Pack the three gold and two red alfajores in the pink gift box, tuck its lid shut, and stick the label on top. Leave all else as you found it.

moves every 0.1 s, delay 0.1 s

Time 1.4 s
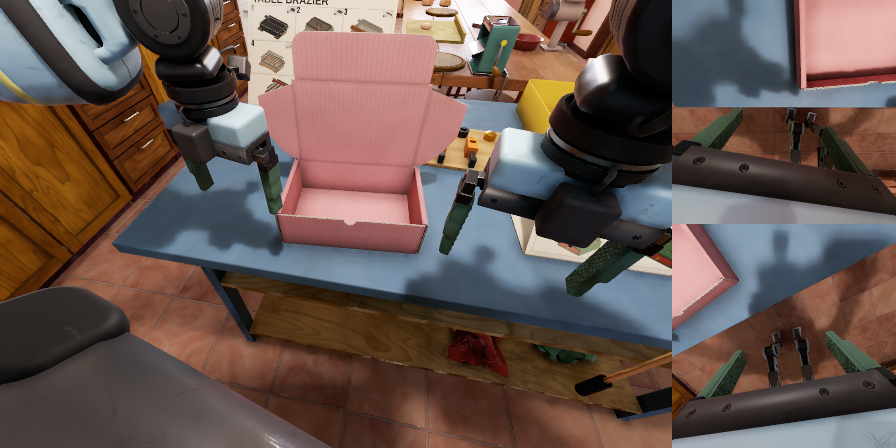C547 R545565294500600500591500460110e608521250 L466571327501600500591499459110e392529313 E524547

hold
E490498
E467491
E433483
E401474
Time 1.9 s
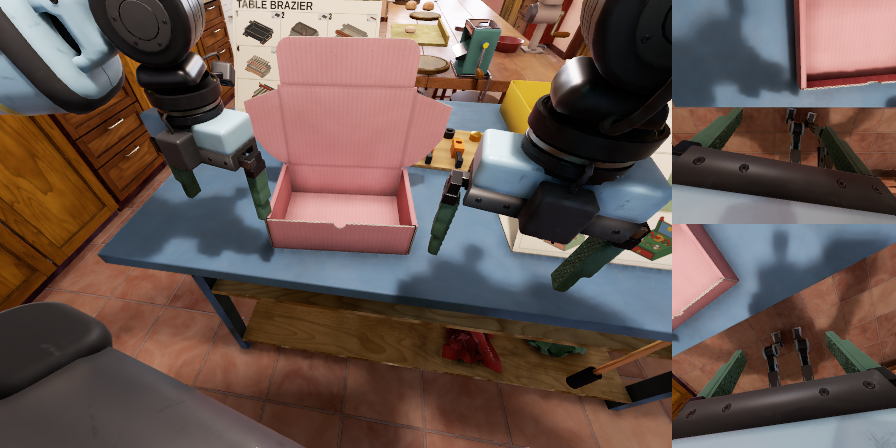C546 R541565297500600500594500466110e606521258 L459571324501600500594499466110e387530305 E520546

E377469
E369467
E377469
E401474
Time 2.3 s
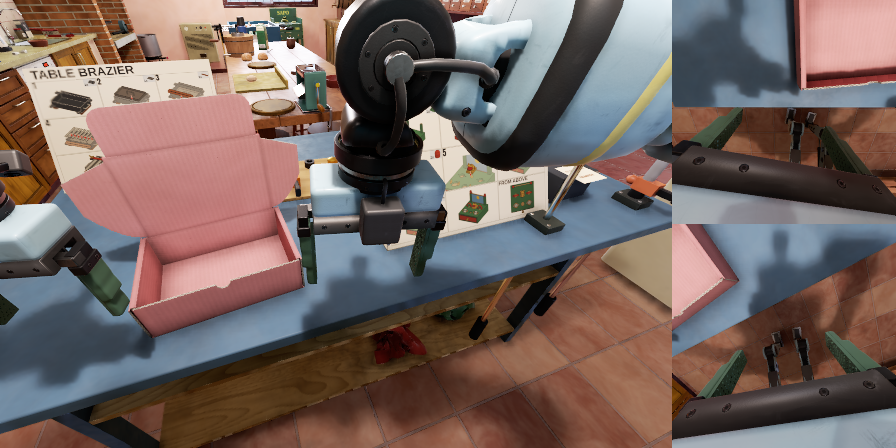C539 R504567307500600500599500517110e581524305 L420573291501600500599499516110e366532239 E491539

E436483
hold
hold
hold
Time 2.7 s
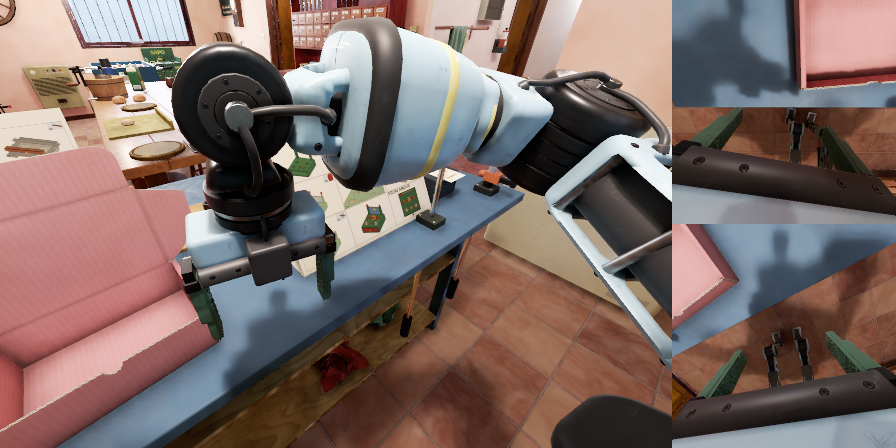C534 R483569305500600500590500543110e557525324 L407575266500600501590499543110e369533201 E475534

hold
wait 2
R514501499500504500500 L511499499
R530503499500508500500 L523498498
R543504498500512500500 L535496498
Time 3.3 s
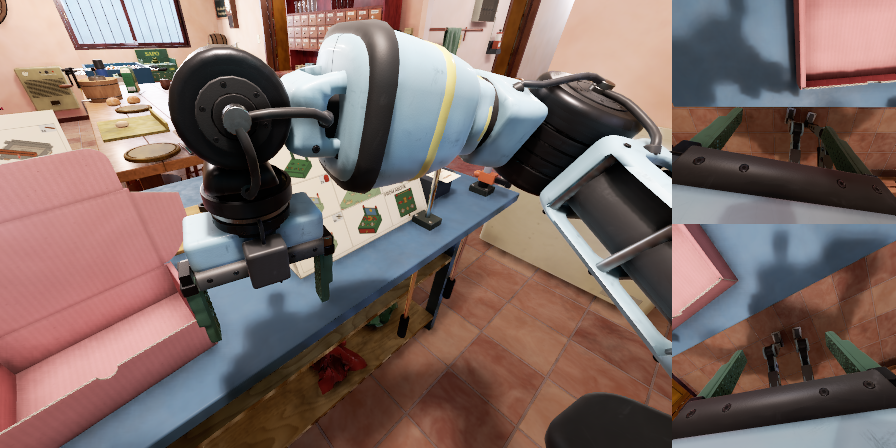C534 R485569305500600500591500542110e559525325 L408575265501600501590499544110e370533201 E474534

R550504498500514500500 L541495497
R551504498500514500500e552503495 L542495497
R549504498500514500500e551502491 L540496497
R541504498500512499500 L533497497
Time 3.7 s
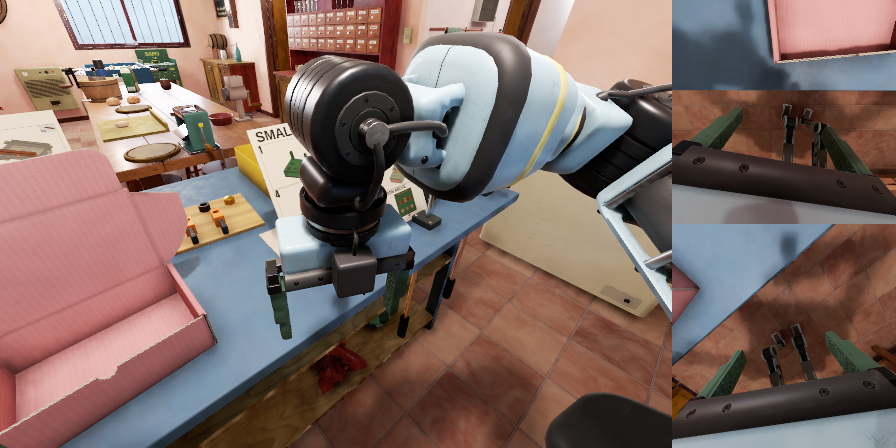C534 R505571304500600501597500524110e579527324 L424573264500600501590499544110e372529209 E474534

R530503498499508499500 L523498498
R515501498499504499500 L511499499e505493507
hold
L500500500
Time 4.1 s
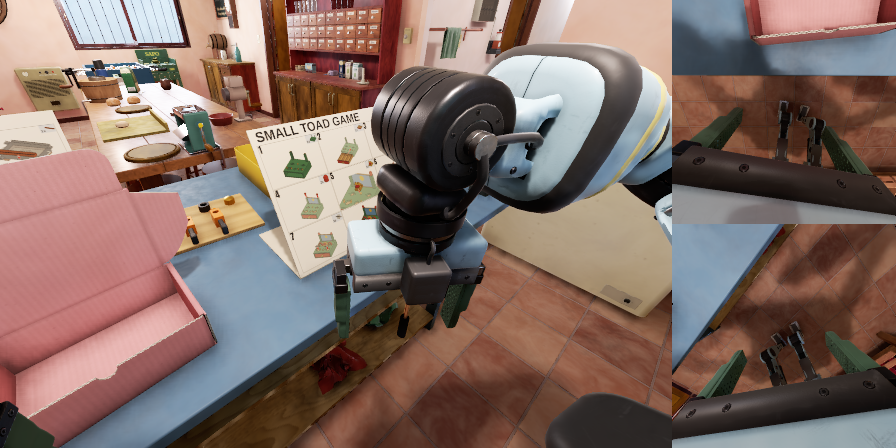C534 R518572303500600500599500511110e592529321 L435572263500600501590499544110e375525216 E474534

R499500501500500500500
E498500
E483500
E454500
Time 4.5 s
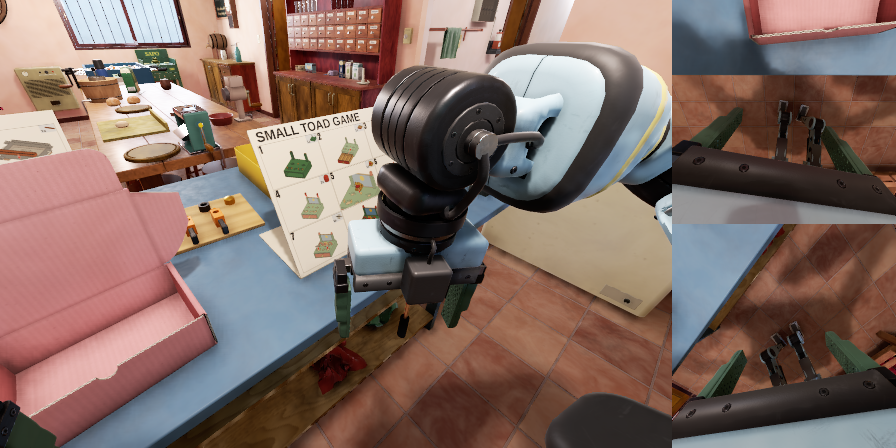C534 R518572303500600500599500511110e592529321 L435572263501600501590499544110e375524216 E474534

E420500
E391500
E374500
E373500
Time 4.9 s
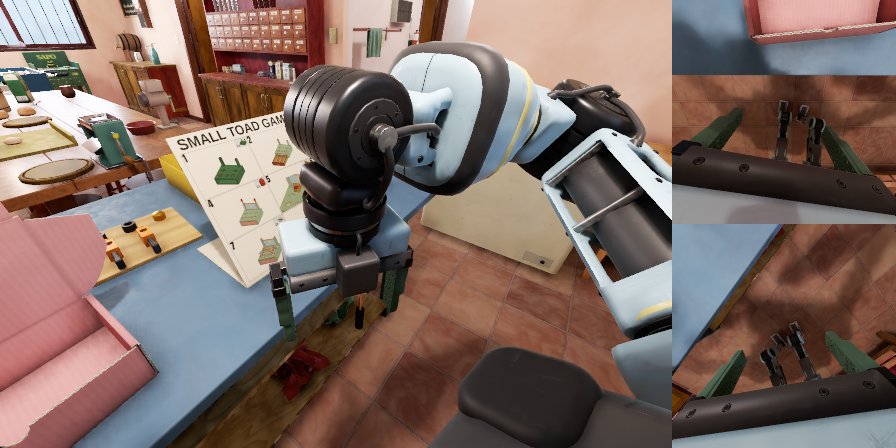C534 R498572305500600500593500538110e564529343 L429572244500600501575499567110e385525182 E458534

E388500
E418500
hold
hold
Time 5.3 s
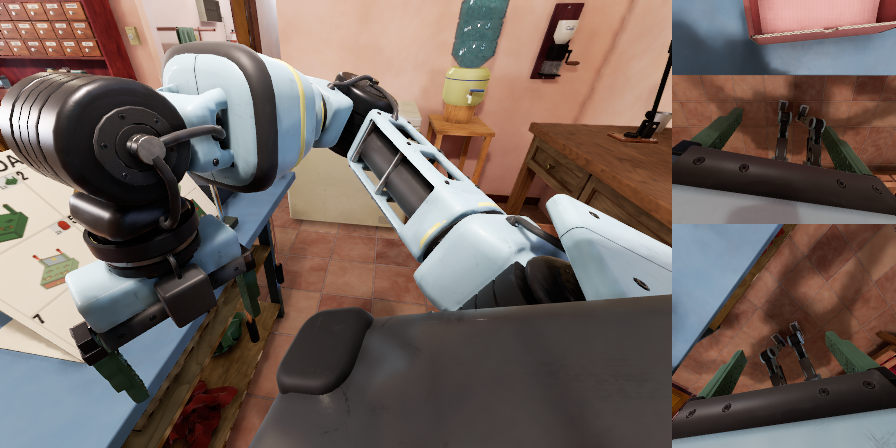C534 R463572295500600500563500577110e503529359 L432572208500600501534499594110e422525132 E430534

hold
hold
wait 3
R500499500 L500499500
R500495500e497505500 L500495500e497503502
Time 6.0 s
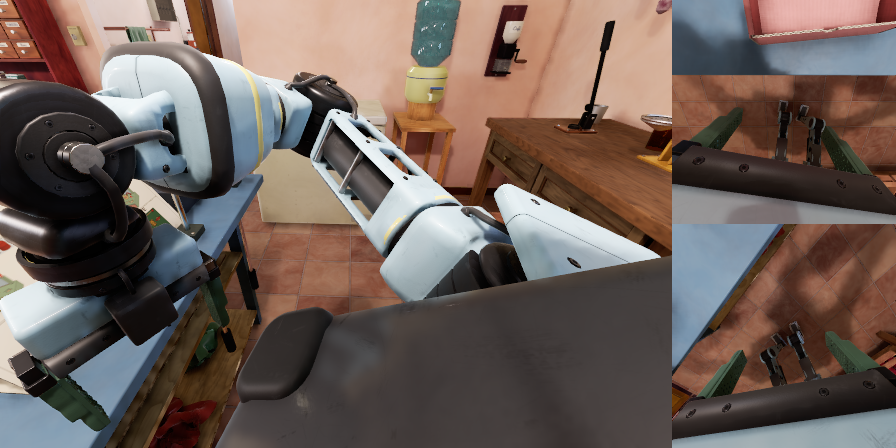C534 R459572292500600500558500582110e494529359 L434572203500600501527499596110e430524127 E426534

R500489500500500501500e494507500 L500489500e495503503
R500483500e494502499 L500483500e496498503
R501478500e494497498 L500478501500500501500e497492503
R501474500e494493496 L501473500e498489504
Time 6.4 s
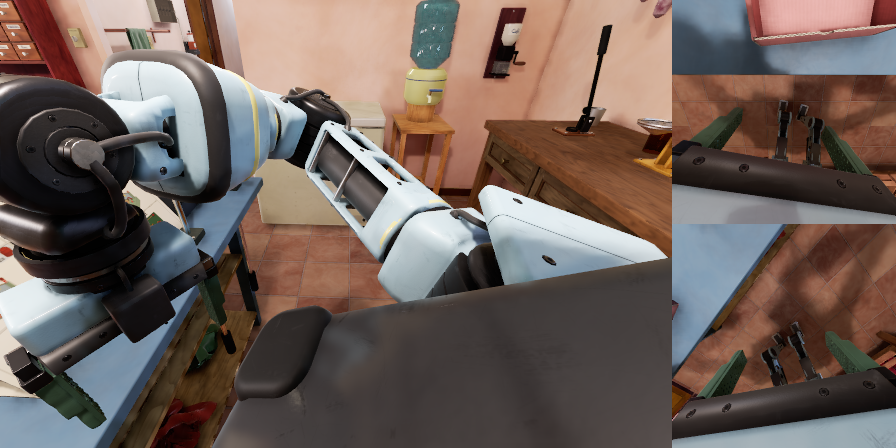C534 R458571292499600500558500582110e491534359 L433571203500600501527499596110e427529128 E426534

R500474500e496489496 L501474500e500485502
R500477500501500501500e498487497 L501478500e500485501
R500477500e499485497 L500477500e501484502
R500477500e500485497 L500476500e502483501
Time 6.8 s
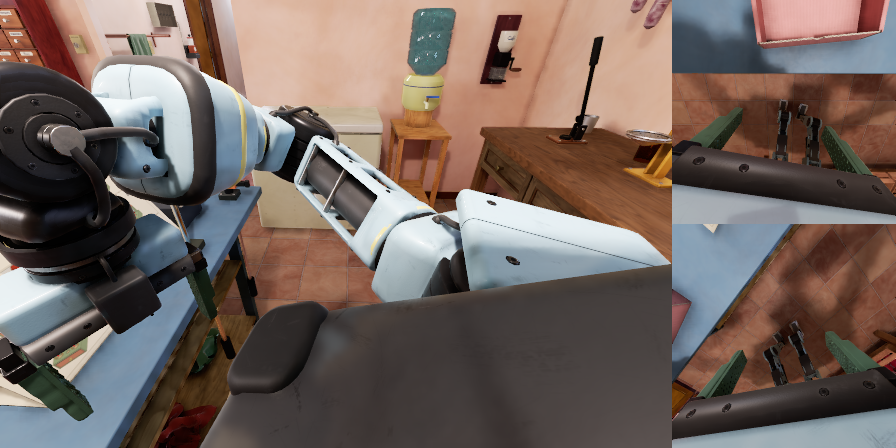C534 R455570293499600501558500582110e487540359 L430570204499600501527500596110e424533130 E426534

R500479500e502485497 L500479500500500501500e503483501
R500479500e503483497 L501480501e504482500
R500477500e504482497 L501477500e505480500
R500477500500500501500e505481496 L500477500e506480500
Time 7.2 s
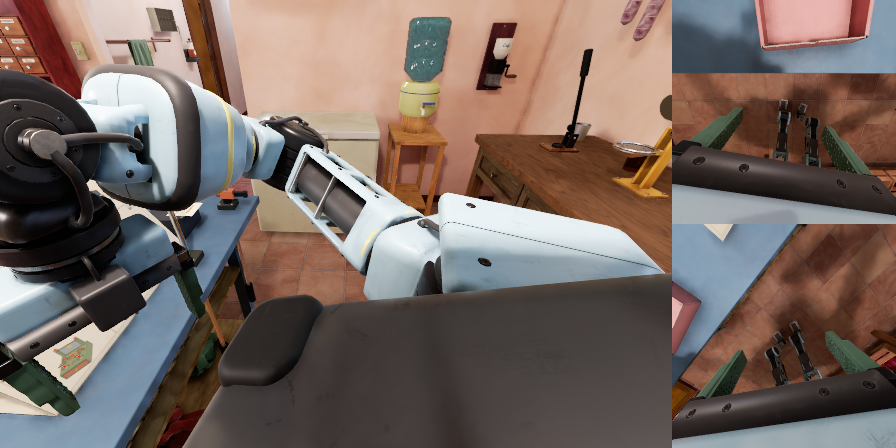C534 R451571294498600501558500582110e483543359 L426571205498600501526500596110e421536132 E426534

R500477500e506481496 L500477500e507480500
R501478499e507481495 L501478500e508480500
R501478499e508481494 L500478500e509481500
R500479500e509481494 L500479500e511482500
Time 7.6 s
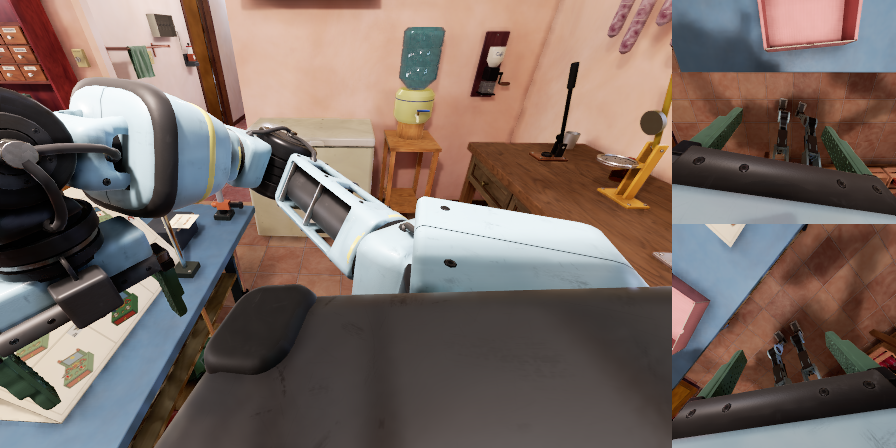C534 R444573296497600501558501582110e478547359 L419573207498600501526500596110e417539134 E426534

R499482501500500499500e510484493 L500483500e511484500
R499488500e511488493 L499489501500500499500e512488500
R499495500499500499500e509494494 L499495501e510495502
R499501500499500499500e504502496 L499501501500500499500e504504502
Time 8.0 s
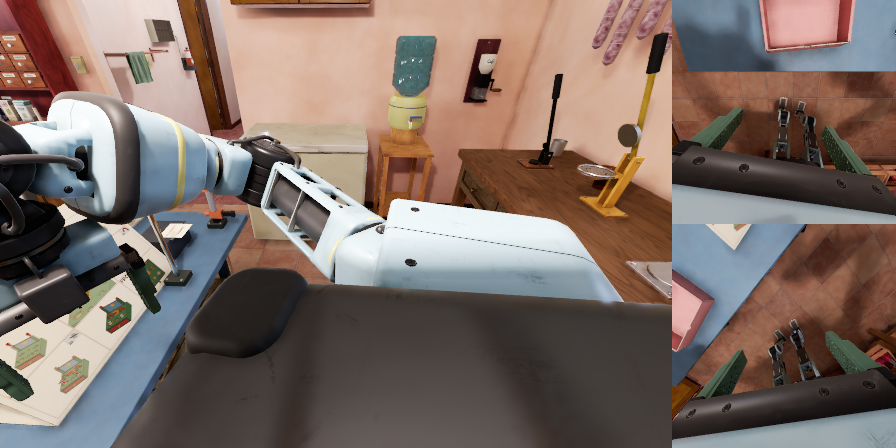C534 R433575299498600501558500582110e472551359 L408576210498600501526499596110e411543137 E426534

R499504501
R499500500500500500500
R500496500
L501498499500500500500
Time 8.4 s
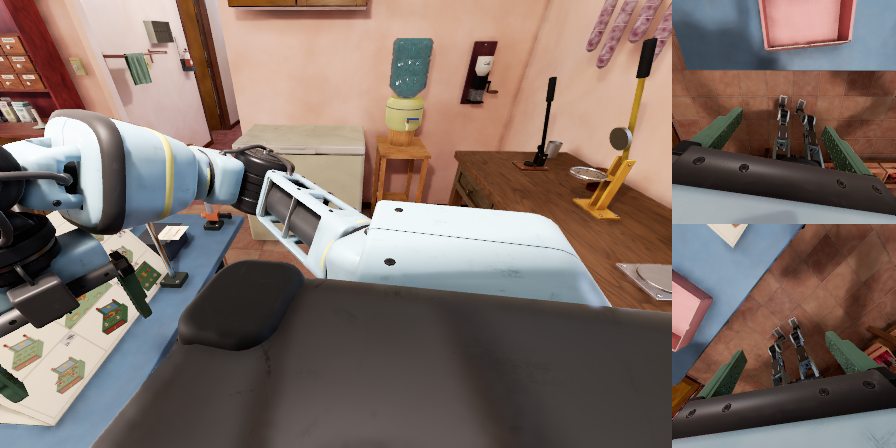C534 R430579300500600500558500582110e470554359 L405578211500600501526499596110e409546139 E426534

E501500
E514503
E538507
L500498500 E570512
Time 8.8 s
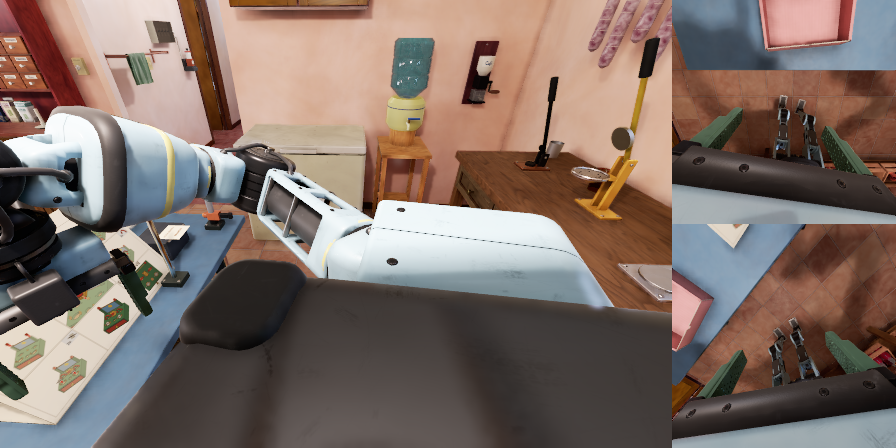C534 R431578301500600500559500581110e471554359 L404578212500600501527499596110e408546140 E426535

E601518
E628522
E646526
E656527
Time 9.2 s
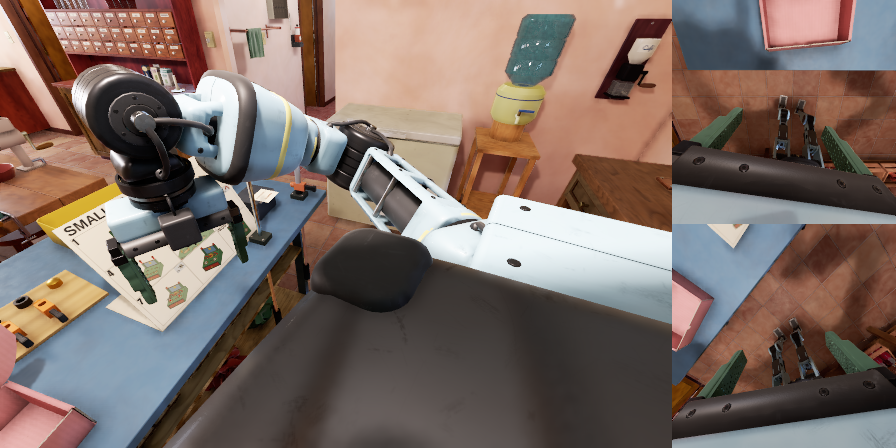C538 R461577322500600500584500554110e520552361 L404577249500600501561499580110e381545180 E448538

E655527
E645525
E626522
E599518
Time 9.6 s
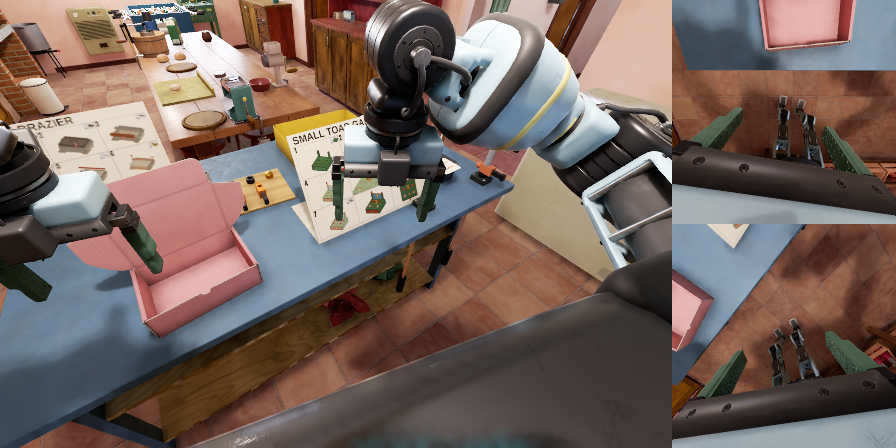C545 R525575328500600500600500490110e596550323 L435575306501600500597499525110e375543266 E486545

E566512
hold
hold
hold
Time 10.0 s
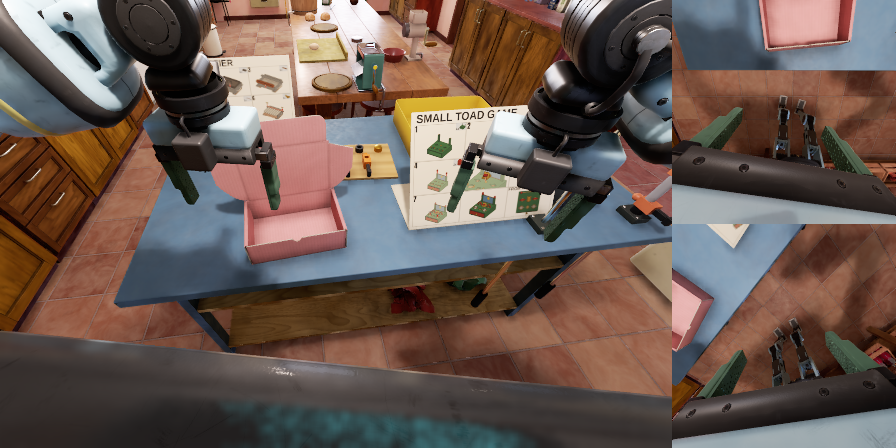C548 R556574315500600500590500457110e621549285 L465574325501600500600499490110e394541308 E506549

hold
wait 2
L500500500
R500500500 B501499498
B504496493
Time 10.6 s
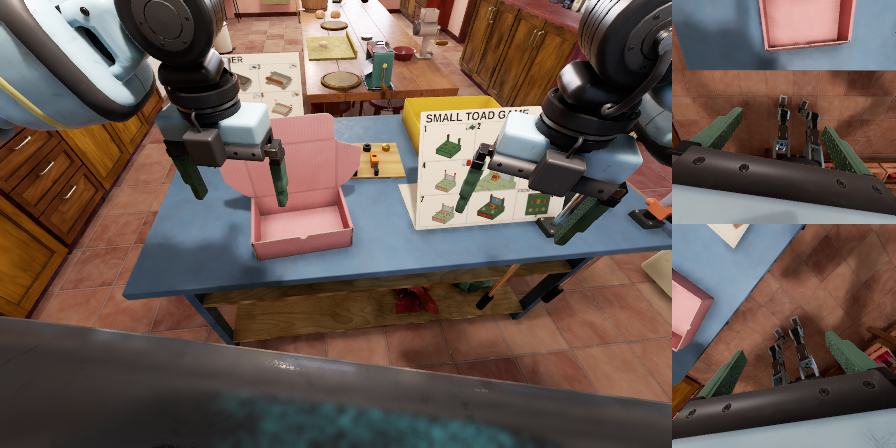C549 R558573314500600500589500455110e622549283 L466574325501600500599499489110e395541310 E507549

B508492486
B513488478
B517484470
B521480463
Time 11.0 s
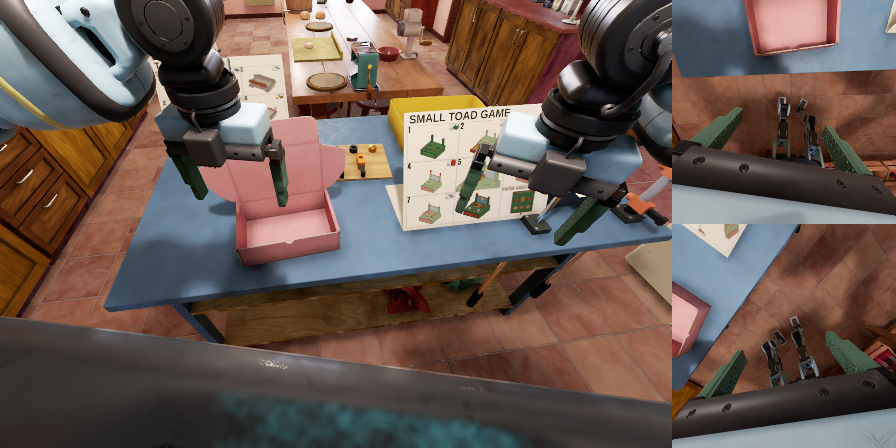C549 R558573314500600501589500455110e620549284 L466574325501600500599499489110e394541308 E507549

B525476457
B528473451
B530470445
B532467440
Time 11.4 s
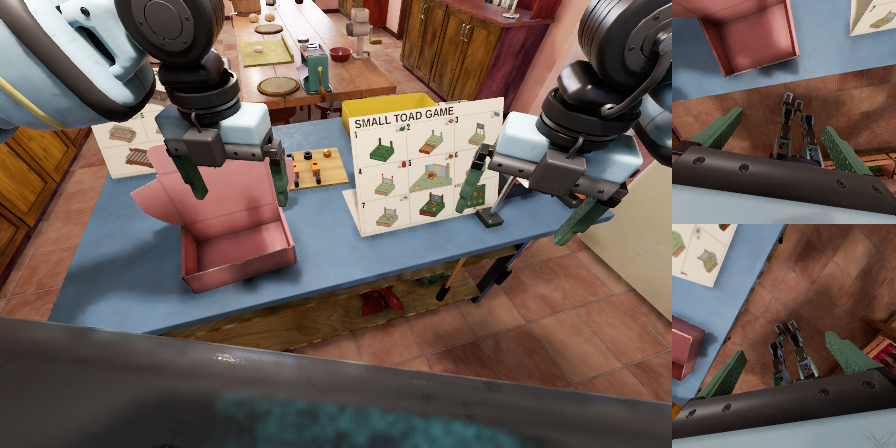C549 R558573314500600500589500455110e619549284 L466574325501600500599499489110e392541306 E507549

B535464436
B537462433
B538461430
B539460428
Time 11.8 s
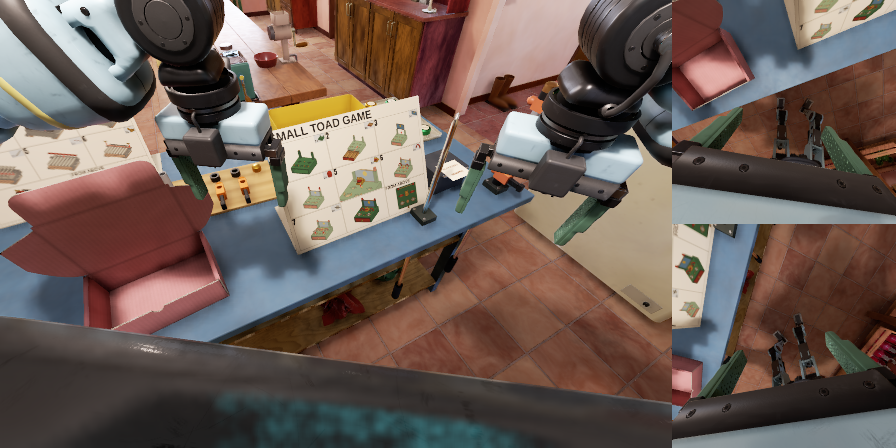C549 R558573314500600500589500455110e618549284 L466574325501600500599499489110e391541305 E507549

B540459427
B540459426
B540459427
B539460429
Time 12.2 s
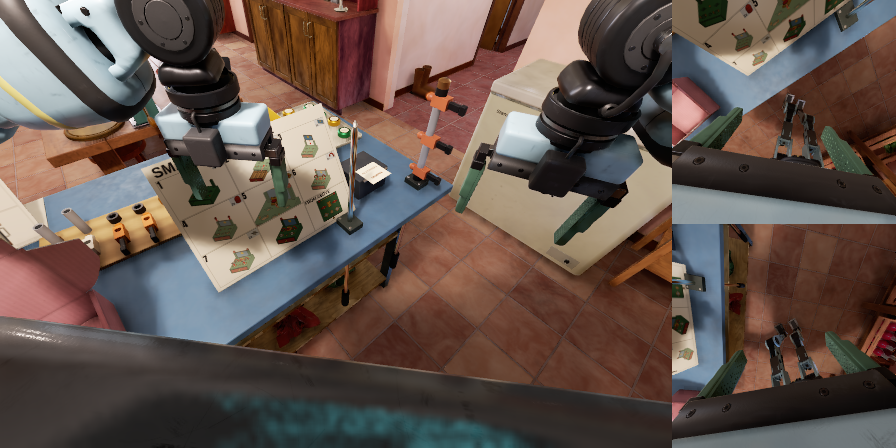C549 R558573314500600500589500455110e618549284 L466574325501600500599499489110e391541305 E507549

B537461431
B536463434
B534466438
B532468442
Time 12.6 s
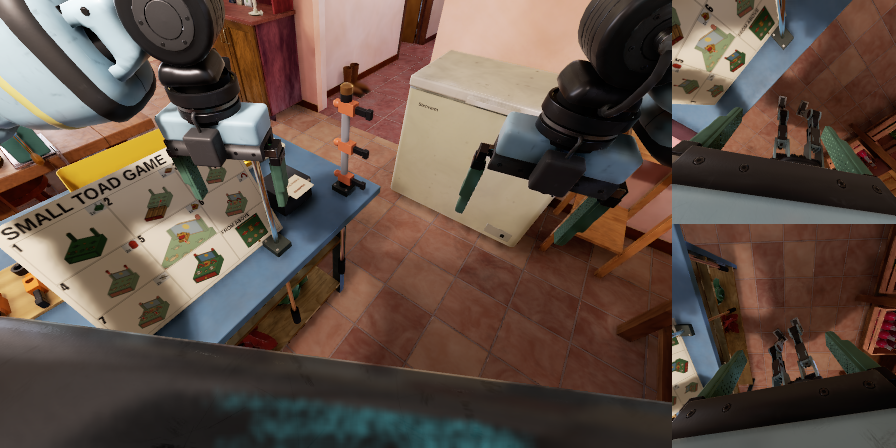C549 R558573314500600500589500455110e618549284 L466573325501600500599499489110e391541306 E507549

B529471447
B526474453
B522478460
B519482466
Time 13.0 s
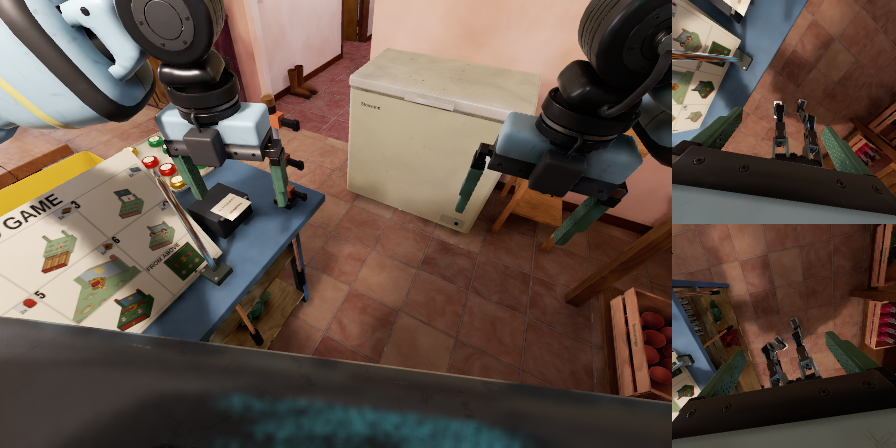C549 R558574314500600500589500455110e619549283 L466574325501600500599499489110e392541307 E507549

B515486473
B511490481
B507494489
hold
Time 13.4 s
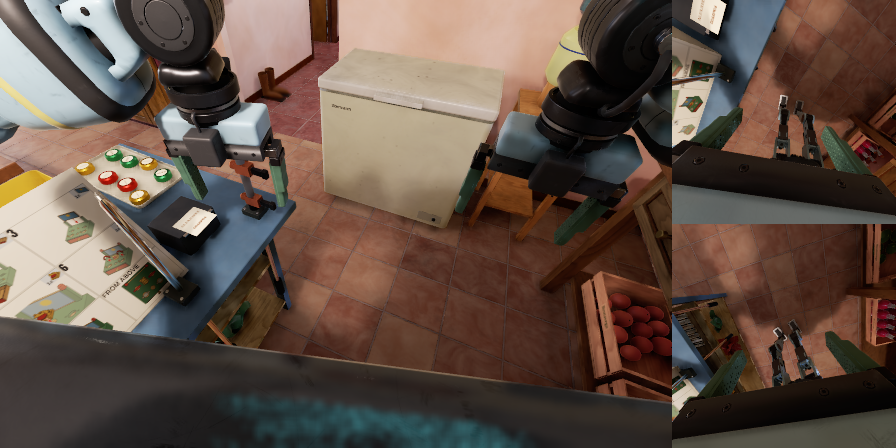C549 R558574314500600500589500455110e621549283 L466574325500600500599500489110e394541309 E507549

B503499501
B506497504
B511494507
B517492510
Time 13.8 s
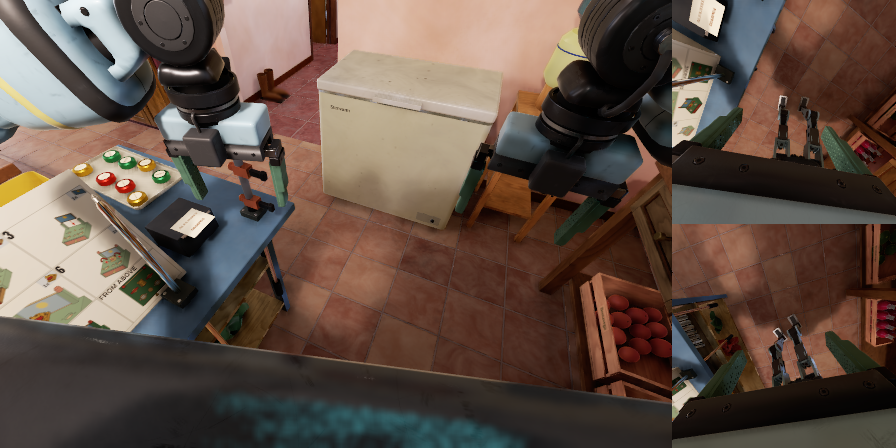C548 R558573314500600501589500455110e622549283 L466573325501600500599499489110e396541310 E507549

B522490513
B526488515
B529486518
B533484520
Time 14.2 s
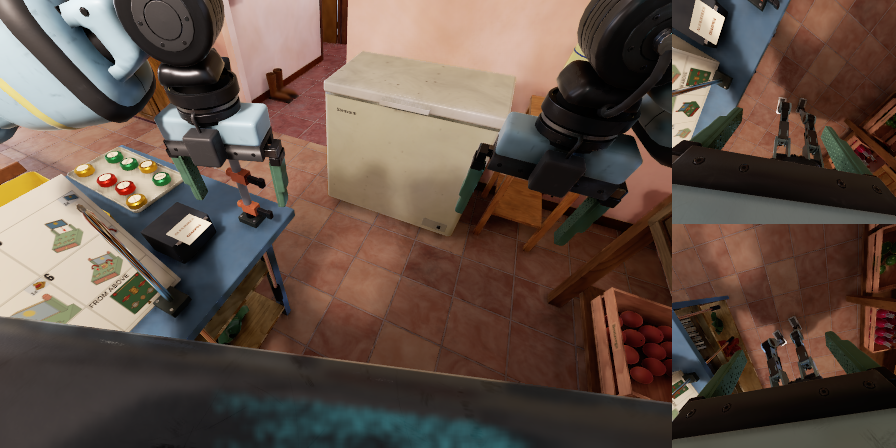C549 R558573314500600500589500455110e621549281 L466574325501600500599499489110e395541309 E507549

B537482523
B541480525
B545479527
B549478529
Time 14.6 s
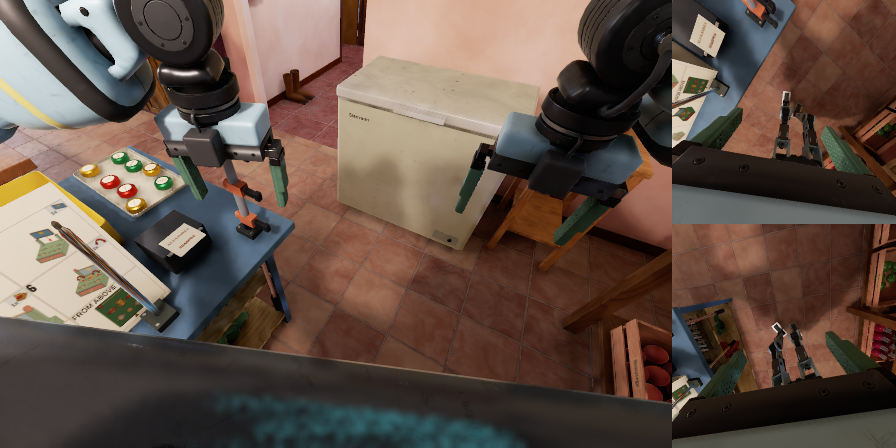C549 R558573314500600501589500455110e621549280 L466573325501600500599499489110e395541309 E507549

B551476532
B554475534
B557474535
B560473536
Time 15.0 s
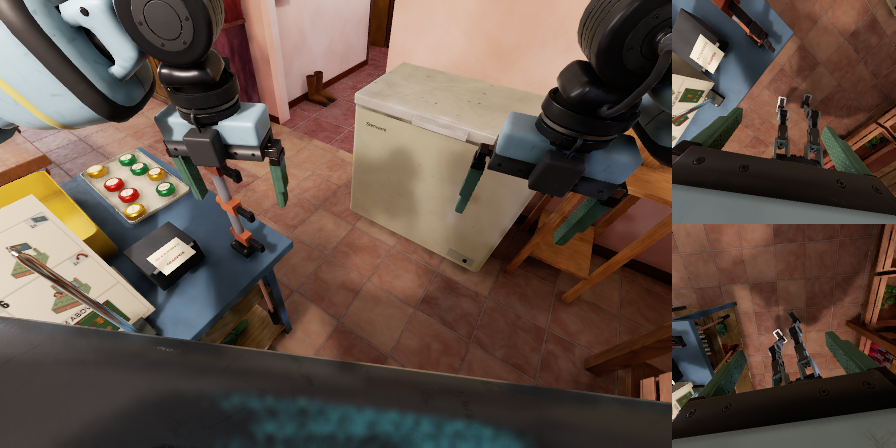C549 R558573314500600500589500455110e620549279 L466573325501600500599499489110e394541309 E507549

B562471537
B564471539
B565470540
B566470540
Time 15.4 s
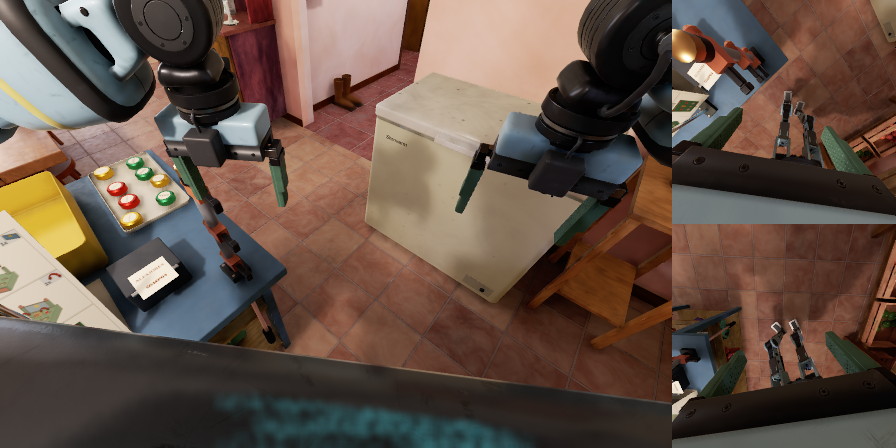C549 R558573314500600500589500455110e620549278 L466573325501600500599499489110e394541309 E507549

B567470541
B568470541
B568469542
B568469541
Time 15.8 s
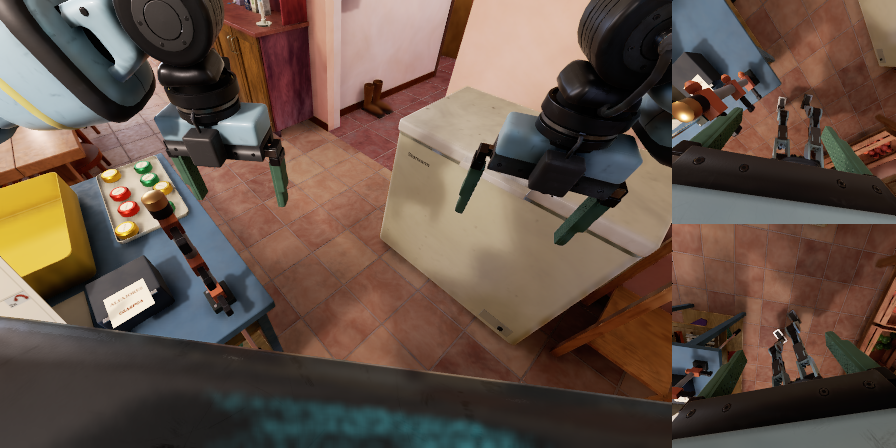C549 R558573314500600500589500455110e620549278 L466573325501600500599499489110e394541308 E507549

B568469541
B567470541
B566470541
B565471539
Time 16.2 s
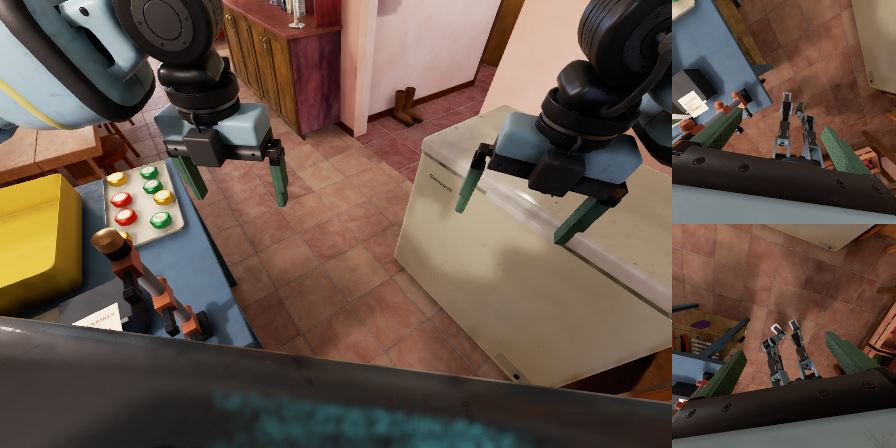C549 R558573314500600500589500455110e620549278 L466573325501600500599499489110e394541308 E507549

B563471538
B561472537
B559473536
B556474534
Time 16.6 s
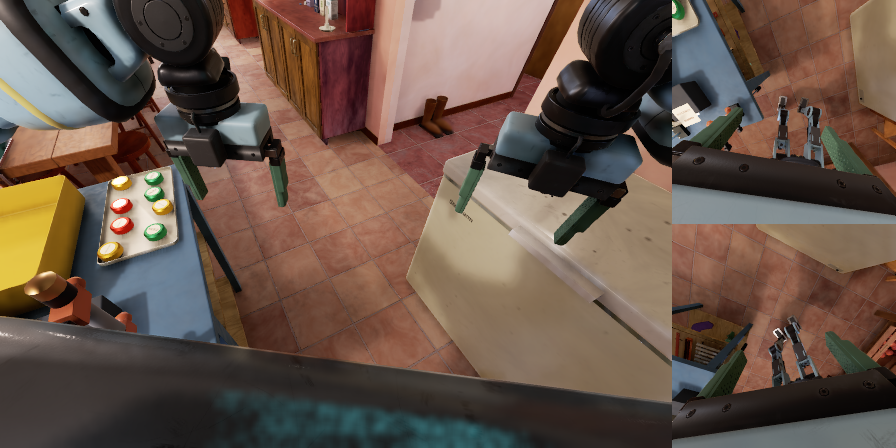C549 R558573314500600500589500455110e620549278 L466573325501600500599499489110e394541308 E507549

B553475533
B550477531
B547478529
B544480527
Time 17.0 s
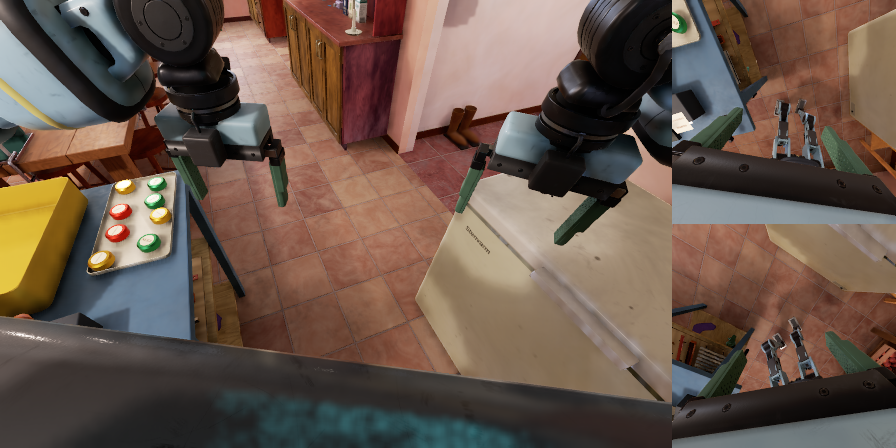C549 R558573314500600500589500455110e620549279 L466573325501600500599499489110e394541309 E507549

B540481525
B536483522
B532485519
B528487517
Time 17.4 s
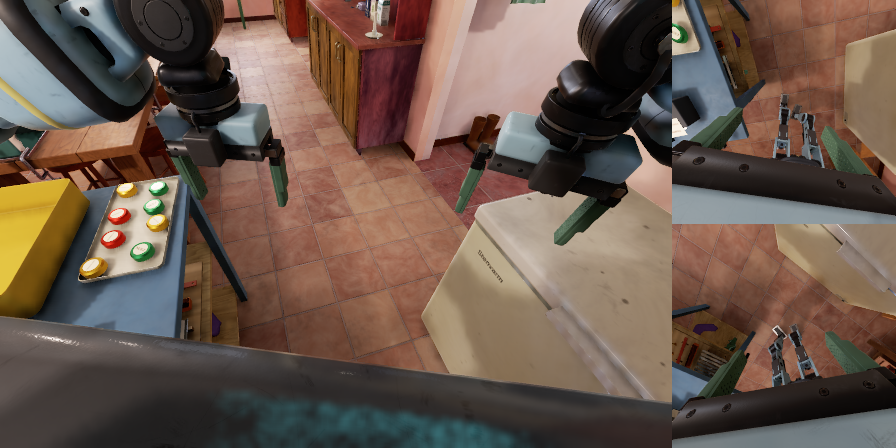C549 R558574314500600500589500455110e621549280 L466574325501600500599499489110e395541309 E507549

B524488515
B519490512
B514493509
B510495506
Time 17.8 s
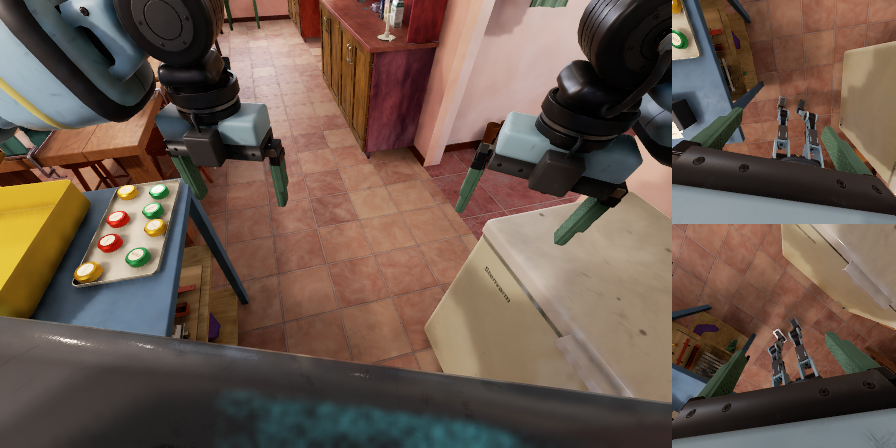C549 R558574314500600500589500455110e621549281 L466574325501600500599499489110e395541309 E507549

B506497503
B503499503
B505499507
B511497515
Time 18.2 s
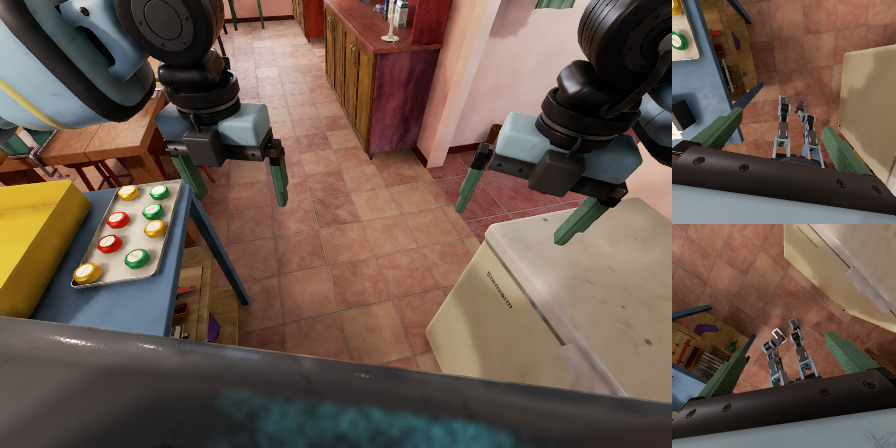C549 R558573314500600500589500455110e622549283 L466573325501600500599499489110e395541310 E507549

B518495523
B524493532
B530492540
B536490547
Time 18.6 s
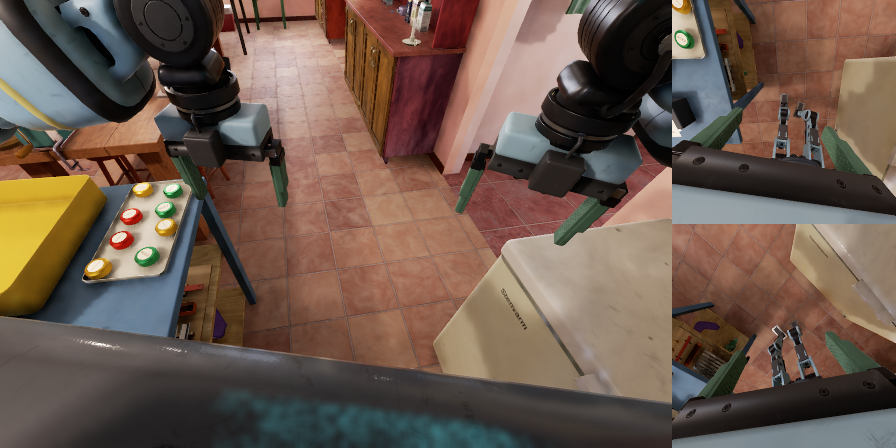C549 R558573314500600500589500455110e622549280 L466573325501600500599499489110e396541310 E507549

B541489554
B545489560
B549488566
B553487571
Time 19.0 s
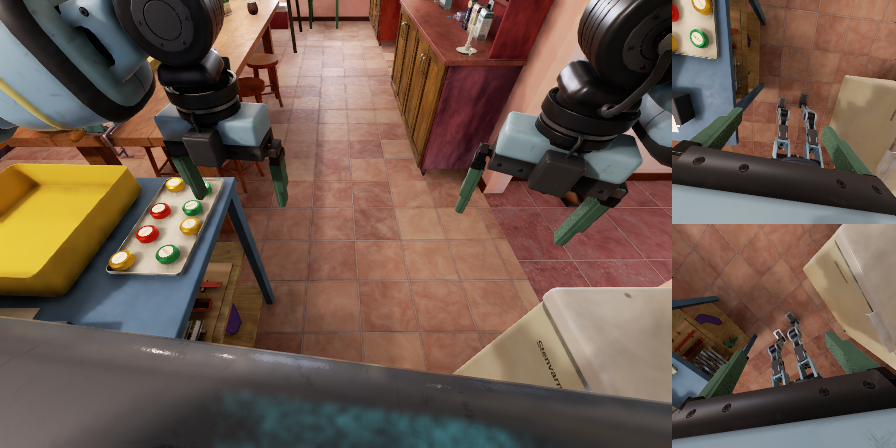C549 R558573314500600500589500455110e622549278 L466573325501600500599499489110e396541310 E507549

B556487575
B558487577
B560486580
B562486582
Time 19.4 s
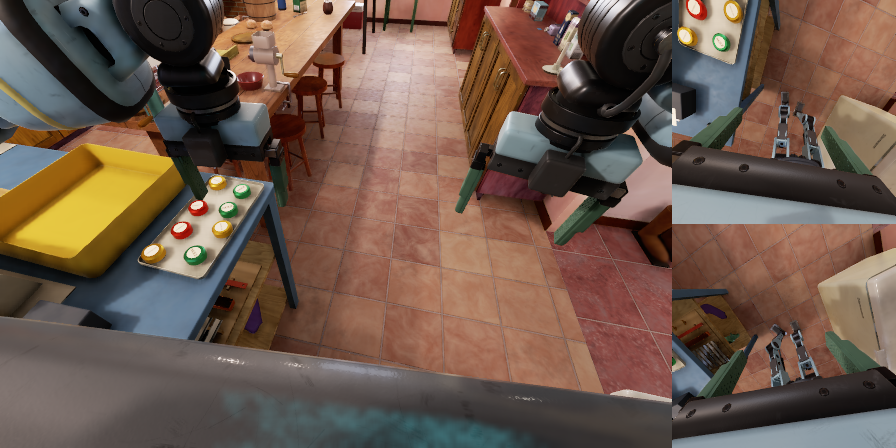C549 R558573314500600500589500455110e622549277 L466573325501600500599499489110e396541310 E507549

B563486583
B562486582
B561486581
B559486579
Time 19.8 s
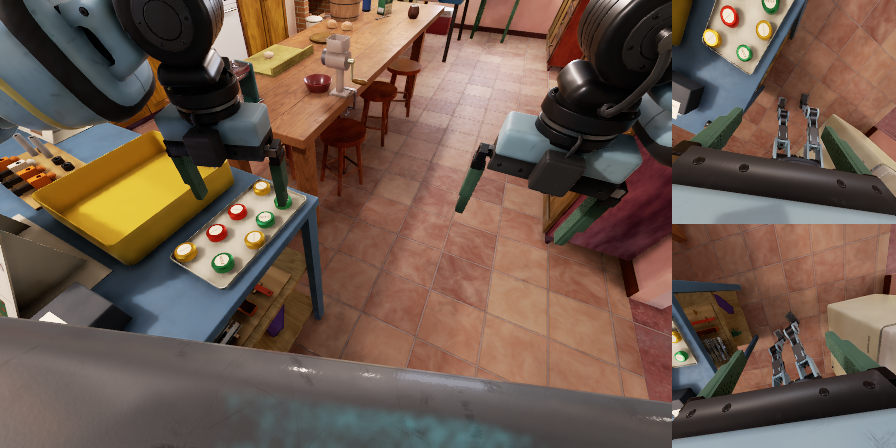C549 R558574314500600500589500455110e621549276 L466573325501600500599499489110e396541310 E507549

B557486576
B554487572
B551488568
B547489563
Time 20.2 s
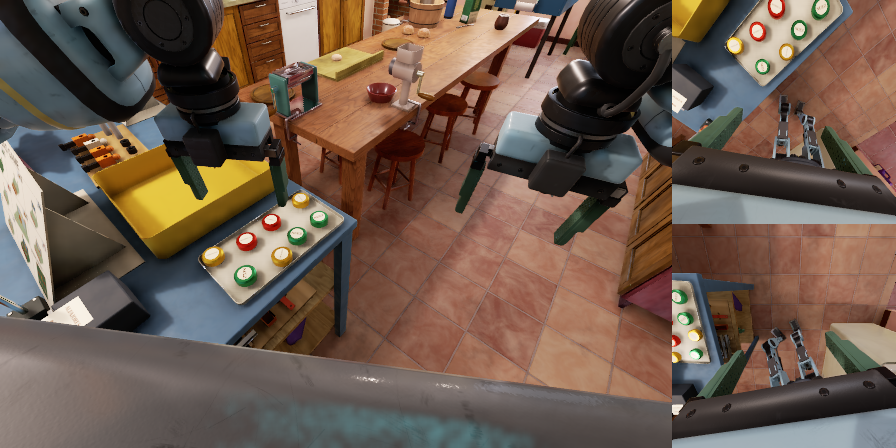C549 R558574314500600500589500455110e621549277 L466573325501600500599499489110e396541310 E507549

B543489557
B538490550
B532491543
B526493536
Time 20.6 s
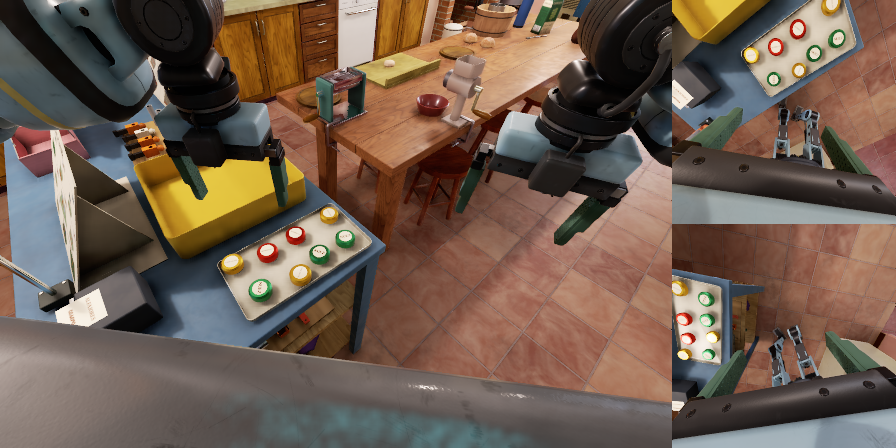C549 R558574314500600500589500455110e621549279 L466574325501600500599499489110e395541310 E507549

B520494528
B514496520
B508497511
hold
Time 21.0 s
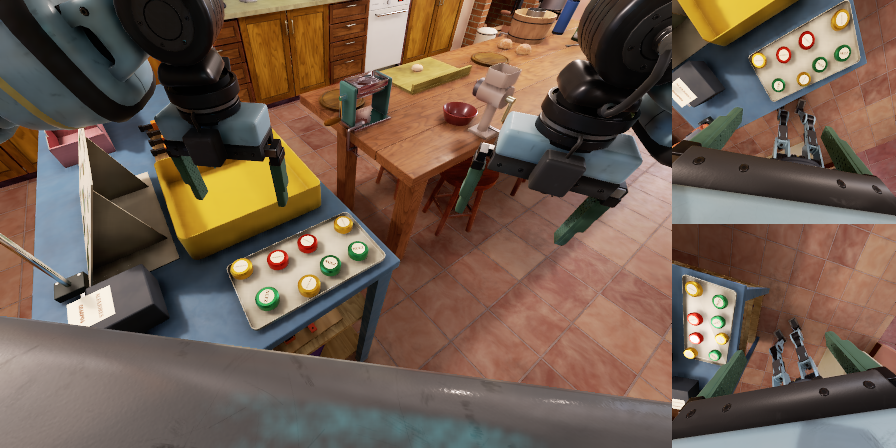C549 R558574314500600500589500455110e622549282 L466574325501600500599499489110e395541310 E507549

hold
hold
hold
hold
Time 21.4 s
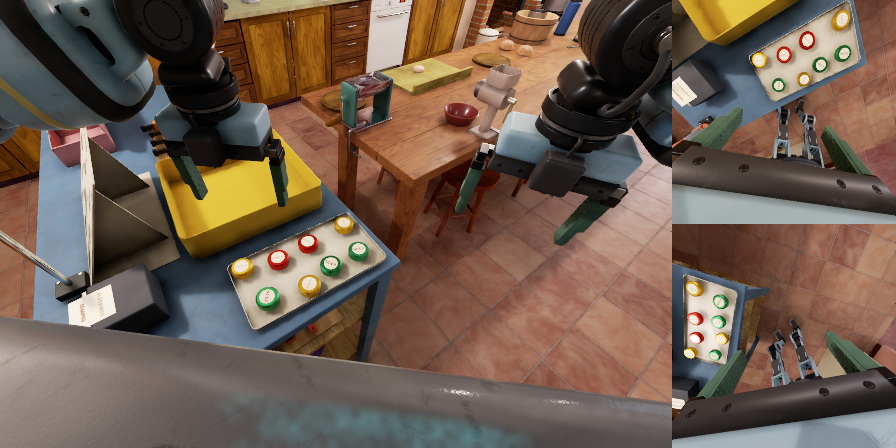C549 R558573314500600501589500455110e622549283 L466573325501600500599499489110e395541310 E507549

hold
hold
hold
hold
Le497488497
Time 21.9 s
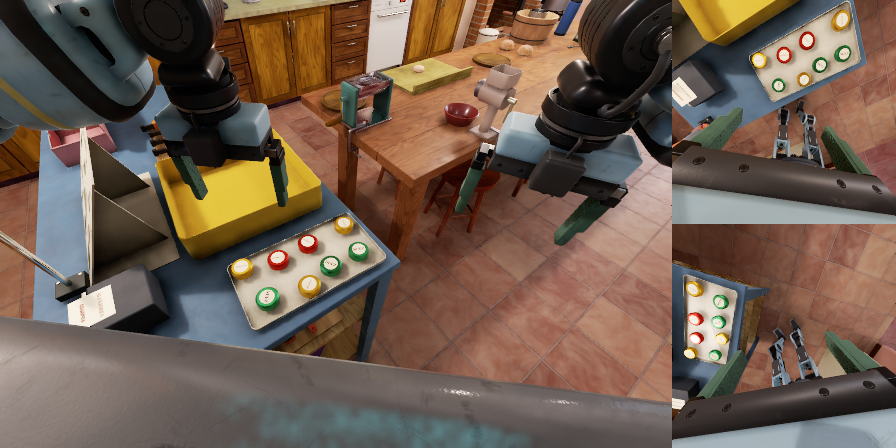C549 R558573314500600500589500455110e622549283 L466573325501600500599499489110e395541310 E507549

Le495478494
Le495475492
L499499500e497478492
Le497479492
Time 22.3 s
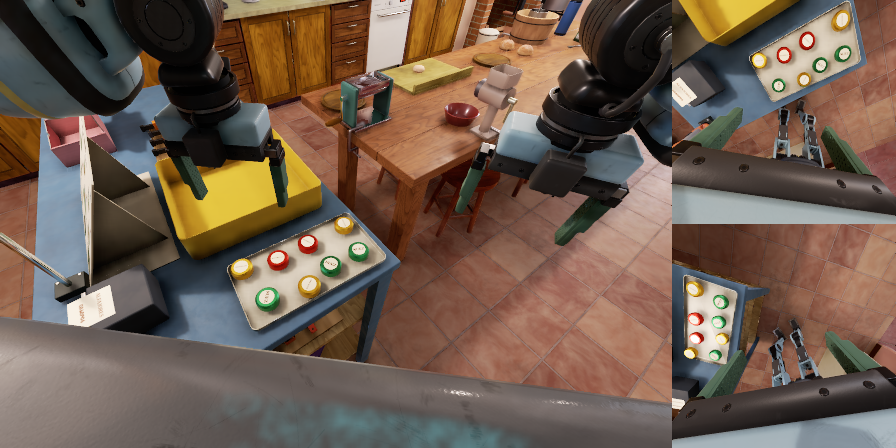C549 R558573314500600501589500455110e622549283 L466573325501600500599499488110e394534308 E507549

L499501501e498479493
L499500501500499500500e498484494
Le500492497
L500499500
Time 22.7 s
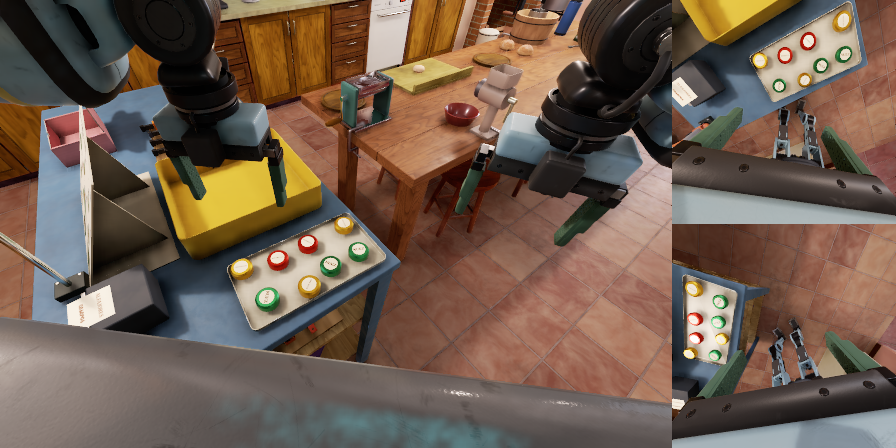C549 R558573314500600500589500455110e622549283 L466573325501600500599499489110e393526305 E507549

hold
hold
hold
L497508502501495501500
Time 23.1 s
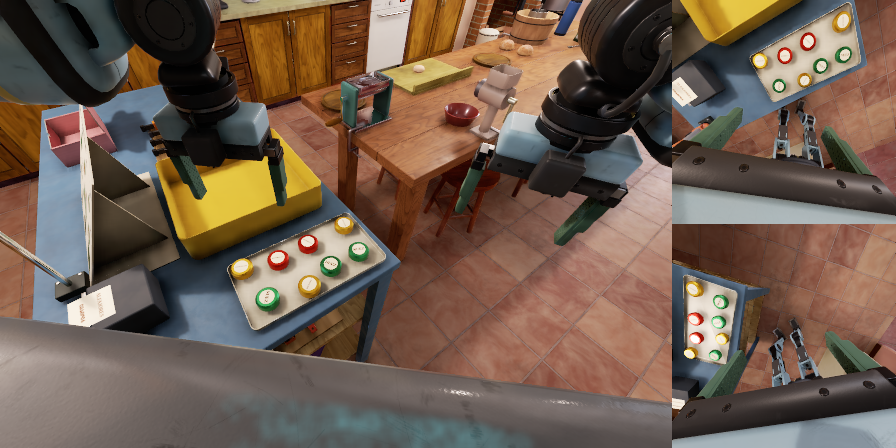C549 R558573314500600500589500455110e622549283 L466574325501600500599499489110e393525305 E507549

L494517505502489502500
L491524508503485502500
L490527509503483502500
L489529509503481502500
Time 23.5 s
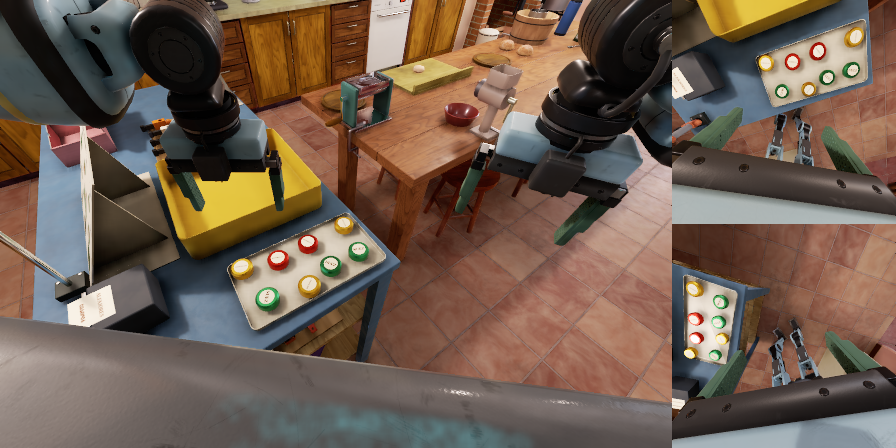C549 R558573314500600500589500455110e622549283 L463581328498600503600502506110e392528305 E507549

L489529509504481502500
L489529509504481502500
L489528508503481503500
L489529508503482503500e500508502
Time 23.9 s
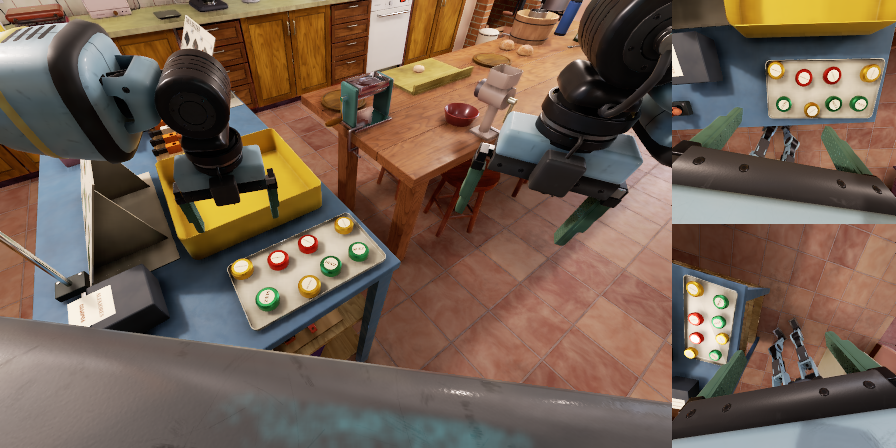C549 R558573314500600500589500455110e622549283 L459594332494600506594504535110e390533305 E507549

L490529509503482502500e500508502
L490529509504481502500
L489529509504481502500
L489528508503482502500
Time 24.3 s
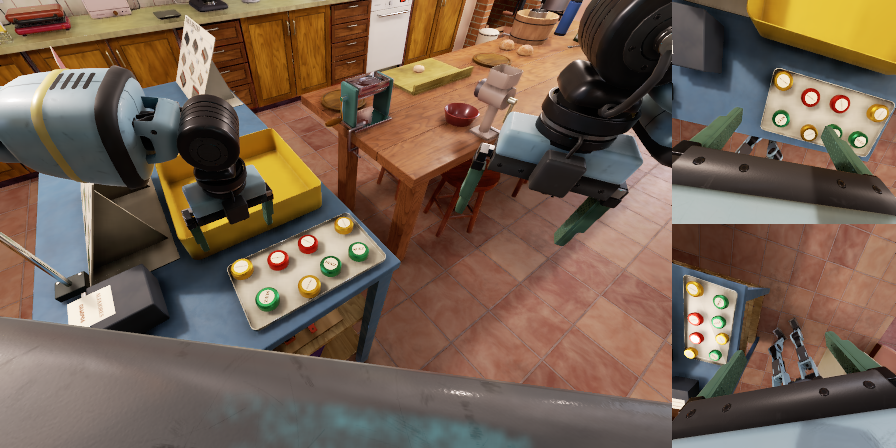C549 R558573314500600500589500455110e622549283 L454607335488599508580505560110e390537306 E507549

L489528508503482503500
L489528508504481503500
L489529508504481502460
L489529508503482502460e504511503
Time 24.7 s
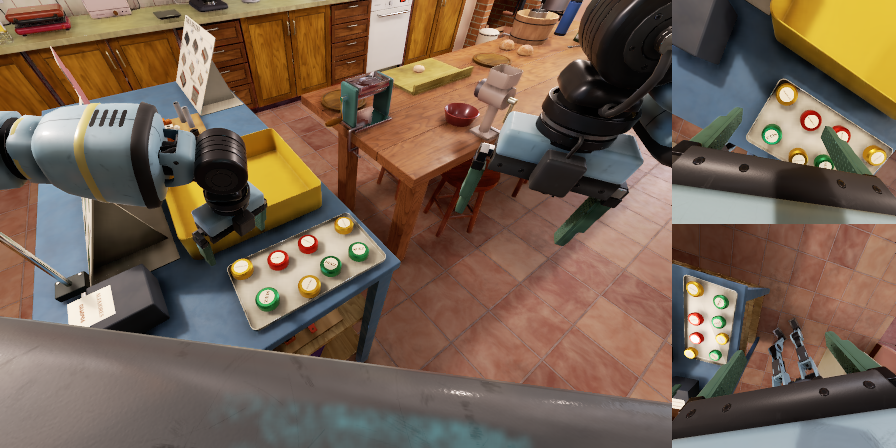C549 R558573314500600500589500455110e622549283 L449619339482598508560504580110e391543308 E507549

L489528508503482502460
L490528508503481502471
L490528508503482502500
L492522507503486502500
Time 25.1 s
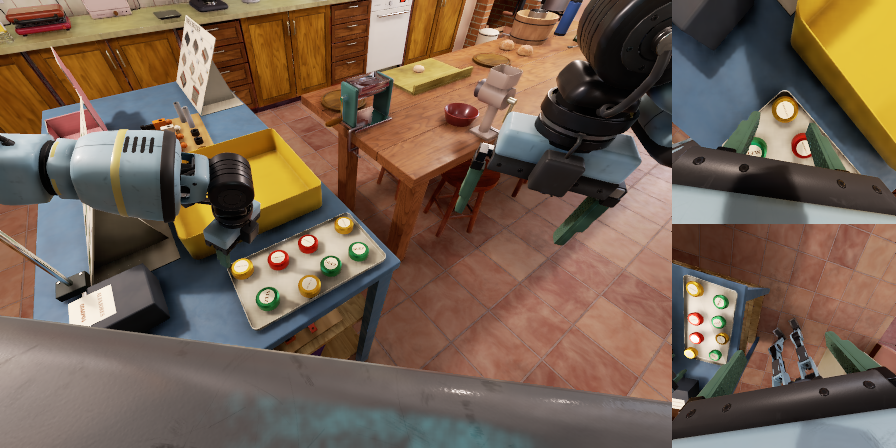C549 R558574314500600500589500455110e622549283 L445632342477597506535503594064e393549309 E507549

L494515504503490501500
L497508502501495501500
hold
L500500500500500500500
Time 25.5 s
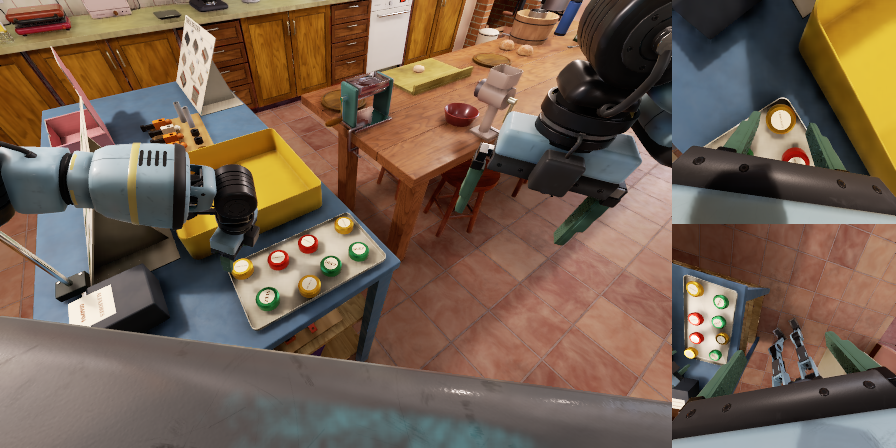C549 R558573314500600500589500455110e622549283 L443638344474596505522501597064e395553310 E507549

hold
L500501500
L503509499
L505518498
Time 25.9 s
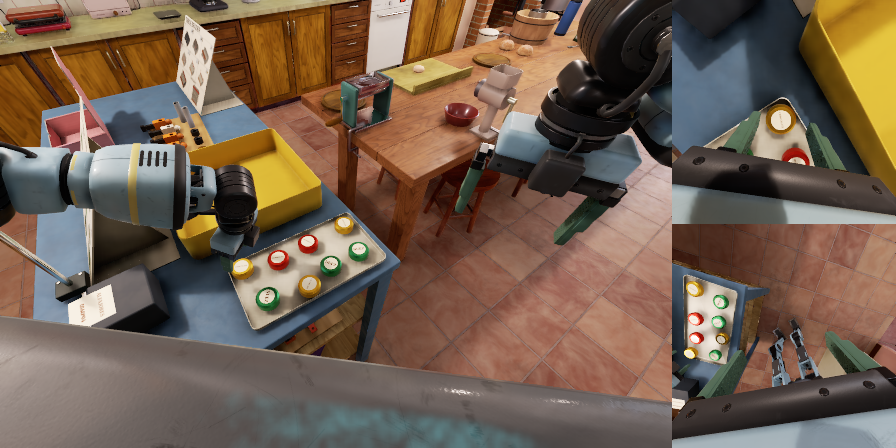C549 R558573314500600500589500455110e622549283 L443638344474596505522500597064e395553310 E507549

L505521498e508508505
L504520499
L502517500
L500514500
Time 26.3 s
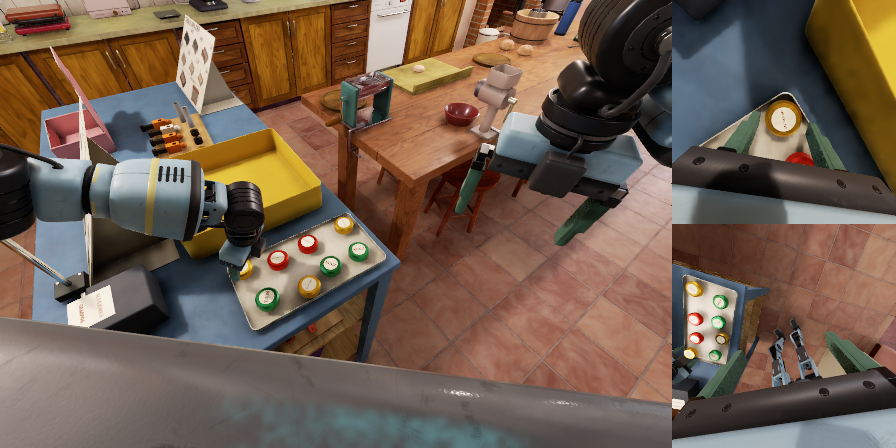C549 R558573314500600500589500455110e622549283 L444647343474596505522501597064e398557311 E507549

L500508500
L500503500
hold
L500500500500500500497
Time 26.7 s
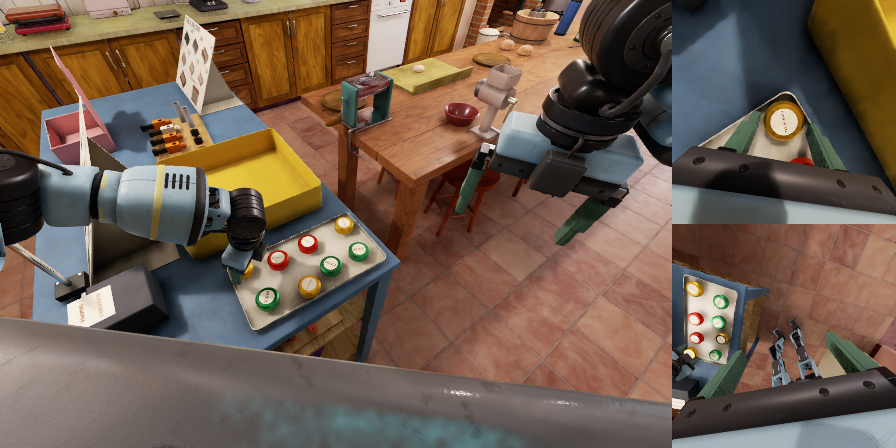C549 R558573314500600500589500455110e622549283 L444650343474596505522501597064e399559312 E507549

hold
L500500500500500500497
hold
L500500500500500500497
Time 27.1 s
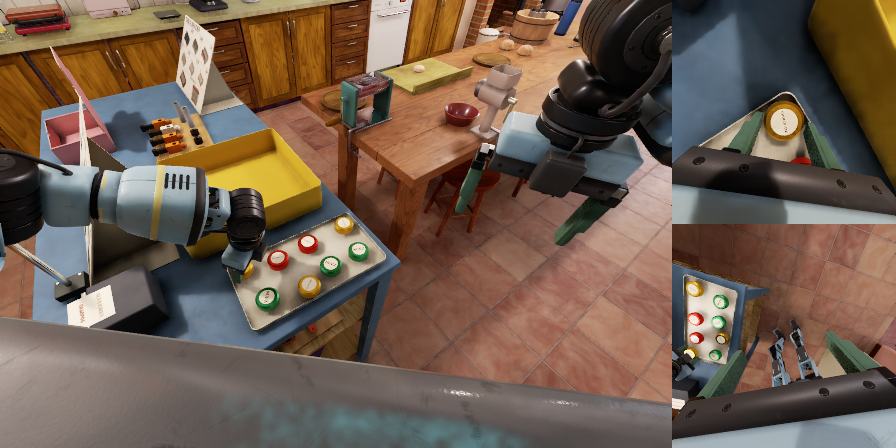C549 R558573314500600500589500455110e622549283 L444650343474596505522501597058e399559312 E507549

hold
L500500500500500500497
hold
L500500500500500500497
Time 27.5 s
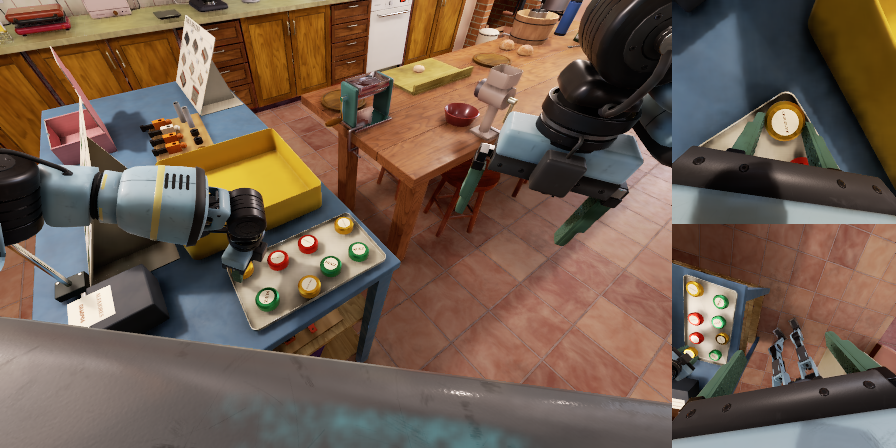C549 R558573314500600500589500455110e622549283 L444650343474596505522501597052e399559312 E507549

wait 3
L501485501500501500500
L502472502500503500500
L506474508500509500500
L510486512500514500500e507490504
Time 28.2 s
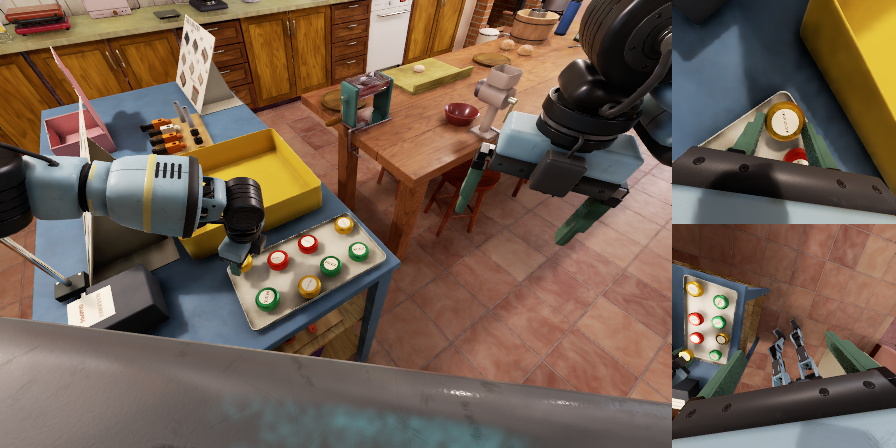C549 R558573314500600501589500455110e622549283 L445642344475597506526500597052e398556311 E507549

L512494516500517500500e510493506
L513497517500518500500
L512499515500519500500
L513498516500519500500
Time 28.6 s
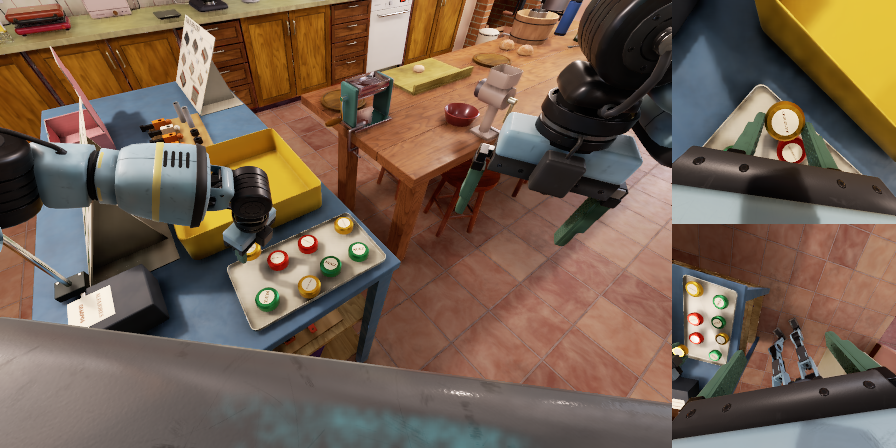C549 R558573314500600500589500455110e622549283 L450640350477597512550501587052e401553313 E507549

L513499515500518500500
L512499514500517500500
L510499512500514500500
L506499509500509500500
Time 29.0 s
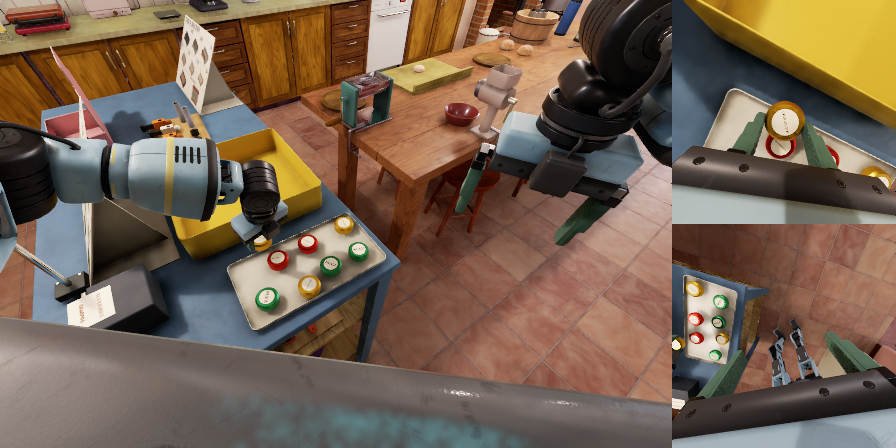C549 R558573314500600500589500455110e622549283 L456639357481597518571500570052e404553315 E507549

L503500504500505500500
hold
hold
L509501490e506497502
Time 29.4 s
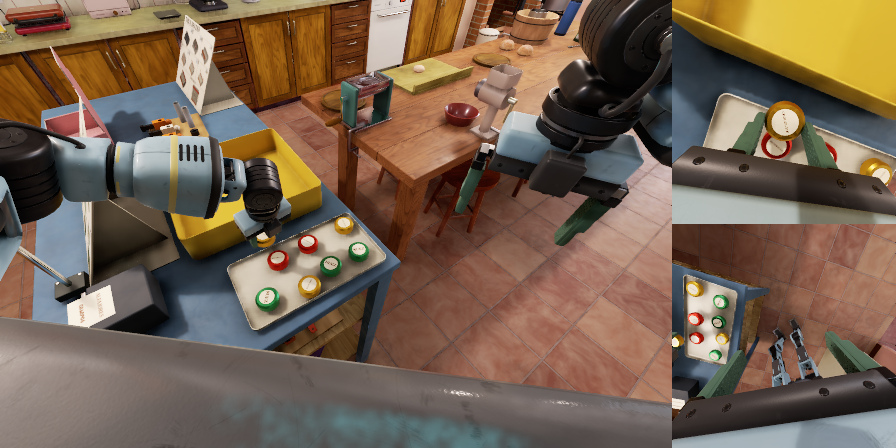C549 R558573314500600500589500455110e622549283 L457639358483597519575501566052e406553316 E507549

L518503480
L521504477
L517507480
L511510488
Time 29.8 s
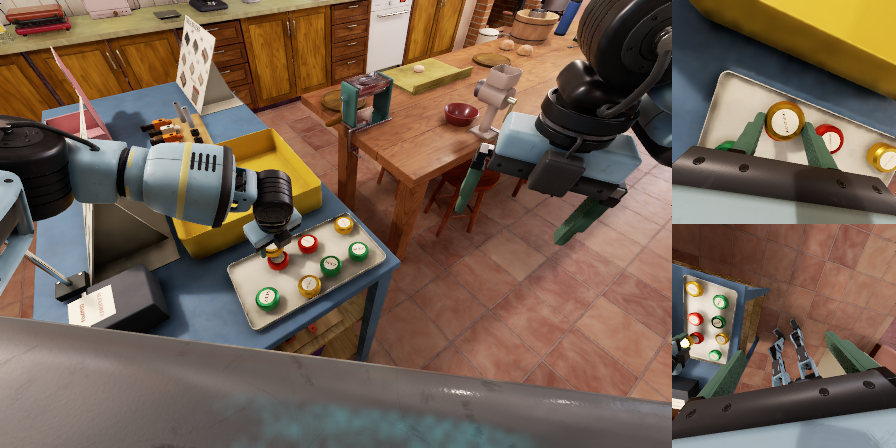C549 R558574314500600500589500455110e622549283 L464641351482597519575500566052e409554317 E507549

L504511496500500500511
L500508500
hold
hold
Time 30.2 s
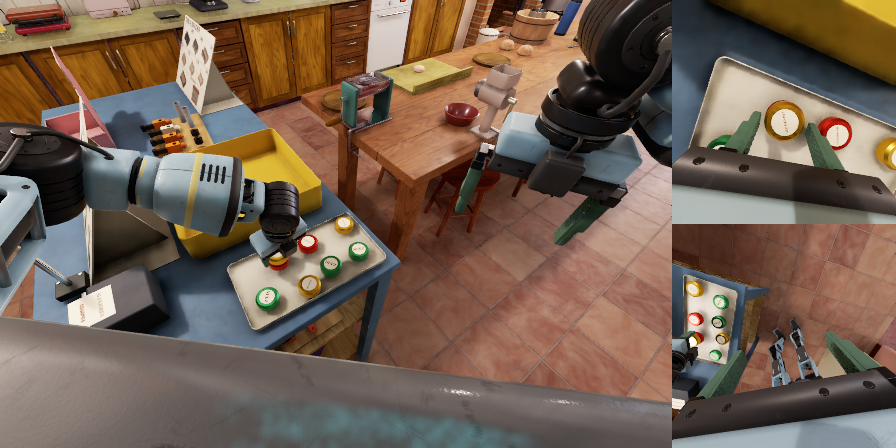C549 R558573314500600500589500455110e622549283 L466644349482597519575501566063e411556317 E507549

hold
hold
L499506501
L498511502
L497513502
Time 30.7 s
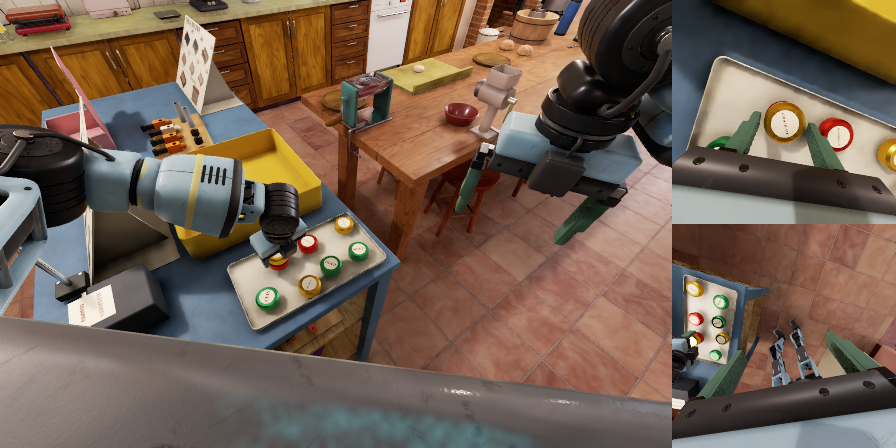C549 R558573314500600500589500455110e622549283 L465646349482597519575501566063e411557318 E507549

L498511503
L499507501
hold
hold
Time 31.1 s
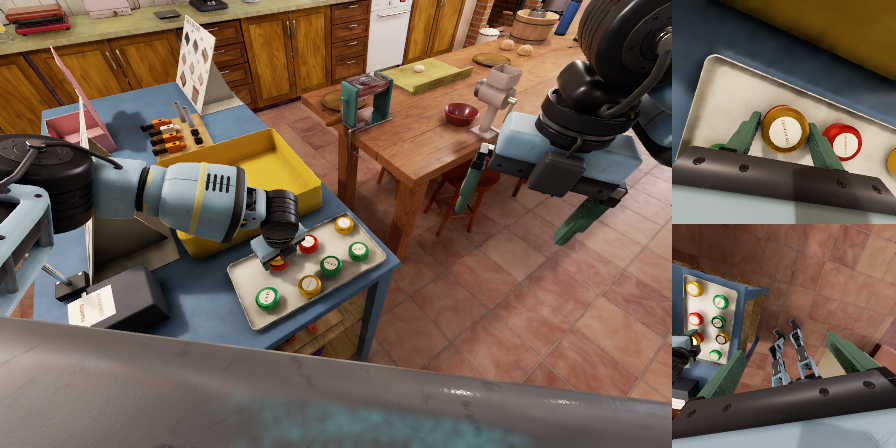C549 R558573314500600500589500455110e622549283 L465650350482597519575501566063e412560317 E507549

L500500500500500500497
hold
L500500500500500500497
hold
L500500500500500500497
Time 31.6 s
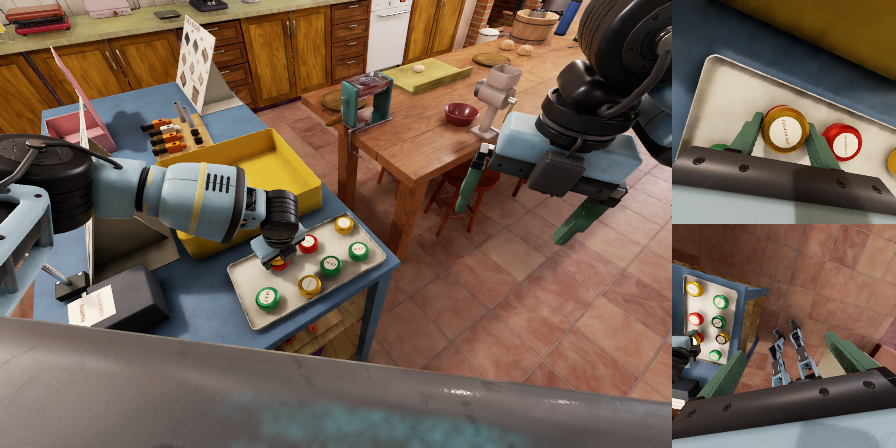C549 R558573314500600500589500455110e622549283 L465650350482597519575501566057e412560317 E507549

hold
L500500500500500500497
hold
L500500500500500500497
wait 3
L501485501e498488501
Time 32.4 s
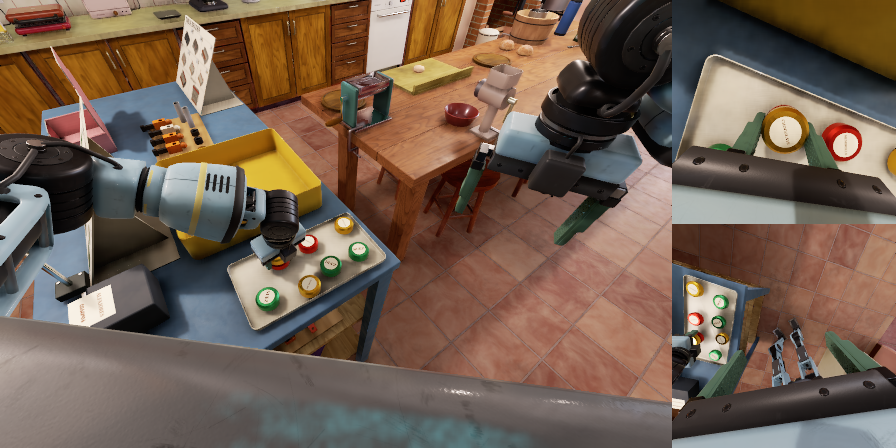C549 R558573314500600500589500455110e622549283 L465650350482597519575501566052e412560317 E507549

L504471504500502500500e498480501
L514473514500509500500e507484504
L525486523500515500500e519494506
L530495528500518500500e526500508
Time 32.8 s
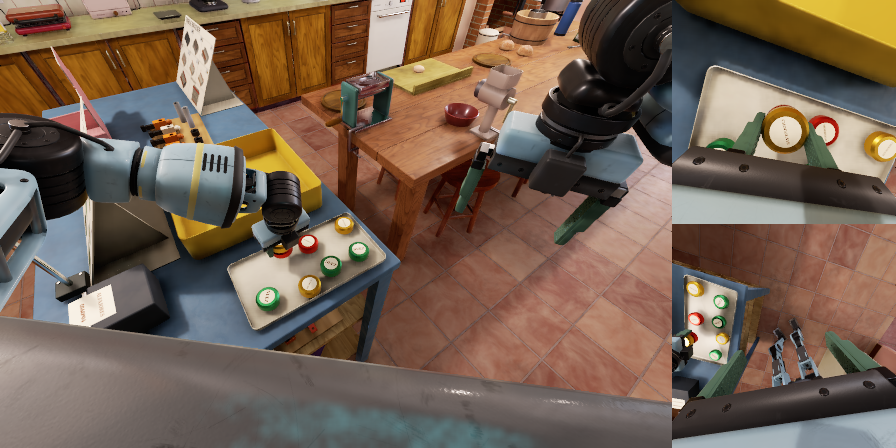C549 R558573314500600500589500455110e622549283 L469641354485597521581500559052e412554318 E507549

L531496529500519500500
L531499528500520500500
L531498528501520500500
L531497528501519500500
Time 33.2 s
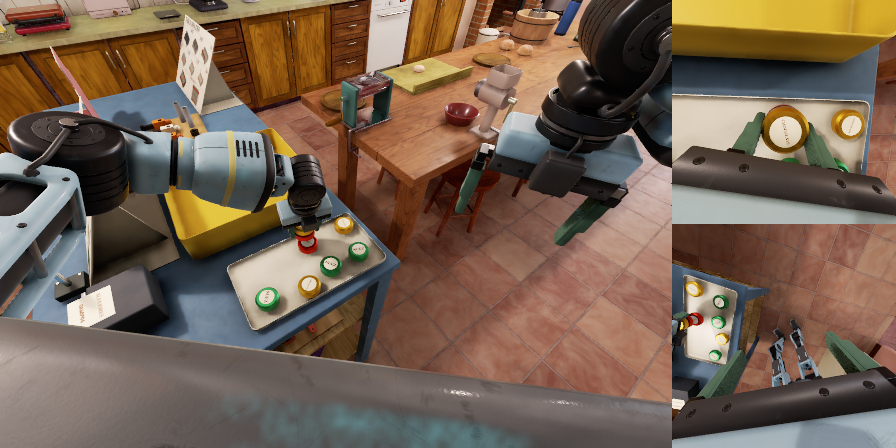C549 R558573314500600500589500455110e622549283 L482640366491597524594500533052e424555321 E507549

L531498528500519500500
L531498528500519500500
L531498528501519500500
L531498527501519500500
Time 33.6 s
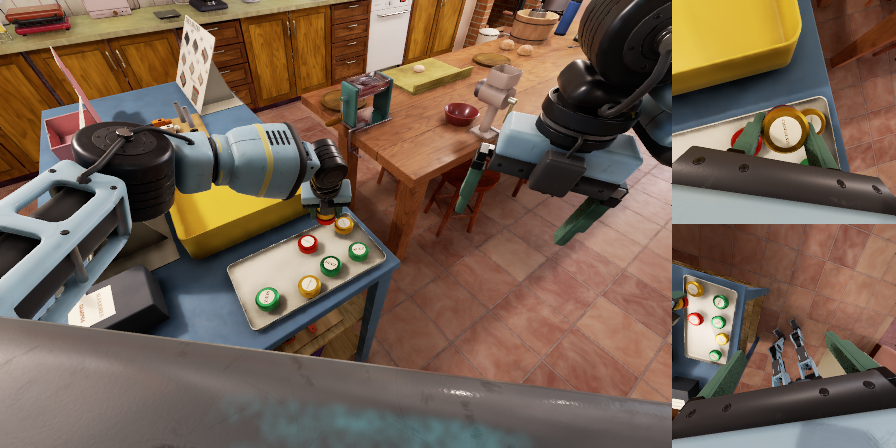C549 R558573314500600500589500455110e622549283 L495639379498597526600500506052e437559322 E507549

L530498526501518500500
L525498522500515501500
L518498516500512500500
L509499508
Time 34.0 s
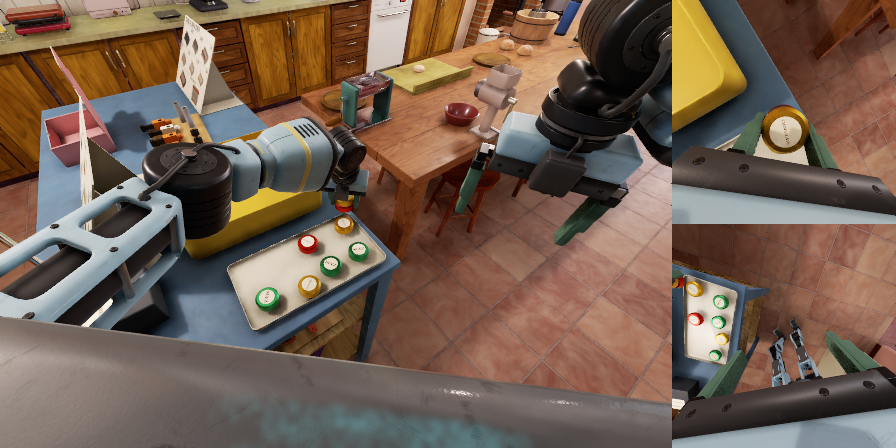C549 R558573314500600500589500455110e622549283 L507639389504597525598500481052e455564319 E507549

L502500503501502500500
hold
hold
L498502488e482492506
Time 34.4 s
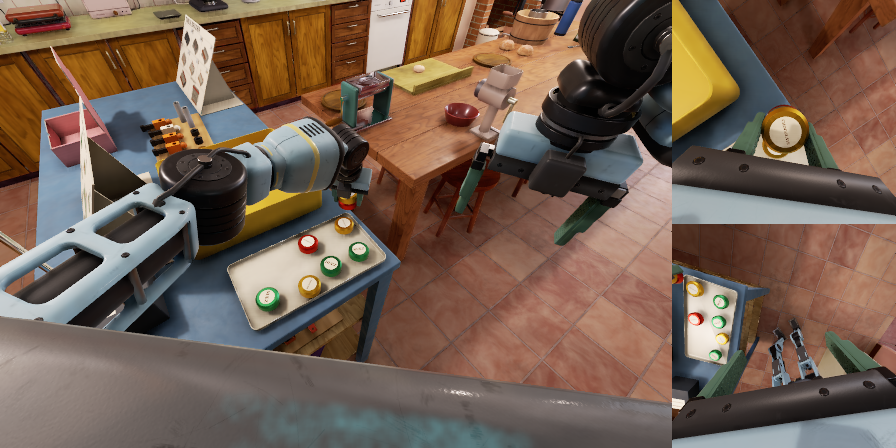C549 R558573314500600500589500455110e622549283 L508639390506597525597500477052e460565318 E507549

L495504476
L492505471
L493507471
L496509480
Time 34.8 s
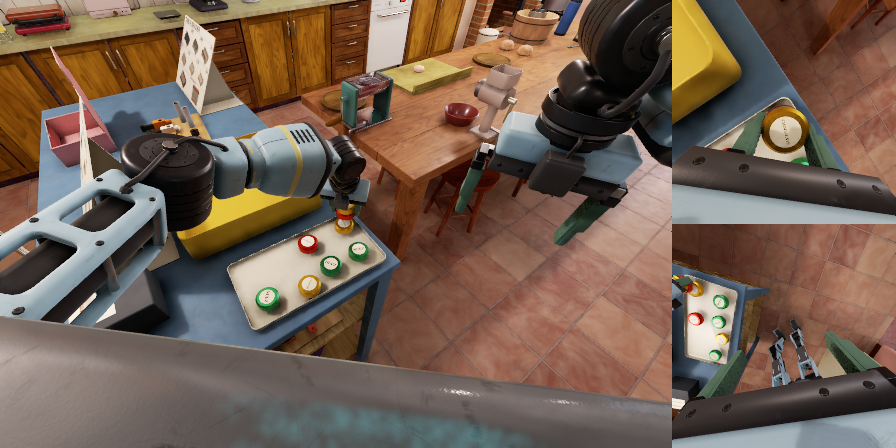C549 R558573314500600500589500455110e622549283 L506641381506596526597500477052e449562321 E507549

L499511491499500500511
L500510498
hold
hold
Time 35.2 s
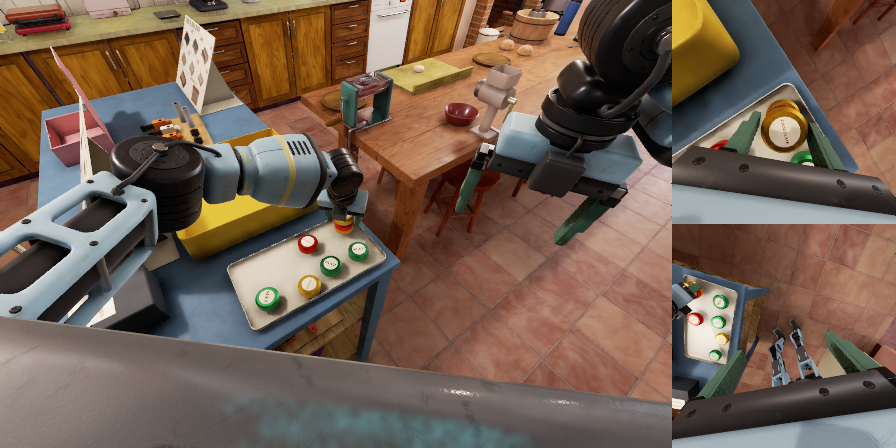C549 R558573314500600500589500455110e622549283 L506645377506597526597500478063e445563321 E507549

hold
hold
L500506501
L500511502
L500513502
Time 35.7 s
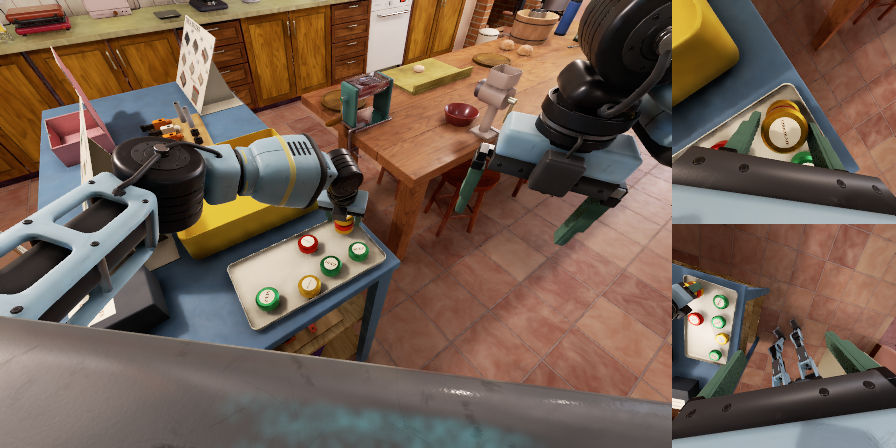C549 R558573314500600500589500455110e622549283 L506645377506597525597500478063e446564321 E507549

L501510503
L501506501
L501502500
hold
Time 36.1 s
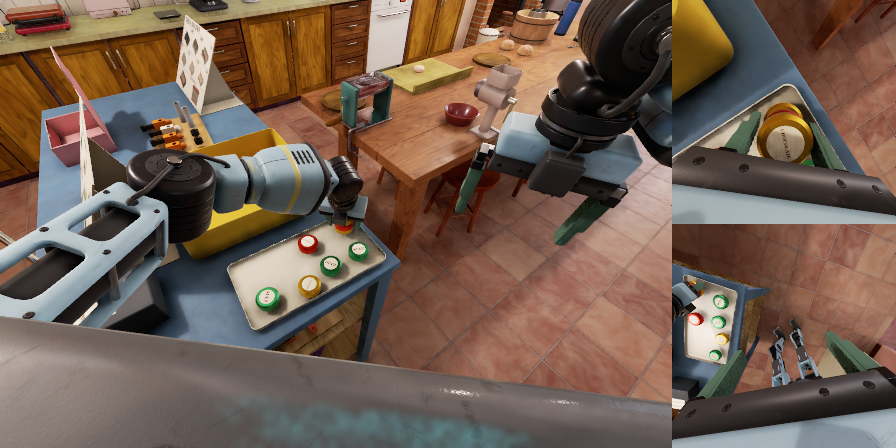C549 R558573314500600500589500455110e622549283 L506650378506597525597500478063e448567320 E507549

L499500500501500500497
hold
L500500501500500500497
hold
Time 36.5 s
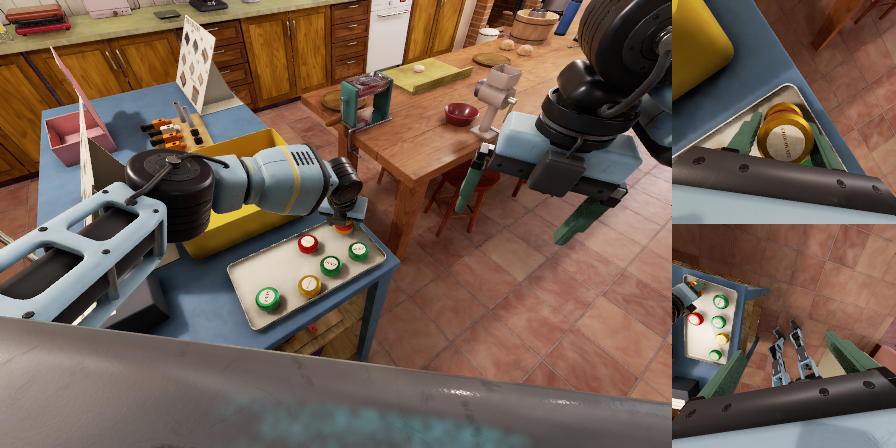C549 R558573314500600500589500455110e622549283 L506650378506596526597500478060e447567320 E507549

L500500500500500500497
hold
L500500500500500500497
hold
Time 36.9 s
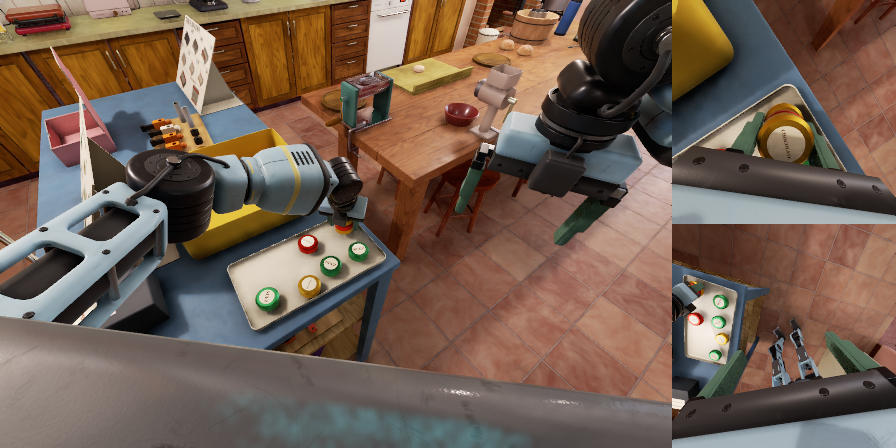C549 R558573314500600500589500455110e622549283 L506650378506596526597500478054e447567320 E507549

L500500500500500500497
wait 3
L500485499e496487503
R498502501 L498469498500501500500
R489509507501496502500e498497502 L491459492500507500500
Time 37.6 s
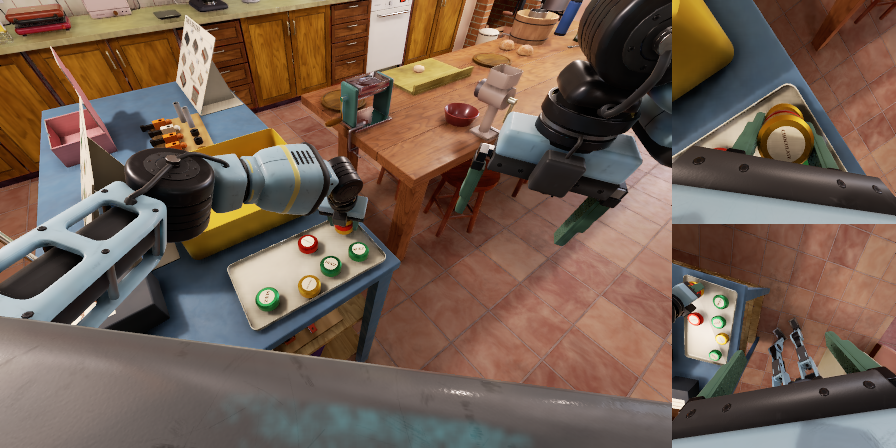C549 R558574314500600500589500455110e622549283 L506648377506596526597500477052e447565320 E507549

R478520514502492504500e495494504 L483459483499513501500
R469527520504490505500e489498510 L477460479499516501500
R464530523504488505500e483508516 L476462477499518500500
R463533524504488503500 L475466475499519500500
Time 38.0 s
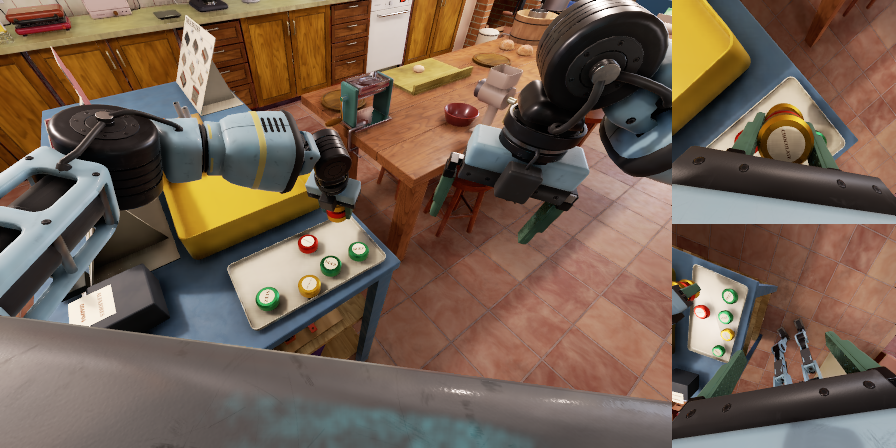C549 R550581320495600503593506464110e619548286 L500630372509596525593501462052e432552322 E507549

R463532524505488501500 L476463476499519500500
R462531524505488500500 L476462476499519500500
R462531524504488499500 L476463476499519500500e464479486
R461531525504489498500 L476463476499519500500e466479484
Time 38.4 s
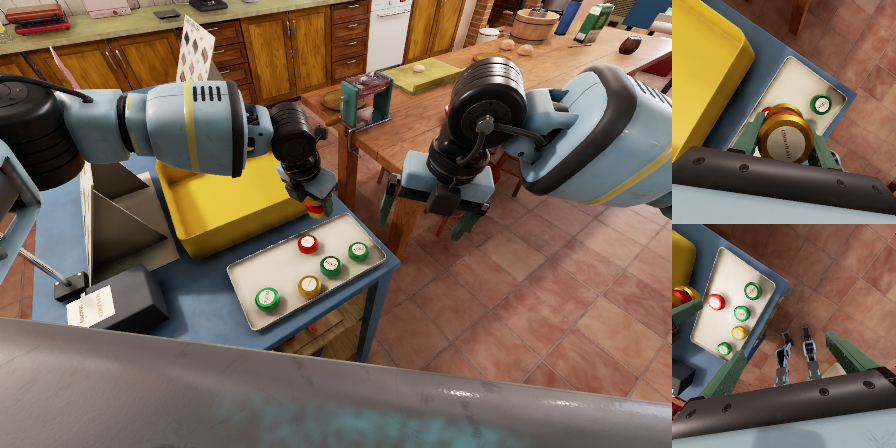C549 R534595329492599508598509482110e607554294 L489614361516596521578501438052e413543318 E507549

R461531525505489498500 L476463476499519500500
R462532524505489498500 L476464475499519500500
R462531524505489498500 L476463475499519501500
R462531525505489499500 L476462476499519501500
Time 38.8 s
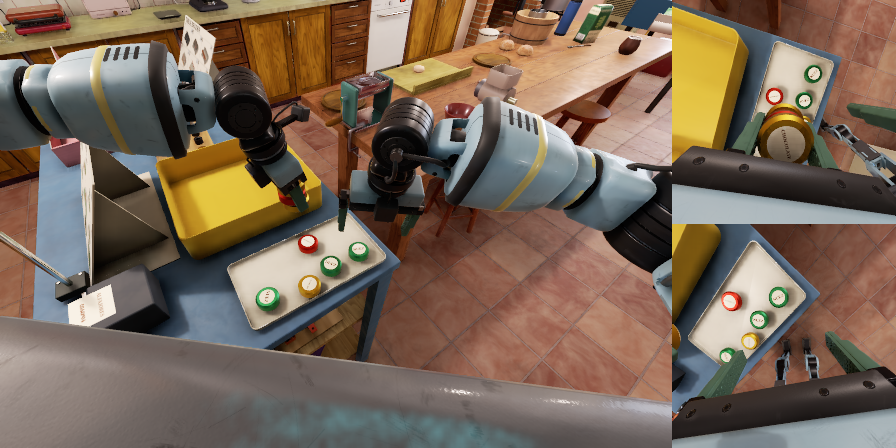C549 R517609340494599512600506500110e591560302 L479598351522596516558501418052e399536311 E507549

R462532525505488500500 L476462476499519500500
R462532525505488500500 L476462476499519500500
R462532524505488500460 L476462475499519500500e476490478
R461531524505487500460 L476462475499519500500e478490478
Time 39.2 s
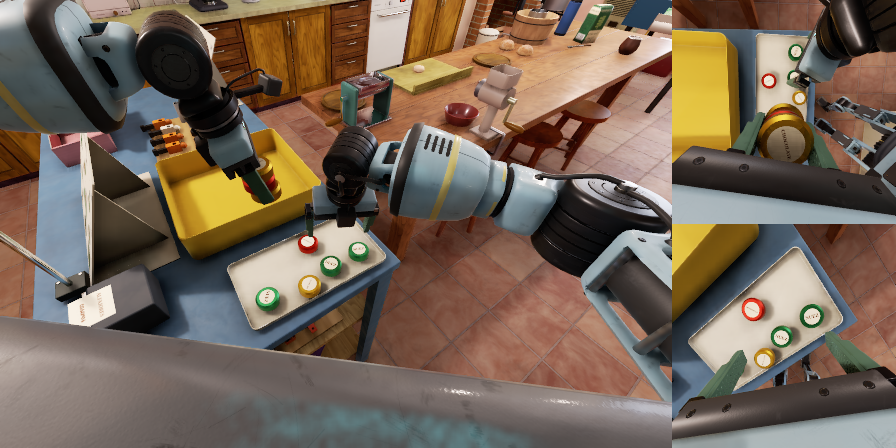C549 R501623351493598518598504518110e573565305 L468582341524597509533501406052e387532302 E507549

R463531524505487500460 L477463476499519500500e481493480
R468524520505489499471 L480469481499516500500e486495484
R477518515504491499500 L485478486500511500500
R487509508 L493488492500506500500
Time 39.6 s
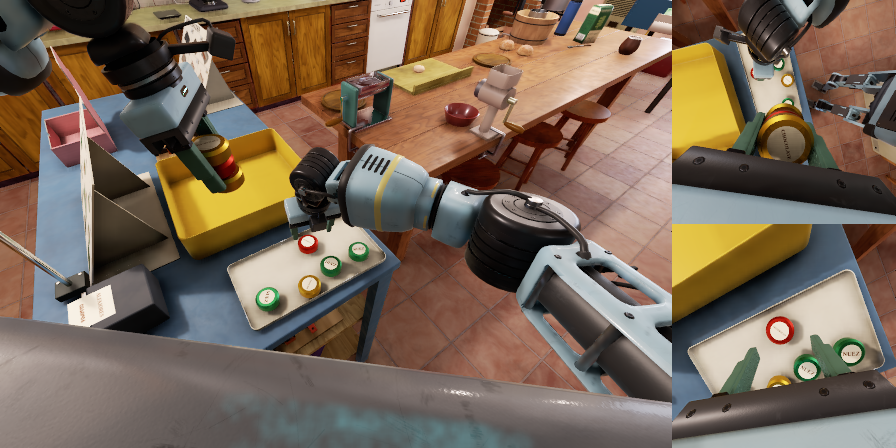C549 R486635361490597522593501536065e553571304 L459567331526597502507501400052e379528294 E507549

R496504503501499500500 L498496497
R500500501
hold
R500501500
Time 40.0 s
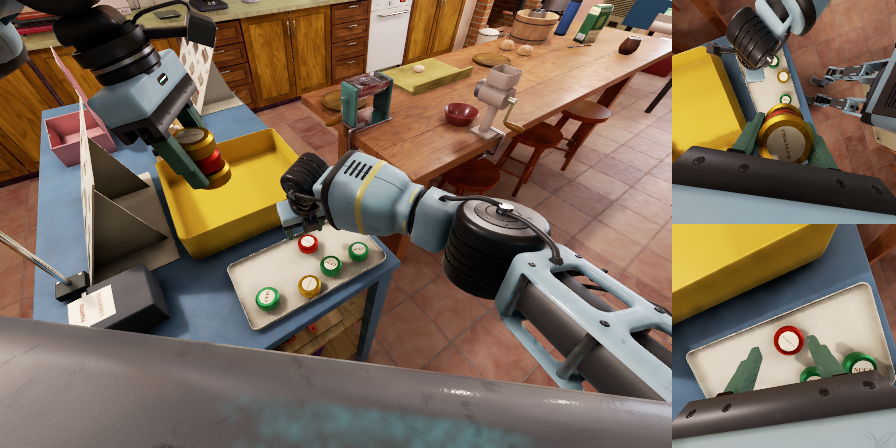C549 R482638363490597524592500540064e547571302 L456564329526597501502501400052e378528292 E507549

R502509501
R503518502
R503522502
R502520501
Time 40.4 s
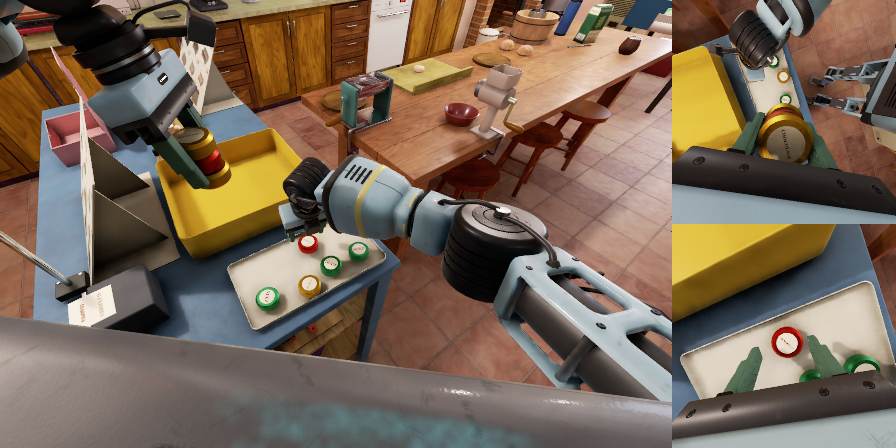C549 R483642363490597524592500540064e547573302 L457564329526597501502501400052e378528292 E507549

R502517500
R501515500
R500509500
hold
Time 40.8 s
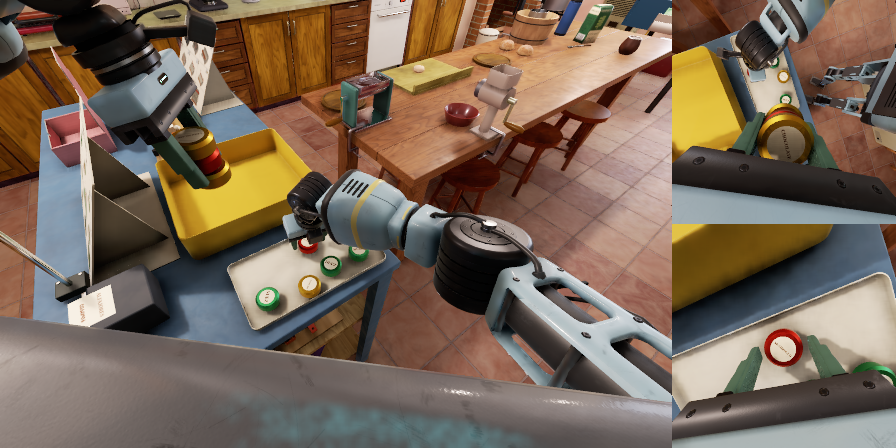C549 R484649364490597524592500540064e545577300 L457564329526597501502501400052e378528292 E507549

hold
R500500500500500500497
hold
R500500500500500500497
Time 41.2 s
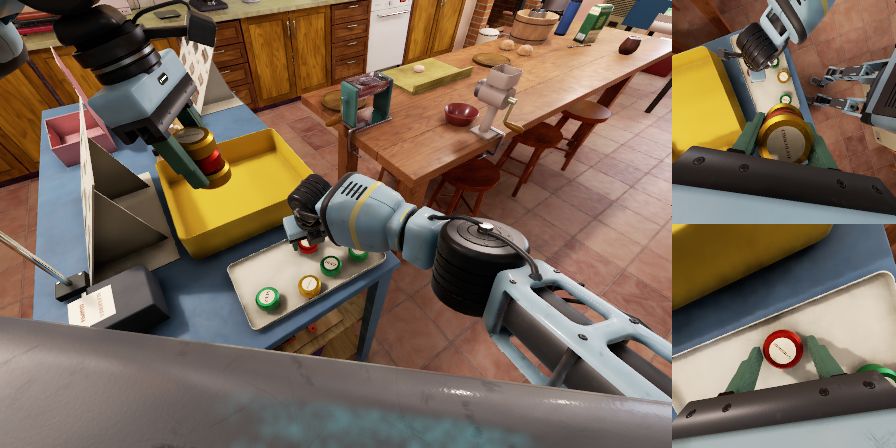C549 R484650364490597524592500540061e544577300 L457564329526597501502501400052e378528292 E507549

hold
R500500500500500500497
hold
R500500500500500500497
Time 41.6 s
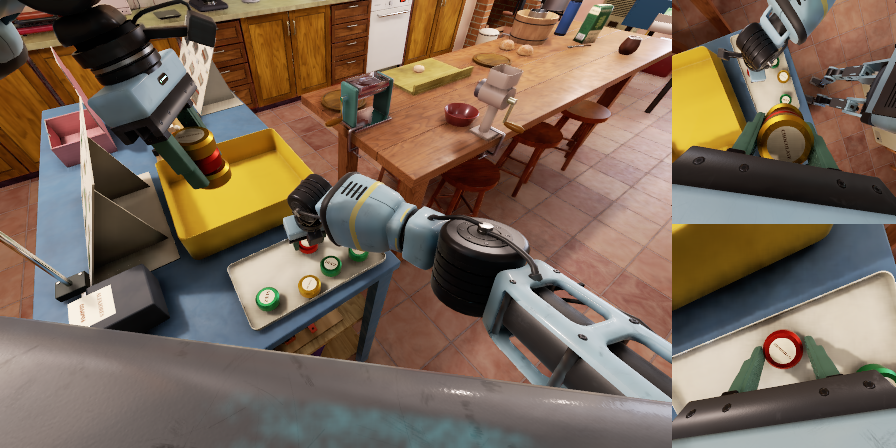C549 R484650364490597524592500540056e544577300 L457564329526597501502501400052e378528292 E507549

hold
R500500500500500500497
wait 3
R500488500
R499477497
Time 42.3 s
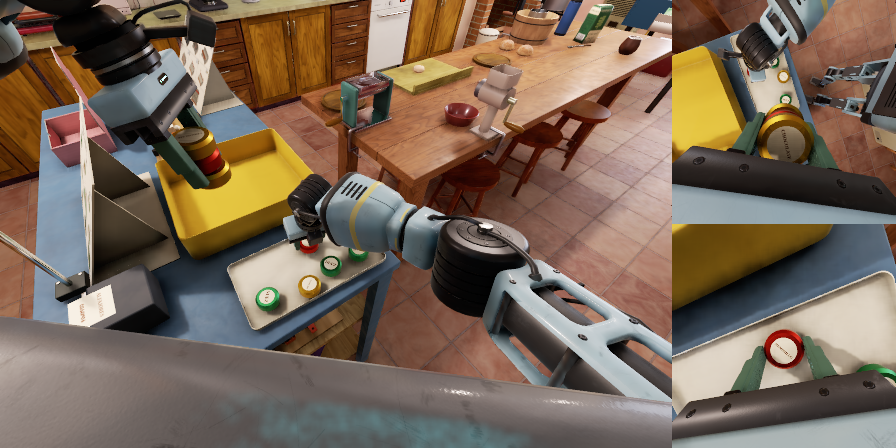C549 R484650364490597524592500540052e544577300 L457564329526597501502501400052e378528292 E507549

R498475486
R497481472500501500500
R497488463500502500500
R496495460499502500500
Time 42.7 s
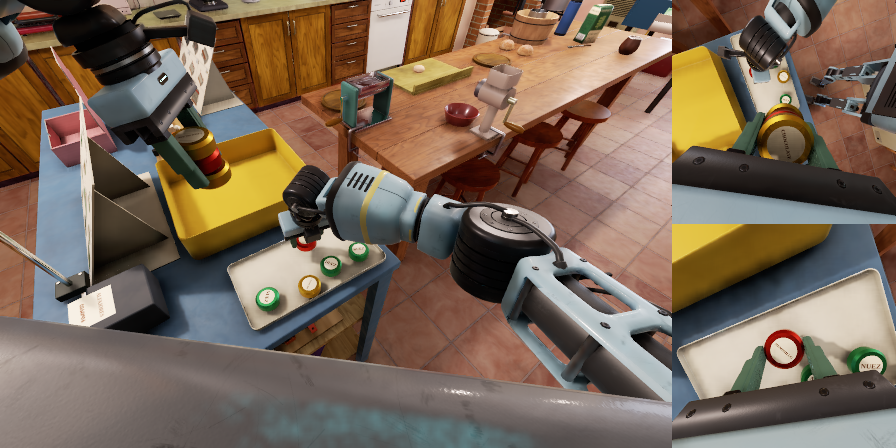C549 R483641358490596524592500539052e552573303 L457564329526597501502501400052e378528292 E507549

R496499466
R497499476499501500500
R499499488
hold
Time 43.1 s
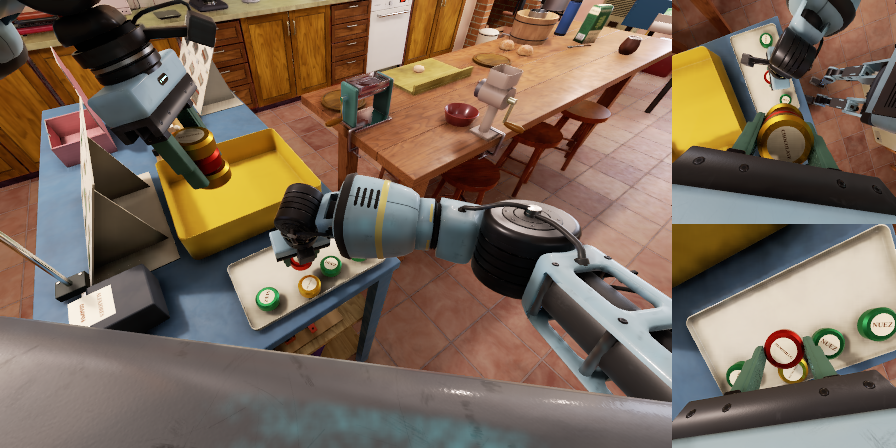C549 R481639344490597524593500537052e558573303 L457564329526597501502501400052e378528292 E507549

hold
R503501495500505500500
R506502490500511500500e504506499
R508503486500515499500e506508498
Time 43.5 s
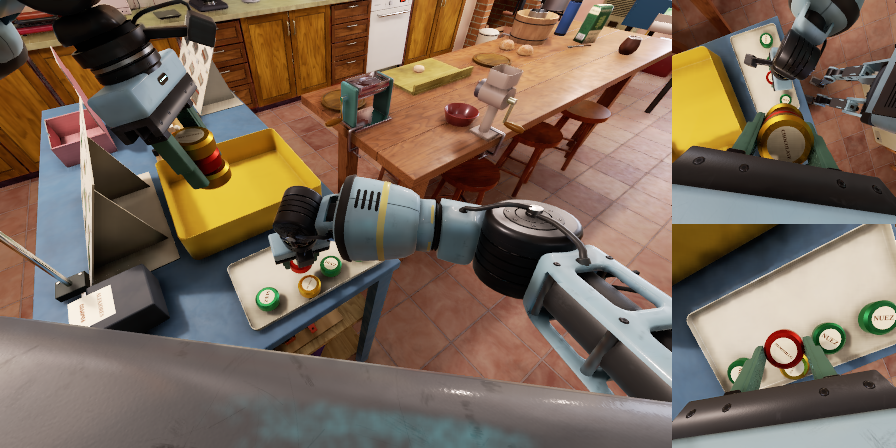C549 R481639342491597524594500534052e558573303 L457564329526597501502501400052e378528292 E507549

R509503484500517500500
R509503484500517500500
R508505487500514500500
R505509491500508500500
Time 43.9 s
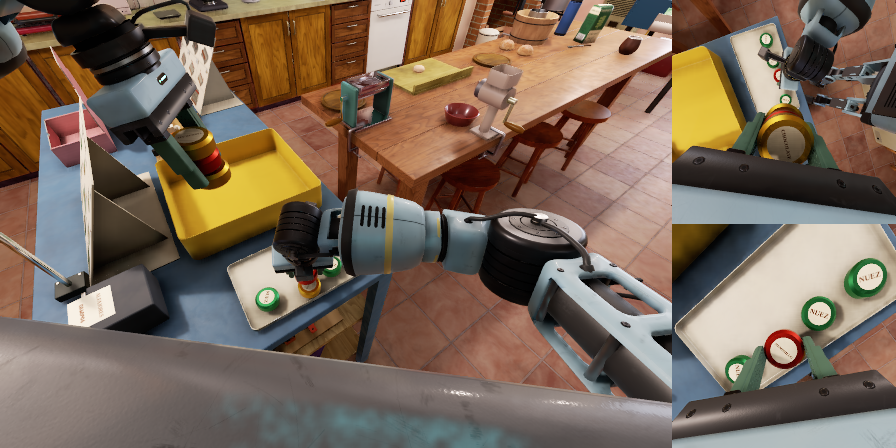C549 R485641335497597526599500511052e561576302 L456564329526597501502501400052e378528292 E507549

R502512496500504500511
R500509499
R500503500
hold
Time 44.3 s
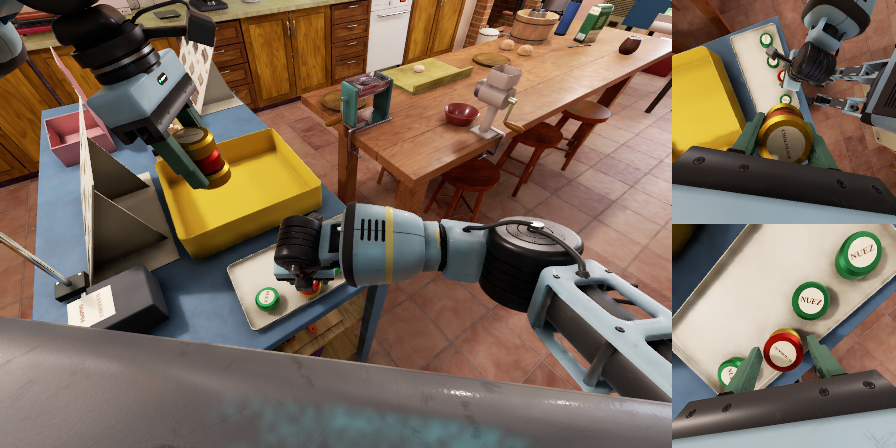C549 R486645333499596526600500502063e561579302 L456564329526597501502501400052e378528292 E507549

hold
hold
R500506500
R500511500
R500513500
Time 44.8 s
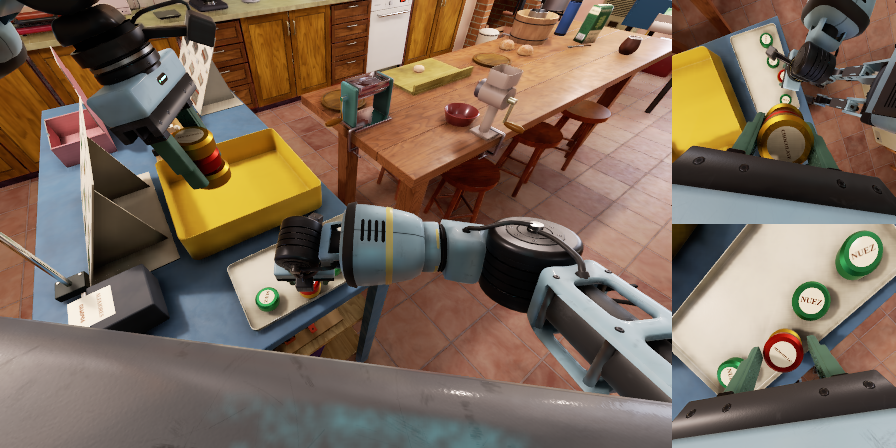C549 R486645333499596526600500502063e561579301 L456564329526597501502501400052e378528292 E507549

R500511500
R500507500
hold
hold
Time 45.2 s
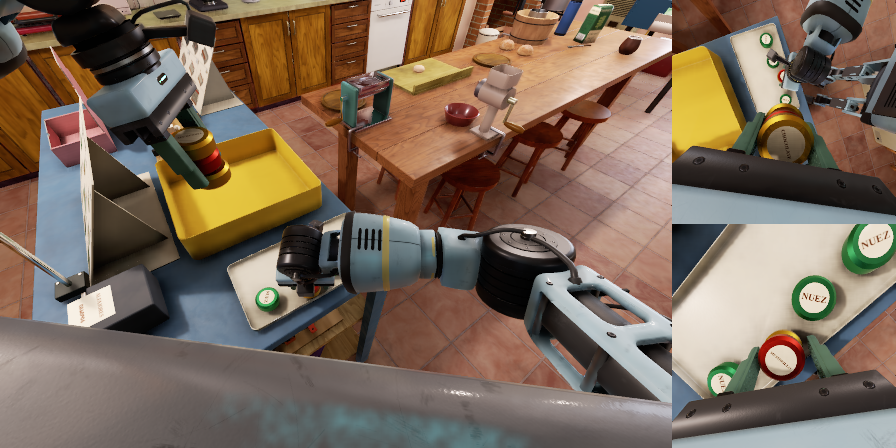C549 R486650333499596526600500502063e561581301 L456564329526597501502501400052e378528292 E507549

R500500500500500500497
hold
R500500500500500500497
hold
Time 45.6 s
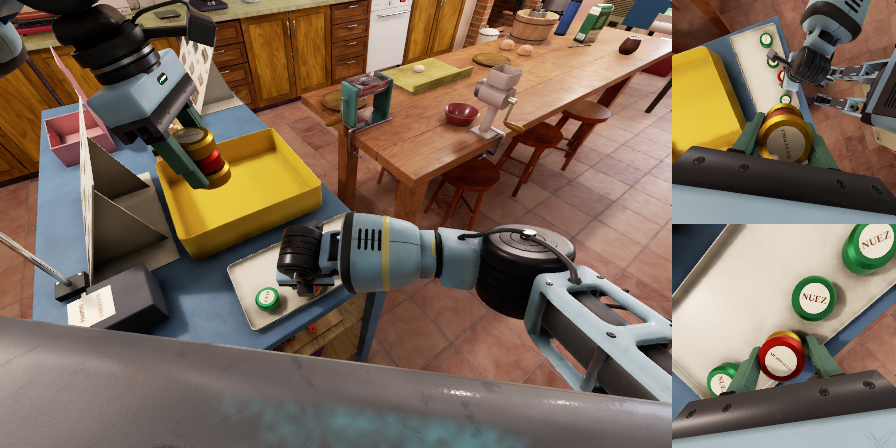C549 R487650333499596526600500502060e560581301 L456564329526597501502501400052e378528292 E507549

R500499500500500500497
hold
R500500500500500500497
hold
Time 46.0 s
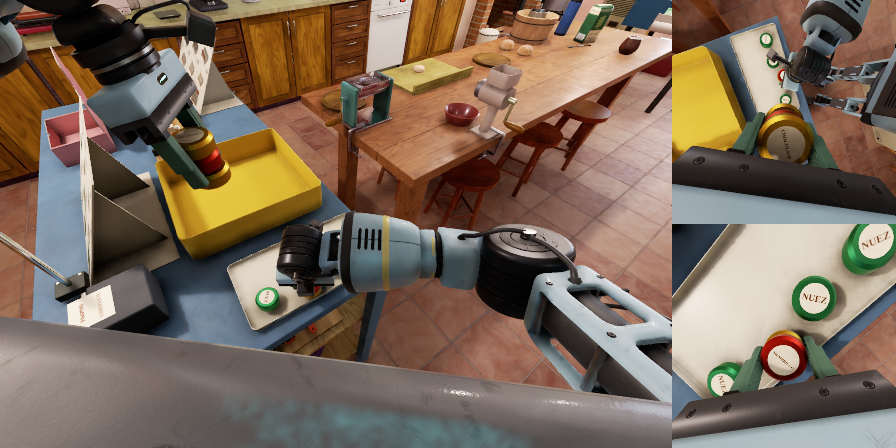C549 R486650333499596526600500502053e560581301 L456564329526597501502501400052e378528292 E507549

R500500500500500500497
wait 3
R501485500
R504470499
R519465496500499500500
R535470491
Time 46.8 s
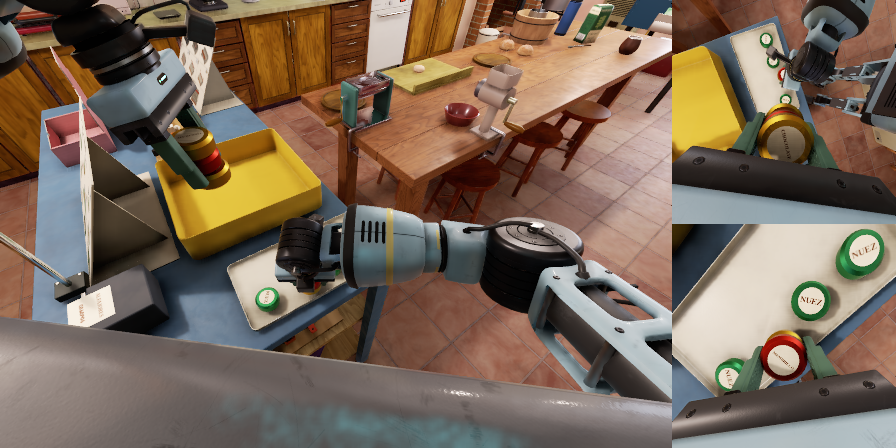C549 R487643333499596526600500502053e562578302 L457564328526597501502501400052e378528292 E507549

R545474490
R549477489500499499500e550490494
R550479489e551490490
R550480488499499500500
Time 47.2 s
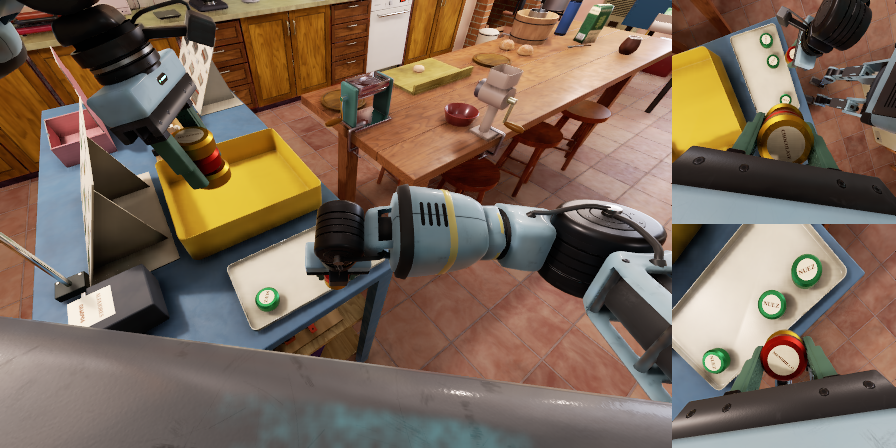C549 R504632329499596526600500504053e581572302 L456564329526597501502501400052e378528292 E507549

R550481488499499500500
R550480488
R550480488500499499500
R550480488500498499500
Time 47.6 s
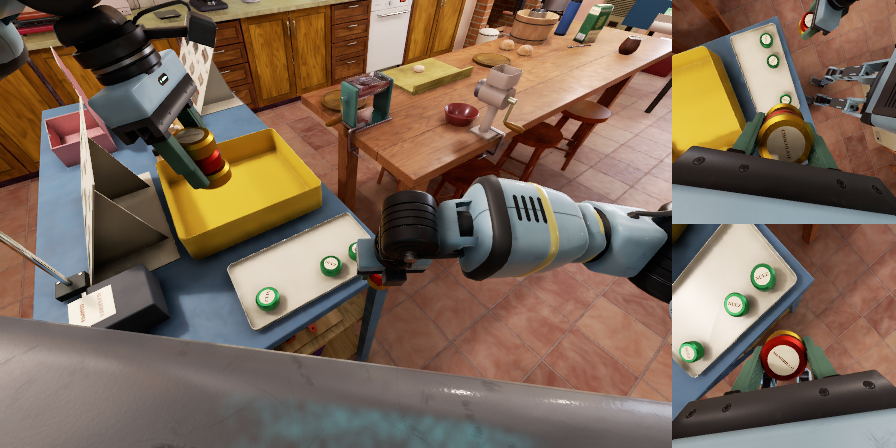C549 R526623324498597526600500505053e603566295 L457564329526597501502501400052e378528292 E507549

R549480488
R549480489500499500500
R549480489
R548480489499499500500
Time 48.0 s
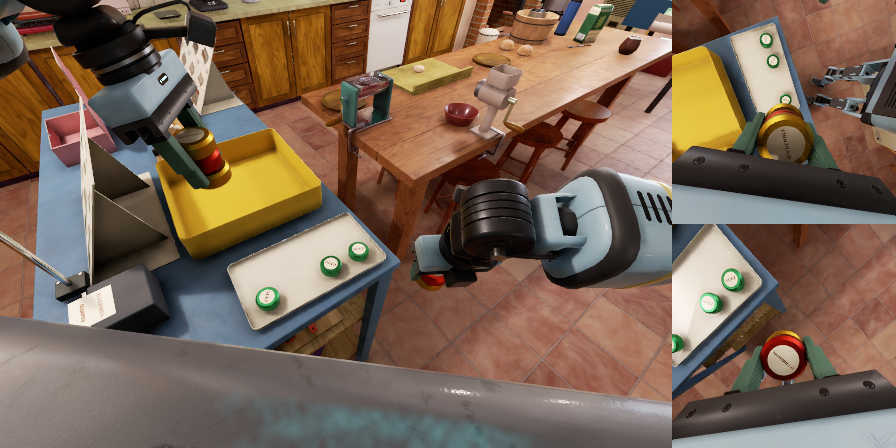C549 R547614319498596526600500507053e622560282 L457564329526597501502501400052e378528292 E507549

R539484491
R528488493
R515494497500500499500
R505497500
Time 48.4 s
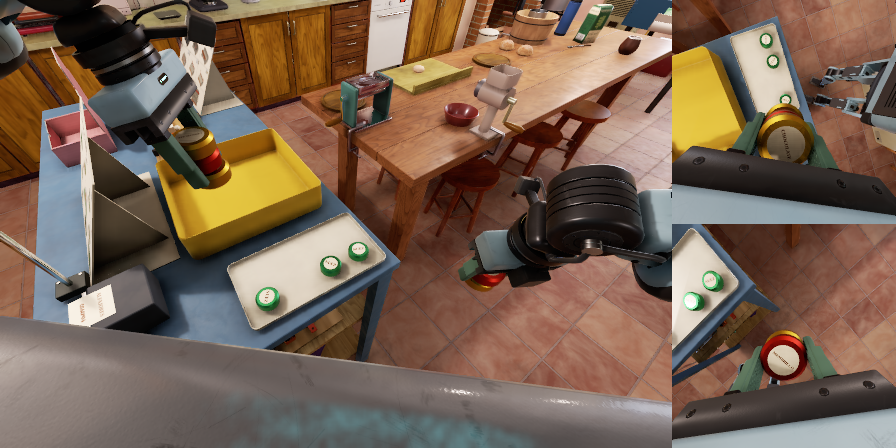C549 R564607315497597525600501508053e635555266 L456564329526597501502501400052e378528292 E507549

R500500500
R500500500
hold
B497501496
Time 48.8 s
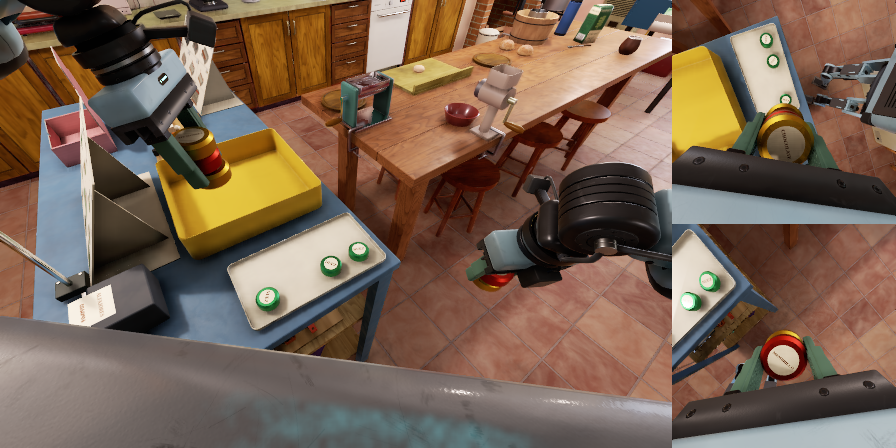C549 R566607315498597526600500508053e635555265 L457564329526597501502501400052e378528292 E507549

B491502489
B484504481
B477506473
B471508465
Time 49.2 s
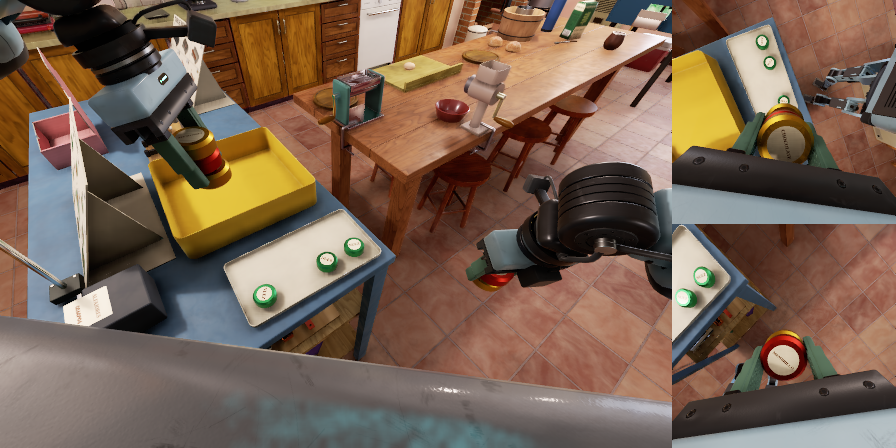C549 R566607314498597525600500508053e635555267 L456564329526597501502500400052e377528292 E507549

B465510458
B460512451
B456514445
B451515439
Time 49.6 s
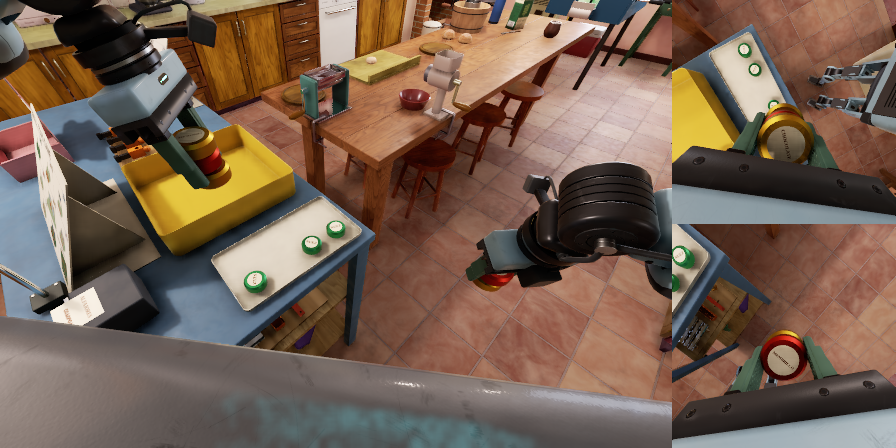C549 R566607315498597526600500508053e635555270 L456564329526597501502500400052e377528292 E507549

B446516435
B443518430
B440520425
B437521422
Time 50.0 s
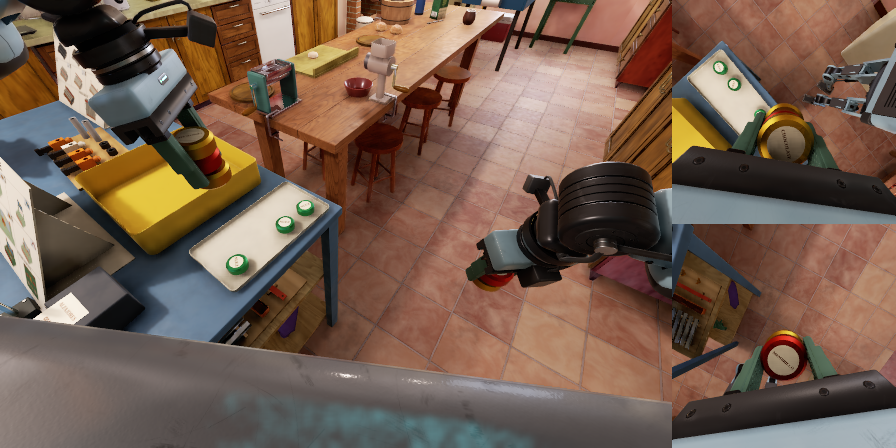C549 R566607315498597526600500508053e635555272 L456564329526597501502500400052e377528292 E507549

B435521420
B434521418
B433522417
B433522417
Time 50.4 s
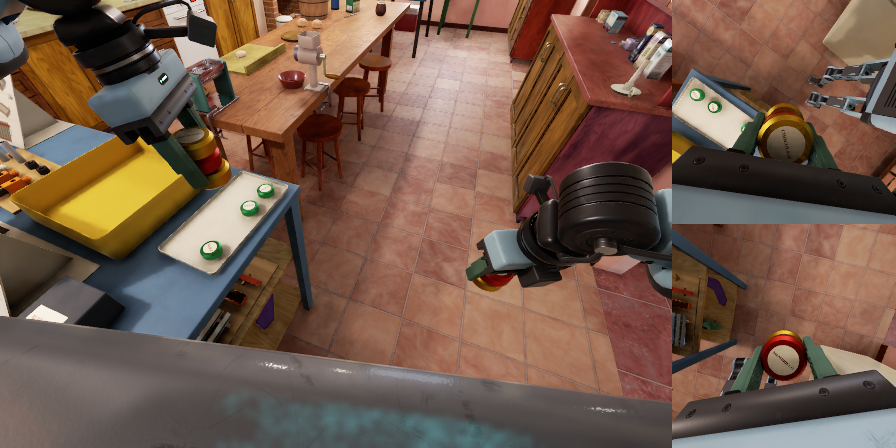C549 R566607315498597526600500508053e635555273 L456564329526597501502500400052e377528292 E507549

B433522417
B434522418
B436521421
B438520424
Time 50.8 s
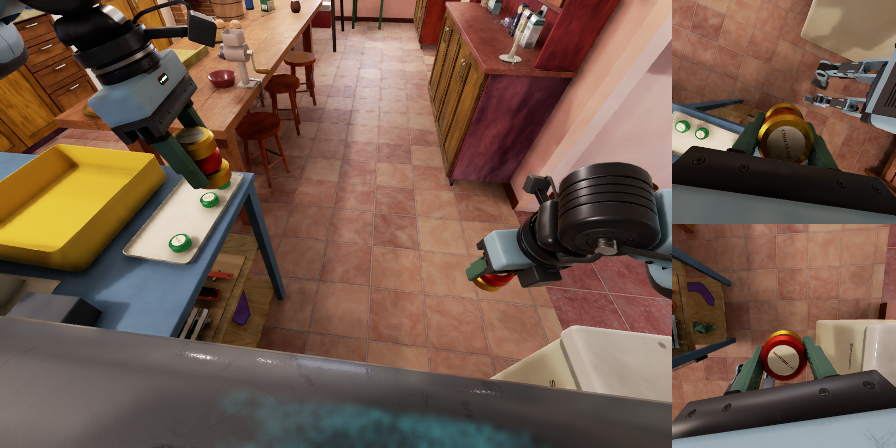C549 R566607315498597526600500508053e635555273 L456564329526597501502501400052e377528292 E507549

B441519427
B445518431
B449516436
B453514442
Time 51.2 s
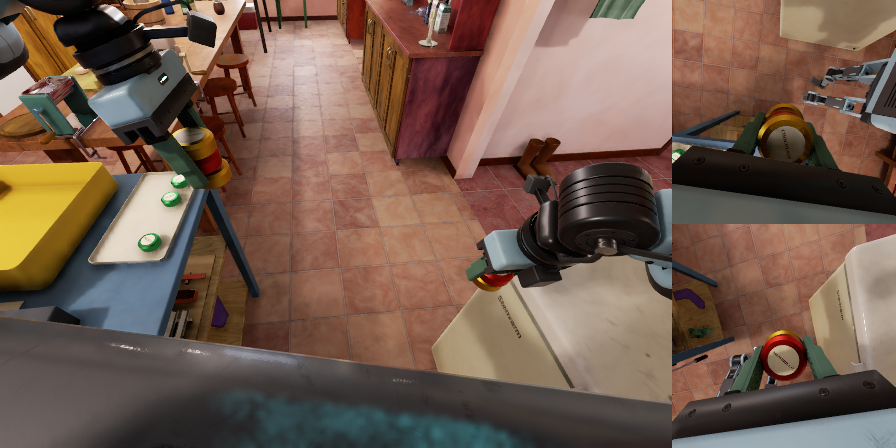C549 R566607315498597526600500508053e636555272 L457564329526597501502501400052e377528293 E507549

B457512448
B462511454
B468509461
B475507468
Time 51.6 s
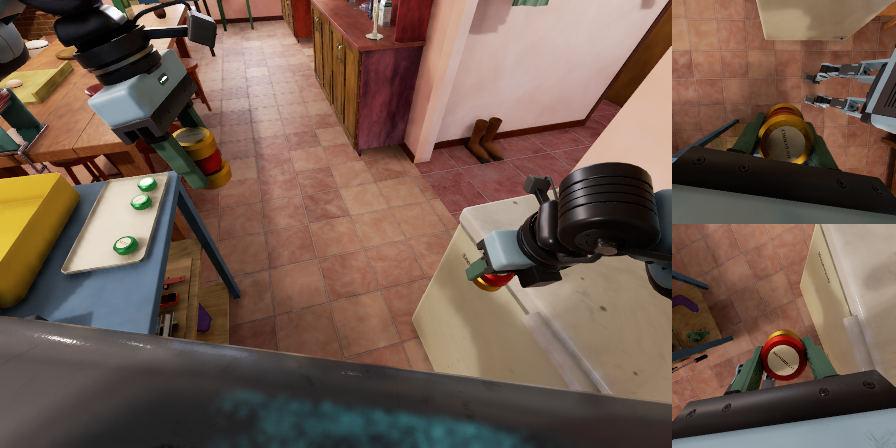C549 R566607315498597526600500508053e635555269 L456564329526597501502501400052e377528293 E507549

B481505476
B487503484
B493502492
hold
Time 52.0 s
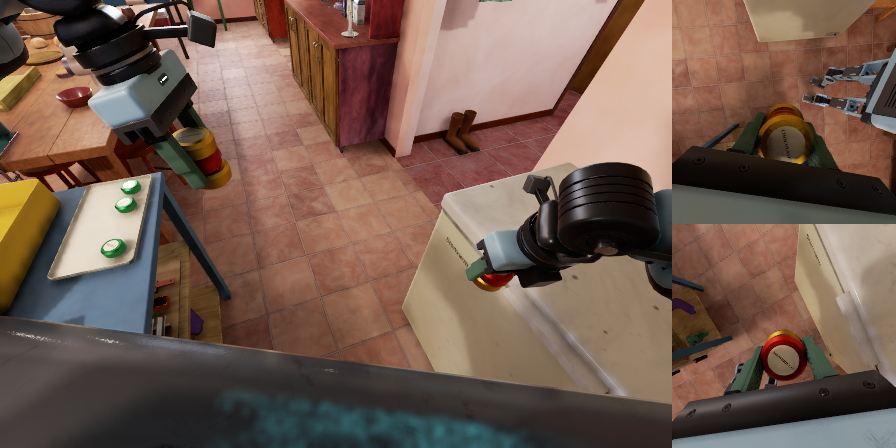C549 R566607315498597526600500508053e636555266 L457564329526597501502501400052e378528293 E507549

B496502498
B492504496
B488506493
B484508491
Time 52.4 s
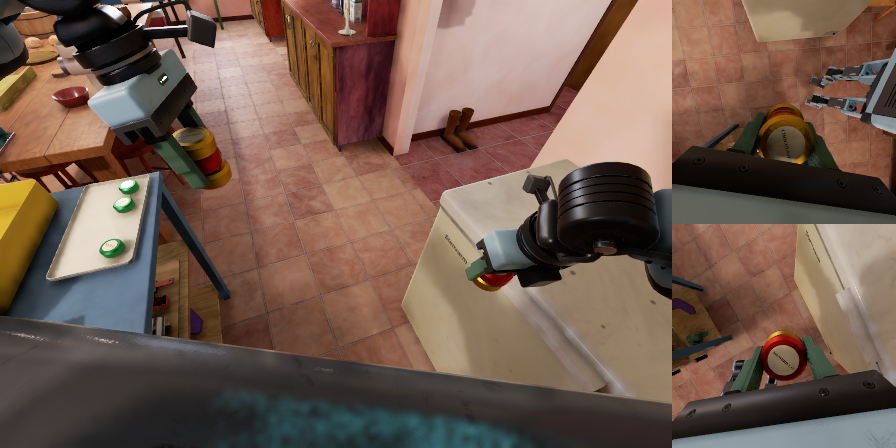C549 R566607314498597525600500508053e635555265 L456564329526597501502500400052e378528292 E507549

B479511488
B475513486
B472515484
B469516483
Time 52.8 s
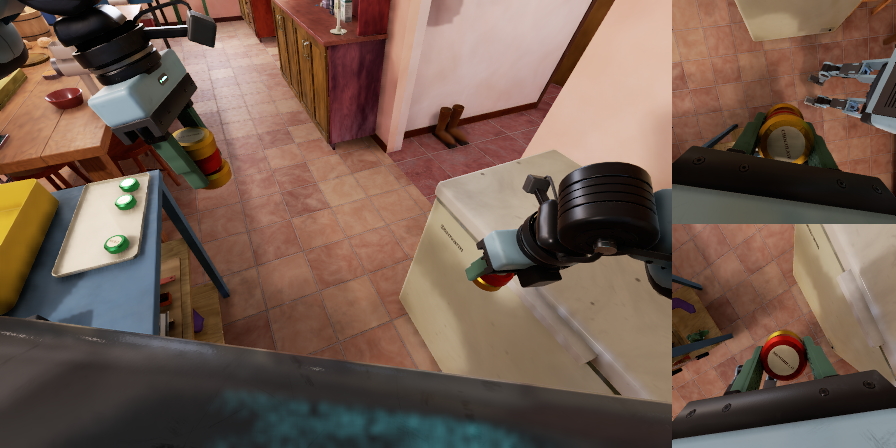C549 R566607315498597526600500508053e636555267 L456564329526597501502500400052e378528293 E507549

B466518481
B462520478
B459522476
B456524475
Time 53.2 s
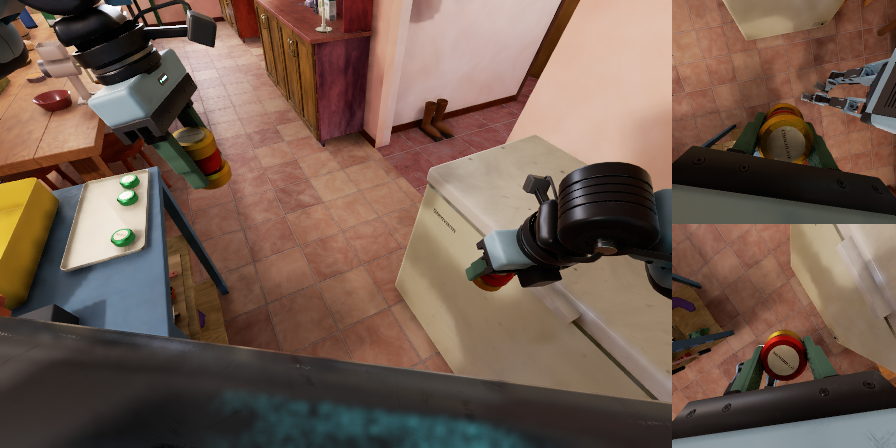C549 R566607315498597526600500508053e636555268 L456564329526597501502500400052e378528293 E507549

B453526473
B450527472
B448528470
B446530469
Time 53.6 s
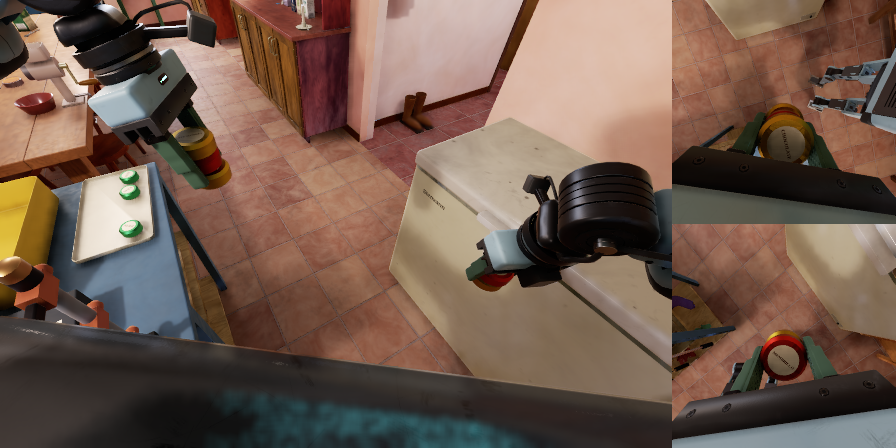C549 R566607315498597526600500508053e637555269 L457564329526597501502500400052e379528294 E507549

B443531467
B441532466
B440533465
B438534465
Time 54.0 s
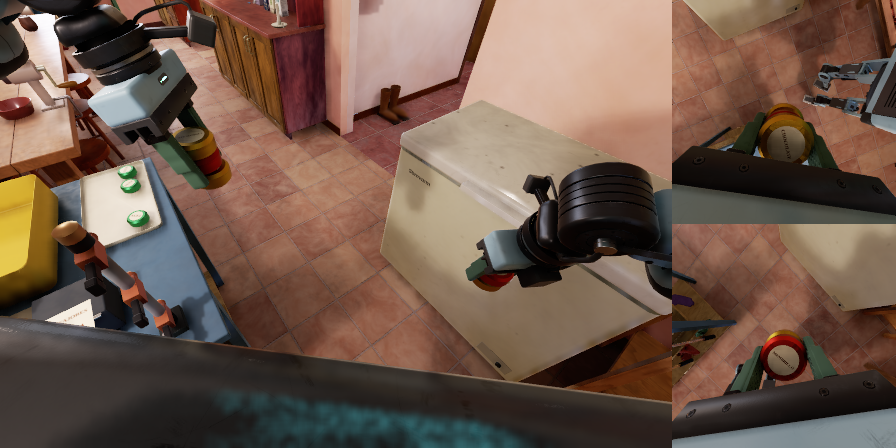C549 R566607315498597526600500508053e637555270 L456564329526597501502501400052e379528294 E507549

B437535464
B436536463
B435536462
B434537462
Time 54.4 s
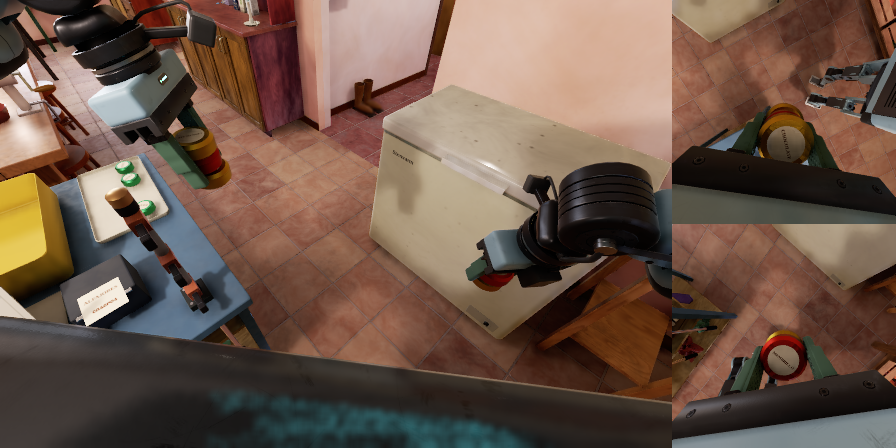C549 R566607315498597526600500508053e637555270 L456564329526597501502501400052e379528294 E507549

B434537462
B434536462
B434536462
B435536463
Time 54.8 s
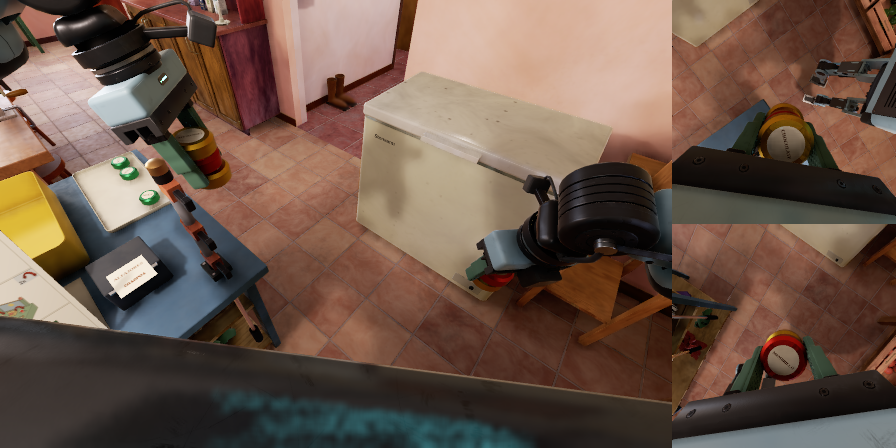C549 R566607315498597526600500508053e637555271 L457564329526597501502501400052e379528294 E507549

B435536463
B436536463
B437536463
B438534464
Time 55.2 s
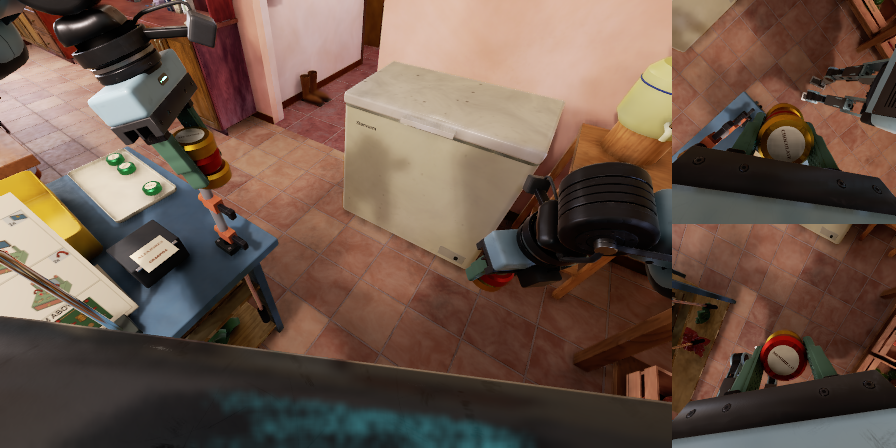C549 R566607315498597526600500508053e637555270 L457564329526597501502501400052e379528294 E507549

B439533465
B441532467
B443531468
B446530469
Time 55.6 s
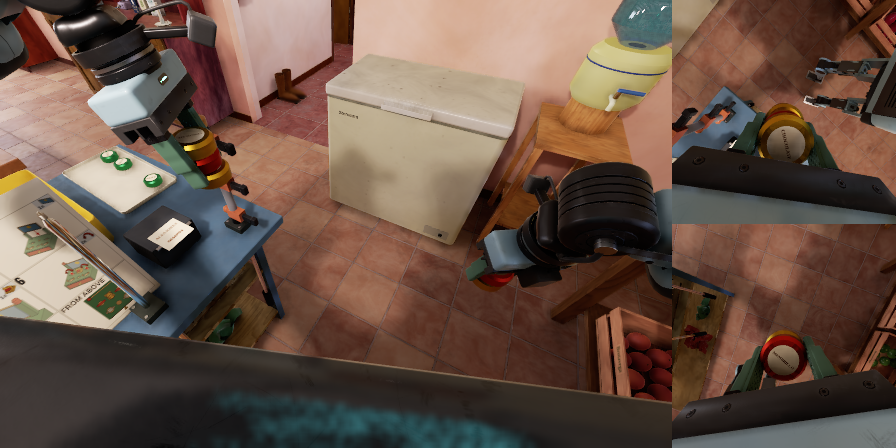C549 R566607315498597526600500508053e637555270 L457564329526597501502501400052e379528294 E507549

B448529469
B450527471
B453525473
B456524475
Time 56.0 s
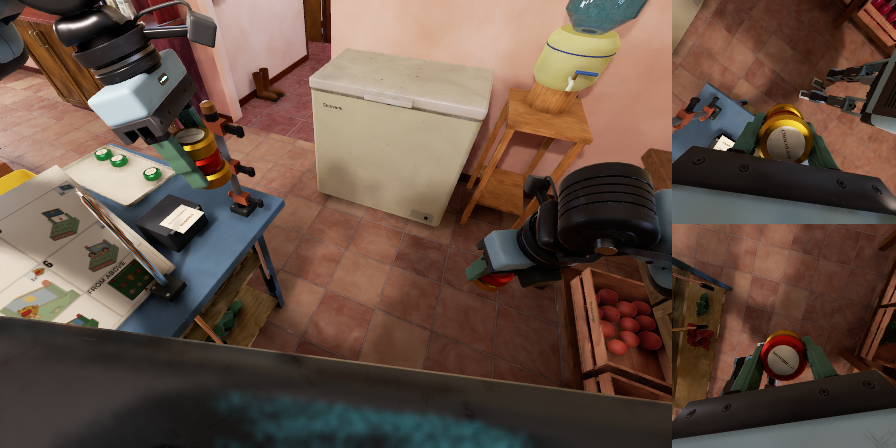C549 R566607315498597526600500508053e637555269 L457564329526597501502501400052e379528294 E507549

B459522476
B462521478
B465519480
B468517482
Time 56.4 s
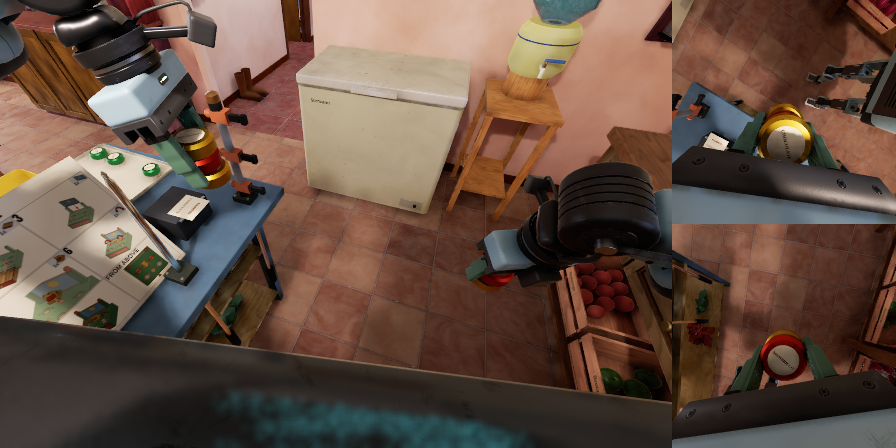C549 R566607315498597526600500508053e637555268 L457564329526597501502501400052e379528293 E507549

B472514485
B476512487
B480510488
B484509490
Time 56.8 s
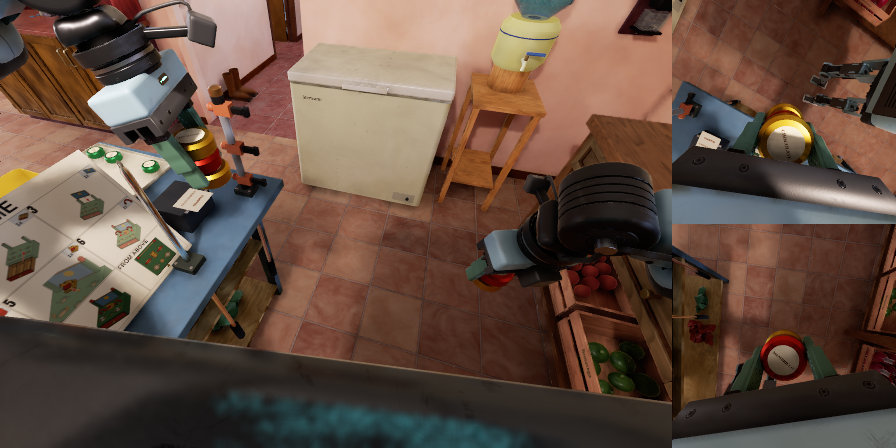C549 R566607315498597526600500508053e636555267 L457564329526597501502501400052e378528293 E507549

B488507493
B491504496
B495502498
hold
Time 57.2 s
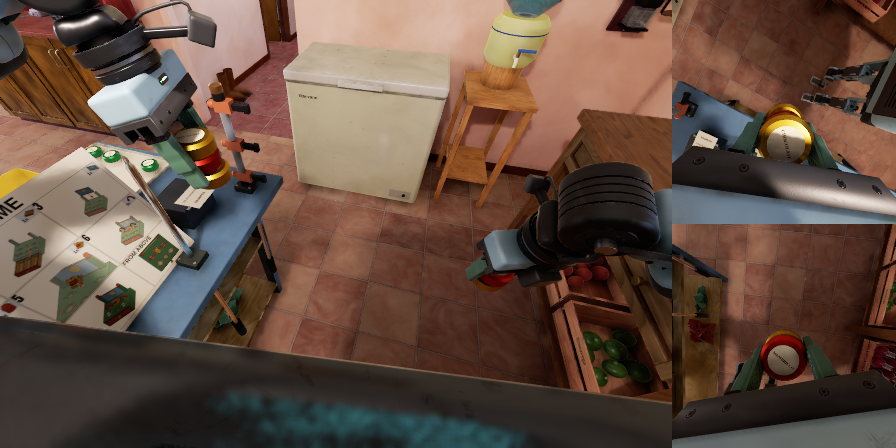C549 R566607315498597526600500508053e636555266 L457564329526597501502501400052e378528293 E507549

B500501502
B499503505
B498504508
B497506511
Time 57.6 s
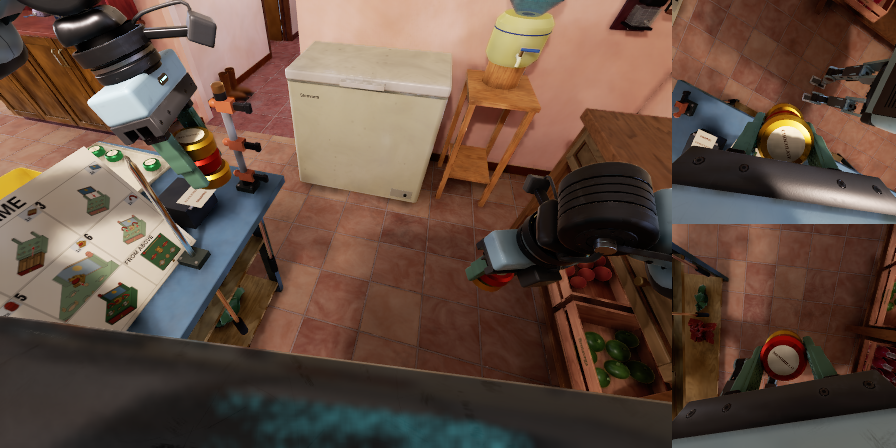C549 R566607315498597526600500508053e635555264 L456564329526597501502501400052e378528292 E507549

B496507513
B496507514
B496507515
B496508516
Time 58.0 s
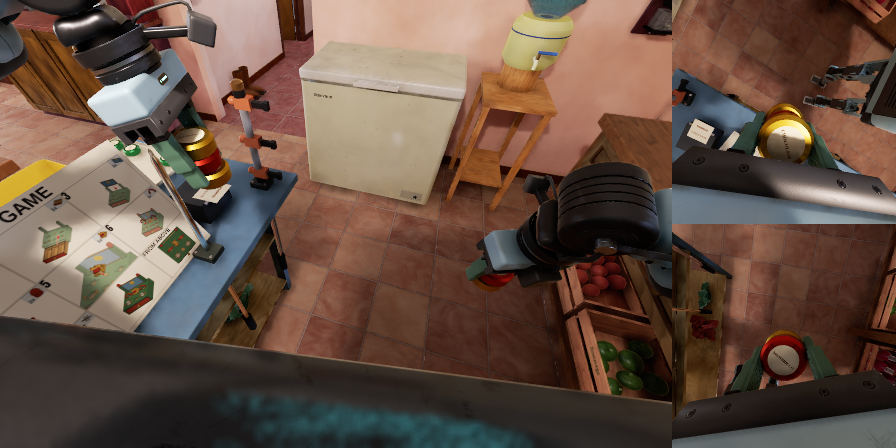C549 R566607315498597526600500508053e636555265 L457564329526597501502501400052e379528293 E507549

B496509517
B495509517
B495508516
B496507514
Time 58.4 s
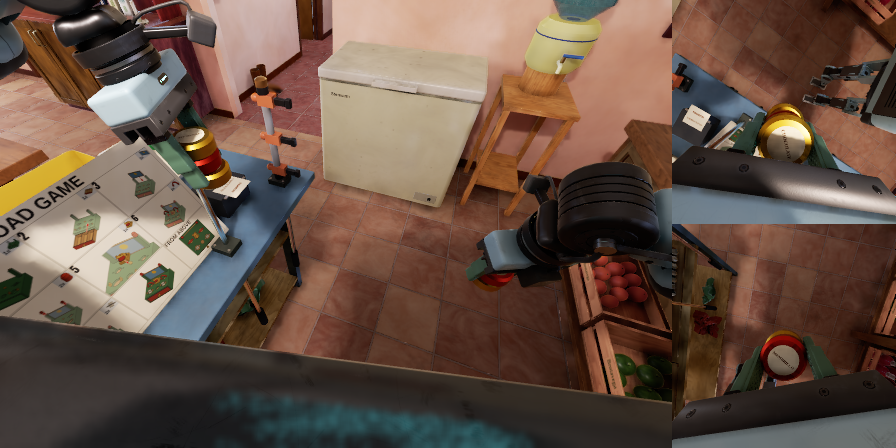C549 R566607315498597526600500508053e636555264 L457564329526597501502501400052e379528293 E507549

B497507513
B497506511
B498504509
B498503507
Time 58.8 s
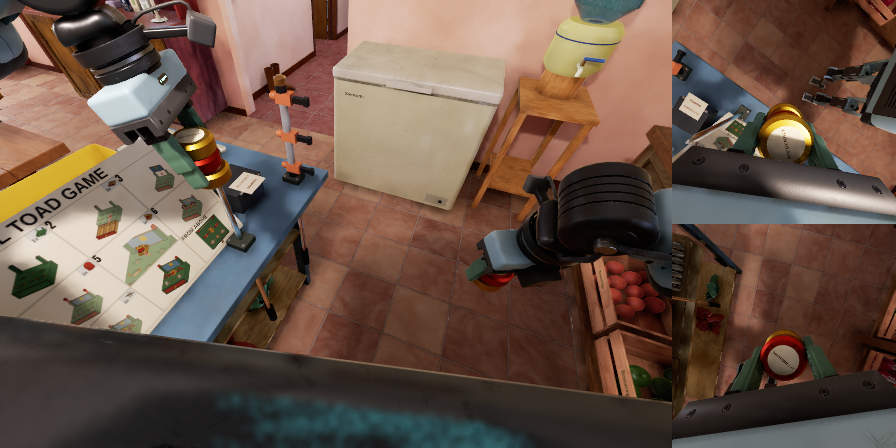C549 R566607315498597526600500508053e636555265 L457564329526597501502501400052e378528293 E507549

B499502504
hold
B500501502
B499502505
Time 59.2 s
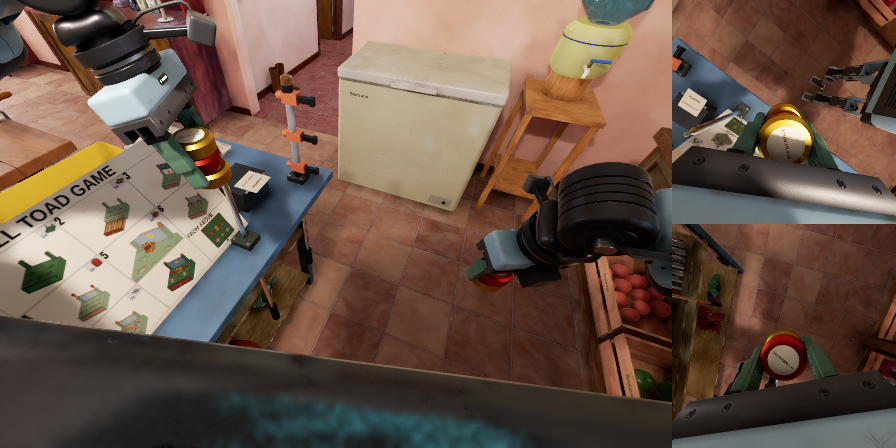C549 R566607315498597526600500508053e635555265 L457564329526597501502501400052e378528292 E507549

B498504507
B497505510
B497506512
B496507514
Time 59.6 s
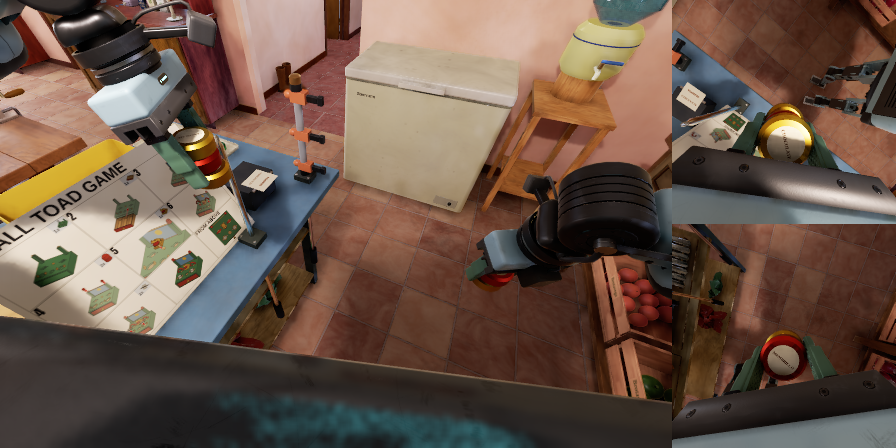C549 R566607315498597526600500508053e636555265 L457564329526597501502501400052e378528293 E507549

B496508515
B496508516
B496508516
B496509516
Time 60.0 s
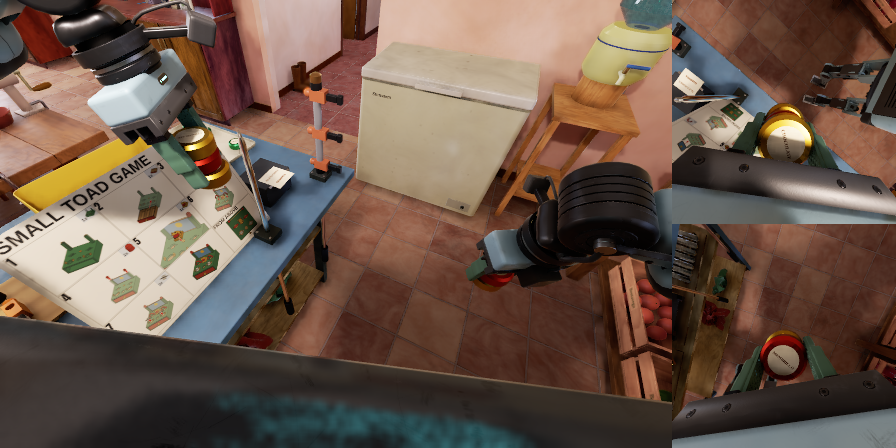C549 R566607315498597526600500508053e636555264 L457564329526597501502501400052e379528293 E507549

B496509516
B496508516
B496507514
B496506512
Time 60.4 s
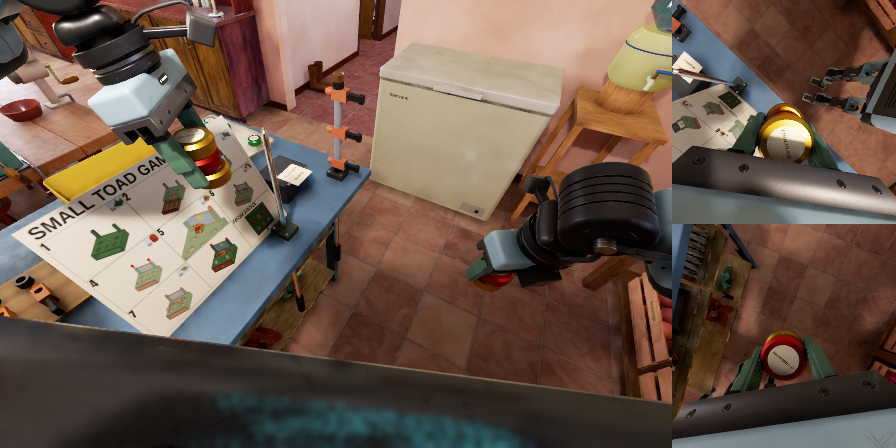C549 R566607315498597526600500508053e636555264 L457564329526597501502501400052e379528293 E507549

B497505510
B498503508
B499502505
hold
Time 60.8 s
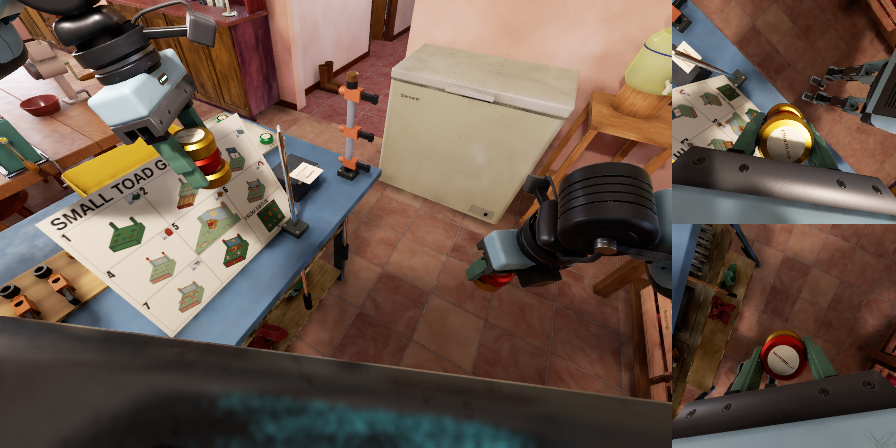C549 R566607315498597526600500508053e636555265 L457564329526597501502501400052e378528293 E507549

B500501501
B499502503
B498503506
B498504509
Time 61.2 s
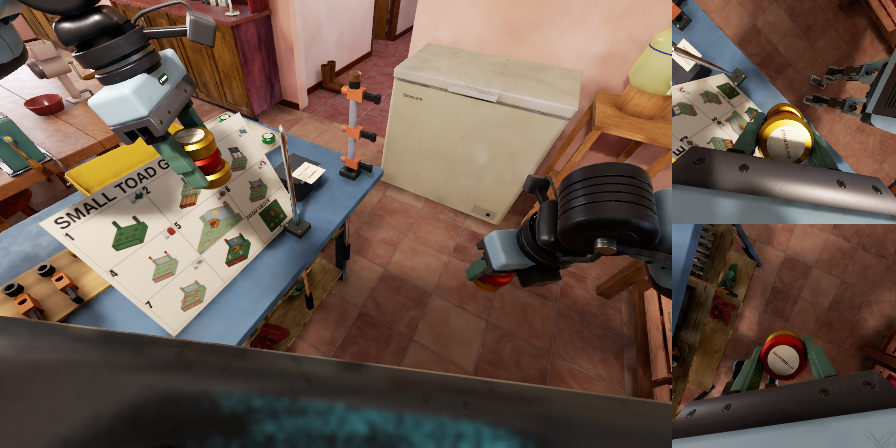C549 R566607315498597526600500508053e635555265 L456564329526597501502501400052e378528293 E507549

B497506511
B496507513
B496508515
B496508516
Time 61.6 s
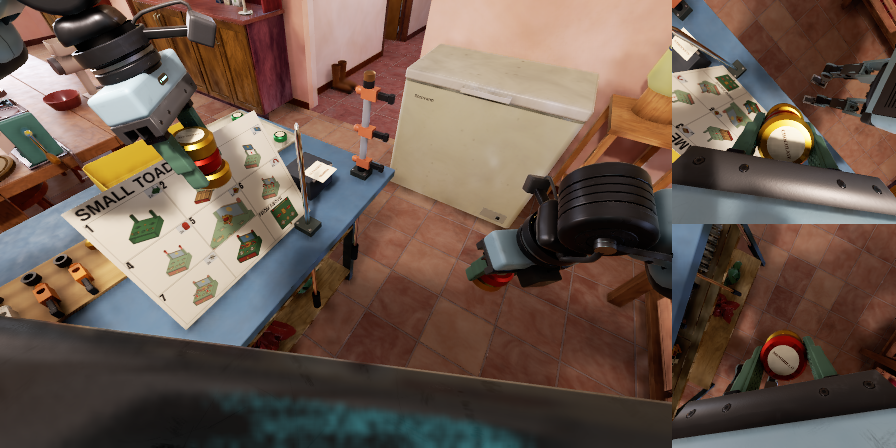C549 R566607315498597526600500508053e636555264 L457564329526597501502501400052e379528293 E507549

B496508517
B496508517
B496508516
B496508515
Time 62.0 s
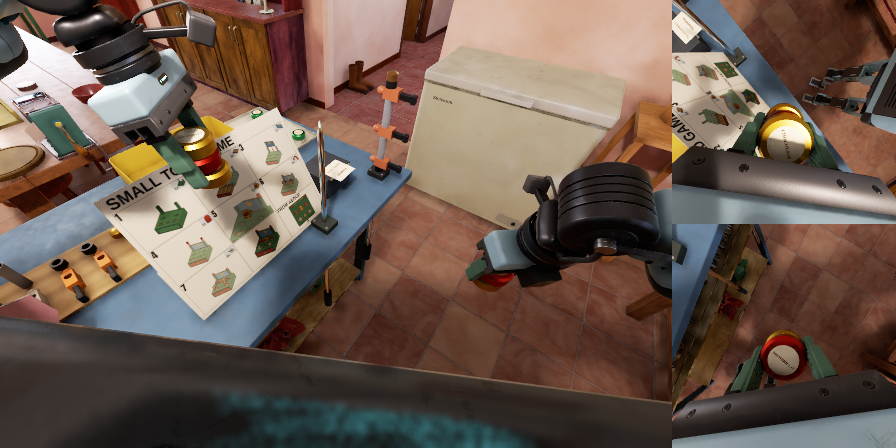C549 R566607315498597526600500508053e636555264 L457564329526597501502501400052e379528293 E507549

B496508514
B496507513
B497505511
B498504508
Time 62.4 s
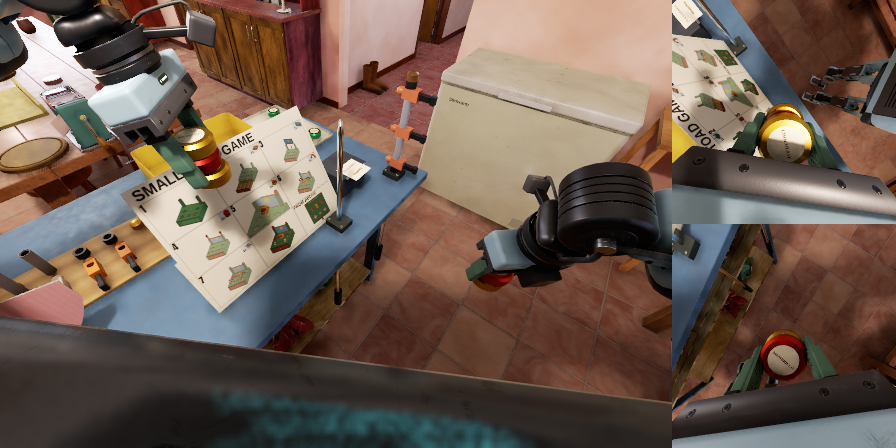C549 R566607315498597526600500508053e636555265 L457564329526597501502501400052e379528293 E507549

B499503505
B499501503
hold
B499501503
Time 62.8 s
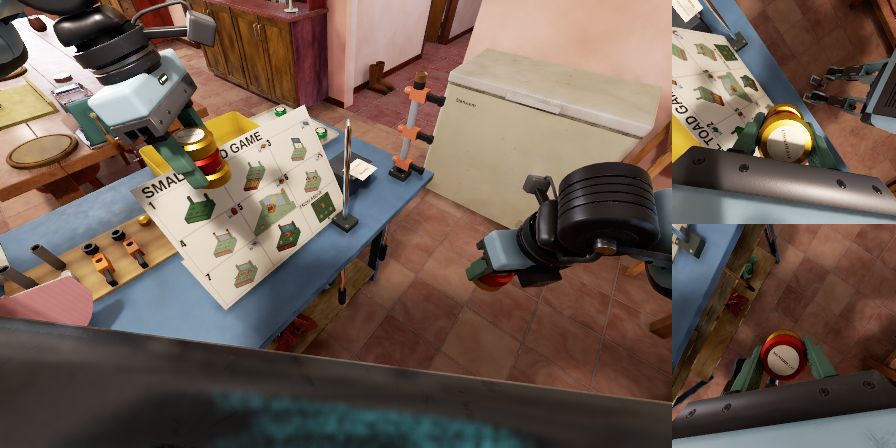C549 R566607315498597526600500508053e636555265 L457564329526597501502501400052e378528292 E507549

B499503505
B498505508
B497506511
B497507513
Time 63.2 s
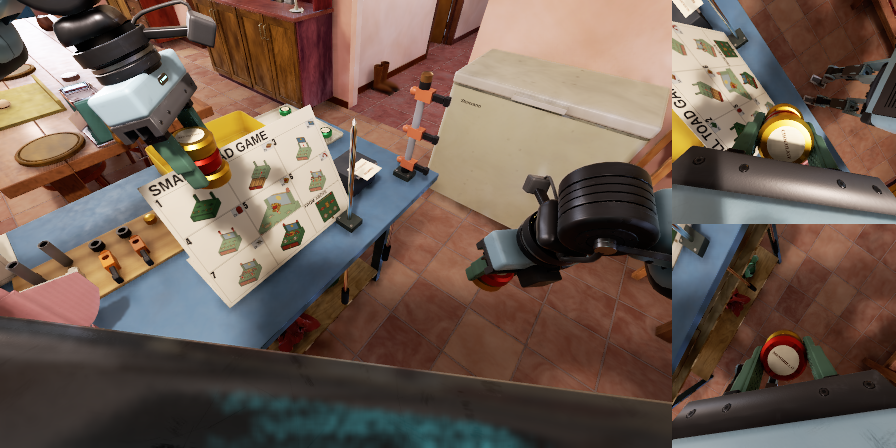C549 R566607315498597526600500508053e636555265 L456564329526597501502501400052e378528293 E507549

B496507514
B496508515
B496508517
B496508517
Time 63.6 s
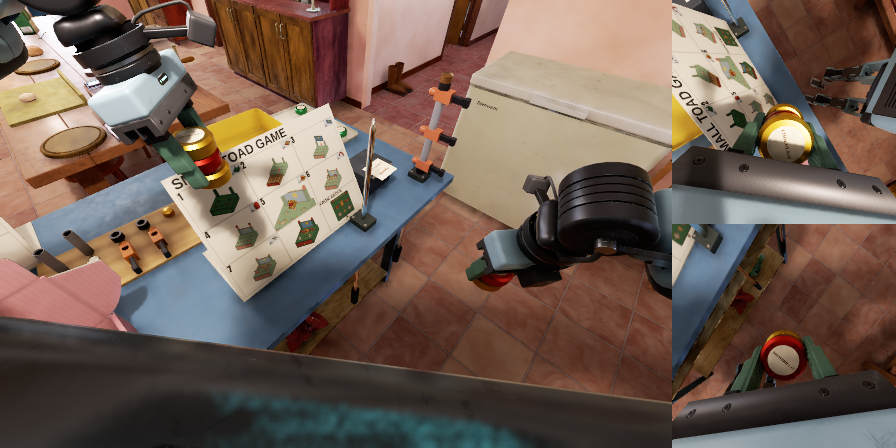C549 R566607315498597526600500508053e636555264 L456564329526597501502501400052e378528293 E507549

B495508516
B495508516
B496508515
B497507513
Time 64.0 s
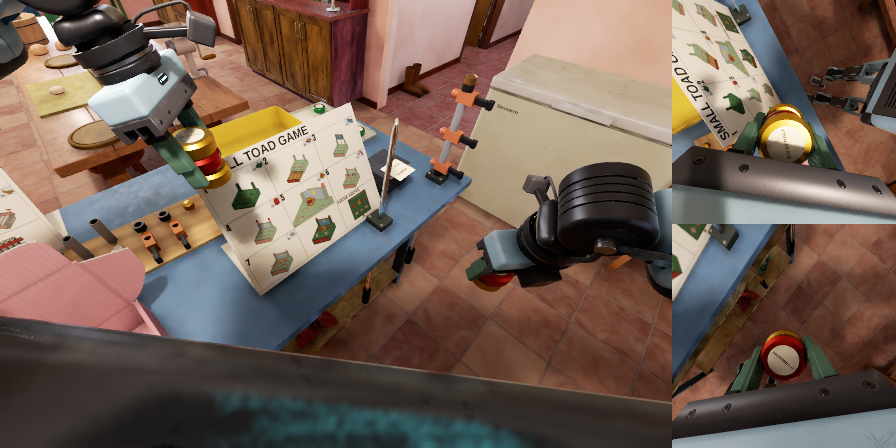C549 R566607315498597526600500508053e636555265 L457564329526597501502501400052e379528293 E507549

B497505511
B498504509
B499503506
B499502503
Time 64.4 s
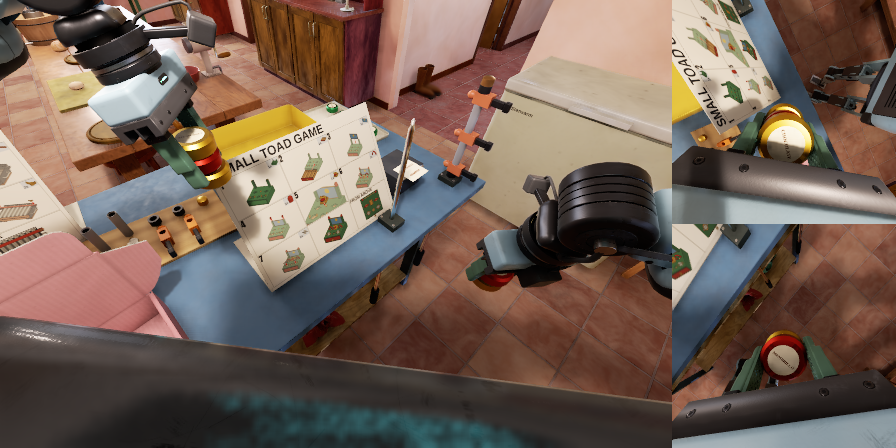C549 R566607315498597526600500508053e636555265 L457564329526597501502501400052e378528293 E507549

B499501502
B499501502
B499502505
B498504507
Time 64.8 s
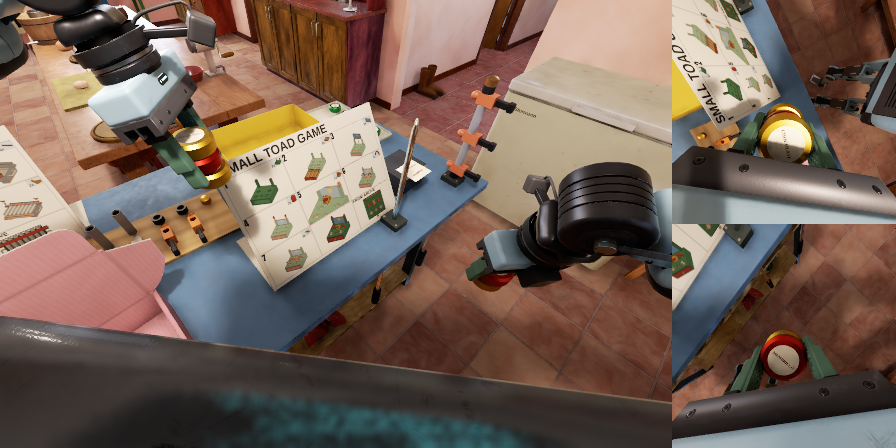C549 R566607315498597526600500508053e635555265 L456564329526597501502501400052e378528293 E507549

B498505510
B497506512
B496507514
B496508515
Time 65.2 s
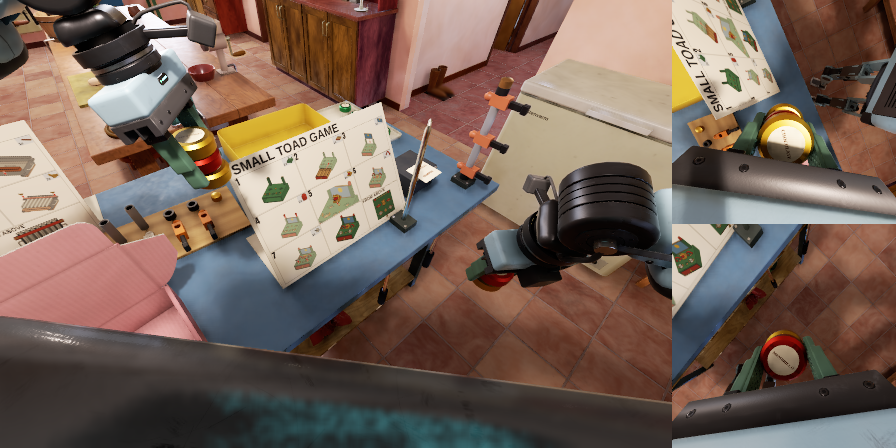C549 R566607315498597526600500508053e636555264 L457564329526597501502501400052e379528293 E507549

B496509516
B496509517
B495508517
B495508516
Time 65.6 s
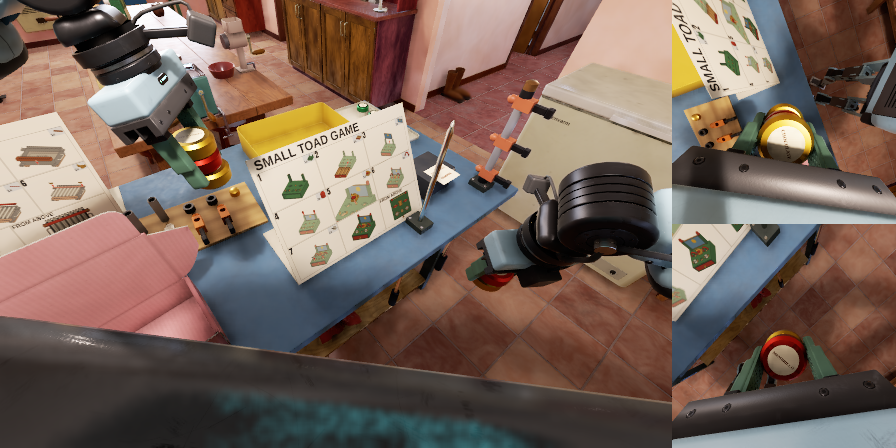C549 R566607315498597526600500508053e636555264 L457564329526597501502501400052e379528293 E507549

B496507515
B497507514
B497506512
B498505509
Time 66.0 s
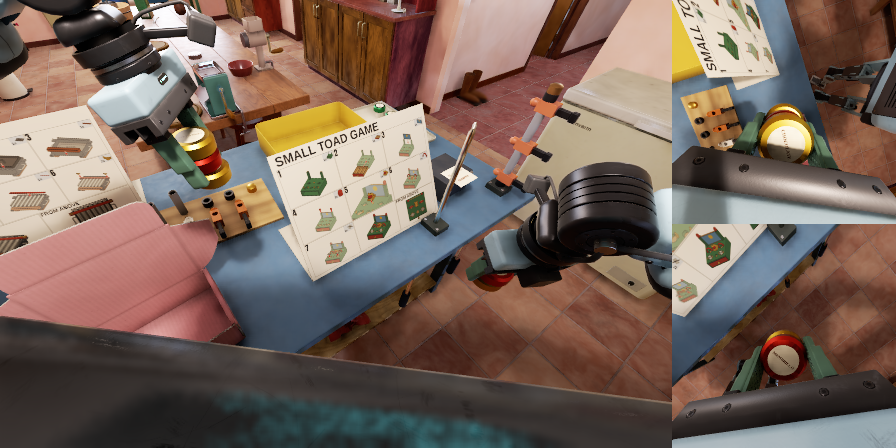C549 R566607315498597526600500508053e636555265 L457564329526597501502501400052e378528293 E507549

B498504507
B499502504
hold
B500501502
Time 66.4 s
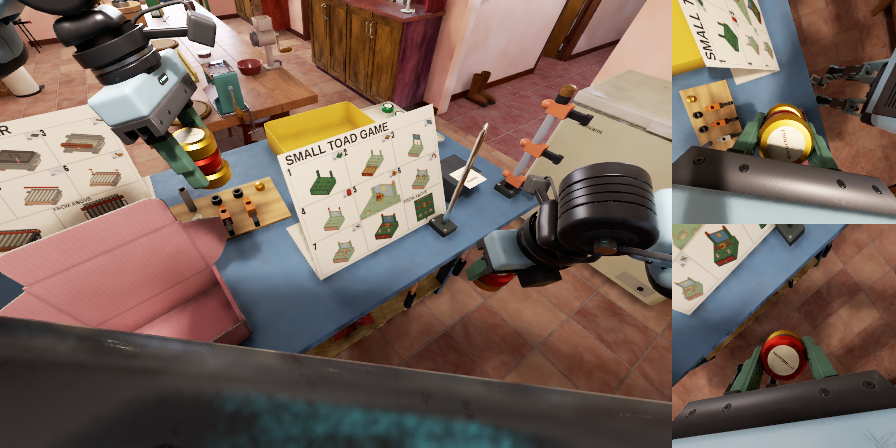C549 R566607315498597526600500508053e636555265 L457564329526597501502501400052e378528293 E507549

B499502504
B498503507
B497505509
B497506511
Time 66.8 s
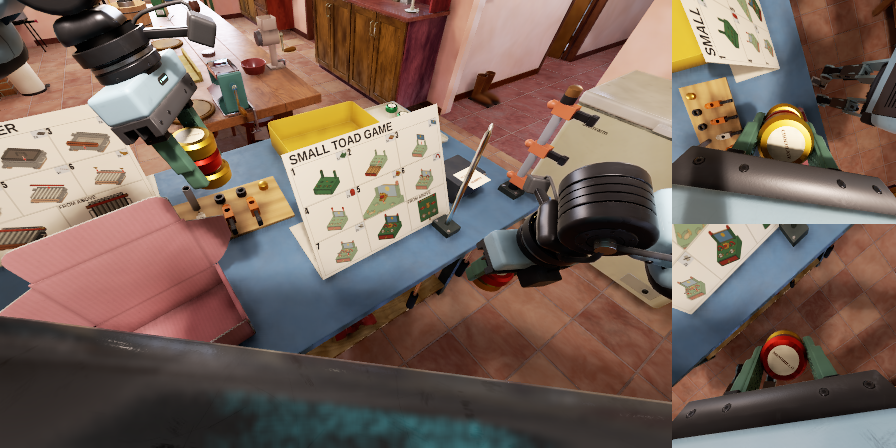C549 R566607315498597526600500508053e636555265 L457564329526597501502501400052e378528293 E507549

B496507513
B496508515
B496508516
B496508517
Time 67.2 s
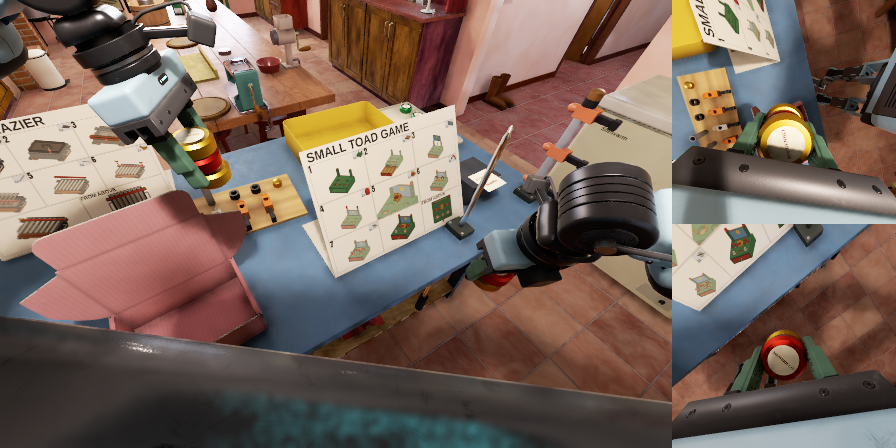C549 R566607315498597526600500508053e636555264 L456564329526597501502501400052e379528293 E507549

B496508517
B496508516
B496508515
B496507514
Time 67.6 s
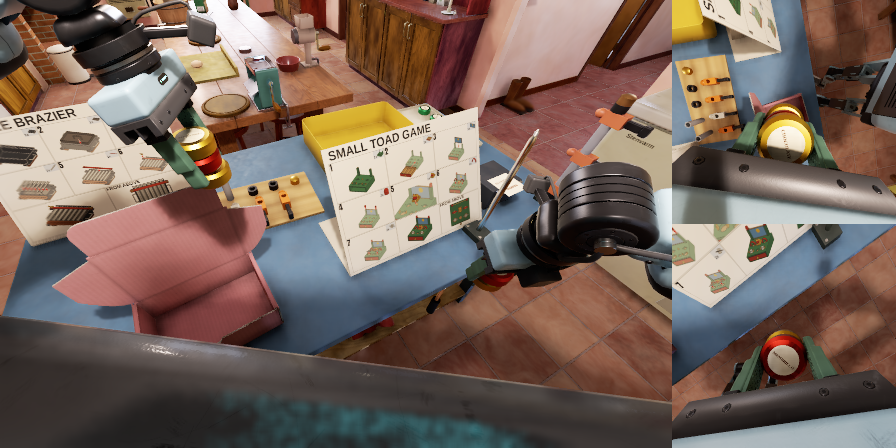C549 R566607315498597526600500508053e636555264 L457564329526597501502501400052e379528293 E507549

B496506513
B497505510
B498504508
B499503505
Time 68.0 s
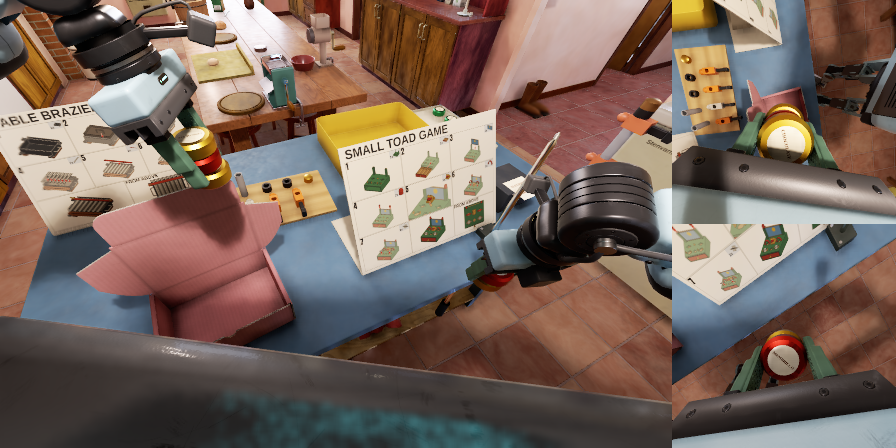C549 R566607315498597526600500508053e636555265 L457564329526597501502501400052e378528293 E507549

hold
B500501501
B499502503
B498503506
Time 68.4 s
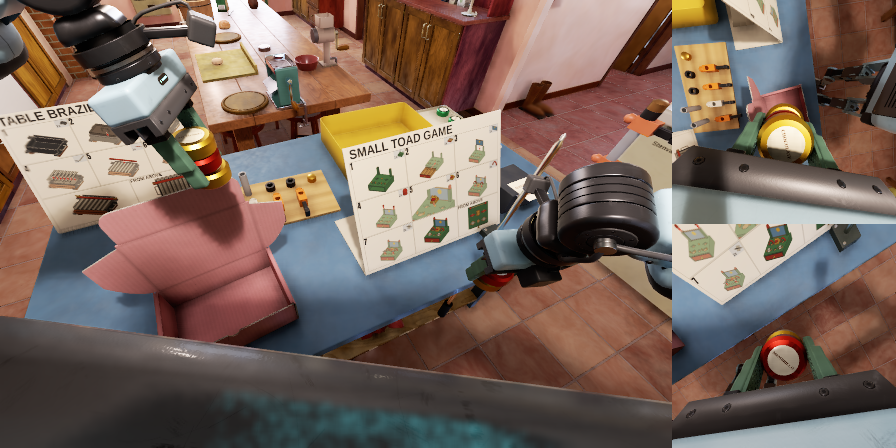C549 R566607315498597526600500508053e635555265 L456564329526597501502501400052e378528292 E507549

B498504509
B497505511
B496507513
B496508515
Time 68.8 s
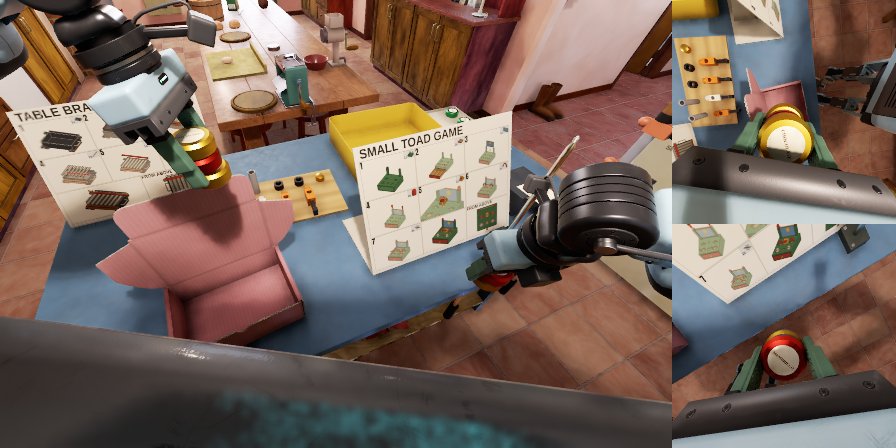C549 R566607315498597526600500508053e636555265 L457564329526597501502501400052e378528293 E507549

B496508516
B496508516
B496508516
B496508516
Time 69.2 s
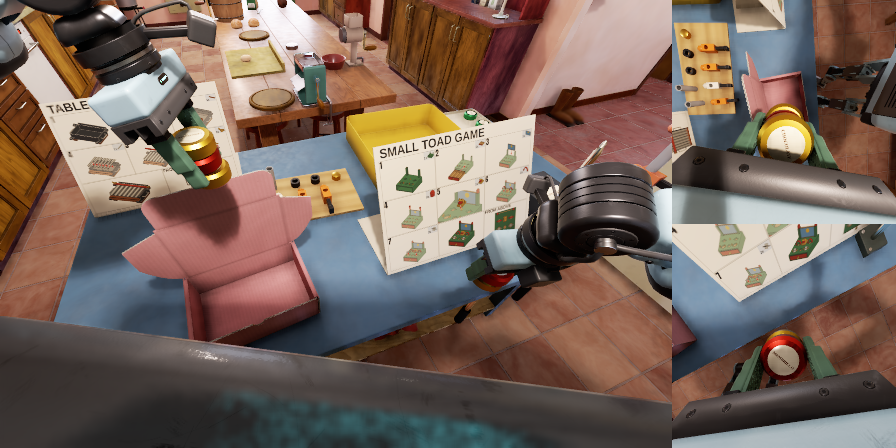C549 R566607315498597526600500508053e636555264 L457564329526597501502501400052e379528293 E507549

B496508516
B496508515
B496507513
B497505511
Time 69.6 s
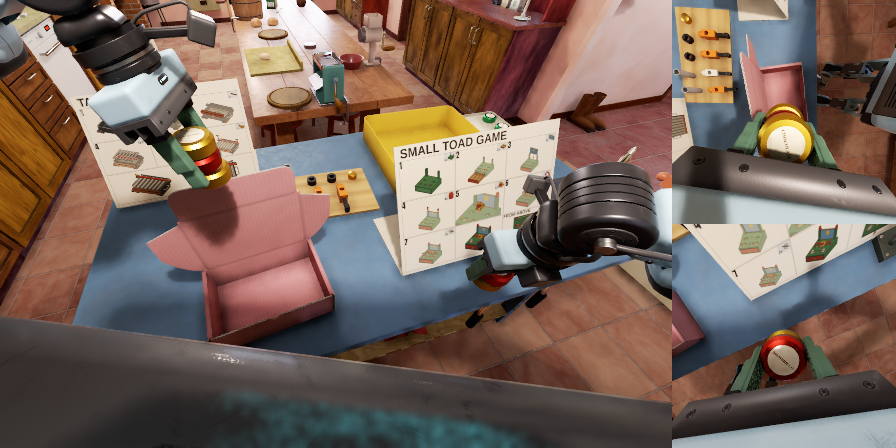C549 R566607315498597526600500508053e636555265 L457564329526597501502501400052e379528293 E507549

B498504508
B499503506
hold
B499501502
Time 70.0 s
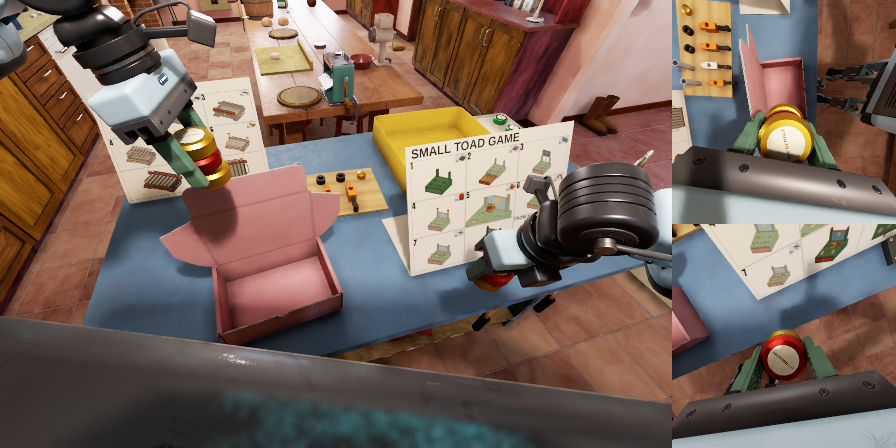C549 R566607315498597526600500508053e636555265 L457564329526597501502501400052e378528293 E507549

B499501502
B499503505
B498504508
B497505510
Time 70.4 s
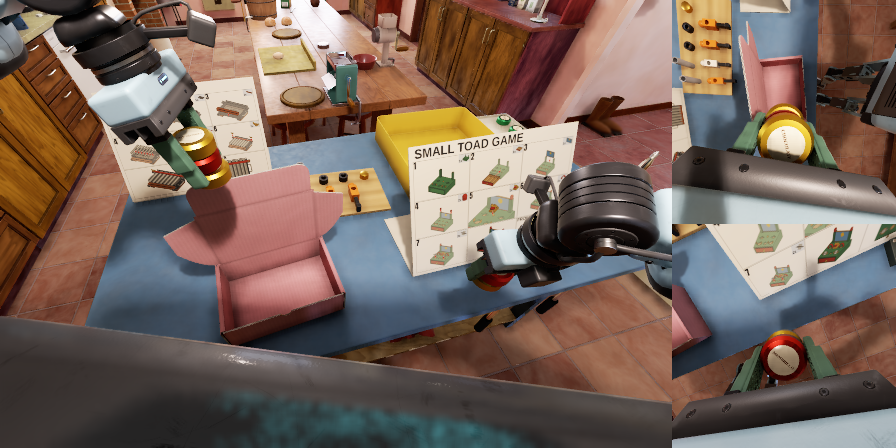C549 R566607315498597526600500508053e635555265 L456564329526597501502501400052e378528293 E507549

B497506512
B496507514
B496508516
B496509516
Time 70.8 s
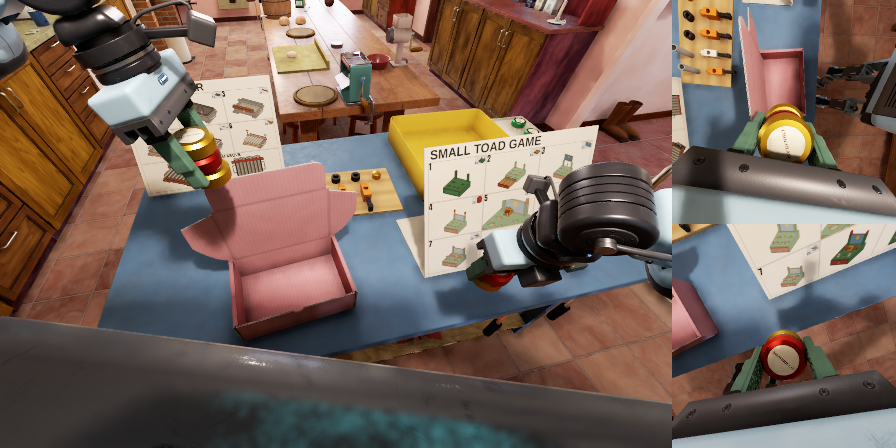C549 R566607315498597526600500508053e636555264 L456564329526597501502501400052e378528293 E507549

B496509517
B495508517
B495508516
B496508515
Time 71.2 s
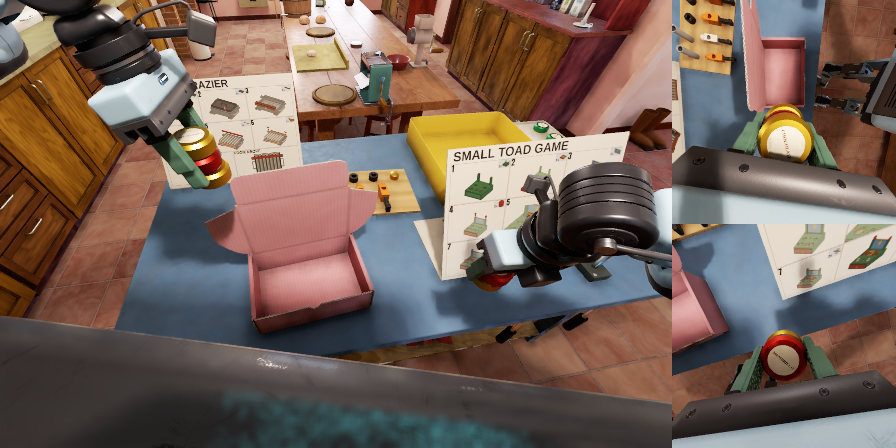C549 R566607315498597526600500508053e636555264 L457564329526597501502501400052e379528293 E507549

B497507514
L500500501 B497506512
B497505510
B498504507
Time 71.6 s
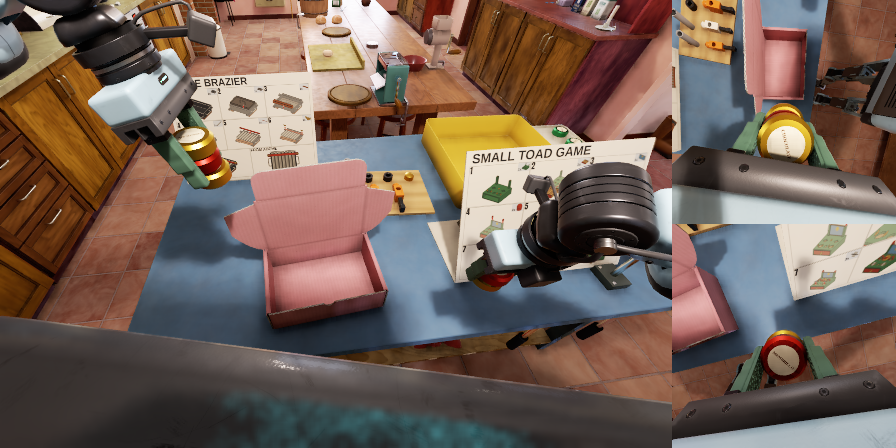C549 R566607315498597526600500508053e636555265 L457564329526597501502501400052e379528293 E507549

B499502505
hold
B499502504
B497505509
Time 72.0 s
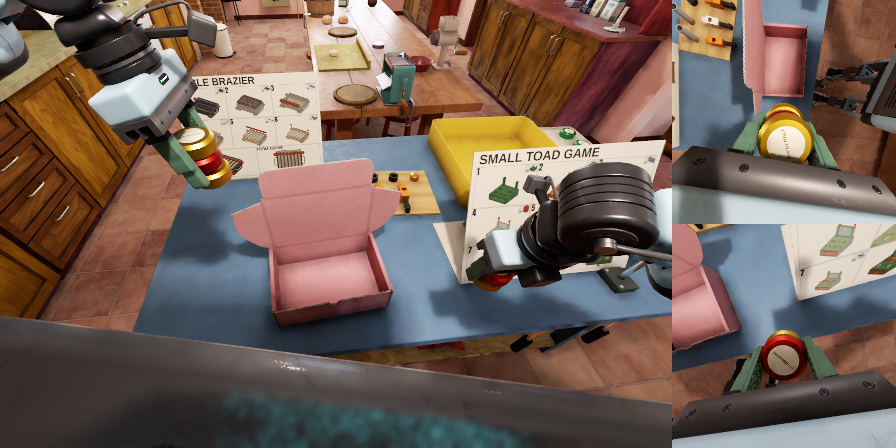C549 R566607315498597526600500508053e636555265 L457564329526597501502501400052e378528292 E507549

B495508516
B494511521
B494512522
B495510519
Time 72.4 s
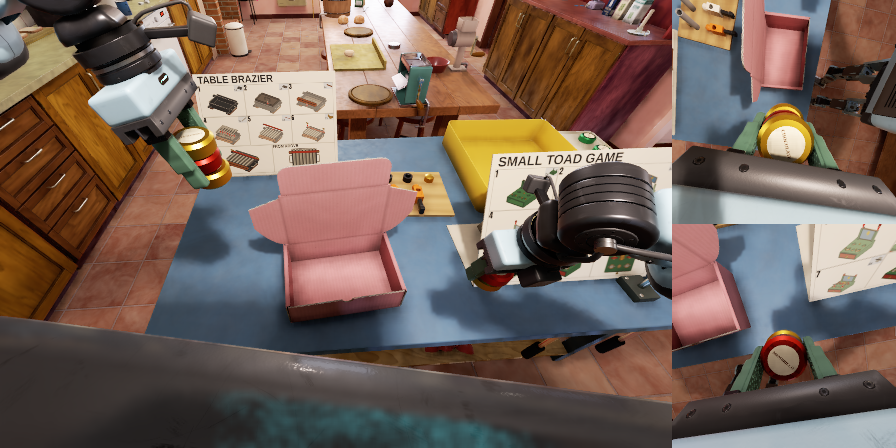C549 R566607315498597526600500508053e637555264 L457564329526597501502501400052e379528294 E507549

B497506513
hold
hold
hold
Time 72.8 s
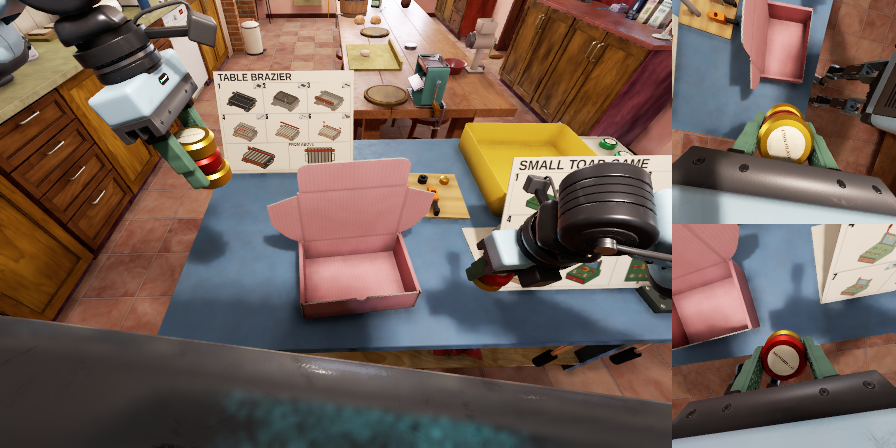C549 R566607315498597526600500508053e636555265 L457564329526597501502501400052e378528293 E507549

hold
hold
L511510499500502500500
L524521500500504500500
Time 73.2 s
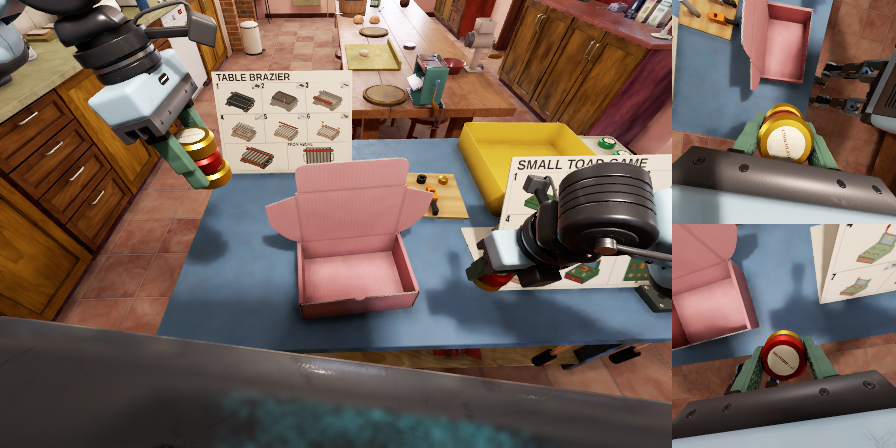C549 R566607315498597526600500508053e636555265 L457565329526597501502501400052e378528293 E507549

L534530500499505500500
L538534500500506500500
L540536499500507500500e528505525
L540535499500507500500
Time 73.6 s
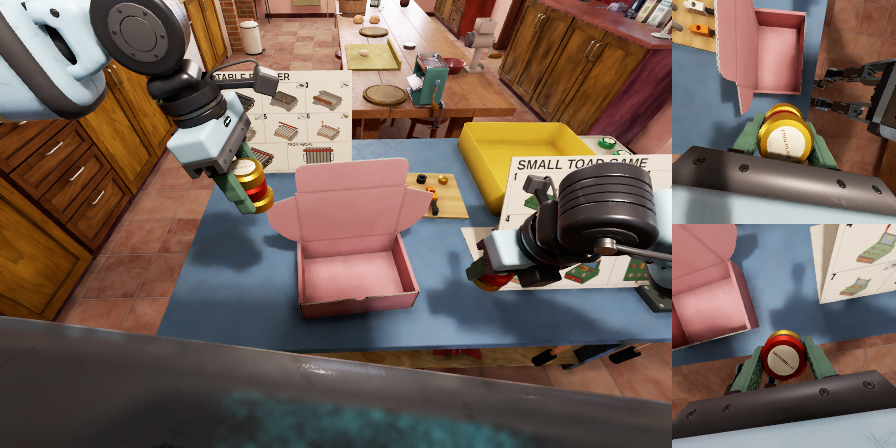C549 R566607315498597526600500508053e635555265 L472578329526597498493500400052e386530301 E507549

L540535500500507500500
L540535500501507500500
L540536500501507500500
L540536501501507500500e538513519
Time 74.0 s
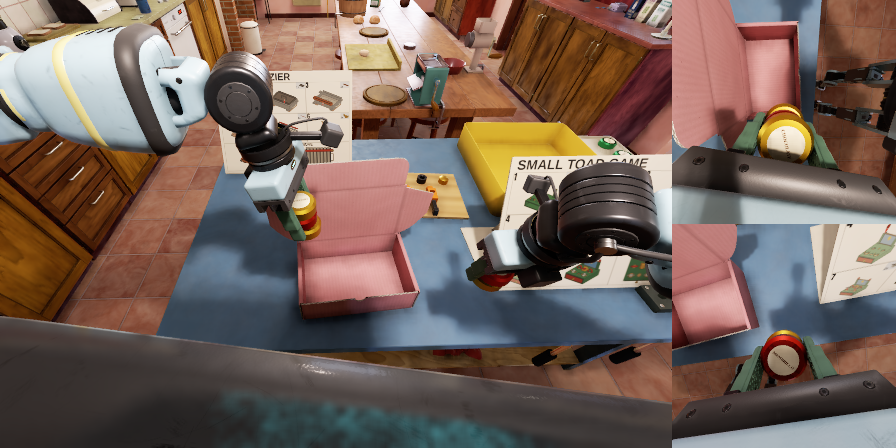C549 R566607315498597526600500508053e635555265 L489593329525597496482500402052e400535312 E507549

L539536502501507500500e539514517
L539536502501506500500e540517514
L539536502500506500500e540521512
L539535503500507499500e541521509
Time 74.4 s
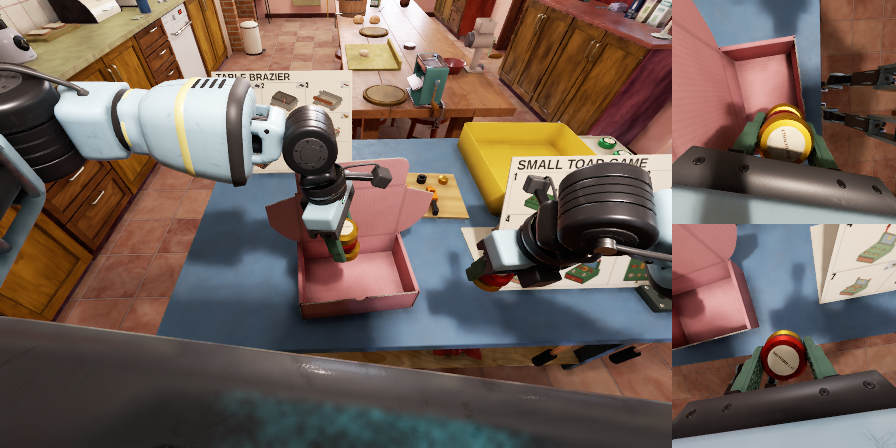C549 R566607315498597526600500508053e635555265 L507609329524597493473500404052e418542319 E507549

L538537503500507499500
L537534504501506500500
L531528504500505500500
L523521503500504499500
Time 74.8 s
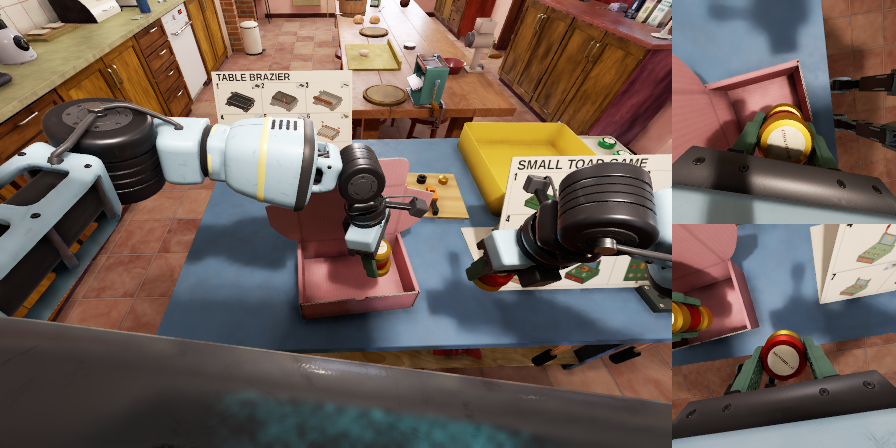C549 R566607315498597526600500508053e635555265 L523625330523597491463500407052e436552322 E507549

L511511502
L503503501
hold
hold
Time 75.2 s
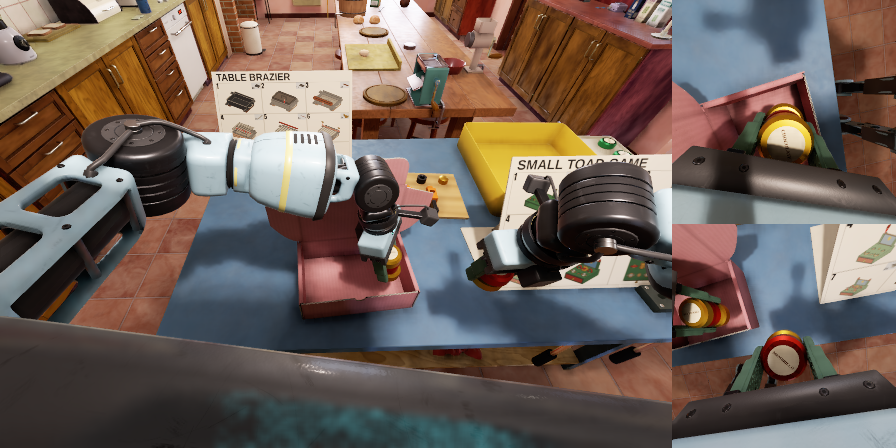C549 R566607315498597526600500508053e635555265 L528629331524597490461500408052e442556322 E507549

L498510500500501500500
L496522500
L495533500e502516498
L497536501e505517497
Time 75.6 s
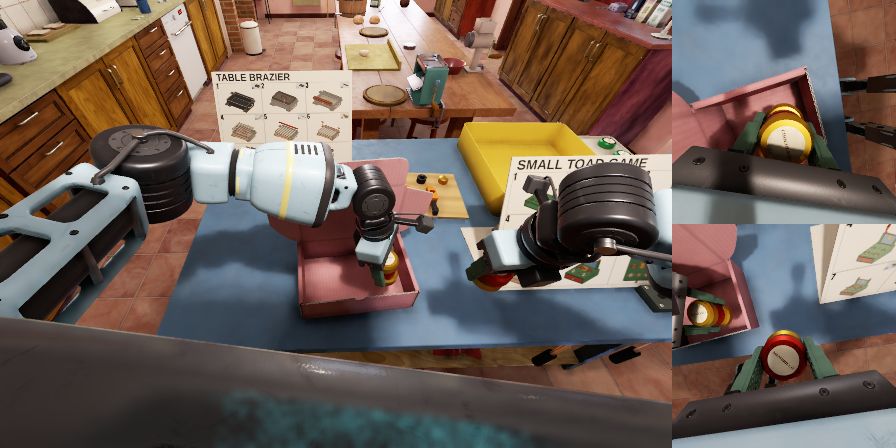C549 R566607315498597526600500508053e635555265 L526635331524597489460500408052e442559322 E507549

L499530500500501500500
L500522500
L500516500
L500513500500500500509
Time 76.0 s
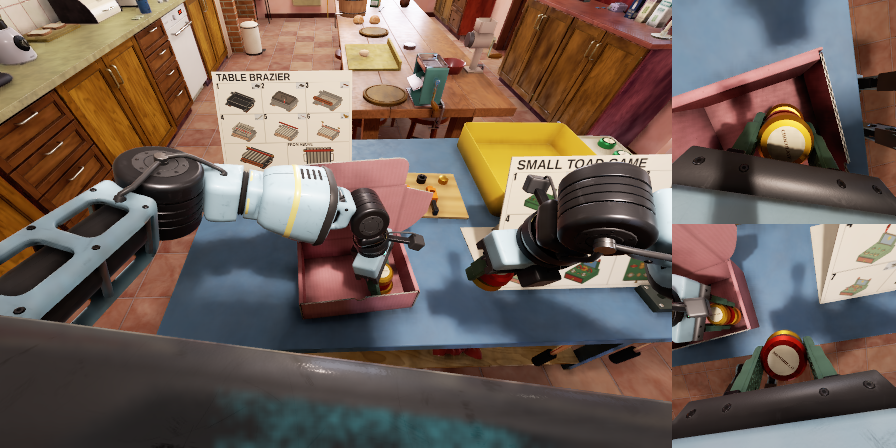C549 R566607315498597526600500508053e635555265 L526648331524597489459500409052e444566321 E507549

L500507500
hold
hold
hold
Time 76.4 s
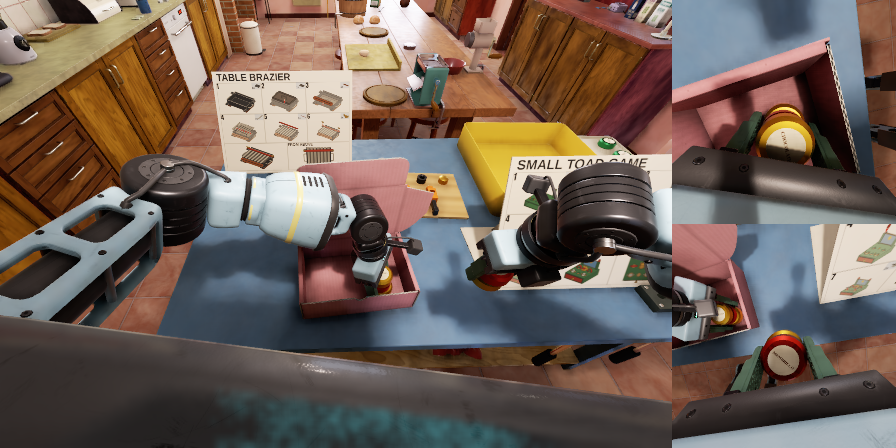C549 R566607315498597526600500508053e635555265 L526651331524597489459499409061e445569320 E507549

hold
L500494500
L500489500
L500488500
L500490500
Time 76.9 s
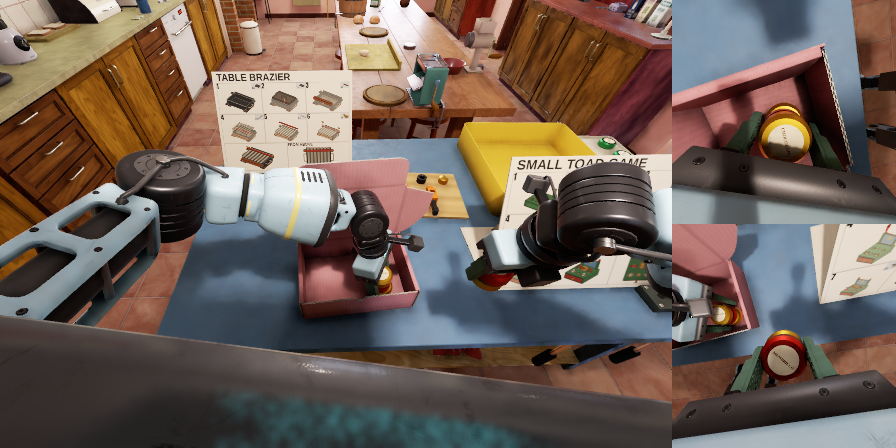C549 R566607315498597526600500508053e635555265 L526648332524597489459500409061e444567320 E507549

L500493500
hold
hold
L500500500500500500497
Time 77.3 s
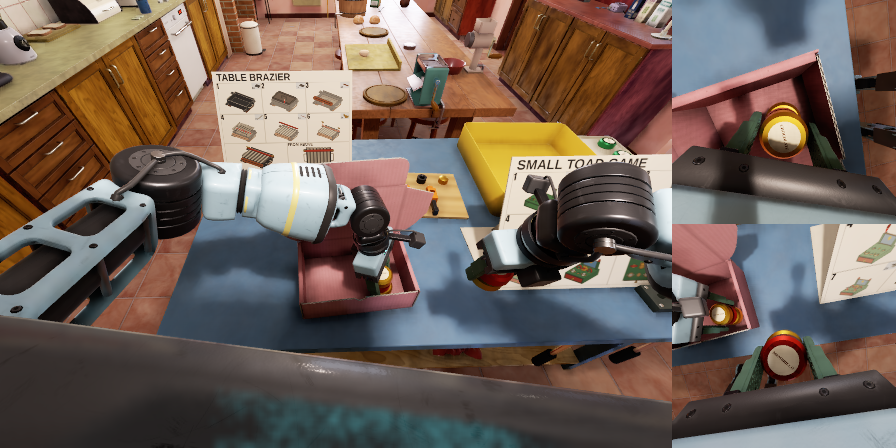C549 R566607315498597526600500508053e635555265 L526645331524597489459500409061e444566321 E507549

hold
L500500500500500500497
hold
L500500500500500500497
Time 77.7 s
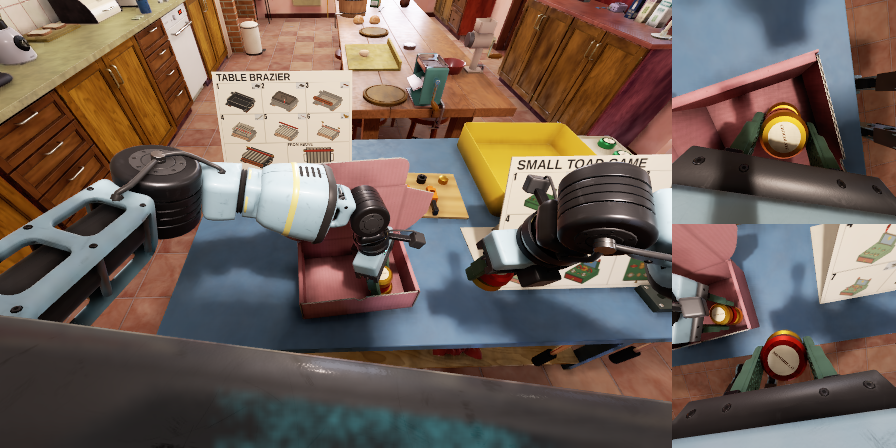C549 R566607315498597526600500508053e635555265 L526645331524597489459500409055e444566321 E507549

hold
L500500500500500500497
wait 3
L493494499
L483489498
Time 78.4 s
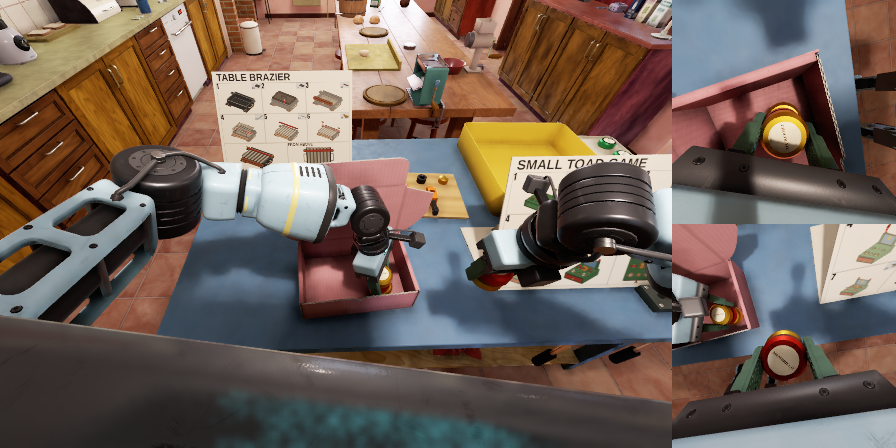C549 R566607315498597526600500508053e635555265 L526645331524597489459500409052e444566321 E507549

L470491498e470488503
L462499496e465492501
L471511497e475501498
L486519499
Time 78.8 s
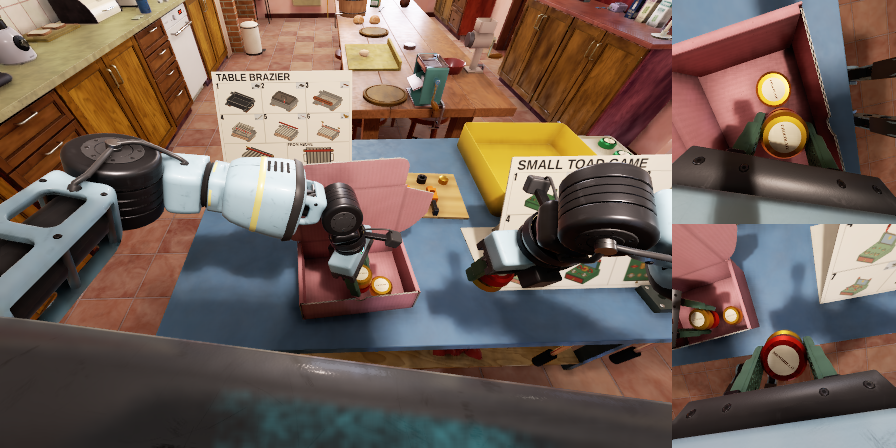C549 R566607314498597526600500508053e636555265 L513643330524597490460500409052e432562321 E507549

L496519499
L499515500500500500509
L500508500
hold
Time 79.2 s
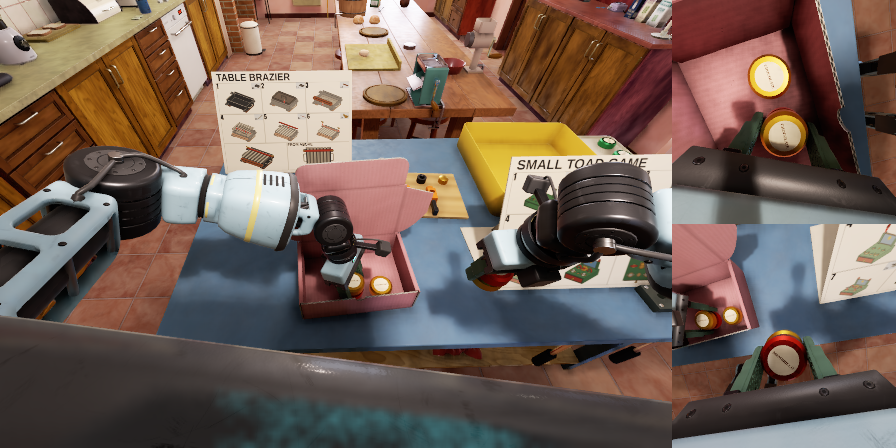C549 R566607315498597526600500508053e635555265 L511650330524596489459500409061e430566320 E507549

hold
hold
hold
L500494500
L500489500
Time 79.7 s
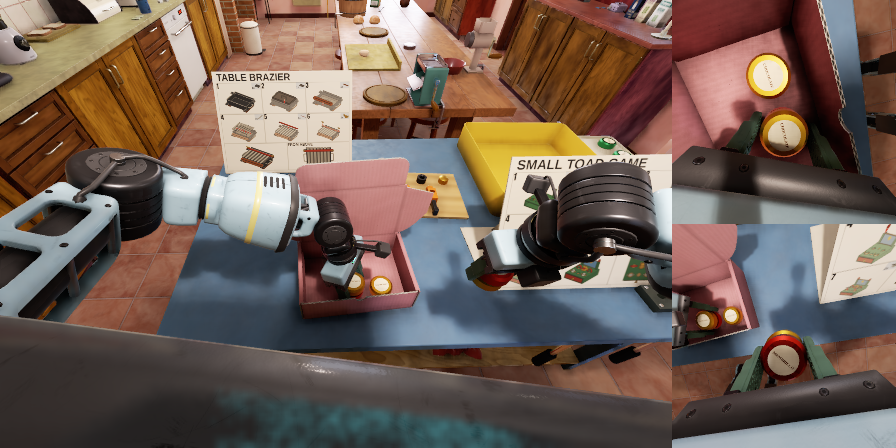C549 R566607315498597526600500508053e635555265 L511650330524597489459500409061e430566320 E507549

L500487500
L500490500
L500494500
hold
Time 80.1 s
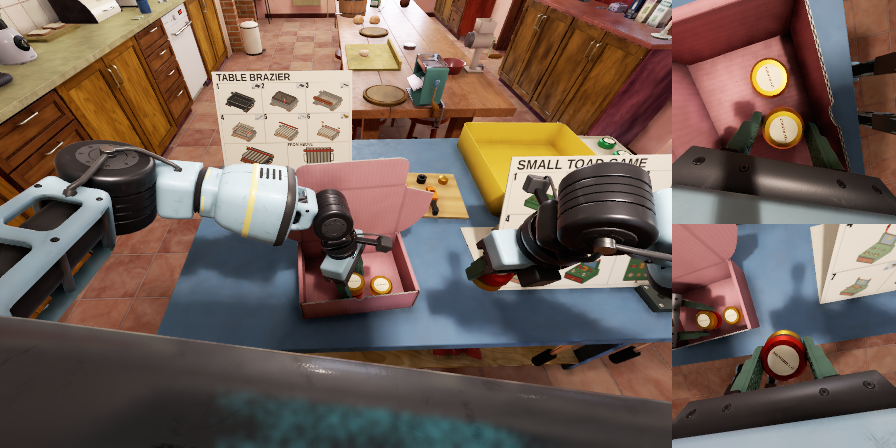C549 R566607315498597526600500508053e635555265 L511646330524596490459500409061e429564321 E507549

hold
L500500500500500500497
hold
L500500500500500500497
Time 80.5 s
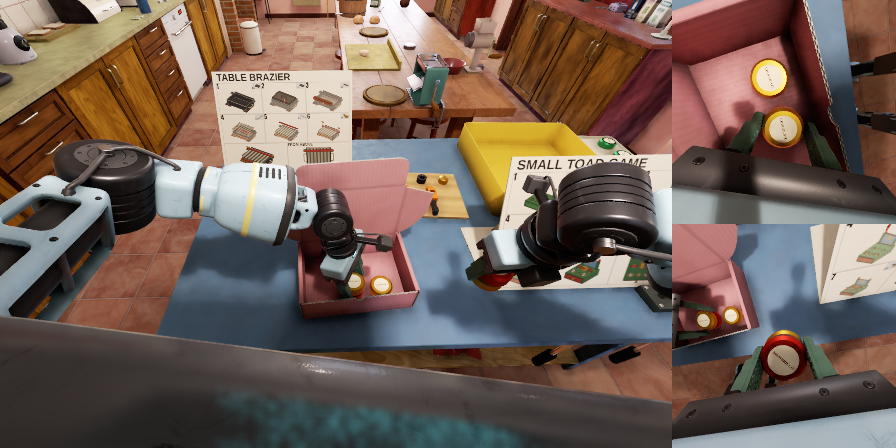C549 R566607315498597526600500508053e635555265 L511645330524596489459500409058e429564321 E507549

hold
L500500500500500500497
hold
L500500500500500500497
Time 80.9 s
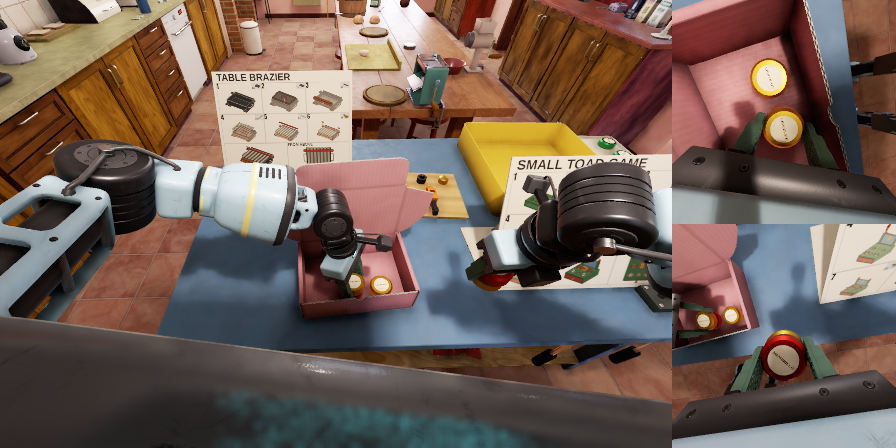C549 R566607315498597526600500508053e635555265 L511645330524596489459500409052e429564321 E507549

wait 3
L493493500
L484488499
L470491497
L462500495e466493494
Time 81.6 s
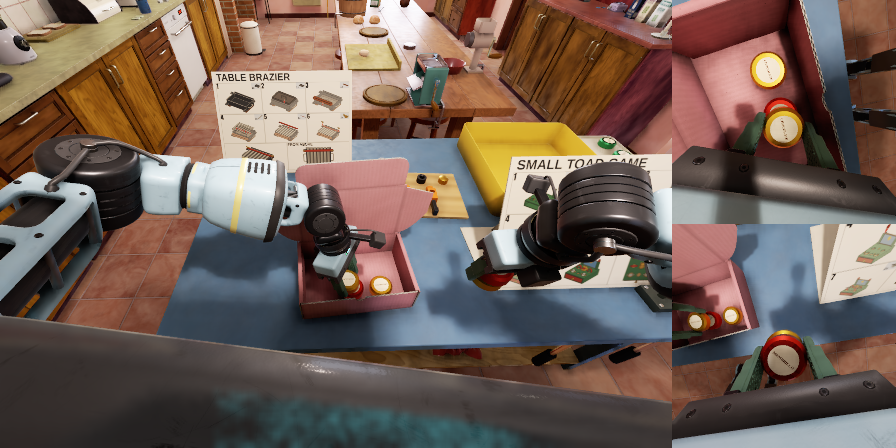C549 R566607315498597526600500508053e635555265 L506642329524597490459500409052e425562320 E507549

L471511497
L486519499
L496520499
L499515500500500501509
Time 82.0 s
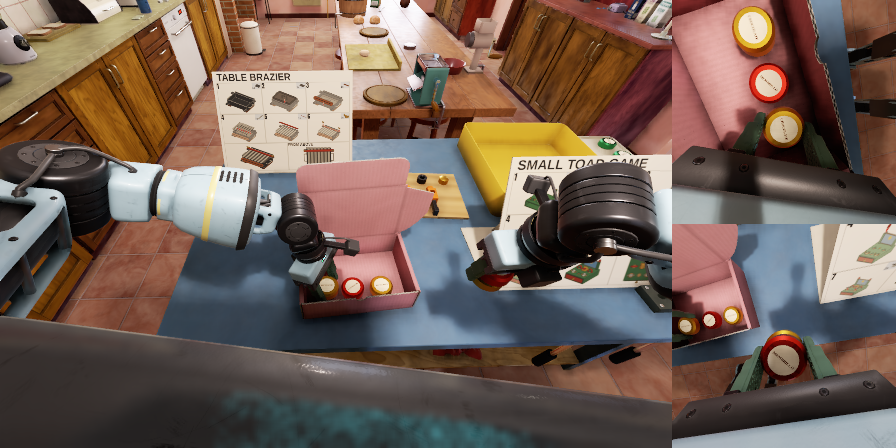C549 R566607315498597526600500508053e636555265 L496647328524596490459500409052e415562318 E507549

L500508499
hold
hold
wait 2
R488505508 L500485500
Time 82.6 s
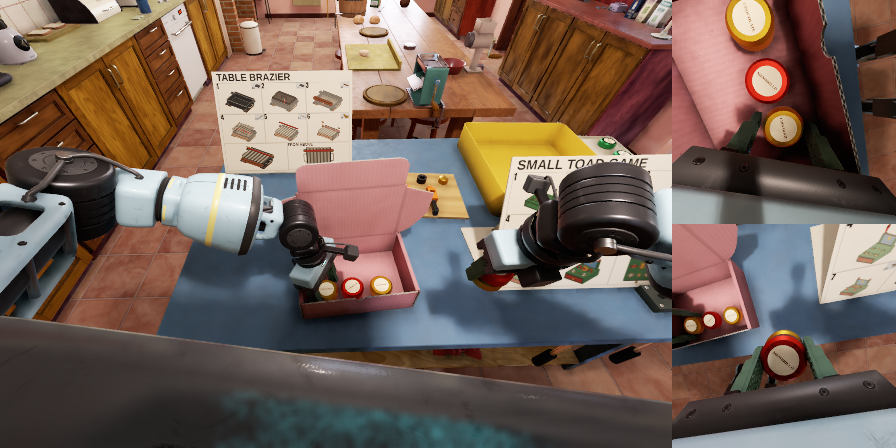C549 R566607315498597526600500508053e635555265 L496650328523597490459500409061e416564318 E507549

R475511516 L500468500
R466516522500499500500 L498456501500499500500e491473501
R461519525 L494452501501498500500e487470499
R459519526 L480458502506495500500
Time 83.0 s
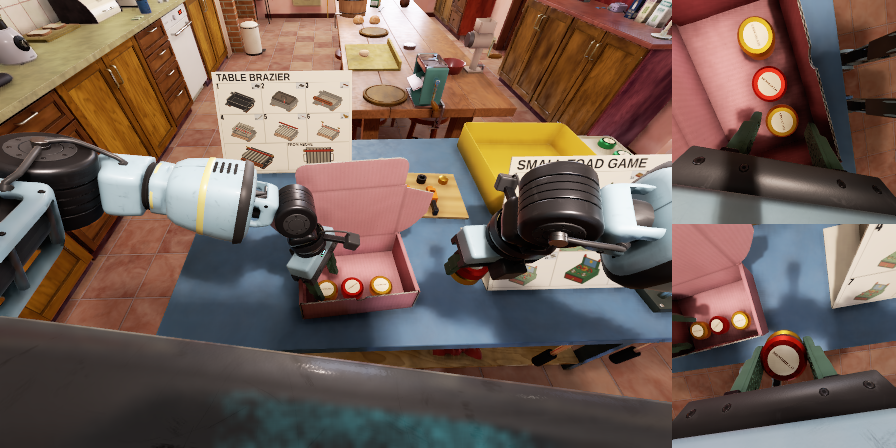C549 R557611321498597526600500509053e628558275 L496639328524597490460500408061e414558318 E507549

R458518527 L465469503511492501500
R457519526500499500500 L456477505513489501500
R458519526 L455480507513488501500
R459519527 L456481510514489501500
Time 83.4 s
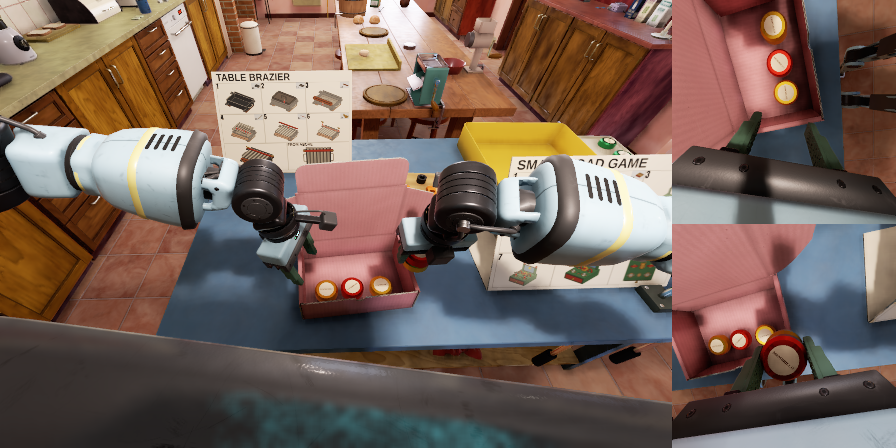C549 R539620332498597525600500510053e612563290 L483624329523597507471513405061e399547313 E507549

R461518526 L457480513514489501500
R467515521501499501500 L458480518514489501500e467491472
R476511516 L459479522514489501500
R488506509 L462478525515489501500
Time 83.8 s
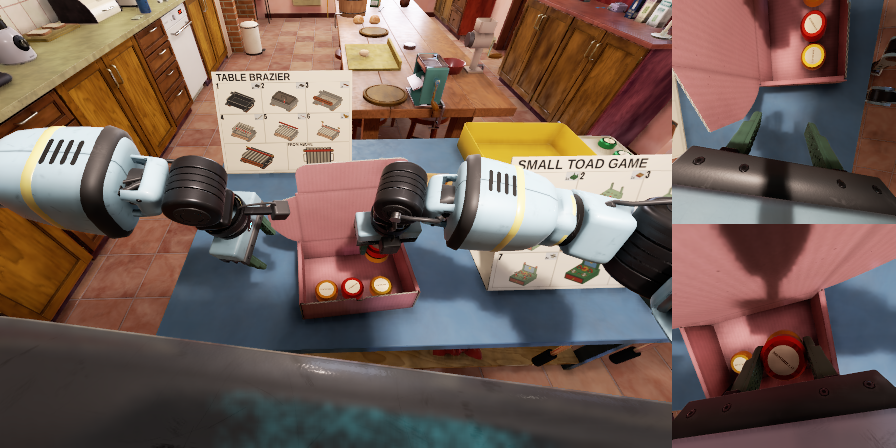C549 R522628343498597525599500510053e595568299 L464615335519593530487533407061e382544301 E507549

L464479528515488500500
L465478531515489500500
R500499500 L467478532514490501500
L473481527512491501500
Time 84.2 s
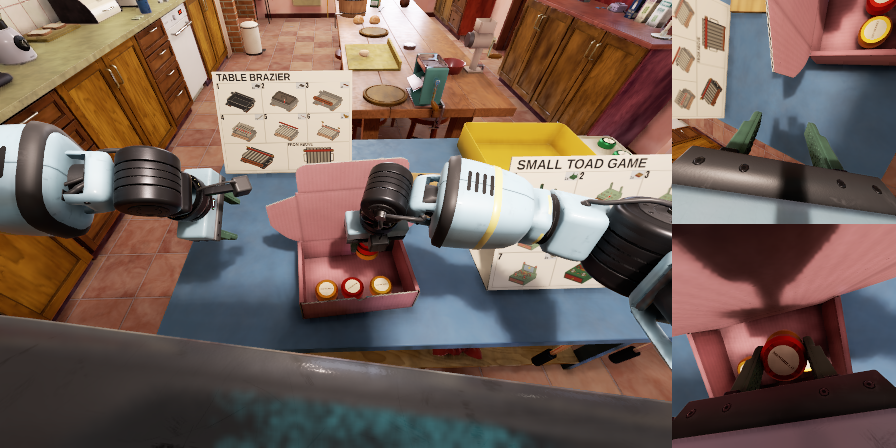C549 R519629345497597526599500511053e591569300 L448606347511584553502553415061e372544290 E507549

L481486520509493501500
L490492511
hold
R500499500 L500500500
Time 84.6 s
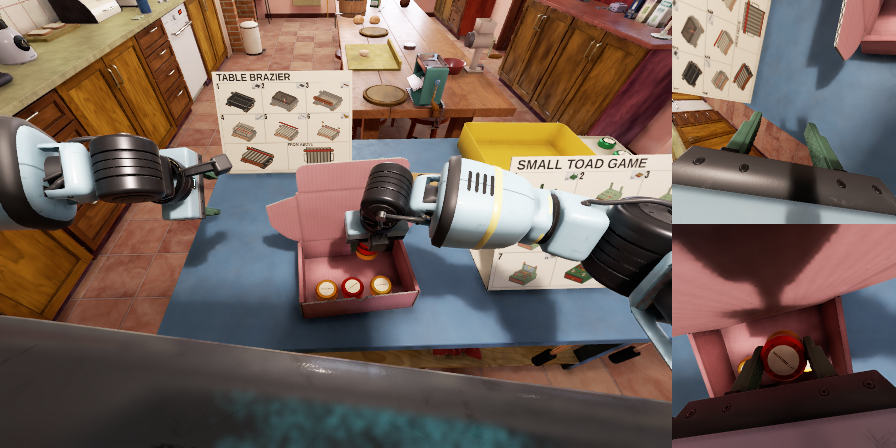C549 R519629345497597526599500511053e591569300 L439600356504576564509564424061e370544287 E507549

hold
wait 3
L501501500
hold
hold
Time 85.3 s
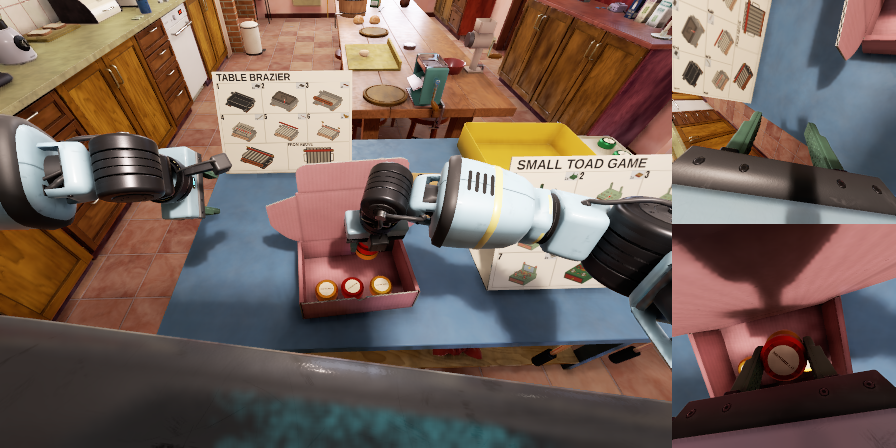C549 R519629345497597526599500511053e591569300 L439600356504577564509564423061e370544287 E507549

hold
R502511502
R504523504
R504533503499499500500
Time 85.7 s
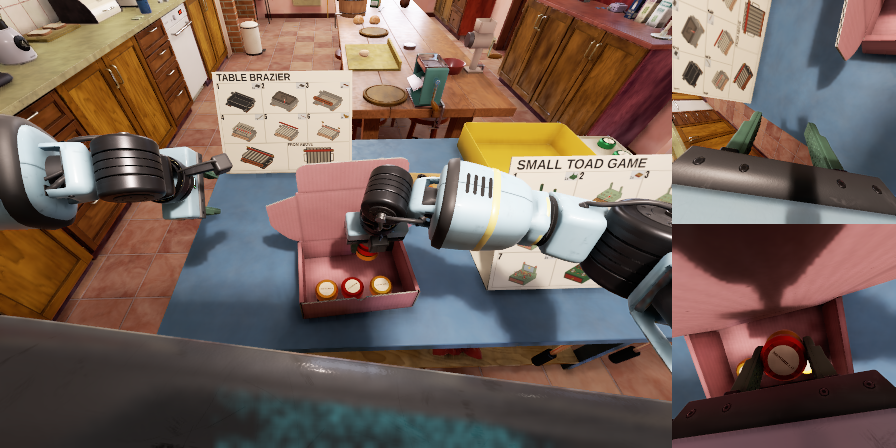C549 R520632346497597526599500511053e591570300 L439600356504577564509564423061e370544287 E507549

R502536502
R501531500
R501523500
R500516500
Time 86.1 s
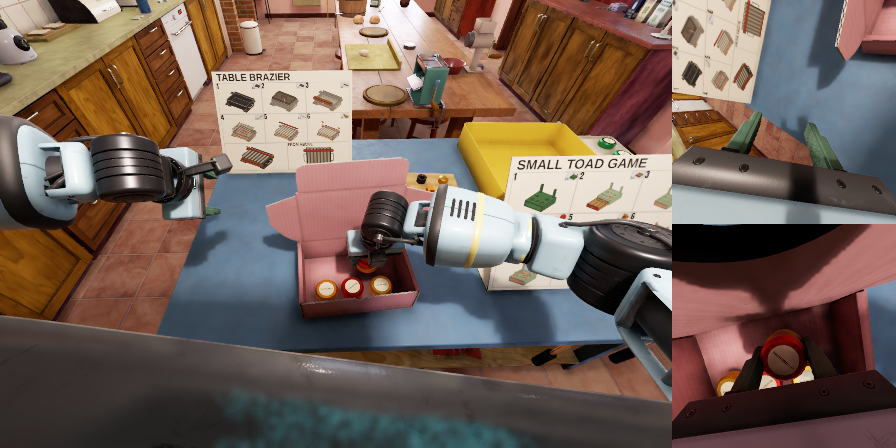C549 R520646346497597525599500512053e589576298 L439600356504577564509564423061e370544287 E507549

R500512500501500500509
R500507500
hold
hold
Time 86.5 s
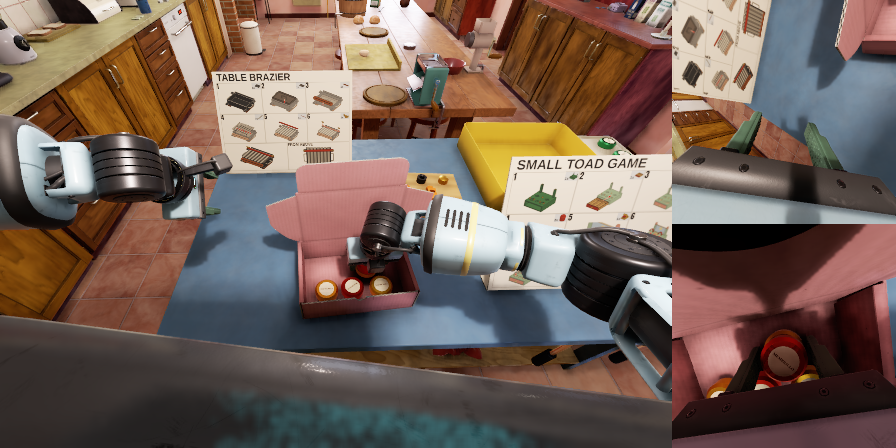C549 R520651347497597526599500512062e589579297 L439600356504577564509564423061e370544287 E507549

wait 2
R500494500
R500489500
R500487500
R500490499
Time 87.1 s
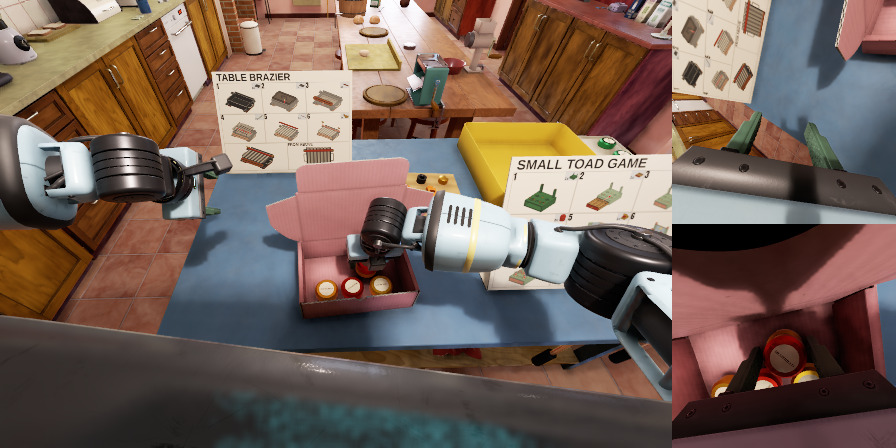C549 R520648347497597526599500512062e589578298 L439600356504577564509564423061e370544287 E507549

R500494500
hold
hold
R500500500500500500497
hold
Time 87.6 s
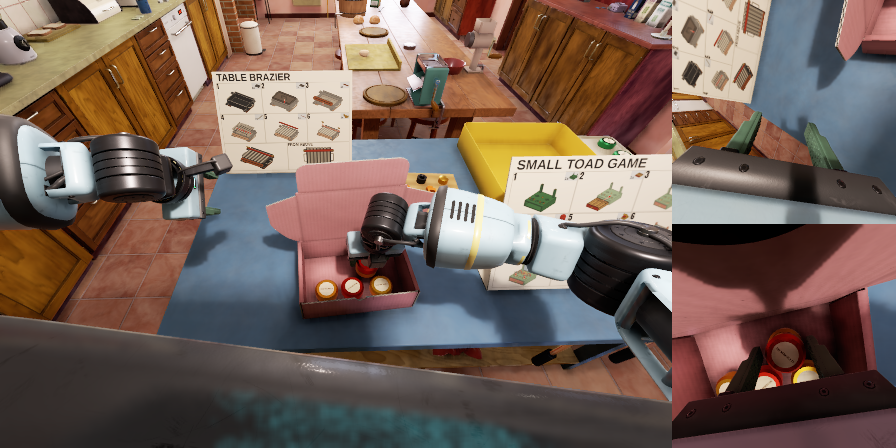C549 R520646346497597526599500512062e590577298 L439600356504577564509564423061e370544287 E507549

hold
R500500500500500500497
hold
R500500500500500500497
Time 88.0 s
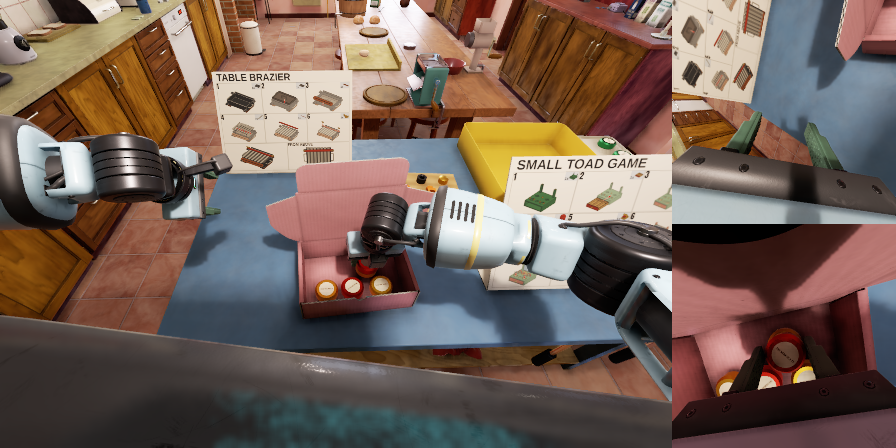C549 R520646346497597526599500512056e590577298 L439600356504577564509564423061e370544287 E507549

hold
R500500500500500500497
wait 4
R491493499
R480488498
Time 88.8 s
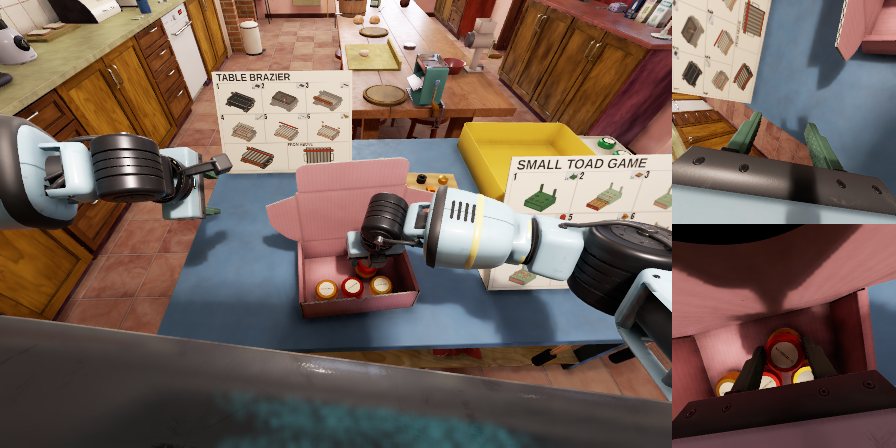C549 R520646346497597526599500512052e590577298 L439600356504577564509564423061e370544287 E507549

R465490496
R457499494
R464510495
R479519498
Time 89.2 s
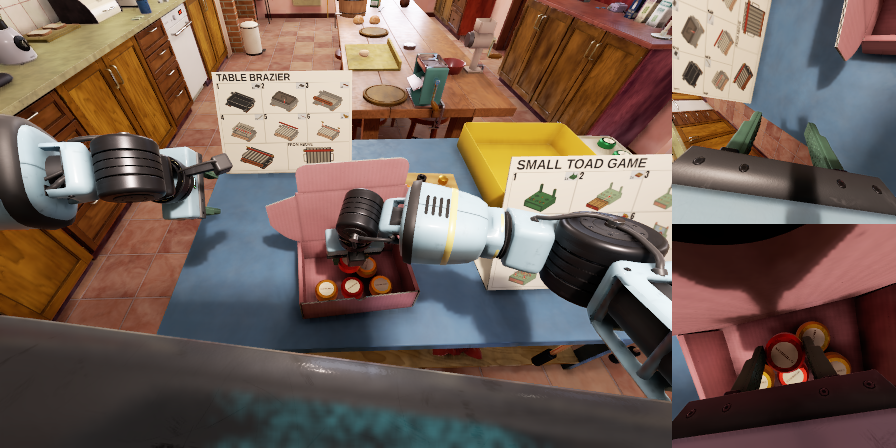C549 R507642345497597526599500512052e579576301 L439600356504577564509564423061e370544287 E507549

R492520499
R498515500500500500509
R500508500
R500503500
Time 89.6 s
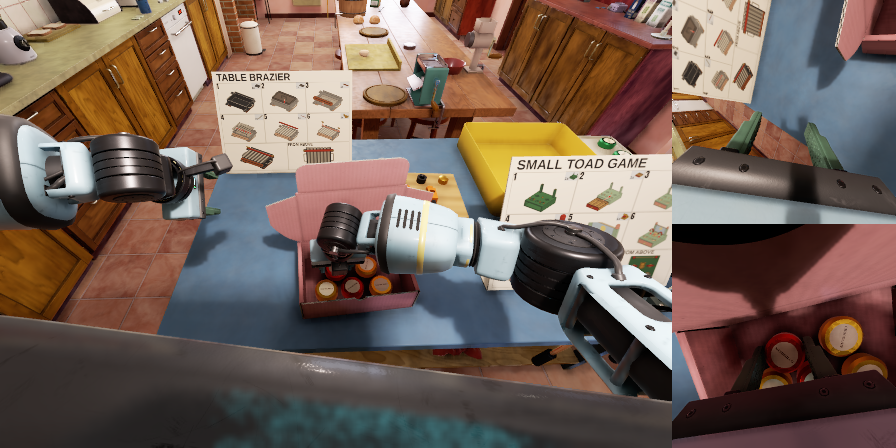C549 R501650344497597526599500512058e572580301 L439600356504577564509564423061e370544287 E507549

hold
hold
hold
R500484500 L513503502e510496513
R500467500 L527507505500499500489e521495527
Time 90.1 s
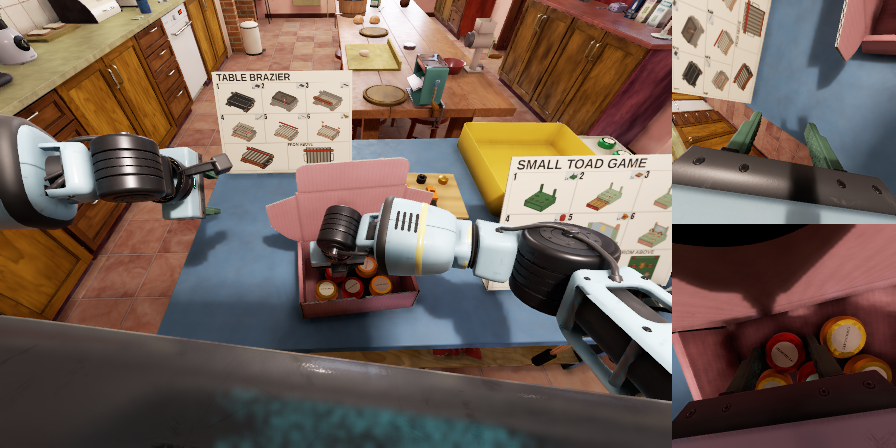C549 R501651344497597526599500512061e572580301 L439600356504577564509564423061e370544287 E507549

R502455500500501501500 L539510508
R506452500500502502489 L542512509
R516458499500507504500 L533512512
R526468497500513507500 L520511513
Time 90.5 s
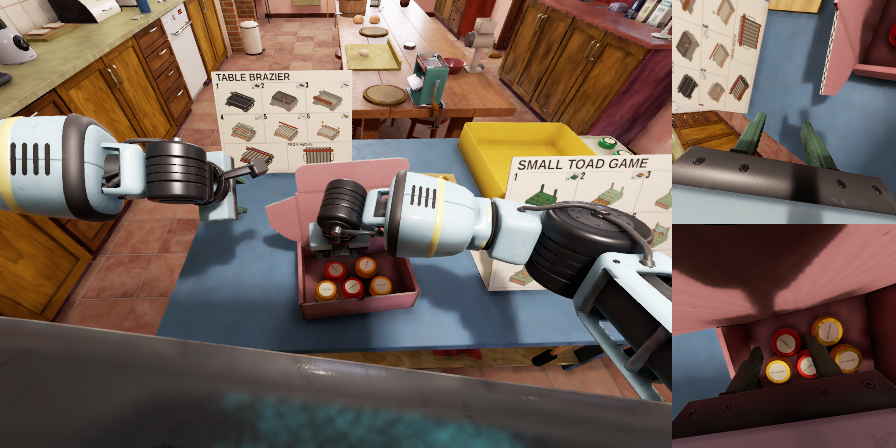C549 R502633344496596526599501510054e577572303 L454603359504577564510563423050e382543300 E507549

R532476498501516509500 L509507508
R533479499501516510500 L503502503
R532480499501516510500
R531479500501516510500
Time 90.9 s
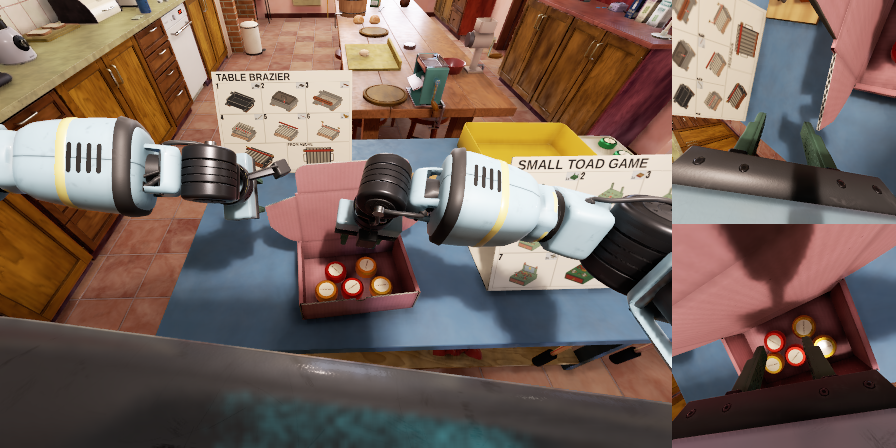C549 R515621343490595529598514489050e593568299 L459607362504577564510563423050e387545305 E507549

R530479502501515510500
R530479503502515509500
R529479505502516509500
R527480506501516510500
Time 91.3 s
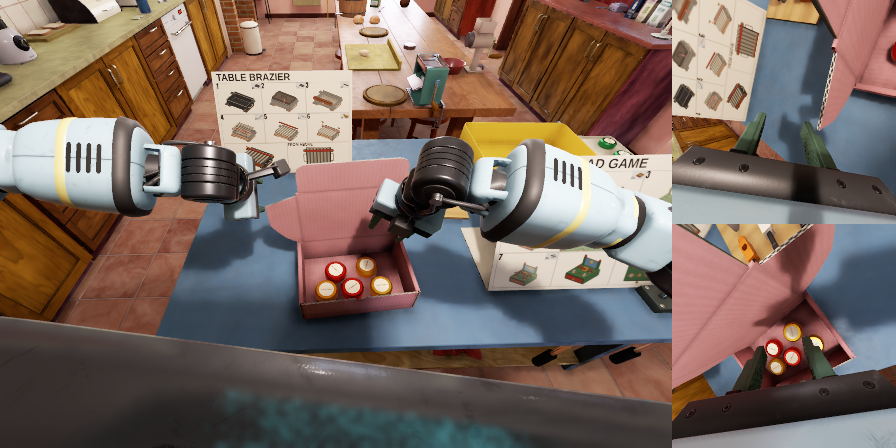C549 R528612343483592535590529467050e607567292 L459607362504577564510563423050e387545305 E507549

R526482507501516510500
R525484508502516509500
R523487510501516509500
R522489512501516509500
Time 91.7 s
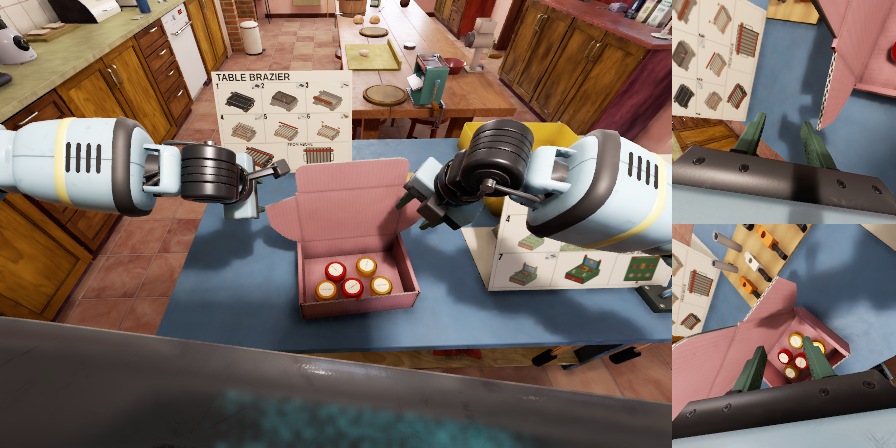C549 R540604346479589542574542448050e617566285 L459607362504577564510563423050e387545305 E507549

R520492514501516509500
R519494516502516509500
R518497518502516509500
R517499521501516510500
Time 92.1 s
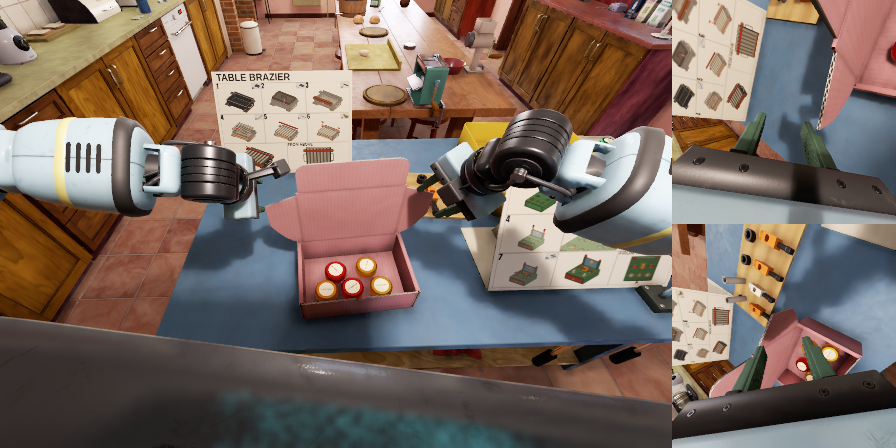C549 R549600352478585548553552433050e622567280 L459607362504577564510563423050e387545305 E507549

R516503524501516510500
R515505526502516509500
R513509528503516509500
R510511530503515508500
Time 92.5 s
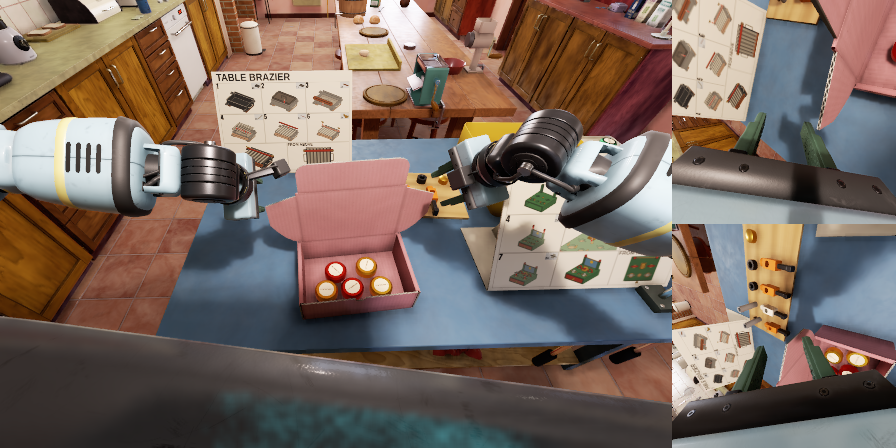C549 R556601362479580555528559424050e623569279 L459607362504577564510563423050e387545305 E507549

R502513527502511506500
R495512521501506503500
R494508512
R498503504501501500500
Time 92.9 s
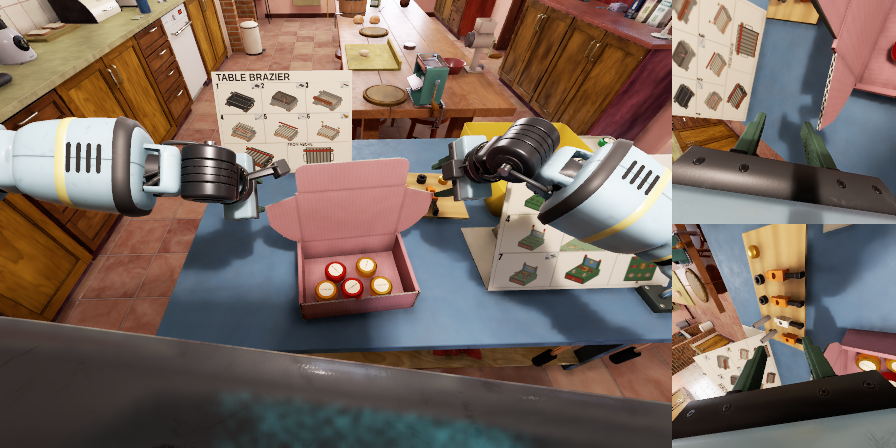C549 R558606373481577561509563423050e618574282 L459607362504577564510563423050e387545305 E507549

hold
hold
hold
hold
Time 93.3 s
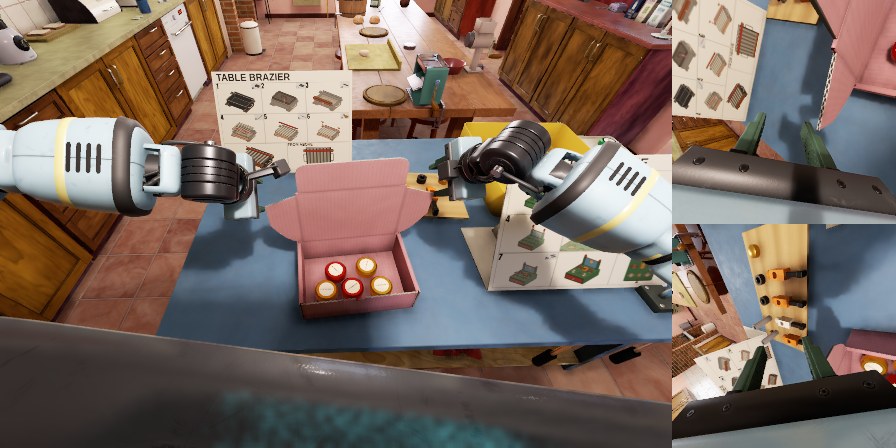C549 R557607374482576562509564424050e617574282 L459607362504577564510563423050e387545305 E507549

hold
L499500500
hold
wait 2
R496500497 L507500498
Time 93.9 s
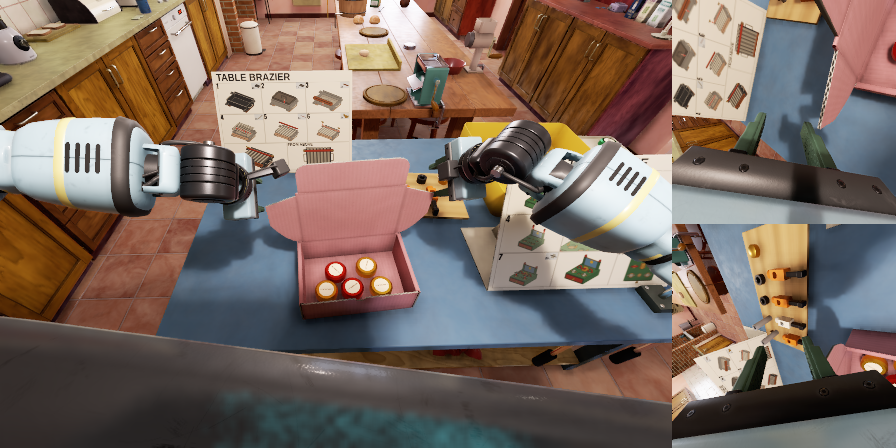C549 R557607374482576562509564424050e617574282 L459607362504577564510563423050e387545305 E507549

R492499493 L513499496
R492500489 L513500492500500501500
R494500486 L510500488e507497504
R495501483499499501500 L509501484e505497503
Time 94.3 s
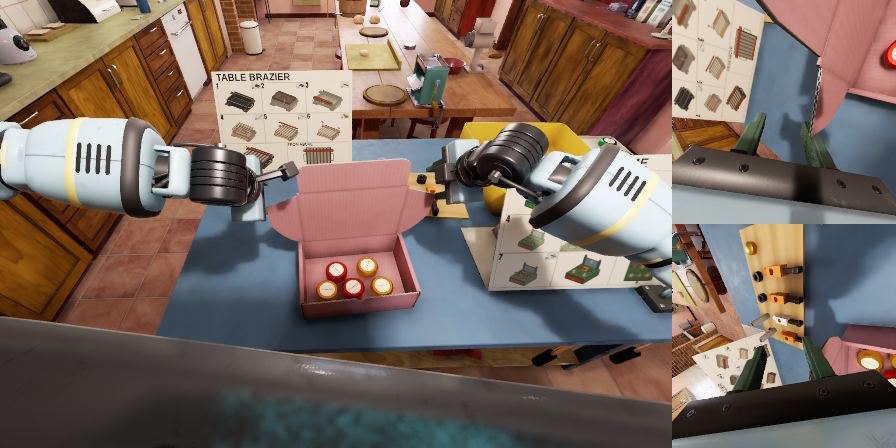C549 R555607371482576562509564424050e617575282 L463607360503577564510564423049e390545307 E507549

R492501481499499502500 L512501483500501498500
R486502478499498503500 L517501481500502497500
R481502476498497505500 L522502481500503495500
R479503478497494507500 L525503484499505493500
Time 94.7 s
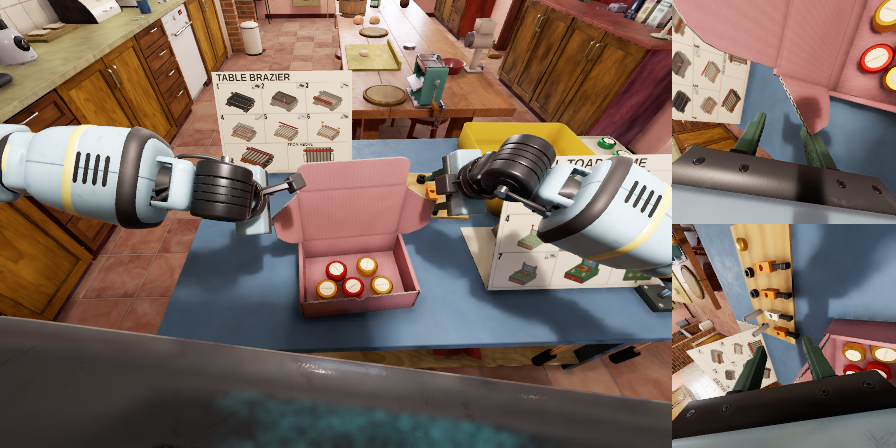C549 R552607363479577561509563423050e620575279 L468607353506577564509563423050e391544308 E507549

R478503482496491508500 L525503488498508492500
R479503489495489509500 L522502494497512490500
R482502495493487510500 L518502499495514489500
R486503498492485510500 L513503501494514489500
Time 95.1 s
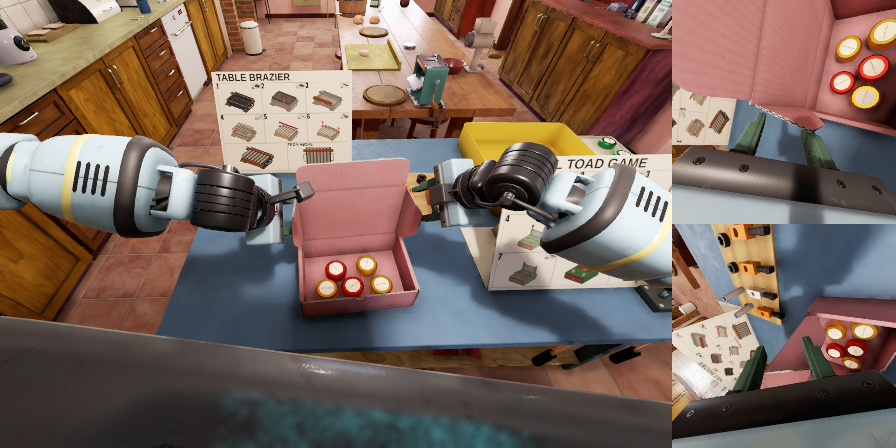C549 R543608356462577551513559421050e621577277 L477608348525577559506559420050e391547308 E507549

R489503498492485509500 L511504501494515489500e487499490
R491505494492484507500 L510505497494516491500
R492507490494483505500 L509507492495516493500
R494511486499483504500 L508512487499517495500
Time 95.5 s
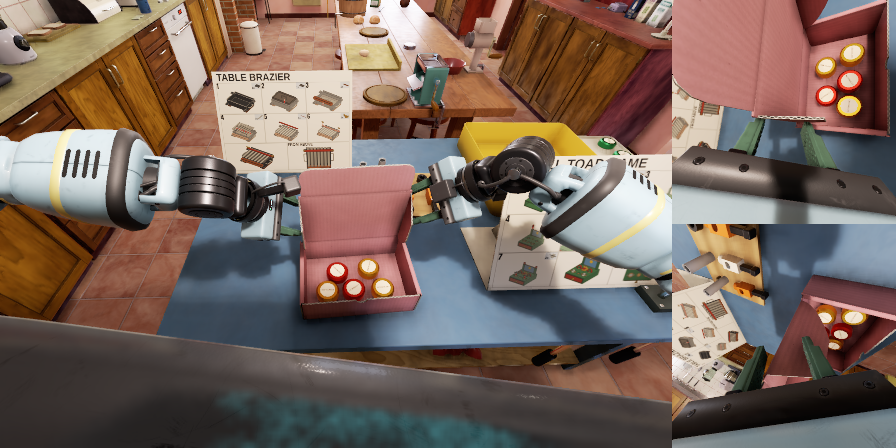C549 R539610355444577531525552418050e620577279 L482610348547577544494552415050e386547304 E507549

R497514484504483503500 L507515484504518498500
R498516485506483502500 L507516485507518499500
R497516487507482502500 L506516488507518500500
R497516490508482502500 L504516491507518500500
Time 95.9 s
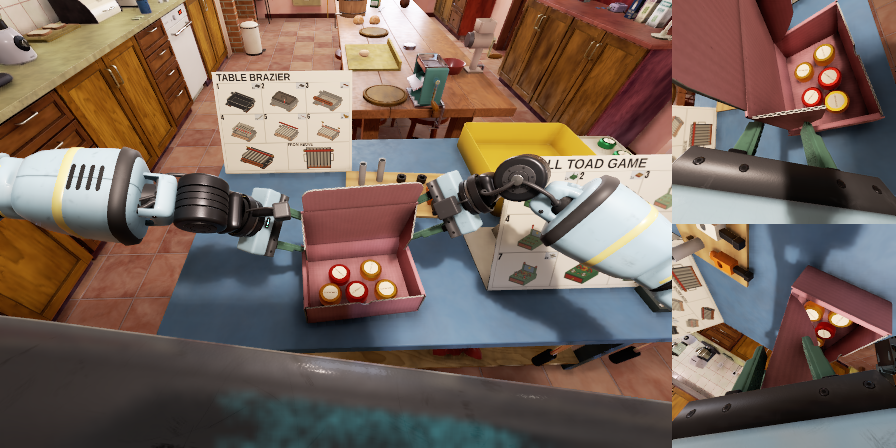C549 R538615349434573519543557430051e620581276 L485615342560573534474558422050e384549302 E507549

R498516492508483501500 L503515493507518501500
R499515494508483500500 L502515495507517502500
R499515496508483498500 L501513496508517503500
R500513497508483497500 L499512498507517505500e510488508
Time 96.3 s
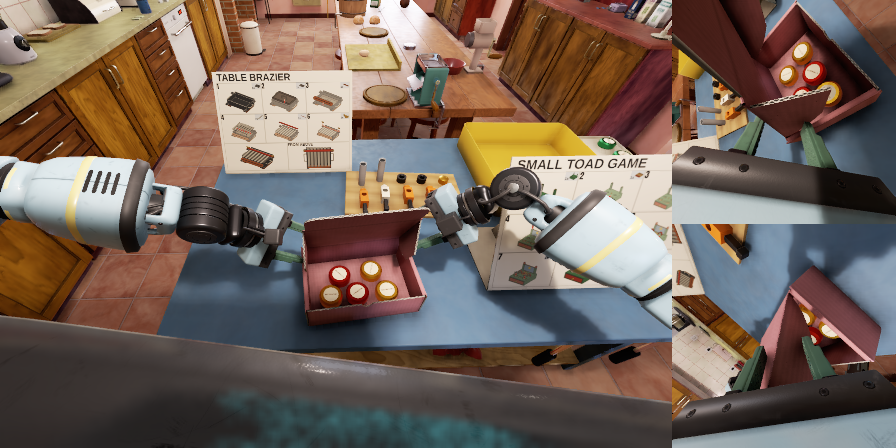C549 R537621345429570509558565451051e619585275 L486622339566571525455565439050e385549303 E507549

R501512498508483495500 L498510499507516506500e510491507
R504511499508484493500 L497509499507516508500e506497505
R504509500508484492500 L497507499506516509500e503504503
R504510500508484492500 L497508499506516509500e501510501
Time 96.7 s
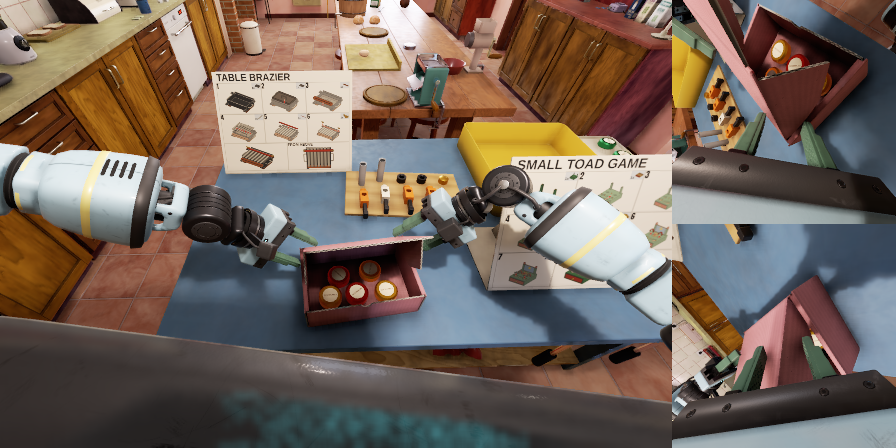C549 R538625344433574501572565475051e616586278 L485625338564575517436565459050e388545306 E507549

R504509501509484492500 L497507499506516508500e502508502
R504509502509484493500 L497508500506516509500
R504509501508485493500 L497509500506516509500
R503506502506488494500 L498505501505513507500
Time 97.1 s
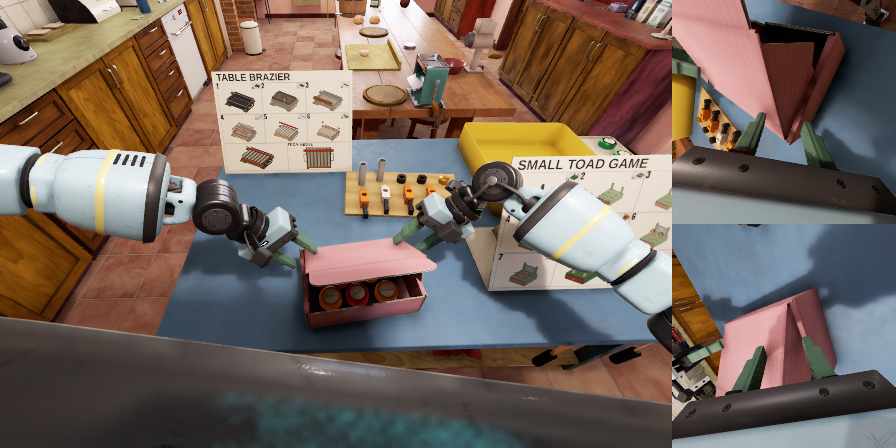C549 R539629344441580495580559501051e613584281 L484629337558581509421558482050e390548307 E507549

R502505501504492495500 L498504501503509504500
R500503501502496497500 L499503501502505502500
R500502500
hold
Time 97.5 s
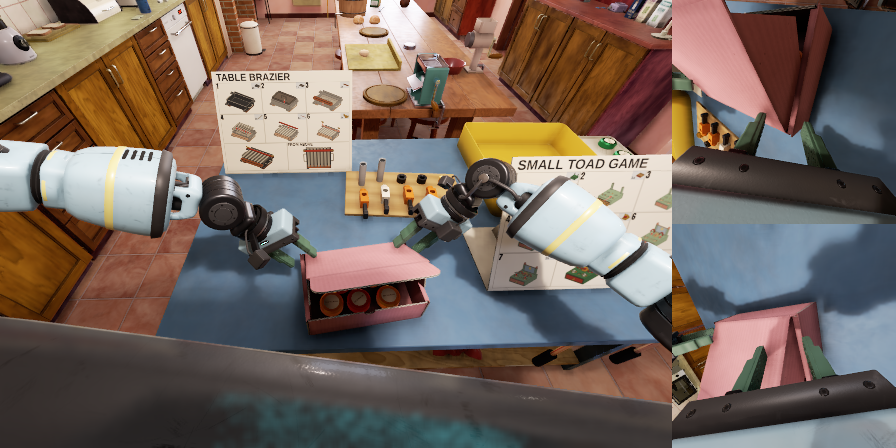C549 R540630344446584493583555513050e611583283 L483630337554584506416555494050e392548308 E507549

R501501500500500500500
hold
hold
hold
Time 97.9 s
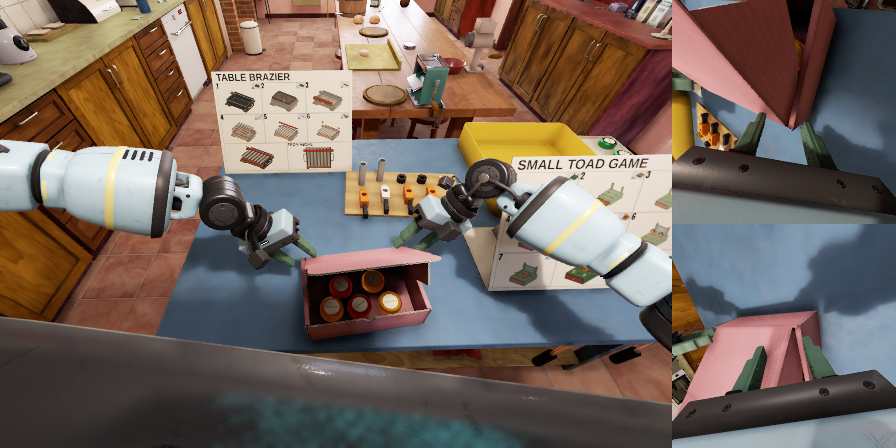C549 R540630344446584493583555513050e611583283 L483630337554584506416555494050e392548308 E507549

hold
hold
hold
L502495498501504500500
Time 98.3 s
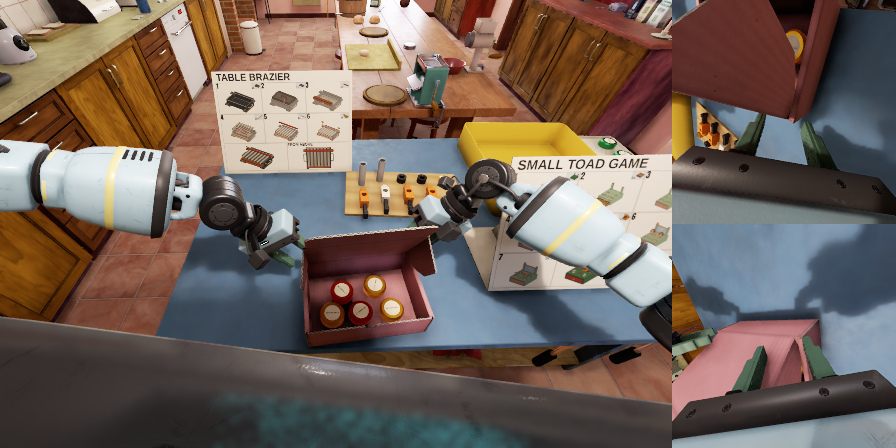C549 R540630344446584493583555513050e611583283 L483630337554584506416555494050e392548308 E507549

L503489496503509501500
L505485495505512501500
R501499500501500499500 L508483494505515500500
R510497502501500495500 L512481493505517499500
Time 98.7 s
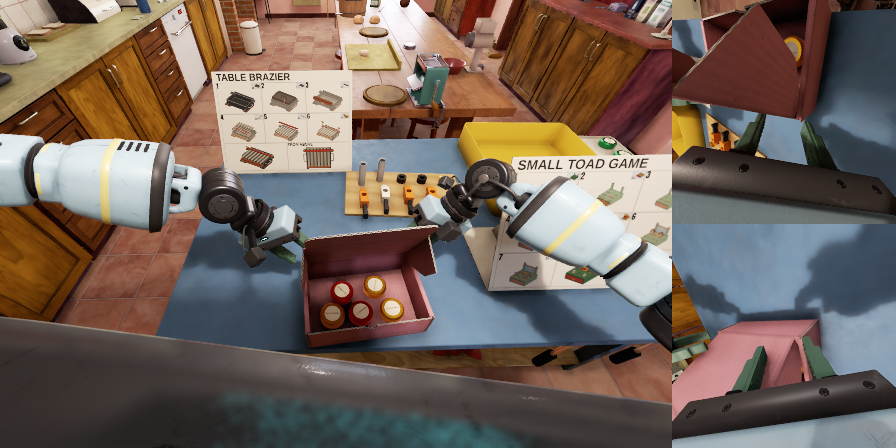C549 R540630344446584493583554513050e611583283 L485625336554584504416554508050e392546308 E507549

R519495502501500490500 L516481494504516499500e508494504
R526494492501500489500 L521484495503514499500e515494508
R529496478501500490500 L526488496502511499500e519496511
R526503462500500496500 L529493498501507499500
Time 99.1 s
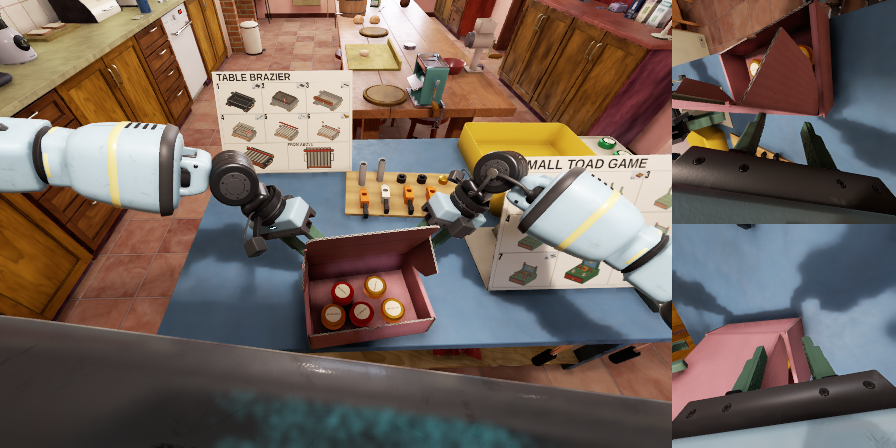C549 R549628343458590495589543514050e614579283 L493618334555583496421554530050e395544310 E507549

R517506452499501502500 L530495500500504500500
R511509448500502505500 L528496501
R508512448502503507500 L523497500500501499500
R504514449505504510500 L513498500500501499500
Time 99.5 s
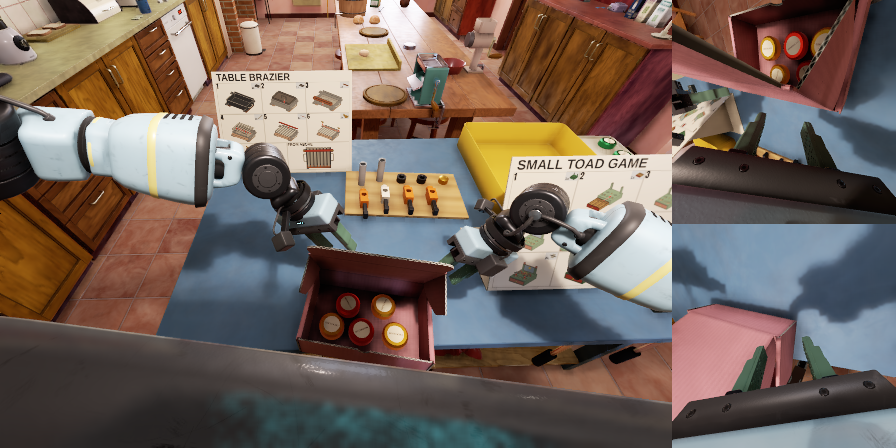C549 R556631322455589497589545512050e628579267 L505616334555583493423554535050e405544315 E507549

R499515452506505511500 L505499500
R486515458505505510500
R472515466504504508500
R458513478502502505500
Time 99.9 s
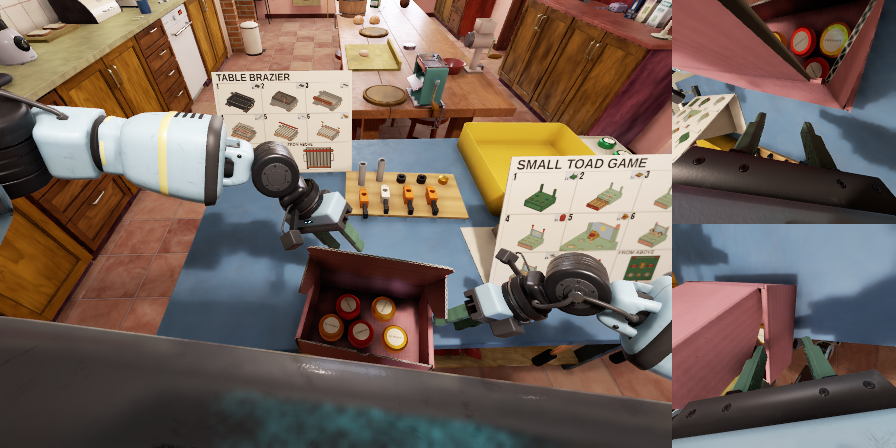C549 R552637303443582507582556511050e638579247 L507615334556583492424554535050e408545317 E507549

R450511488
R447510493
R449509495e471530527
R457505499e473523524 Le501496500
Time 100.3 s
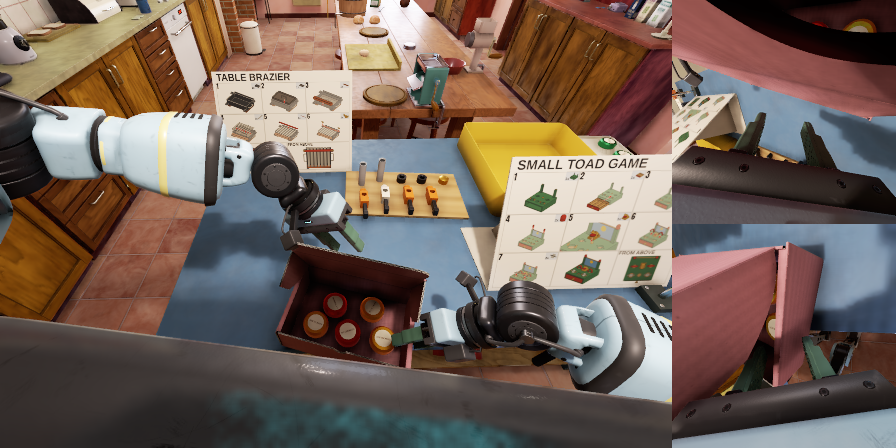C549 R531642297440580509580559510050e631590251 L507615334556583492424555535050e408545316 E507549

R468501503
R482500509 L500500502
R493501515 L499502504
R498500518 L499501510
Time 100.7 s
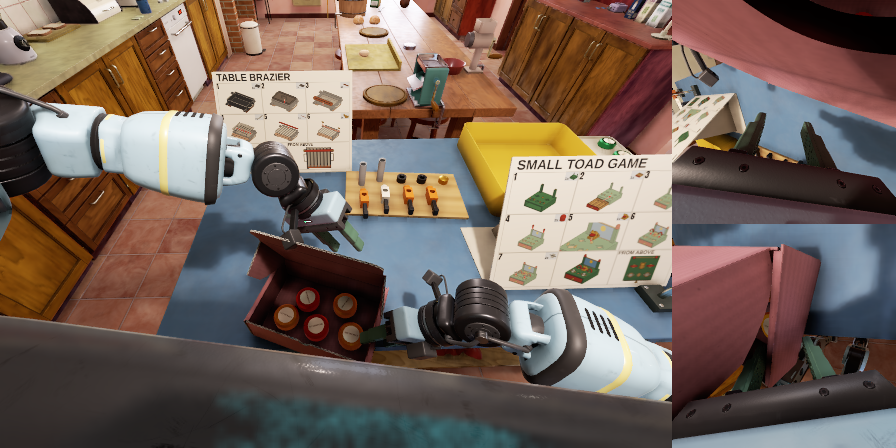C549 R519643300441580509580559510050e621598260 L507616334556583492424555535050e408544317 E507549

R499500518 L499500515500500500540
R498500519 L498500517500500500540
R498500519 L497500518500500500540
R498500517 L498500517500500500539
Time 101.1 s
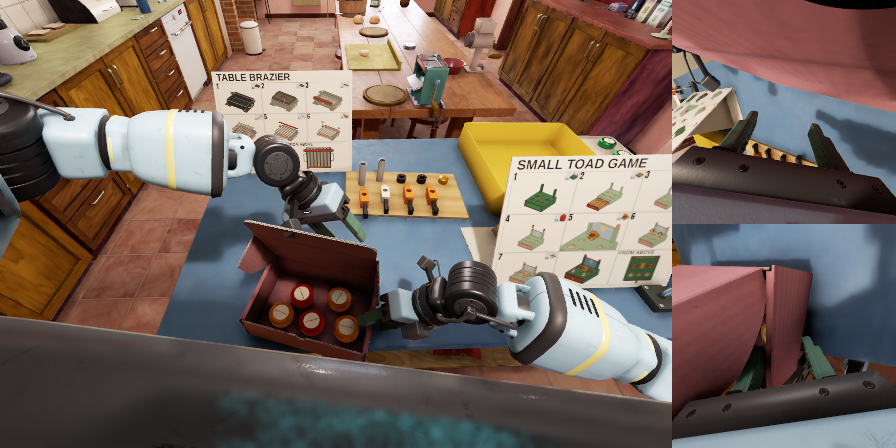C549 R519643308441580509580559510050e619597264 L506616341556583492424555535078e409546317 E507549

R498500514 L499501514
R499500511 L499501509
R499500507 L499501505e502498501
R499500503 L500500503
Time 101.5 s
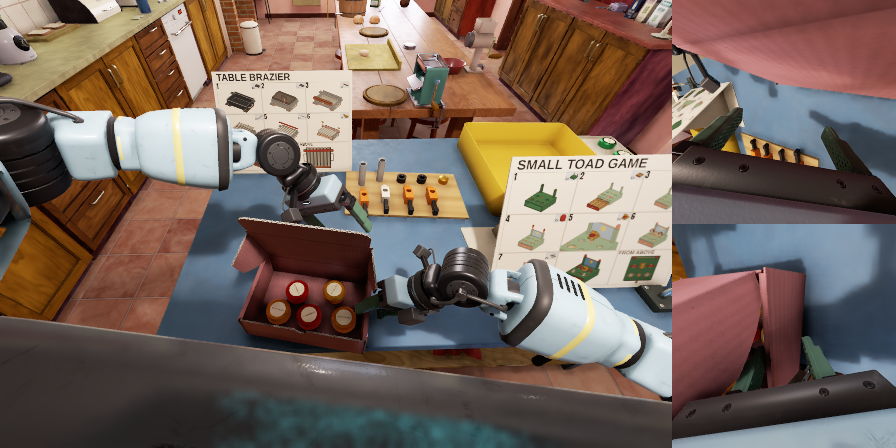C549 R518643313441580509580559510050e616597267 L505616346556583492424555535110e410549317 E507549

hold
hold
hold
L490497503497496500497
L480494506493492499496
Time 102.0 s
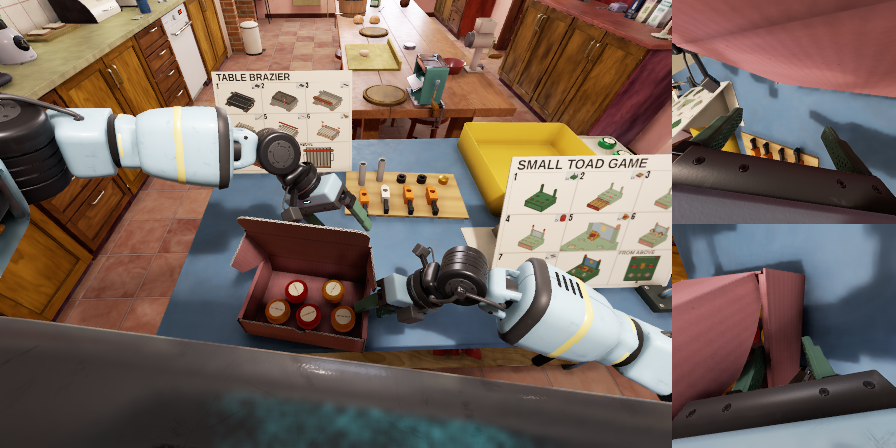C549 R518643314441580509580559510050e616597268 L505616346556583492424554535110e410548318 E507549

L472492508491489498497
L468493508489487499500e477499489
L468492508488486499497e478497489
L470491507488486499500e479498489
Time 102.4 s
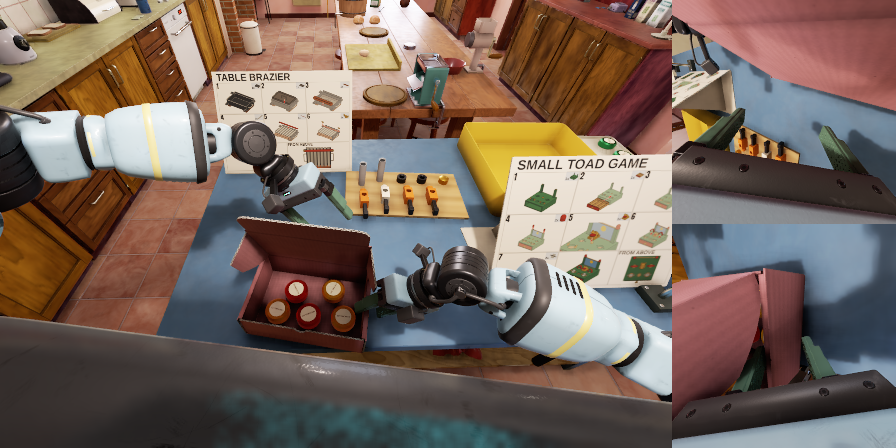C549 R518643314441580509580559510050e616597268 L495613349558581491421559516104e402548314 E507549

R500501500 L471493504488486499497e480499489
L471492503488487499500
L472492501488487499497
R500501500500500499497 L473493499488486500500
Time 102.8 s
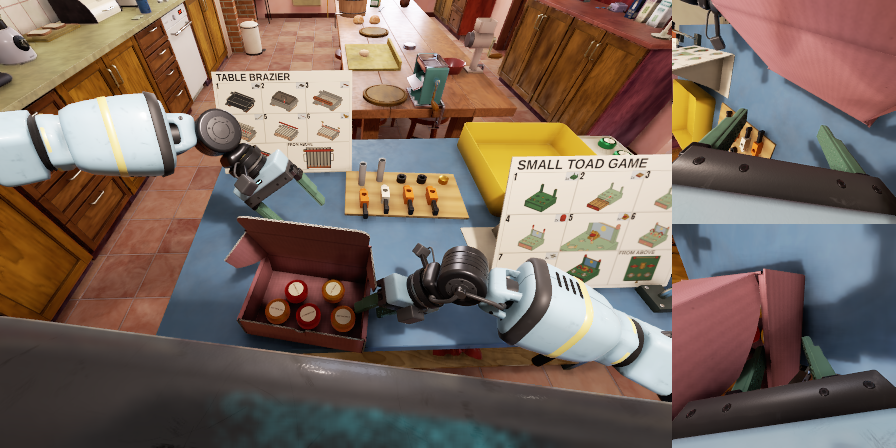C549 R518643314440580509580559510050e616597268 L482609351562578489421561489098e393547309 E507549

R500501500500501499496 L474493497489486500497
L475494496489487499500e482496485
R501502500500500500497 L476494494489487499497
L477494493488486499500
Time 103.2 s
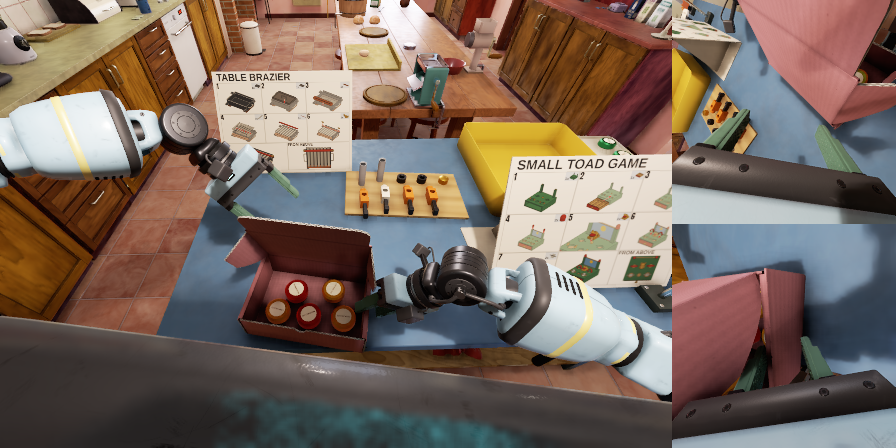C549 R518643314441580509581558510047e616597268 L470607350565575488427557462092e385547303 E507549

R501502500500500499497 L478496492488486499497
L480497491489487499500
R501502500500500499497 L482498491489487499497
L484499492489487499500
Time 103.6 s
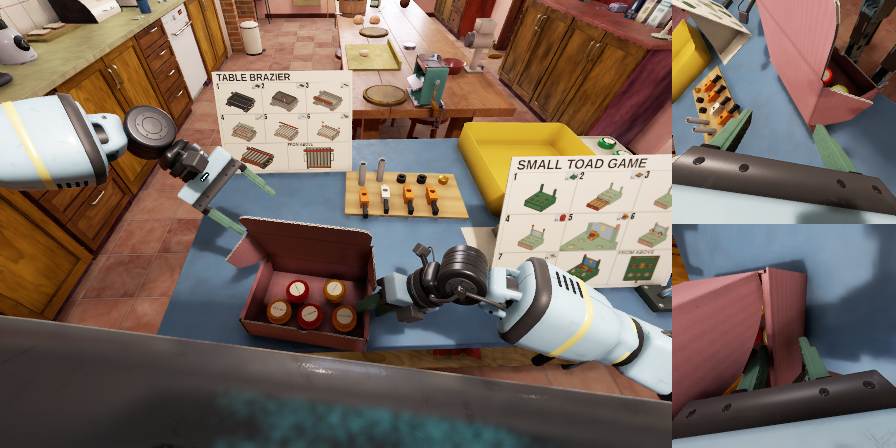C549 R518643314441580509580559510042e616597268 L461605347568572489438549439086e377546296 E507549

R501503500500500499497 L488500494491490499497
L492500495494493499500
R501503500500500499497 L496500498497496499497
L499500500
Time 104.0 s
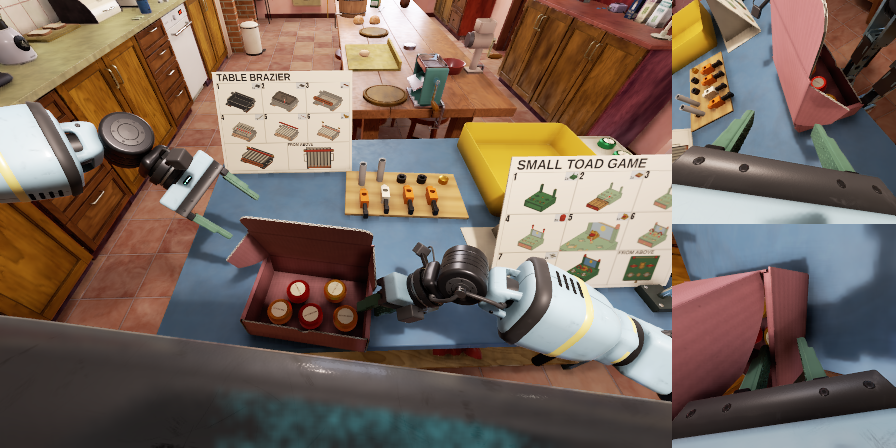C549 R518642314440580509580559510037e616597268 L455604344571570491449541424080e372547290 E507549

R501503500500500499497 L500500500500500500497
L500500500
R501504500500500499497 L500500501500500500497
hold
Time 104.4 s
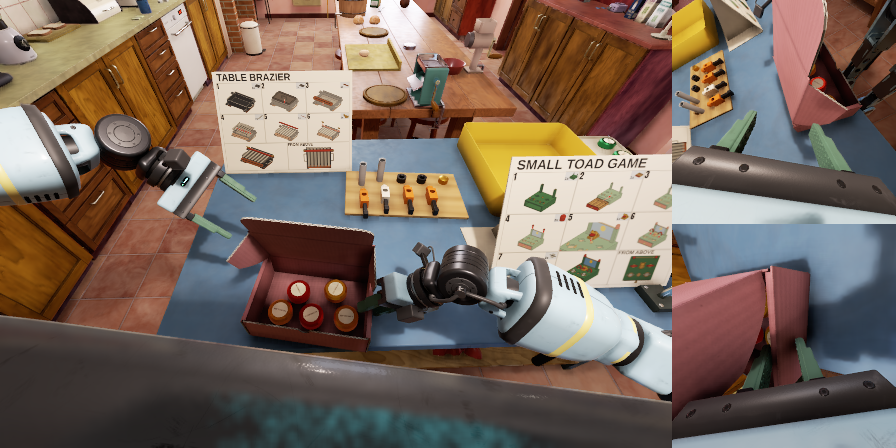C549 R518642314440580509580559510033e616597268 L455604344571570491451541423074e372547290 E507549

L501500500500501500497
R501504500500500499497 L500500500
L500500501500500500497
Le500496500
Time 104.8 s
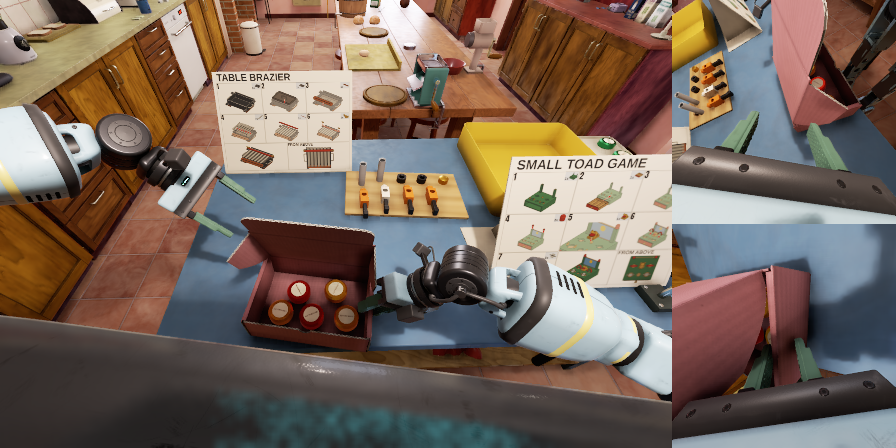C549 R517642314440580510580559510031e616597268 L455604344571570491450541424068e372547290 E507549

L500500500500500500497
hold
L500500500500500500497
hold
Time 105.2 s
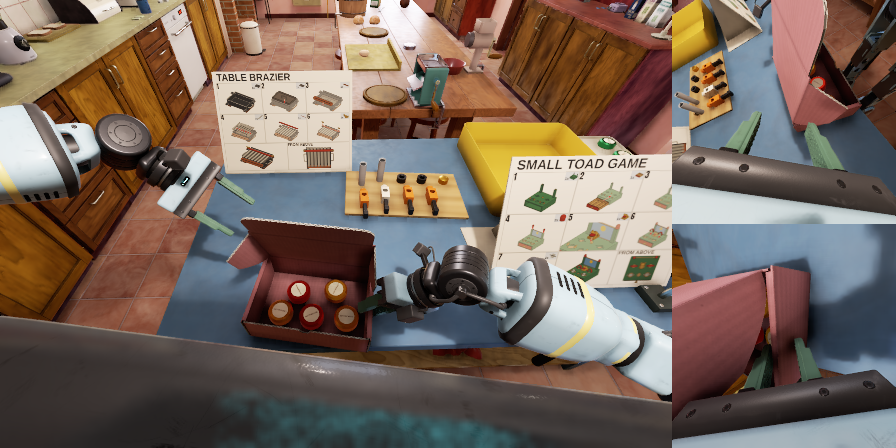C549 R517642314440580510580559510031e616597268 L455604344571570491450541424062e372546290 E507549

L500500501500500500497
hold
L500500500500500500497
hold
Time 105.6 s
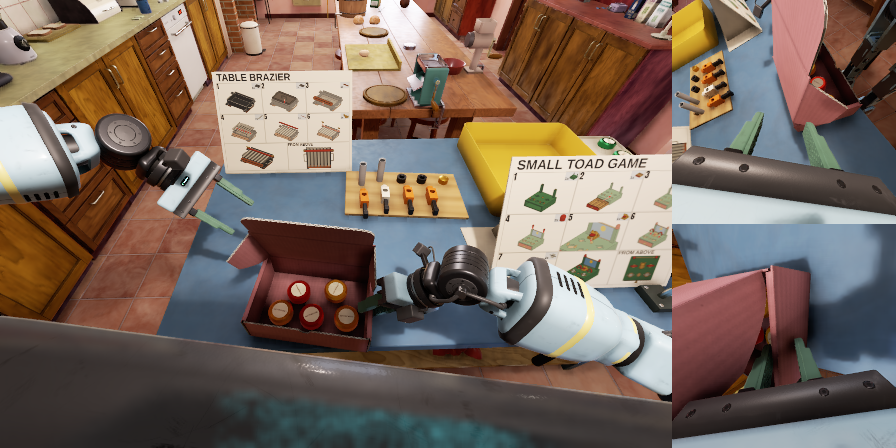C549 R517642314440580510580559510031e616597268 L455604344571570491450541424056e372546290 E507549

L500500501500500500497
hold
L501500500500500500497
hold
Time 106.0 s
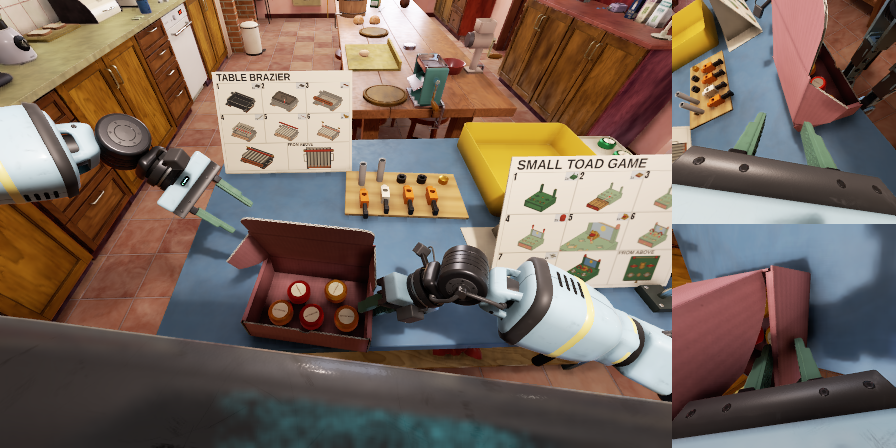C549 R517642314440580510580559510030e616597268 L455604344571569491450541424050e372546290 E507549

R502504501500499499500 L500500500500500501497
R506504508500498499500
R509504515500497499500 L500500501500500500500
R510504518500497499500
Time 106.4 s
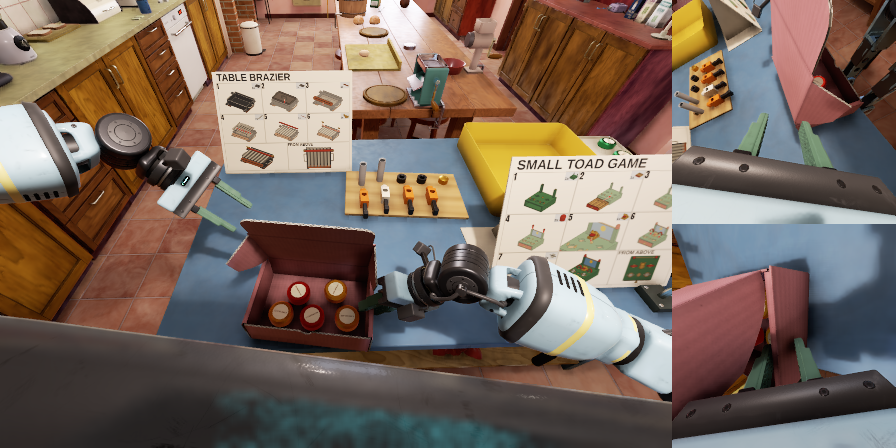C549 R518642315440580509580559511030e616597268 L455604344571570491450541424044e372546290 E507549

R510504518500497499500
R510504518500496499497
R510503518500496499496
R510503518501496499508
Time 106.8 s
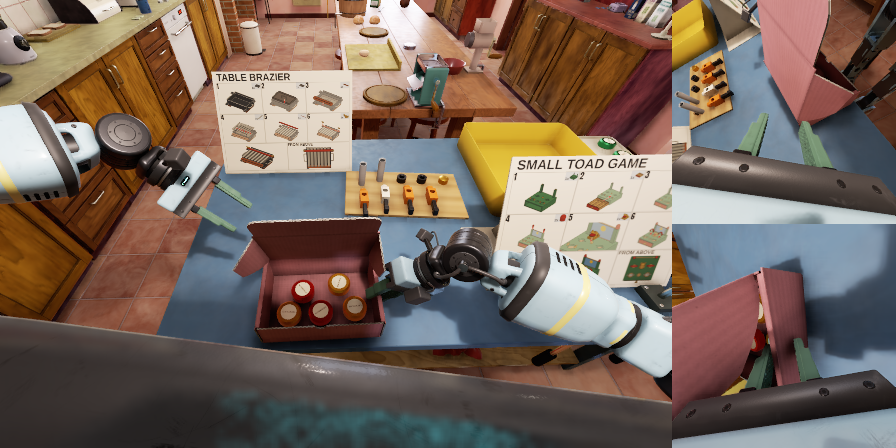C549 R522642323440580506579559514028e615595271 L455604344571570491450541424044e372546290 E507549

R510503518501497500500
R510503518500497500508
R508503515500497499500
R505503509
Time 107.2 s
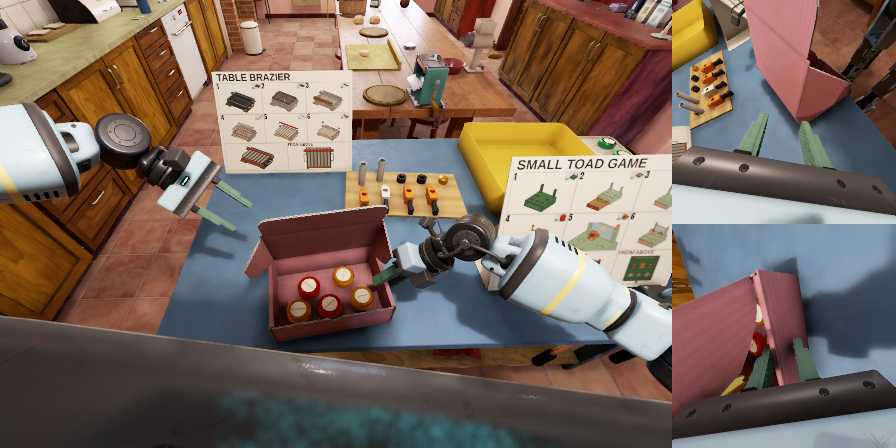C549 R526642330440580503579559519027e614593274 L455604344571570491450541424044e372546290 E507549

hold
hold
hold
hold
R502503510500503500500
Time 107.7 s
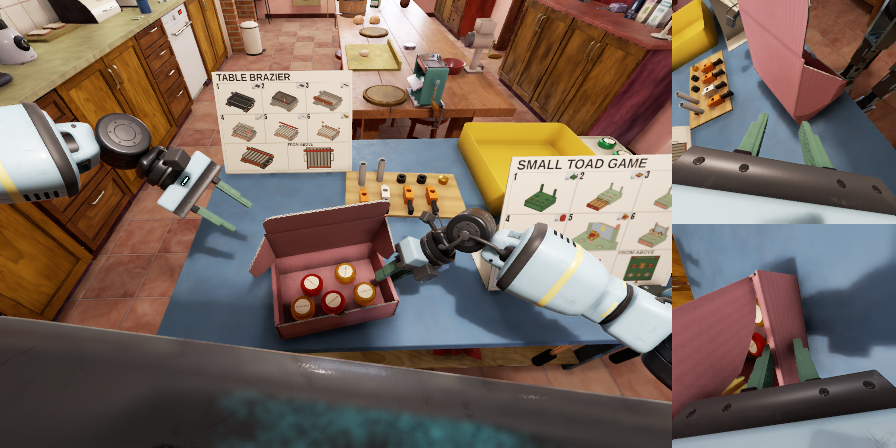C549 R528642332440580502579558520027e613593275 L455604344571570491450541424044e372546290 E507549

R503503519500506500500
R504503523500507500500
R504503521500507500521
R502503513
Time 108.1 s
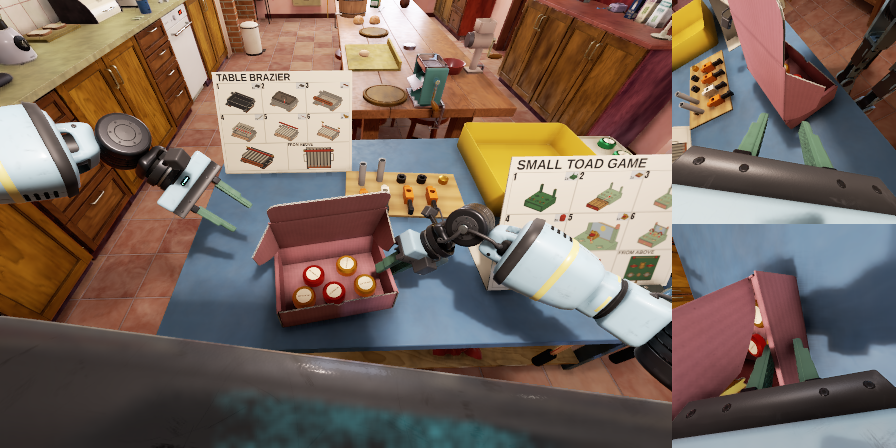C549 R529642339440580506580559515027e611593277 L455604344571570491450541424044e372546290 E507549

hold
hold
hold
R500500500
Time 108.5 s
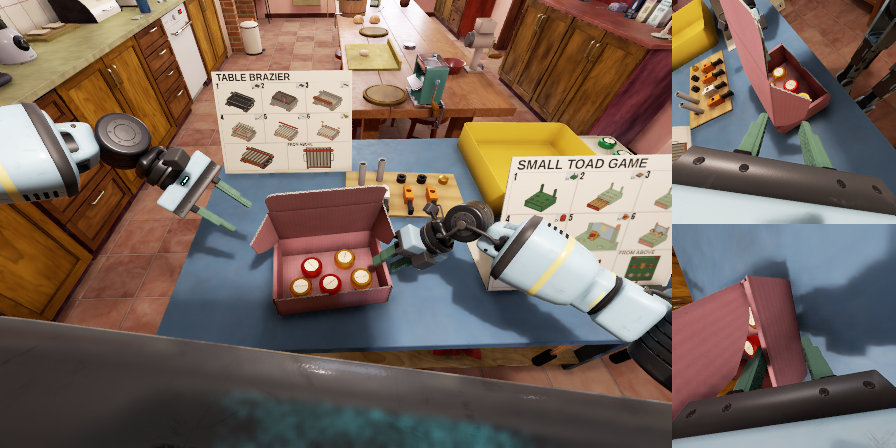C549 R529643342440580508580559512048e610593277 L455604344571570491450541424044e372546290 E507549

R502499499
R508491497
R514481494
R519475494499501499500
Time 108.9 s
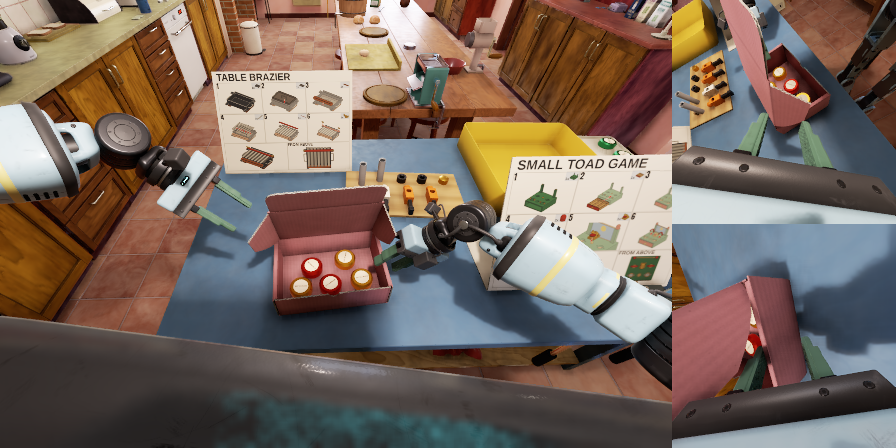C549 R531641341440580508580559512048e612592276 L455604344571570491450541424044e372546290 E507549

R519474496497502500497
R516474503493504500500
R511475511488505501500
R506478517485507501497
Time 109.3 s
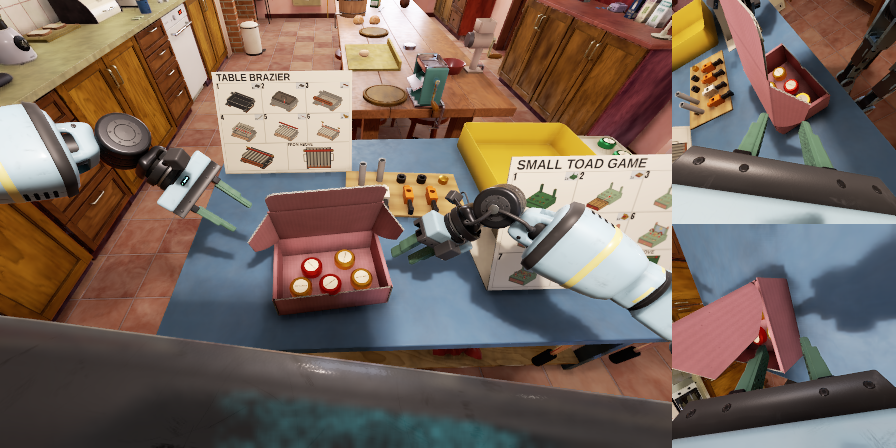C549 R538630340441580506581559506045e618586275 L455604344571570491450541424044e372546290 E507549

R503481518484508501500
R501482516484508501500
R499483513484508501500
R497484510484509500500
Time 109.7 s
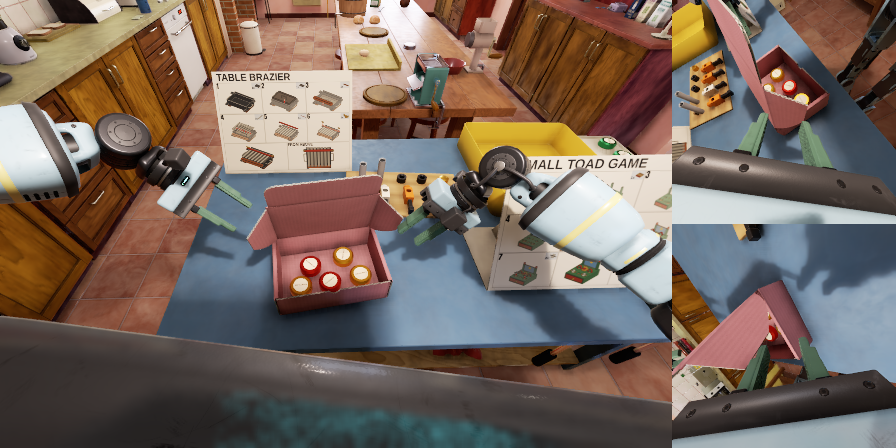C549 R540621347439579494579559483042e612581283 L455604344571570491450541424044e372546290 E507549

R496485508484509500500
R495485508484508501500
R495485507484508501500 L501501500
R495485507485508501500 L506503501
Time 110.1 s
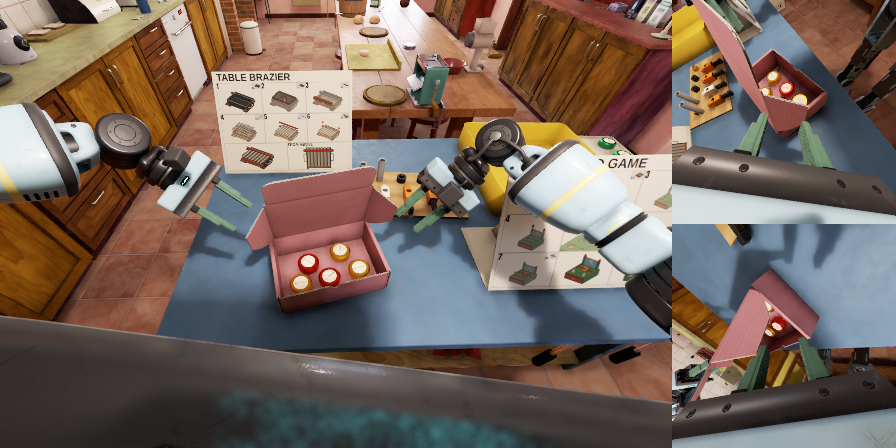C549 R539614351437576483575553459042e605577290 L455604344571570491450541424044e372546290 E507549

R495486507485508501500 L511505502
R496489506488507501500 L512506502
R497492504492505500500 L511506502
R498496502496502500500 L507504501
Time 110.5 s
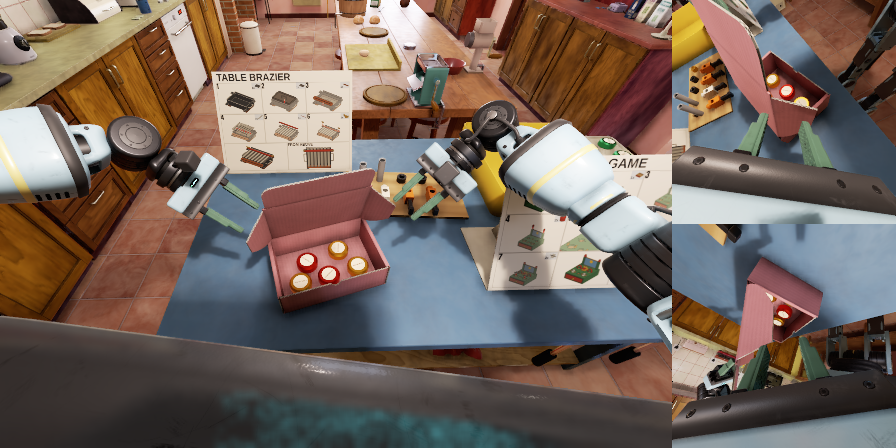C549 R537608354434571475568543441042e599574295 L459606344571570491450541423044e374547292 E507549

hold
hold
R500500500500500500500
R501501500
R503501499500501500500 L502500501 B500500502
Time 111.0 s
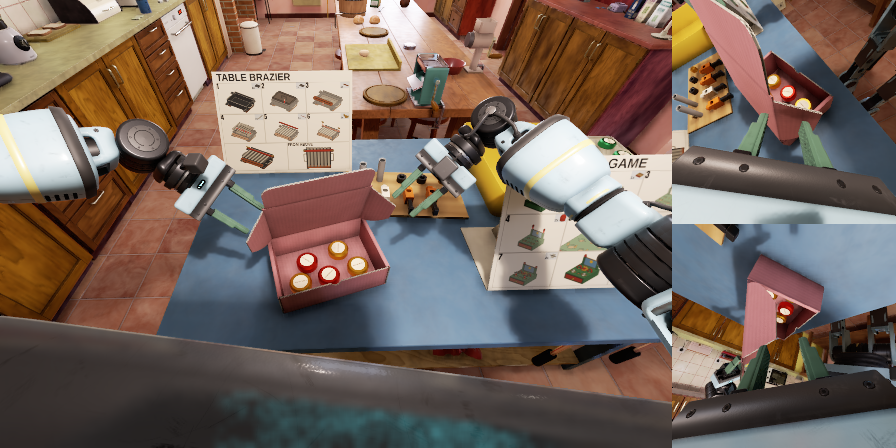C549 R536607354433570474567541438042e598573296 L460607345571570491450541424044e375547293 E507549

R506500498 L505500502500501500500 B500500506
R509500497500502500500 L509500503500502500500 B500500510
R512500496500503500500 L512500504500503500500 B500500514
R515501495500504500500 L514500504500504500500 B500500517
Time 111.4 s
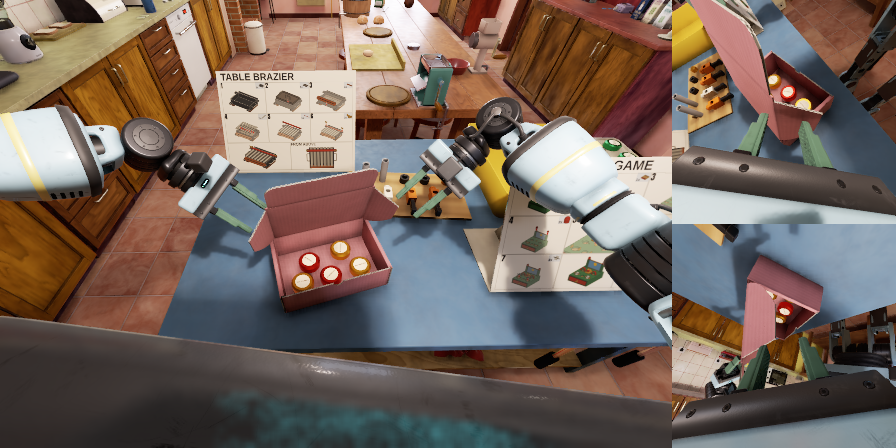C549 R538607354433570475566541437042e600573294 L462607345571570490449541424044e377547295 E507549

R516500495500504500500 L515500505500504500500e513497513 B500500519
R517500494500504500500 L517500504500504500500 B500500520
R518499494500504500500 L518500504500504500500 B500500521
R517500493500504500500 L517500504500504500500 B500500520
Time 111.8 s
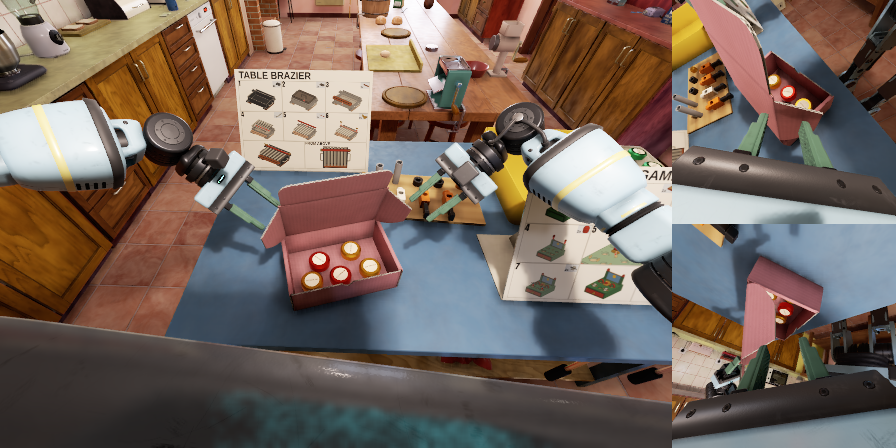C549 R545607351432570479562541433042e607575290 L469607347570570486445541427044e382547301 E507549

R516500493500503500500 L515500504500504500500 B500500519
R514500494500503500500 L514500503500503500500 B500500517
R511500496500503500500 L512500502500502500500 B500500514
R508500496 L508500502500502500500 B500500510
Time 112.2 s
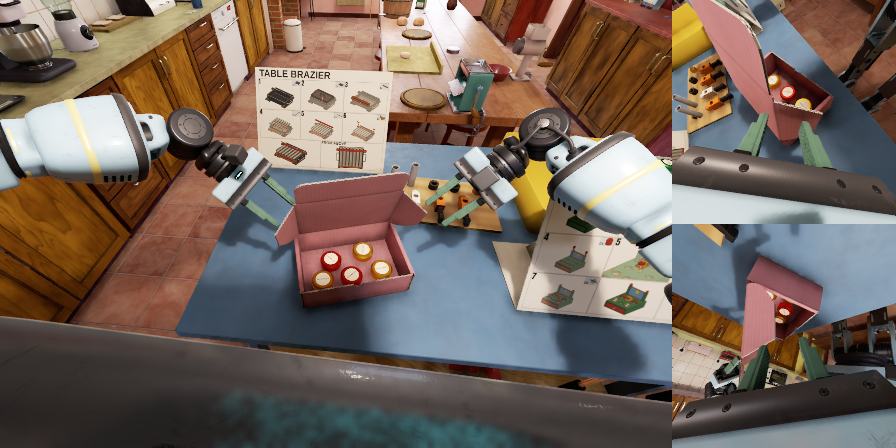C549 R552607348431570483558541430042e614575285 L476607349569570481441541431044e388548306 E507549

R505500498499501500500 L505500501 B500500506
hold
hold
R501500502 L500500500
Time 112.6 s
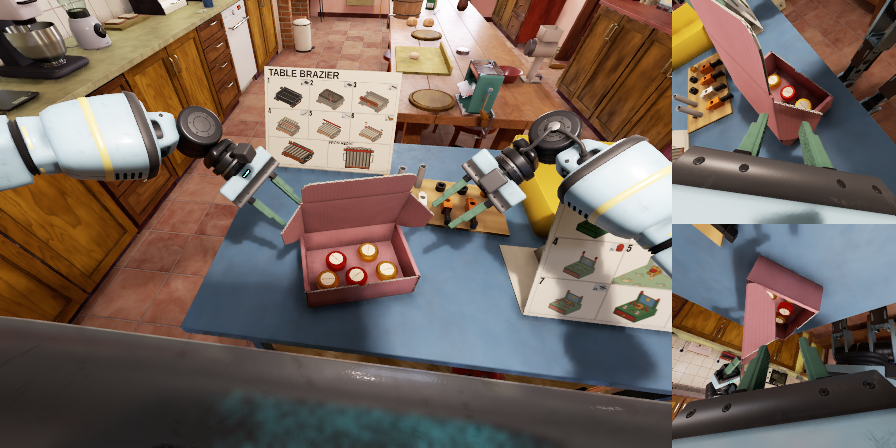C549 R555607348430570484557540428042e616575283 L478607349569570480439541432044e390548307 E507549

R504499510500496500500
R505497519499493500500
R497498524499491500500 L499500501499497500500
R489499525499491500500 L499499502499493500500
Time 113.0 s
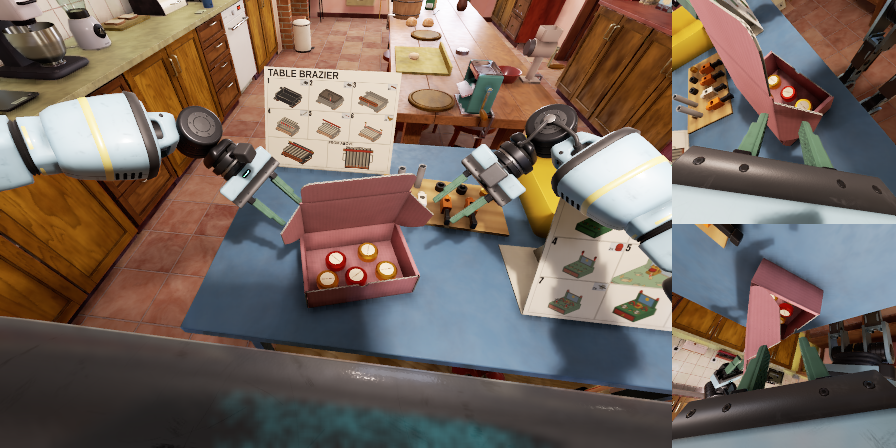C549 R556607352431570480560540431042e611573288 L478607349569570480439541432044e390548307 E507549

R483500522499492499500 L498498503499491500500
R480500519499493499500 L498497503499490500500
R480501512 L499497502499491499500
R480501505500498500500 L500498502499493499500
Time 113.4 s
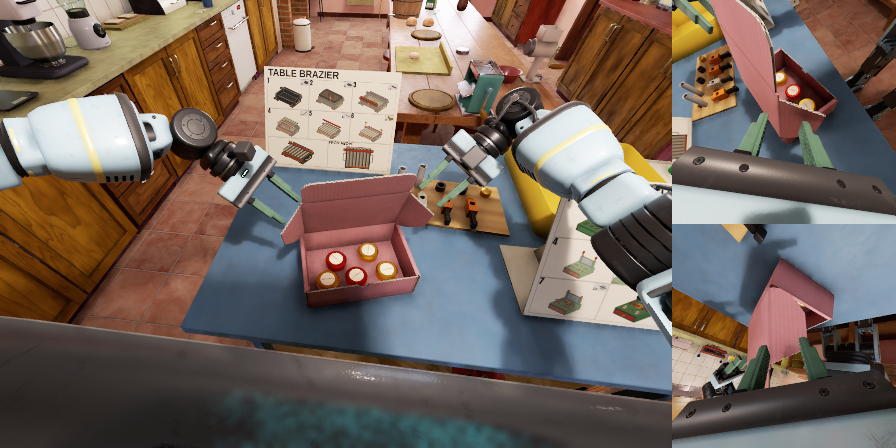C549 R550606361434569470568538438042e591566301 L478606350571570488448539424044e388547305 E507549

R485502498 L504501498499496500500
R488502492 L509502494
R491503489 L513503493
R490502489 L514503494e507496505
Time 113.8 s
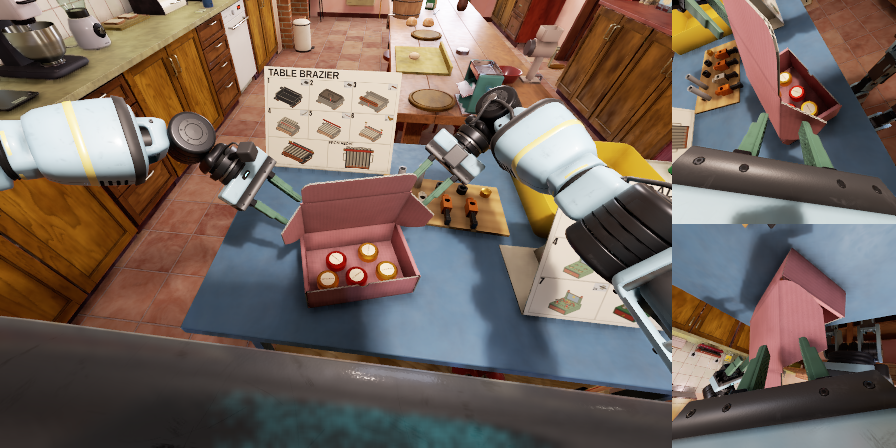C549 R543607361435569469570538439042e588567301 L479606350572569492454539420044e387547304 E507549

R487501492 L514502496
R486501494 L515501499
R488502495502501500500 L513502499503500501497
R493504493506501501500 L509503496506500501500
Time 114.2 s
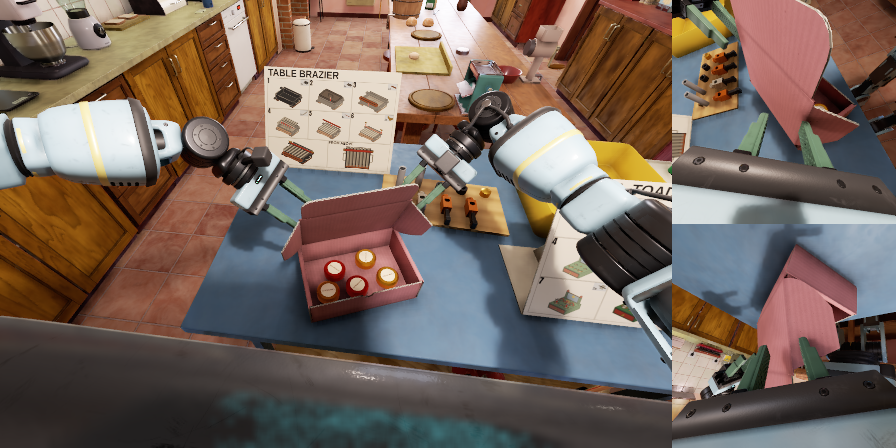C549 R538607357435569469570538439042e591571299 L485607348572569491453538420044e390546307 E507549

R496506489511500503500 L507506491512500502500
R497510484515500504500 L506510487516499502500
R497513484517500504500 L506513486517499502500
R497518484516500503500 L505518486516500503500e503485501
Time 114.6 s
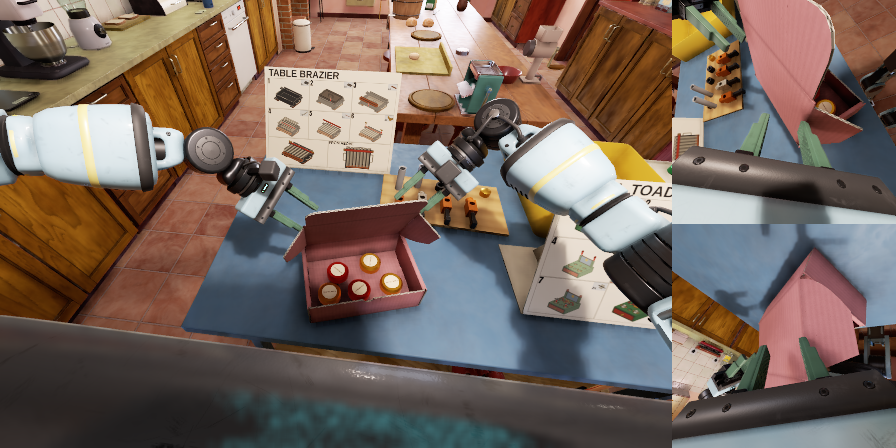C549 R538608354433572480569549446042e602575294 L487608346570572503452549427041e389542306 E507549

R495522486514500503500 L505521487514500503503e506488504
R497512491513501503500 L505511493514500501500e507489503
R502502493512501503500 L502503492512501501500
R502506492510500502500 L501506489510501501500
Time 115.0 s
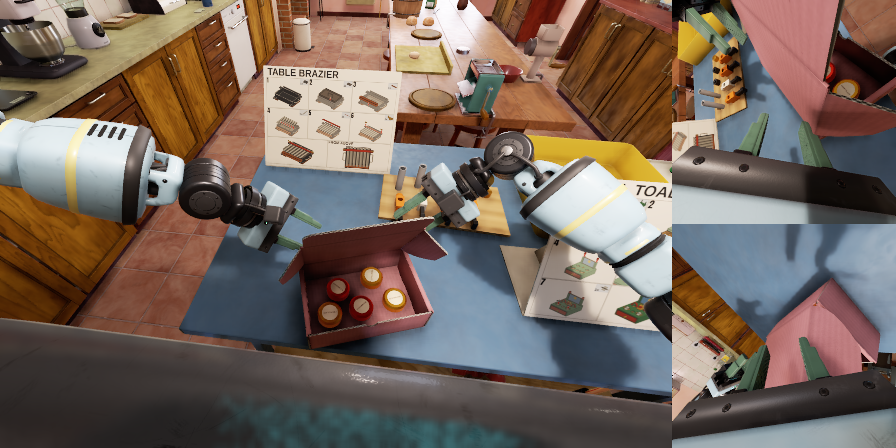C549 R536614347431572495567561458042e612582282 L489613338567572517450561439043e390536305 E507549

R502512491511500502500 L501512489511500501500
R501514491514500503500 L502515491514500502500
R502516490517500503500 L503516491517500502500
R502516490518500503500 L503516491518500502500
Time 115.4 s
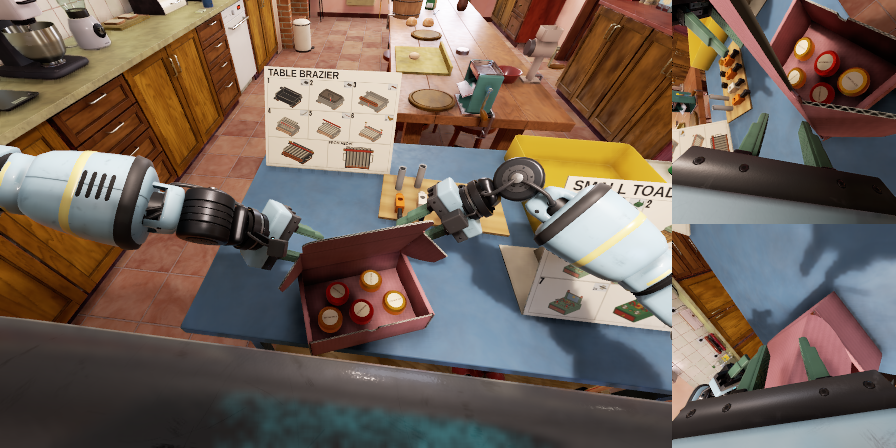C549 R537618344428569508564570470042e618586274 L490618335565570529448570451043e386547304 E507549

R502514492516500503500 L502514492516500502500
R501512494511500502500 L501511494513500502500
R500508497507500501500 L501508497508500501500
R500504499
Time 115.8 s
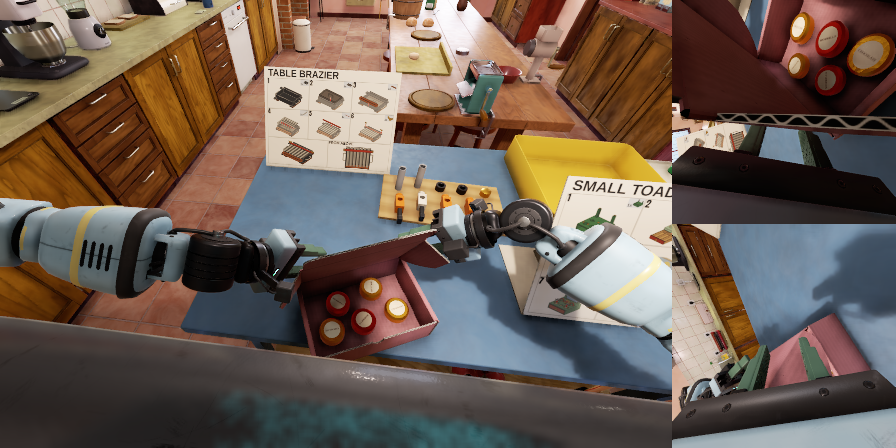C549 R538624340426563523562578487042e623591264 L490623332563563545446577468043e384563302 E507549

L500501500501500500500
hold
hold
R508494509499501500500 L486496500
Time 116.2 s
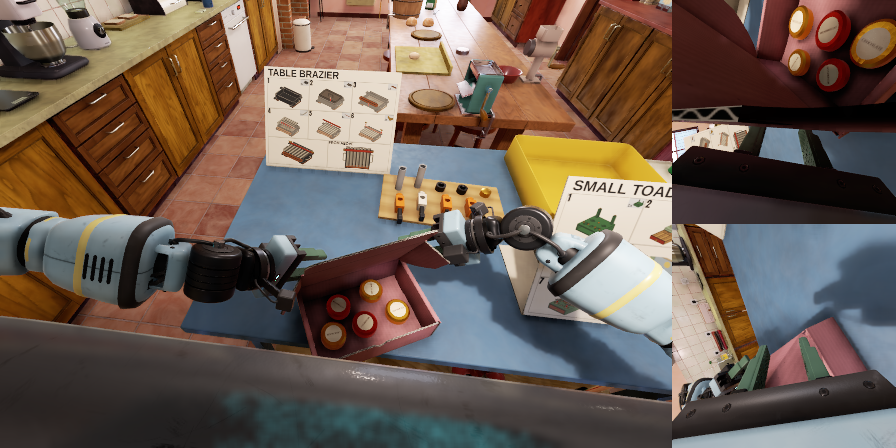C549 R538625340426562525562578489042e624591263 L491624331563562547445578470043e384565301 E507549

R516486517499503500492 L473492499498499500500
R517479517497508500500 L473489494493498499500
R515476511493513500500 L480488487488497497500
R513474507492517500500 L486486483485496496500
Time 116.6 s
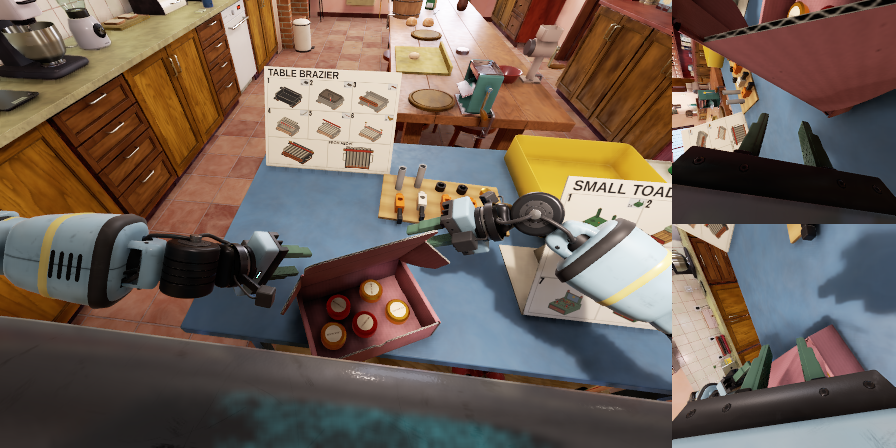C549 R543620345427563528561578484034e625589265 L482621330563563545446577466043e377560295 E507549

R511476504492518500500 L489486481482496496500
R510478502492517500500 L490486481481496496500
R509480500492517500500 L491485481482496495500
R508485497491518500500 L494486481482496495500
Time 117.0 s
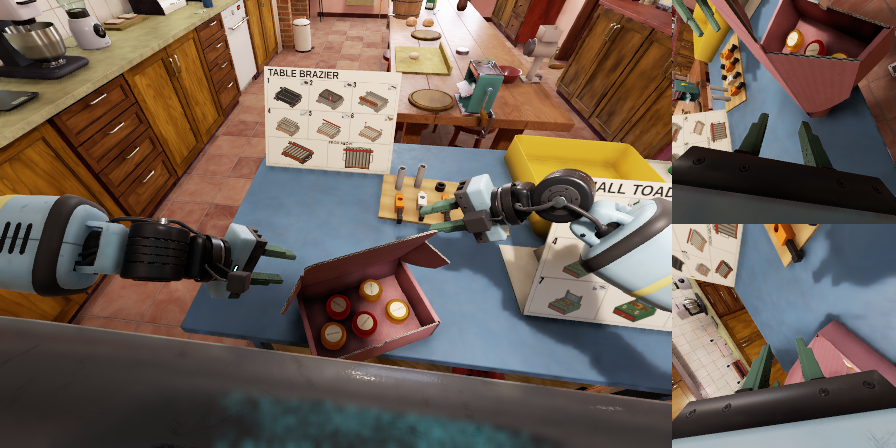C549 R548609348436566538553574460034e628582264 L477615322564569532454569445043e371551289 E507549

R507489493491518500500 L498488482483496496500
R506494489491517499500 L504489483484496497500
R505496487492517499500 L507491484485496497500
R505498486492518500500 L508493487487497497500
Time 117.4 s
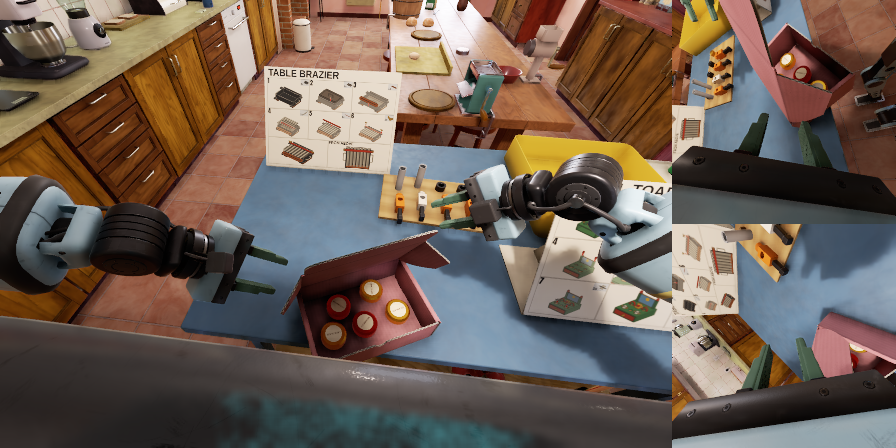C549 R552603345447572545540568438034e631578263 L476609314568571519462556426043e369546286 E507549

R505498486492518500500 L507495491490498497500
R505498485491518500500 L505497495
R505498485491518500500
R505498485492517500500
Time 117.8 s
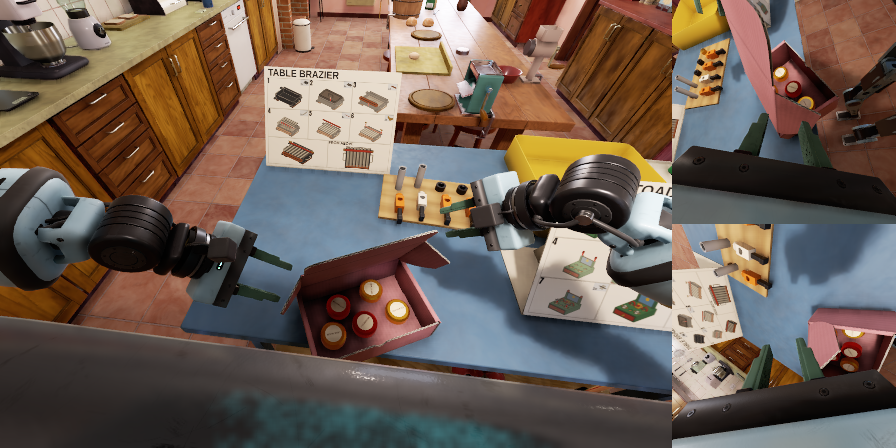C549 R554602339460578548521559422034e632577262 L479607310570571511466546418043e370545287 E507549

R504498485492517500500
R503499486491518500500
R500500487491518500500
R497501489492517499500e492498514
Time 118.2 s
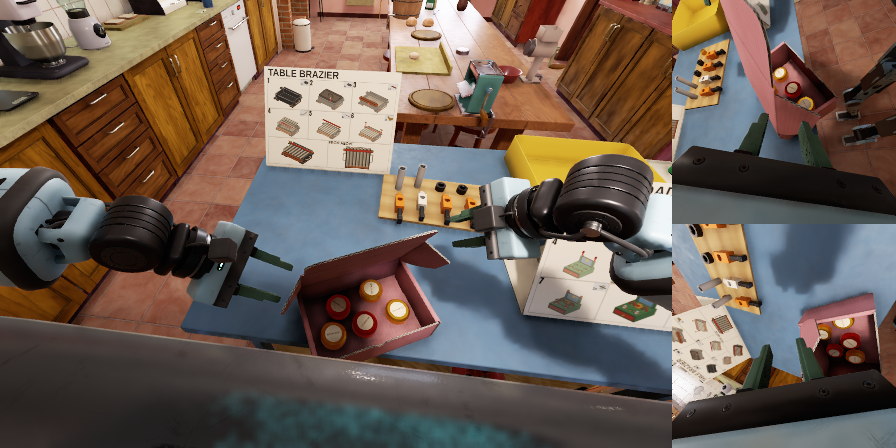C549 R556601332473584547499549413034e631576264 L479607310570571511466546418043e370545287 E507549

R494502490492517499500
R493503491491517500500
R492504491491518500500
R492504491492518499500
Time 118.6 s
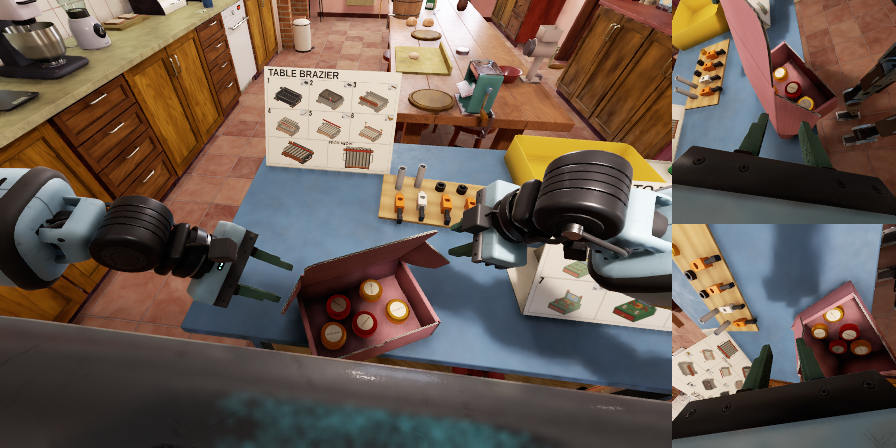C549 R554602328485589542476538411034e627577270 L479607310570571511466546418043e370545287 E507549

R492503492492517499500
R493503493493513500500
R495502495495509500500e493497510
R497501497498505500500e497495506
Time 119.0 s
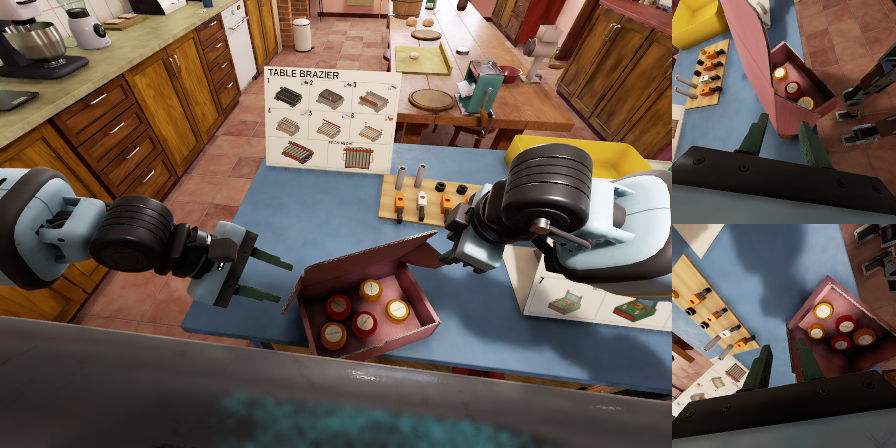C549 R550603324495594534455528415034e620578278 L479607310570571511466546418043e370545287 E507549

hold
hold
hold
R501508502499501500500
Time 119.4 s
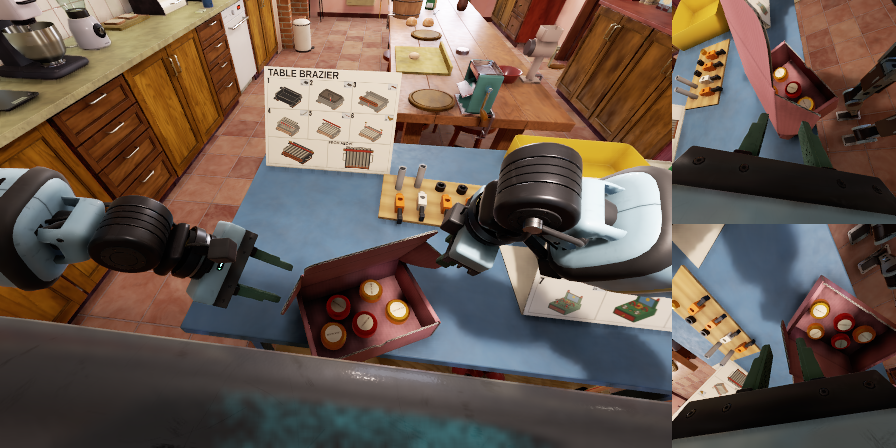C549 R549603323496594533451527417034e619577279 L479607310570571511466546418043e370545287 E507549

R501515504
R500518505500501501500
R499516505500501501496
R499514504
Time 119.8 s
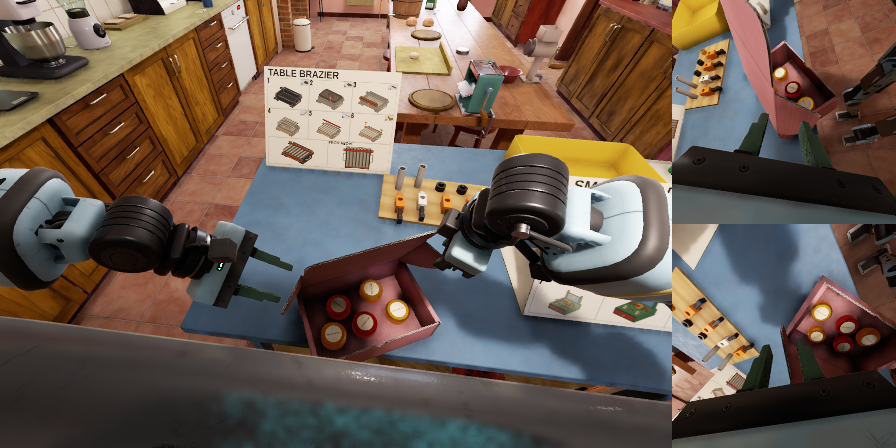C549 R549609325496595532450526417034e619579278 L479607310570571511466546418043e370545287 E507549

R499513504500500500496
R500508503
R500503501500500500496
R500500500
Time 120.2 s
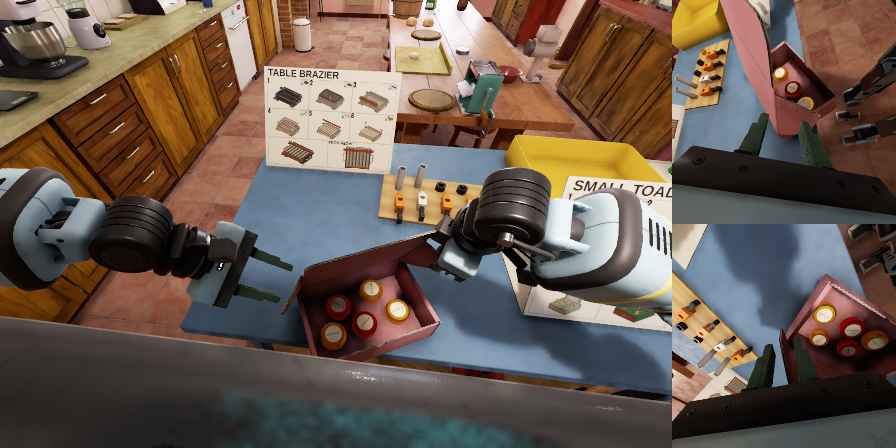C549 R549614326496595532449526418026e619581277 L479607310570571511466546418043e370545287 E507549

R500500500500500500496
hold
R500500500500500500496
hold
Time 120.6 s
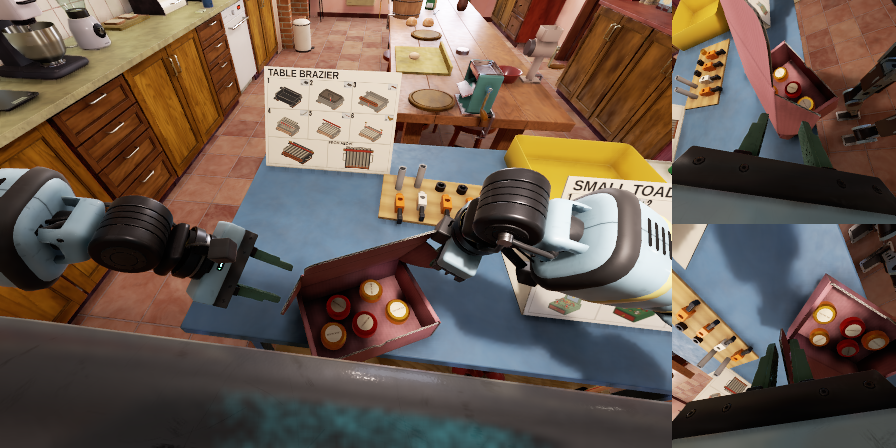C549 R549614326496595532449526418018e619581277 L479607310570571511466546418043e370545287 E507549

R500500500500500500496
hold
R500500500500500500497
hold
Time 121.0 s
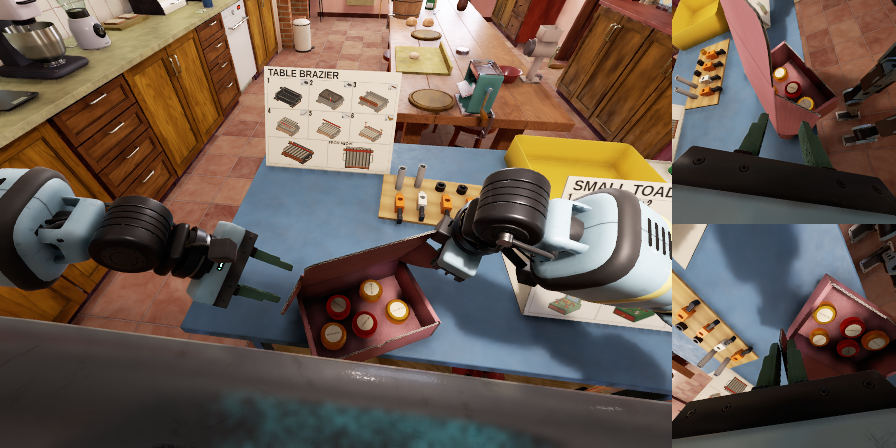C549 R549614326496595532449526418010e619581277 L479607310570571511466546418043e370545287 E507549

R500500500500500500497 L501500500
L505500500
L509501500
L511502500
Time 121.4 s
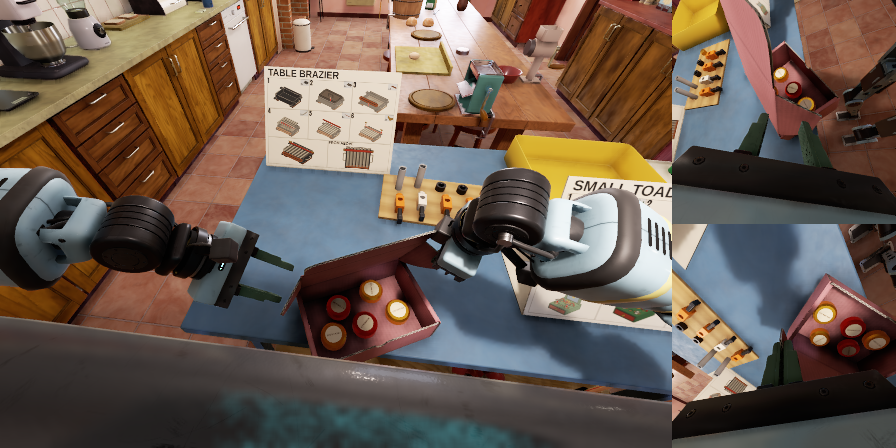C549 R549614326497595532449526418002e619582277 L480607310570571510466546418043e371545288 E507549

R500500501 L511501500499500500500
R500500504499503501506 L510500505
R501500509498508502500 L509500511499500499500
R501500512497511503500 L508500515498499499500
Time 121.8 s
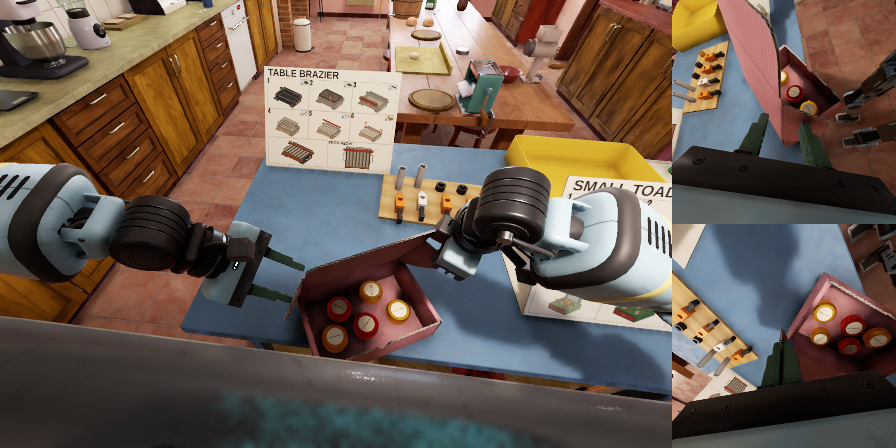C549 R549614327496595531448525418003e619582277 L484607311570571510466545417043e374545293 E507549

R501500514497512504500 L508500518e511494511
R501500516497514504500 L509499519498499500500e512493512
R501499517496515504500 L509499521498499499500e512495512
R500500518496516504500 L509500522
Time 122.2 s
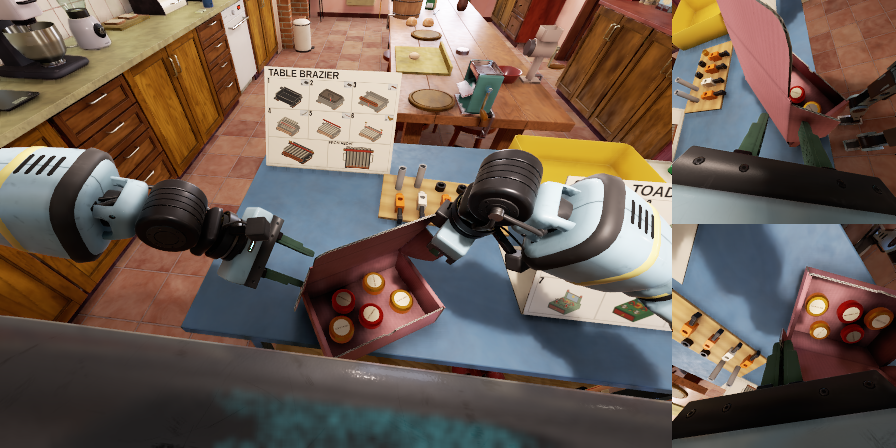C549 R550614333495596527433517428003e616582280 L488607318570570509467543416043e379543298 E507549

R500499519497517504500 L510499523499499499500
R500499519497517504500 L511499523
R500500519498517504500 L511500522
R500500518499516504500 L510500520
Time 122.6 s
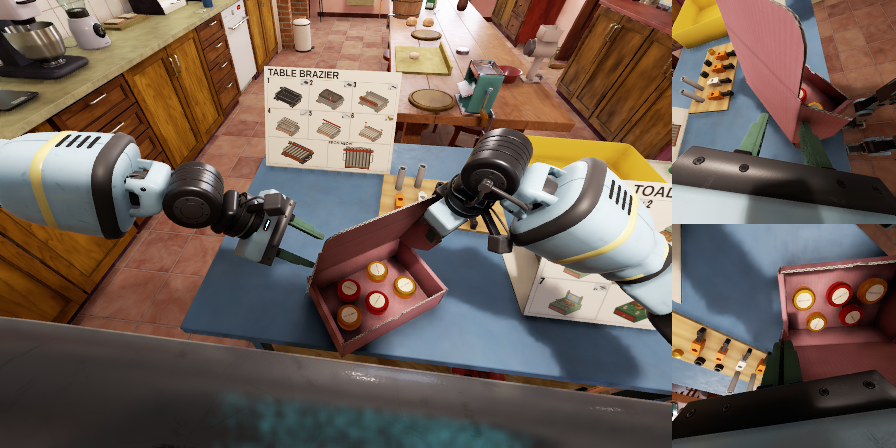C549 R550614340493597522417507445003e612583283 L492607327571570508469542415043e385543302 E507549

R500500518499515504500 L510500520500499500500
R500500517499515504500 L509500519e513499509
R500500516499514504500 L509500517
R499500514500512503500 L508500515
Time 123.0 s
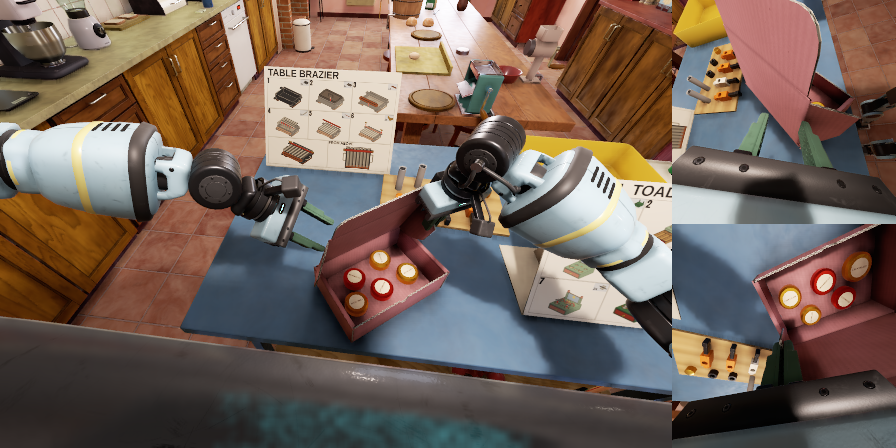C549 R550614348491597521406498466003e608583285 L496607336571570508469541414043e390544307 E507549

R499500511500509502500 L506501512500499500500
R499500506500505500500 L504501507
hold
R498500500501501499500
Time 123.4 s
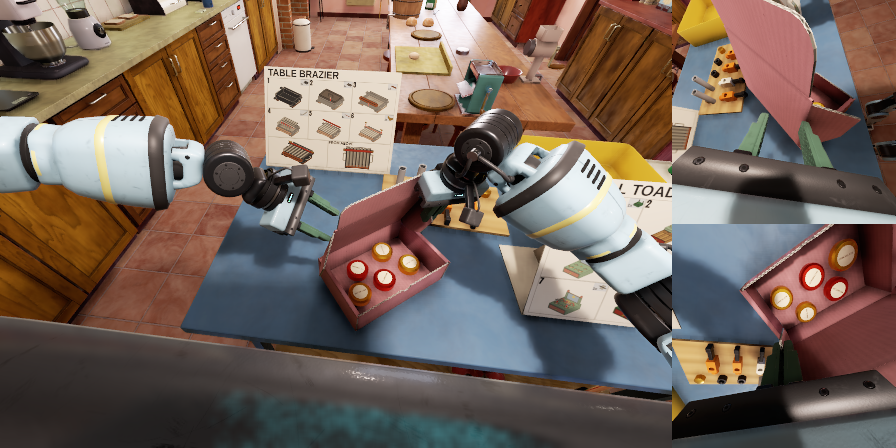C549 R550614353489597520403494478003e605583287 L499607341571570508469541414043e393545309 E507549

hold
L499501499
R499500500 L489501494500501501500
L478502487499503502540
L471504475498506504540
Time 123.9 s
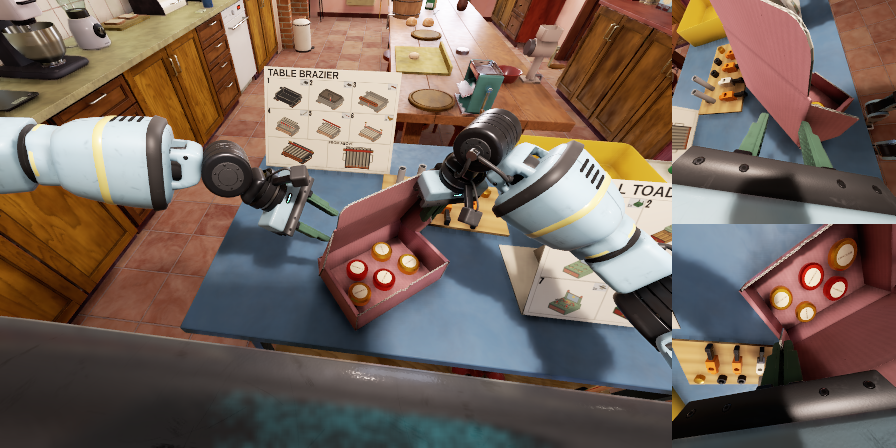C549 R549614353489597521403494478003e605584287 L497607340570571508468541414043e391545308 E507549

L470508465497509506540e478499483
L473512459496512507540e483498485
L477514457496513508529
R501500500501498499500 L481514458496513509500
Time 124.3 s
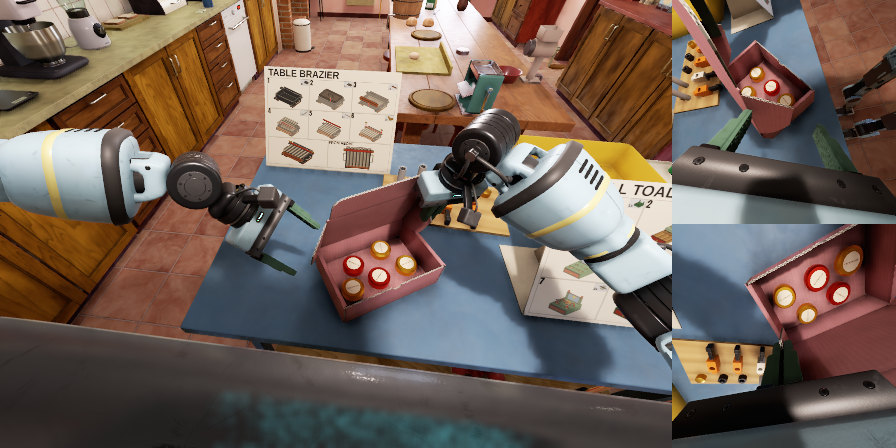C549 R549614353490597521403495478003e605584287 L485610327565576496455535418093e383545301 E507549

R501501500501496499500 L485515460496512509500
R502500501501495498500 L497514467497510507500
R503500501501495498500 L509513475498508505500e515498514
R503500501501495499500 L515512482498506504500
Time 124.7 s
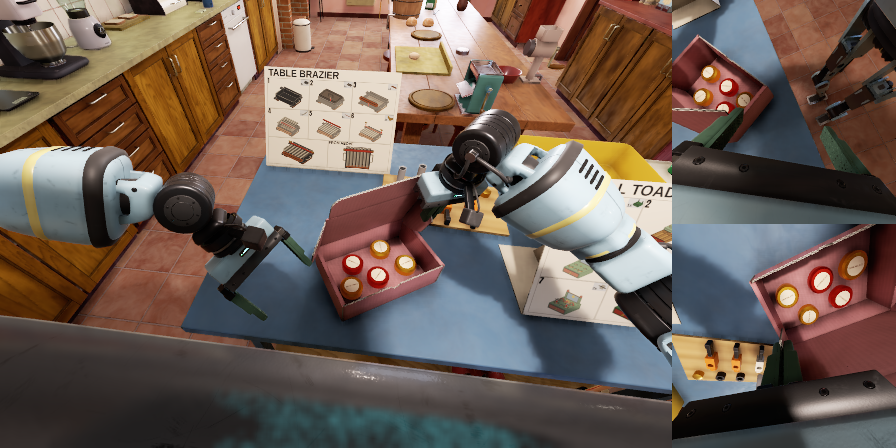C549 R550614353491597521404497473003e606583287 L480617310554582482438525426108e381546300 E507549

R502500500501496499500 L514510487498504503500
L509505492499502502500
R500500500501499500500
hold
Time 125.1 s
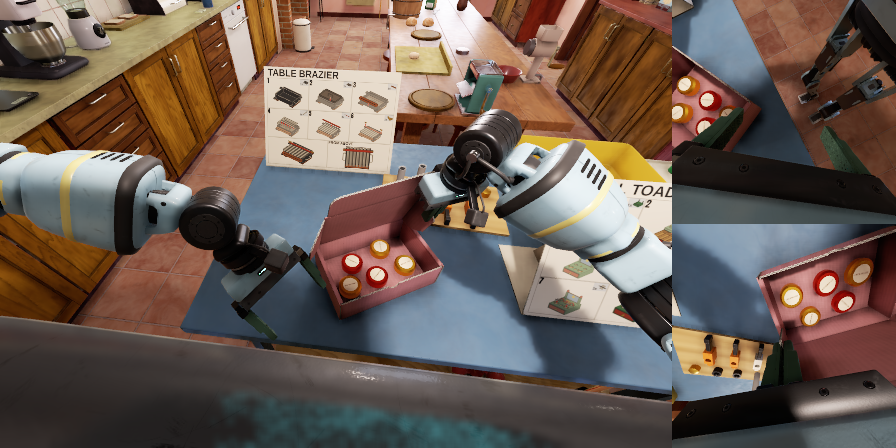C549 R551614353491597522405499468003e606583287 L485621304549584477432520429108e388546306 E507549

hold
L492500509500504500500
L485500518500507500500
L481499521500509499500
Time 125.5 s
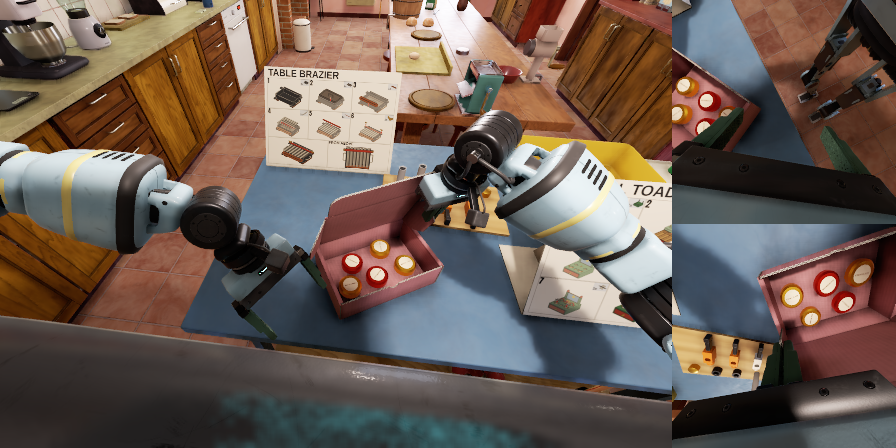C549 R551614353491597522405499467003e606583287 L484620305548585476430520431108e388546305 E507549

L482499520500509500500
L490498518500507500500
R500499500 L500499514500504500500e507498506
L509500508
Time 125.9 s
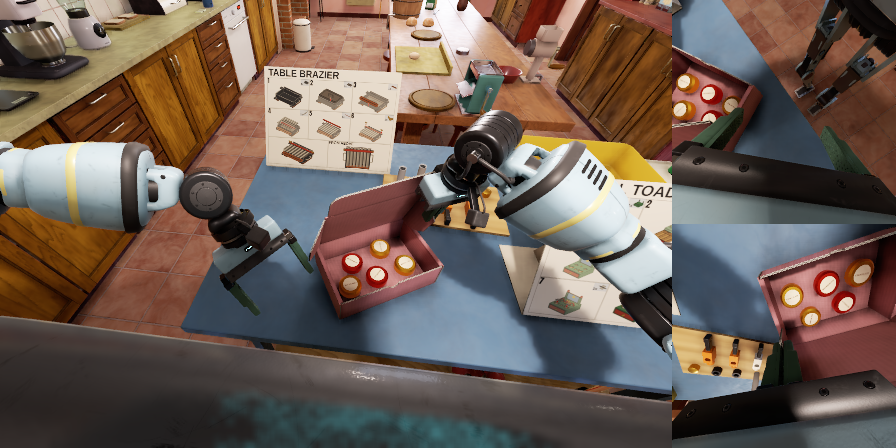C549 R551614353491597522405499467003e607583287 L477620314545584470422520440108e386548304 E507549

L514501504
R499499500500501501500 L516501502
R498500499500503501500 L516501503
R498500499499504502500 L515500505
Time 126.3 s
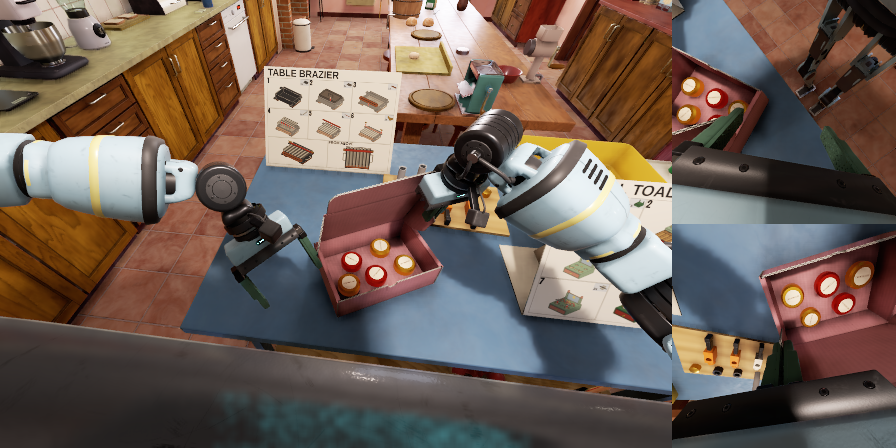C549 R551614353491597522405499468003e606583287 L482620316544584470422520441108e391547307 E507549

R498500499499503502500 L514499508
R498500499500503502500 L512498510
R497500499500503502500 L511498510
L506498506
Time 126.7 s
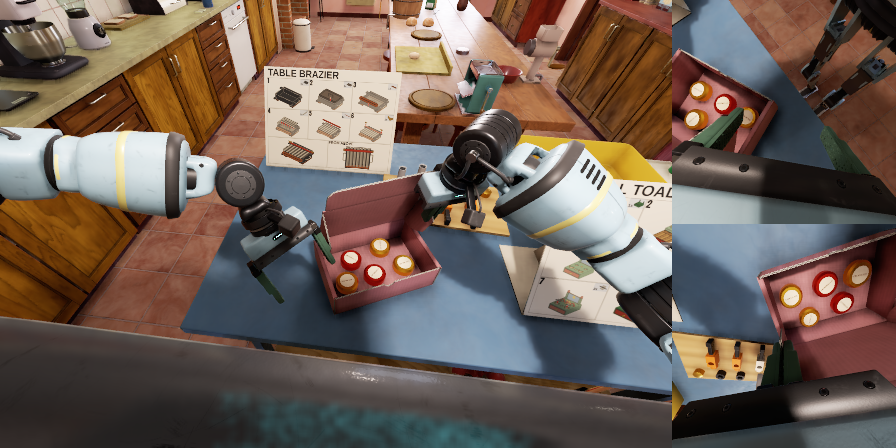C549 R550614353491597522404497474003e606583287 L488620319544584470422520441107e396548311 E507549

L502499502
hold
L500500500
hold
R501502498503500502500 L501503498
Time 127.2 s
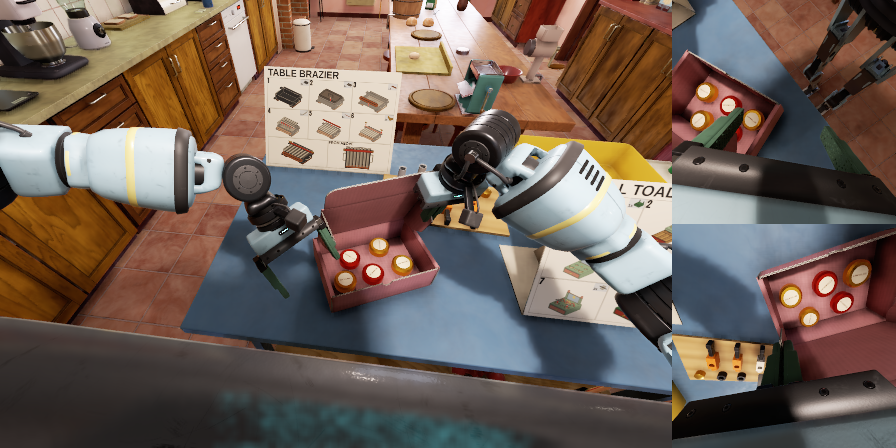C549 R550614353491597522403497475003e606583287 L489620321544584470422520441107e398548312 E507549

R501504496506501503500 L501506495e502499501
R502507493509500504500 L502509493
R503509492512500504500 L503511492
R503511491513499505500 L502513491
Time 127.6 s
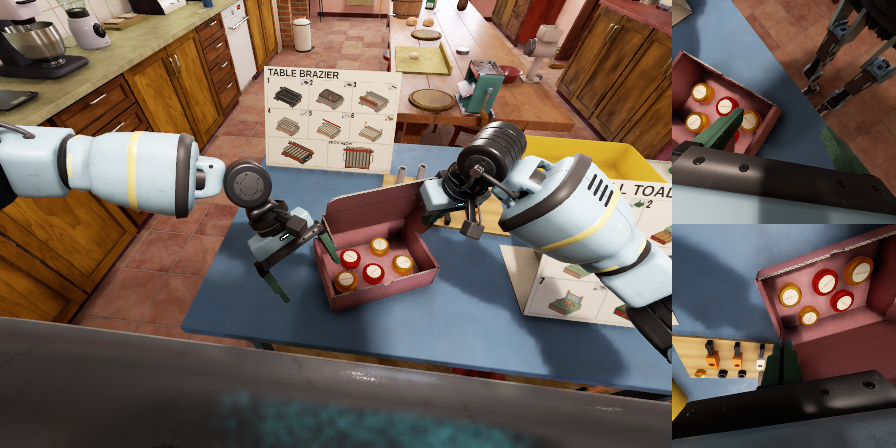C549 R550616351489595530403496476003e609586283 L490622319545584470422520441107e398548312 E507549

R502511492513499505500 L500514491
R502511493513498504500 L498514492
R502511493513496504500 L495513491
R503512494513495504500 L491505485499498500500
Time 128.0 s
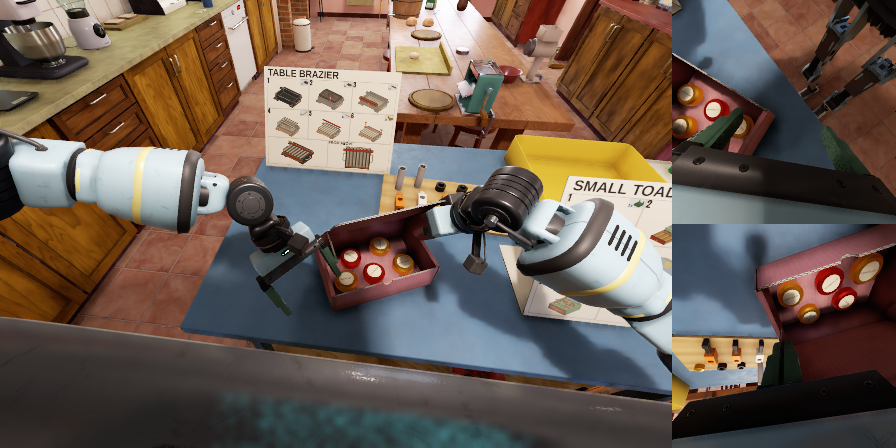C549 R552621348484586548404496474003e617592272 L490628315545584470422520441108e398551312 E507549

R503512494513495504500 L489495479497494500460e484494491
R503512495513495503500 L498479481495490499460e487486492
R503512496513495503500 L509466486494488499462e493482495
R503511497512495503500 L517456491493486499500e498479497
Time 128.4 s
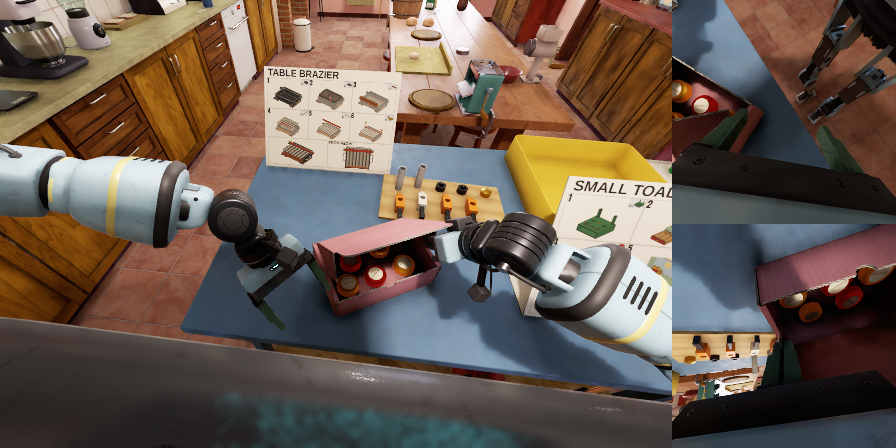C549 R553626345476574563406498466003e623596260 L487625308548583470427518434089e393549309 E507549

R503511498510496503500 L522454493492485499500e503478500
R502508499507497503500 L529458498492485499500e511479505
R501506499505498503500 L534468503492486499500e520483510
L539483509493487499500e529489514
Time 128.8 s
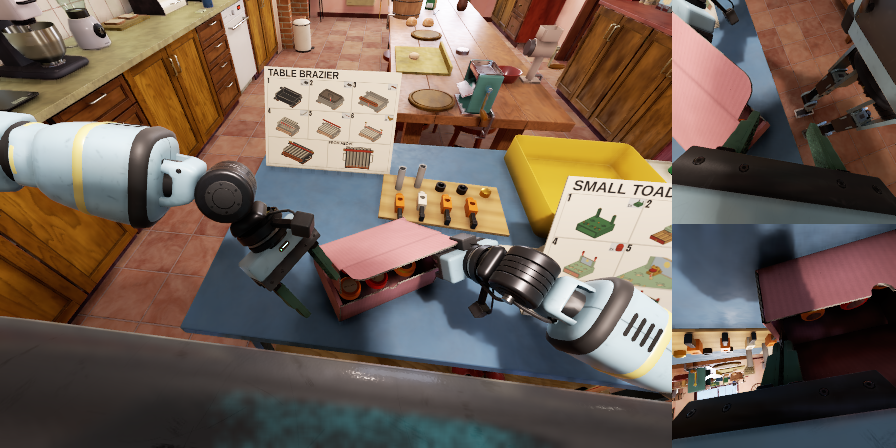C549 R554630345469563571408500460003e626598251 L496607305555579473443511418066e395540310 E507549

L542495513495489499500e535496517
L544500514496491499500e537499516
L542501514496491499500e537501514
L536499513496492499500e531500510
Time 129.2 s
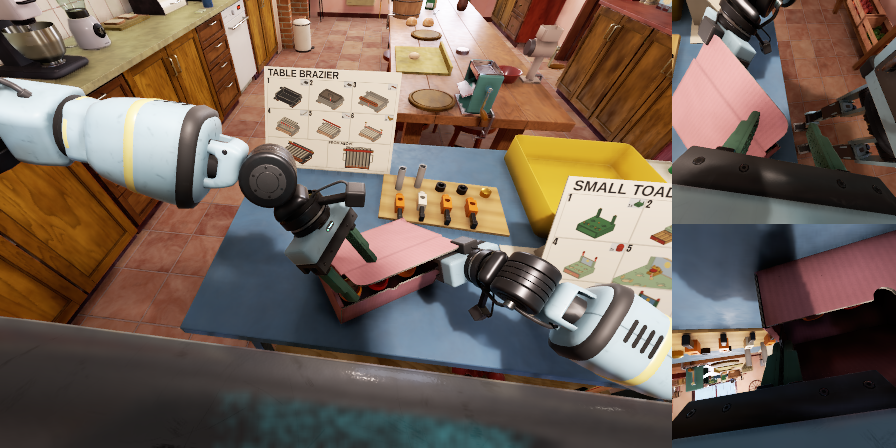C549 R554631344468561572408500460003e626598250 L514603310560576475458504409066e409537316 E507549

L528501510497493499500
L516500506499496499500
L505500502
hold
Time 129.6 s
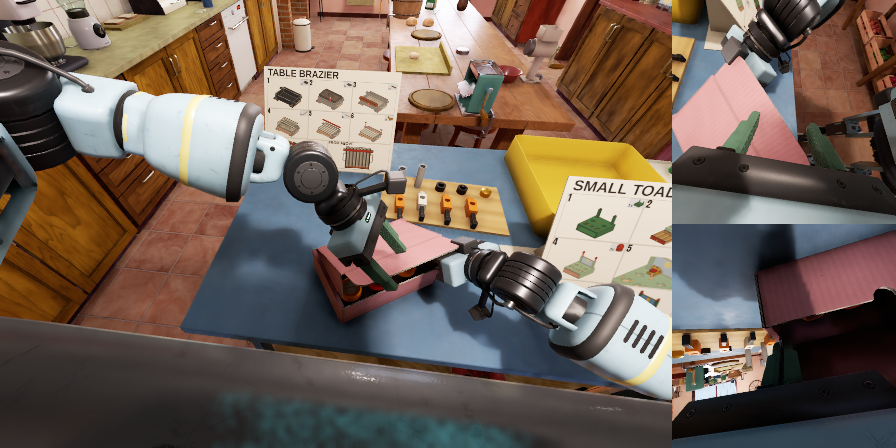C549 R554631344468561572408499460003e626598250 L526602314563574477467500406066e420537319 E507549

hold
hold
L503502501500496501489
L505503503499492503500
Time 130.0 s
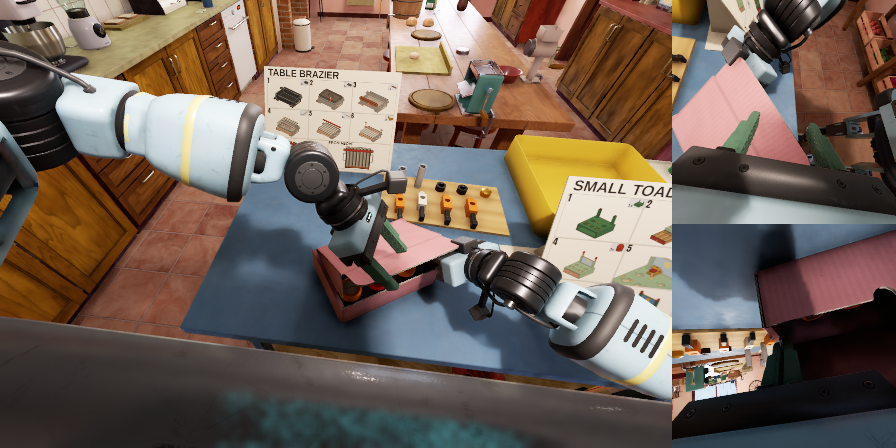C549 R554631344468562572408499460003e626598250 L526602314563574478467500406066e420537319 E507549

L508504504498490504500
L508506504498489504500
L507507503499491504500
L504507503500494503500
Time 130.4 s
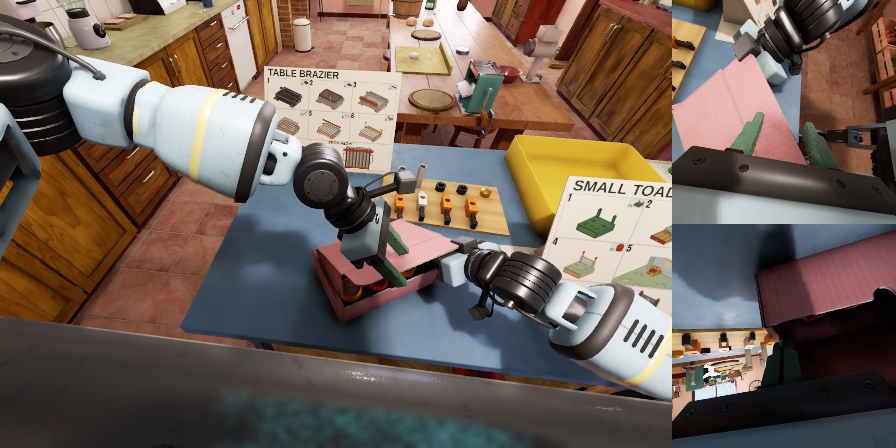C549 R554631344468562572408500460003e626598250 L529604315562577484480496402055e426531319 E507549

L501508503500497501500
R500500500501500500518 L500508501
L500505501
L500502500
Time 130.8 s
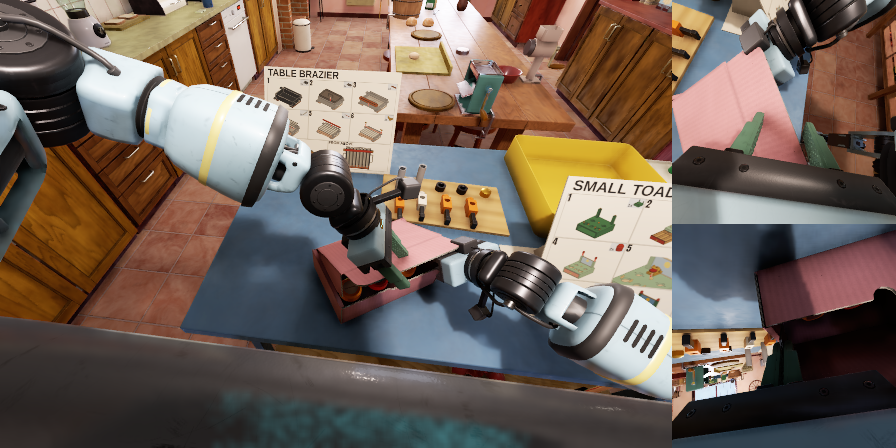C549 R554631344468561572408500460005e626598250 L531608316561578487486495401055e430530319 E507549

Le502497499
hold
hold
R500500499
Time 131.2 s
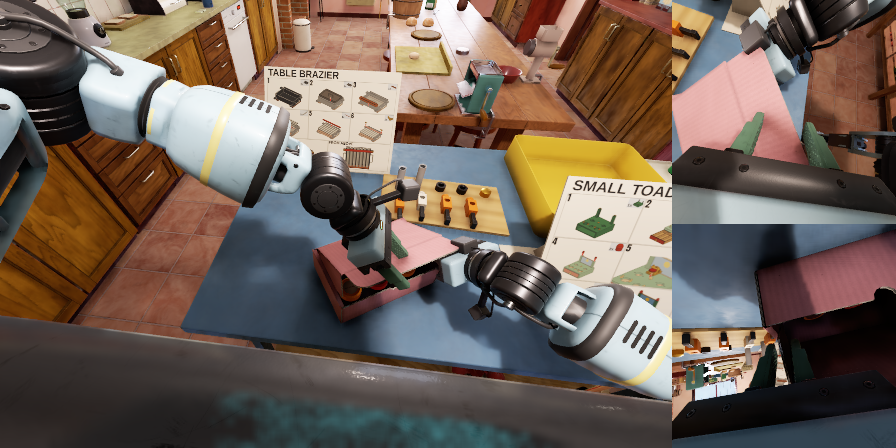C549 R554631345468561573408500460021e626598250 L531608317561578487486495401055e430529319 E507549

R504494492
R509488484
R514485483499499500500
R518484488497497500500
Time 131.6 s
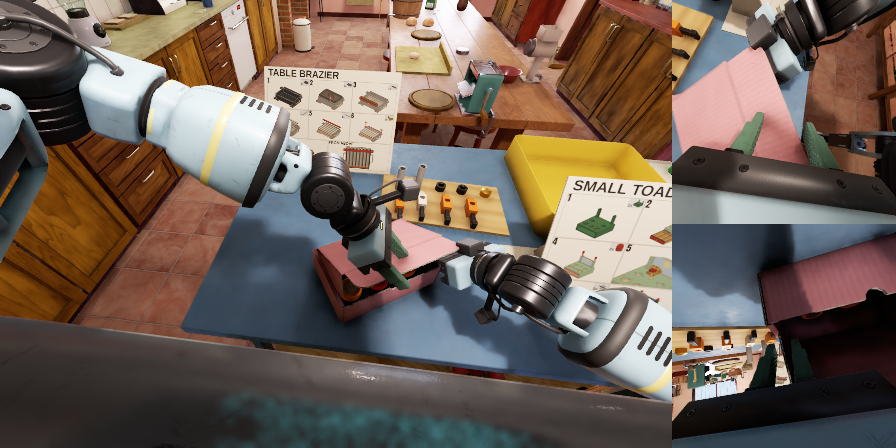C549 R556628341468561573408500460021e629596247 L531608316561578487486495401055e430529319 E507549

R523482499494494500500
R525480510490491499540
R517479517488488499540
R505479518487486499540
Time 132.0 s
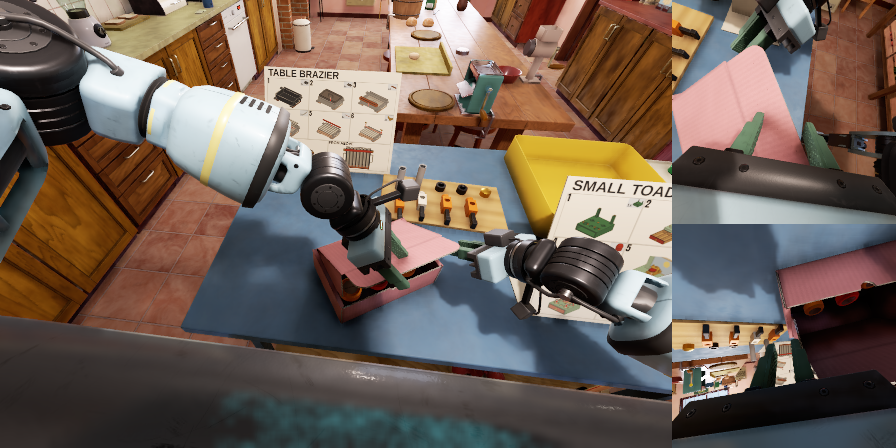C549 R565621340463567564412497453023e636583247 L531608316561578487486495401055e430529320 E507549

R497480517487486499540
R494481516487486499540
R491485516487486500540
R486490515487486500530
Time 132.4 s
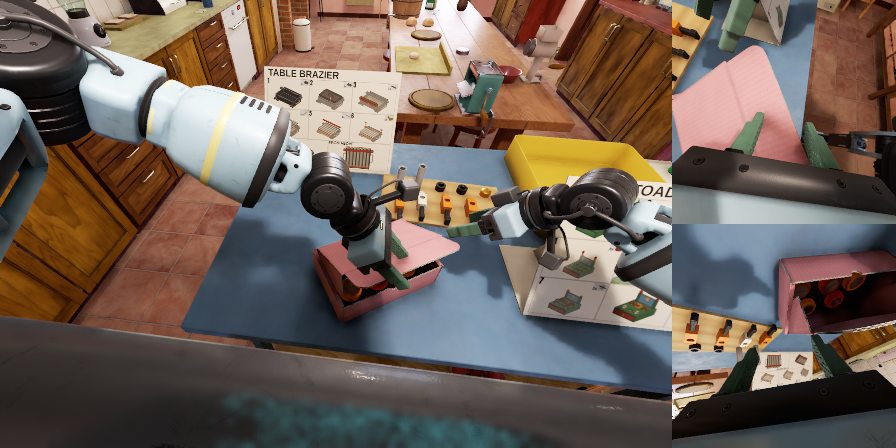C549 R566612348453578541423487437081e633578260 L531608316561578487486495401055e430529320 E507549

R479498514487487499500
R473505513487487498500
R469510513487486499500
R467512513487486499500
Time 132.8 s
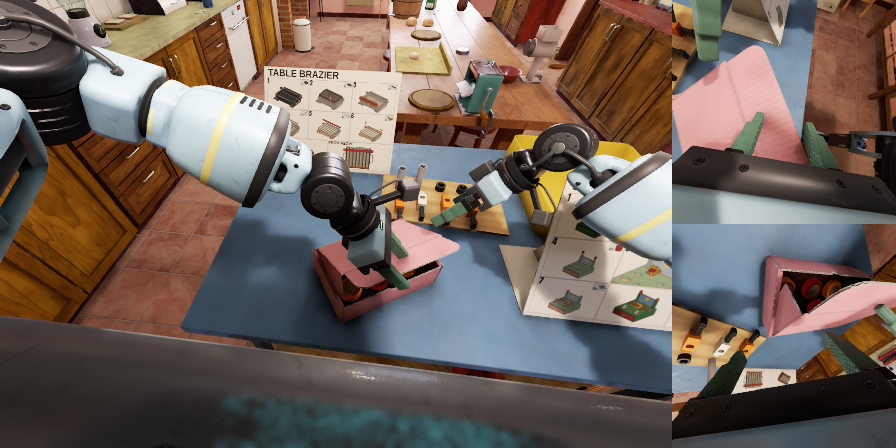C549 R557611354448584515437474427110e621577278 L531608316561578487486495401055e430529320 E507549

R467512513487487499500
R469511512488488498500
R475510510490490498500
R482507508493493499500
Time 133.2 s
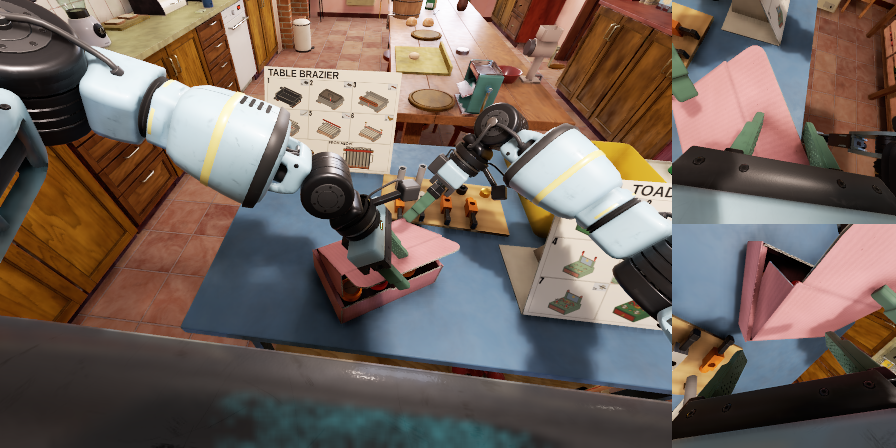C549 R543616359448585487453459422110e600574294 L531608316561578487486495401055e430529319 E507549

R491504504496496500500
R498501501499499500500
hold
hold
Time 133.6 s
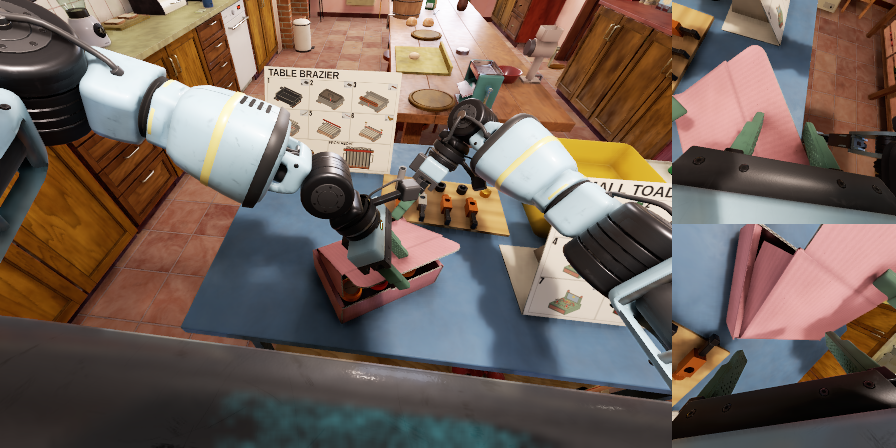C549 R538617361450584477458454422110e589572300 L531608316561578487486495401055e430529319 E507549

R487509497
R473517494
R462524491
R459525491500501500500
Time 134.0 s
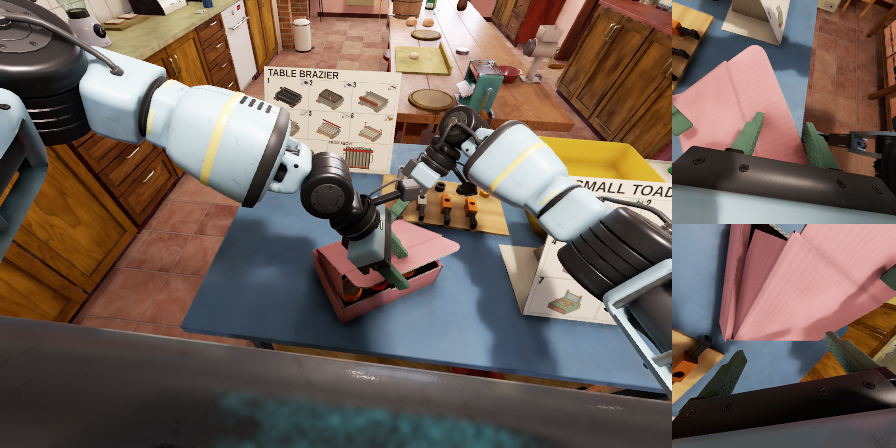C549 R533621360450584477458454422110e587575300 L531608316561578487486495401055e430529320 E507549

R462523491
R470517491
R480512490
R488507490500500500500
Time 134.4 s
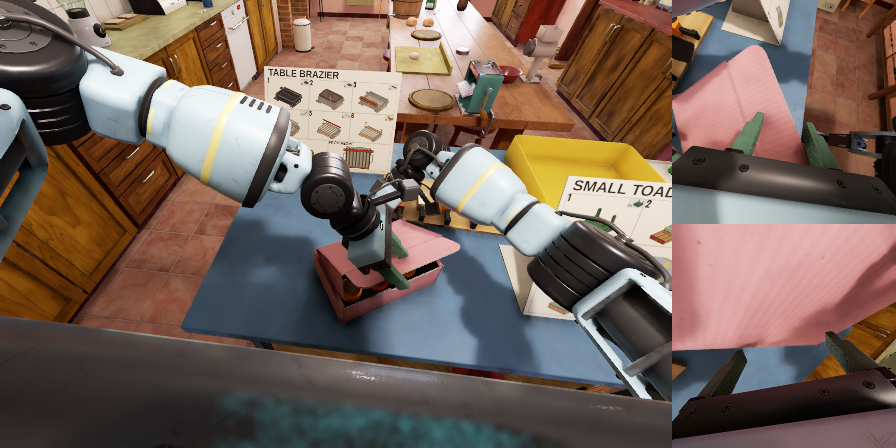C549 R517631356450584478457454422110e580580299 L531608316561578487486495401055e430529319 E507549

R494503493
hold
hold
hold
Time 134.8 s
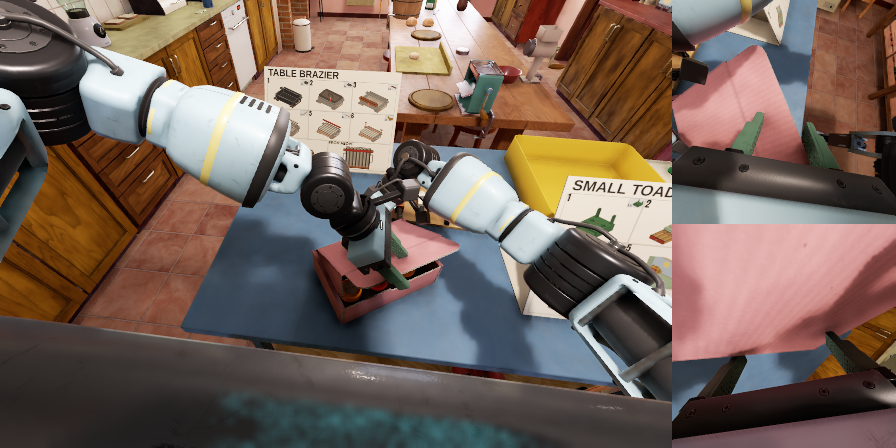C549 R513632353450584478457454422110e580582299 L531608316561578487486495401055e430529320 E507549

R501501500 L502499500503504499495
L505498499505508498500
L507497499508512497500
R500501500 L509497499509515496500
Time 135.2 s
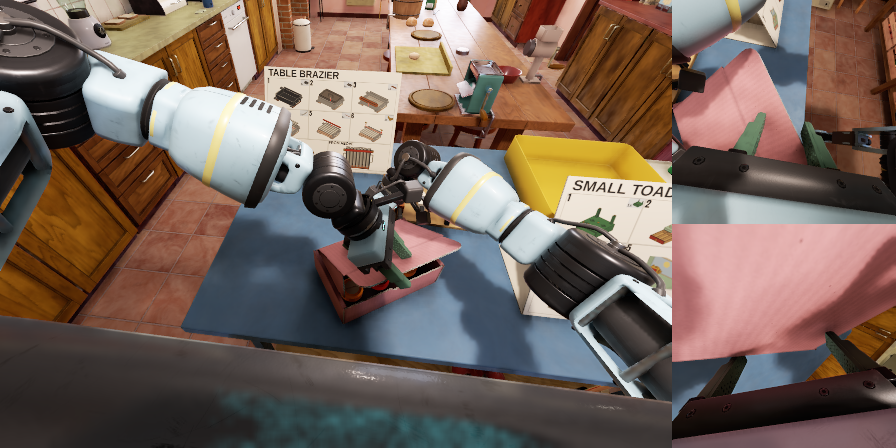C549 R514633353450584478457454422110e580582299 L532608316561578487478500402050e430530320 E507549

L509497498510516496500
L509496498510516496500
L508495498510516496500e502509502
L508496497509515496500e502508502
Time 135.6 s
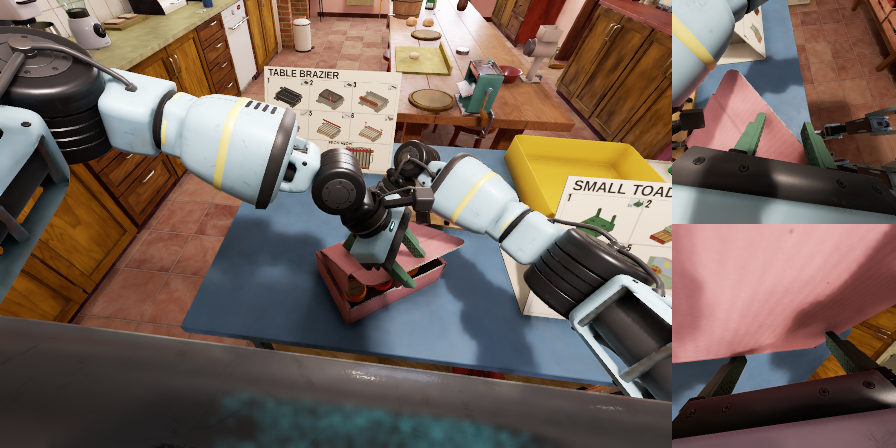C549 R514633353450584478457454422110e580582299 L535606316563576484457517411050e430536321 E507549

L507497498507512496500e502508501
L505499499505508497500e501506501
L501503501504504499500
L498509503504502501500
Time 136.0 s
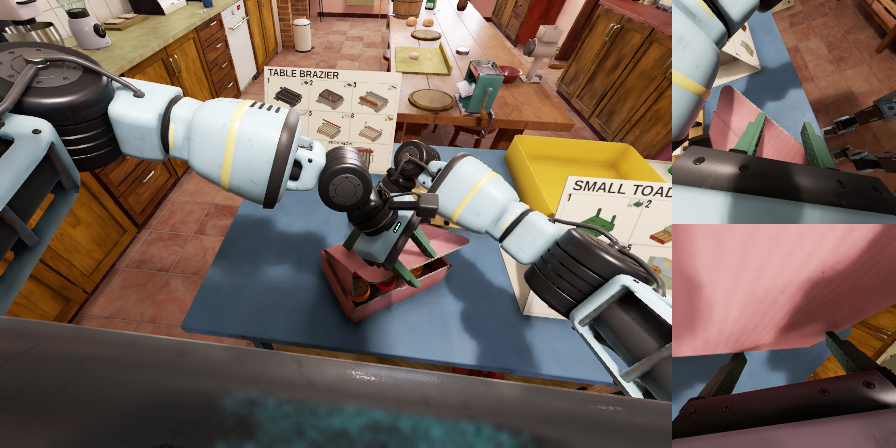C549 R514633353450584478457454422110e580582298 L538605315564575482445528421050e431538321 E507549

L498511503506500503500
L499514500508500504500
L499515500509500504500
L499515501510500504500
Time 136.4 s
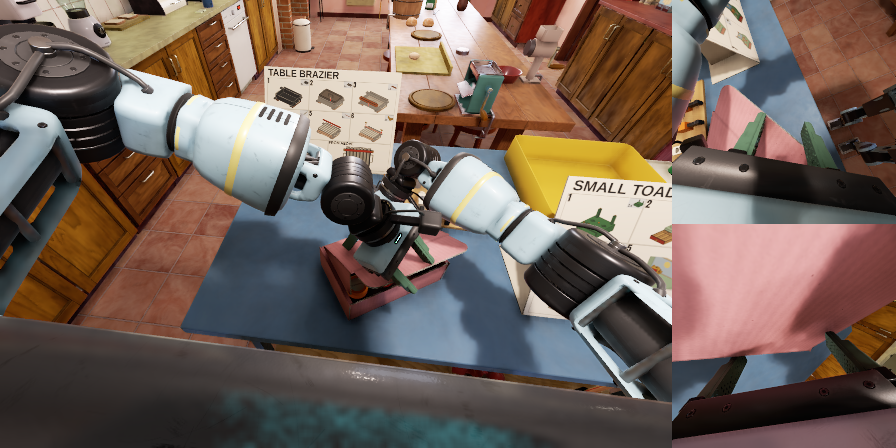C549 R514632353450584478457454422110e580582299 L538610314561579488443533425050e434535321 E507549

L499513503509500504500
L499511504507500504500e516486496
hold
hold
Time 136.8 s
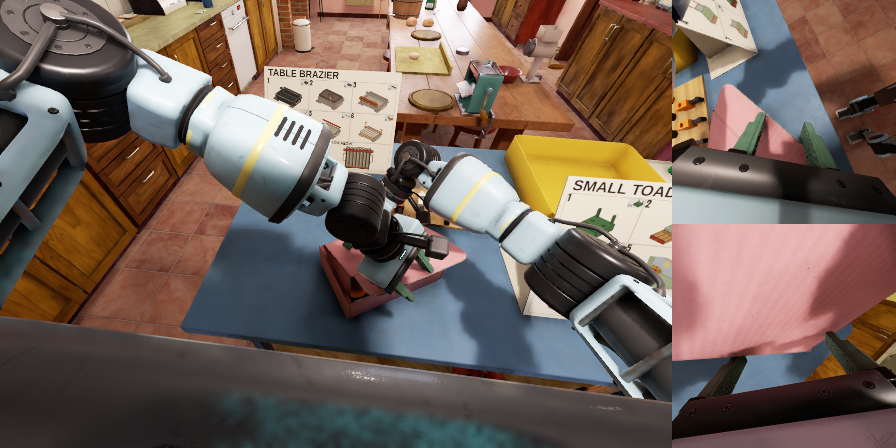C549 R514633354450584479458455421110e580582299 L538614313556583496441537428050e442529320 E507549

L498503505502500500500
hold
hold
L502501509501501500526
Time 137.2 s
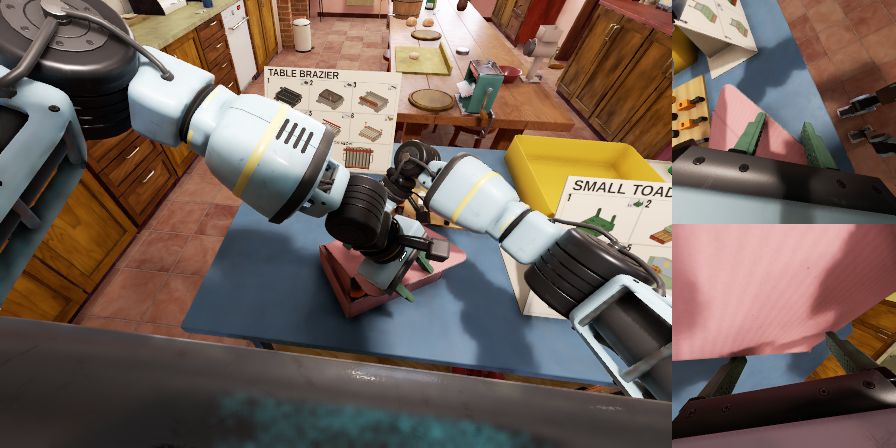C549 R514633354450584479458455421110e580582299 L538614313556583497441538428050e443528319 E507549

L505500512501502501500
L503508512504501502500
L500517508507501503500
L498521508511501504500
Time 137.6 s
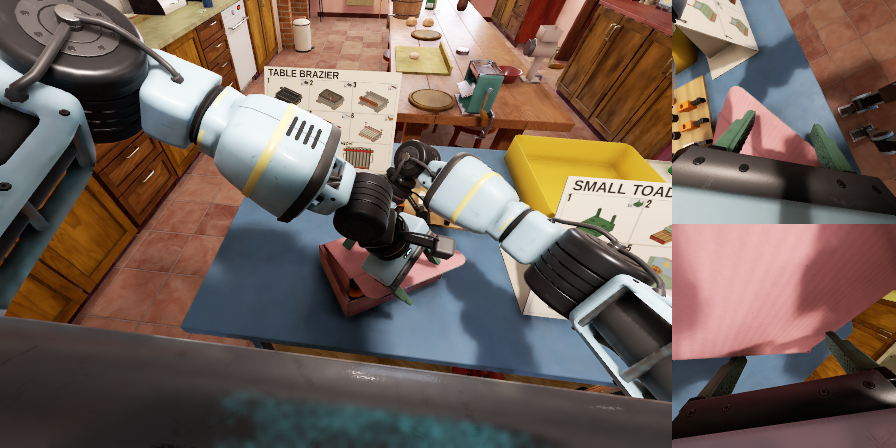C549 R514633354450584479458456421110e580582299 L540616315555584498440538430077e445529319 E507549

L496522511513500505500
L494524516515500506500e515506499
L493525518515501508500
L491521518512501512500
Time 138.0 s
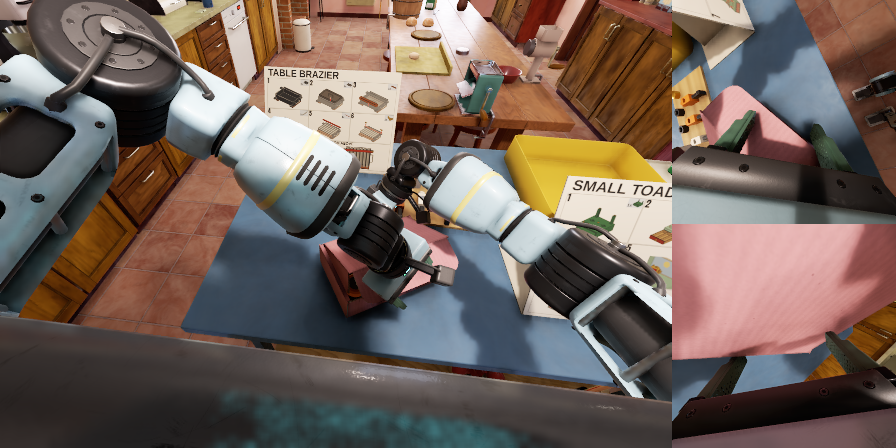C549 R514633354450584479458456421110e580582299 L539625317549586513437545437077e452530319 E507549

L489516517508500515500e522497495
L489509516505499515500e516498496
L491504513502498512500e510499497
L493501510500498507500
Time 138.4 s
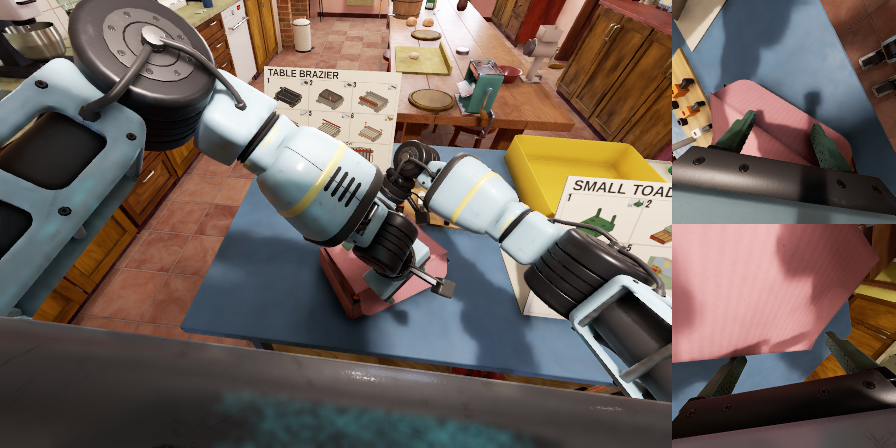C549 R513632353450584478458455421110e580582299 L535630323532592521428538442076e459530317 E507549

hold
hold
hold
hold
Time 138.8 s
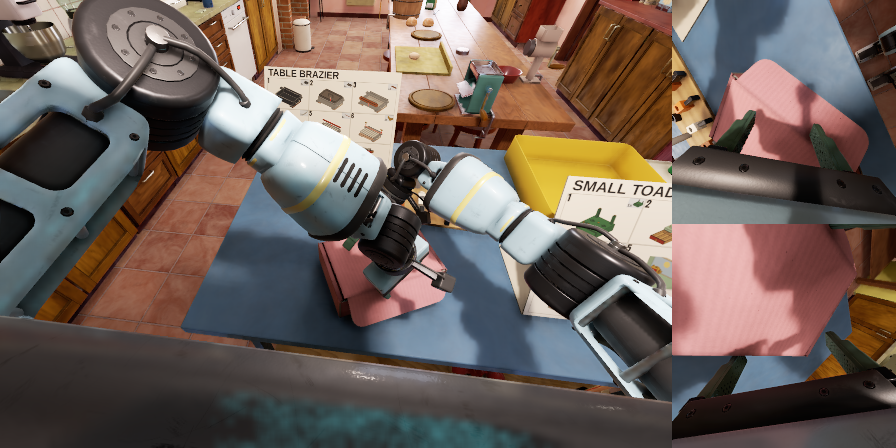C549 R514633353450584478457454422110e580582299 L534630324528594521427535441076e461530317 E507549

L499489500500501501504
L498477498498503502500
L497471496496505503500
L497470493495506504500
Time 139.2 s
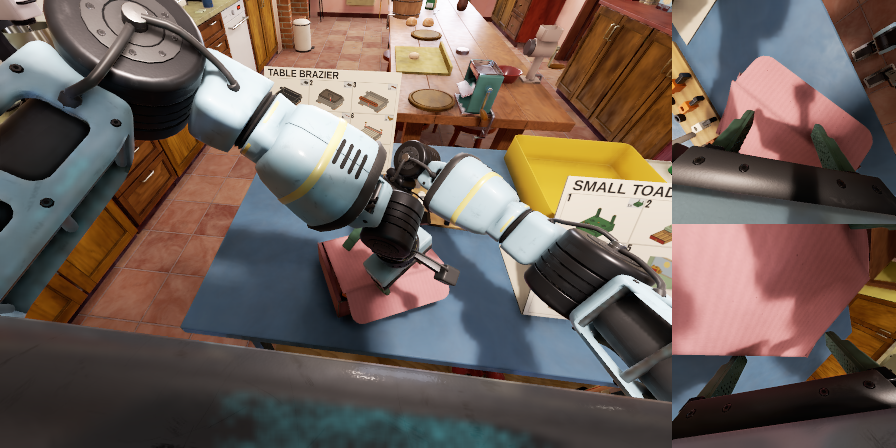C549 R514633353450584478457454422110e580582299 L534624324527595518425532443080e459527316 E507549

L497468491493508506500
L497470488491510507500
L497481485490511508500e497499501
L497492483490512508500e504505501
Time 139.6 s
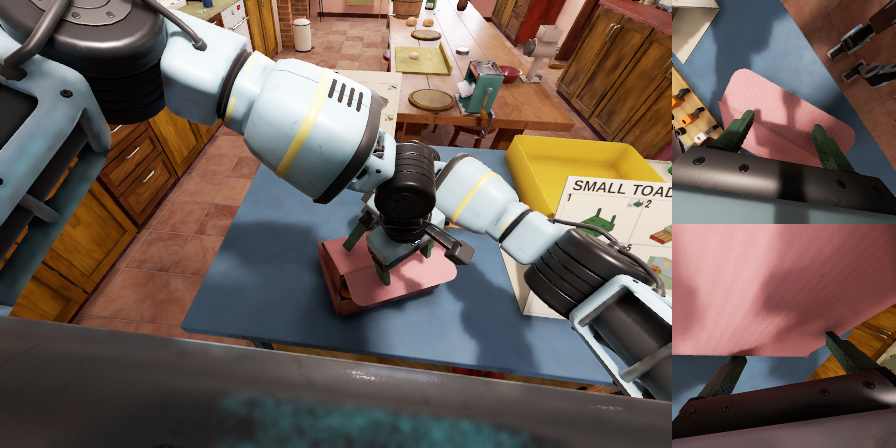C549 R514633353450584478457454422110e580582299 L532611319520598504415520451080e454522316 E507549

L498499482491512508500
L498501483491512507500
L498503486492509506500
L498502490495506504500
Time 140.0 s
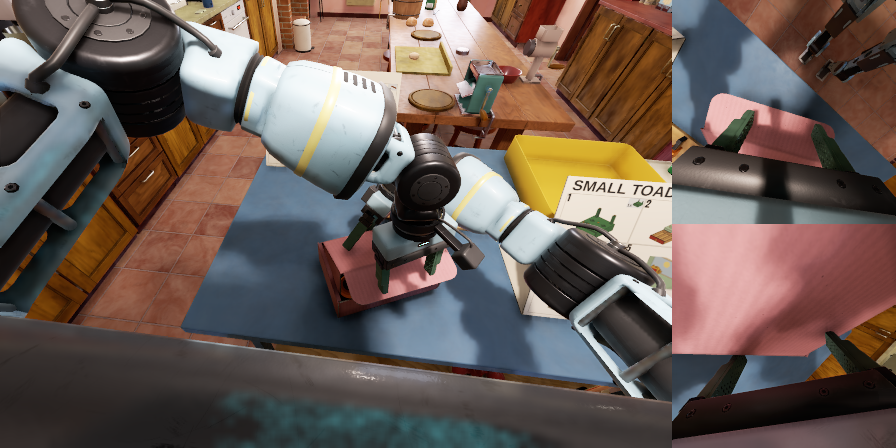C549 R514633353450584478457454422110e580582299 L531610312508599488406504465080e456526317 E507549

L499500495498503502500
hold
hold
hold
L500510494497501499500
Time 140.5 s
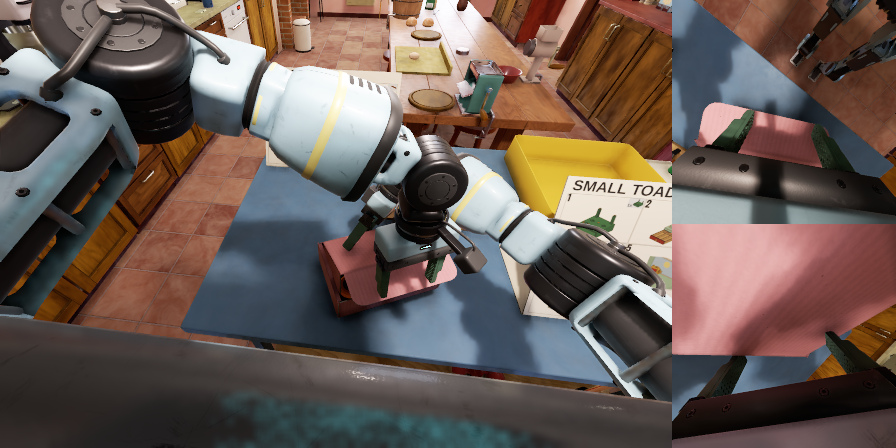C549 R514633353450584478457454422110e580582299 L531610310505599485405500469080e457527317 E507549

L500521488495502499500
L500527489496501499500e503516503
L500528493498501499500e505514502
L500527497
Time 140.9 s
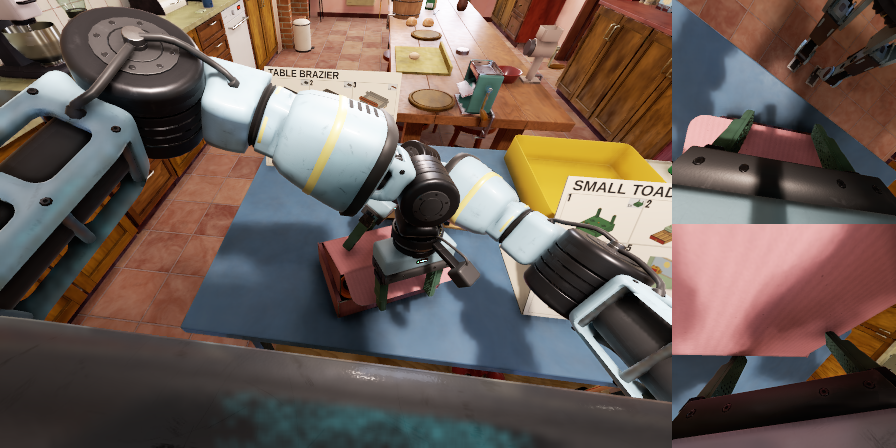C549 R514633353450584477457454422110e580582299 L531618307506598480405500470080e458533318 E507549

L499524502501500500500
R500499500 L498516509504500501500
R500498500 L496511513508500502500
R500497499 L495510516512500503500
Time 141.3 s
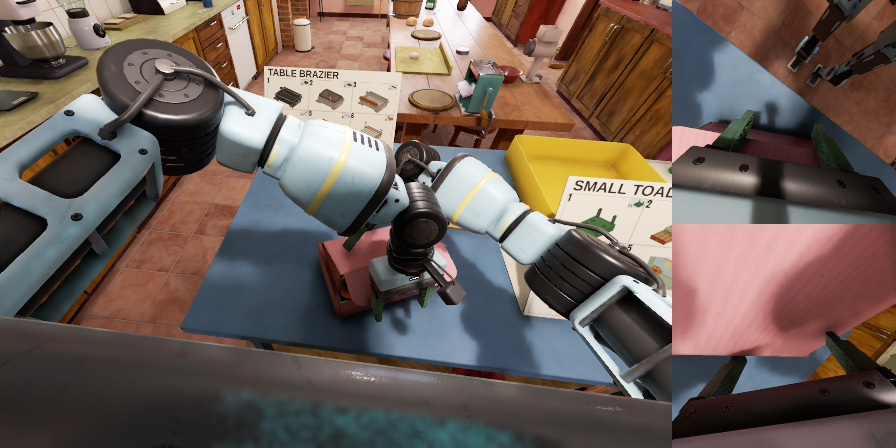C549 R514632353450584478457454422110e580582298 L530628307505598481404500471080e460538319 E507549

R500498499 L494511517514500504500
L494510518516500505500
L494509519516500505500e513498495
L494504521516500505500e506503498
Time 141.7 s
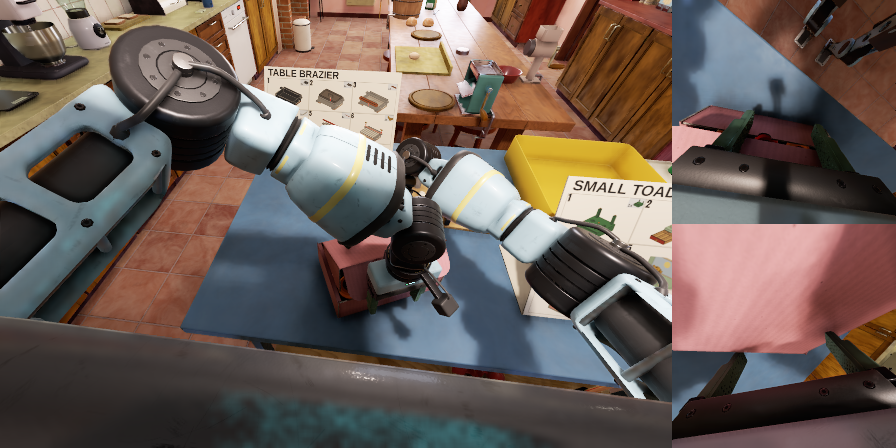C549 R513631353450584478457454423110e580582299 L528633313500600500405500470080e465535316 E507549

L493501523514501505500e502505500
L493499522512501504500e499506502
L493498520509500503500e495508503
L496497514505500502500e495505503
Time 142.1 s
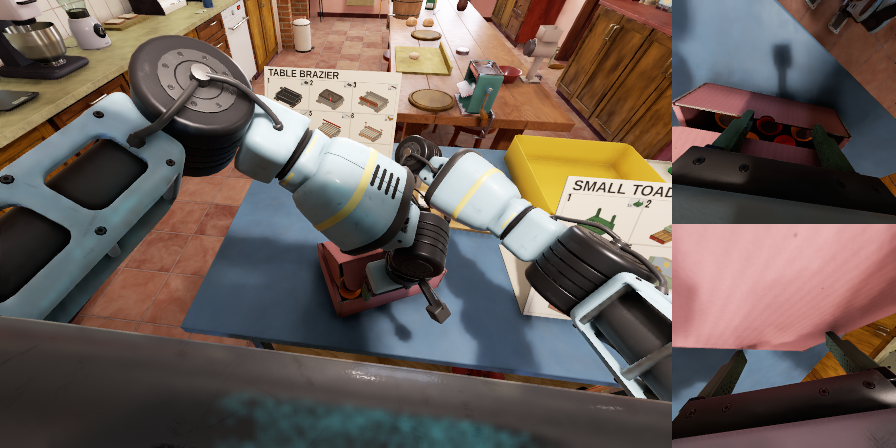C549 R513630354449583478457453423110e580581299 L526635321494598520404500470080e467537316 E507549

L498497508
L499499503501501501500
R501503498 L499497503
hold
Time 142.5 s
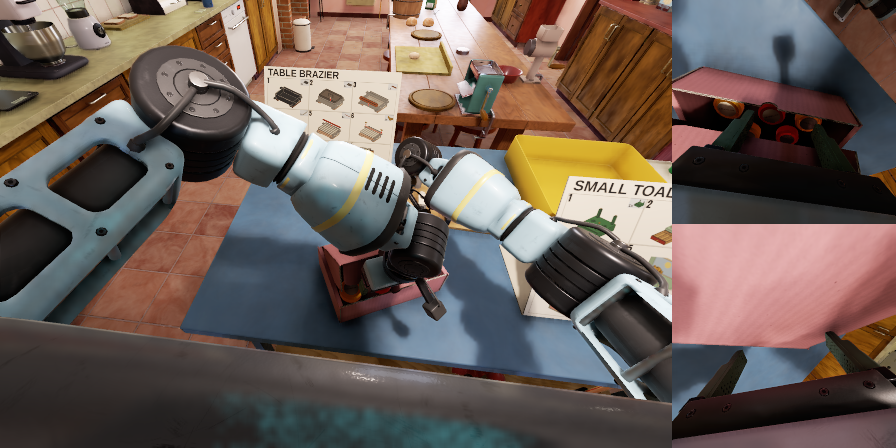C549 R513631353449583477457453423110e580582299 L525634324493597524405500470080e466539317 E507549

hold
R501506498 L500498501498500500500
R501508498501498499500 L500498499497500499500
R500509497502497499500 L500498499496501499500
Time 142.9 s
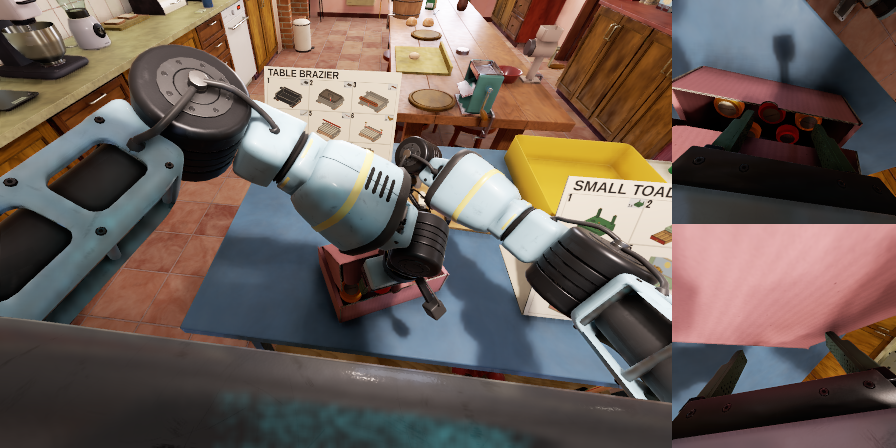C549 R513631353449583478457453423110e580582299 L525634324493597523405500470080e466539317 E507549

R499509497503495500500 L500498499496501499500
R500509497503495500500 L500498499496500499500
R500510496503495500500 L500499499
R501512496503495499500 L500499500499501500500
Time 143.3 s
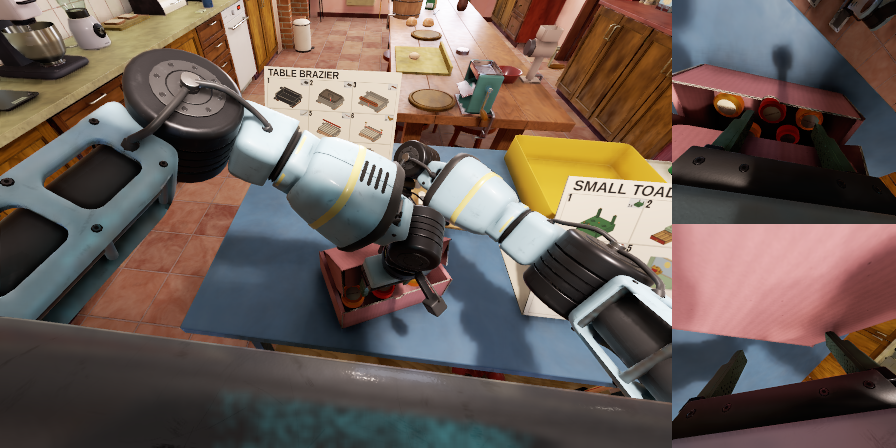C549 R513632353449583478461455420110e580582299 L526634322495598518405501470080e464540318 E507549

R501514496503495499500 L501498500
L501497497
R502511495 L502496493499501500500
L504493488497501500500
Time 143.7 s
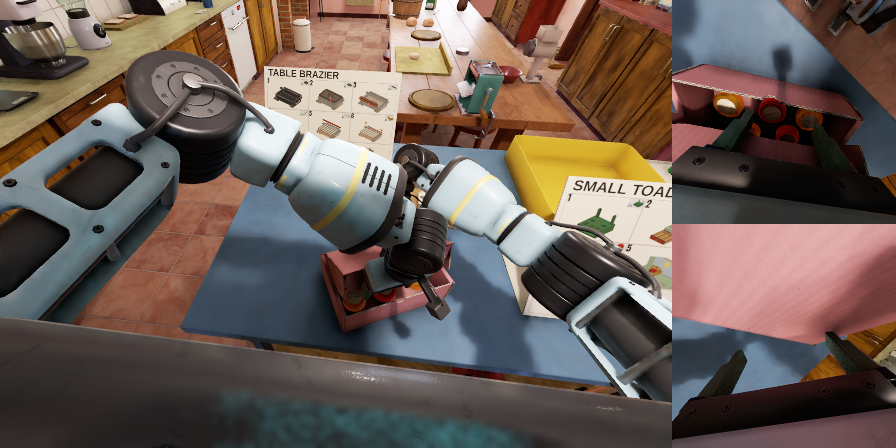C549 R513634353449583477464455418110e579583298 L526634320495598517405500470080e464540318 E507549

R501507497 L504490486496501499500
L503492490
hold
hold
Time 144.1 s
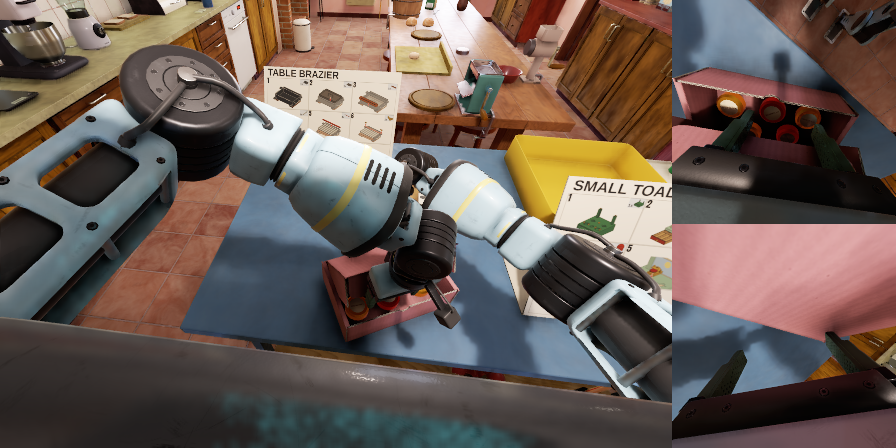C549 R513636352450584478465457417110e580584298 L528631315496599514405501470080e464539317 E507549

hold
R501496498499504499500 L500501502499499500500
R503491497498509498500 L499503504499498500500
R510492497498511499500 L499506506
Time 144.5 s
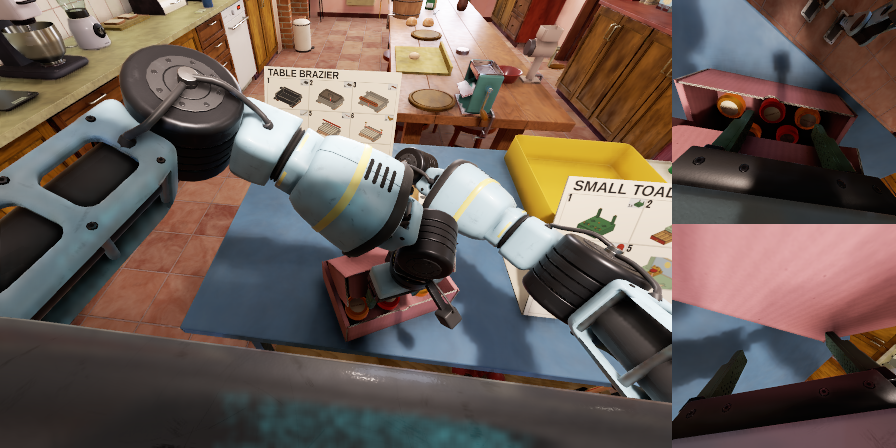C549 R513635351450584478463456418110e581584298 L528631315496599513405500470080e464539317 E507549

R517497496497510499500 L499508505498499500500
R513500497498506499500 L501507497496500499500
R505501499499502500500 L504503488494500498500e499503500
R500501500500500500500 L506500482493500497500
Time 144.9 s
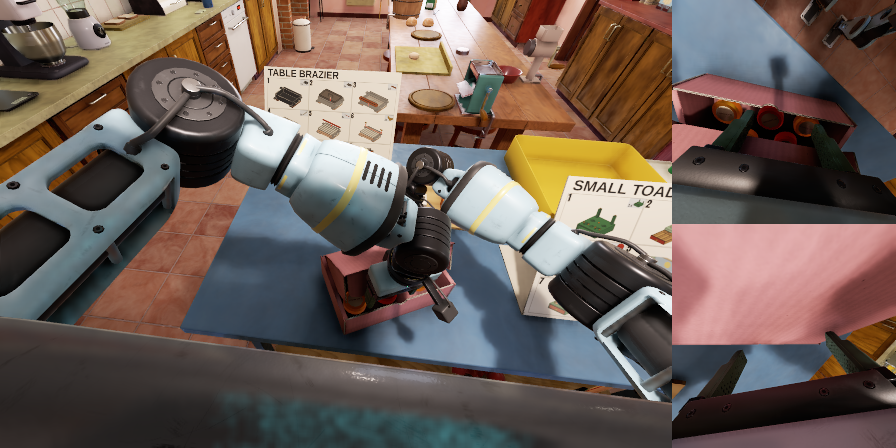C549 R518633350448584483451454426110e588584295 L528633316496599510405500468080e463542318 E507549

L507498479492500497500
L507496479491500497500
L506493481491500497500
L505490483492500497500
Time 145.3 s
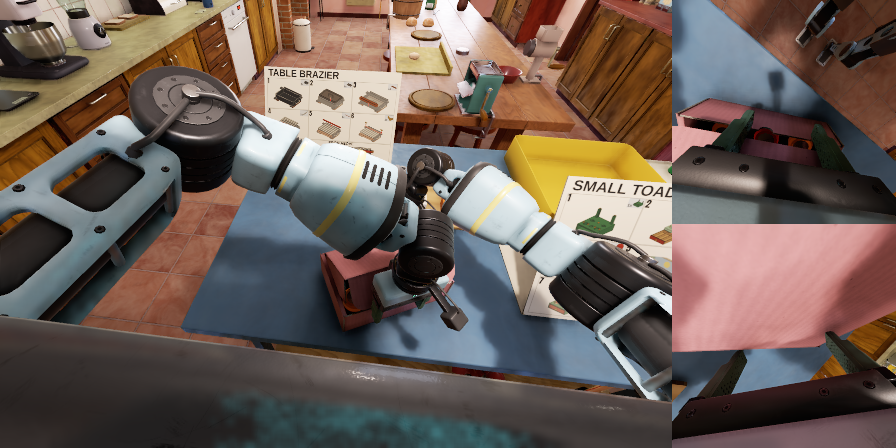C549 R518633350448584483451454426110e588584295 L531632308501600498405500468080e463544319 E507549

L505488485493500498500
L504487488495500499500
L503488491496500499500
L502493495
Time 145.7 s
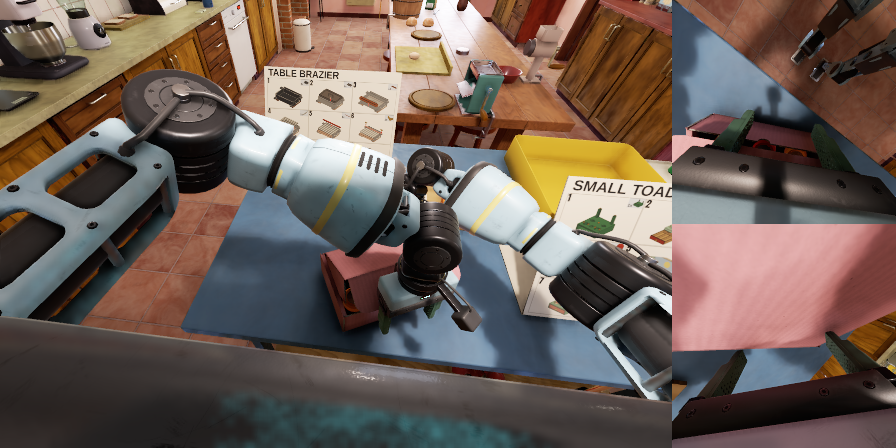C549 R518633350448584483451455426110e588584295 L533627301504599488405500468080e461544319 E507549

hold
hold
hold
R501501498 L497503506503500501500e503494499
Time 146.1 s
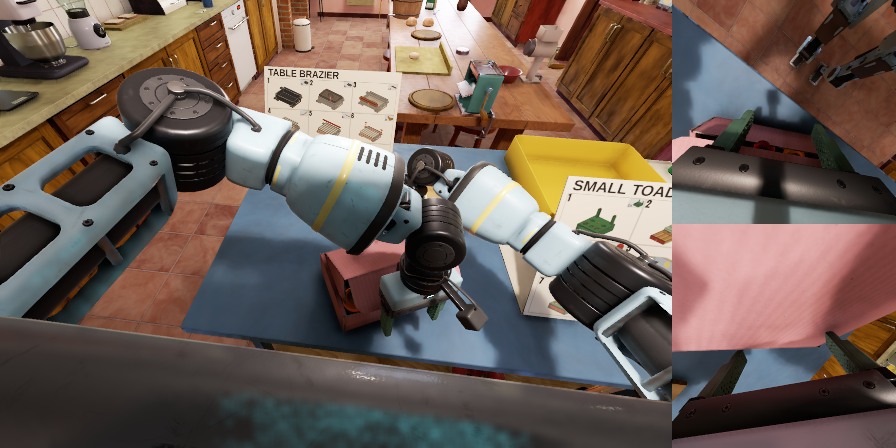C549 R518633350448584483451454426110e588584295 L533626300505599487405500468080e461544319 E507549

R501503496 L495507513507501502500
L494510515507501502500
L495512515506500502500
L495513515506500502500
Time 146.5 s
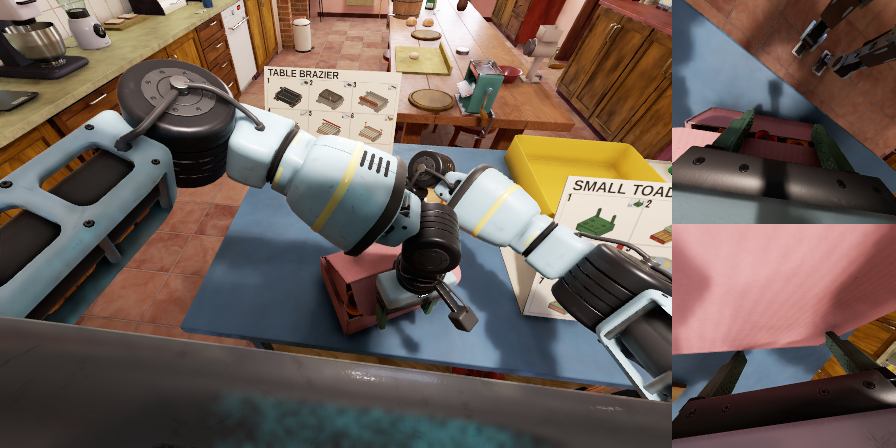C549 R518633350448584483451454426110e589585295 L531629305502600494405500469080e462542319 E507549

L495512515507500502500
L495509516507500503500
L495506518507500503500
L494503519506500502500
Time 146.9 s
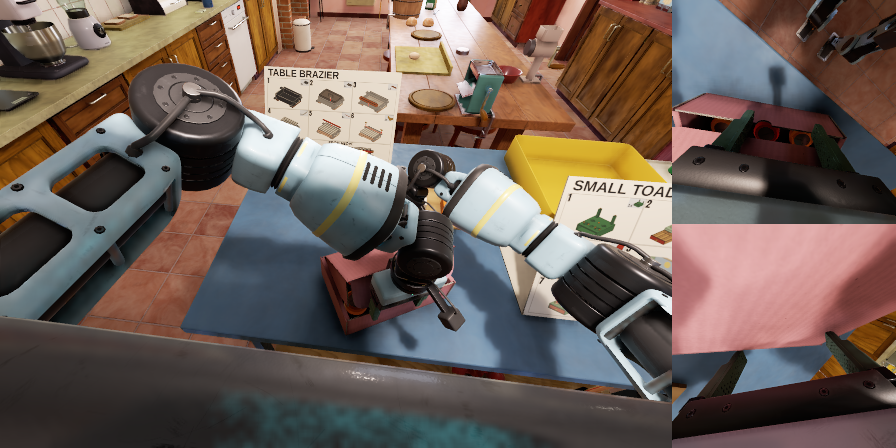C549 R518633350448584483451454426110e589585295 L529634311498600504405500468080e464543318 E507549

L494500517505500501500
L496499511
hold
hold
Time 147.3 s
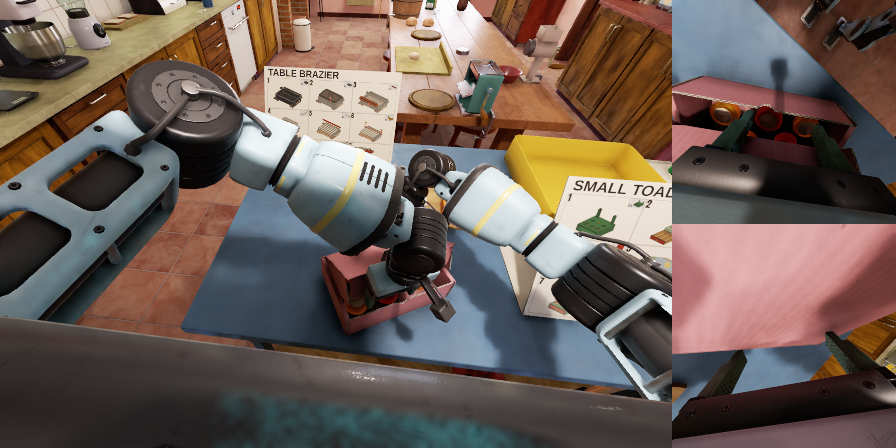C549 R518633350448583483451454426110e589585295 L527634317497599510405500468080e463542318 E507549

hold
L500499500504502498500
R501501499 L501498501508504496500
L501497501511505492500e497486499
L502495501512504489500
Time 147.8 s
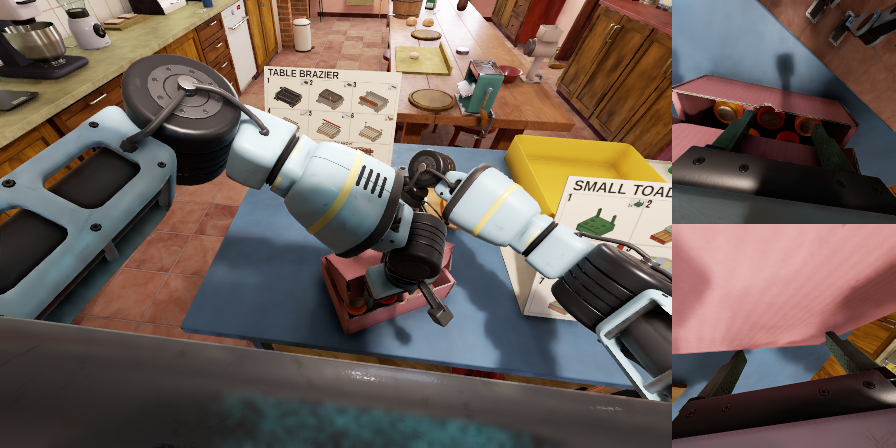C549 R518633349448583482451454426110e589585294 L528634317500599516405505470080e463540318 E507549

L502494501511503487500
L502494501510503485500
L501493501508502484500
L501493500506501483500
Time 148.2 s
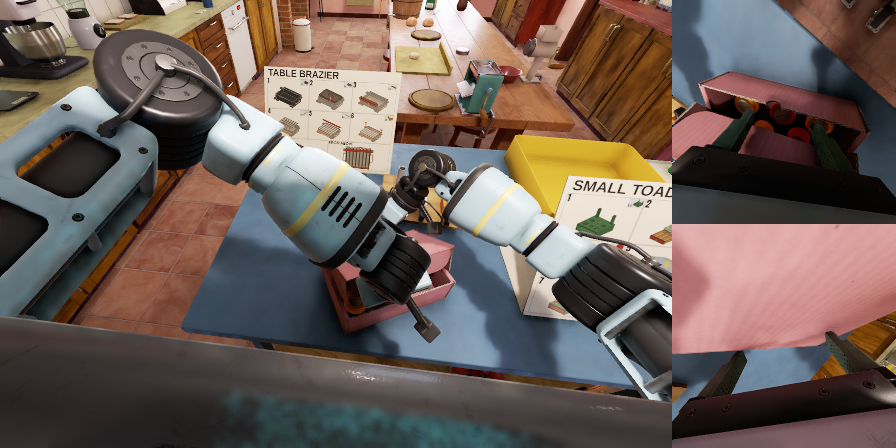C549 R518633350448584483451454426110e589585295 L529631317520593532407528477080e458536319 E507549

L500494502502496486500
L499496503496490490500
L499498498492487494500
R500502499 L499501493490486498500
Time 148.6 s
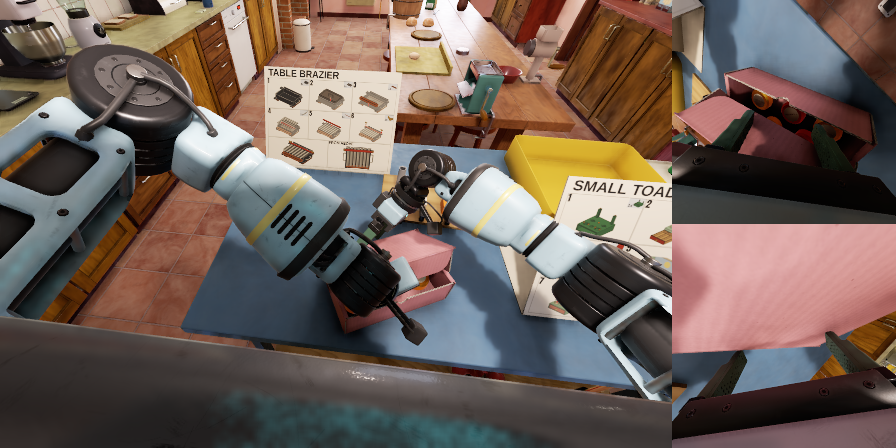C549 R519633350448584483451454426110e589585295 L529629318536586536417547472080e449540321 E507549

R501503498 L500503492489488504500
R501504498 L500504493489491508500
R501505498 L501505494492495512500
R501505497 L500506496494497514500
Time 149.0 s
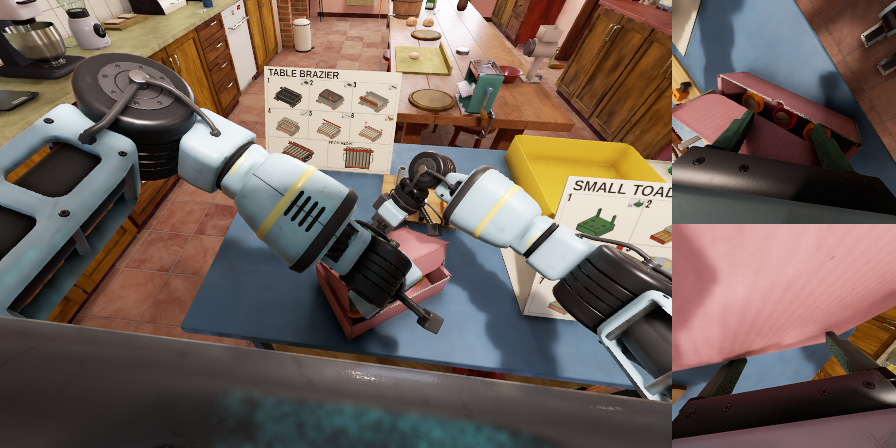C549 R519634349448584483451454426110e590585294 L529629315528592528421538452080e451541321 E507549

R502506497 L500506496495499514500
R502506497 L499506497496500513500
R501506497 L500506498496500512500
R501506498 L500506498497499511500e519502495
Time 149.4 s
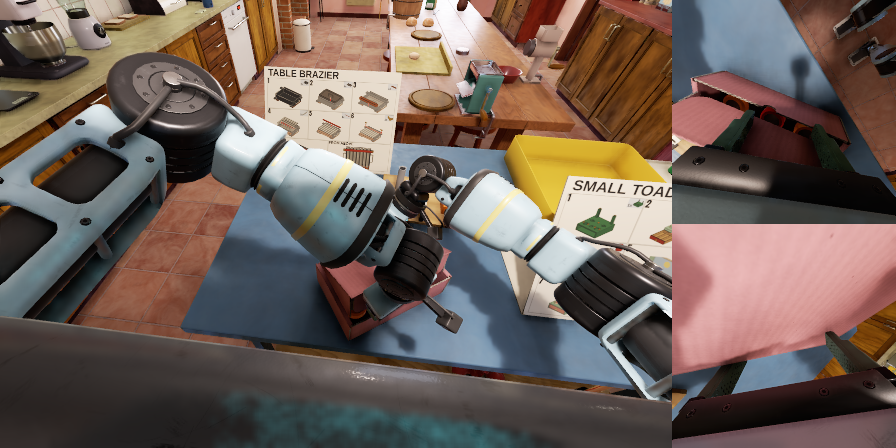C549 R519635348448584483451455426110e590586294 L529632313508598521416518448080e460541319 E507549

R500506498 L500505498498499508500e516502495
R500506498 L500504499498499506500e511503496
L500502501
R500504499
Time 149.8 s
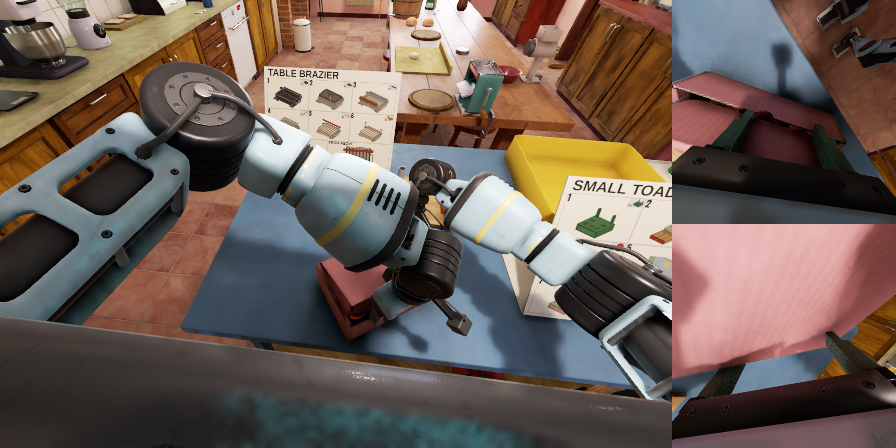C549 R519637348448584483451455425110e591587293 L529634312495599516415504447080e467542317 E507549

hold
hold
L502499496498502500500
L504498490496504500500
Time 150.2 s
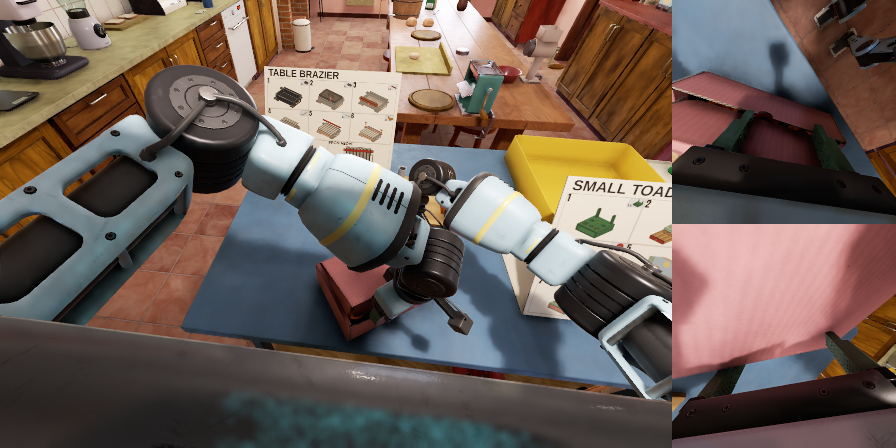C549 R519637348448584483451455425110e591587293 L529635312494599515415503447080e467543317 E507549

L506499487496506500500
L506503488496507500500
L504510493496506499500
L500515500497503499500
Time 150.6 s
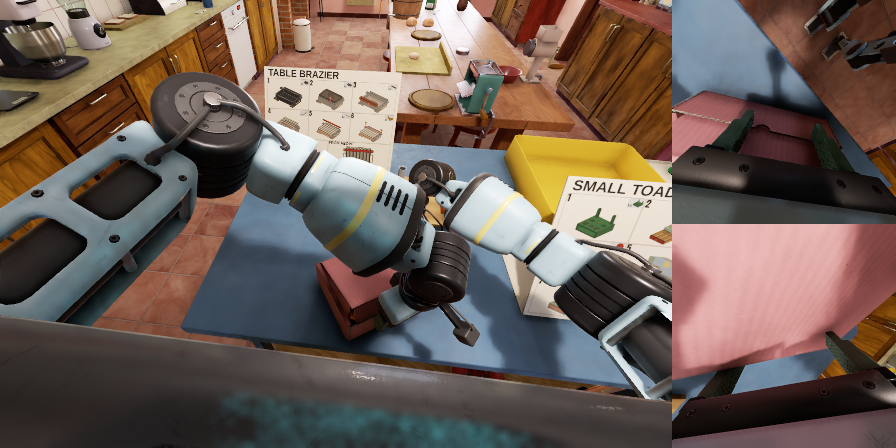C549 R519637348448584482451454426110e590587293 L531635307495599510411500455080e468544317 E507549

L497512505
L497506507
R500505500 L498502505
R500509500
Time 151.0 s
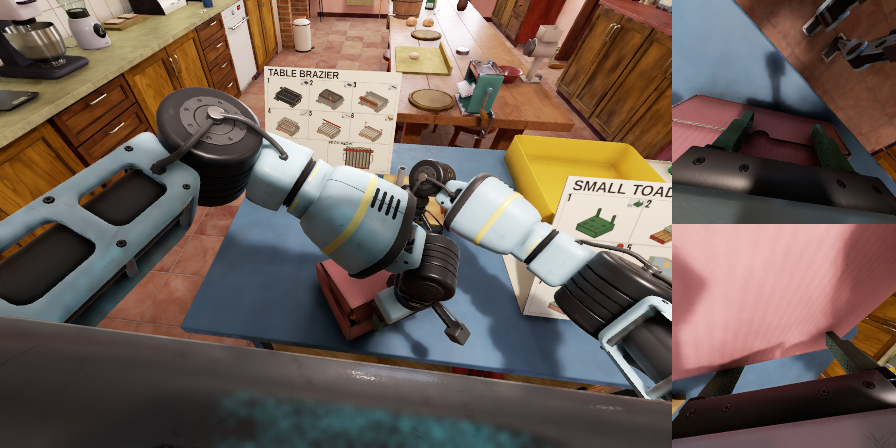C549 R519637347448584482451454426110e591587293 L530639308496600508410500457080e467548317 E507549

R499512500
R499512501
R500511501
R500510501
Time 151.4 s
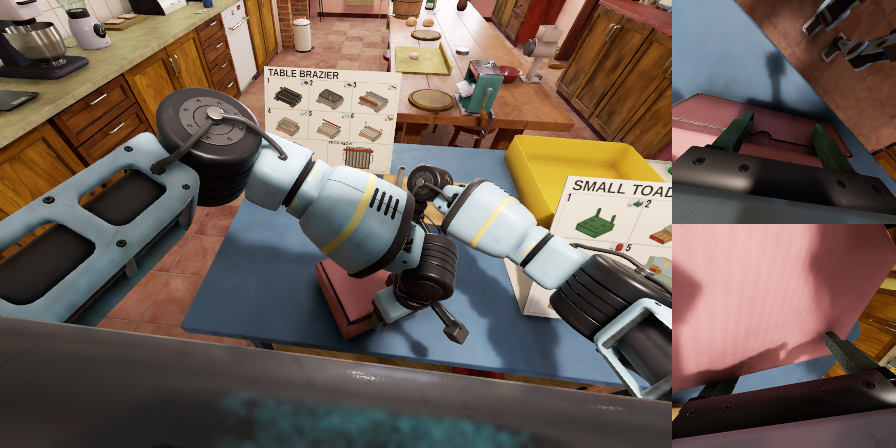C549 R519641347448584482451454426110e589588293 L530640309496600508410500457080e467548317 E507549

R500508501
R500508501
L500500501
hold
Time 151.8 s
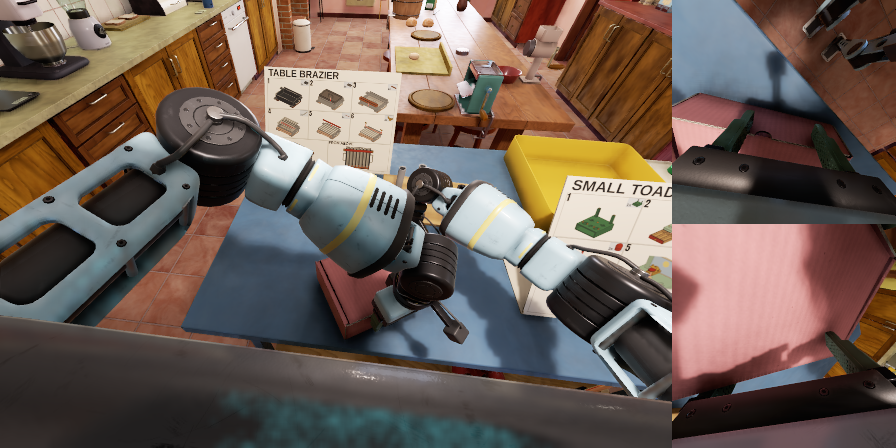C549 R519642348447583481452453426110e589589293 L530640309496600508410500457080e467548318 E507549

hold
hold
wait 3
R503505503502506498500 L496499501500505500500
R506503504502511498500 L492499502500511500500
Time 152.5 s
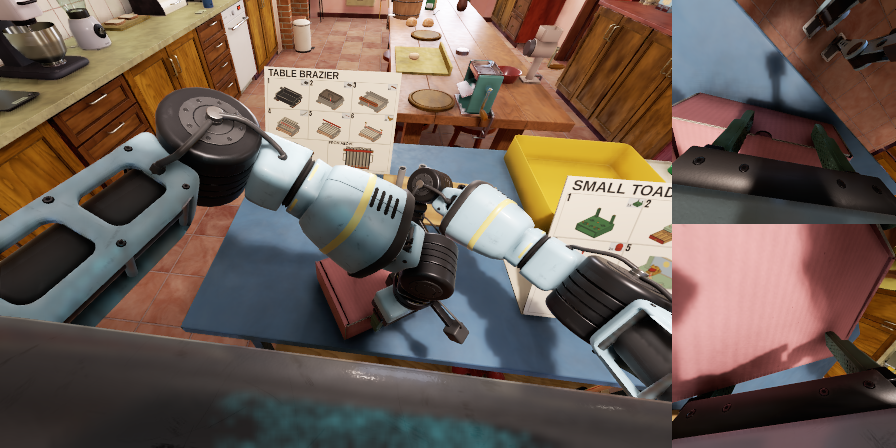C549 R519642348447583481452452427110e589589293 L530639309496600508410500457080e467548318 E507549

R510502505502514498500 L490500502500514500500
R511502505502516498500 L489500502500515500500e491494503
R511503505502516498500 L488500502500515501500
R510503504501515498500 L489500503500514501500
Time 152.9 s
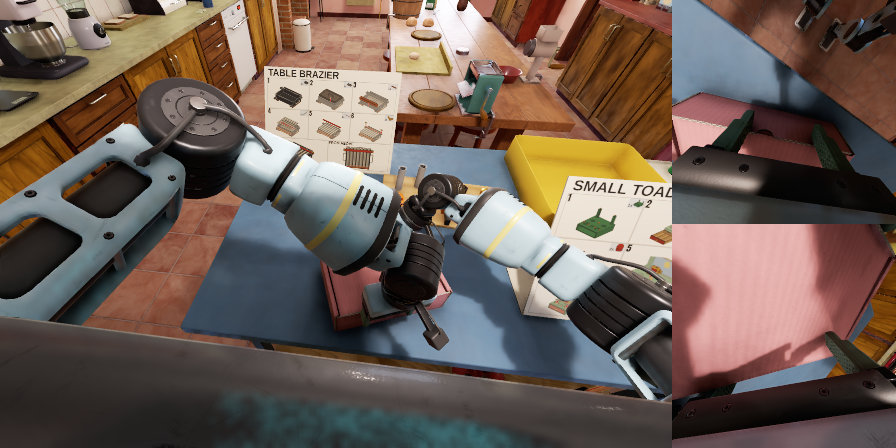C549 R523642349445583493437453438110e595590289 L525639309498600509403500478080e463546319 E507549

R508503503501512498500 L492500503500511500500
R506501503501508499500 L494499502500507500500
R504493504501505499500 L497490497500503500500
R502483507 L499479492
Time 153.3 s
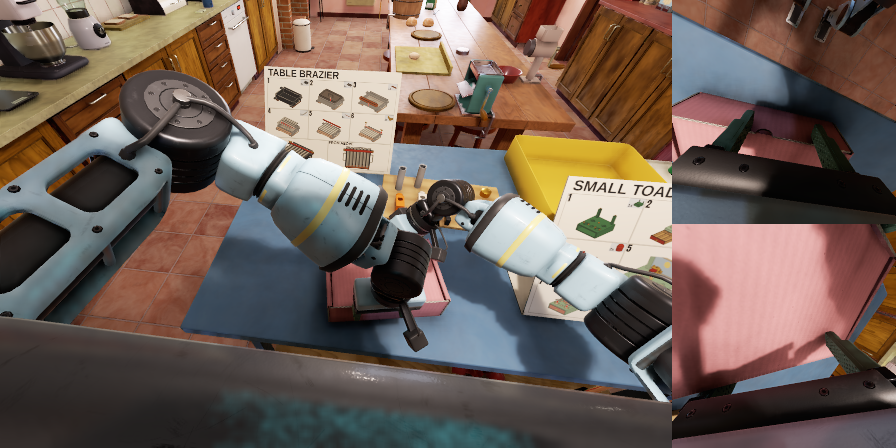C549 R526642350445583501429453448110e600591286 L522638309499600509400500492080e459545320 E507549

R505469508 L500468491
R509465506 L500464493499500501500e496475497
R508476504 L500476496
L501492498
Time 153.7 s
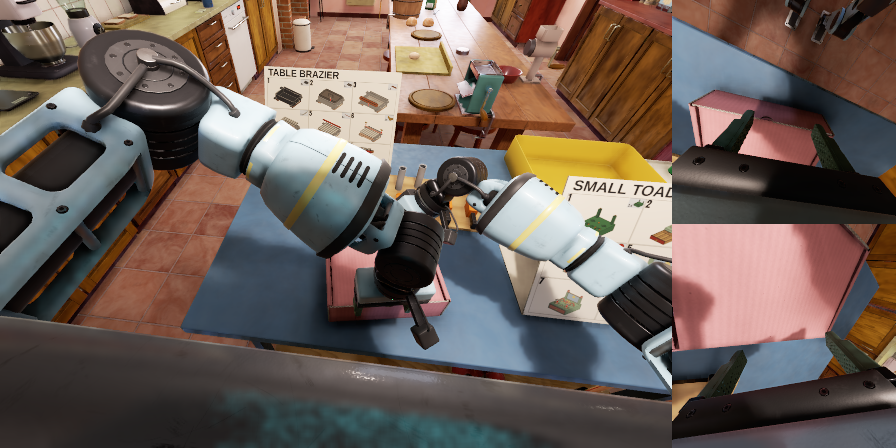C549 R529629353445584503427455448110e602586288 L522625307499600509400500492080e457536319 E507549

hold
hold
hold
hold
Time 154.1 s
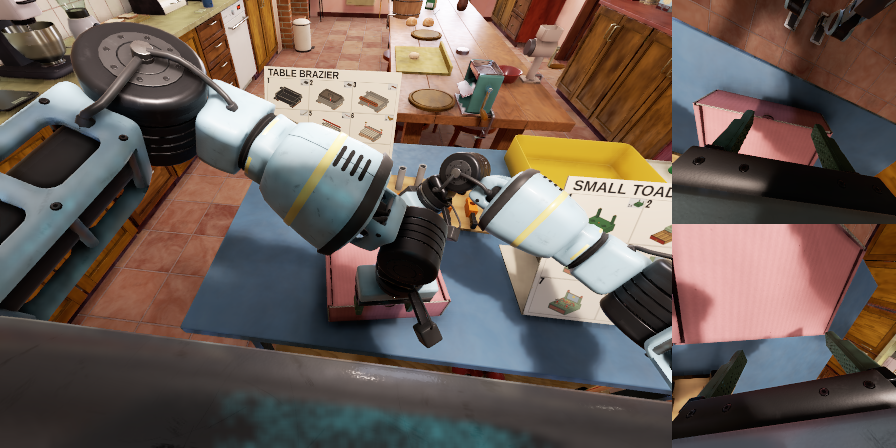C549 R529629353446584503427454449110e603585288 L522624306499600508400500492080e457535319 E507549

L500501499
hold
L500501499
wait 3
R508488500497502503500 L483500501498495499500
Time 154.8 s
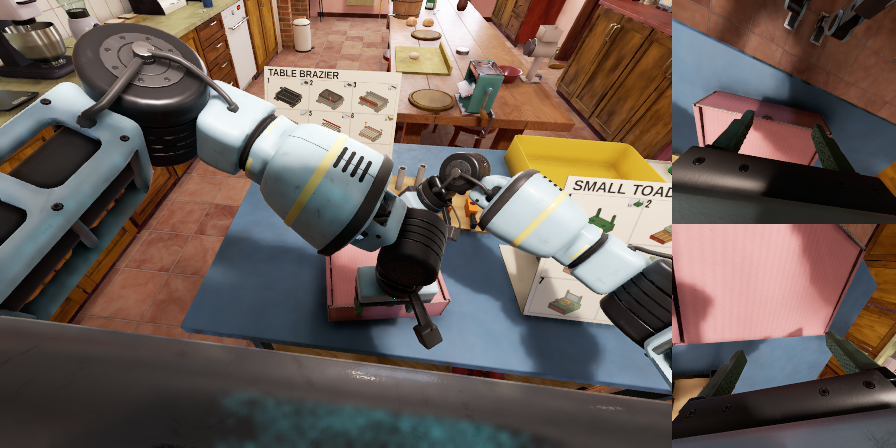C549 R529629353445584503427454449110e602585288 L522624306499600508400500492080e457535319 E507549

R516474499493504505500 L466500503495489499500
R521463496492506507500 L453499504494485499500
R523458492491508509500 L447500503493483500500e445497503
R525456487491509510500 L444499503492483500500e441497498
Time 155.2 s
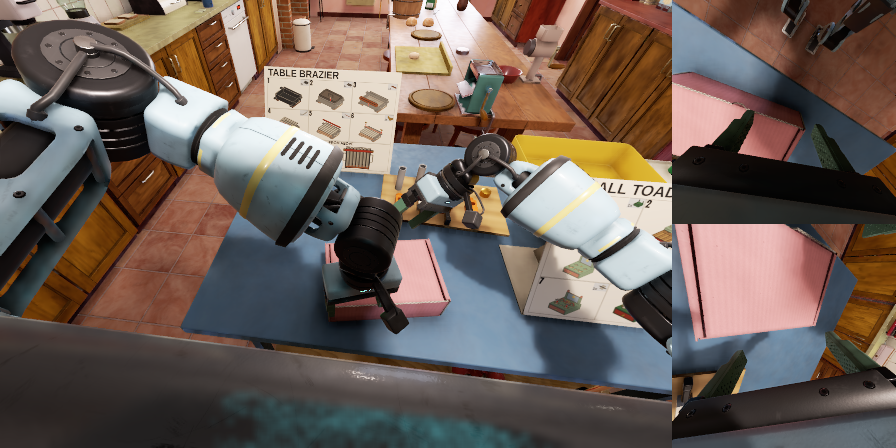C549 R536617352439579499428444459110e607582287 L507624307500600502403500476080e444535321 E507549

R525457483491509510500 L444499504492483499500e438499494
R524458481491510509500 L445498504492482499500e438500489
R524460479490510508500 L444499504491482500500e439503484
R524458478491510508500 L445498504492483500500e440503477
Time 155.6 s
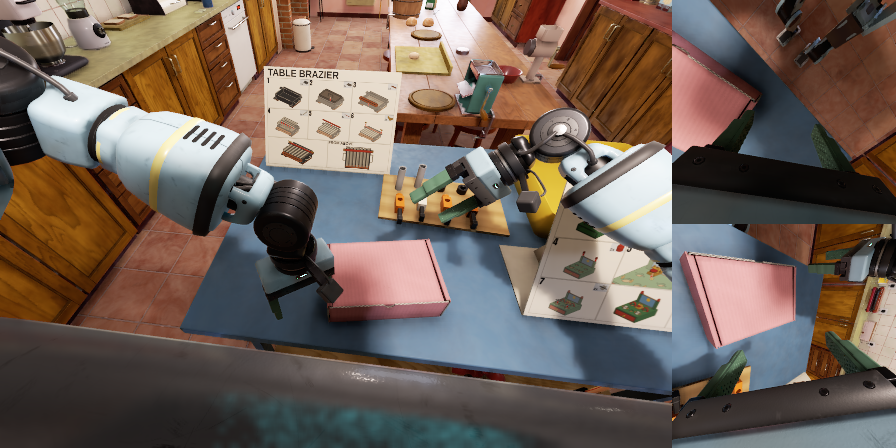C549 R546598344428569500432430478110e619578279 L483623308502599489413497451080e417534318 E507549

R525460478490510509500 L445499504492483500500e443504473
R524460477490511508500 L445499504492483500500e444507468
R522463477490511507500 L446499503492482499500e444517463
R517467481492509506500 L445498504492482499500e449517460
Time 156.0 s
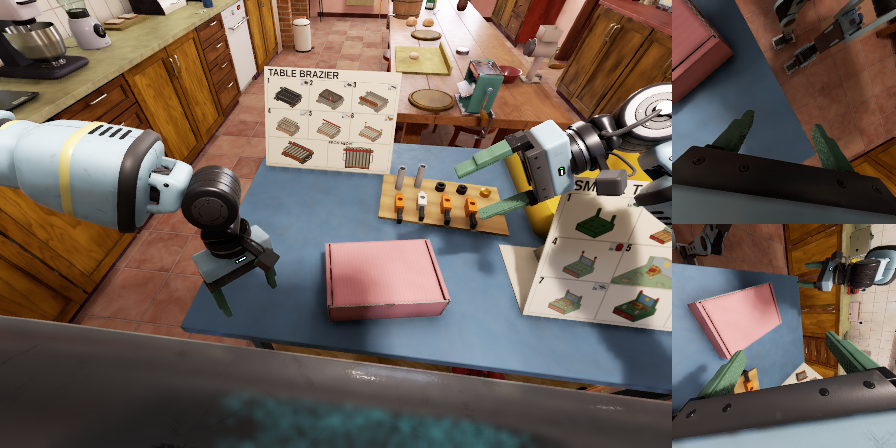C549 R557580335420560503440420499110e630573268 L459623311507597479428490431080e391536307 E507549

R512478486493506504500 L444500504492483500500
R506488493496503502500 L446499505492483500500
L447498505492483500500e469515459
L446498505492483500500e475514462
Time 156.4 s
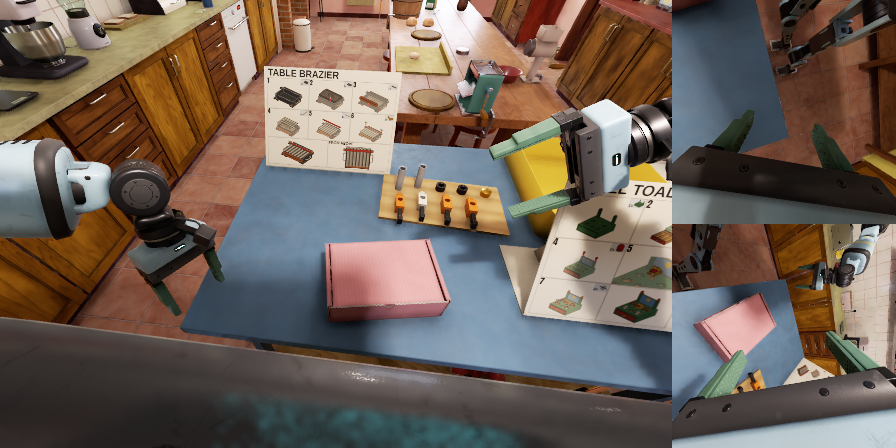C549 R561572330418557506444418511110e635569261 L435622312515594470448482416080e371543289 E507549

L445498505492482500500e480509465
L446499505492482500500e485506471
L449498505493484500500
L457498504494487500500
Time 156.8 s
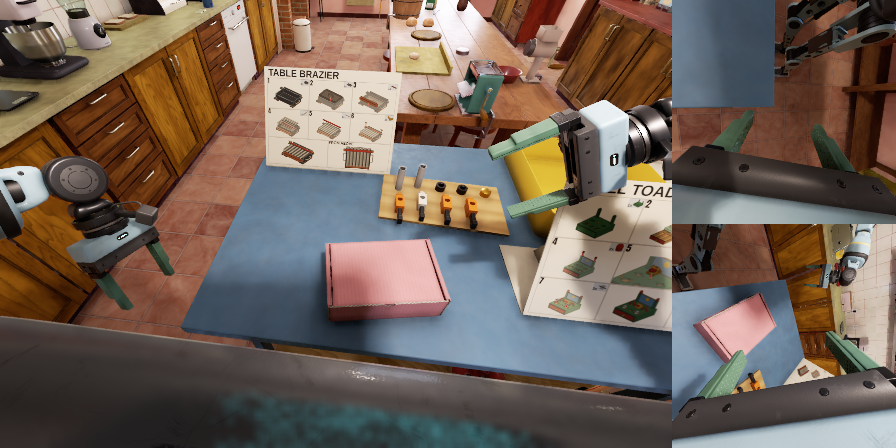C549 R561572330418557505444418511110e635569261 L412622314524590464472471409080e362547273 E507549

L468499503495489500500
L483500502
L495500501
hold
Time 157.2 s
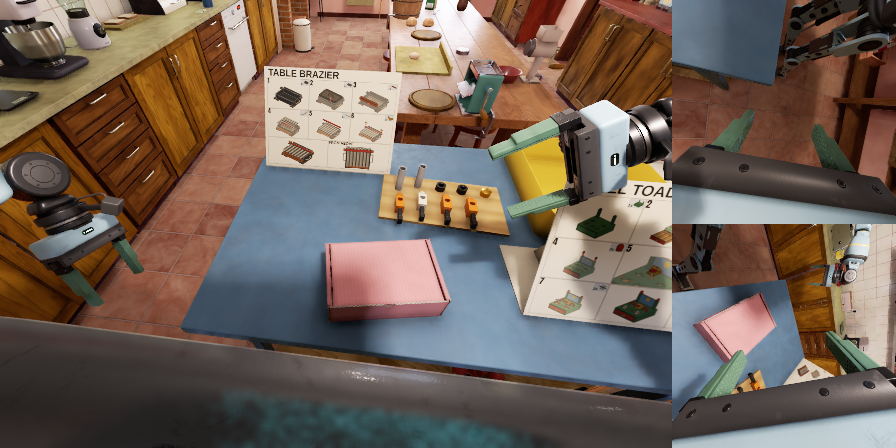C549 R561572330418557505444418510110e635569261 L400621315529588462483466408080e360549268 E507549

hold
hold
hold
B501498498
B503494492
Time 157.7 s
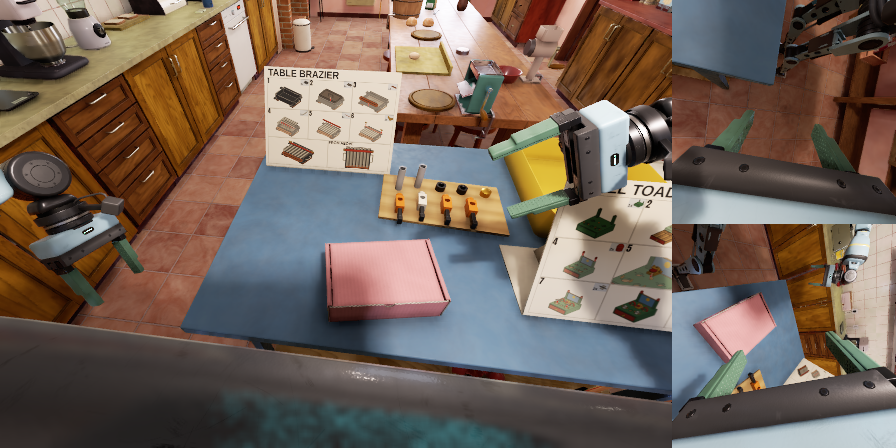C549 R561572330418557505444418510110e635569261 L400621315529588462483466408080e360549268 E507549

B506487482
B510480473
B513474465
B515470460
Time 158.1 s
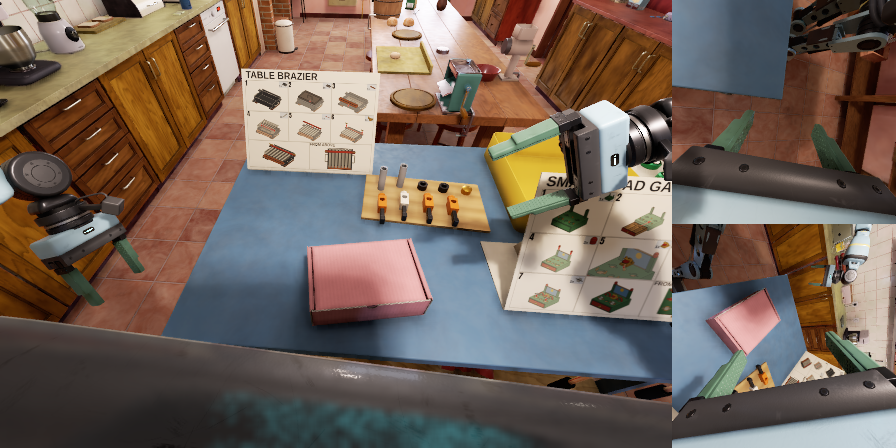C549 R562572330418557505444418510110e634569262 L400621315529588462483466407080e359549266 E507549

B515467455
B516465453
B516466454
B515468456
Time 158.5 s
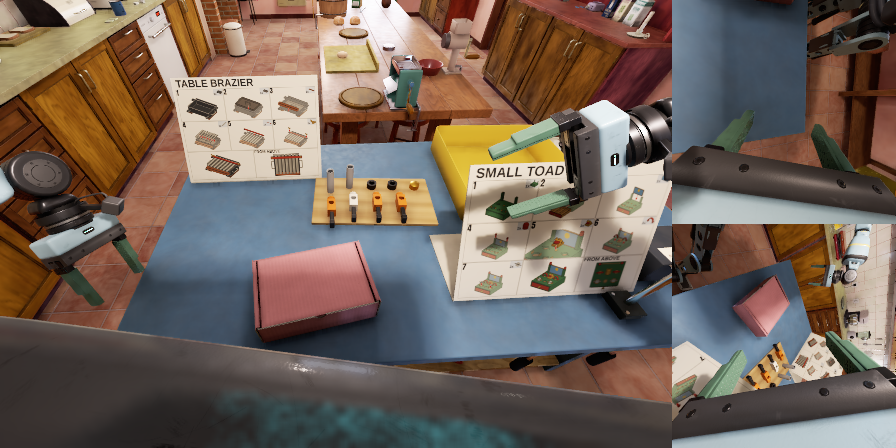C549 R561572330418557505444418510110e633569263 L400621315529588462483466408080e357549265 E507549

B513471460
B512475466
B509481474
B506487483
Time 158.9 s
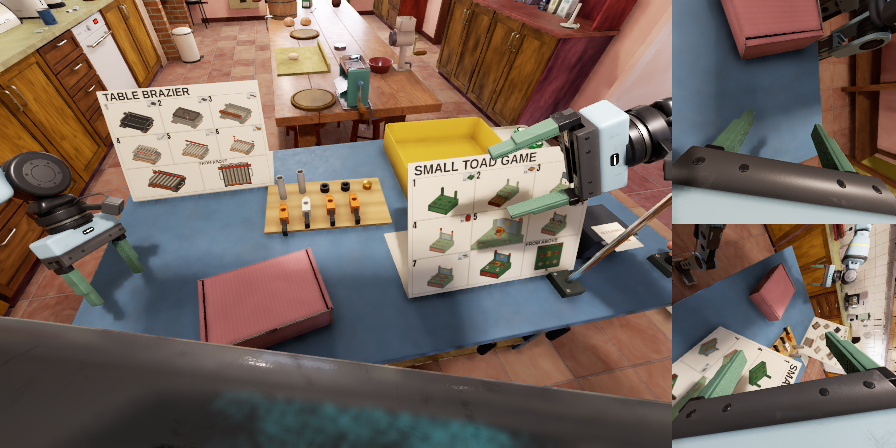C549 R561572330418556505444418510110e633569262 L400621315529588462483466408080e358549266 E507549

B503494492
hold
hold
hold
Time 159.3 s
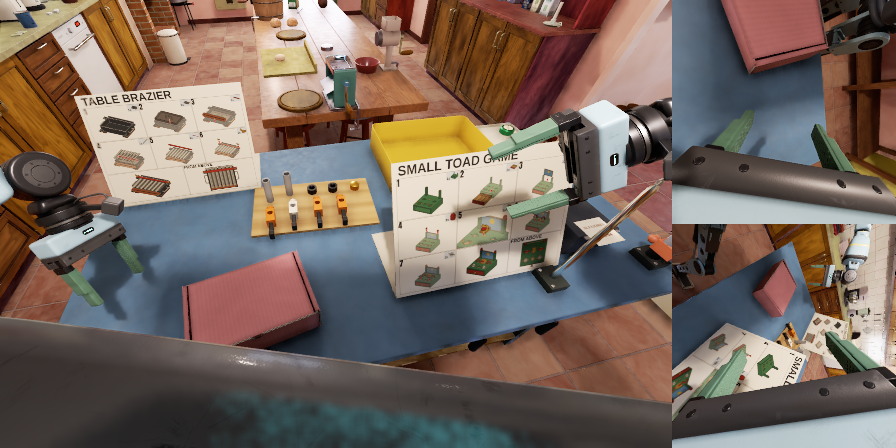C549 R561572330418556505444418510110e635569261 L400621315529588462483466408080e360549268 E507549

R501500500
hold
hold
hold
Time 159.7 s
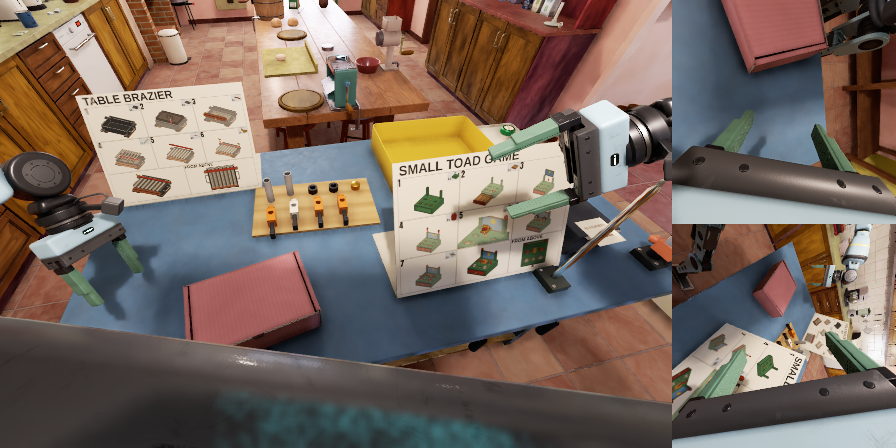C549 R561572330418557505444418510110e635569261 L400621315529588462483466408080e360549268 E507549

E499500
E486502
E459507
E429512
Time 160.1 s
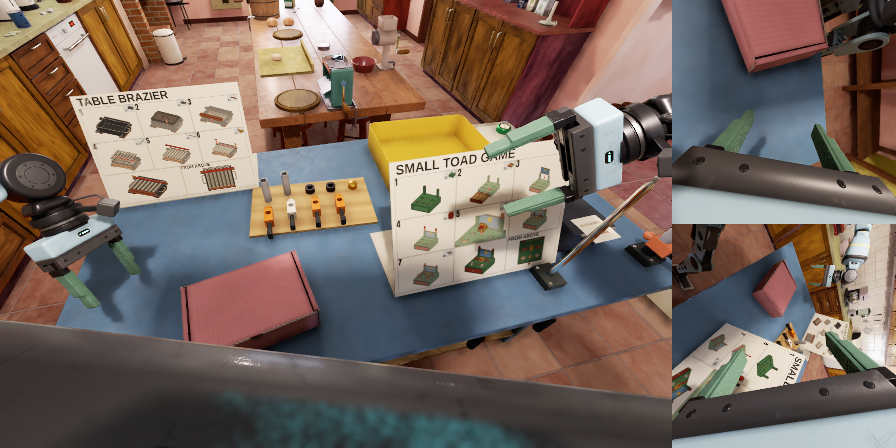C549 R559572332418557503444418509110e634569265 L398621312530588463486466407080e359549264 E505549

E411515
E414515
E440510
hold
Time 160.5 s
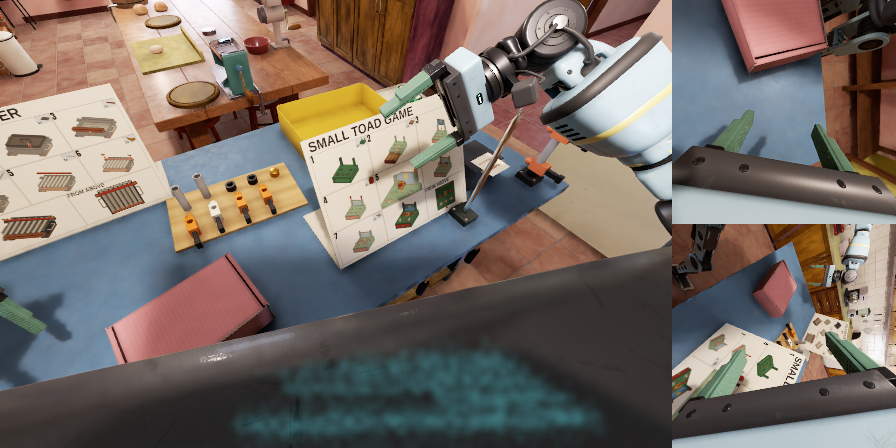C552 R522571346422557474444418489110e616568309 L377620273541588476518466408080e357548214 E485552

hold
hold
hold
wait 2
R512507495500505502500
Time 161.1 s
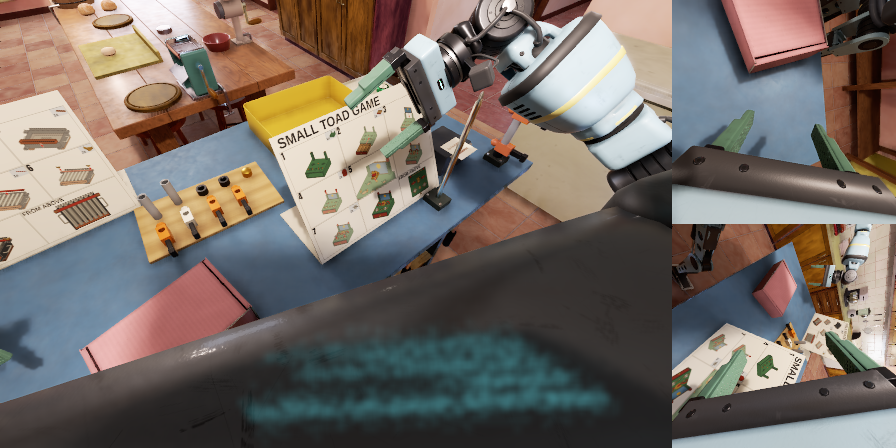C553 R513571347424557469445418485110e610568317 L375620264542588479525466409080e359548204 E481553

R526514491500510505500
R539518489499514507500
R545518491499516508500
R548517496499517508500
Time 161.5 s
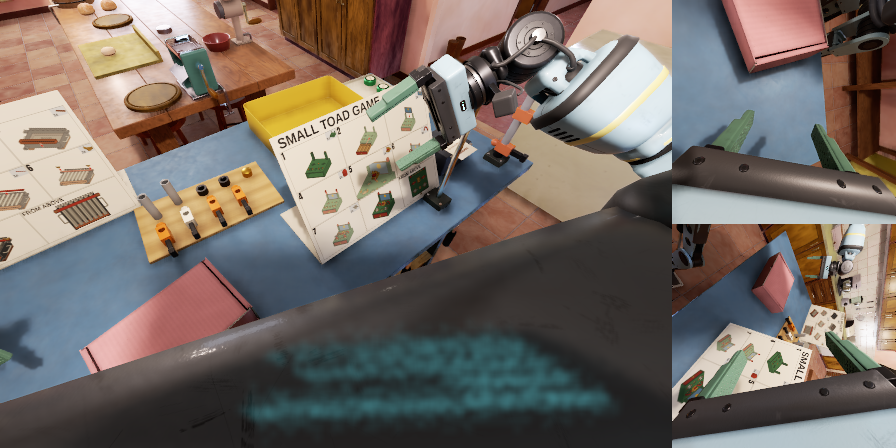C553 R523576344417551479449414492110e624566304 L375620264542588479525466409080e359548204 E481553

R550516501500517507500
R551514507500517505500
R552512512499518504500e510450466
R553511518499518503500e505468474
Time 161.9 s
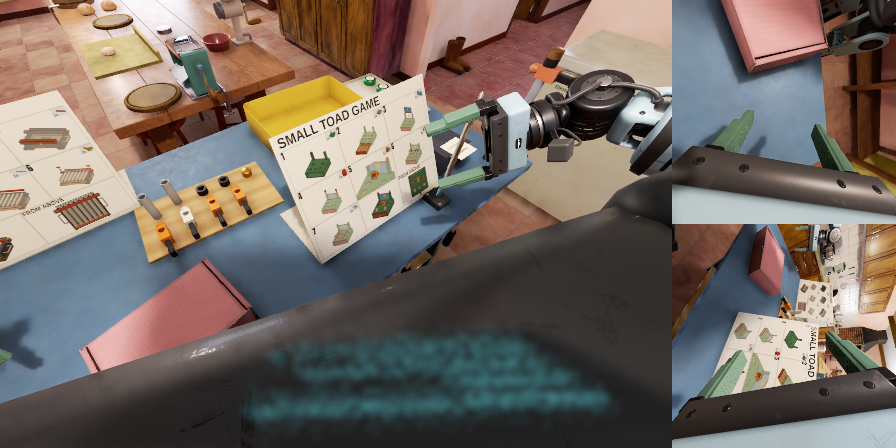C553 R545583344409542501458410505110e639543282 L375620264542588479525466409080e359548204 E481553

R553511522500518502460
R550513527500518501460
R547515531500518501460
R543518536500518500460
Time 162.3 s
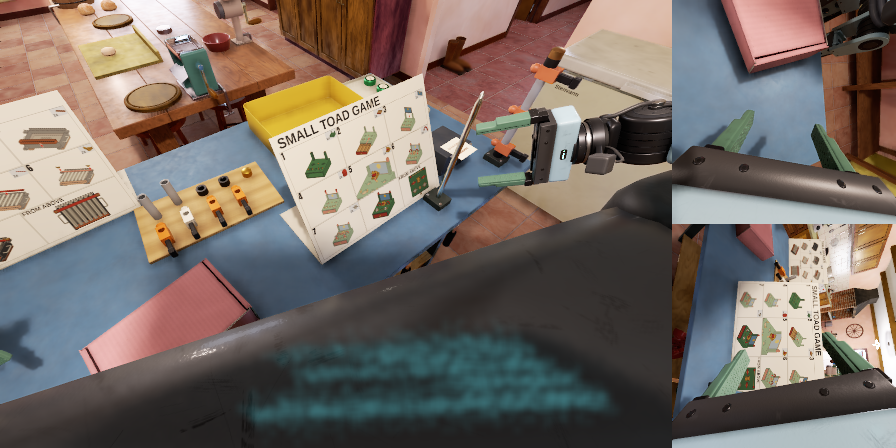C553 R568588353412539526464408516095e641533273 L375620264542588479525466409080e359548204 E481553

R539520539500517499460
R533523542500516498500
R528526545500516498500
R522528547500516498500
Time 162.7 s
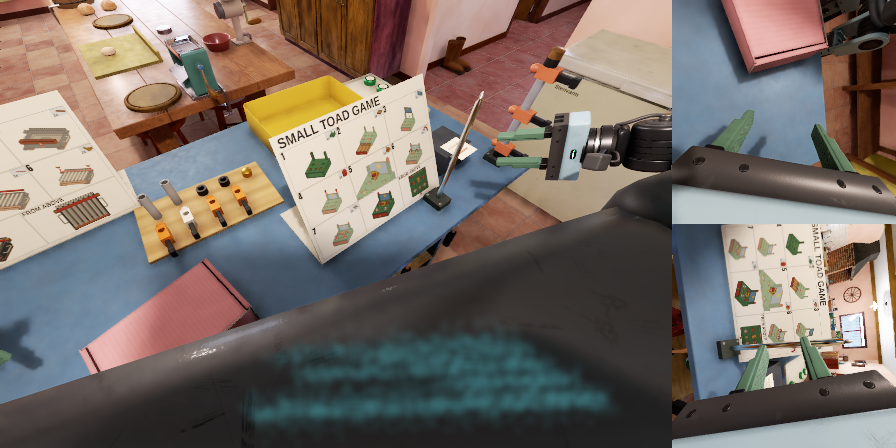C553 R585596369422540547468409525040e641538276 L375620264542588479525466409080e359548204 E481553

R517530547500515498500
R512531547500513497500
R509531546500512497500
R505526539501510498500
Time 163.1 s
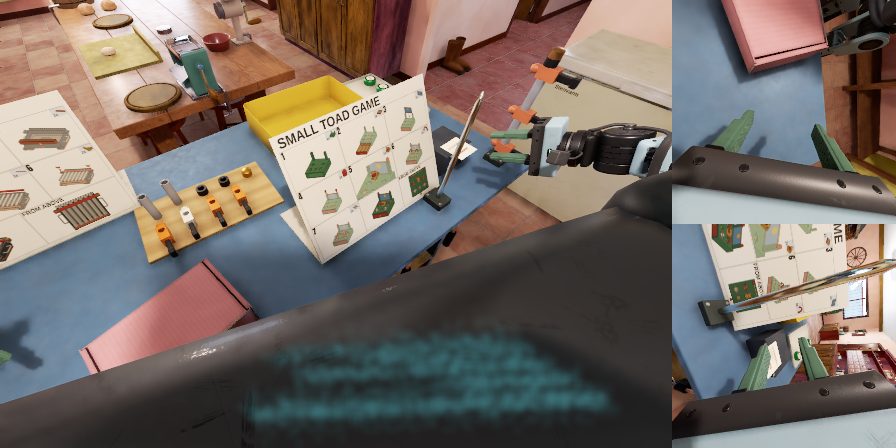C553 R594609389435543563471410531040e638552286 L375620264542588479525466409080e359548204 E481553

R502519529501508499500
R500510516
hold
R500500500
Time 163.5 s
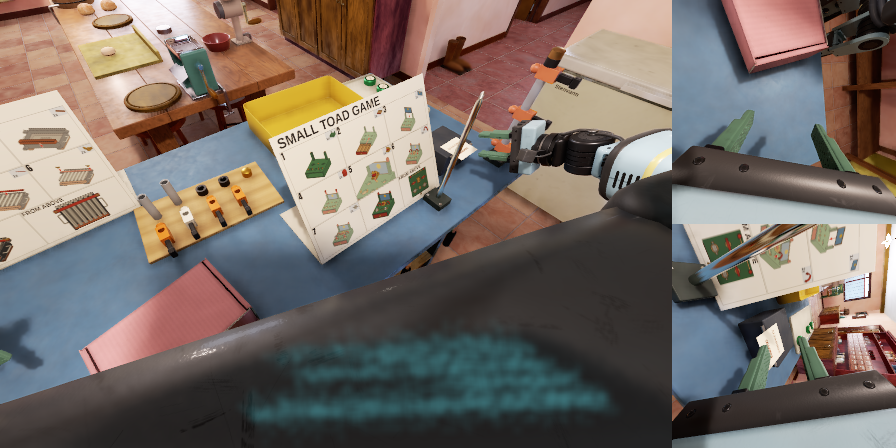C553 R595618402443543570473410534040e633563293 L375620264542588479525466409080e359548204 E481553

hold
R499502500
R497511504
R495520508
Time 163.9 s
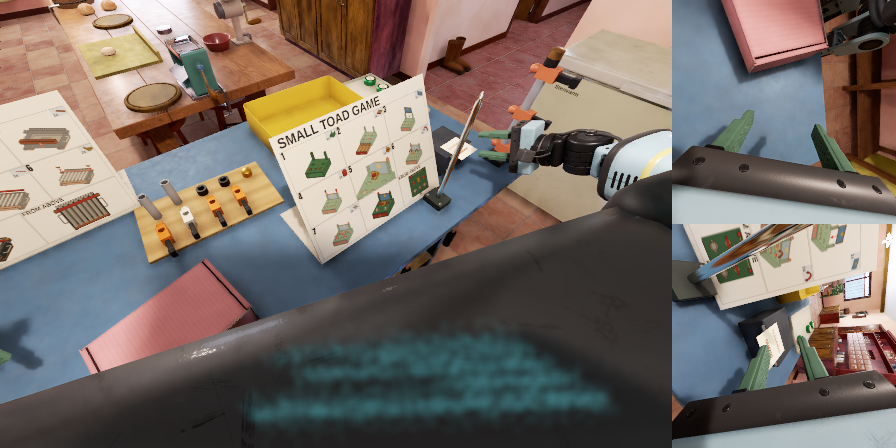C553 R595618402443543570473410534040e633564293 L375620264542588479525466409080e359548204 E481553

R494527510
R494527510
R493522510
R493514510
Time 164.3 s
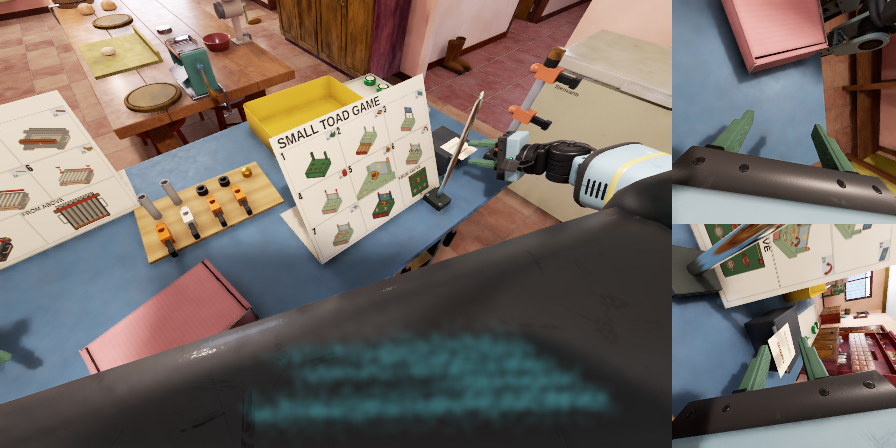C553 R593629405443543570473410534040e627572297 L375620264542588479525466409080e359548204 E481553

R492509510
R493506510
R495504506
hold
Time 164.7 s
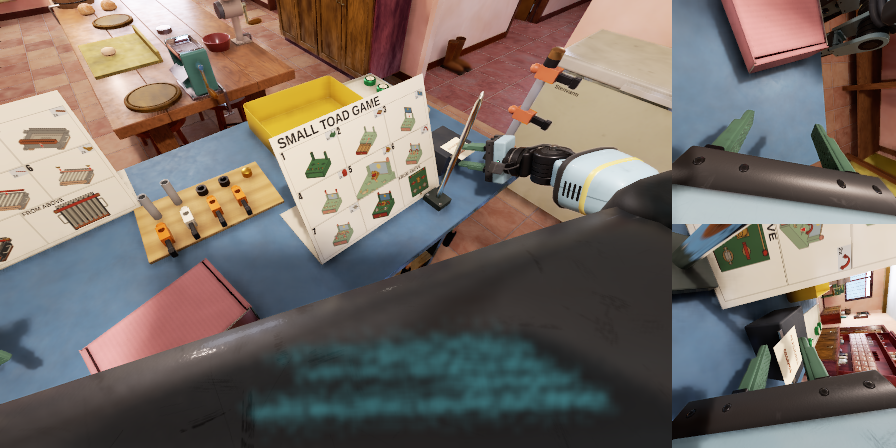C553 R590633410443543570473410534040e622577302 L375620264542588479525466409080e359548204 E481553

hold
R501500499500500500460
hold
hold
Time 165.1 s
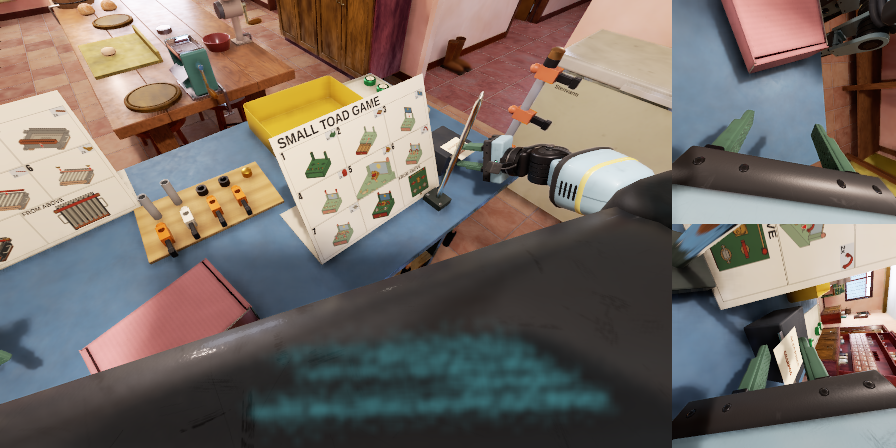C553 R589634410443543570473410534037e622577302 L375620264542588479525466409080e359548204 E481553

hold
hold
hold
R500500500499500500500
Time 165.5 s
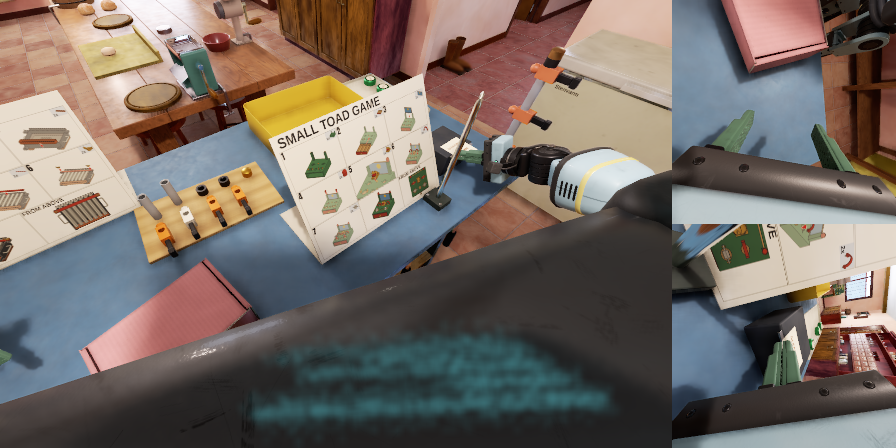C553 R589634410443543570473410534000e622577302 L375620264542588479525466409080e359548204 E481553

R500500501497500503500
R501499501495500506500
R501499501494500508500
R501498501493500508500
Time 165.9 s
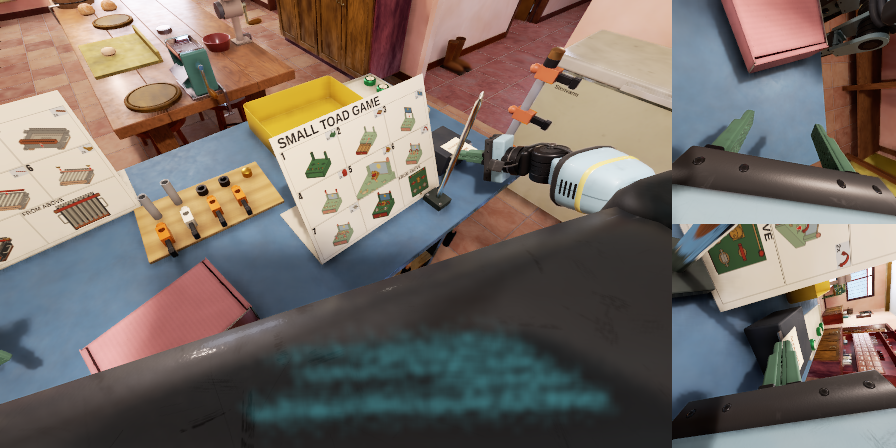C553 R589633410441544568476410537000e621577303 L375620264542588479525466409080e359548204 E481553

R501498501493500508500
R501498501493500509500
R501498501493500509500
R501498501493500508500
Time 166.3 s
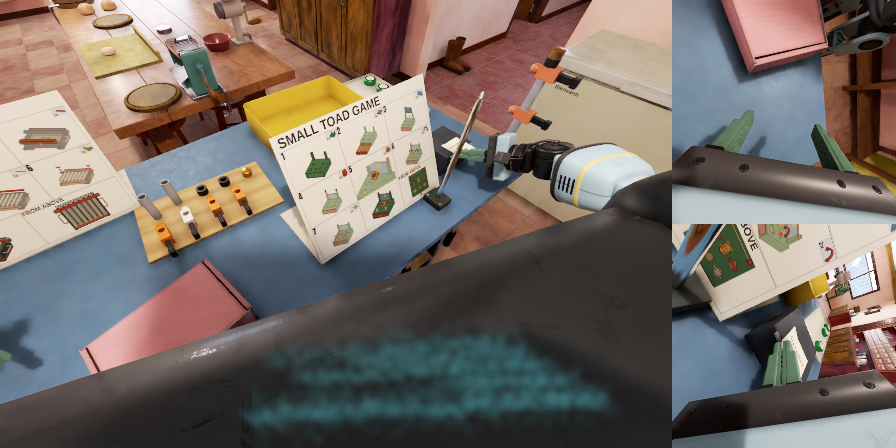C553 R590633410435543563488412547000e619577305 L375620264542588479525466409080e359548204 E481553

R501497502493500508500
R501497502493500509500
R502497502494500509500
R502495501495500507500
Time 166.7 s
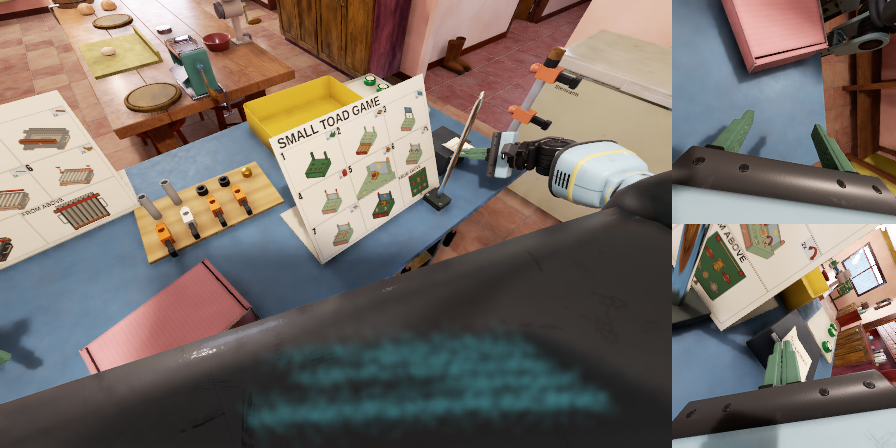C553 R590632411430541558499417556000e614578309 L375620264542588479525466409080e359548204 E481553

R502492501497500504500
R502488500
R502483499501501502500
R502482497
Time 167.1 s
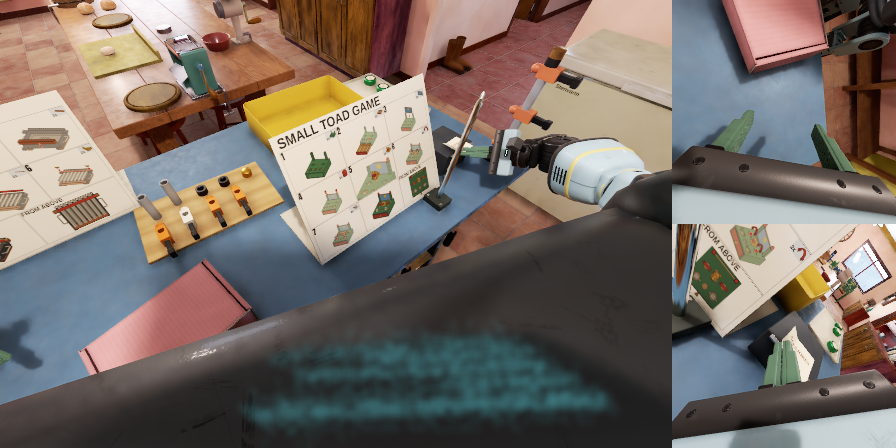C553 R590631410427540555503421562000e612578310 L375620263542588478525466409080e359548203 E481553

R499495497
hold
hold
hold
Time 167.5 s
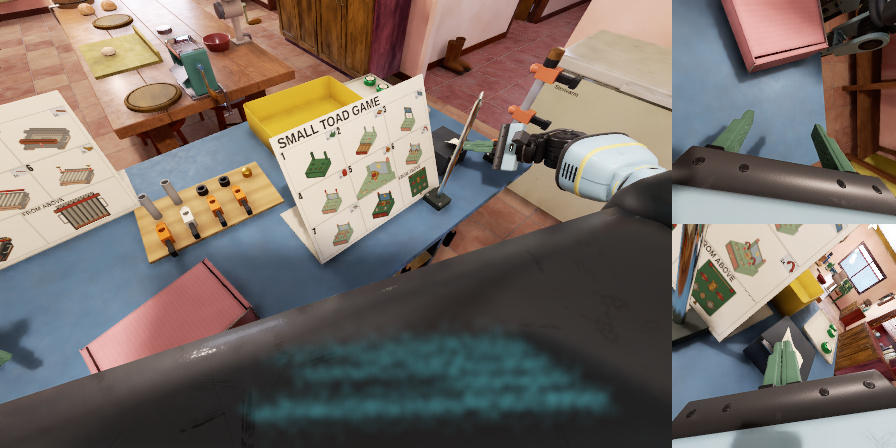C553 R591626410427539557505421561000e616576309 L375620264542588479525466409080e359548204 E481553

R500484498
R501469494500499499500
R509468479
R513478461500497498500
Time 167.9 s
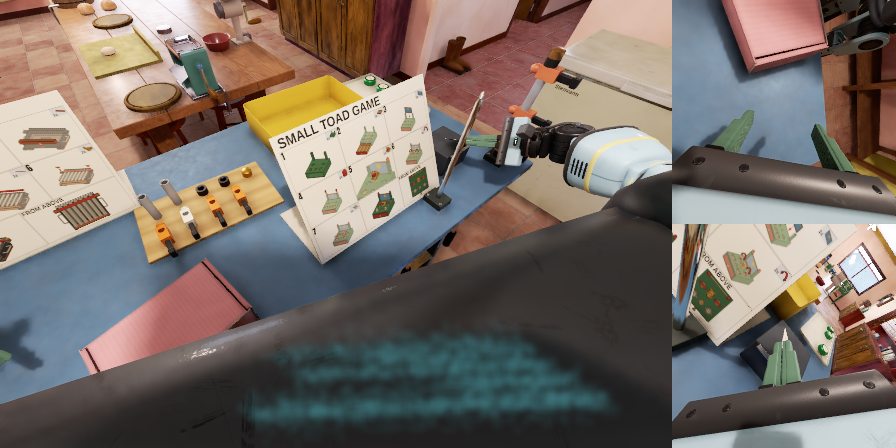C553 R591619409427539556505421561000e620572306 L375620264542588479525466409080e359548204 E481553

R514484449500496498500
R510486446501495498500
R504489445501493497500
R498491444501491497500
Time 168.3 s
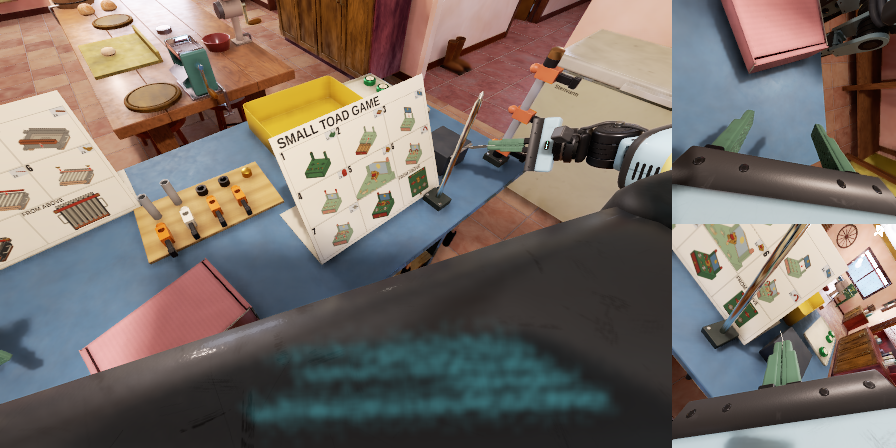C553 R596611390426541553499420560000e635558290 L375620264542588479525466409080e359548204 E481553

R490492444502490497500
R482493446502489496500e508470474
R473495449502487496500e505477479
R466496454503486496500e503483484
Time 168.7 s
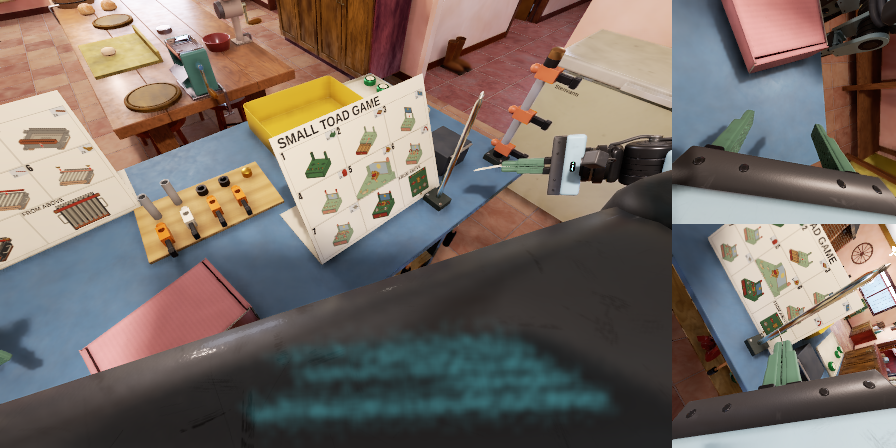C553 R592608366422544544487419558000e641542277 L375620264542588479525466409080e359548204 E481553

R460499459503485496500
R456499463504485496500
R453501467503485496500
R451500471503485496500
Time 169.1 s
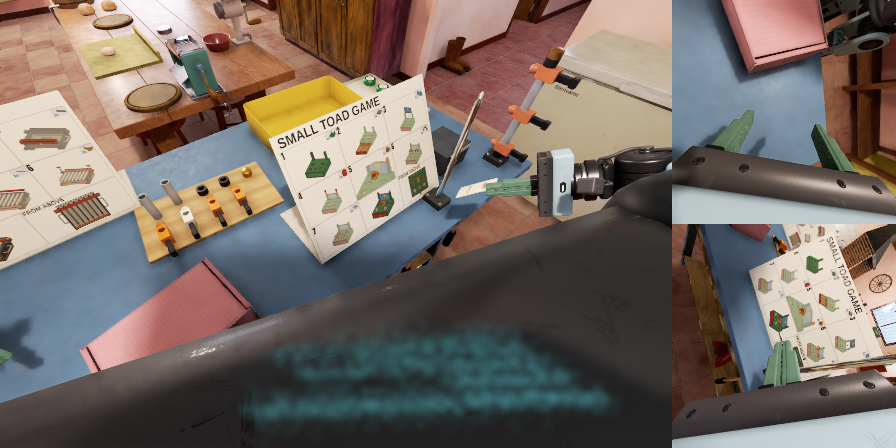C553 R575607348417547529470418549000e641536273 L374620264542588479525466409080e359548204 E481553

R449501474503486496500
R449501476504486497500
R449501478504486497500
R448502479504486496500
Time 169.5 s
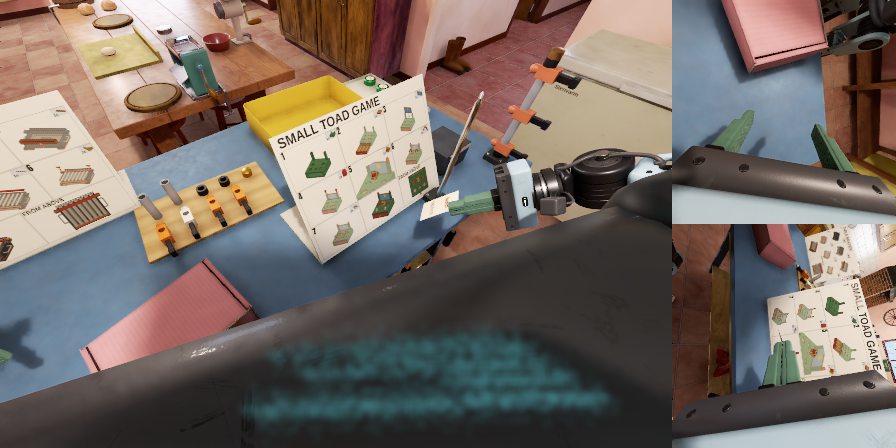C553 R553607337415551513456418537000e640539277 L375620264542588479525466409080e359548204 E481553

R448502480503486496500
R448501482504487497500
R448501484504487497500
R448501484504487496500e474549532
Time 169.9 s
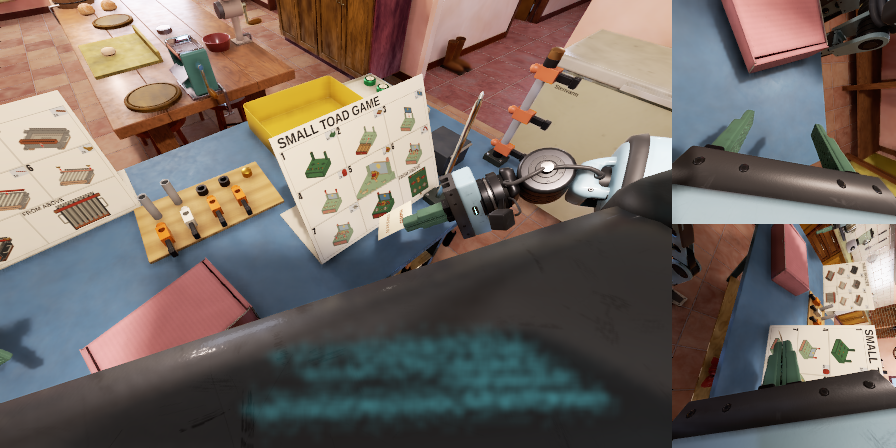C553 R530608328417555499446419522000e637555287 L375620264542588479525466409080e359548204 E481553

R448501485504487496500
R448500484505487497500
R449502483504487497500
R449501483504486497500
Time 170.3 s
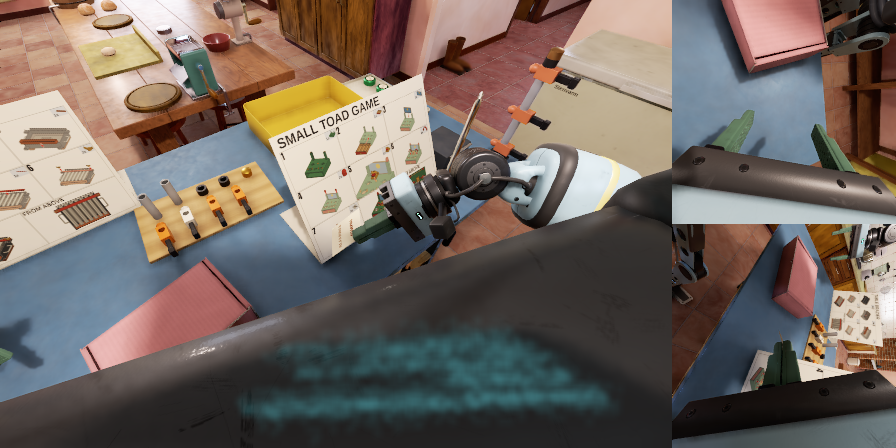C553 R507608322421560486439421506000e623575302 L374620264542588479525466409080e359548205 E481553

R449500483504486497500
R449500482504486498500
R449500481504485498500
R450500479504485499500
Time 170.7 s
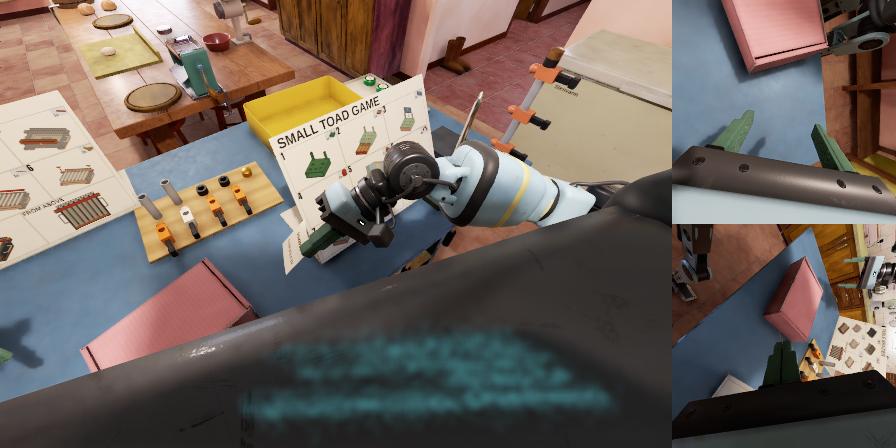C553 R485609314428564473437424488000e599587316 L374620264542588479525466409080e359548204 E481553

R450501478503485500500
R451502477502484500500
R451503475502484501500
R452504474501484503500
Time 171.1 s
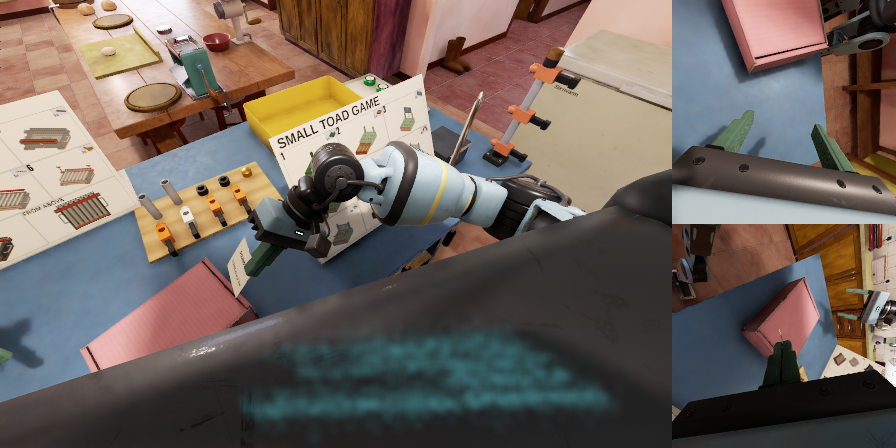C553 R463609305437566460441425470000e573591323 L374620264542588479525466409080e359548204 E481553

R453507473499484505500
R455508473498486506500
R463508478498489505500
R473507484498492504500
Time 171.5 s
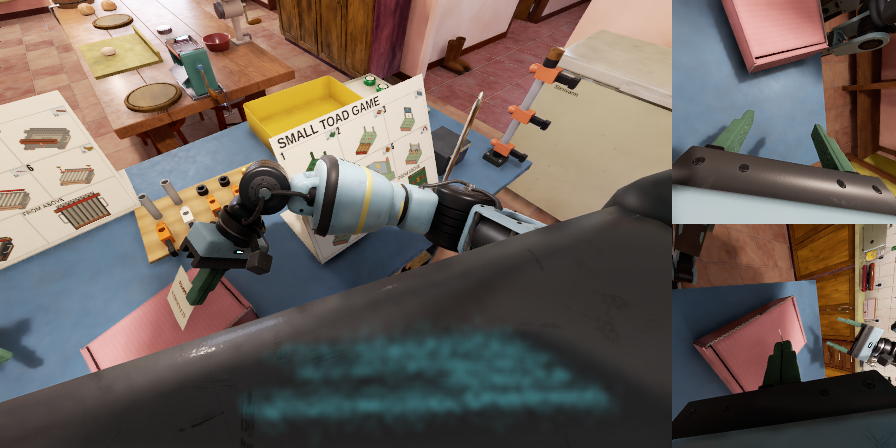C553 R442612293444562445454422458000e549593321 L374620264542588479525466409080e359548204 E481553

R486504491498495503500
hold
hold
hold
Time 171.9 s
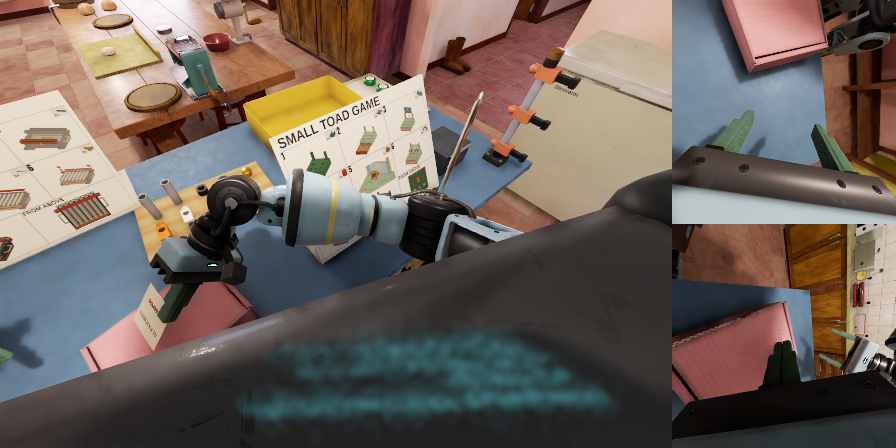C553 R435614288447559439461419456000e540595318 L374620264542588479525466409080e359548205 E481553

hold
R497511501502501498500
R495522502505501496500
R494525502506501495500
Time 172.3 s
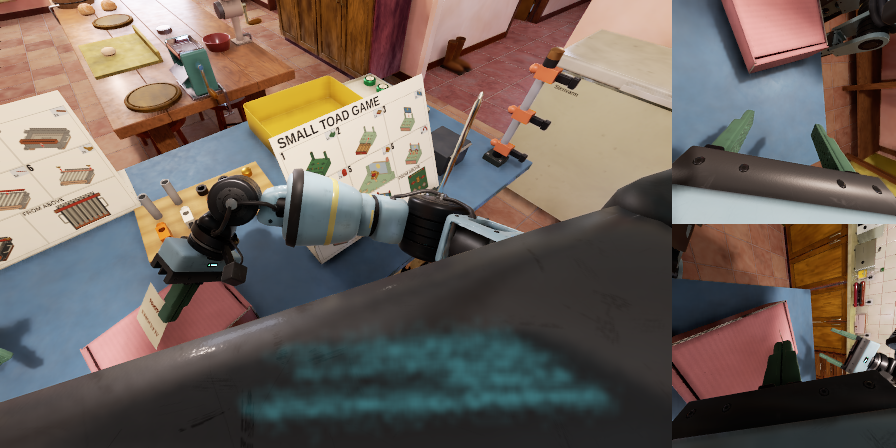C553 R434616289447560440460420455000e540595318 L374620264542588479525466409080e359548205 E481553

R495524502507501494500
R498521503509501492500
R501517502510500491500
R502515502510500491500
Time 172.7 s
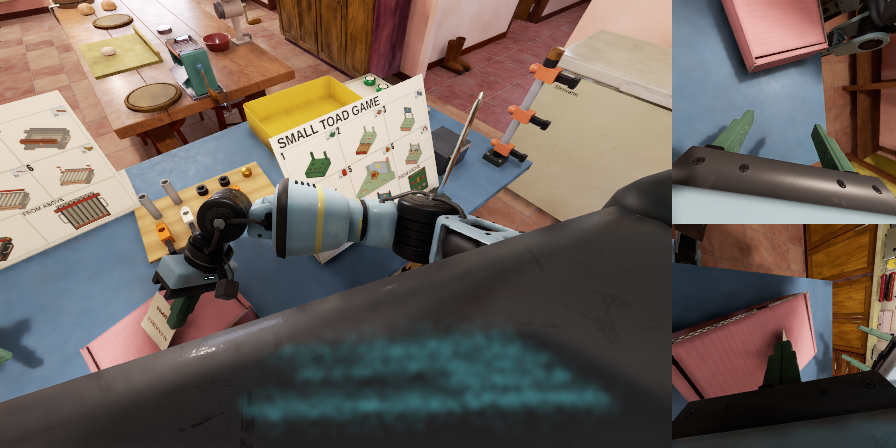C553 R433626289452571448452429448000e536593318 L374620264542588479525466409080e359548204 E481553

R502515502510500491500
R501512501508500493500
R501508501506500495513
R500505500503500497500
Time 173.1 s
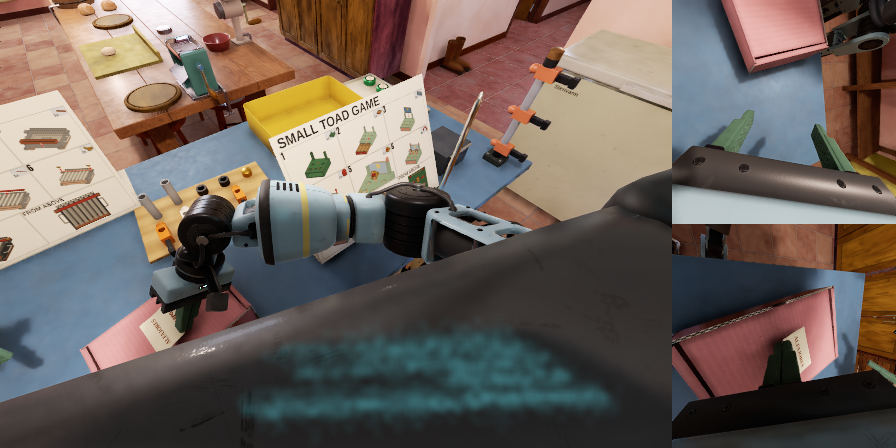C553 R433632290462583459445444439000e531589318 L374620264542588479525466409080e359548204 E481553

hold
hold
hold
hold
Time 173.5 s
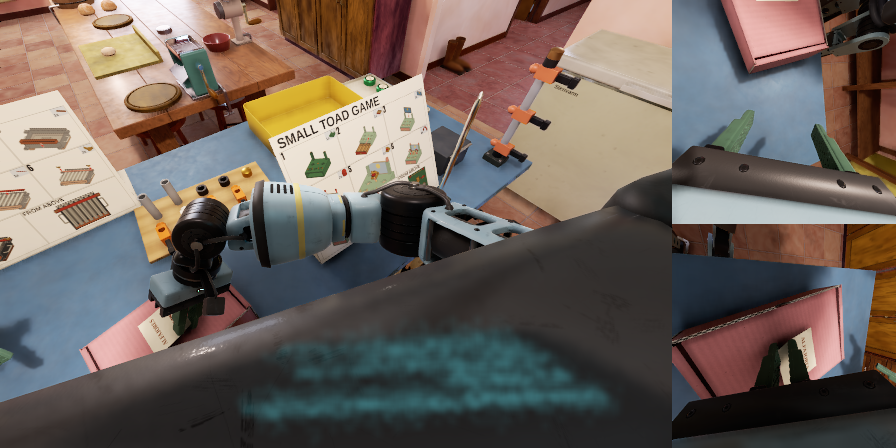C553 R433633290464585461443447437013e530589318 L374620264542588479525466409080e359548205 E481553

R503492504
R505484508
R501481512
R496483511
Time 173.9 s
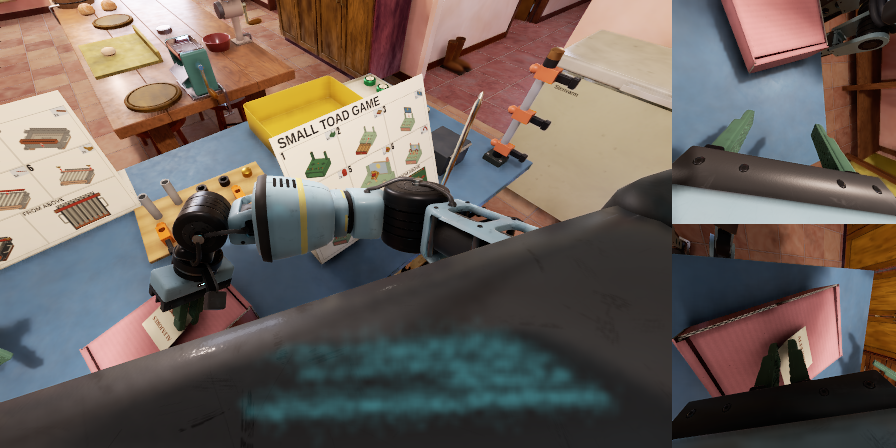C553 R434630292464585461443447437013e531587320 L374620264542588479525466409080e359548204 E481553

R495490507
hold
hold
R500499500
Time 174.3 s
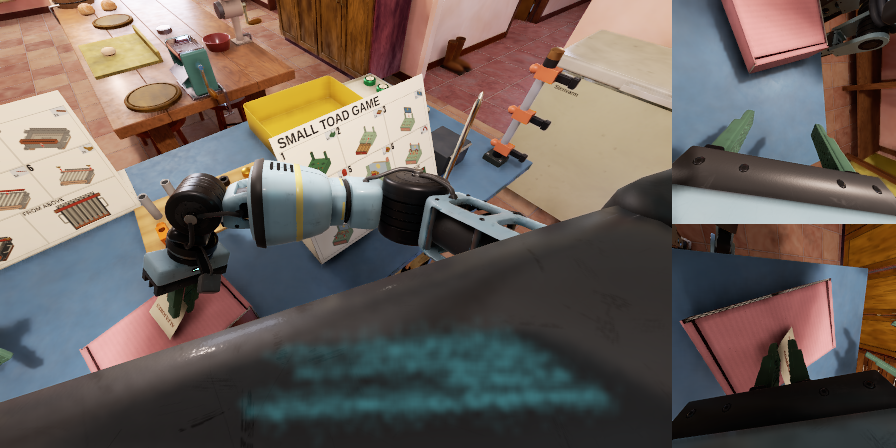C553 R433625295464585461443447437013e530584321 L374620264542588479525466409080e359548204 E481553

hold
hold
hold
R501504497 L513502506502498499460
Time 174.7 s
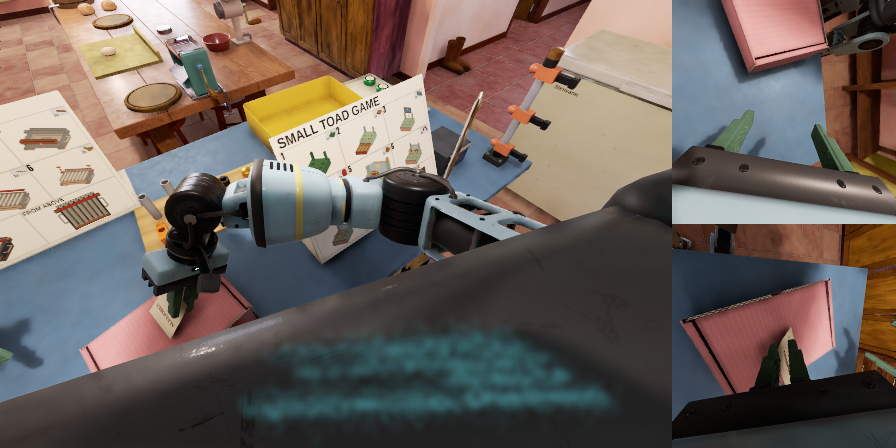C553 R433625295464585461443447437013e530584321 L374620264542588479525466409080e359548204 E481553

R501508495 L527504512505495498460
R502509494 L538505516507493498460
R502509494 L544506519508492497460
R501509493 L546507521508492497460
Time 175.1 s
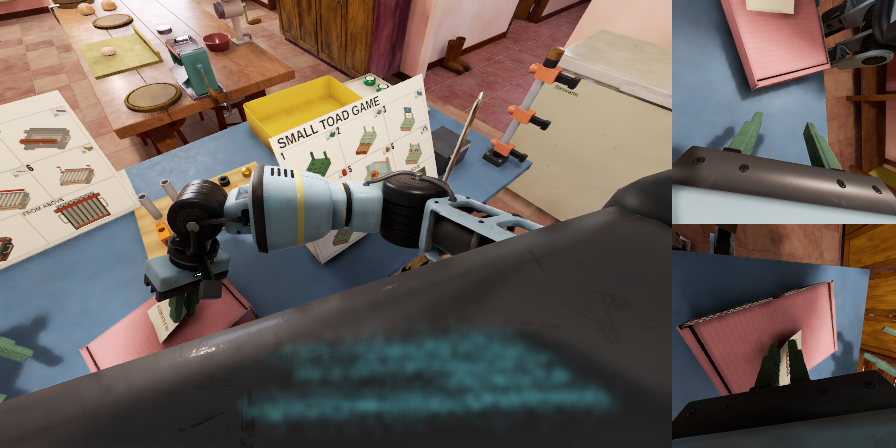C553 R433627294464585461443447437013e530586320 L384621269545588487530471409051e359548204 E481553

R501509494 L547507521509492497464
R501509494 L547506521509492496500
R501508494 L546506521509492496500e499499515
R501505496 L546506521509492497500
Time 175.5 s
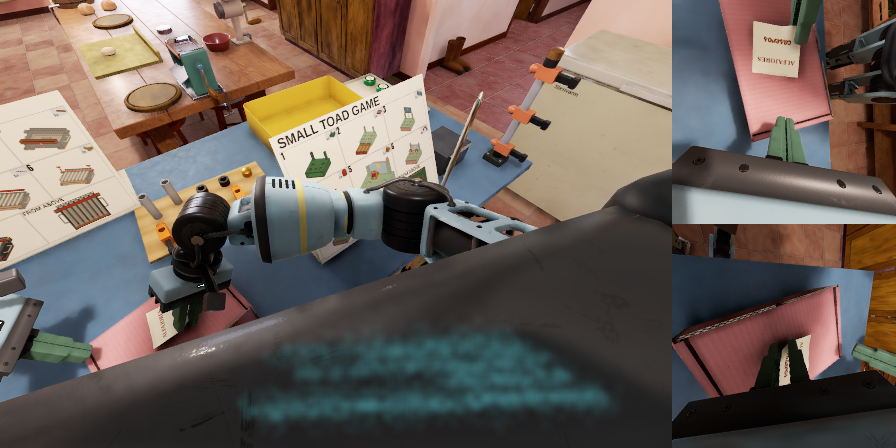C553 R434632291464585461443447437013e531588319 L405624278550587503540481410000e359549207 E481553

L544506520508492497500
L536504517507493497500
L526503512505495498500
L514502506503498499500
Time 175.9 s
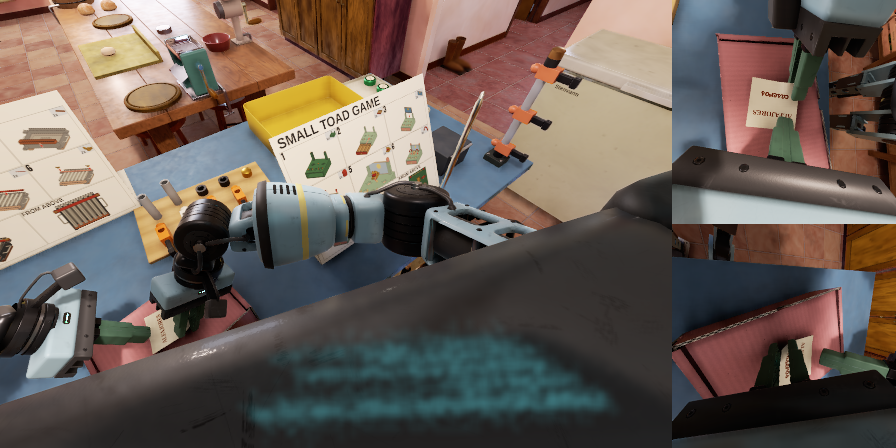C553 R434632289464585461443447437013e531589318 L423626286553583519549489413000e359549215 E481553

hold
hold
hold
R500500501500496500500 L501504506
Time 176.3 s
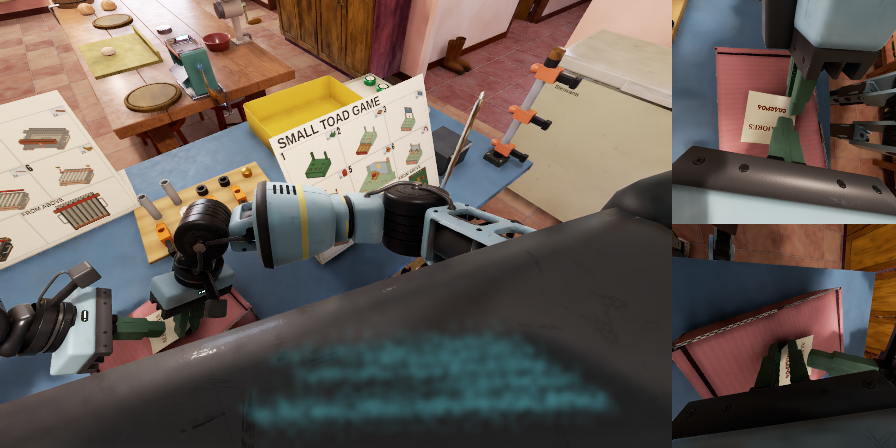C553 R434632289464585461443447437013e531589319 L427626287553582522550490414000e359550218 E481553

R501500503500491500500 L501507511
R502500505500488500500 L501510510
R503499506500489500500 L500512506
R506498506500492500500 L500513502e501501508
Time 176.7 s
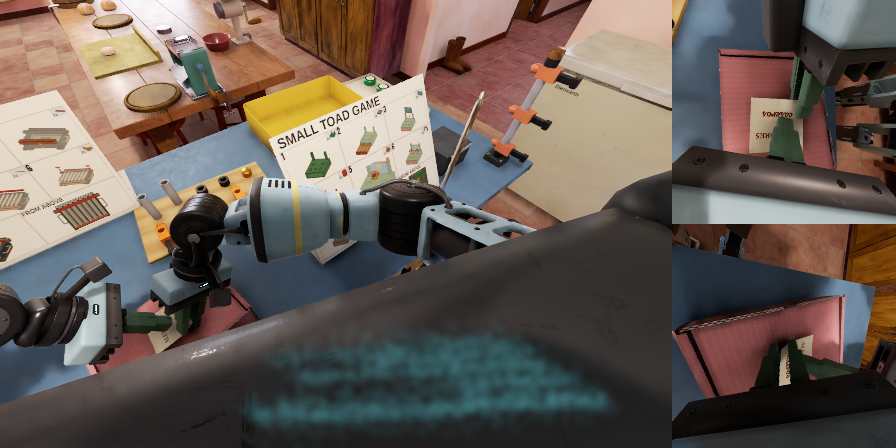C553 R435633291470585456452447430013e529588318 L427630291553582522550490414000e359550222 E481553

R508497506500496500500 L500512500
R510497507 L500509499
R509498506
R505498505
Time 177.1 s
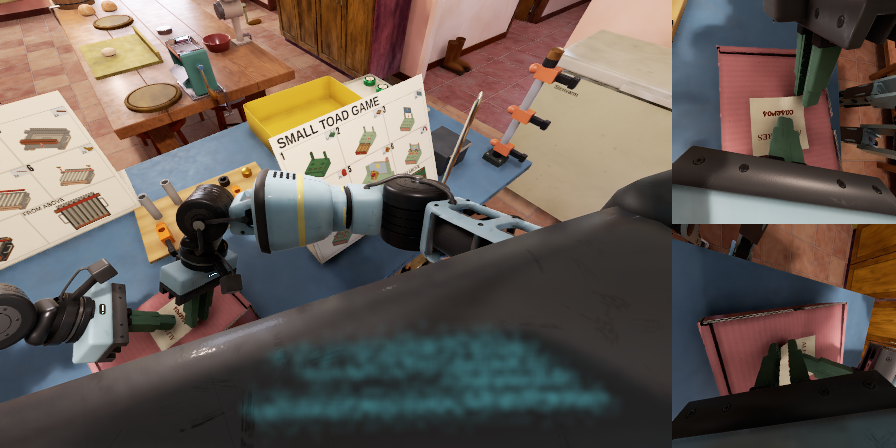C553 R439632294472585455456447428013e530587320 L427632292553581523550491414000e359551225 E481553

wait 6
R499500501
hold
hold
R503486505500499500500 L500501499
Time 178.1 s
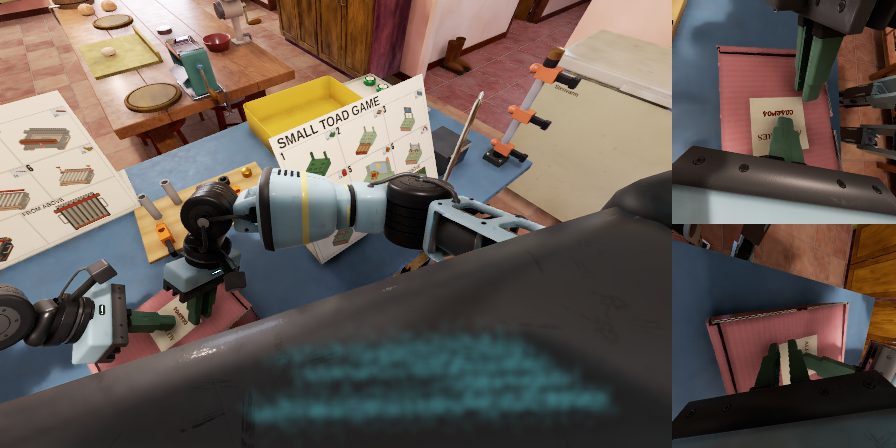C553 R439631294472585455456447428013e532587321 L427632292554581523550491414000e359551224 E481553

R507471510500499500540 L499493499
R510460514501500500540 L498485499
R513457513500500500540 L496480498
R512463512500500500540 L494479497
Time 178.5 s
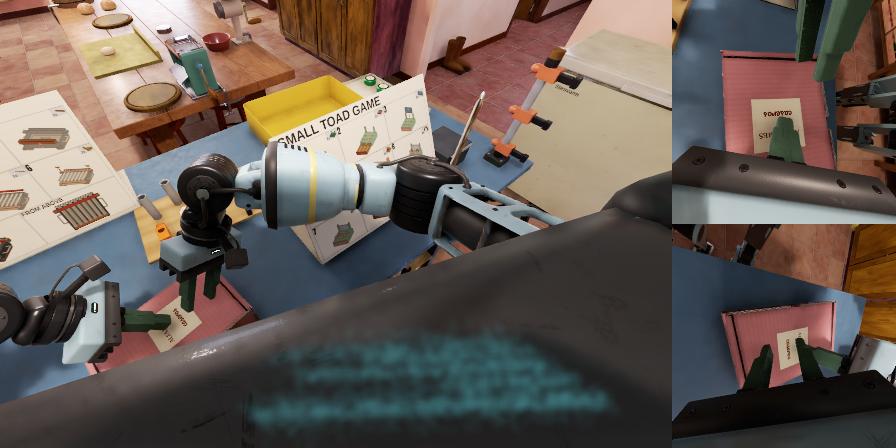C553 R443618298472585455456447427040e534581324 L426627291553582522550490414000e359550222 E481553

R509474509500500500540 L493482497
R504487505500500499540 L496489499
R501496501499500499534 L499497499
hold
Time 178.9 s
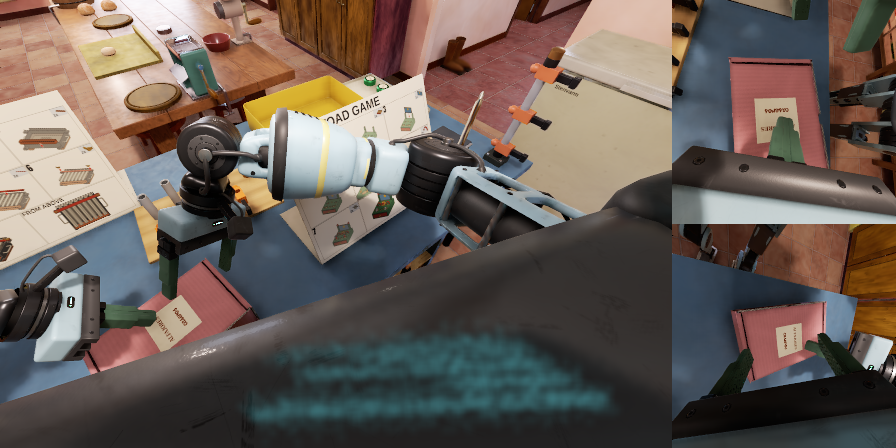C553 R446608302473585455456447427098e537575327 L424621290553582522550491414000e359548217 E481553

R500501500
hold
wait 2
R501502499
hold
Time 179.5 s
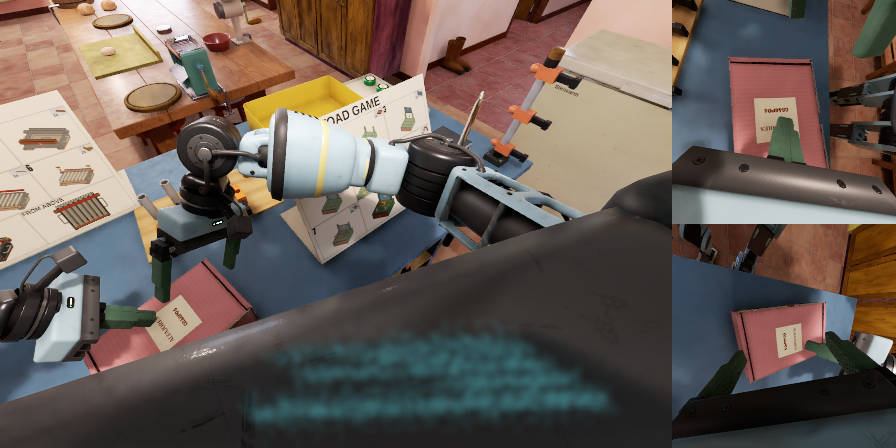C553 R446608302473585455456447428110e537575327 L424621290553582522550491414000e359548217 E481553

hold
hold
L507510504
L514519507
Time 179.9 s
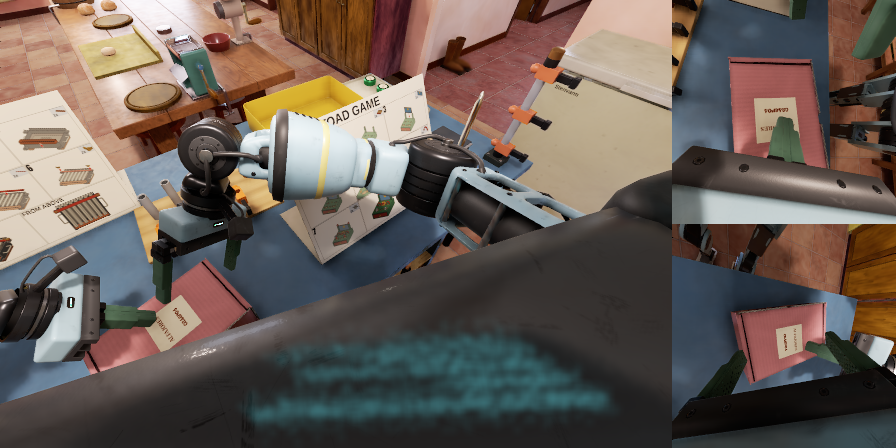C553 R446609302473585455456447428110e537576327 L424622290553582522550491414000e359548217 E481553

L514521506e503502522
L509517504
L503515502
L501515499
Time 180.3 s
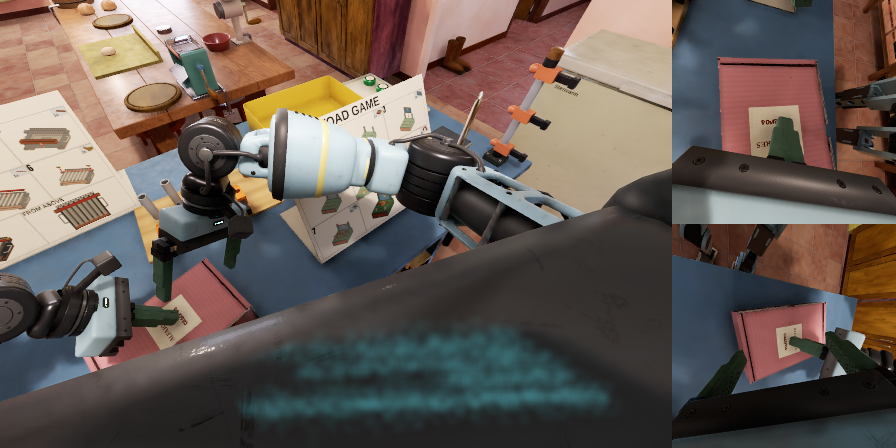C553 R446609302473585455456447428110e537576327 L429630293553582522550490414000e360550226 E481553

L500509499
hold
hold
hold
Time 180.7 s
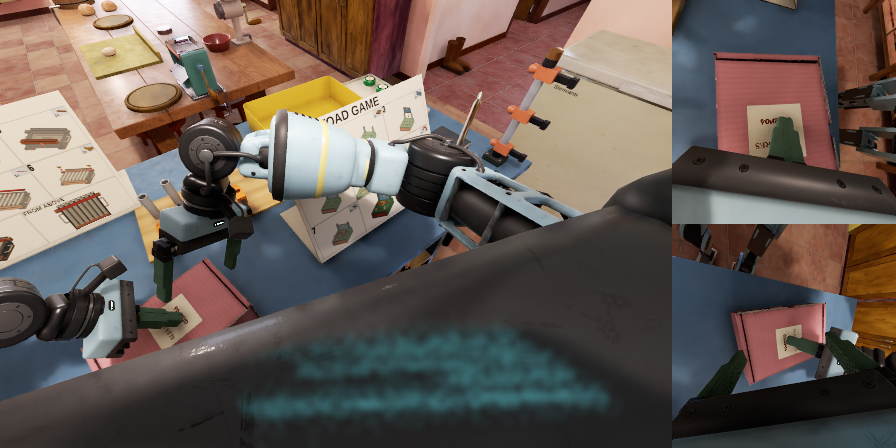C553 R446609302473585455456447428110e537576328 L429632293553582522550491414000e360551227 E481553

L499492500
L498477499499499500540
L491462496500499500540
L483458489500500500540
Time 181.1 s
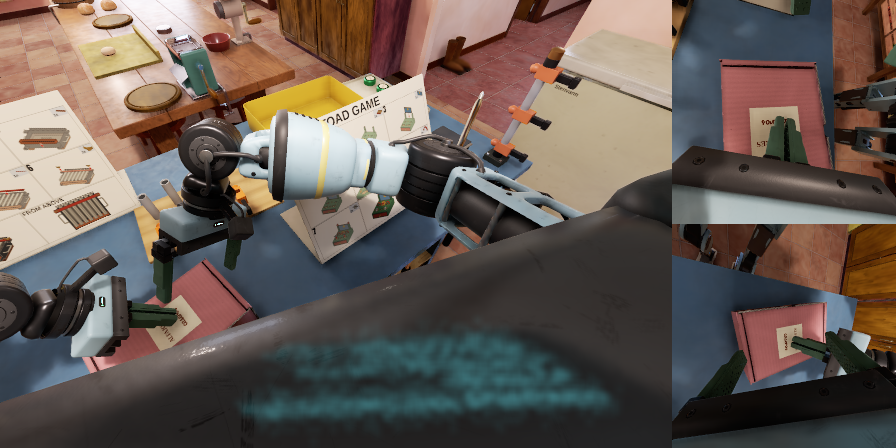C553 R446609302473585455455447428110e537576327 L429626292553582522551490414010e360550225 E481553

L477460484500500500540
L474465483500500500540
L477472486500500500540
L484480490500501499540
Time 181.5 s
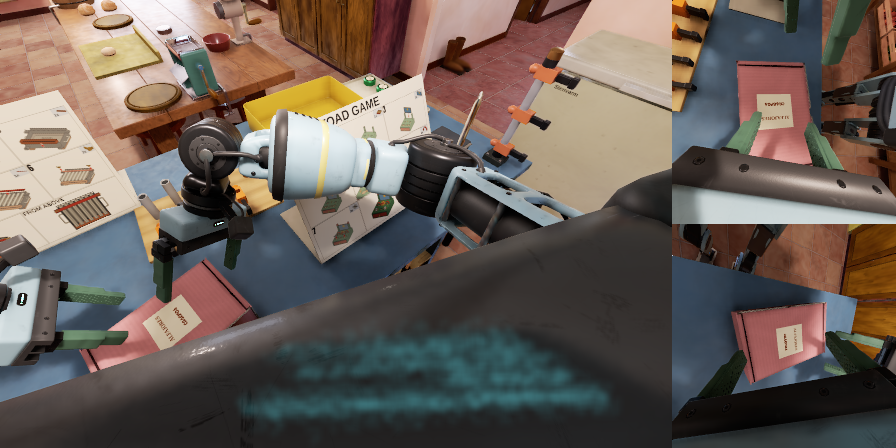C553 R446609302473585455456447428110e537576327 L418609286552582523551491415068e359547208 E481553

L492490495500501499535
L497497499
hold
hold
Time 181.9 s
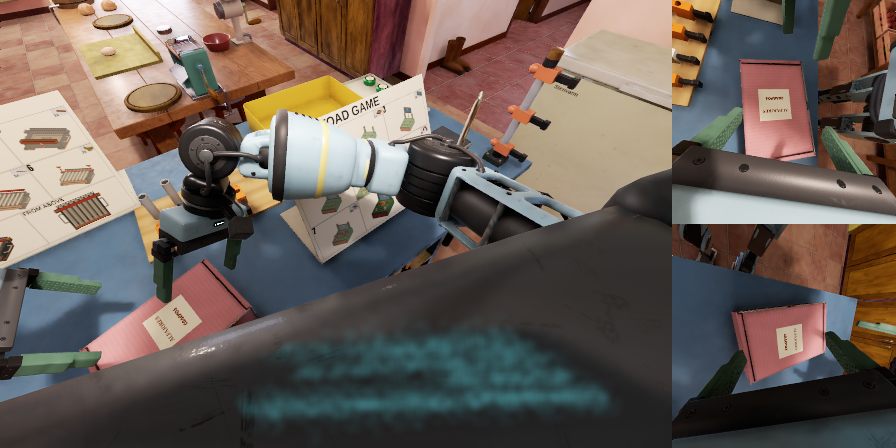C553 R446609302473585455455447428110e537576327 L415605284553582522550491414110e359547202 E481553

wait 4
L500500501
hold
hold
hold
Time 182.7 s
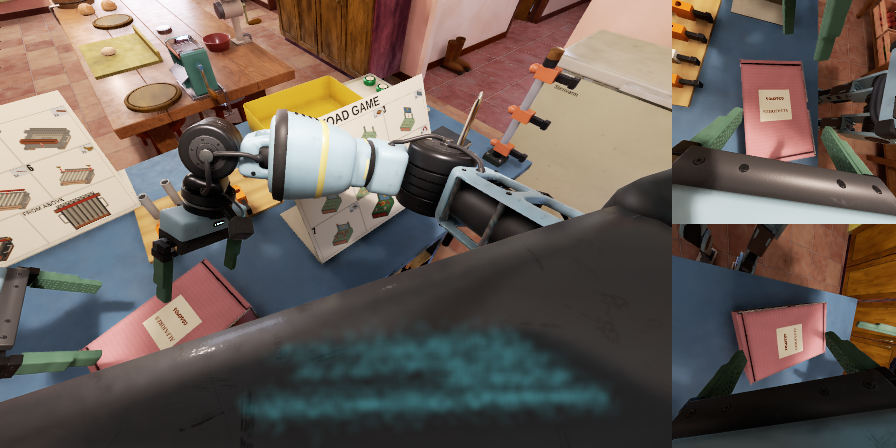C553 R446609302473585455455447428110e537576327 L415605284553582522550491414110e359547202 E481553

hold
hold
hold
hold
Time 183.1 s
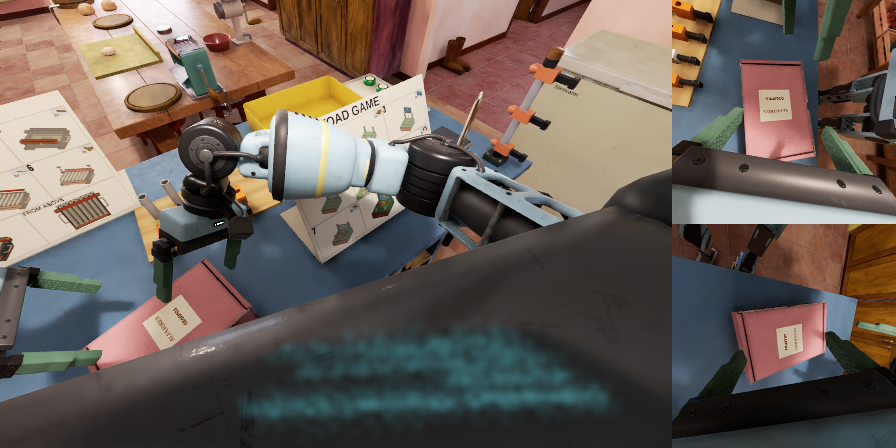C553 R446609302473585455455447428110e537576327 L415605284553582522550491414110e359547202 E481553

hold
hold
hold
hold
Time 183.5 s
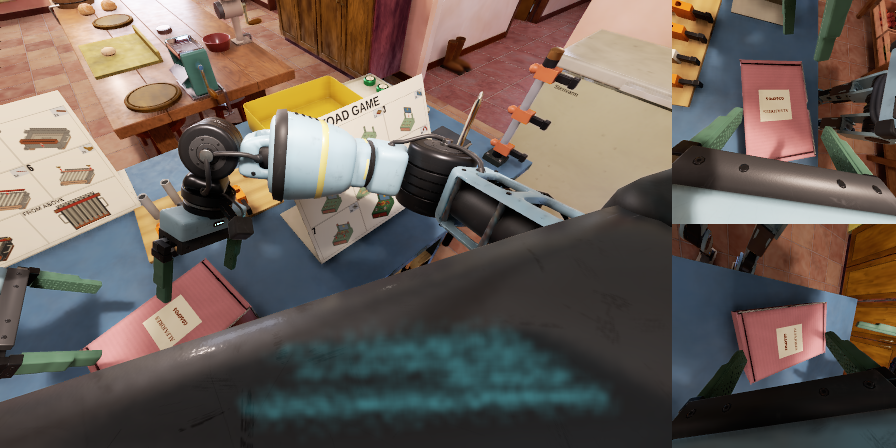C553 R446609302473585455455447428110e537576327 L415605284553582522550491414110e359547202 E481553

done
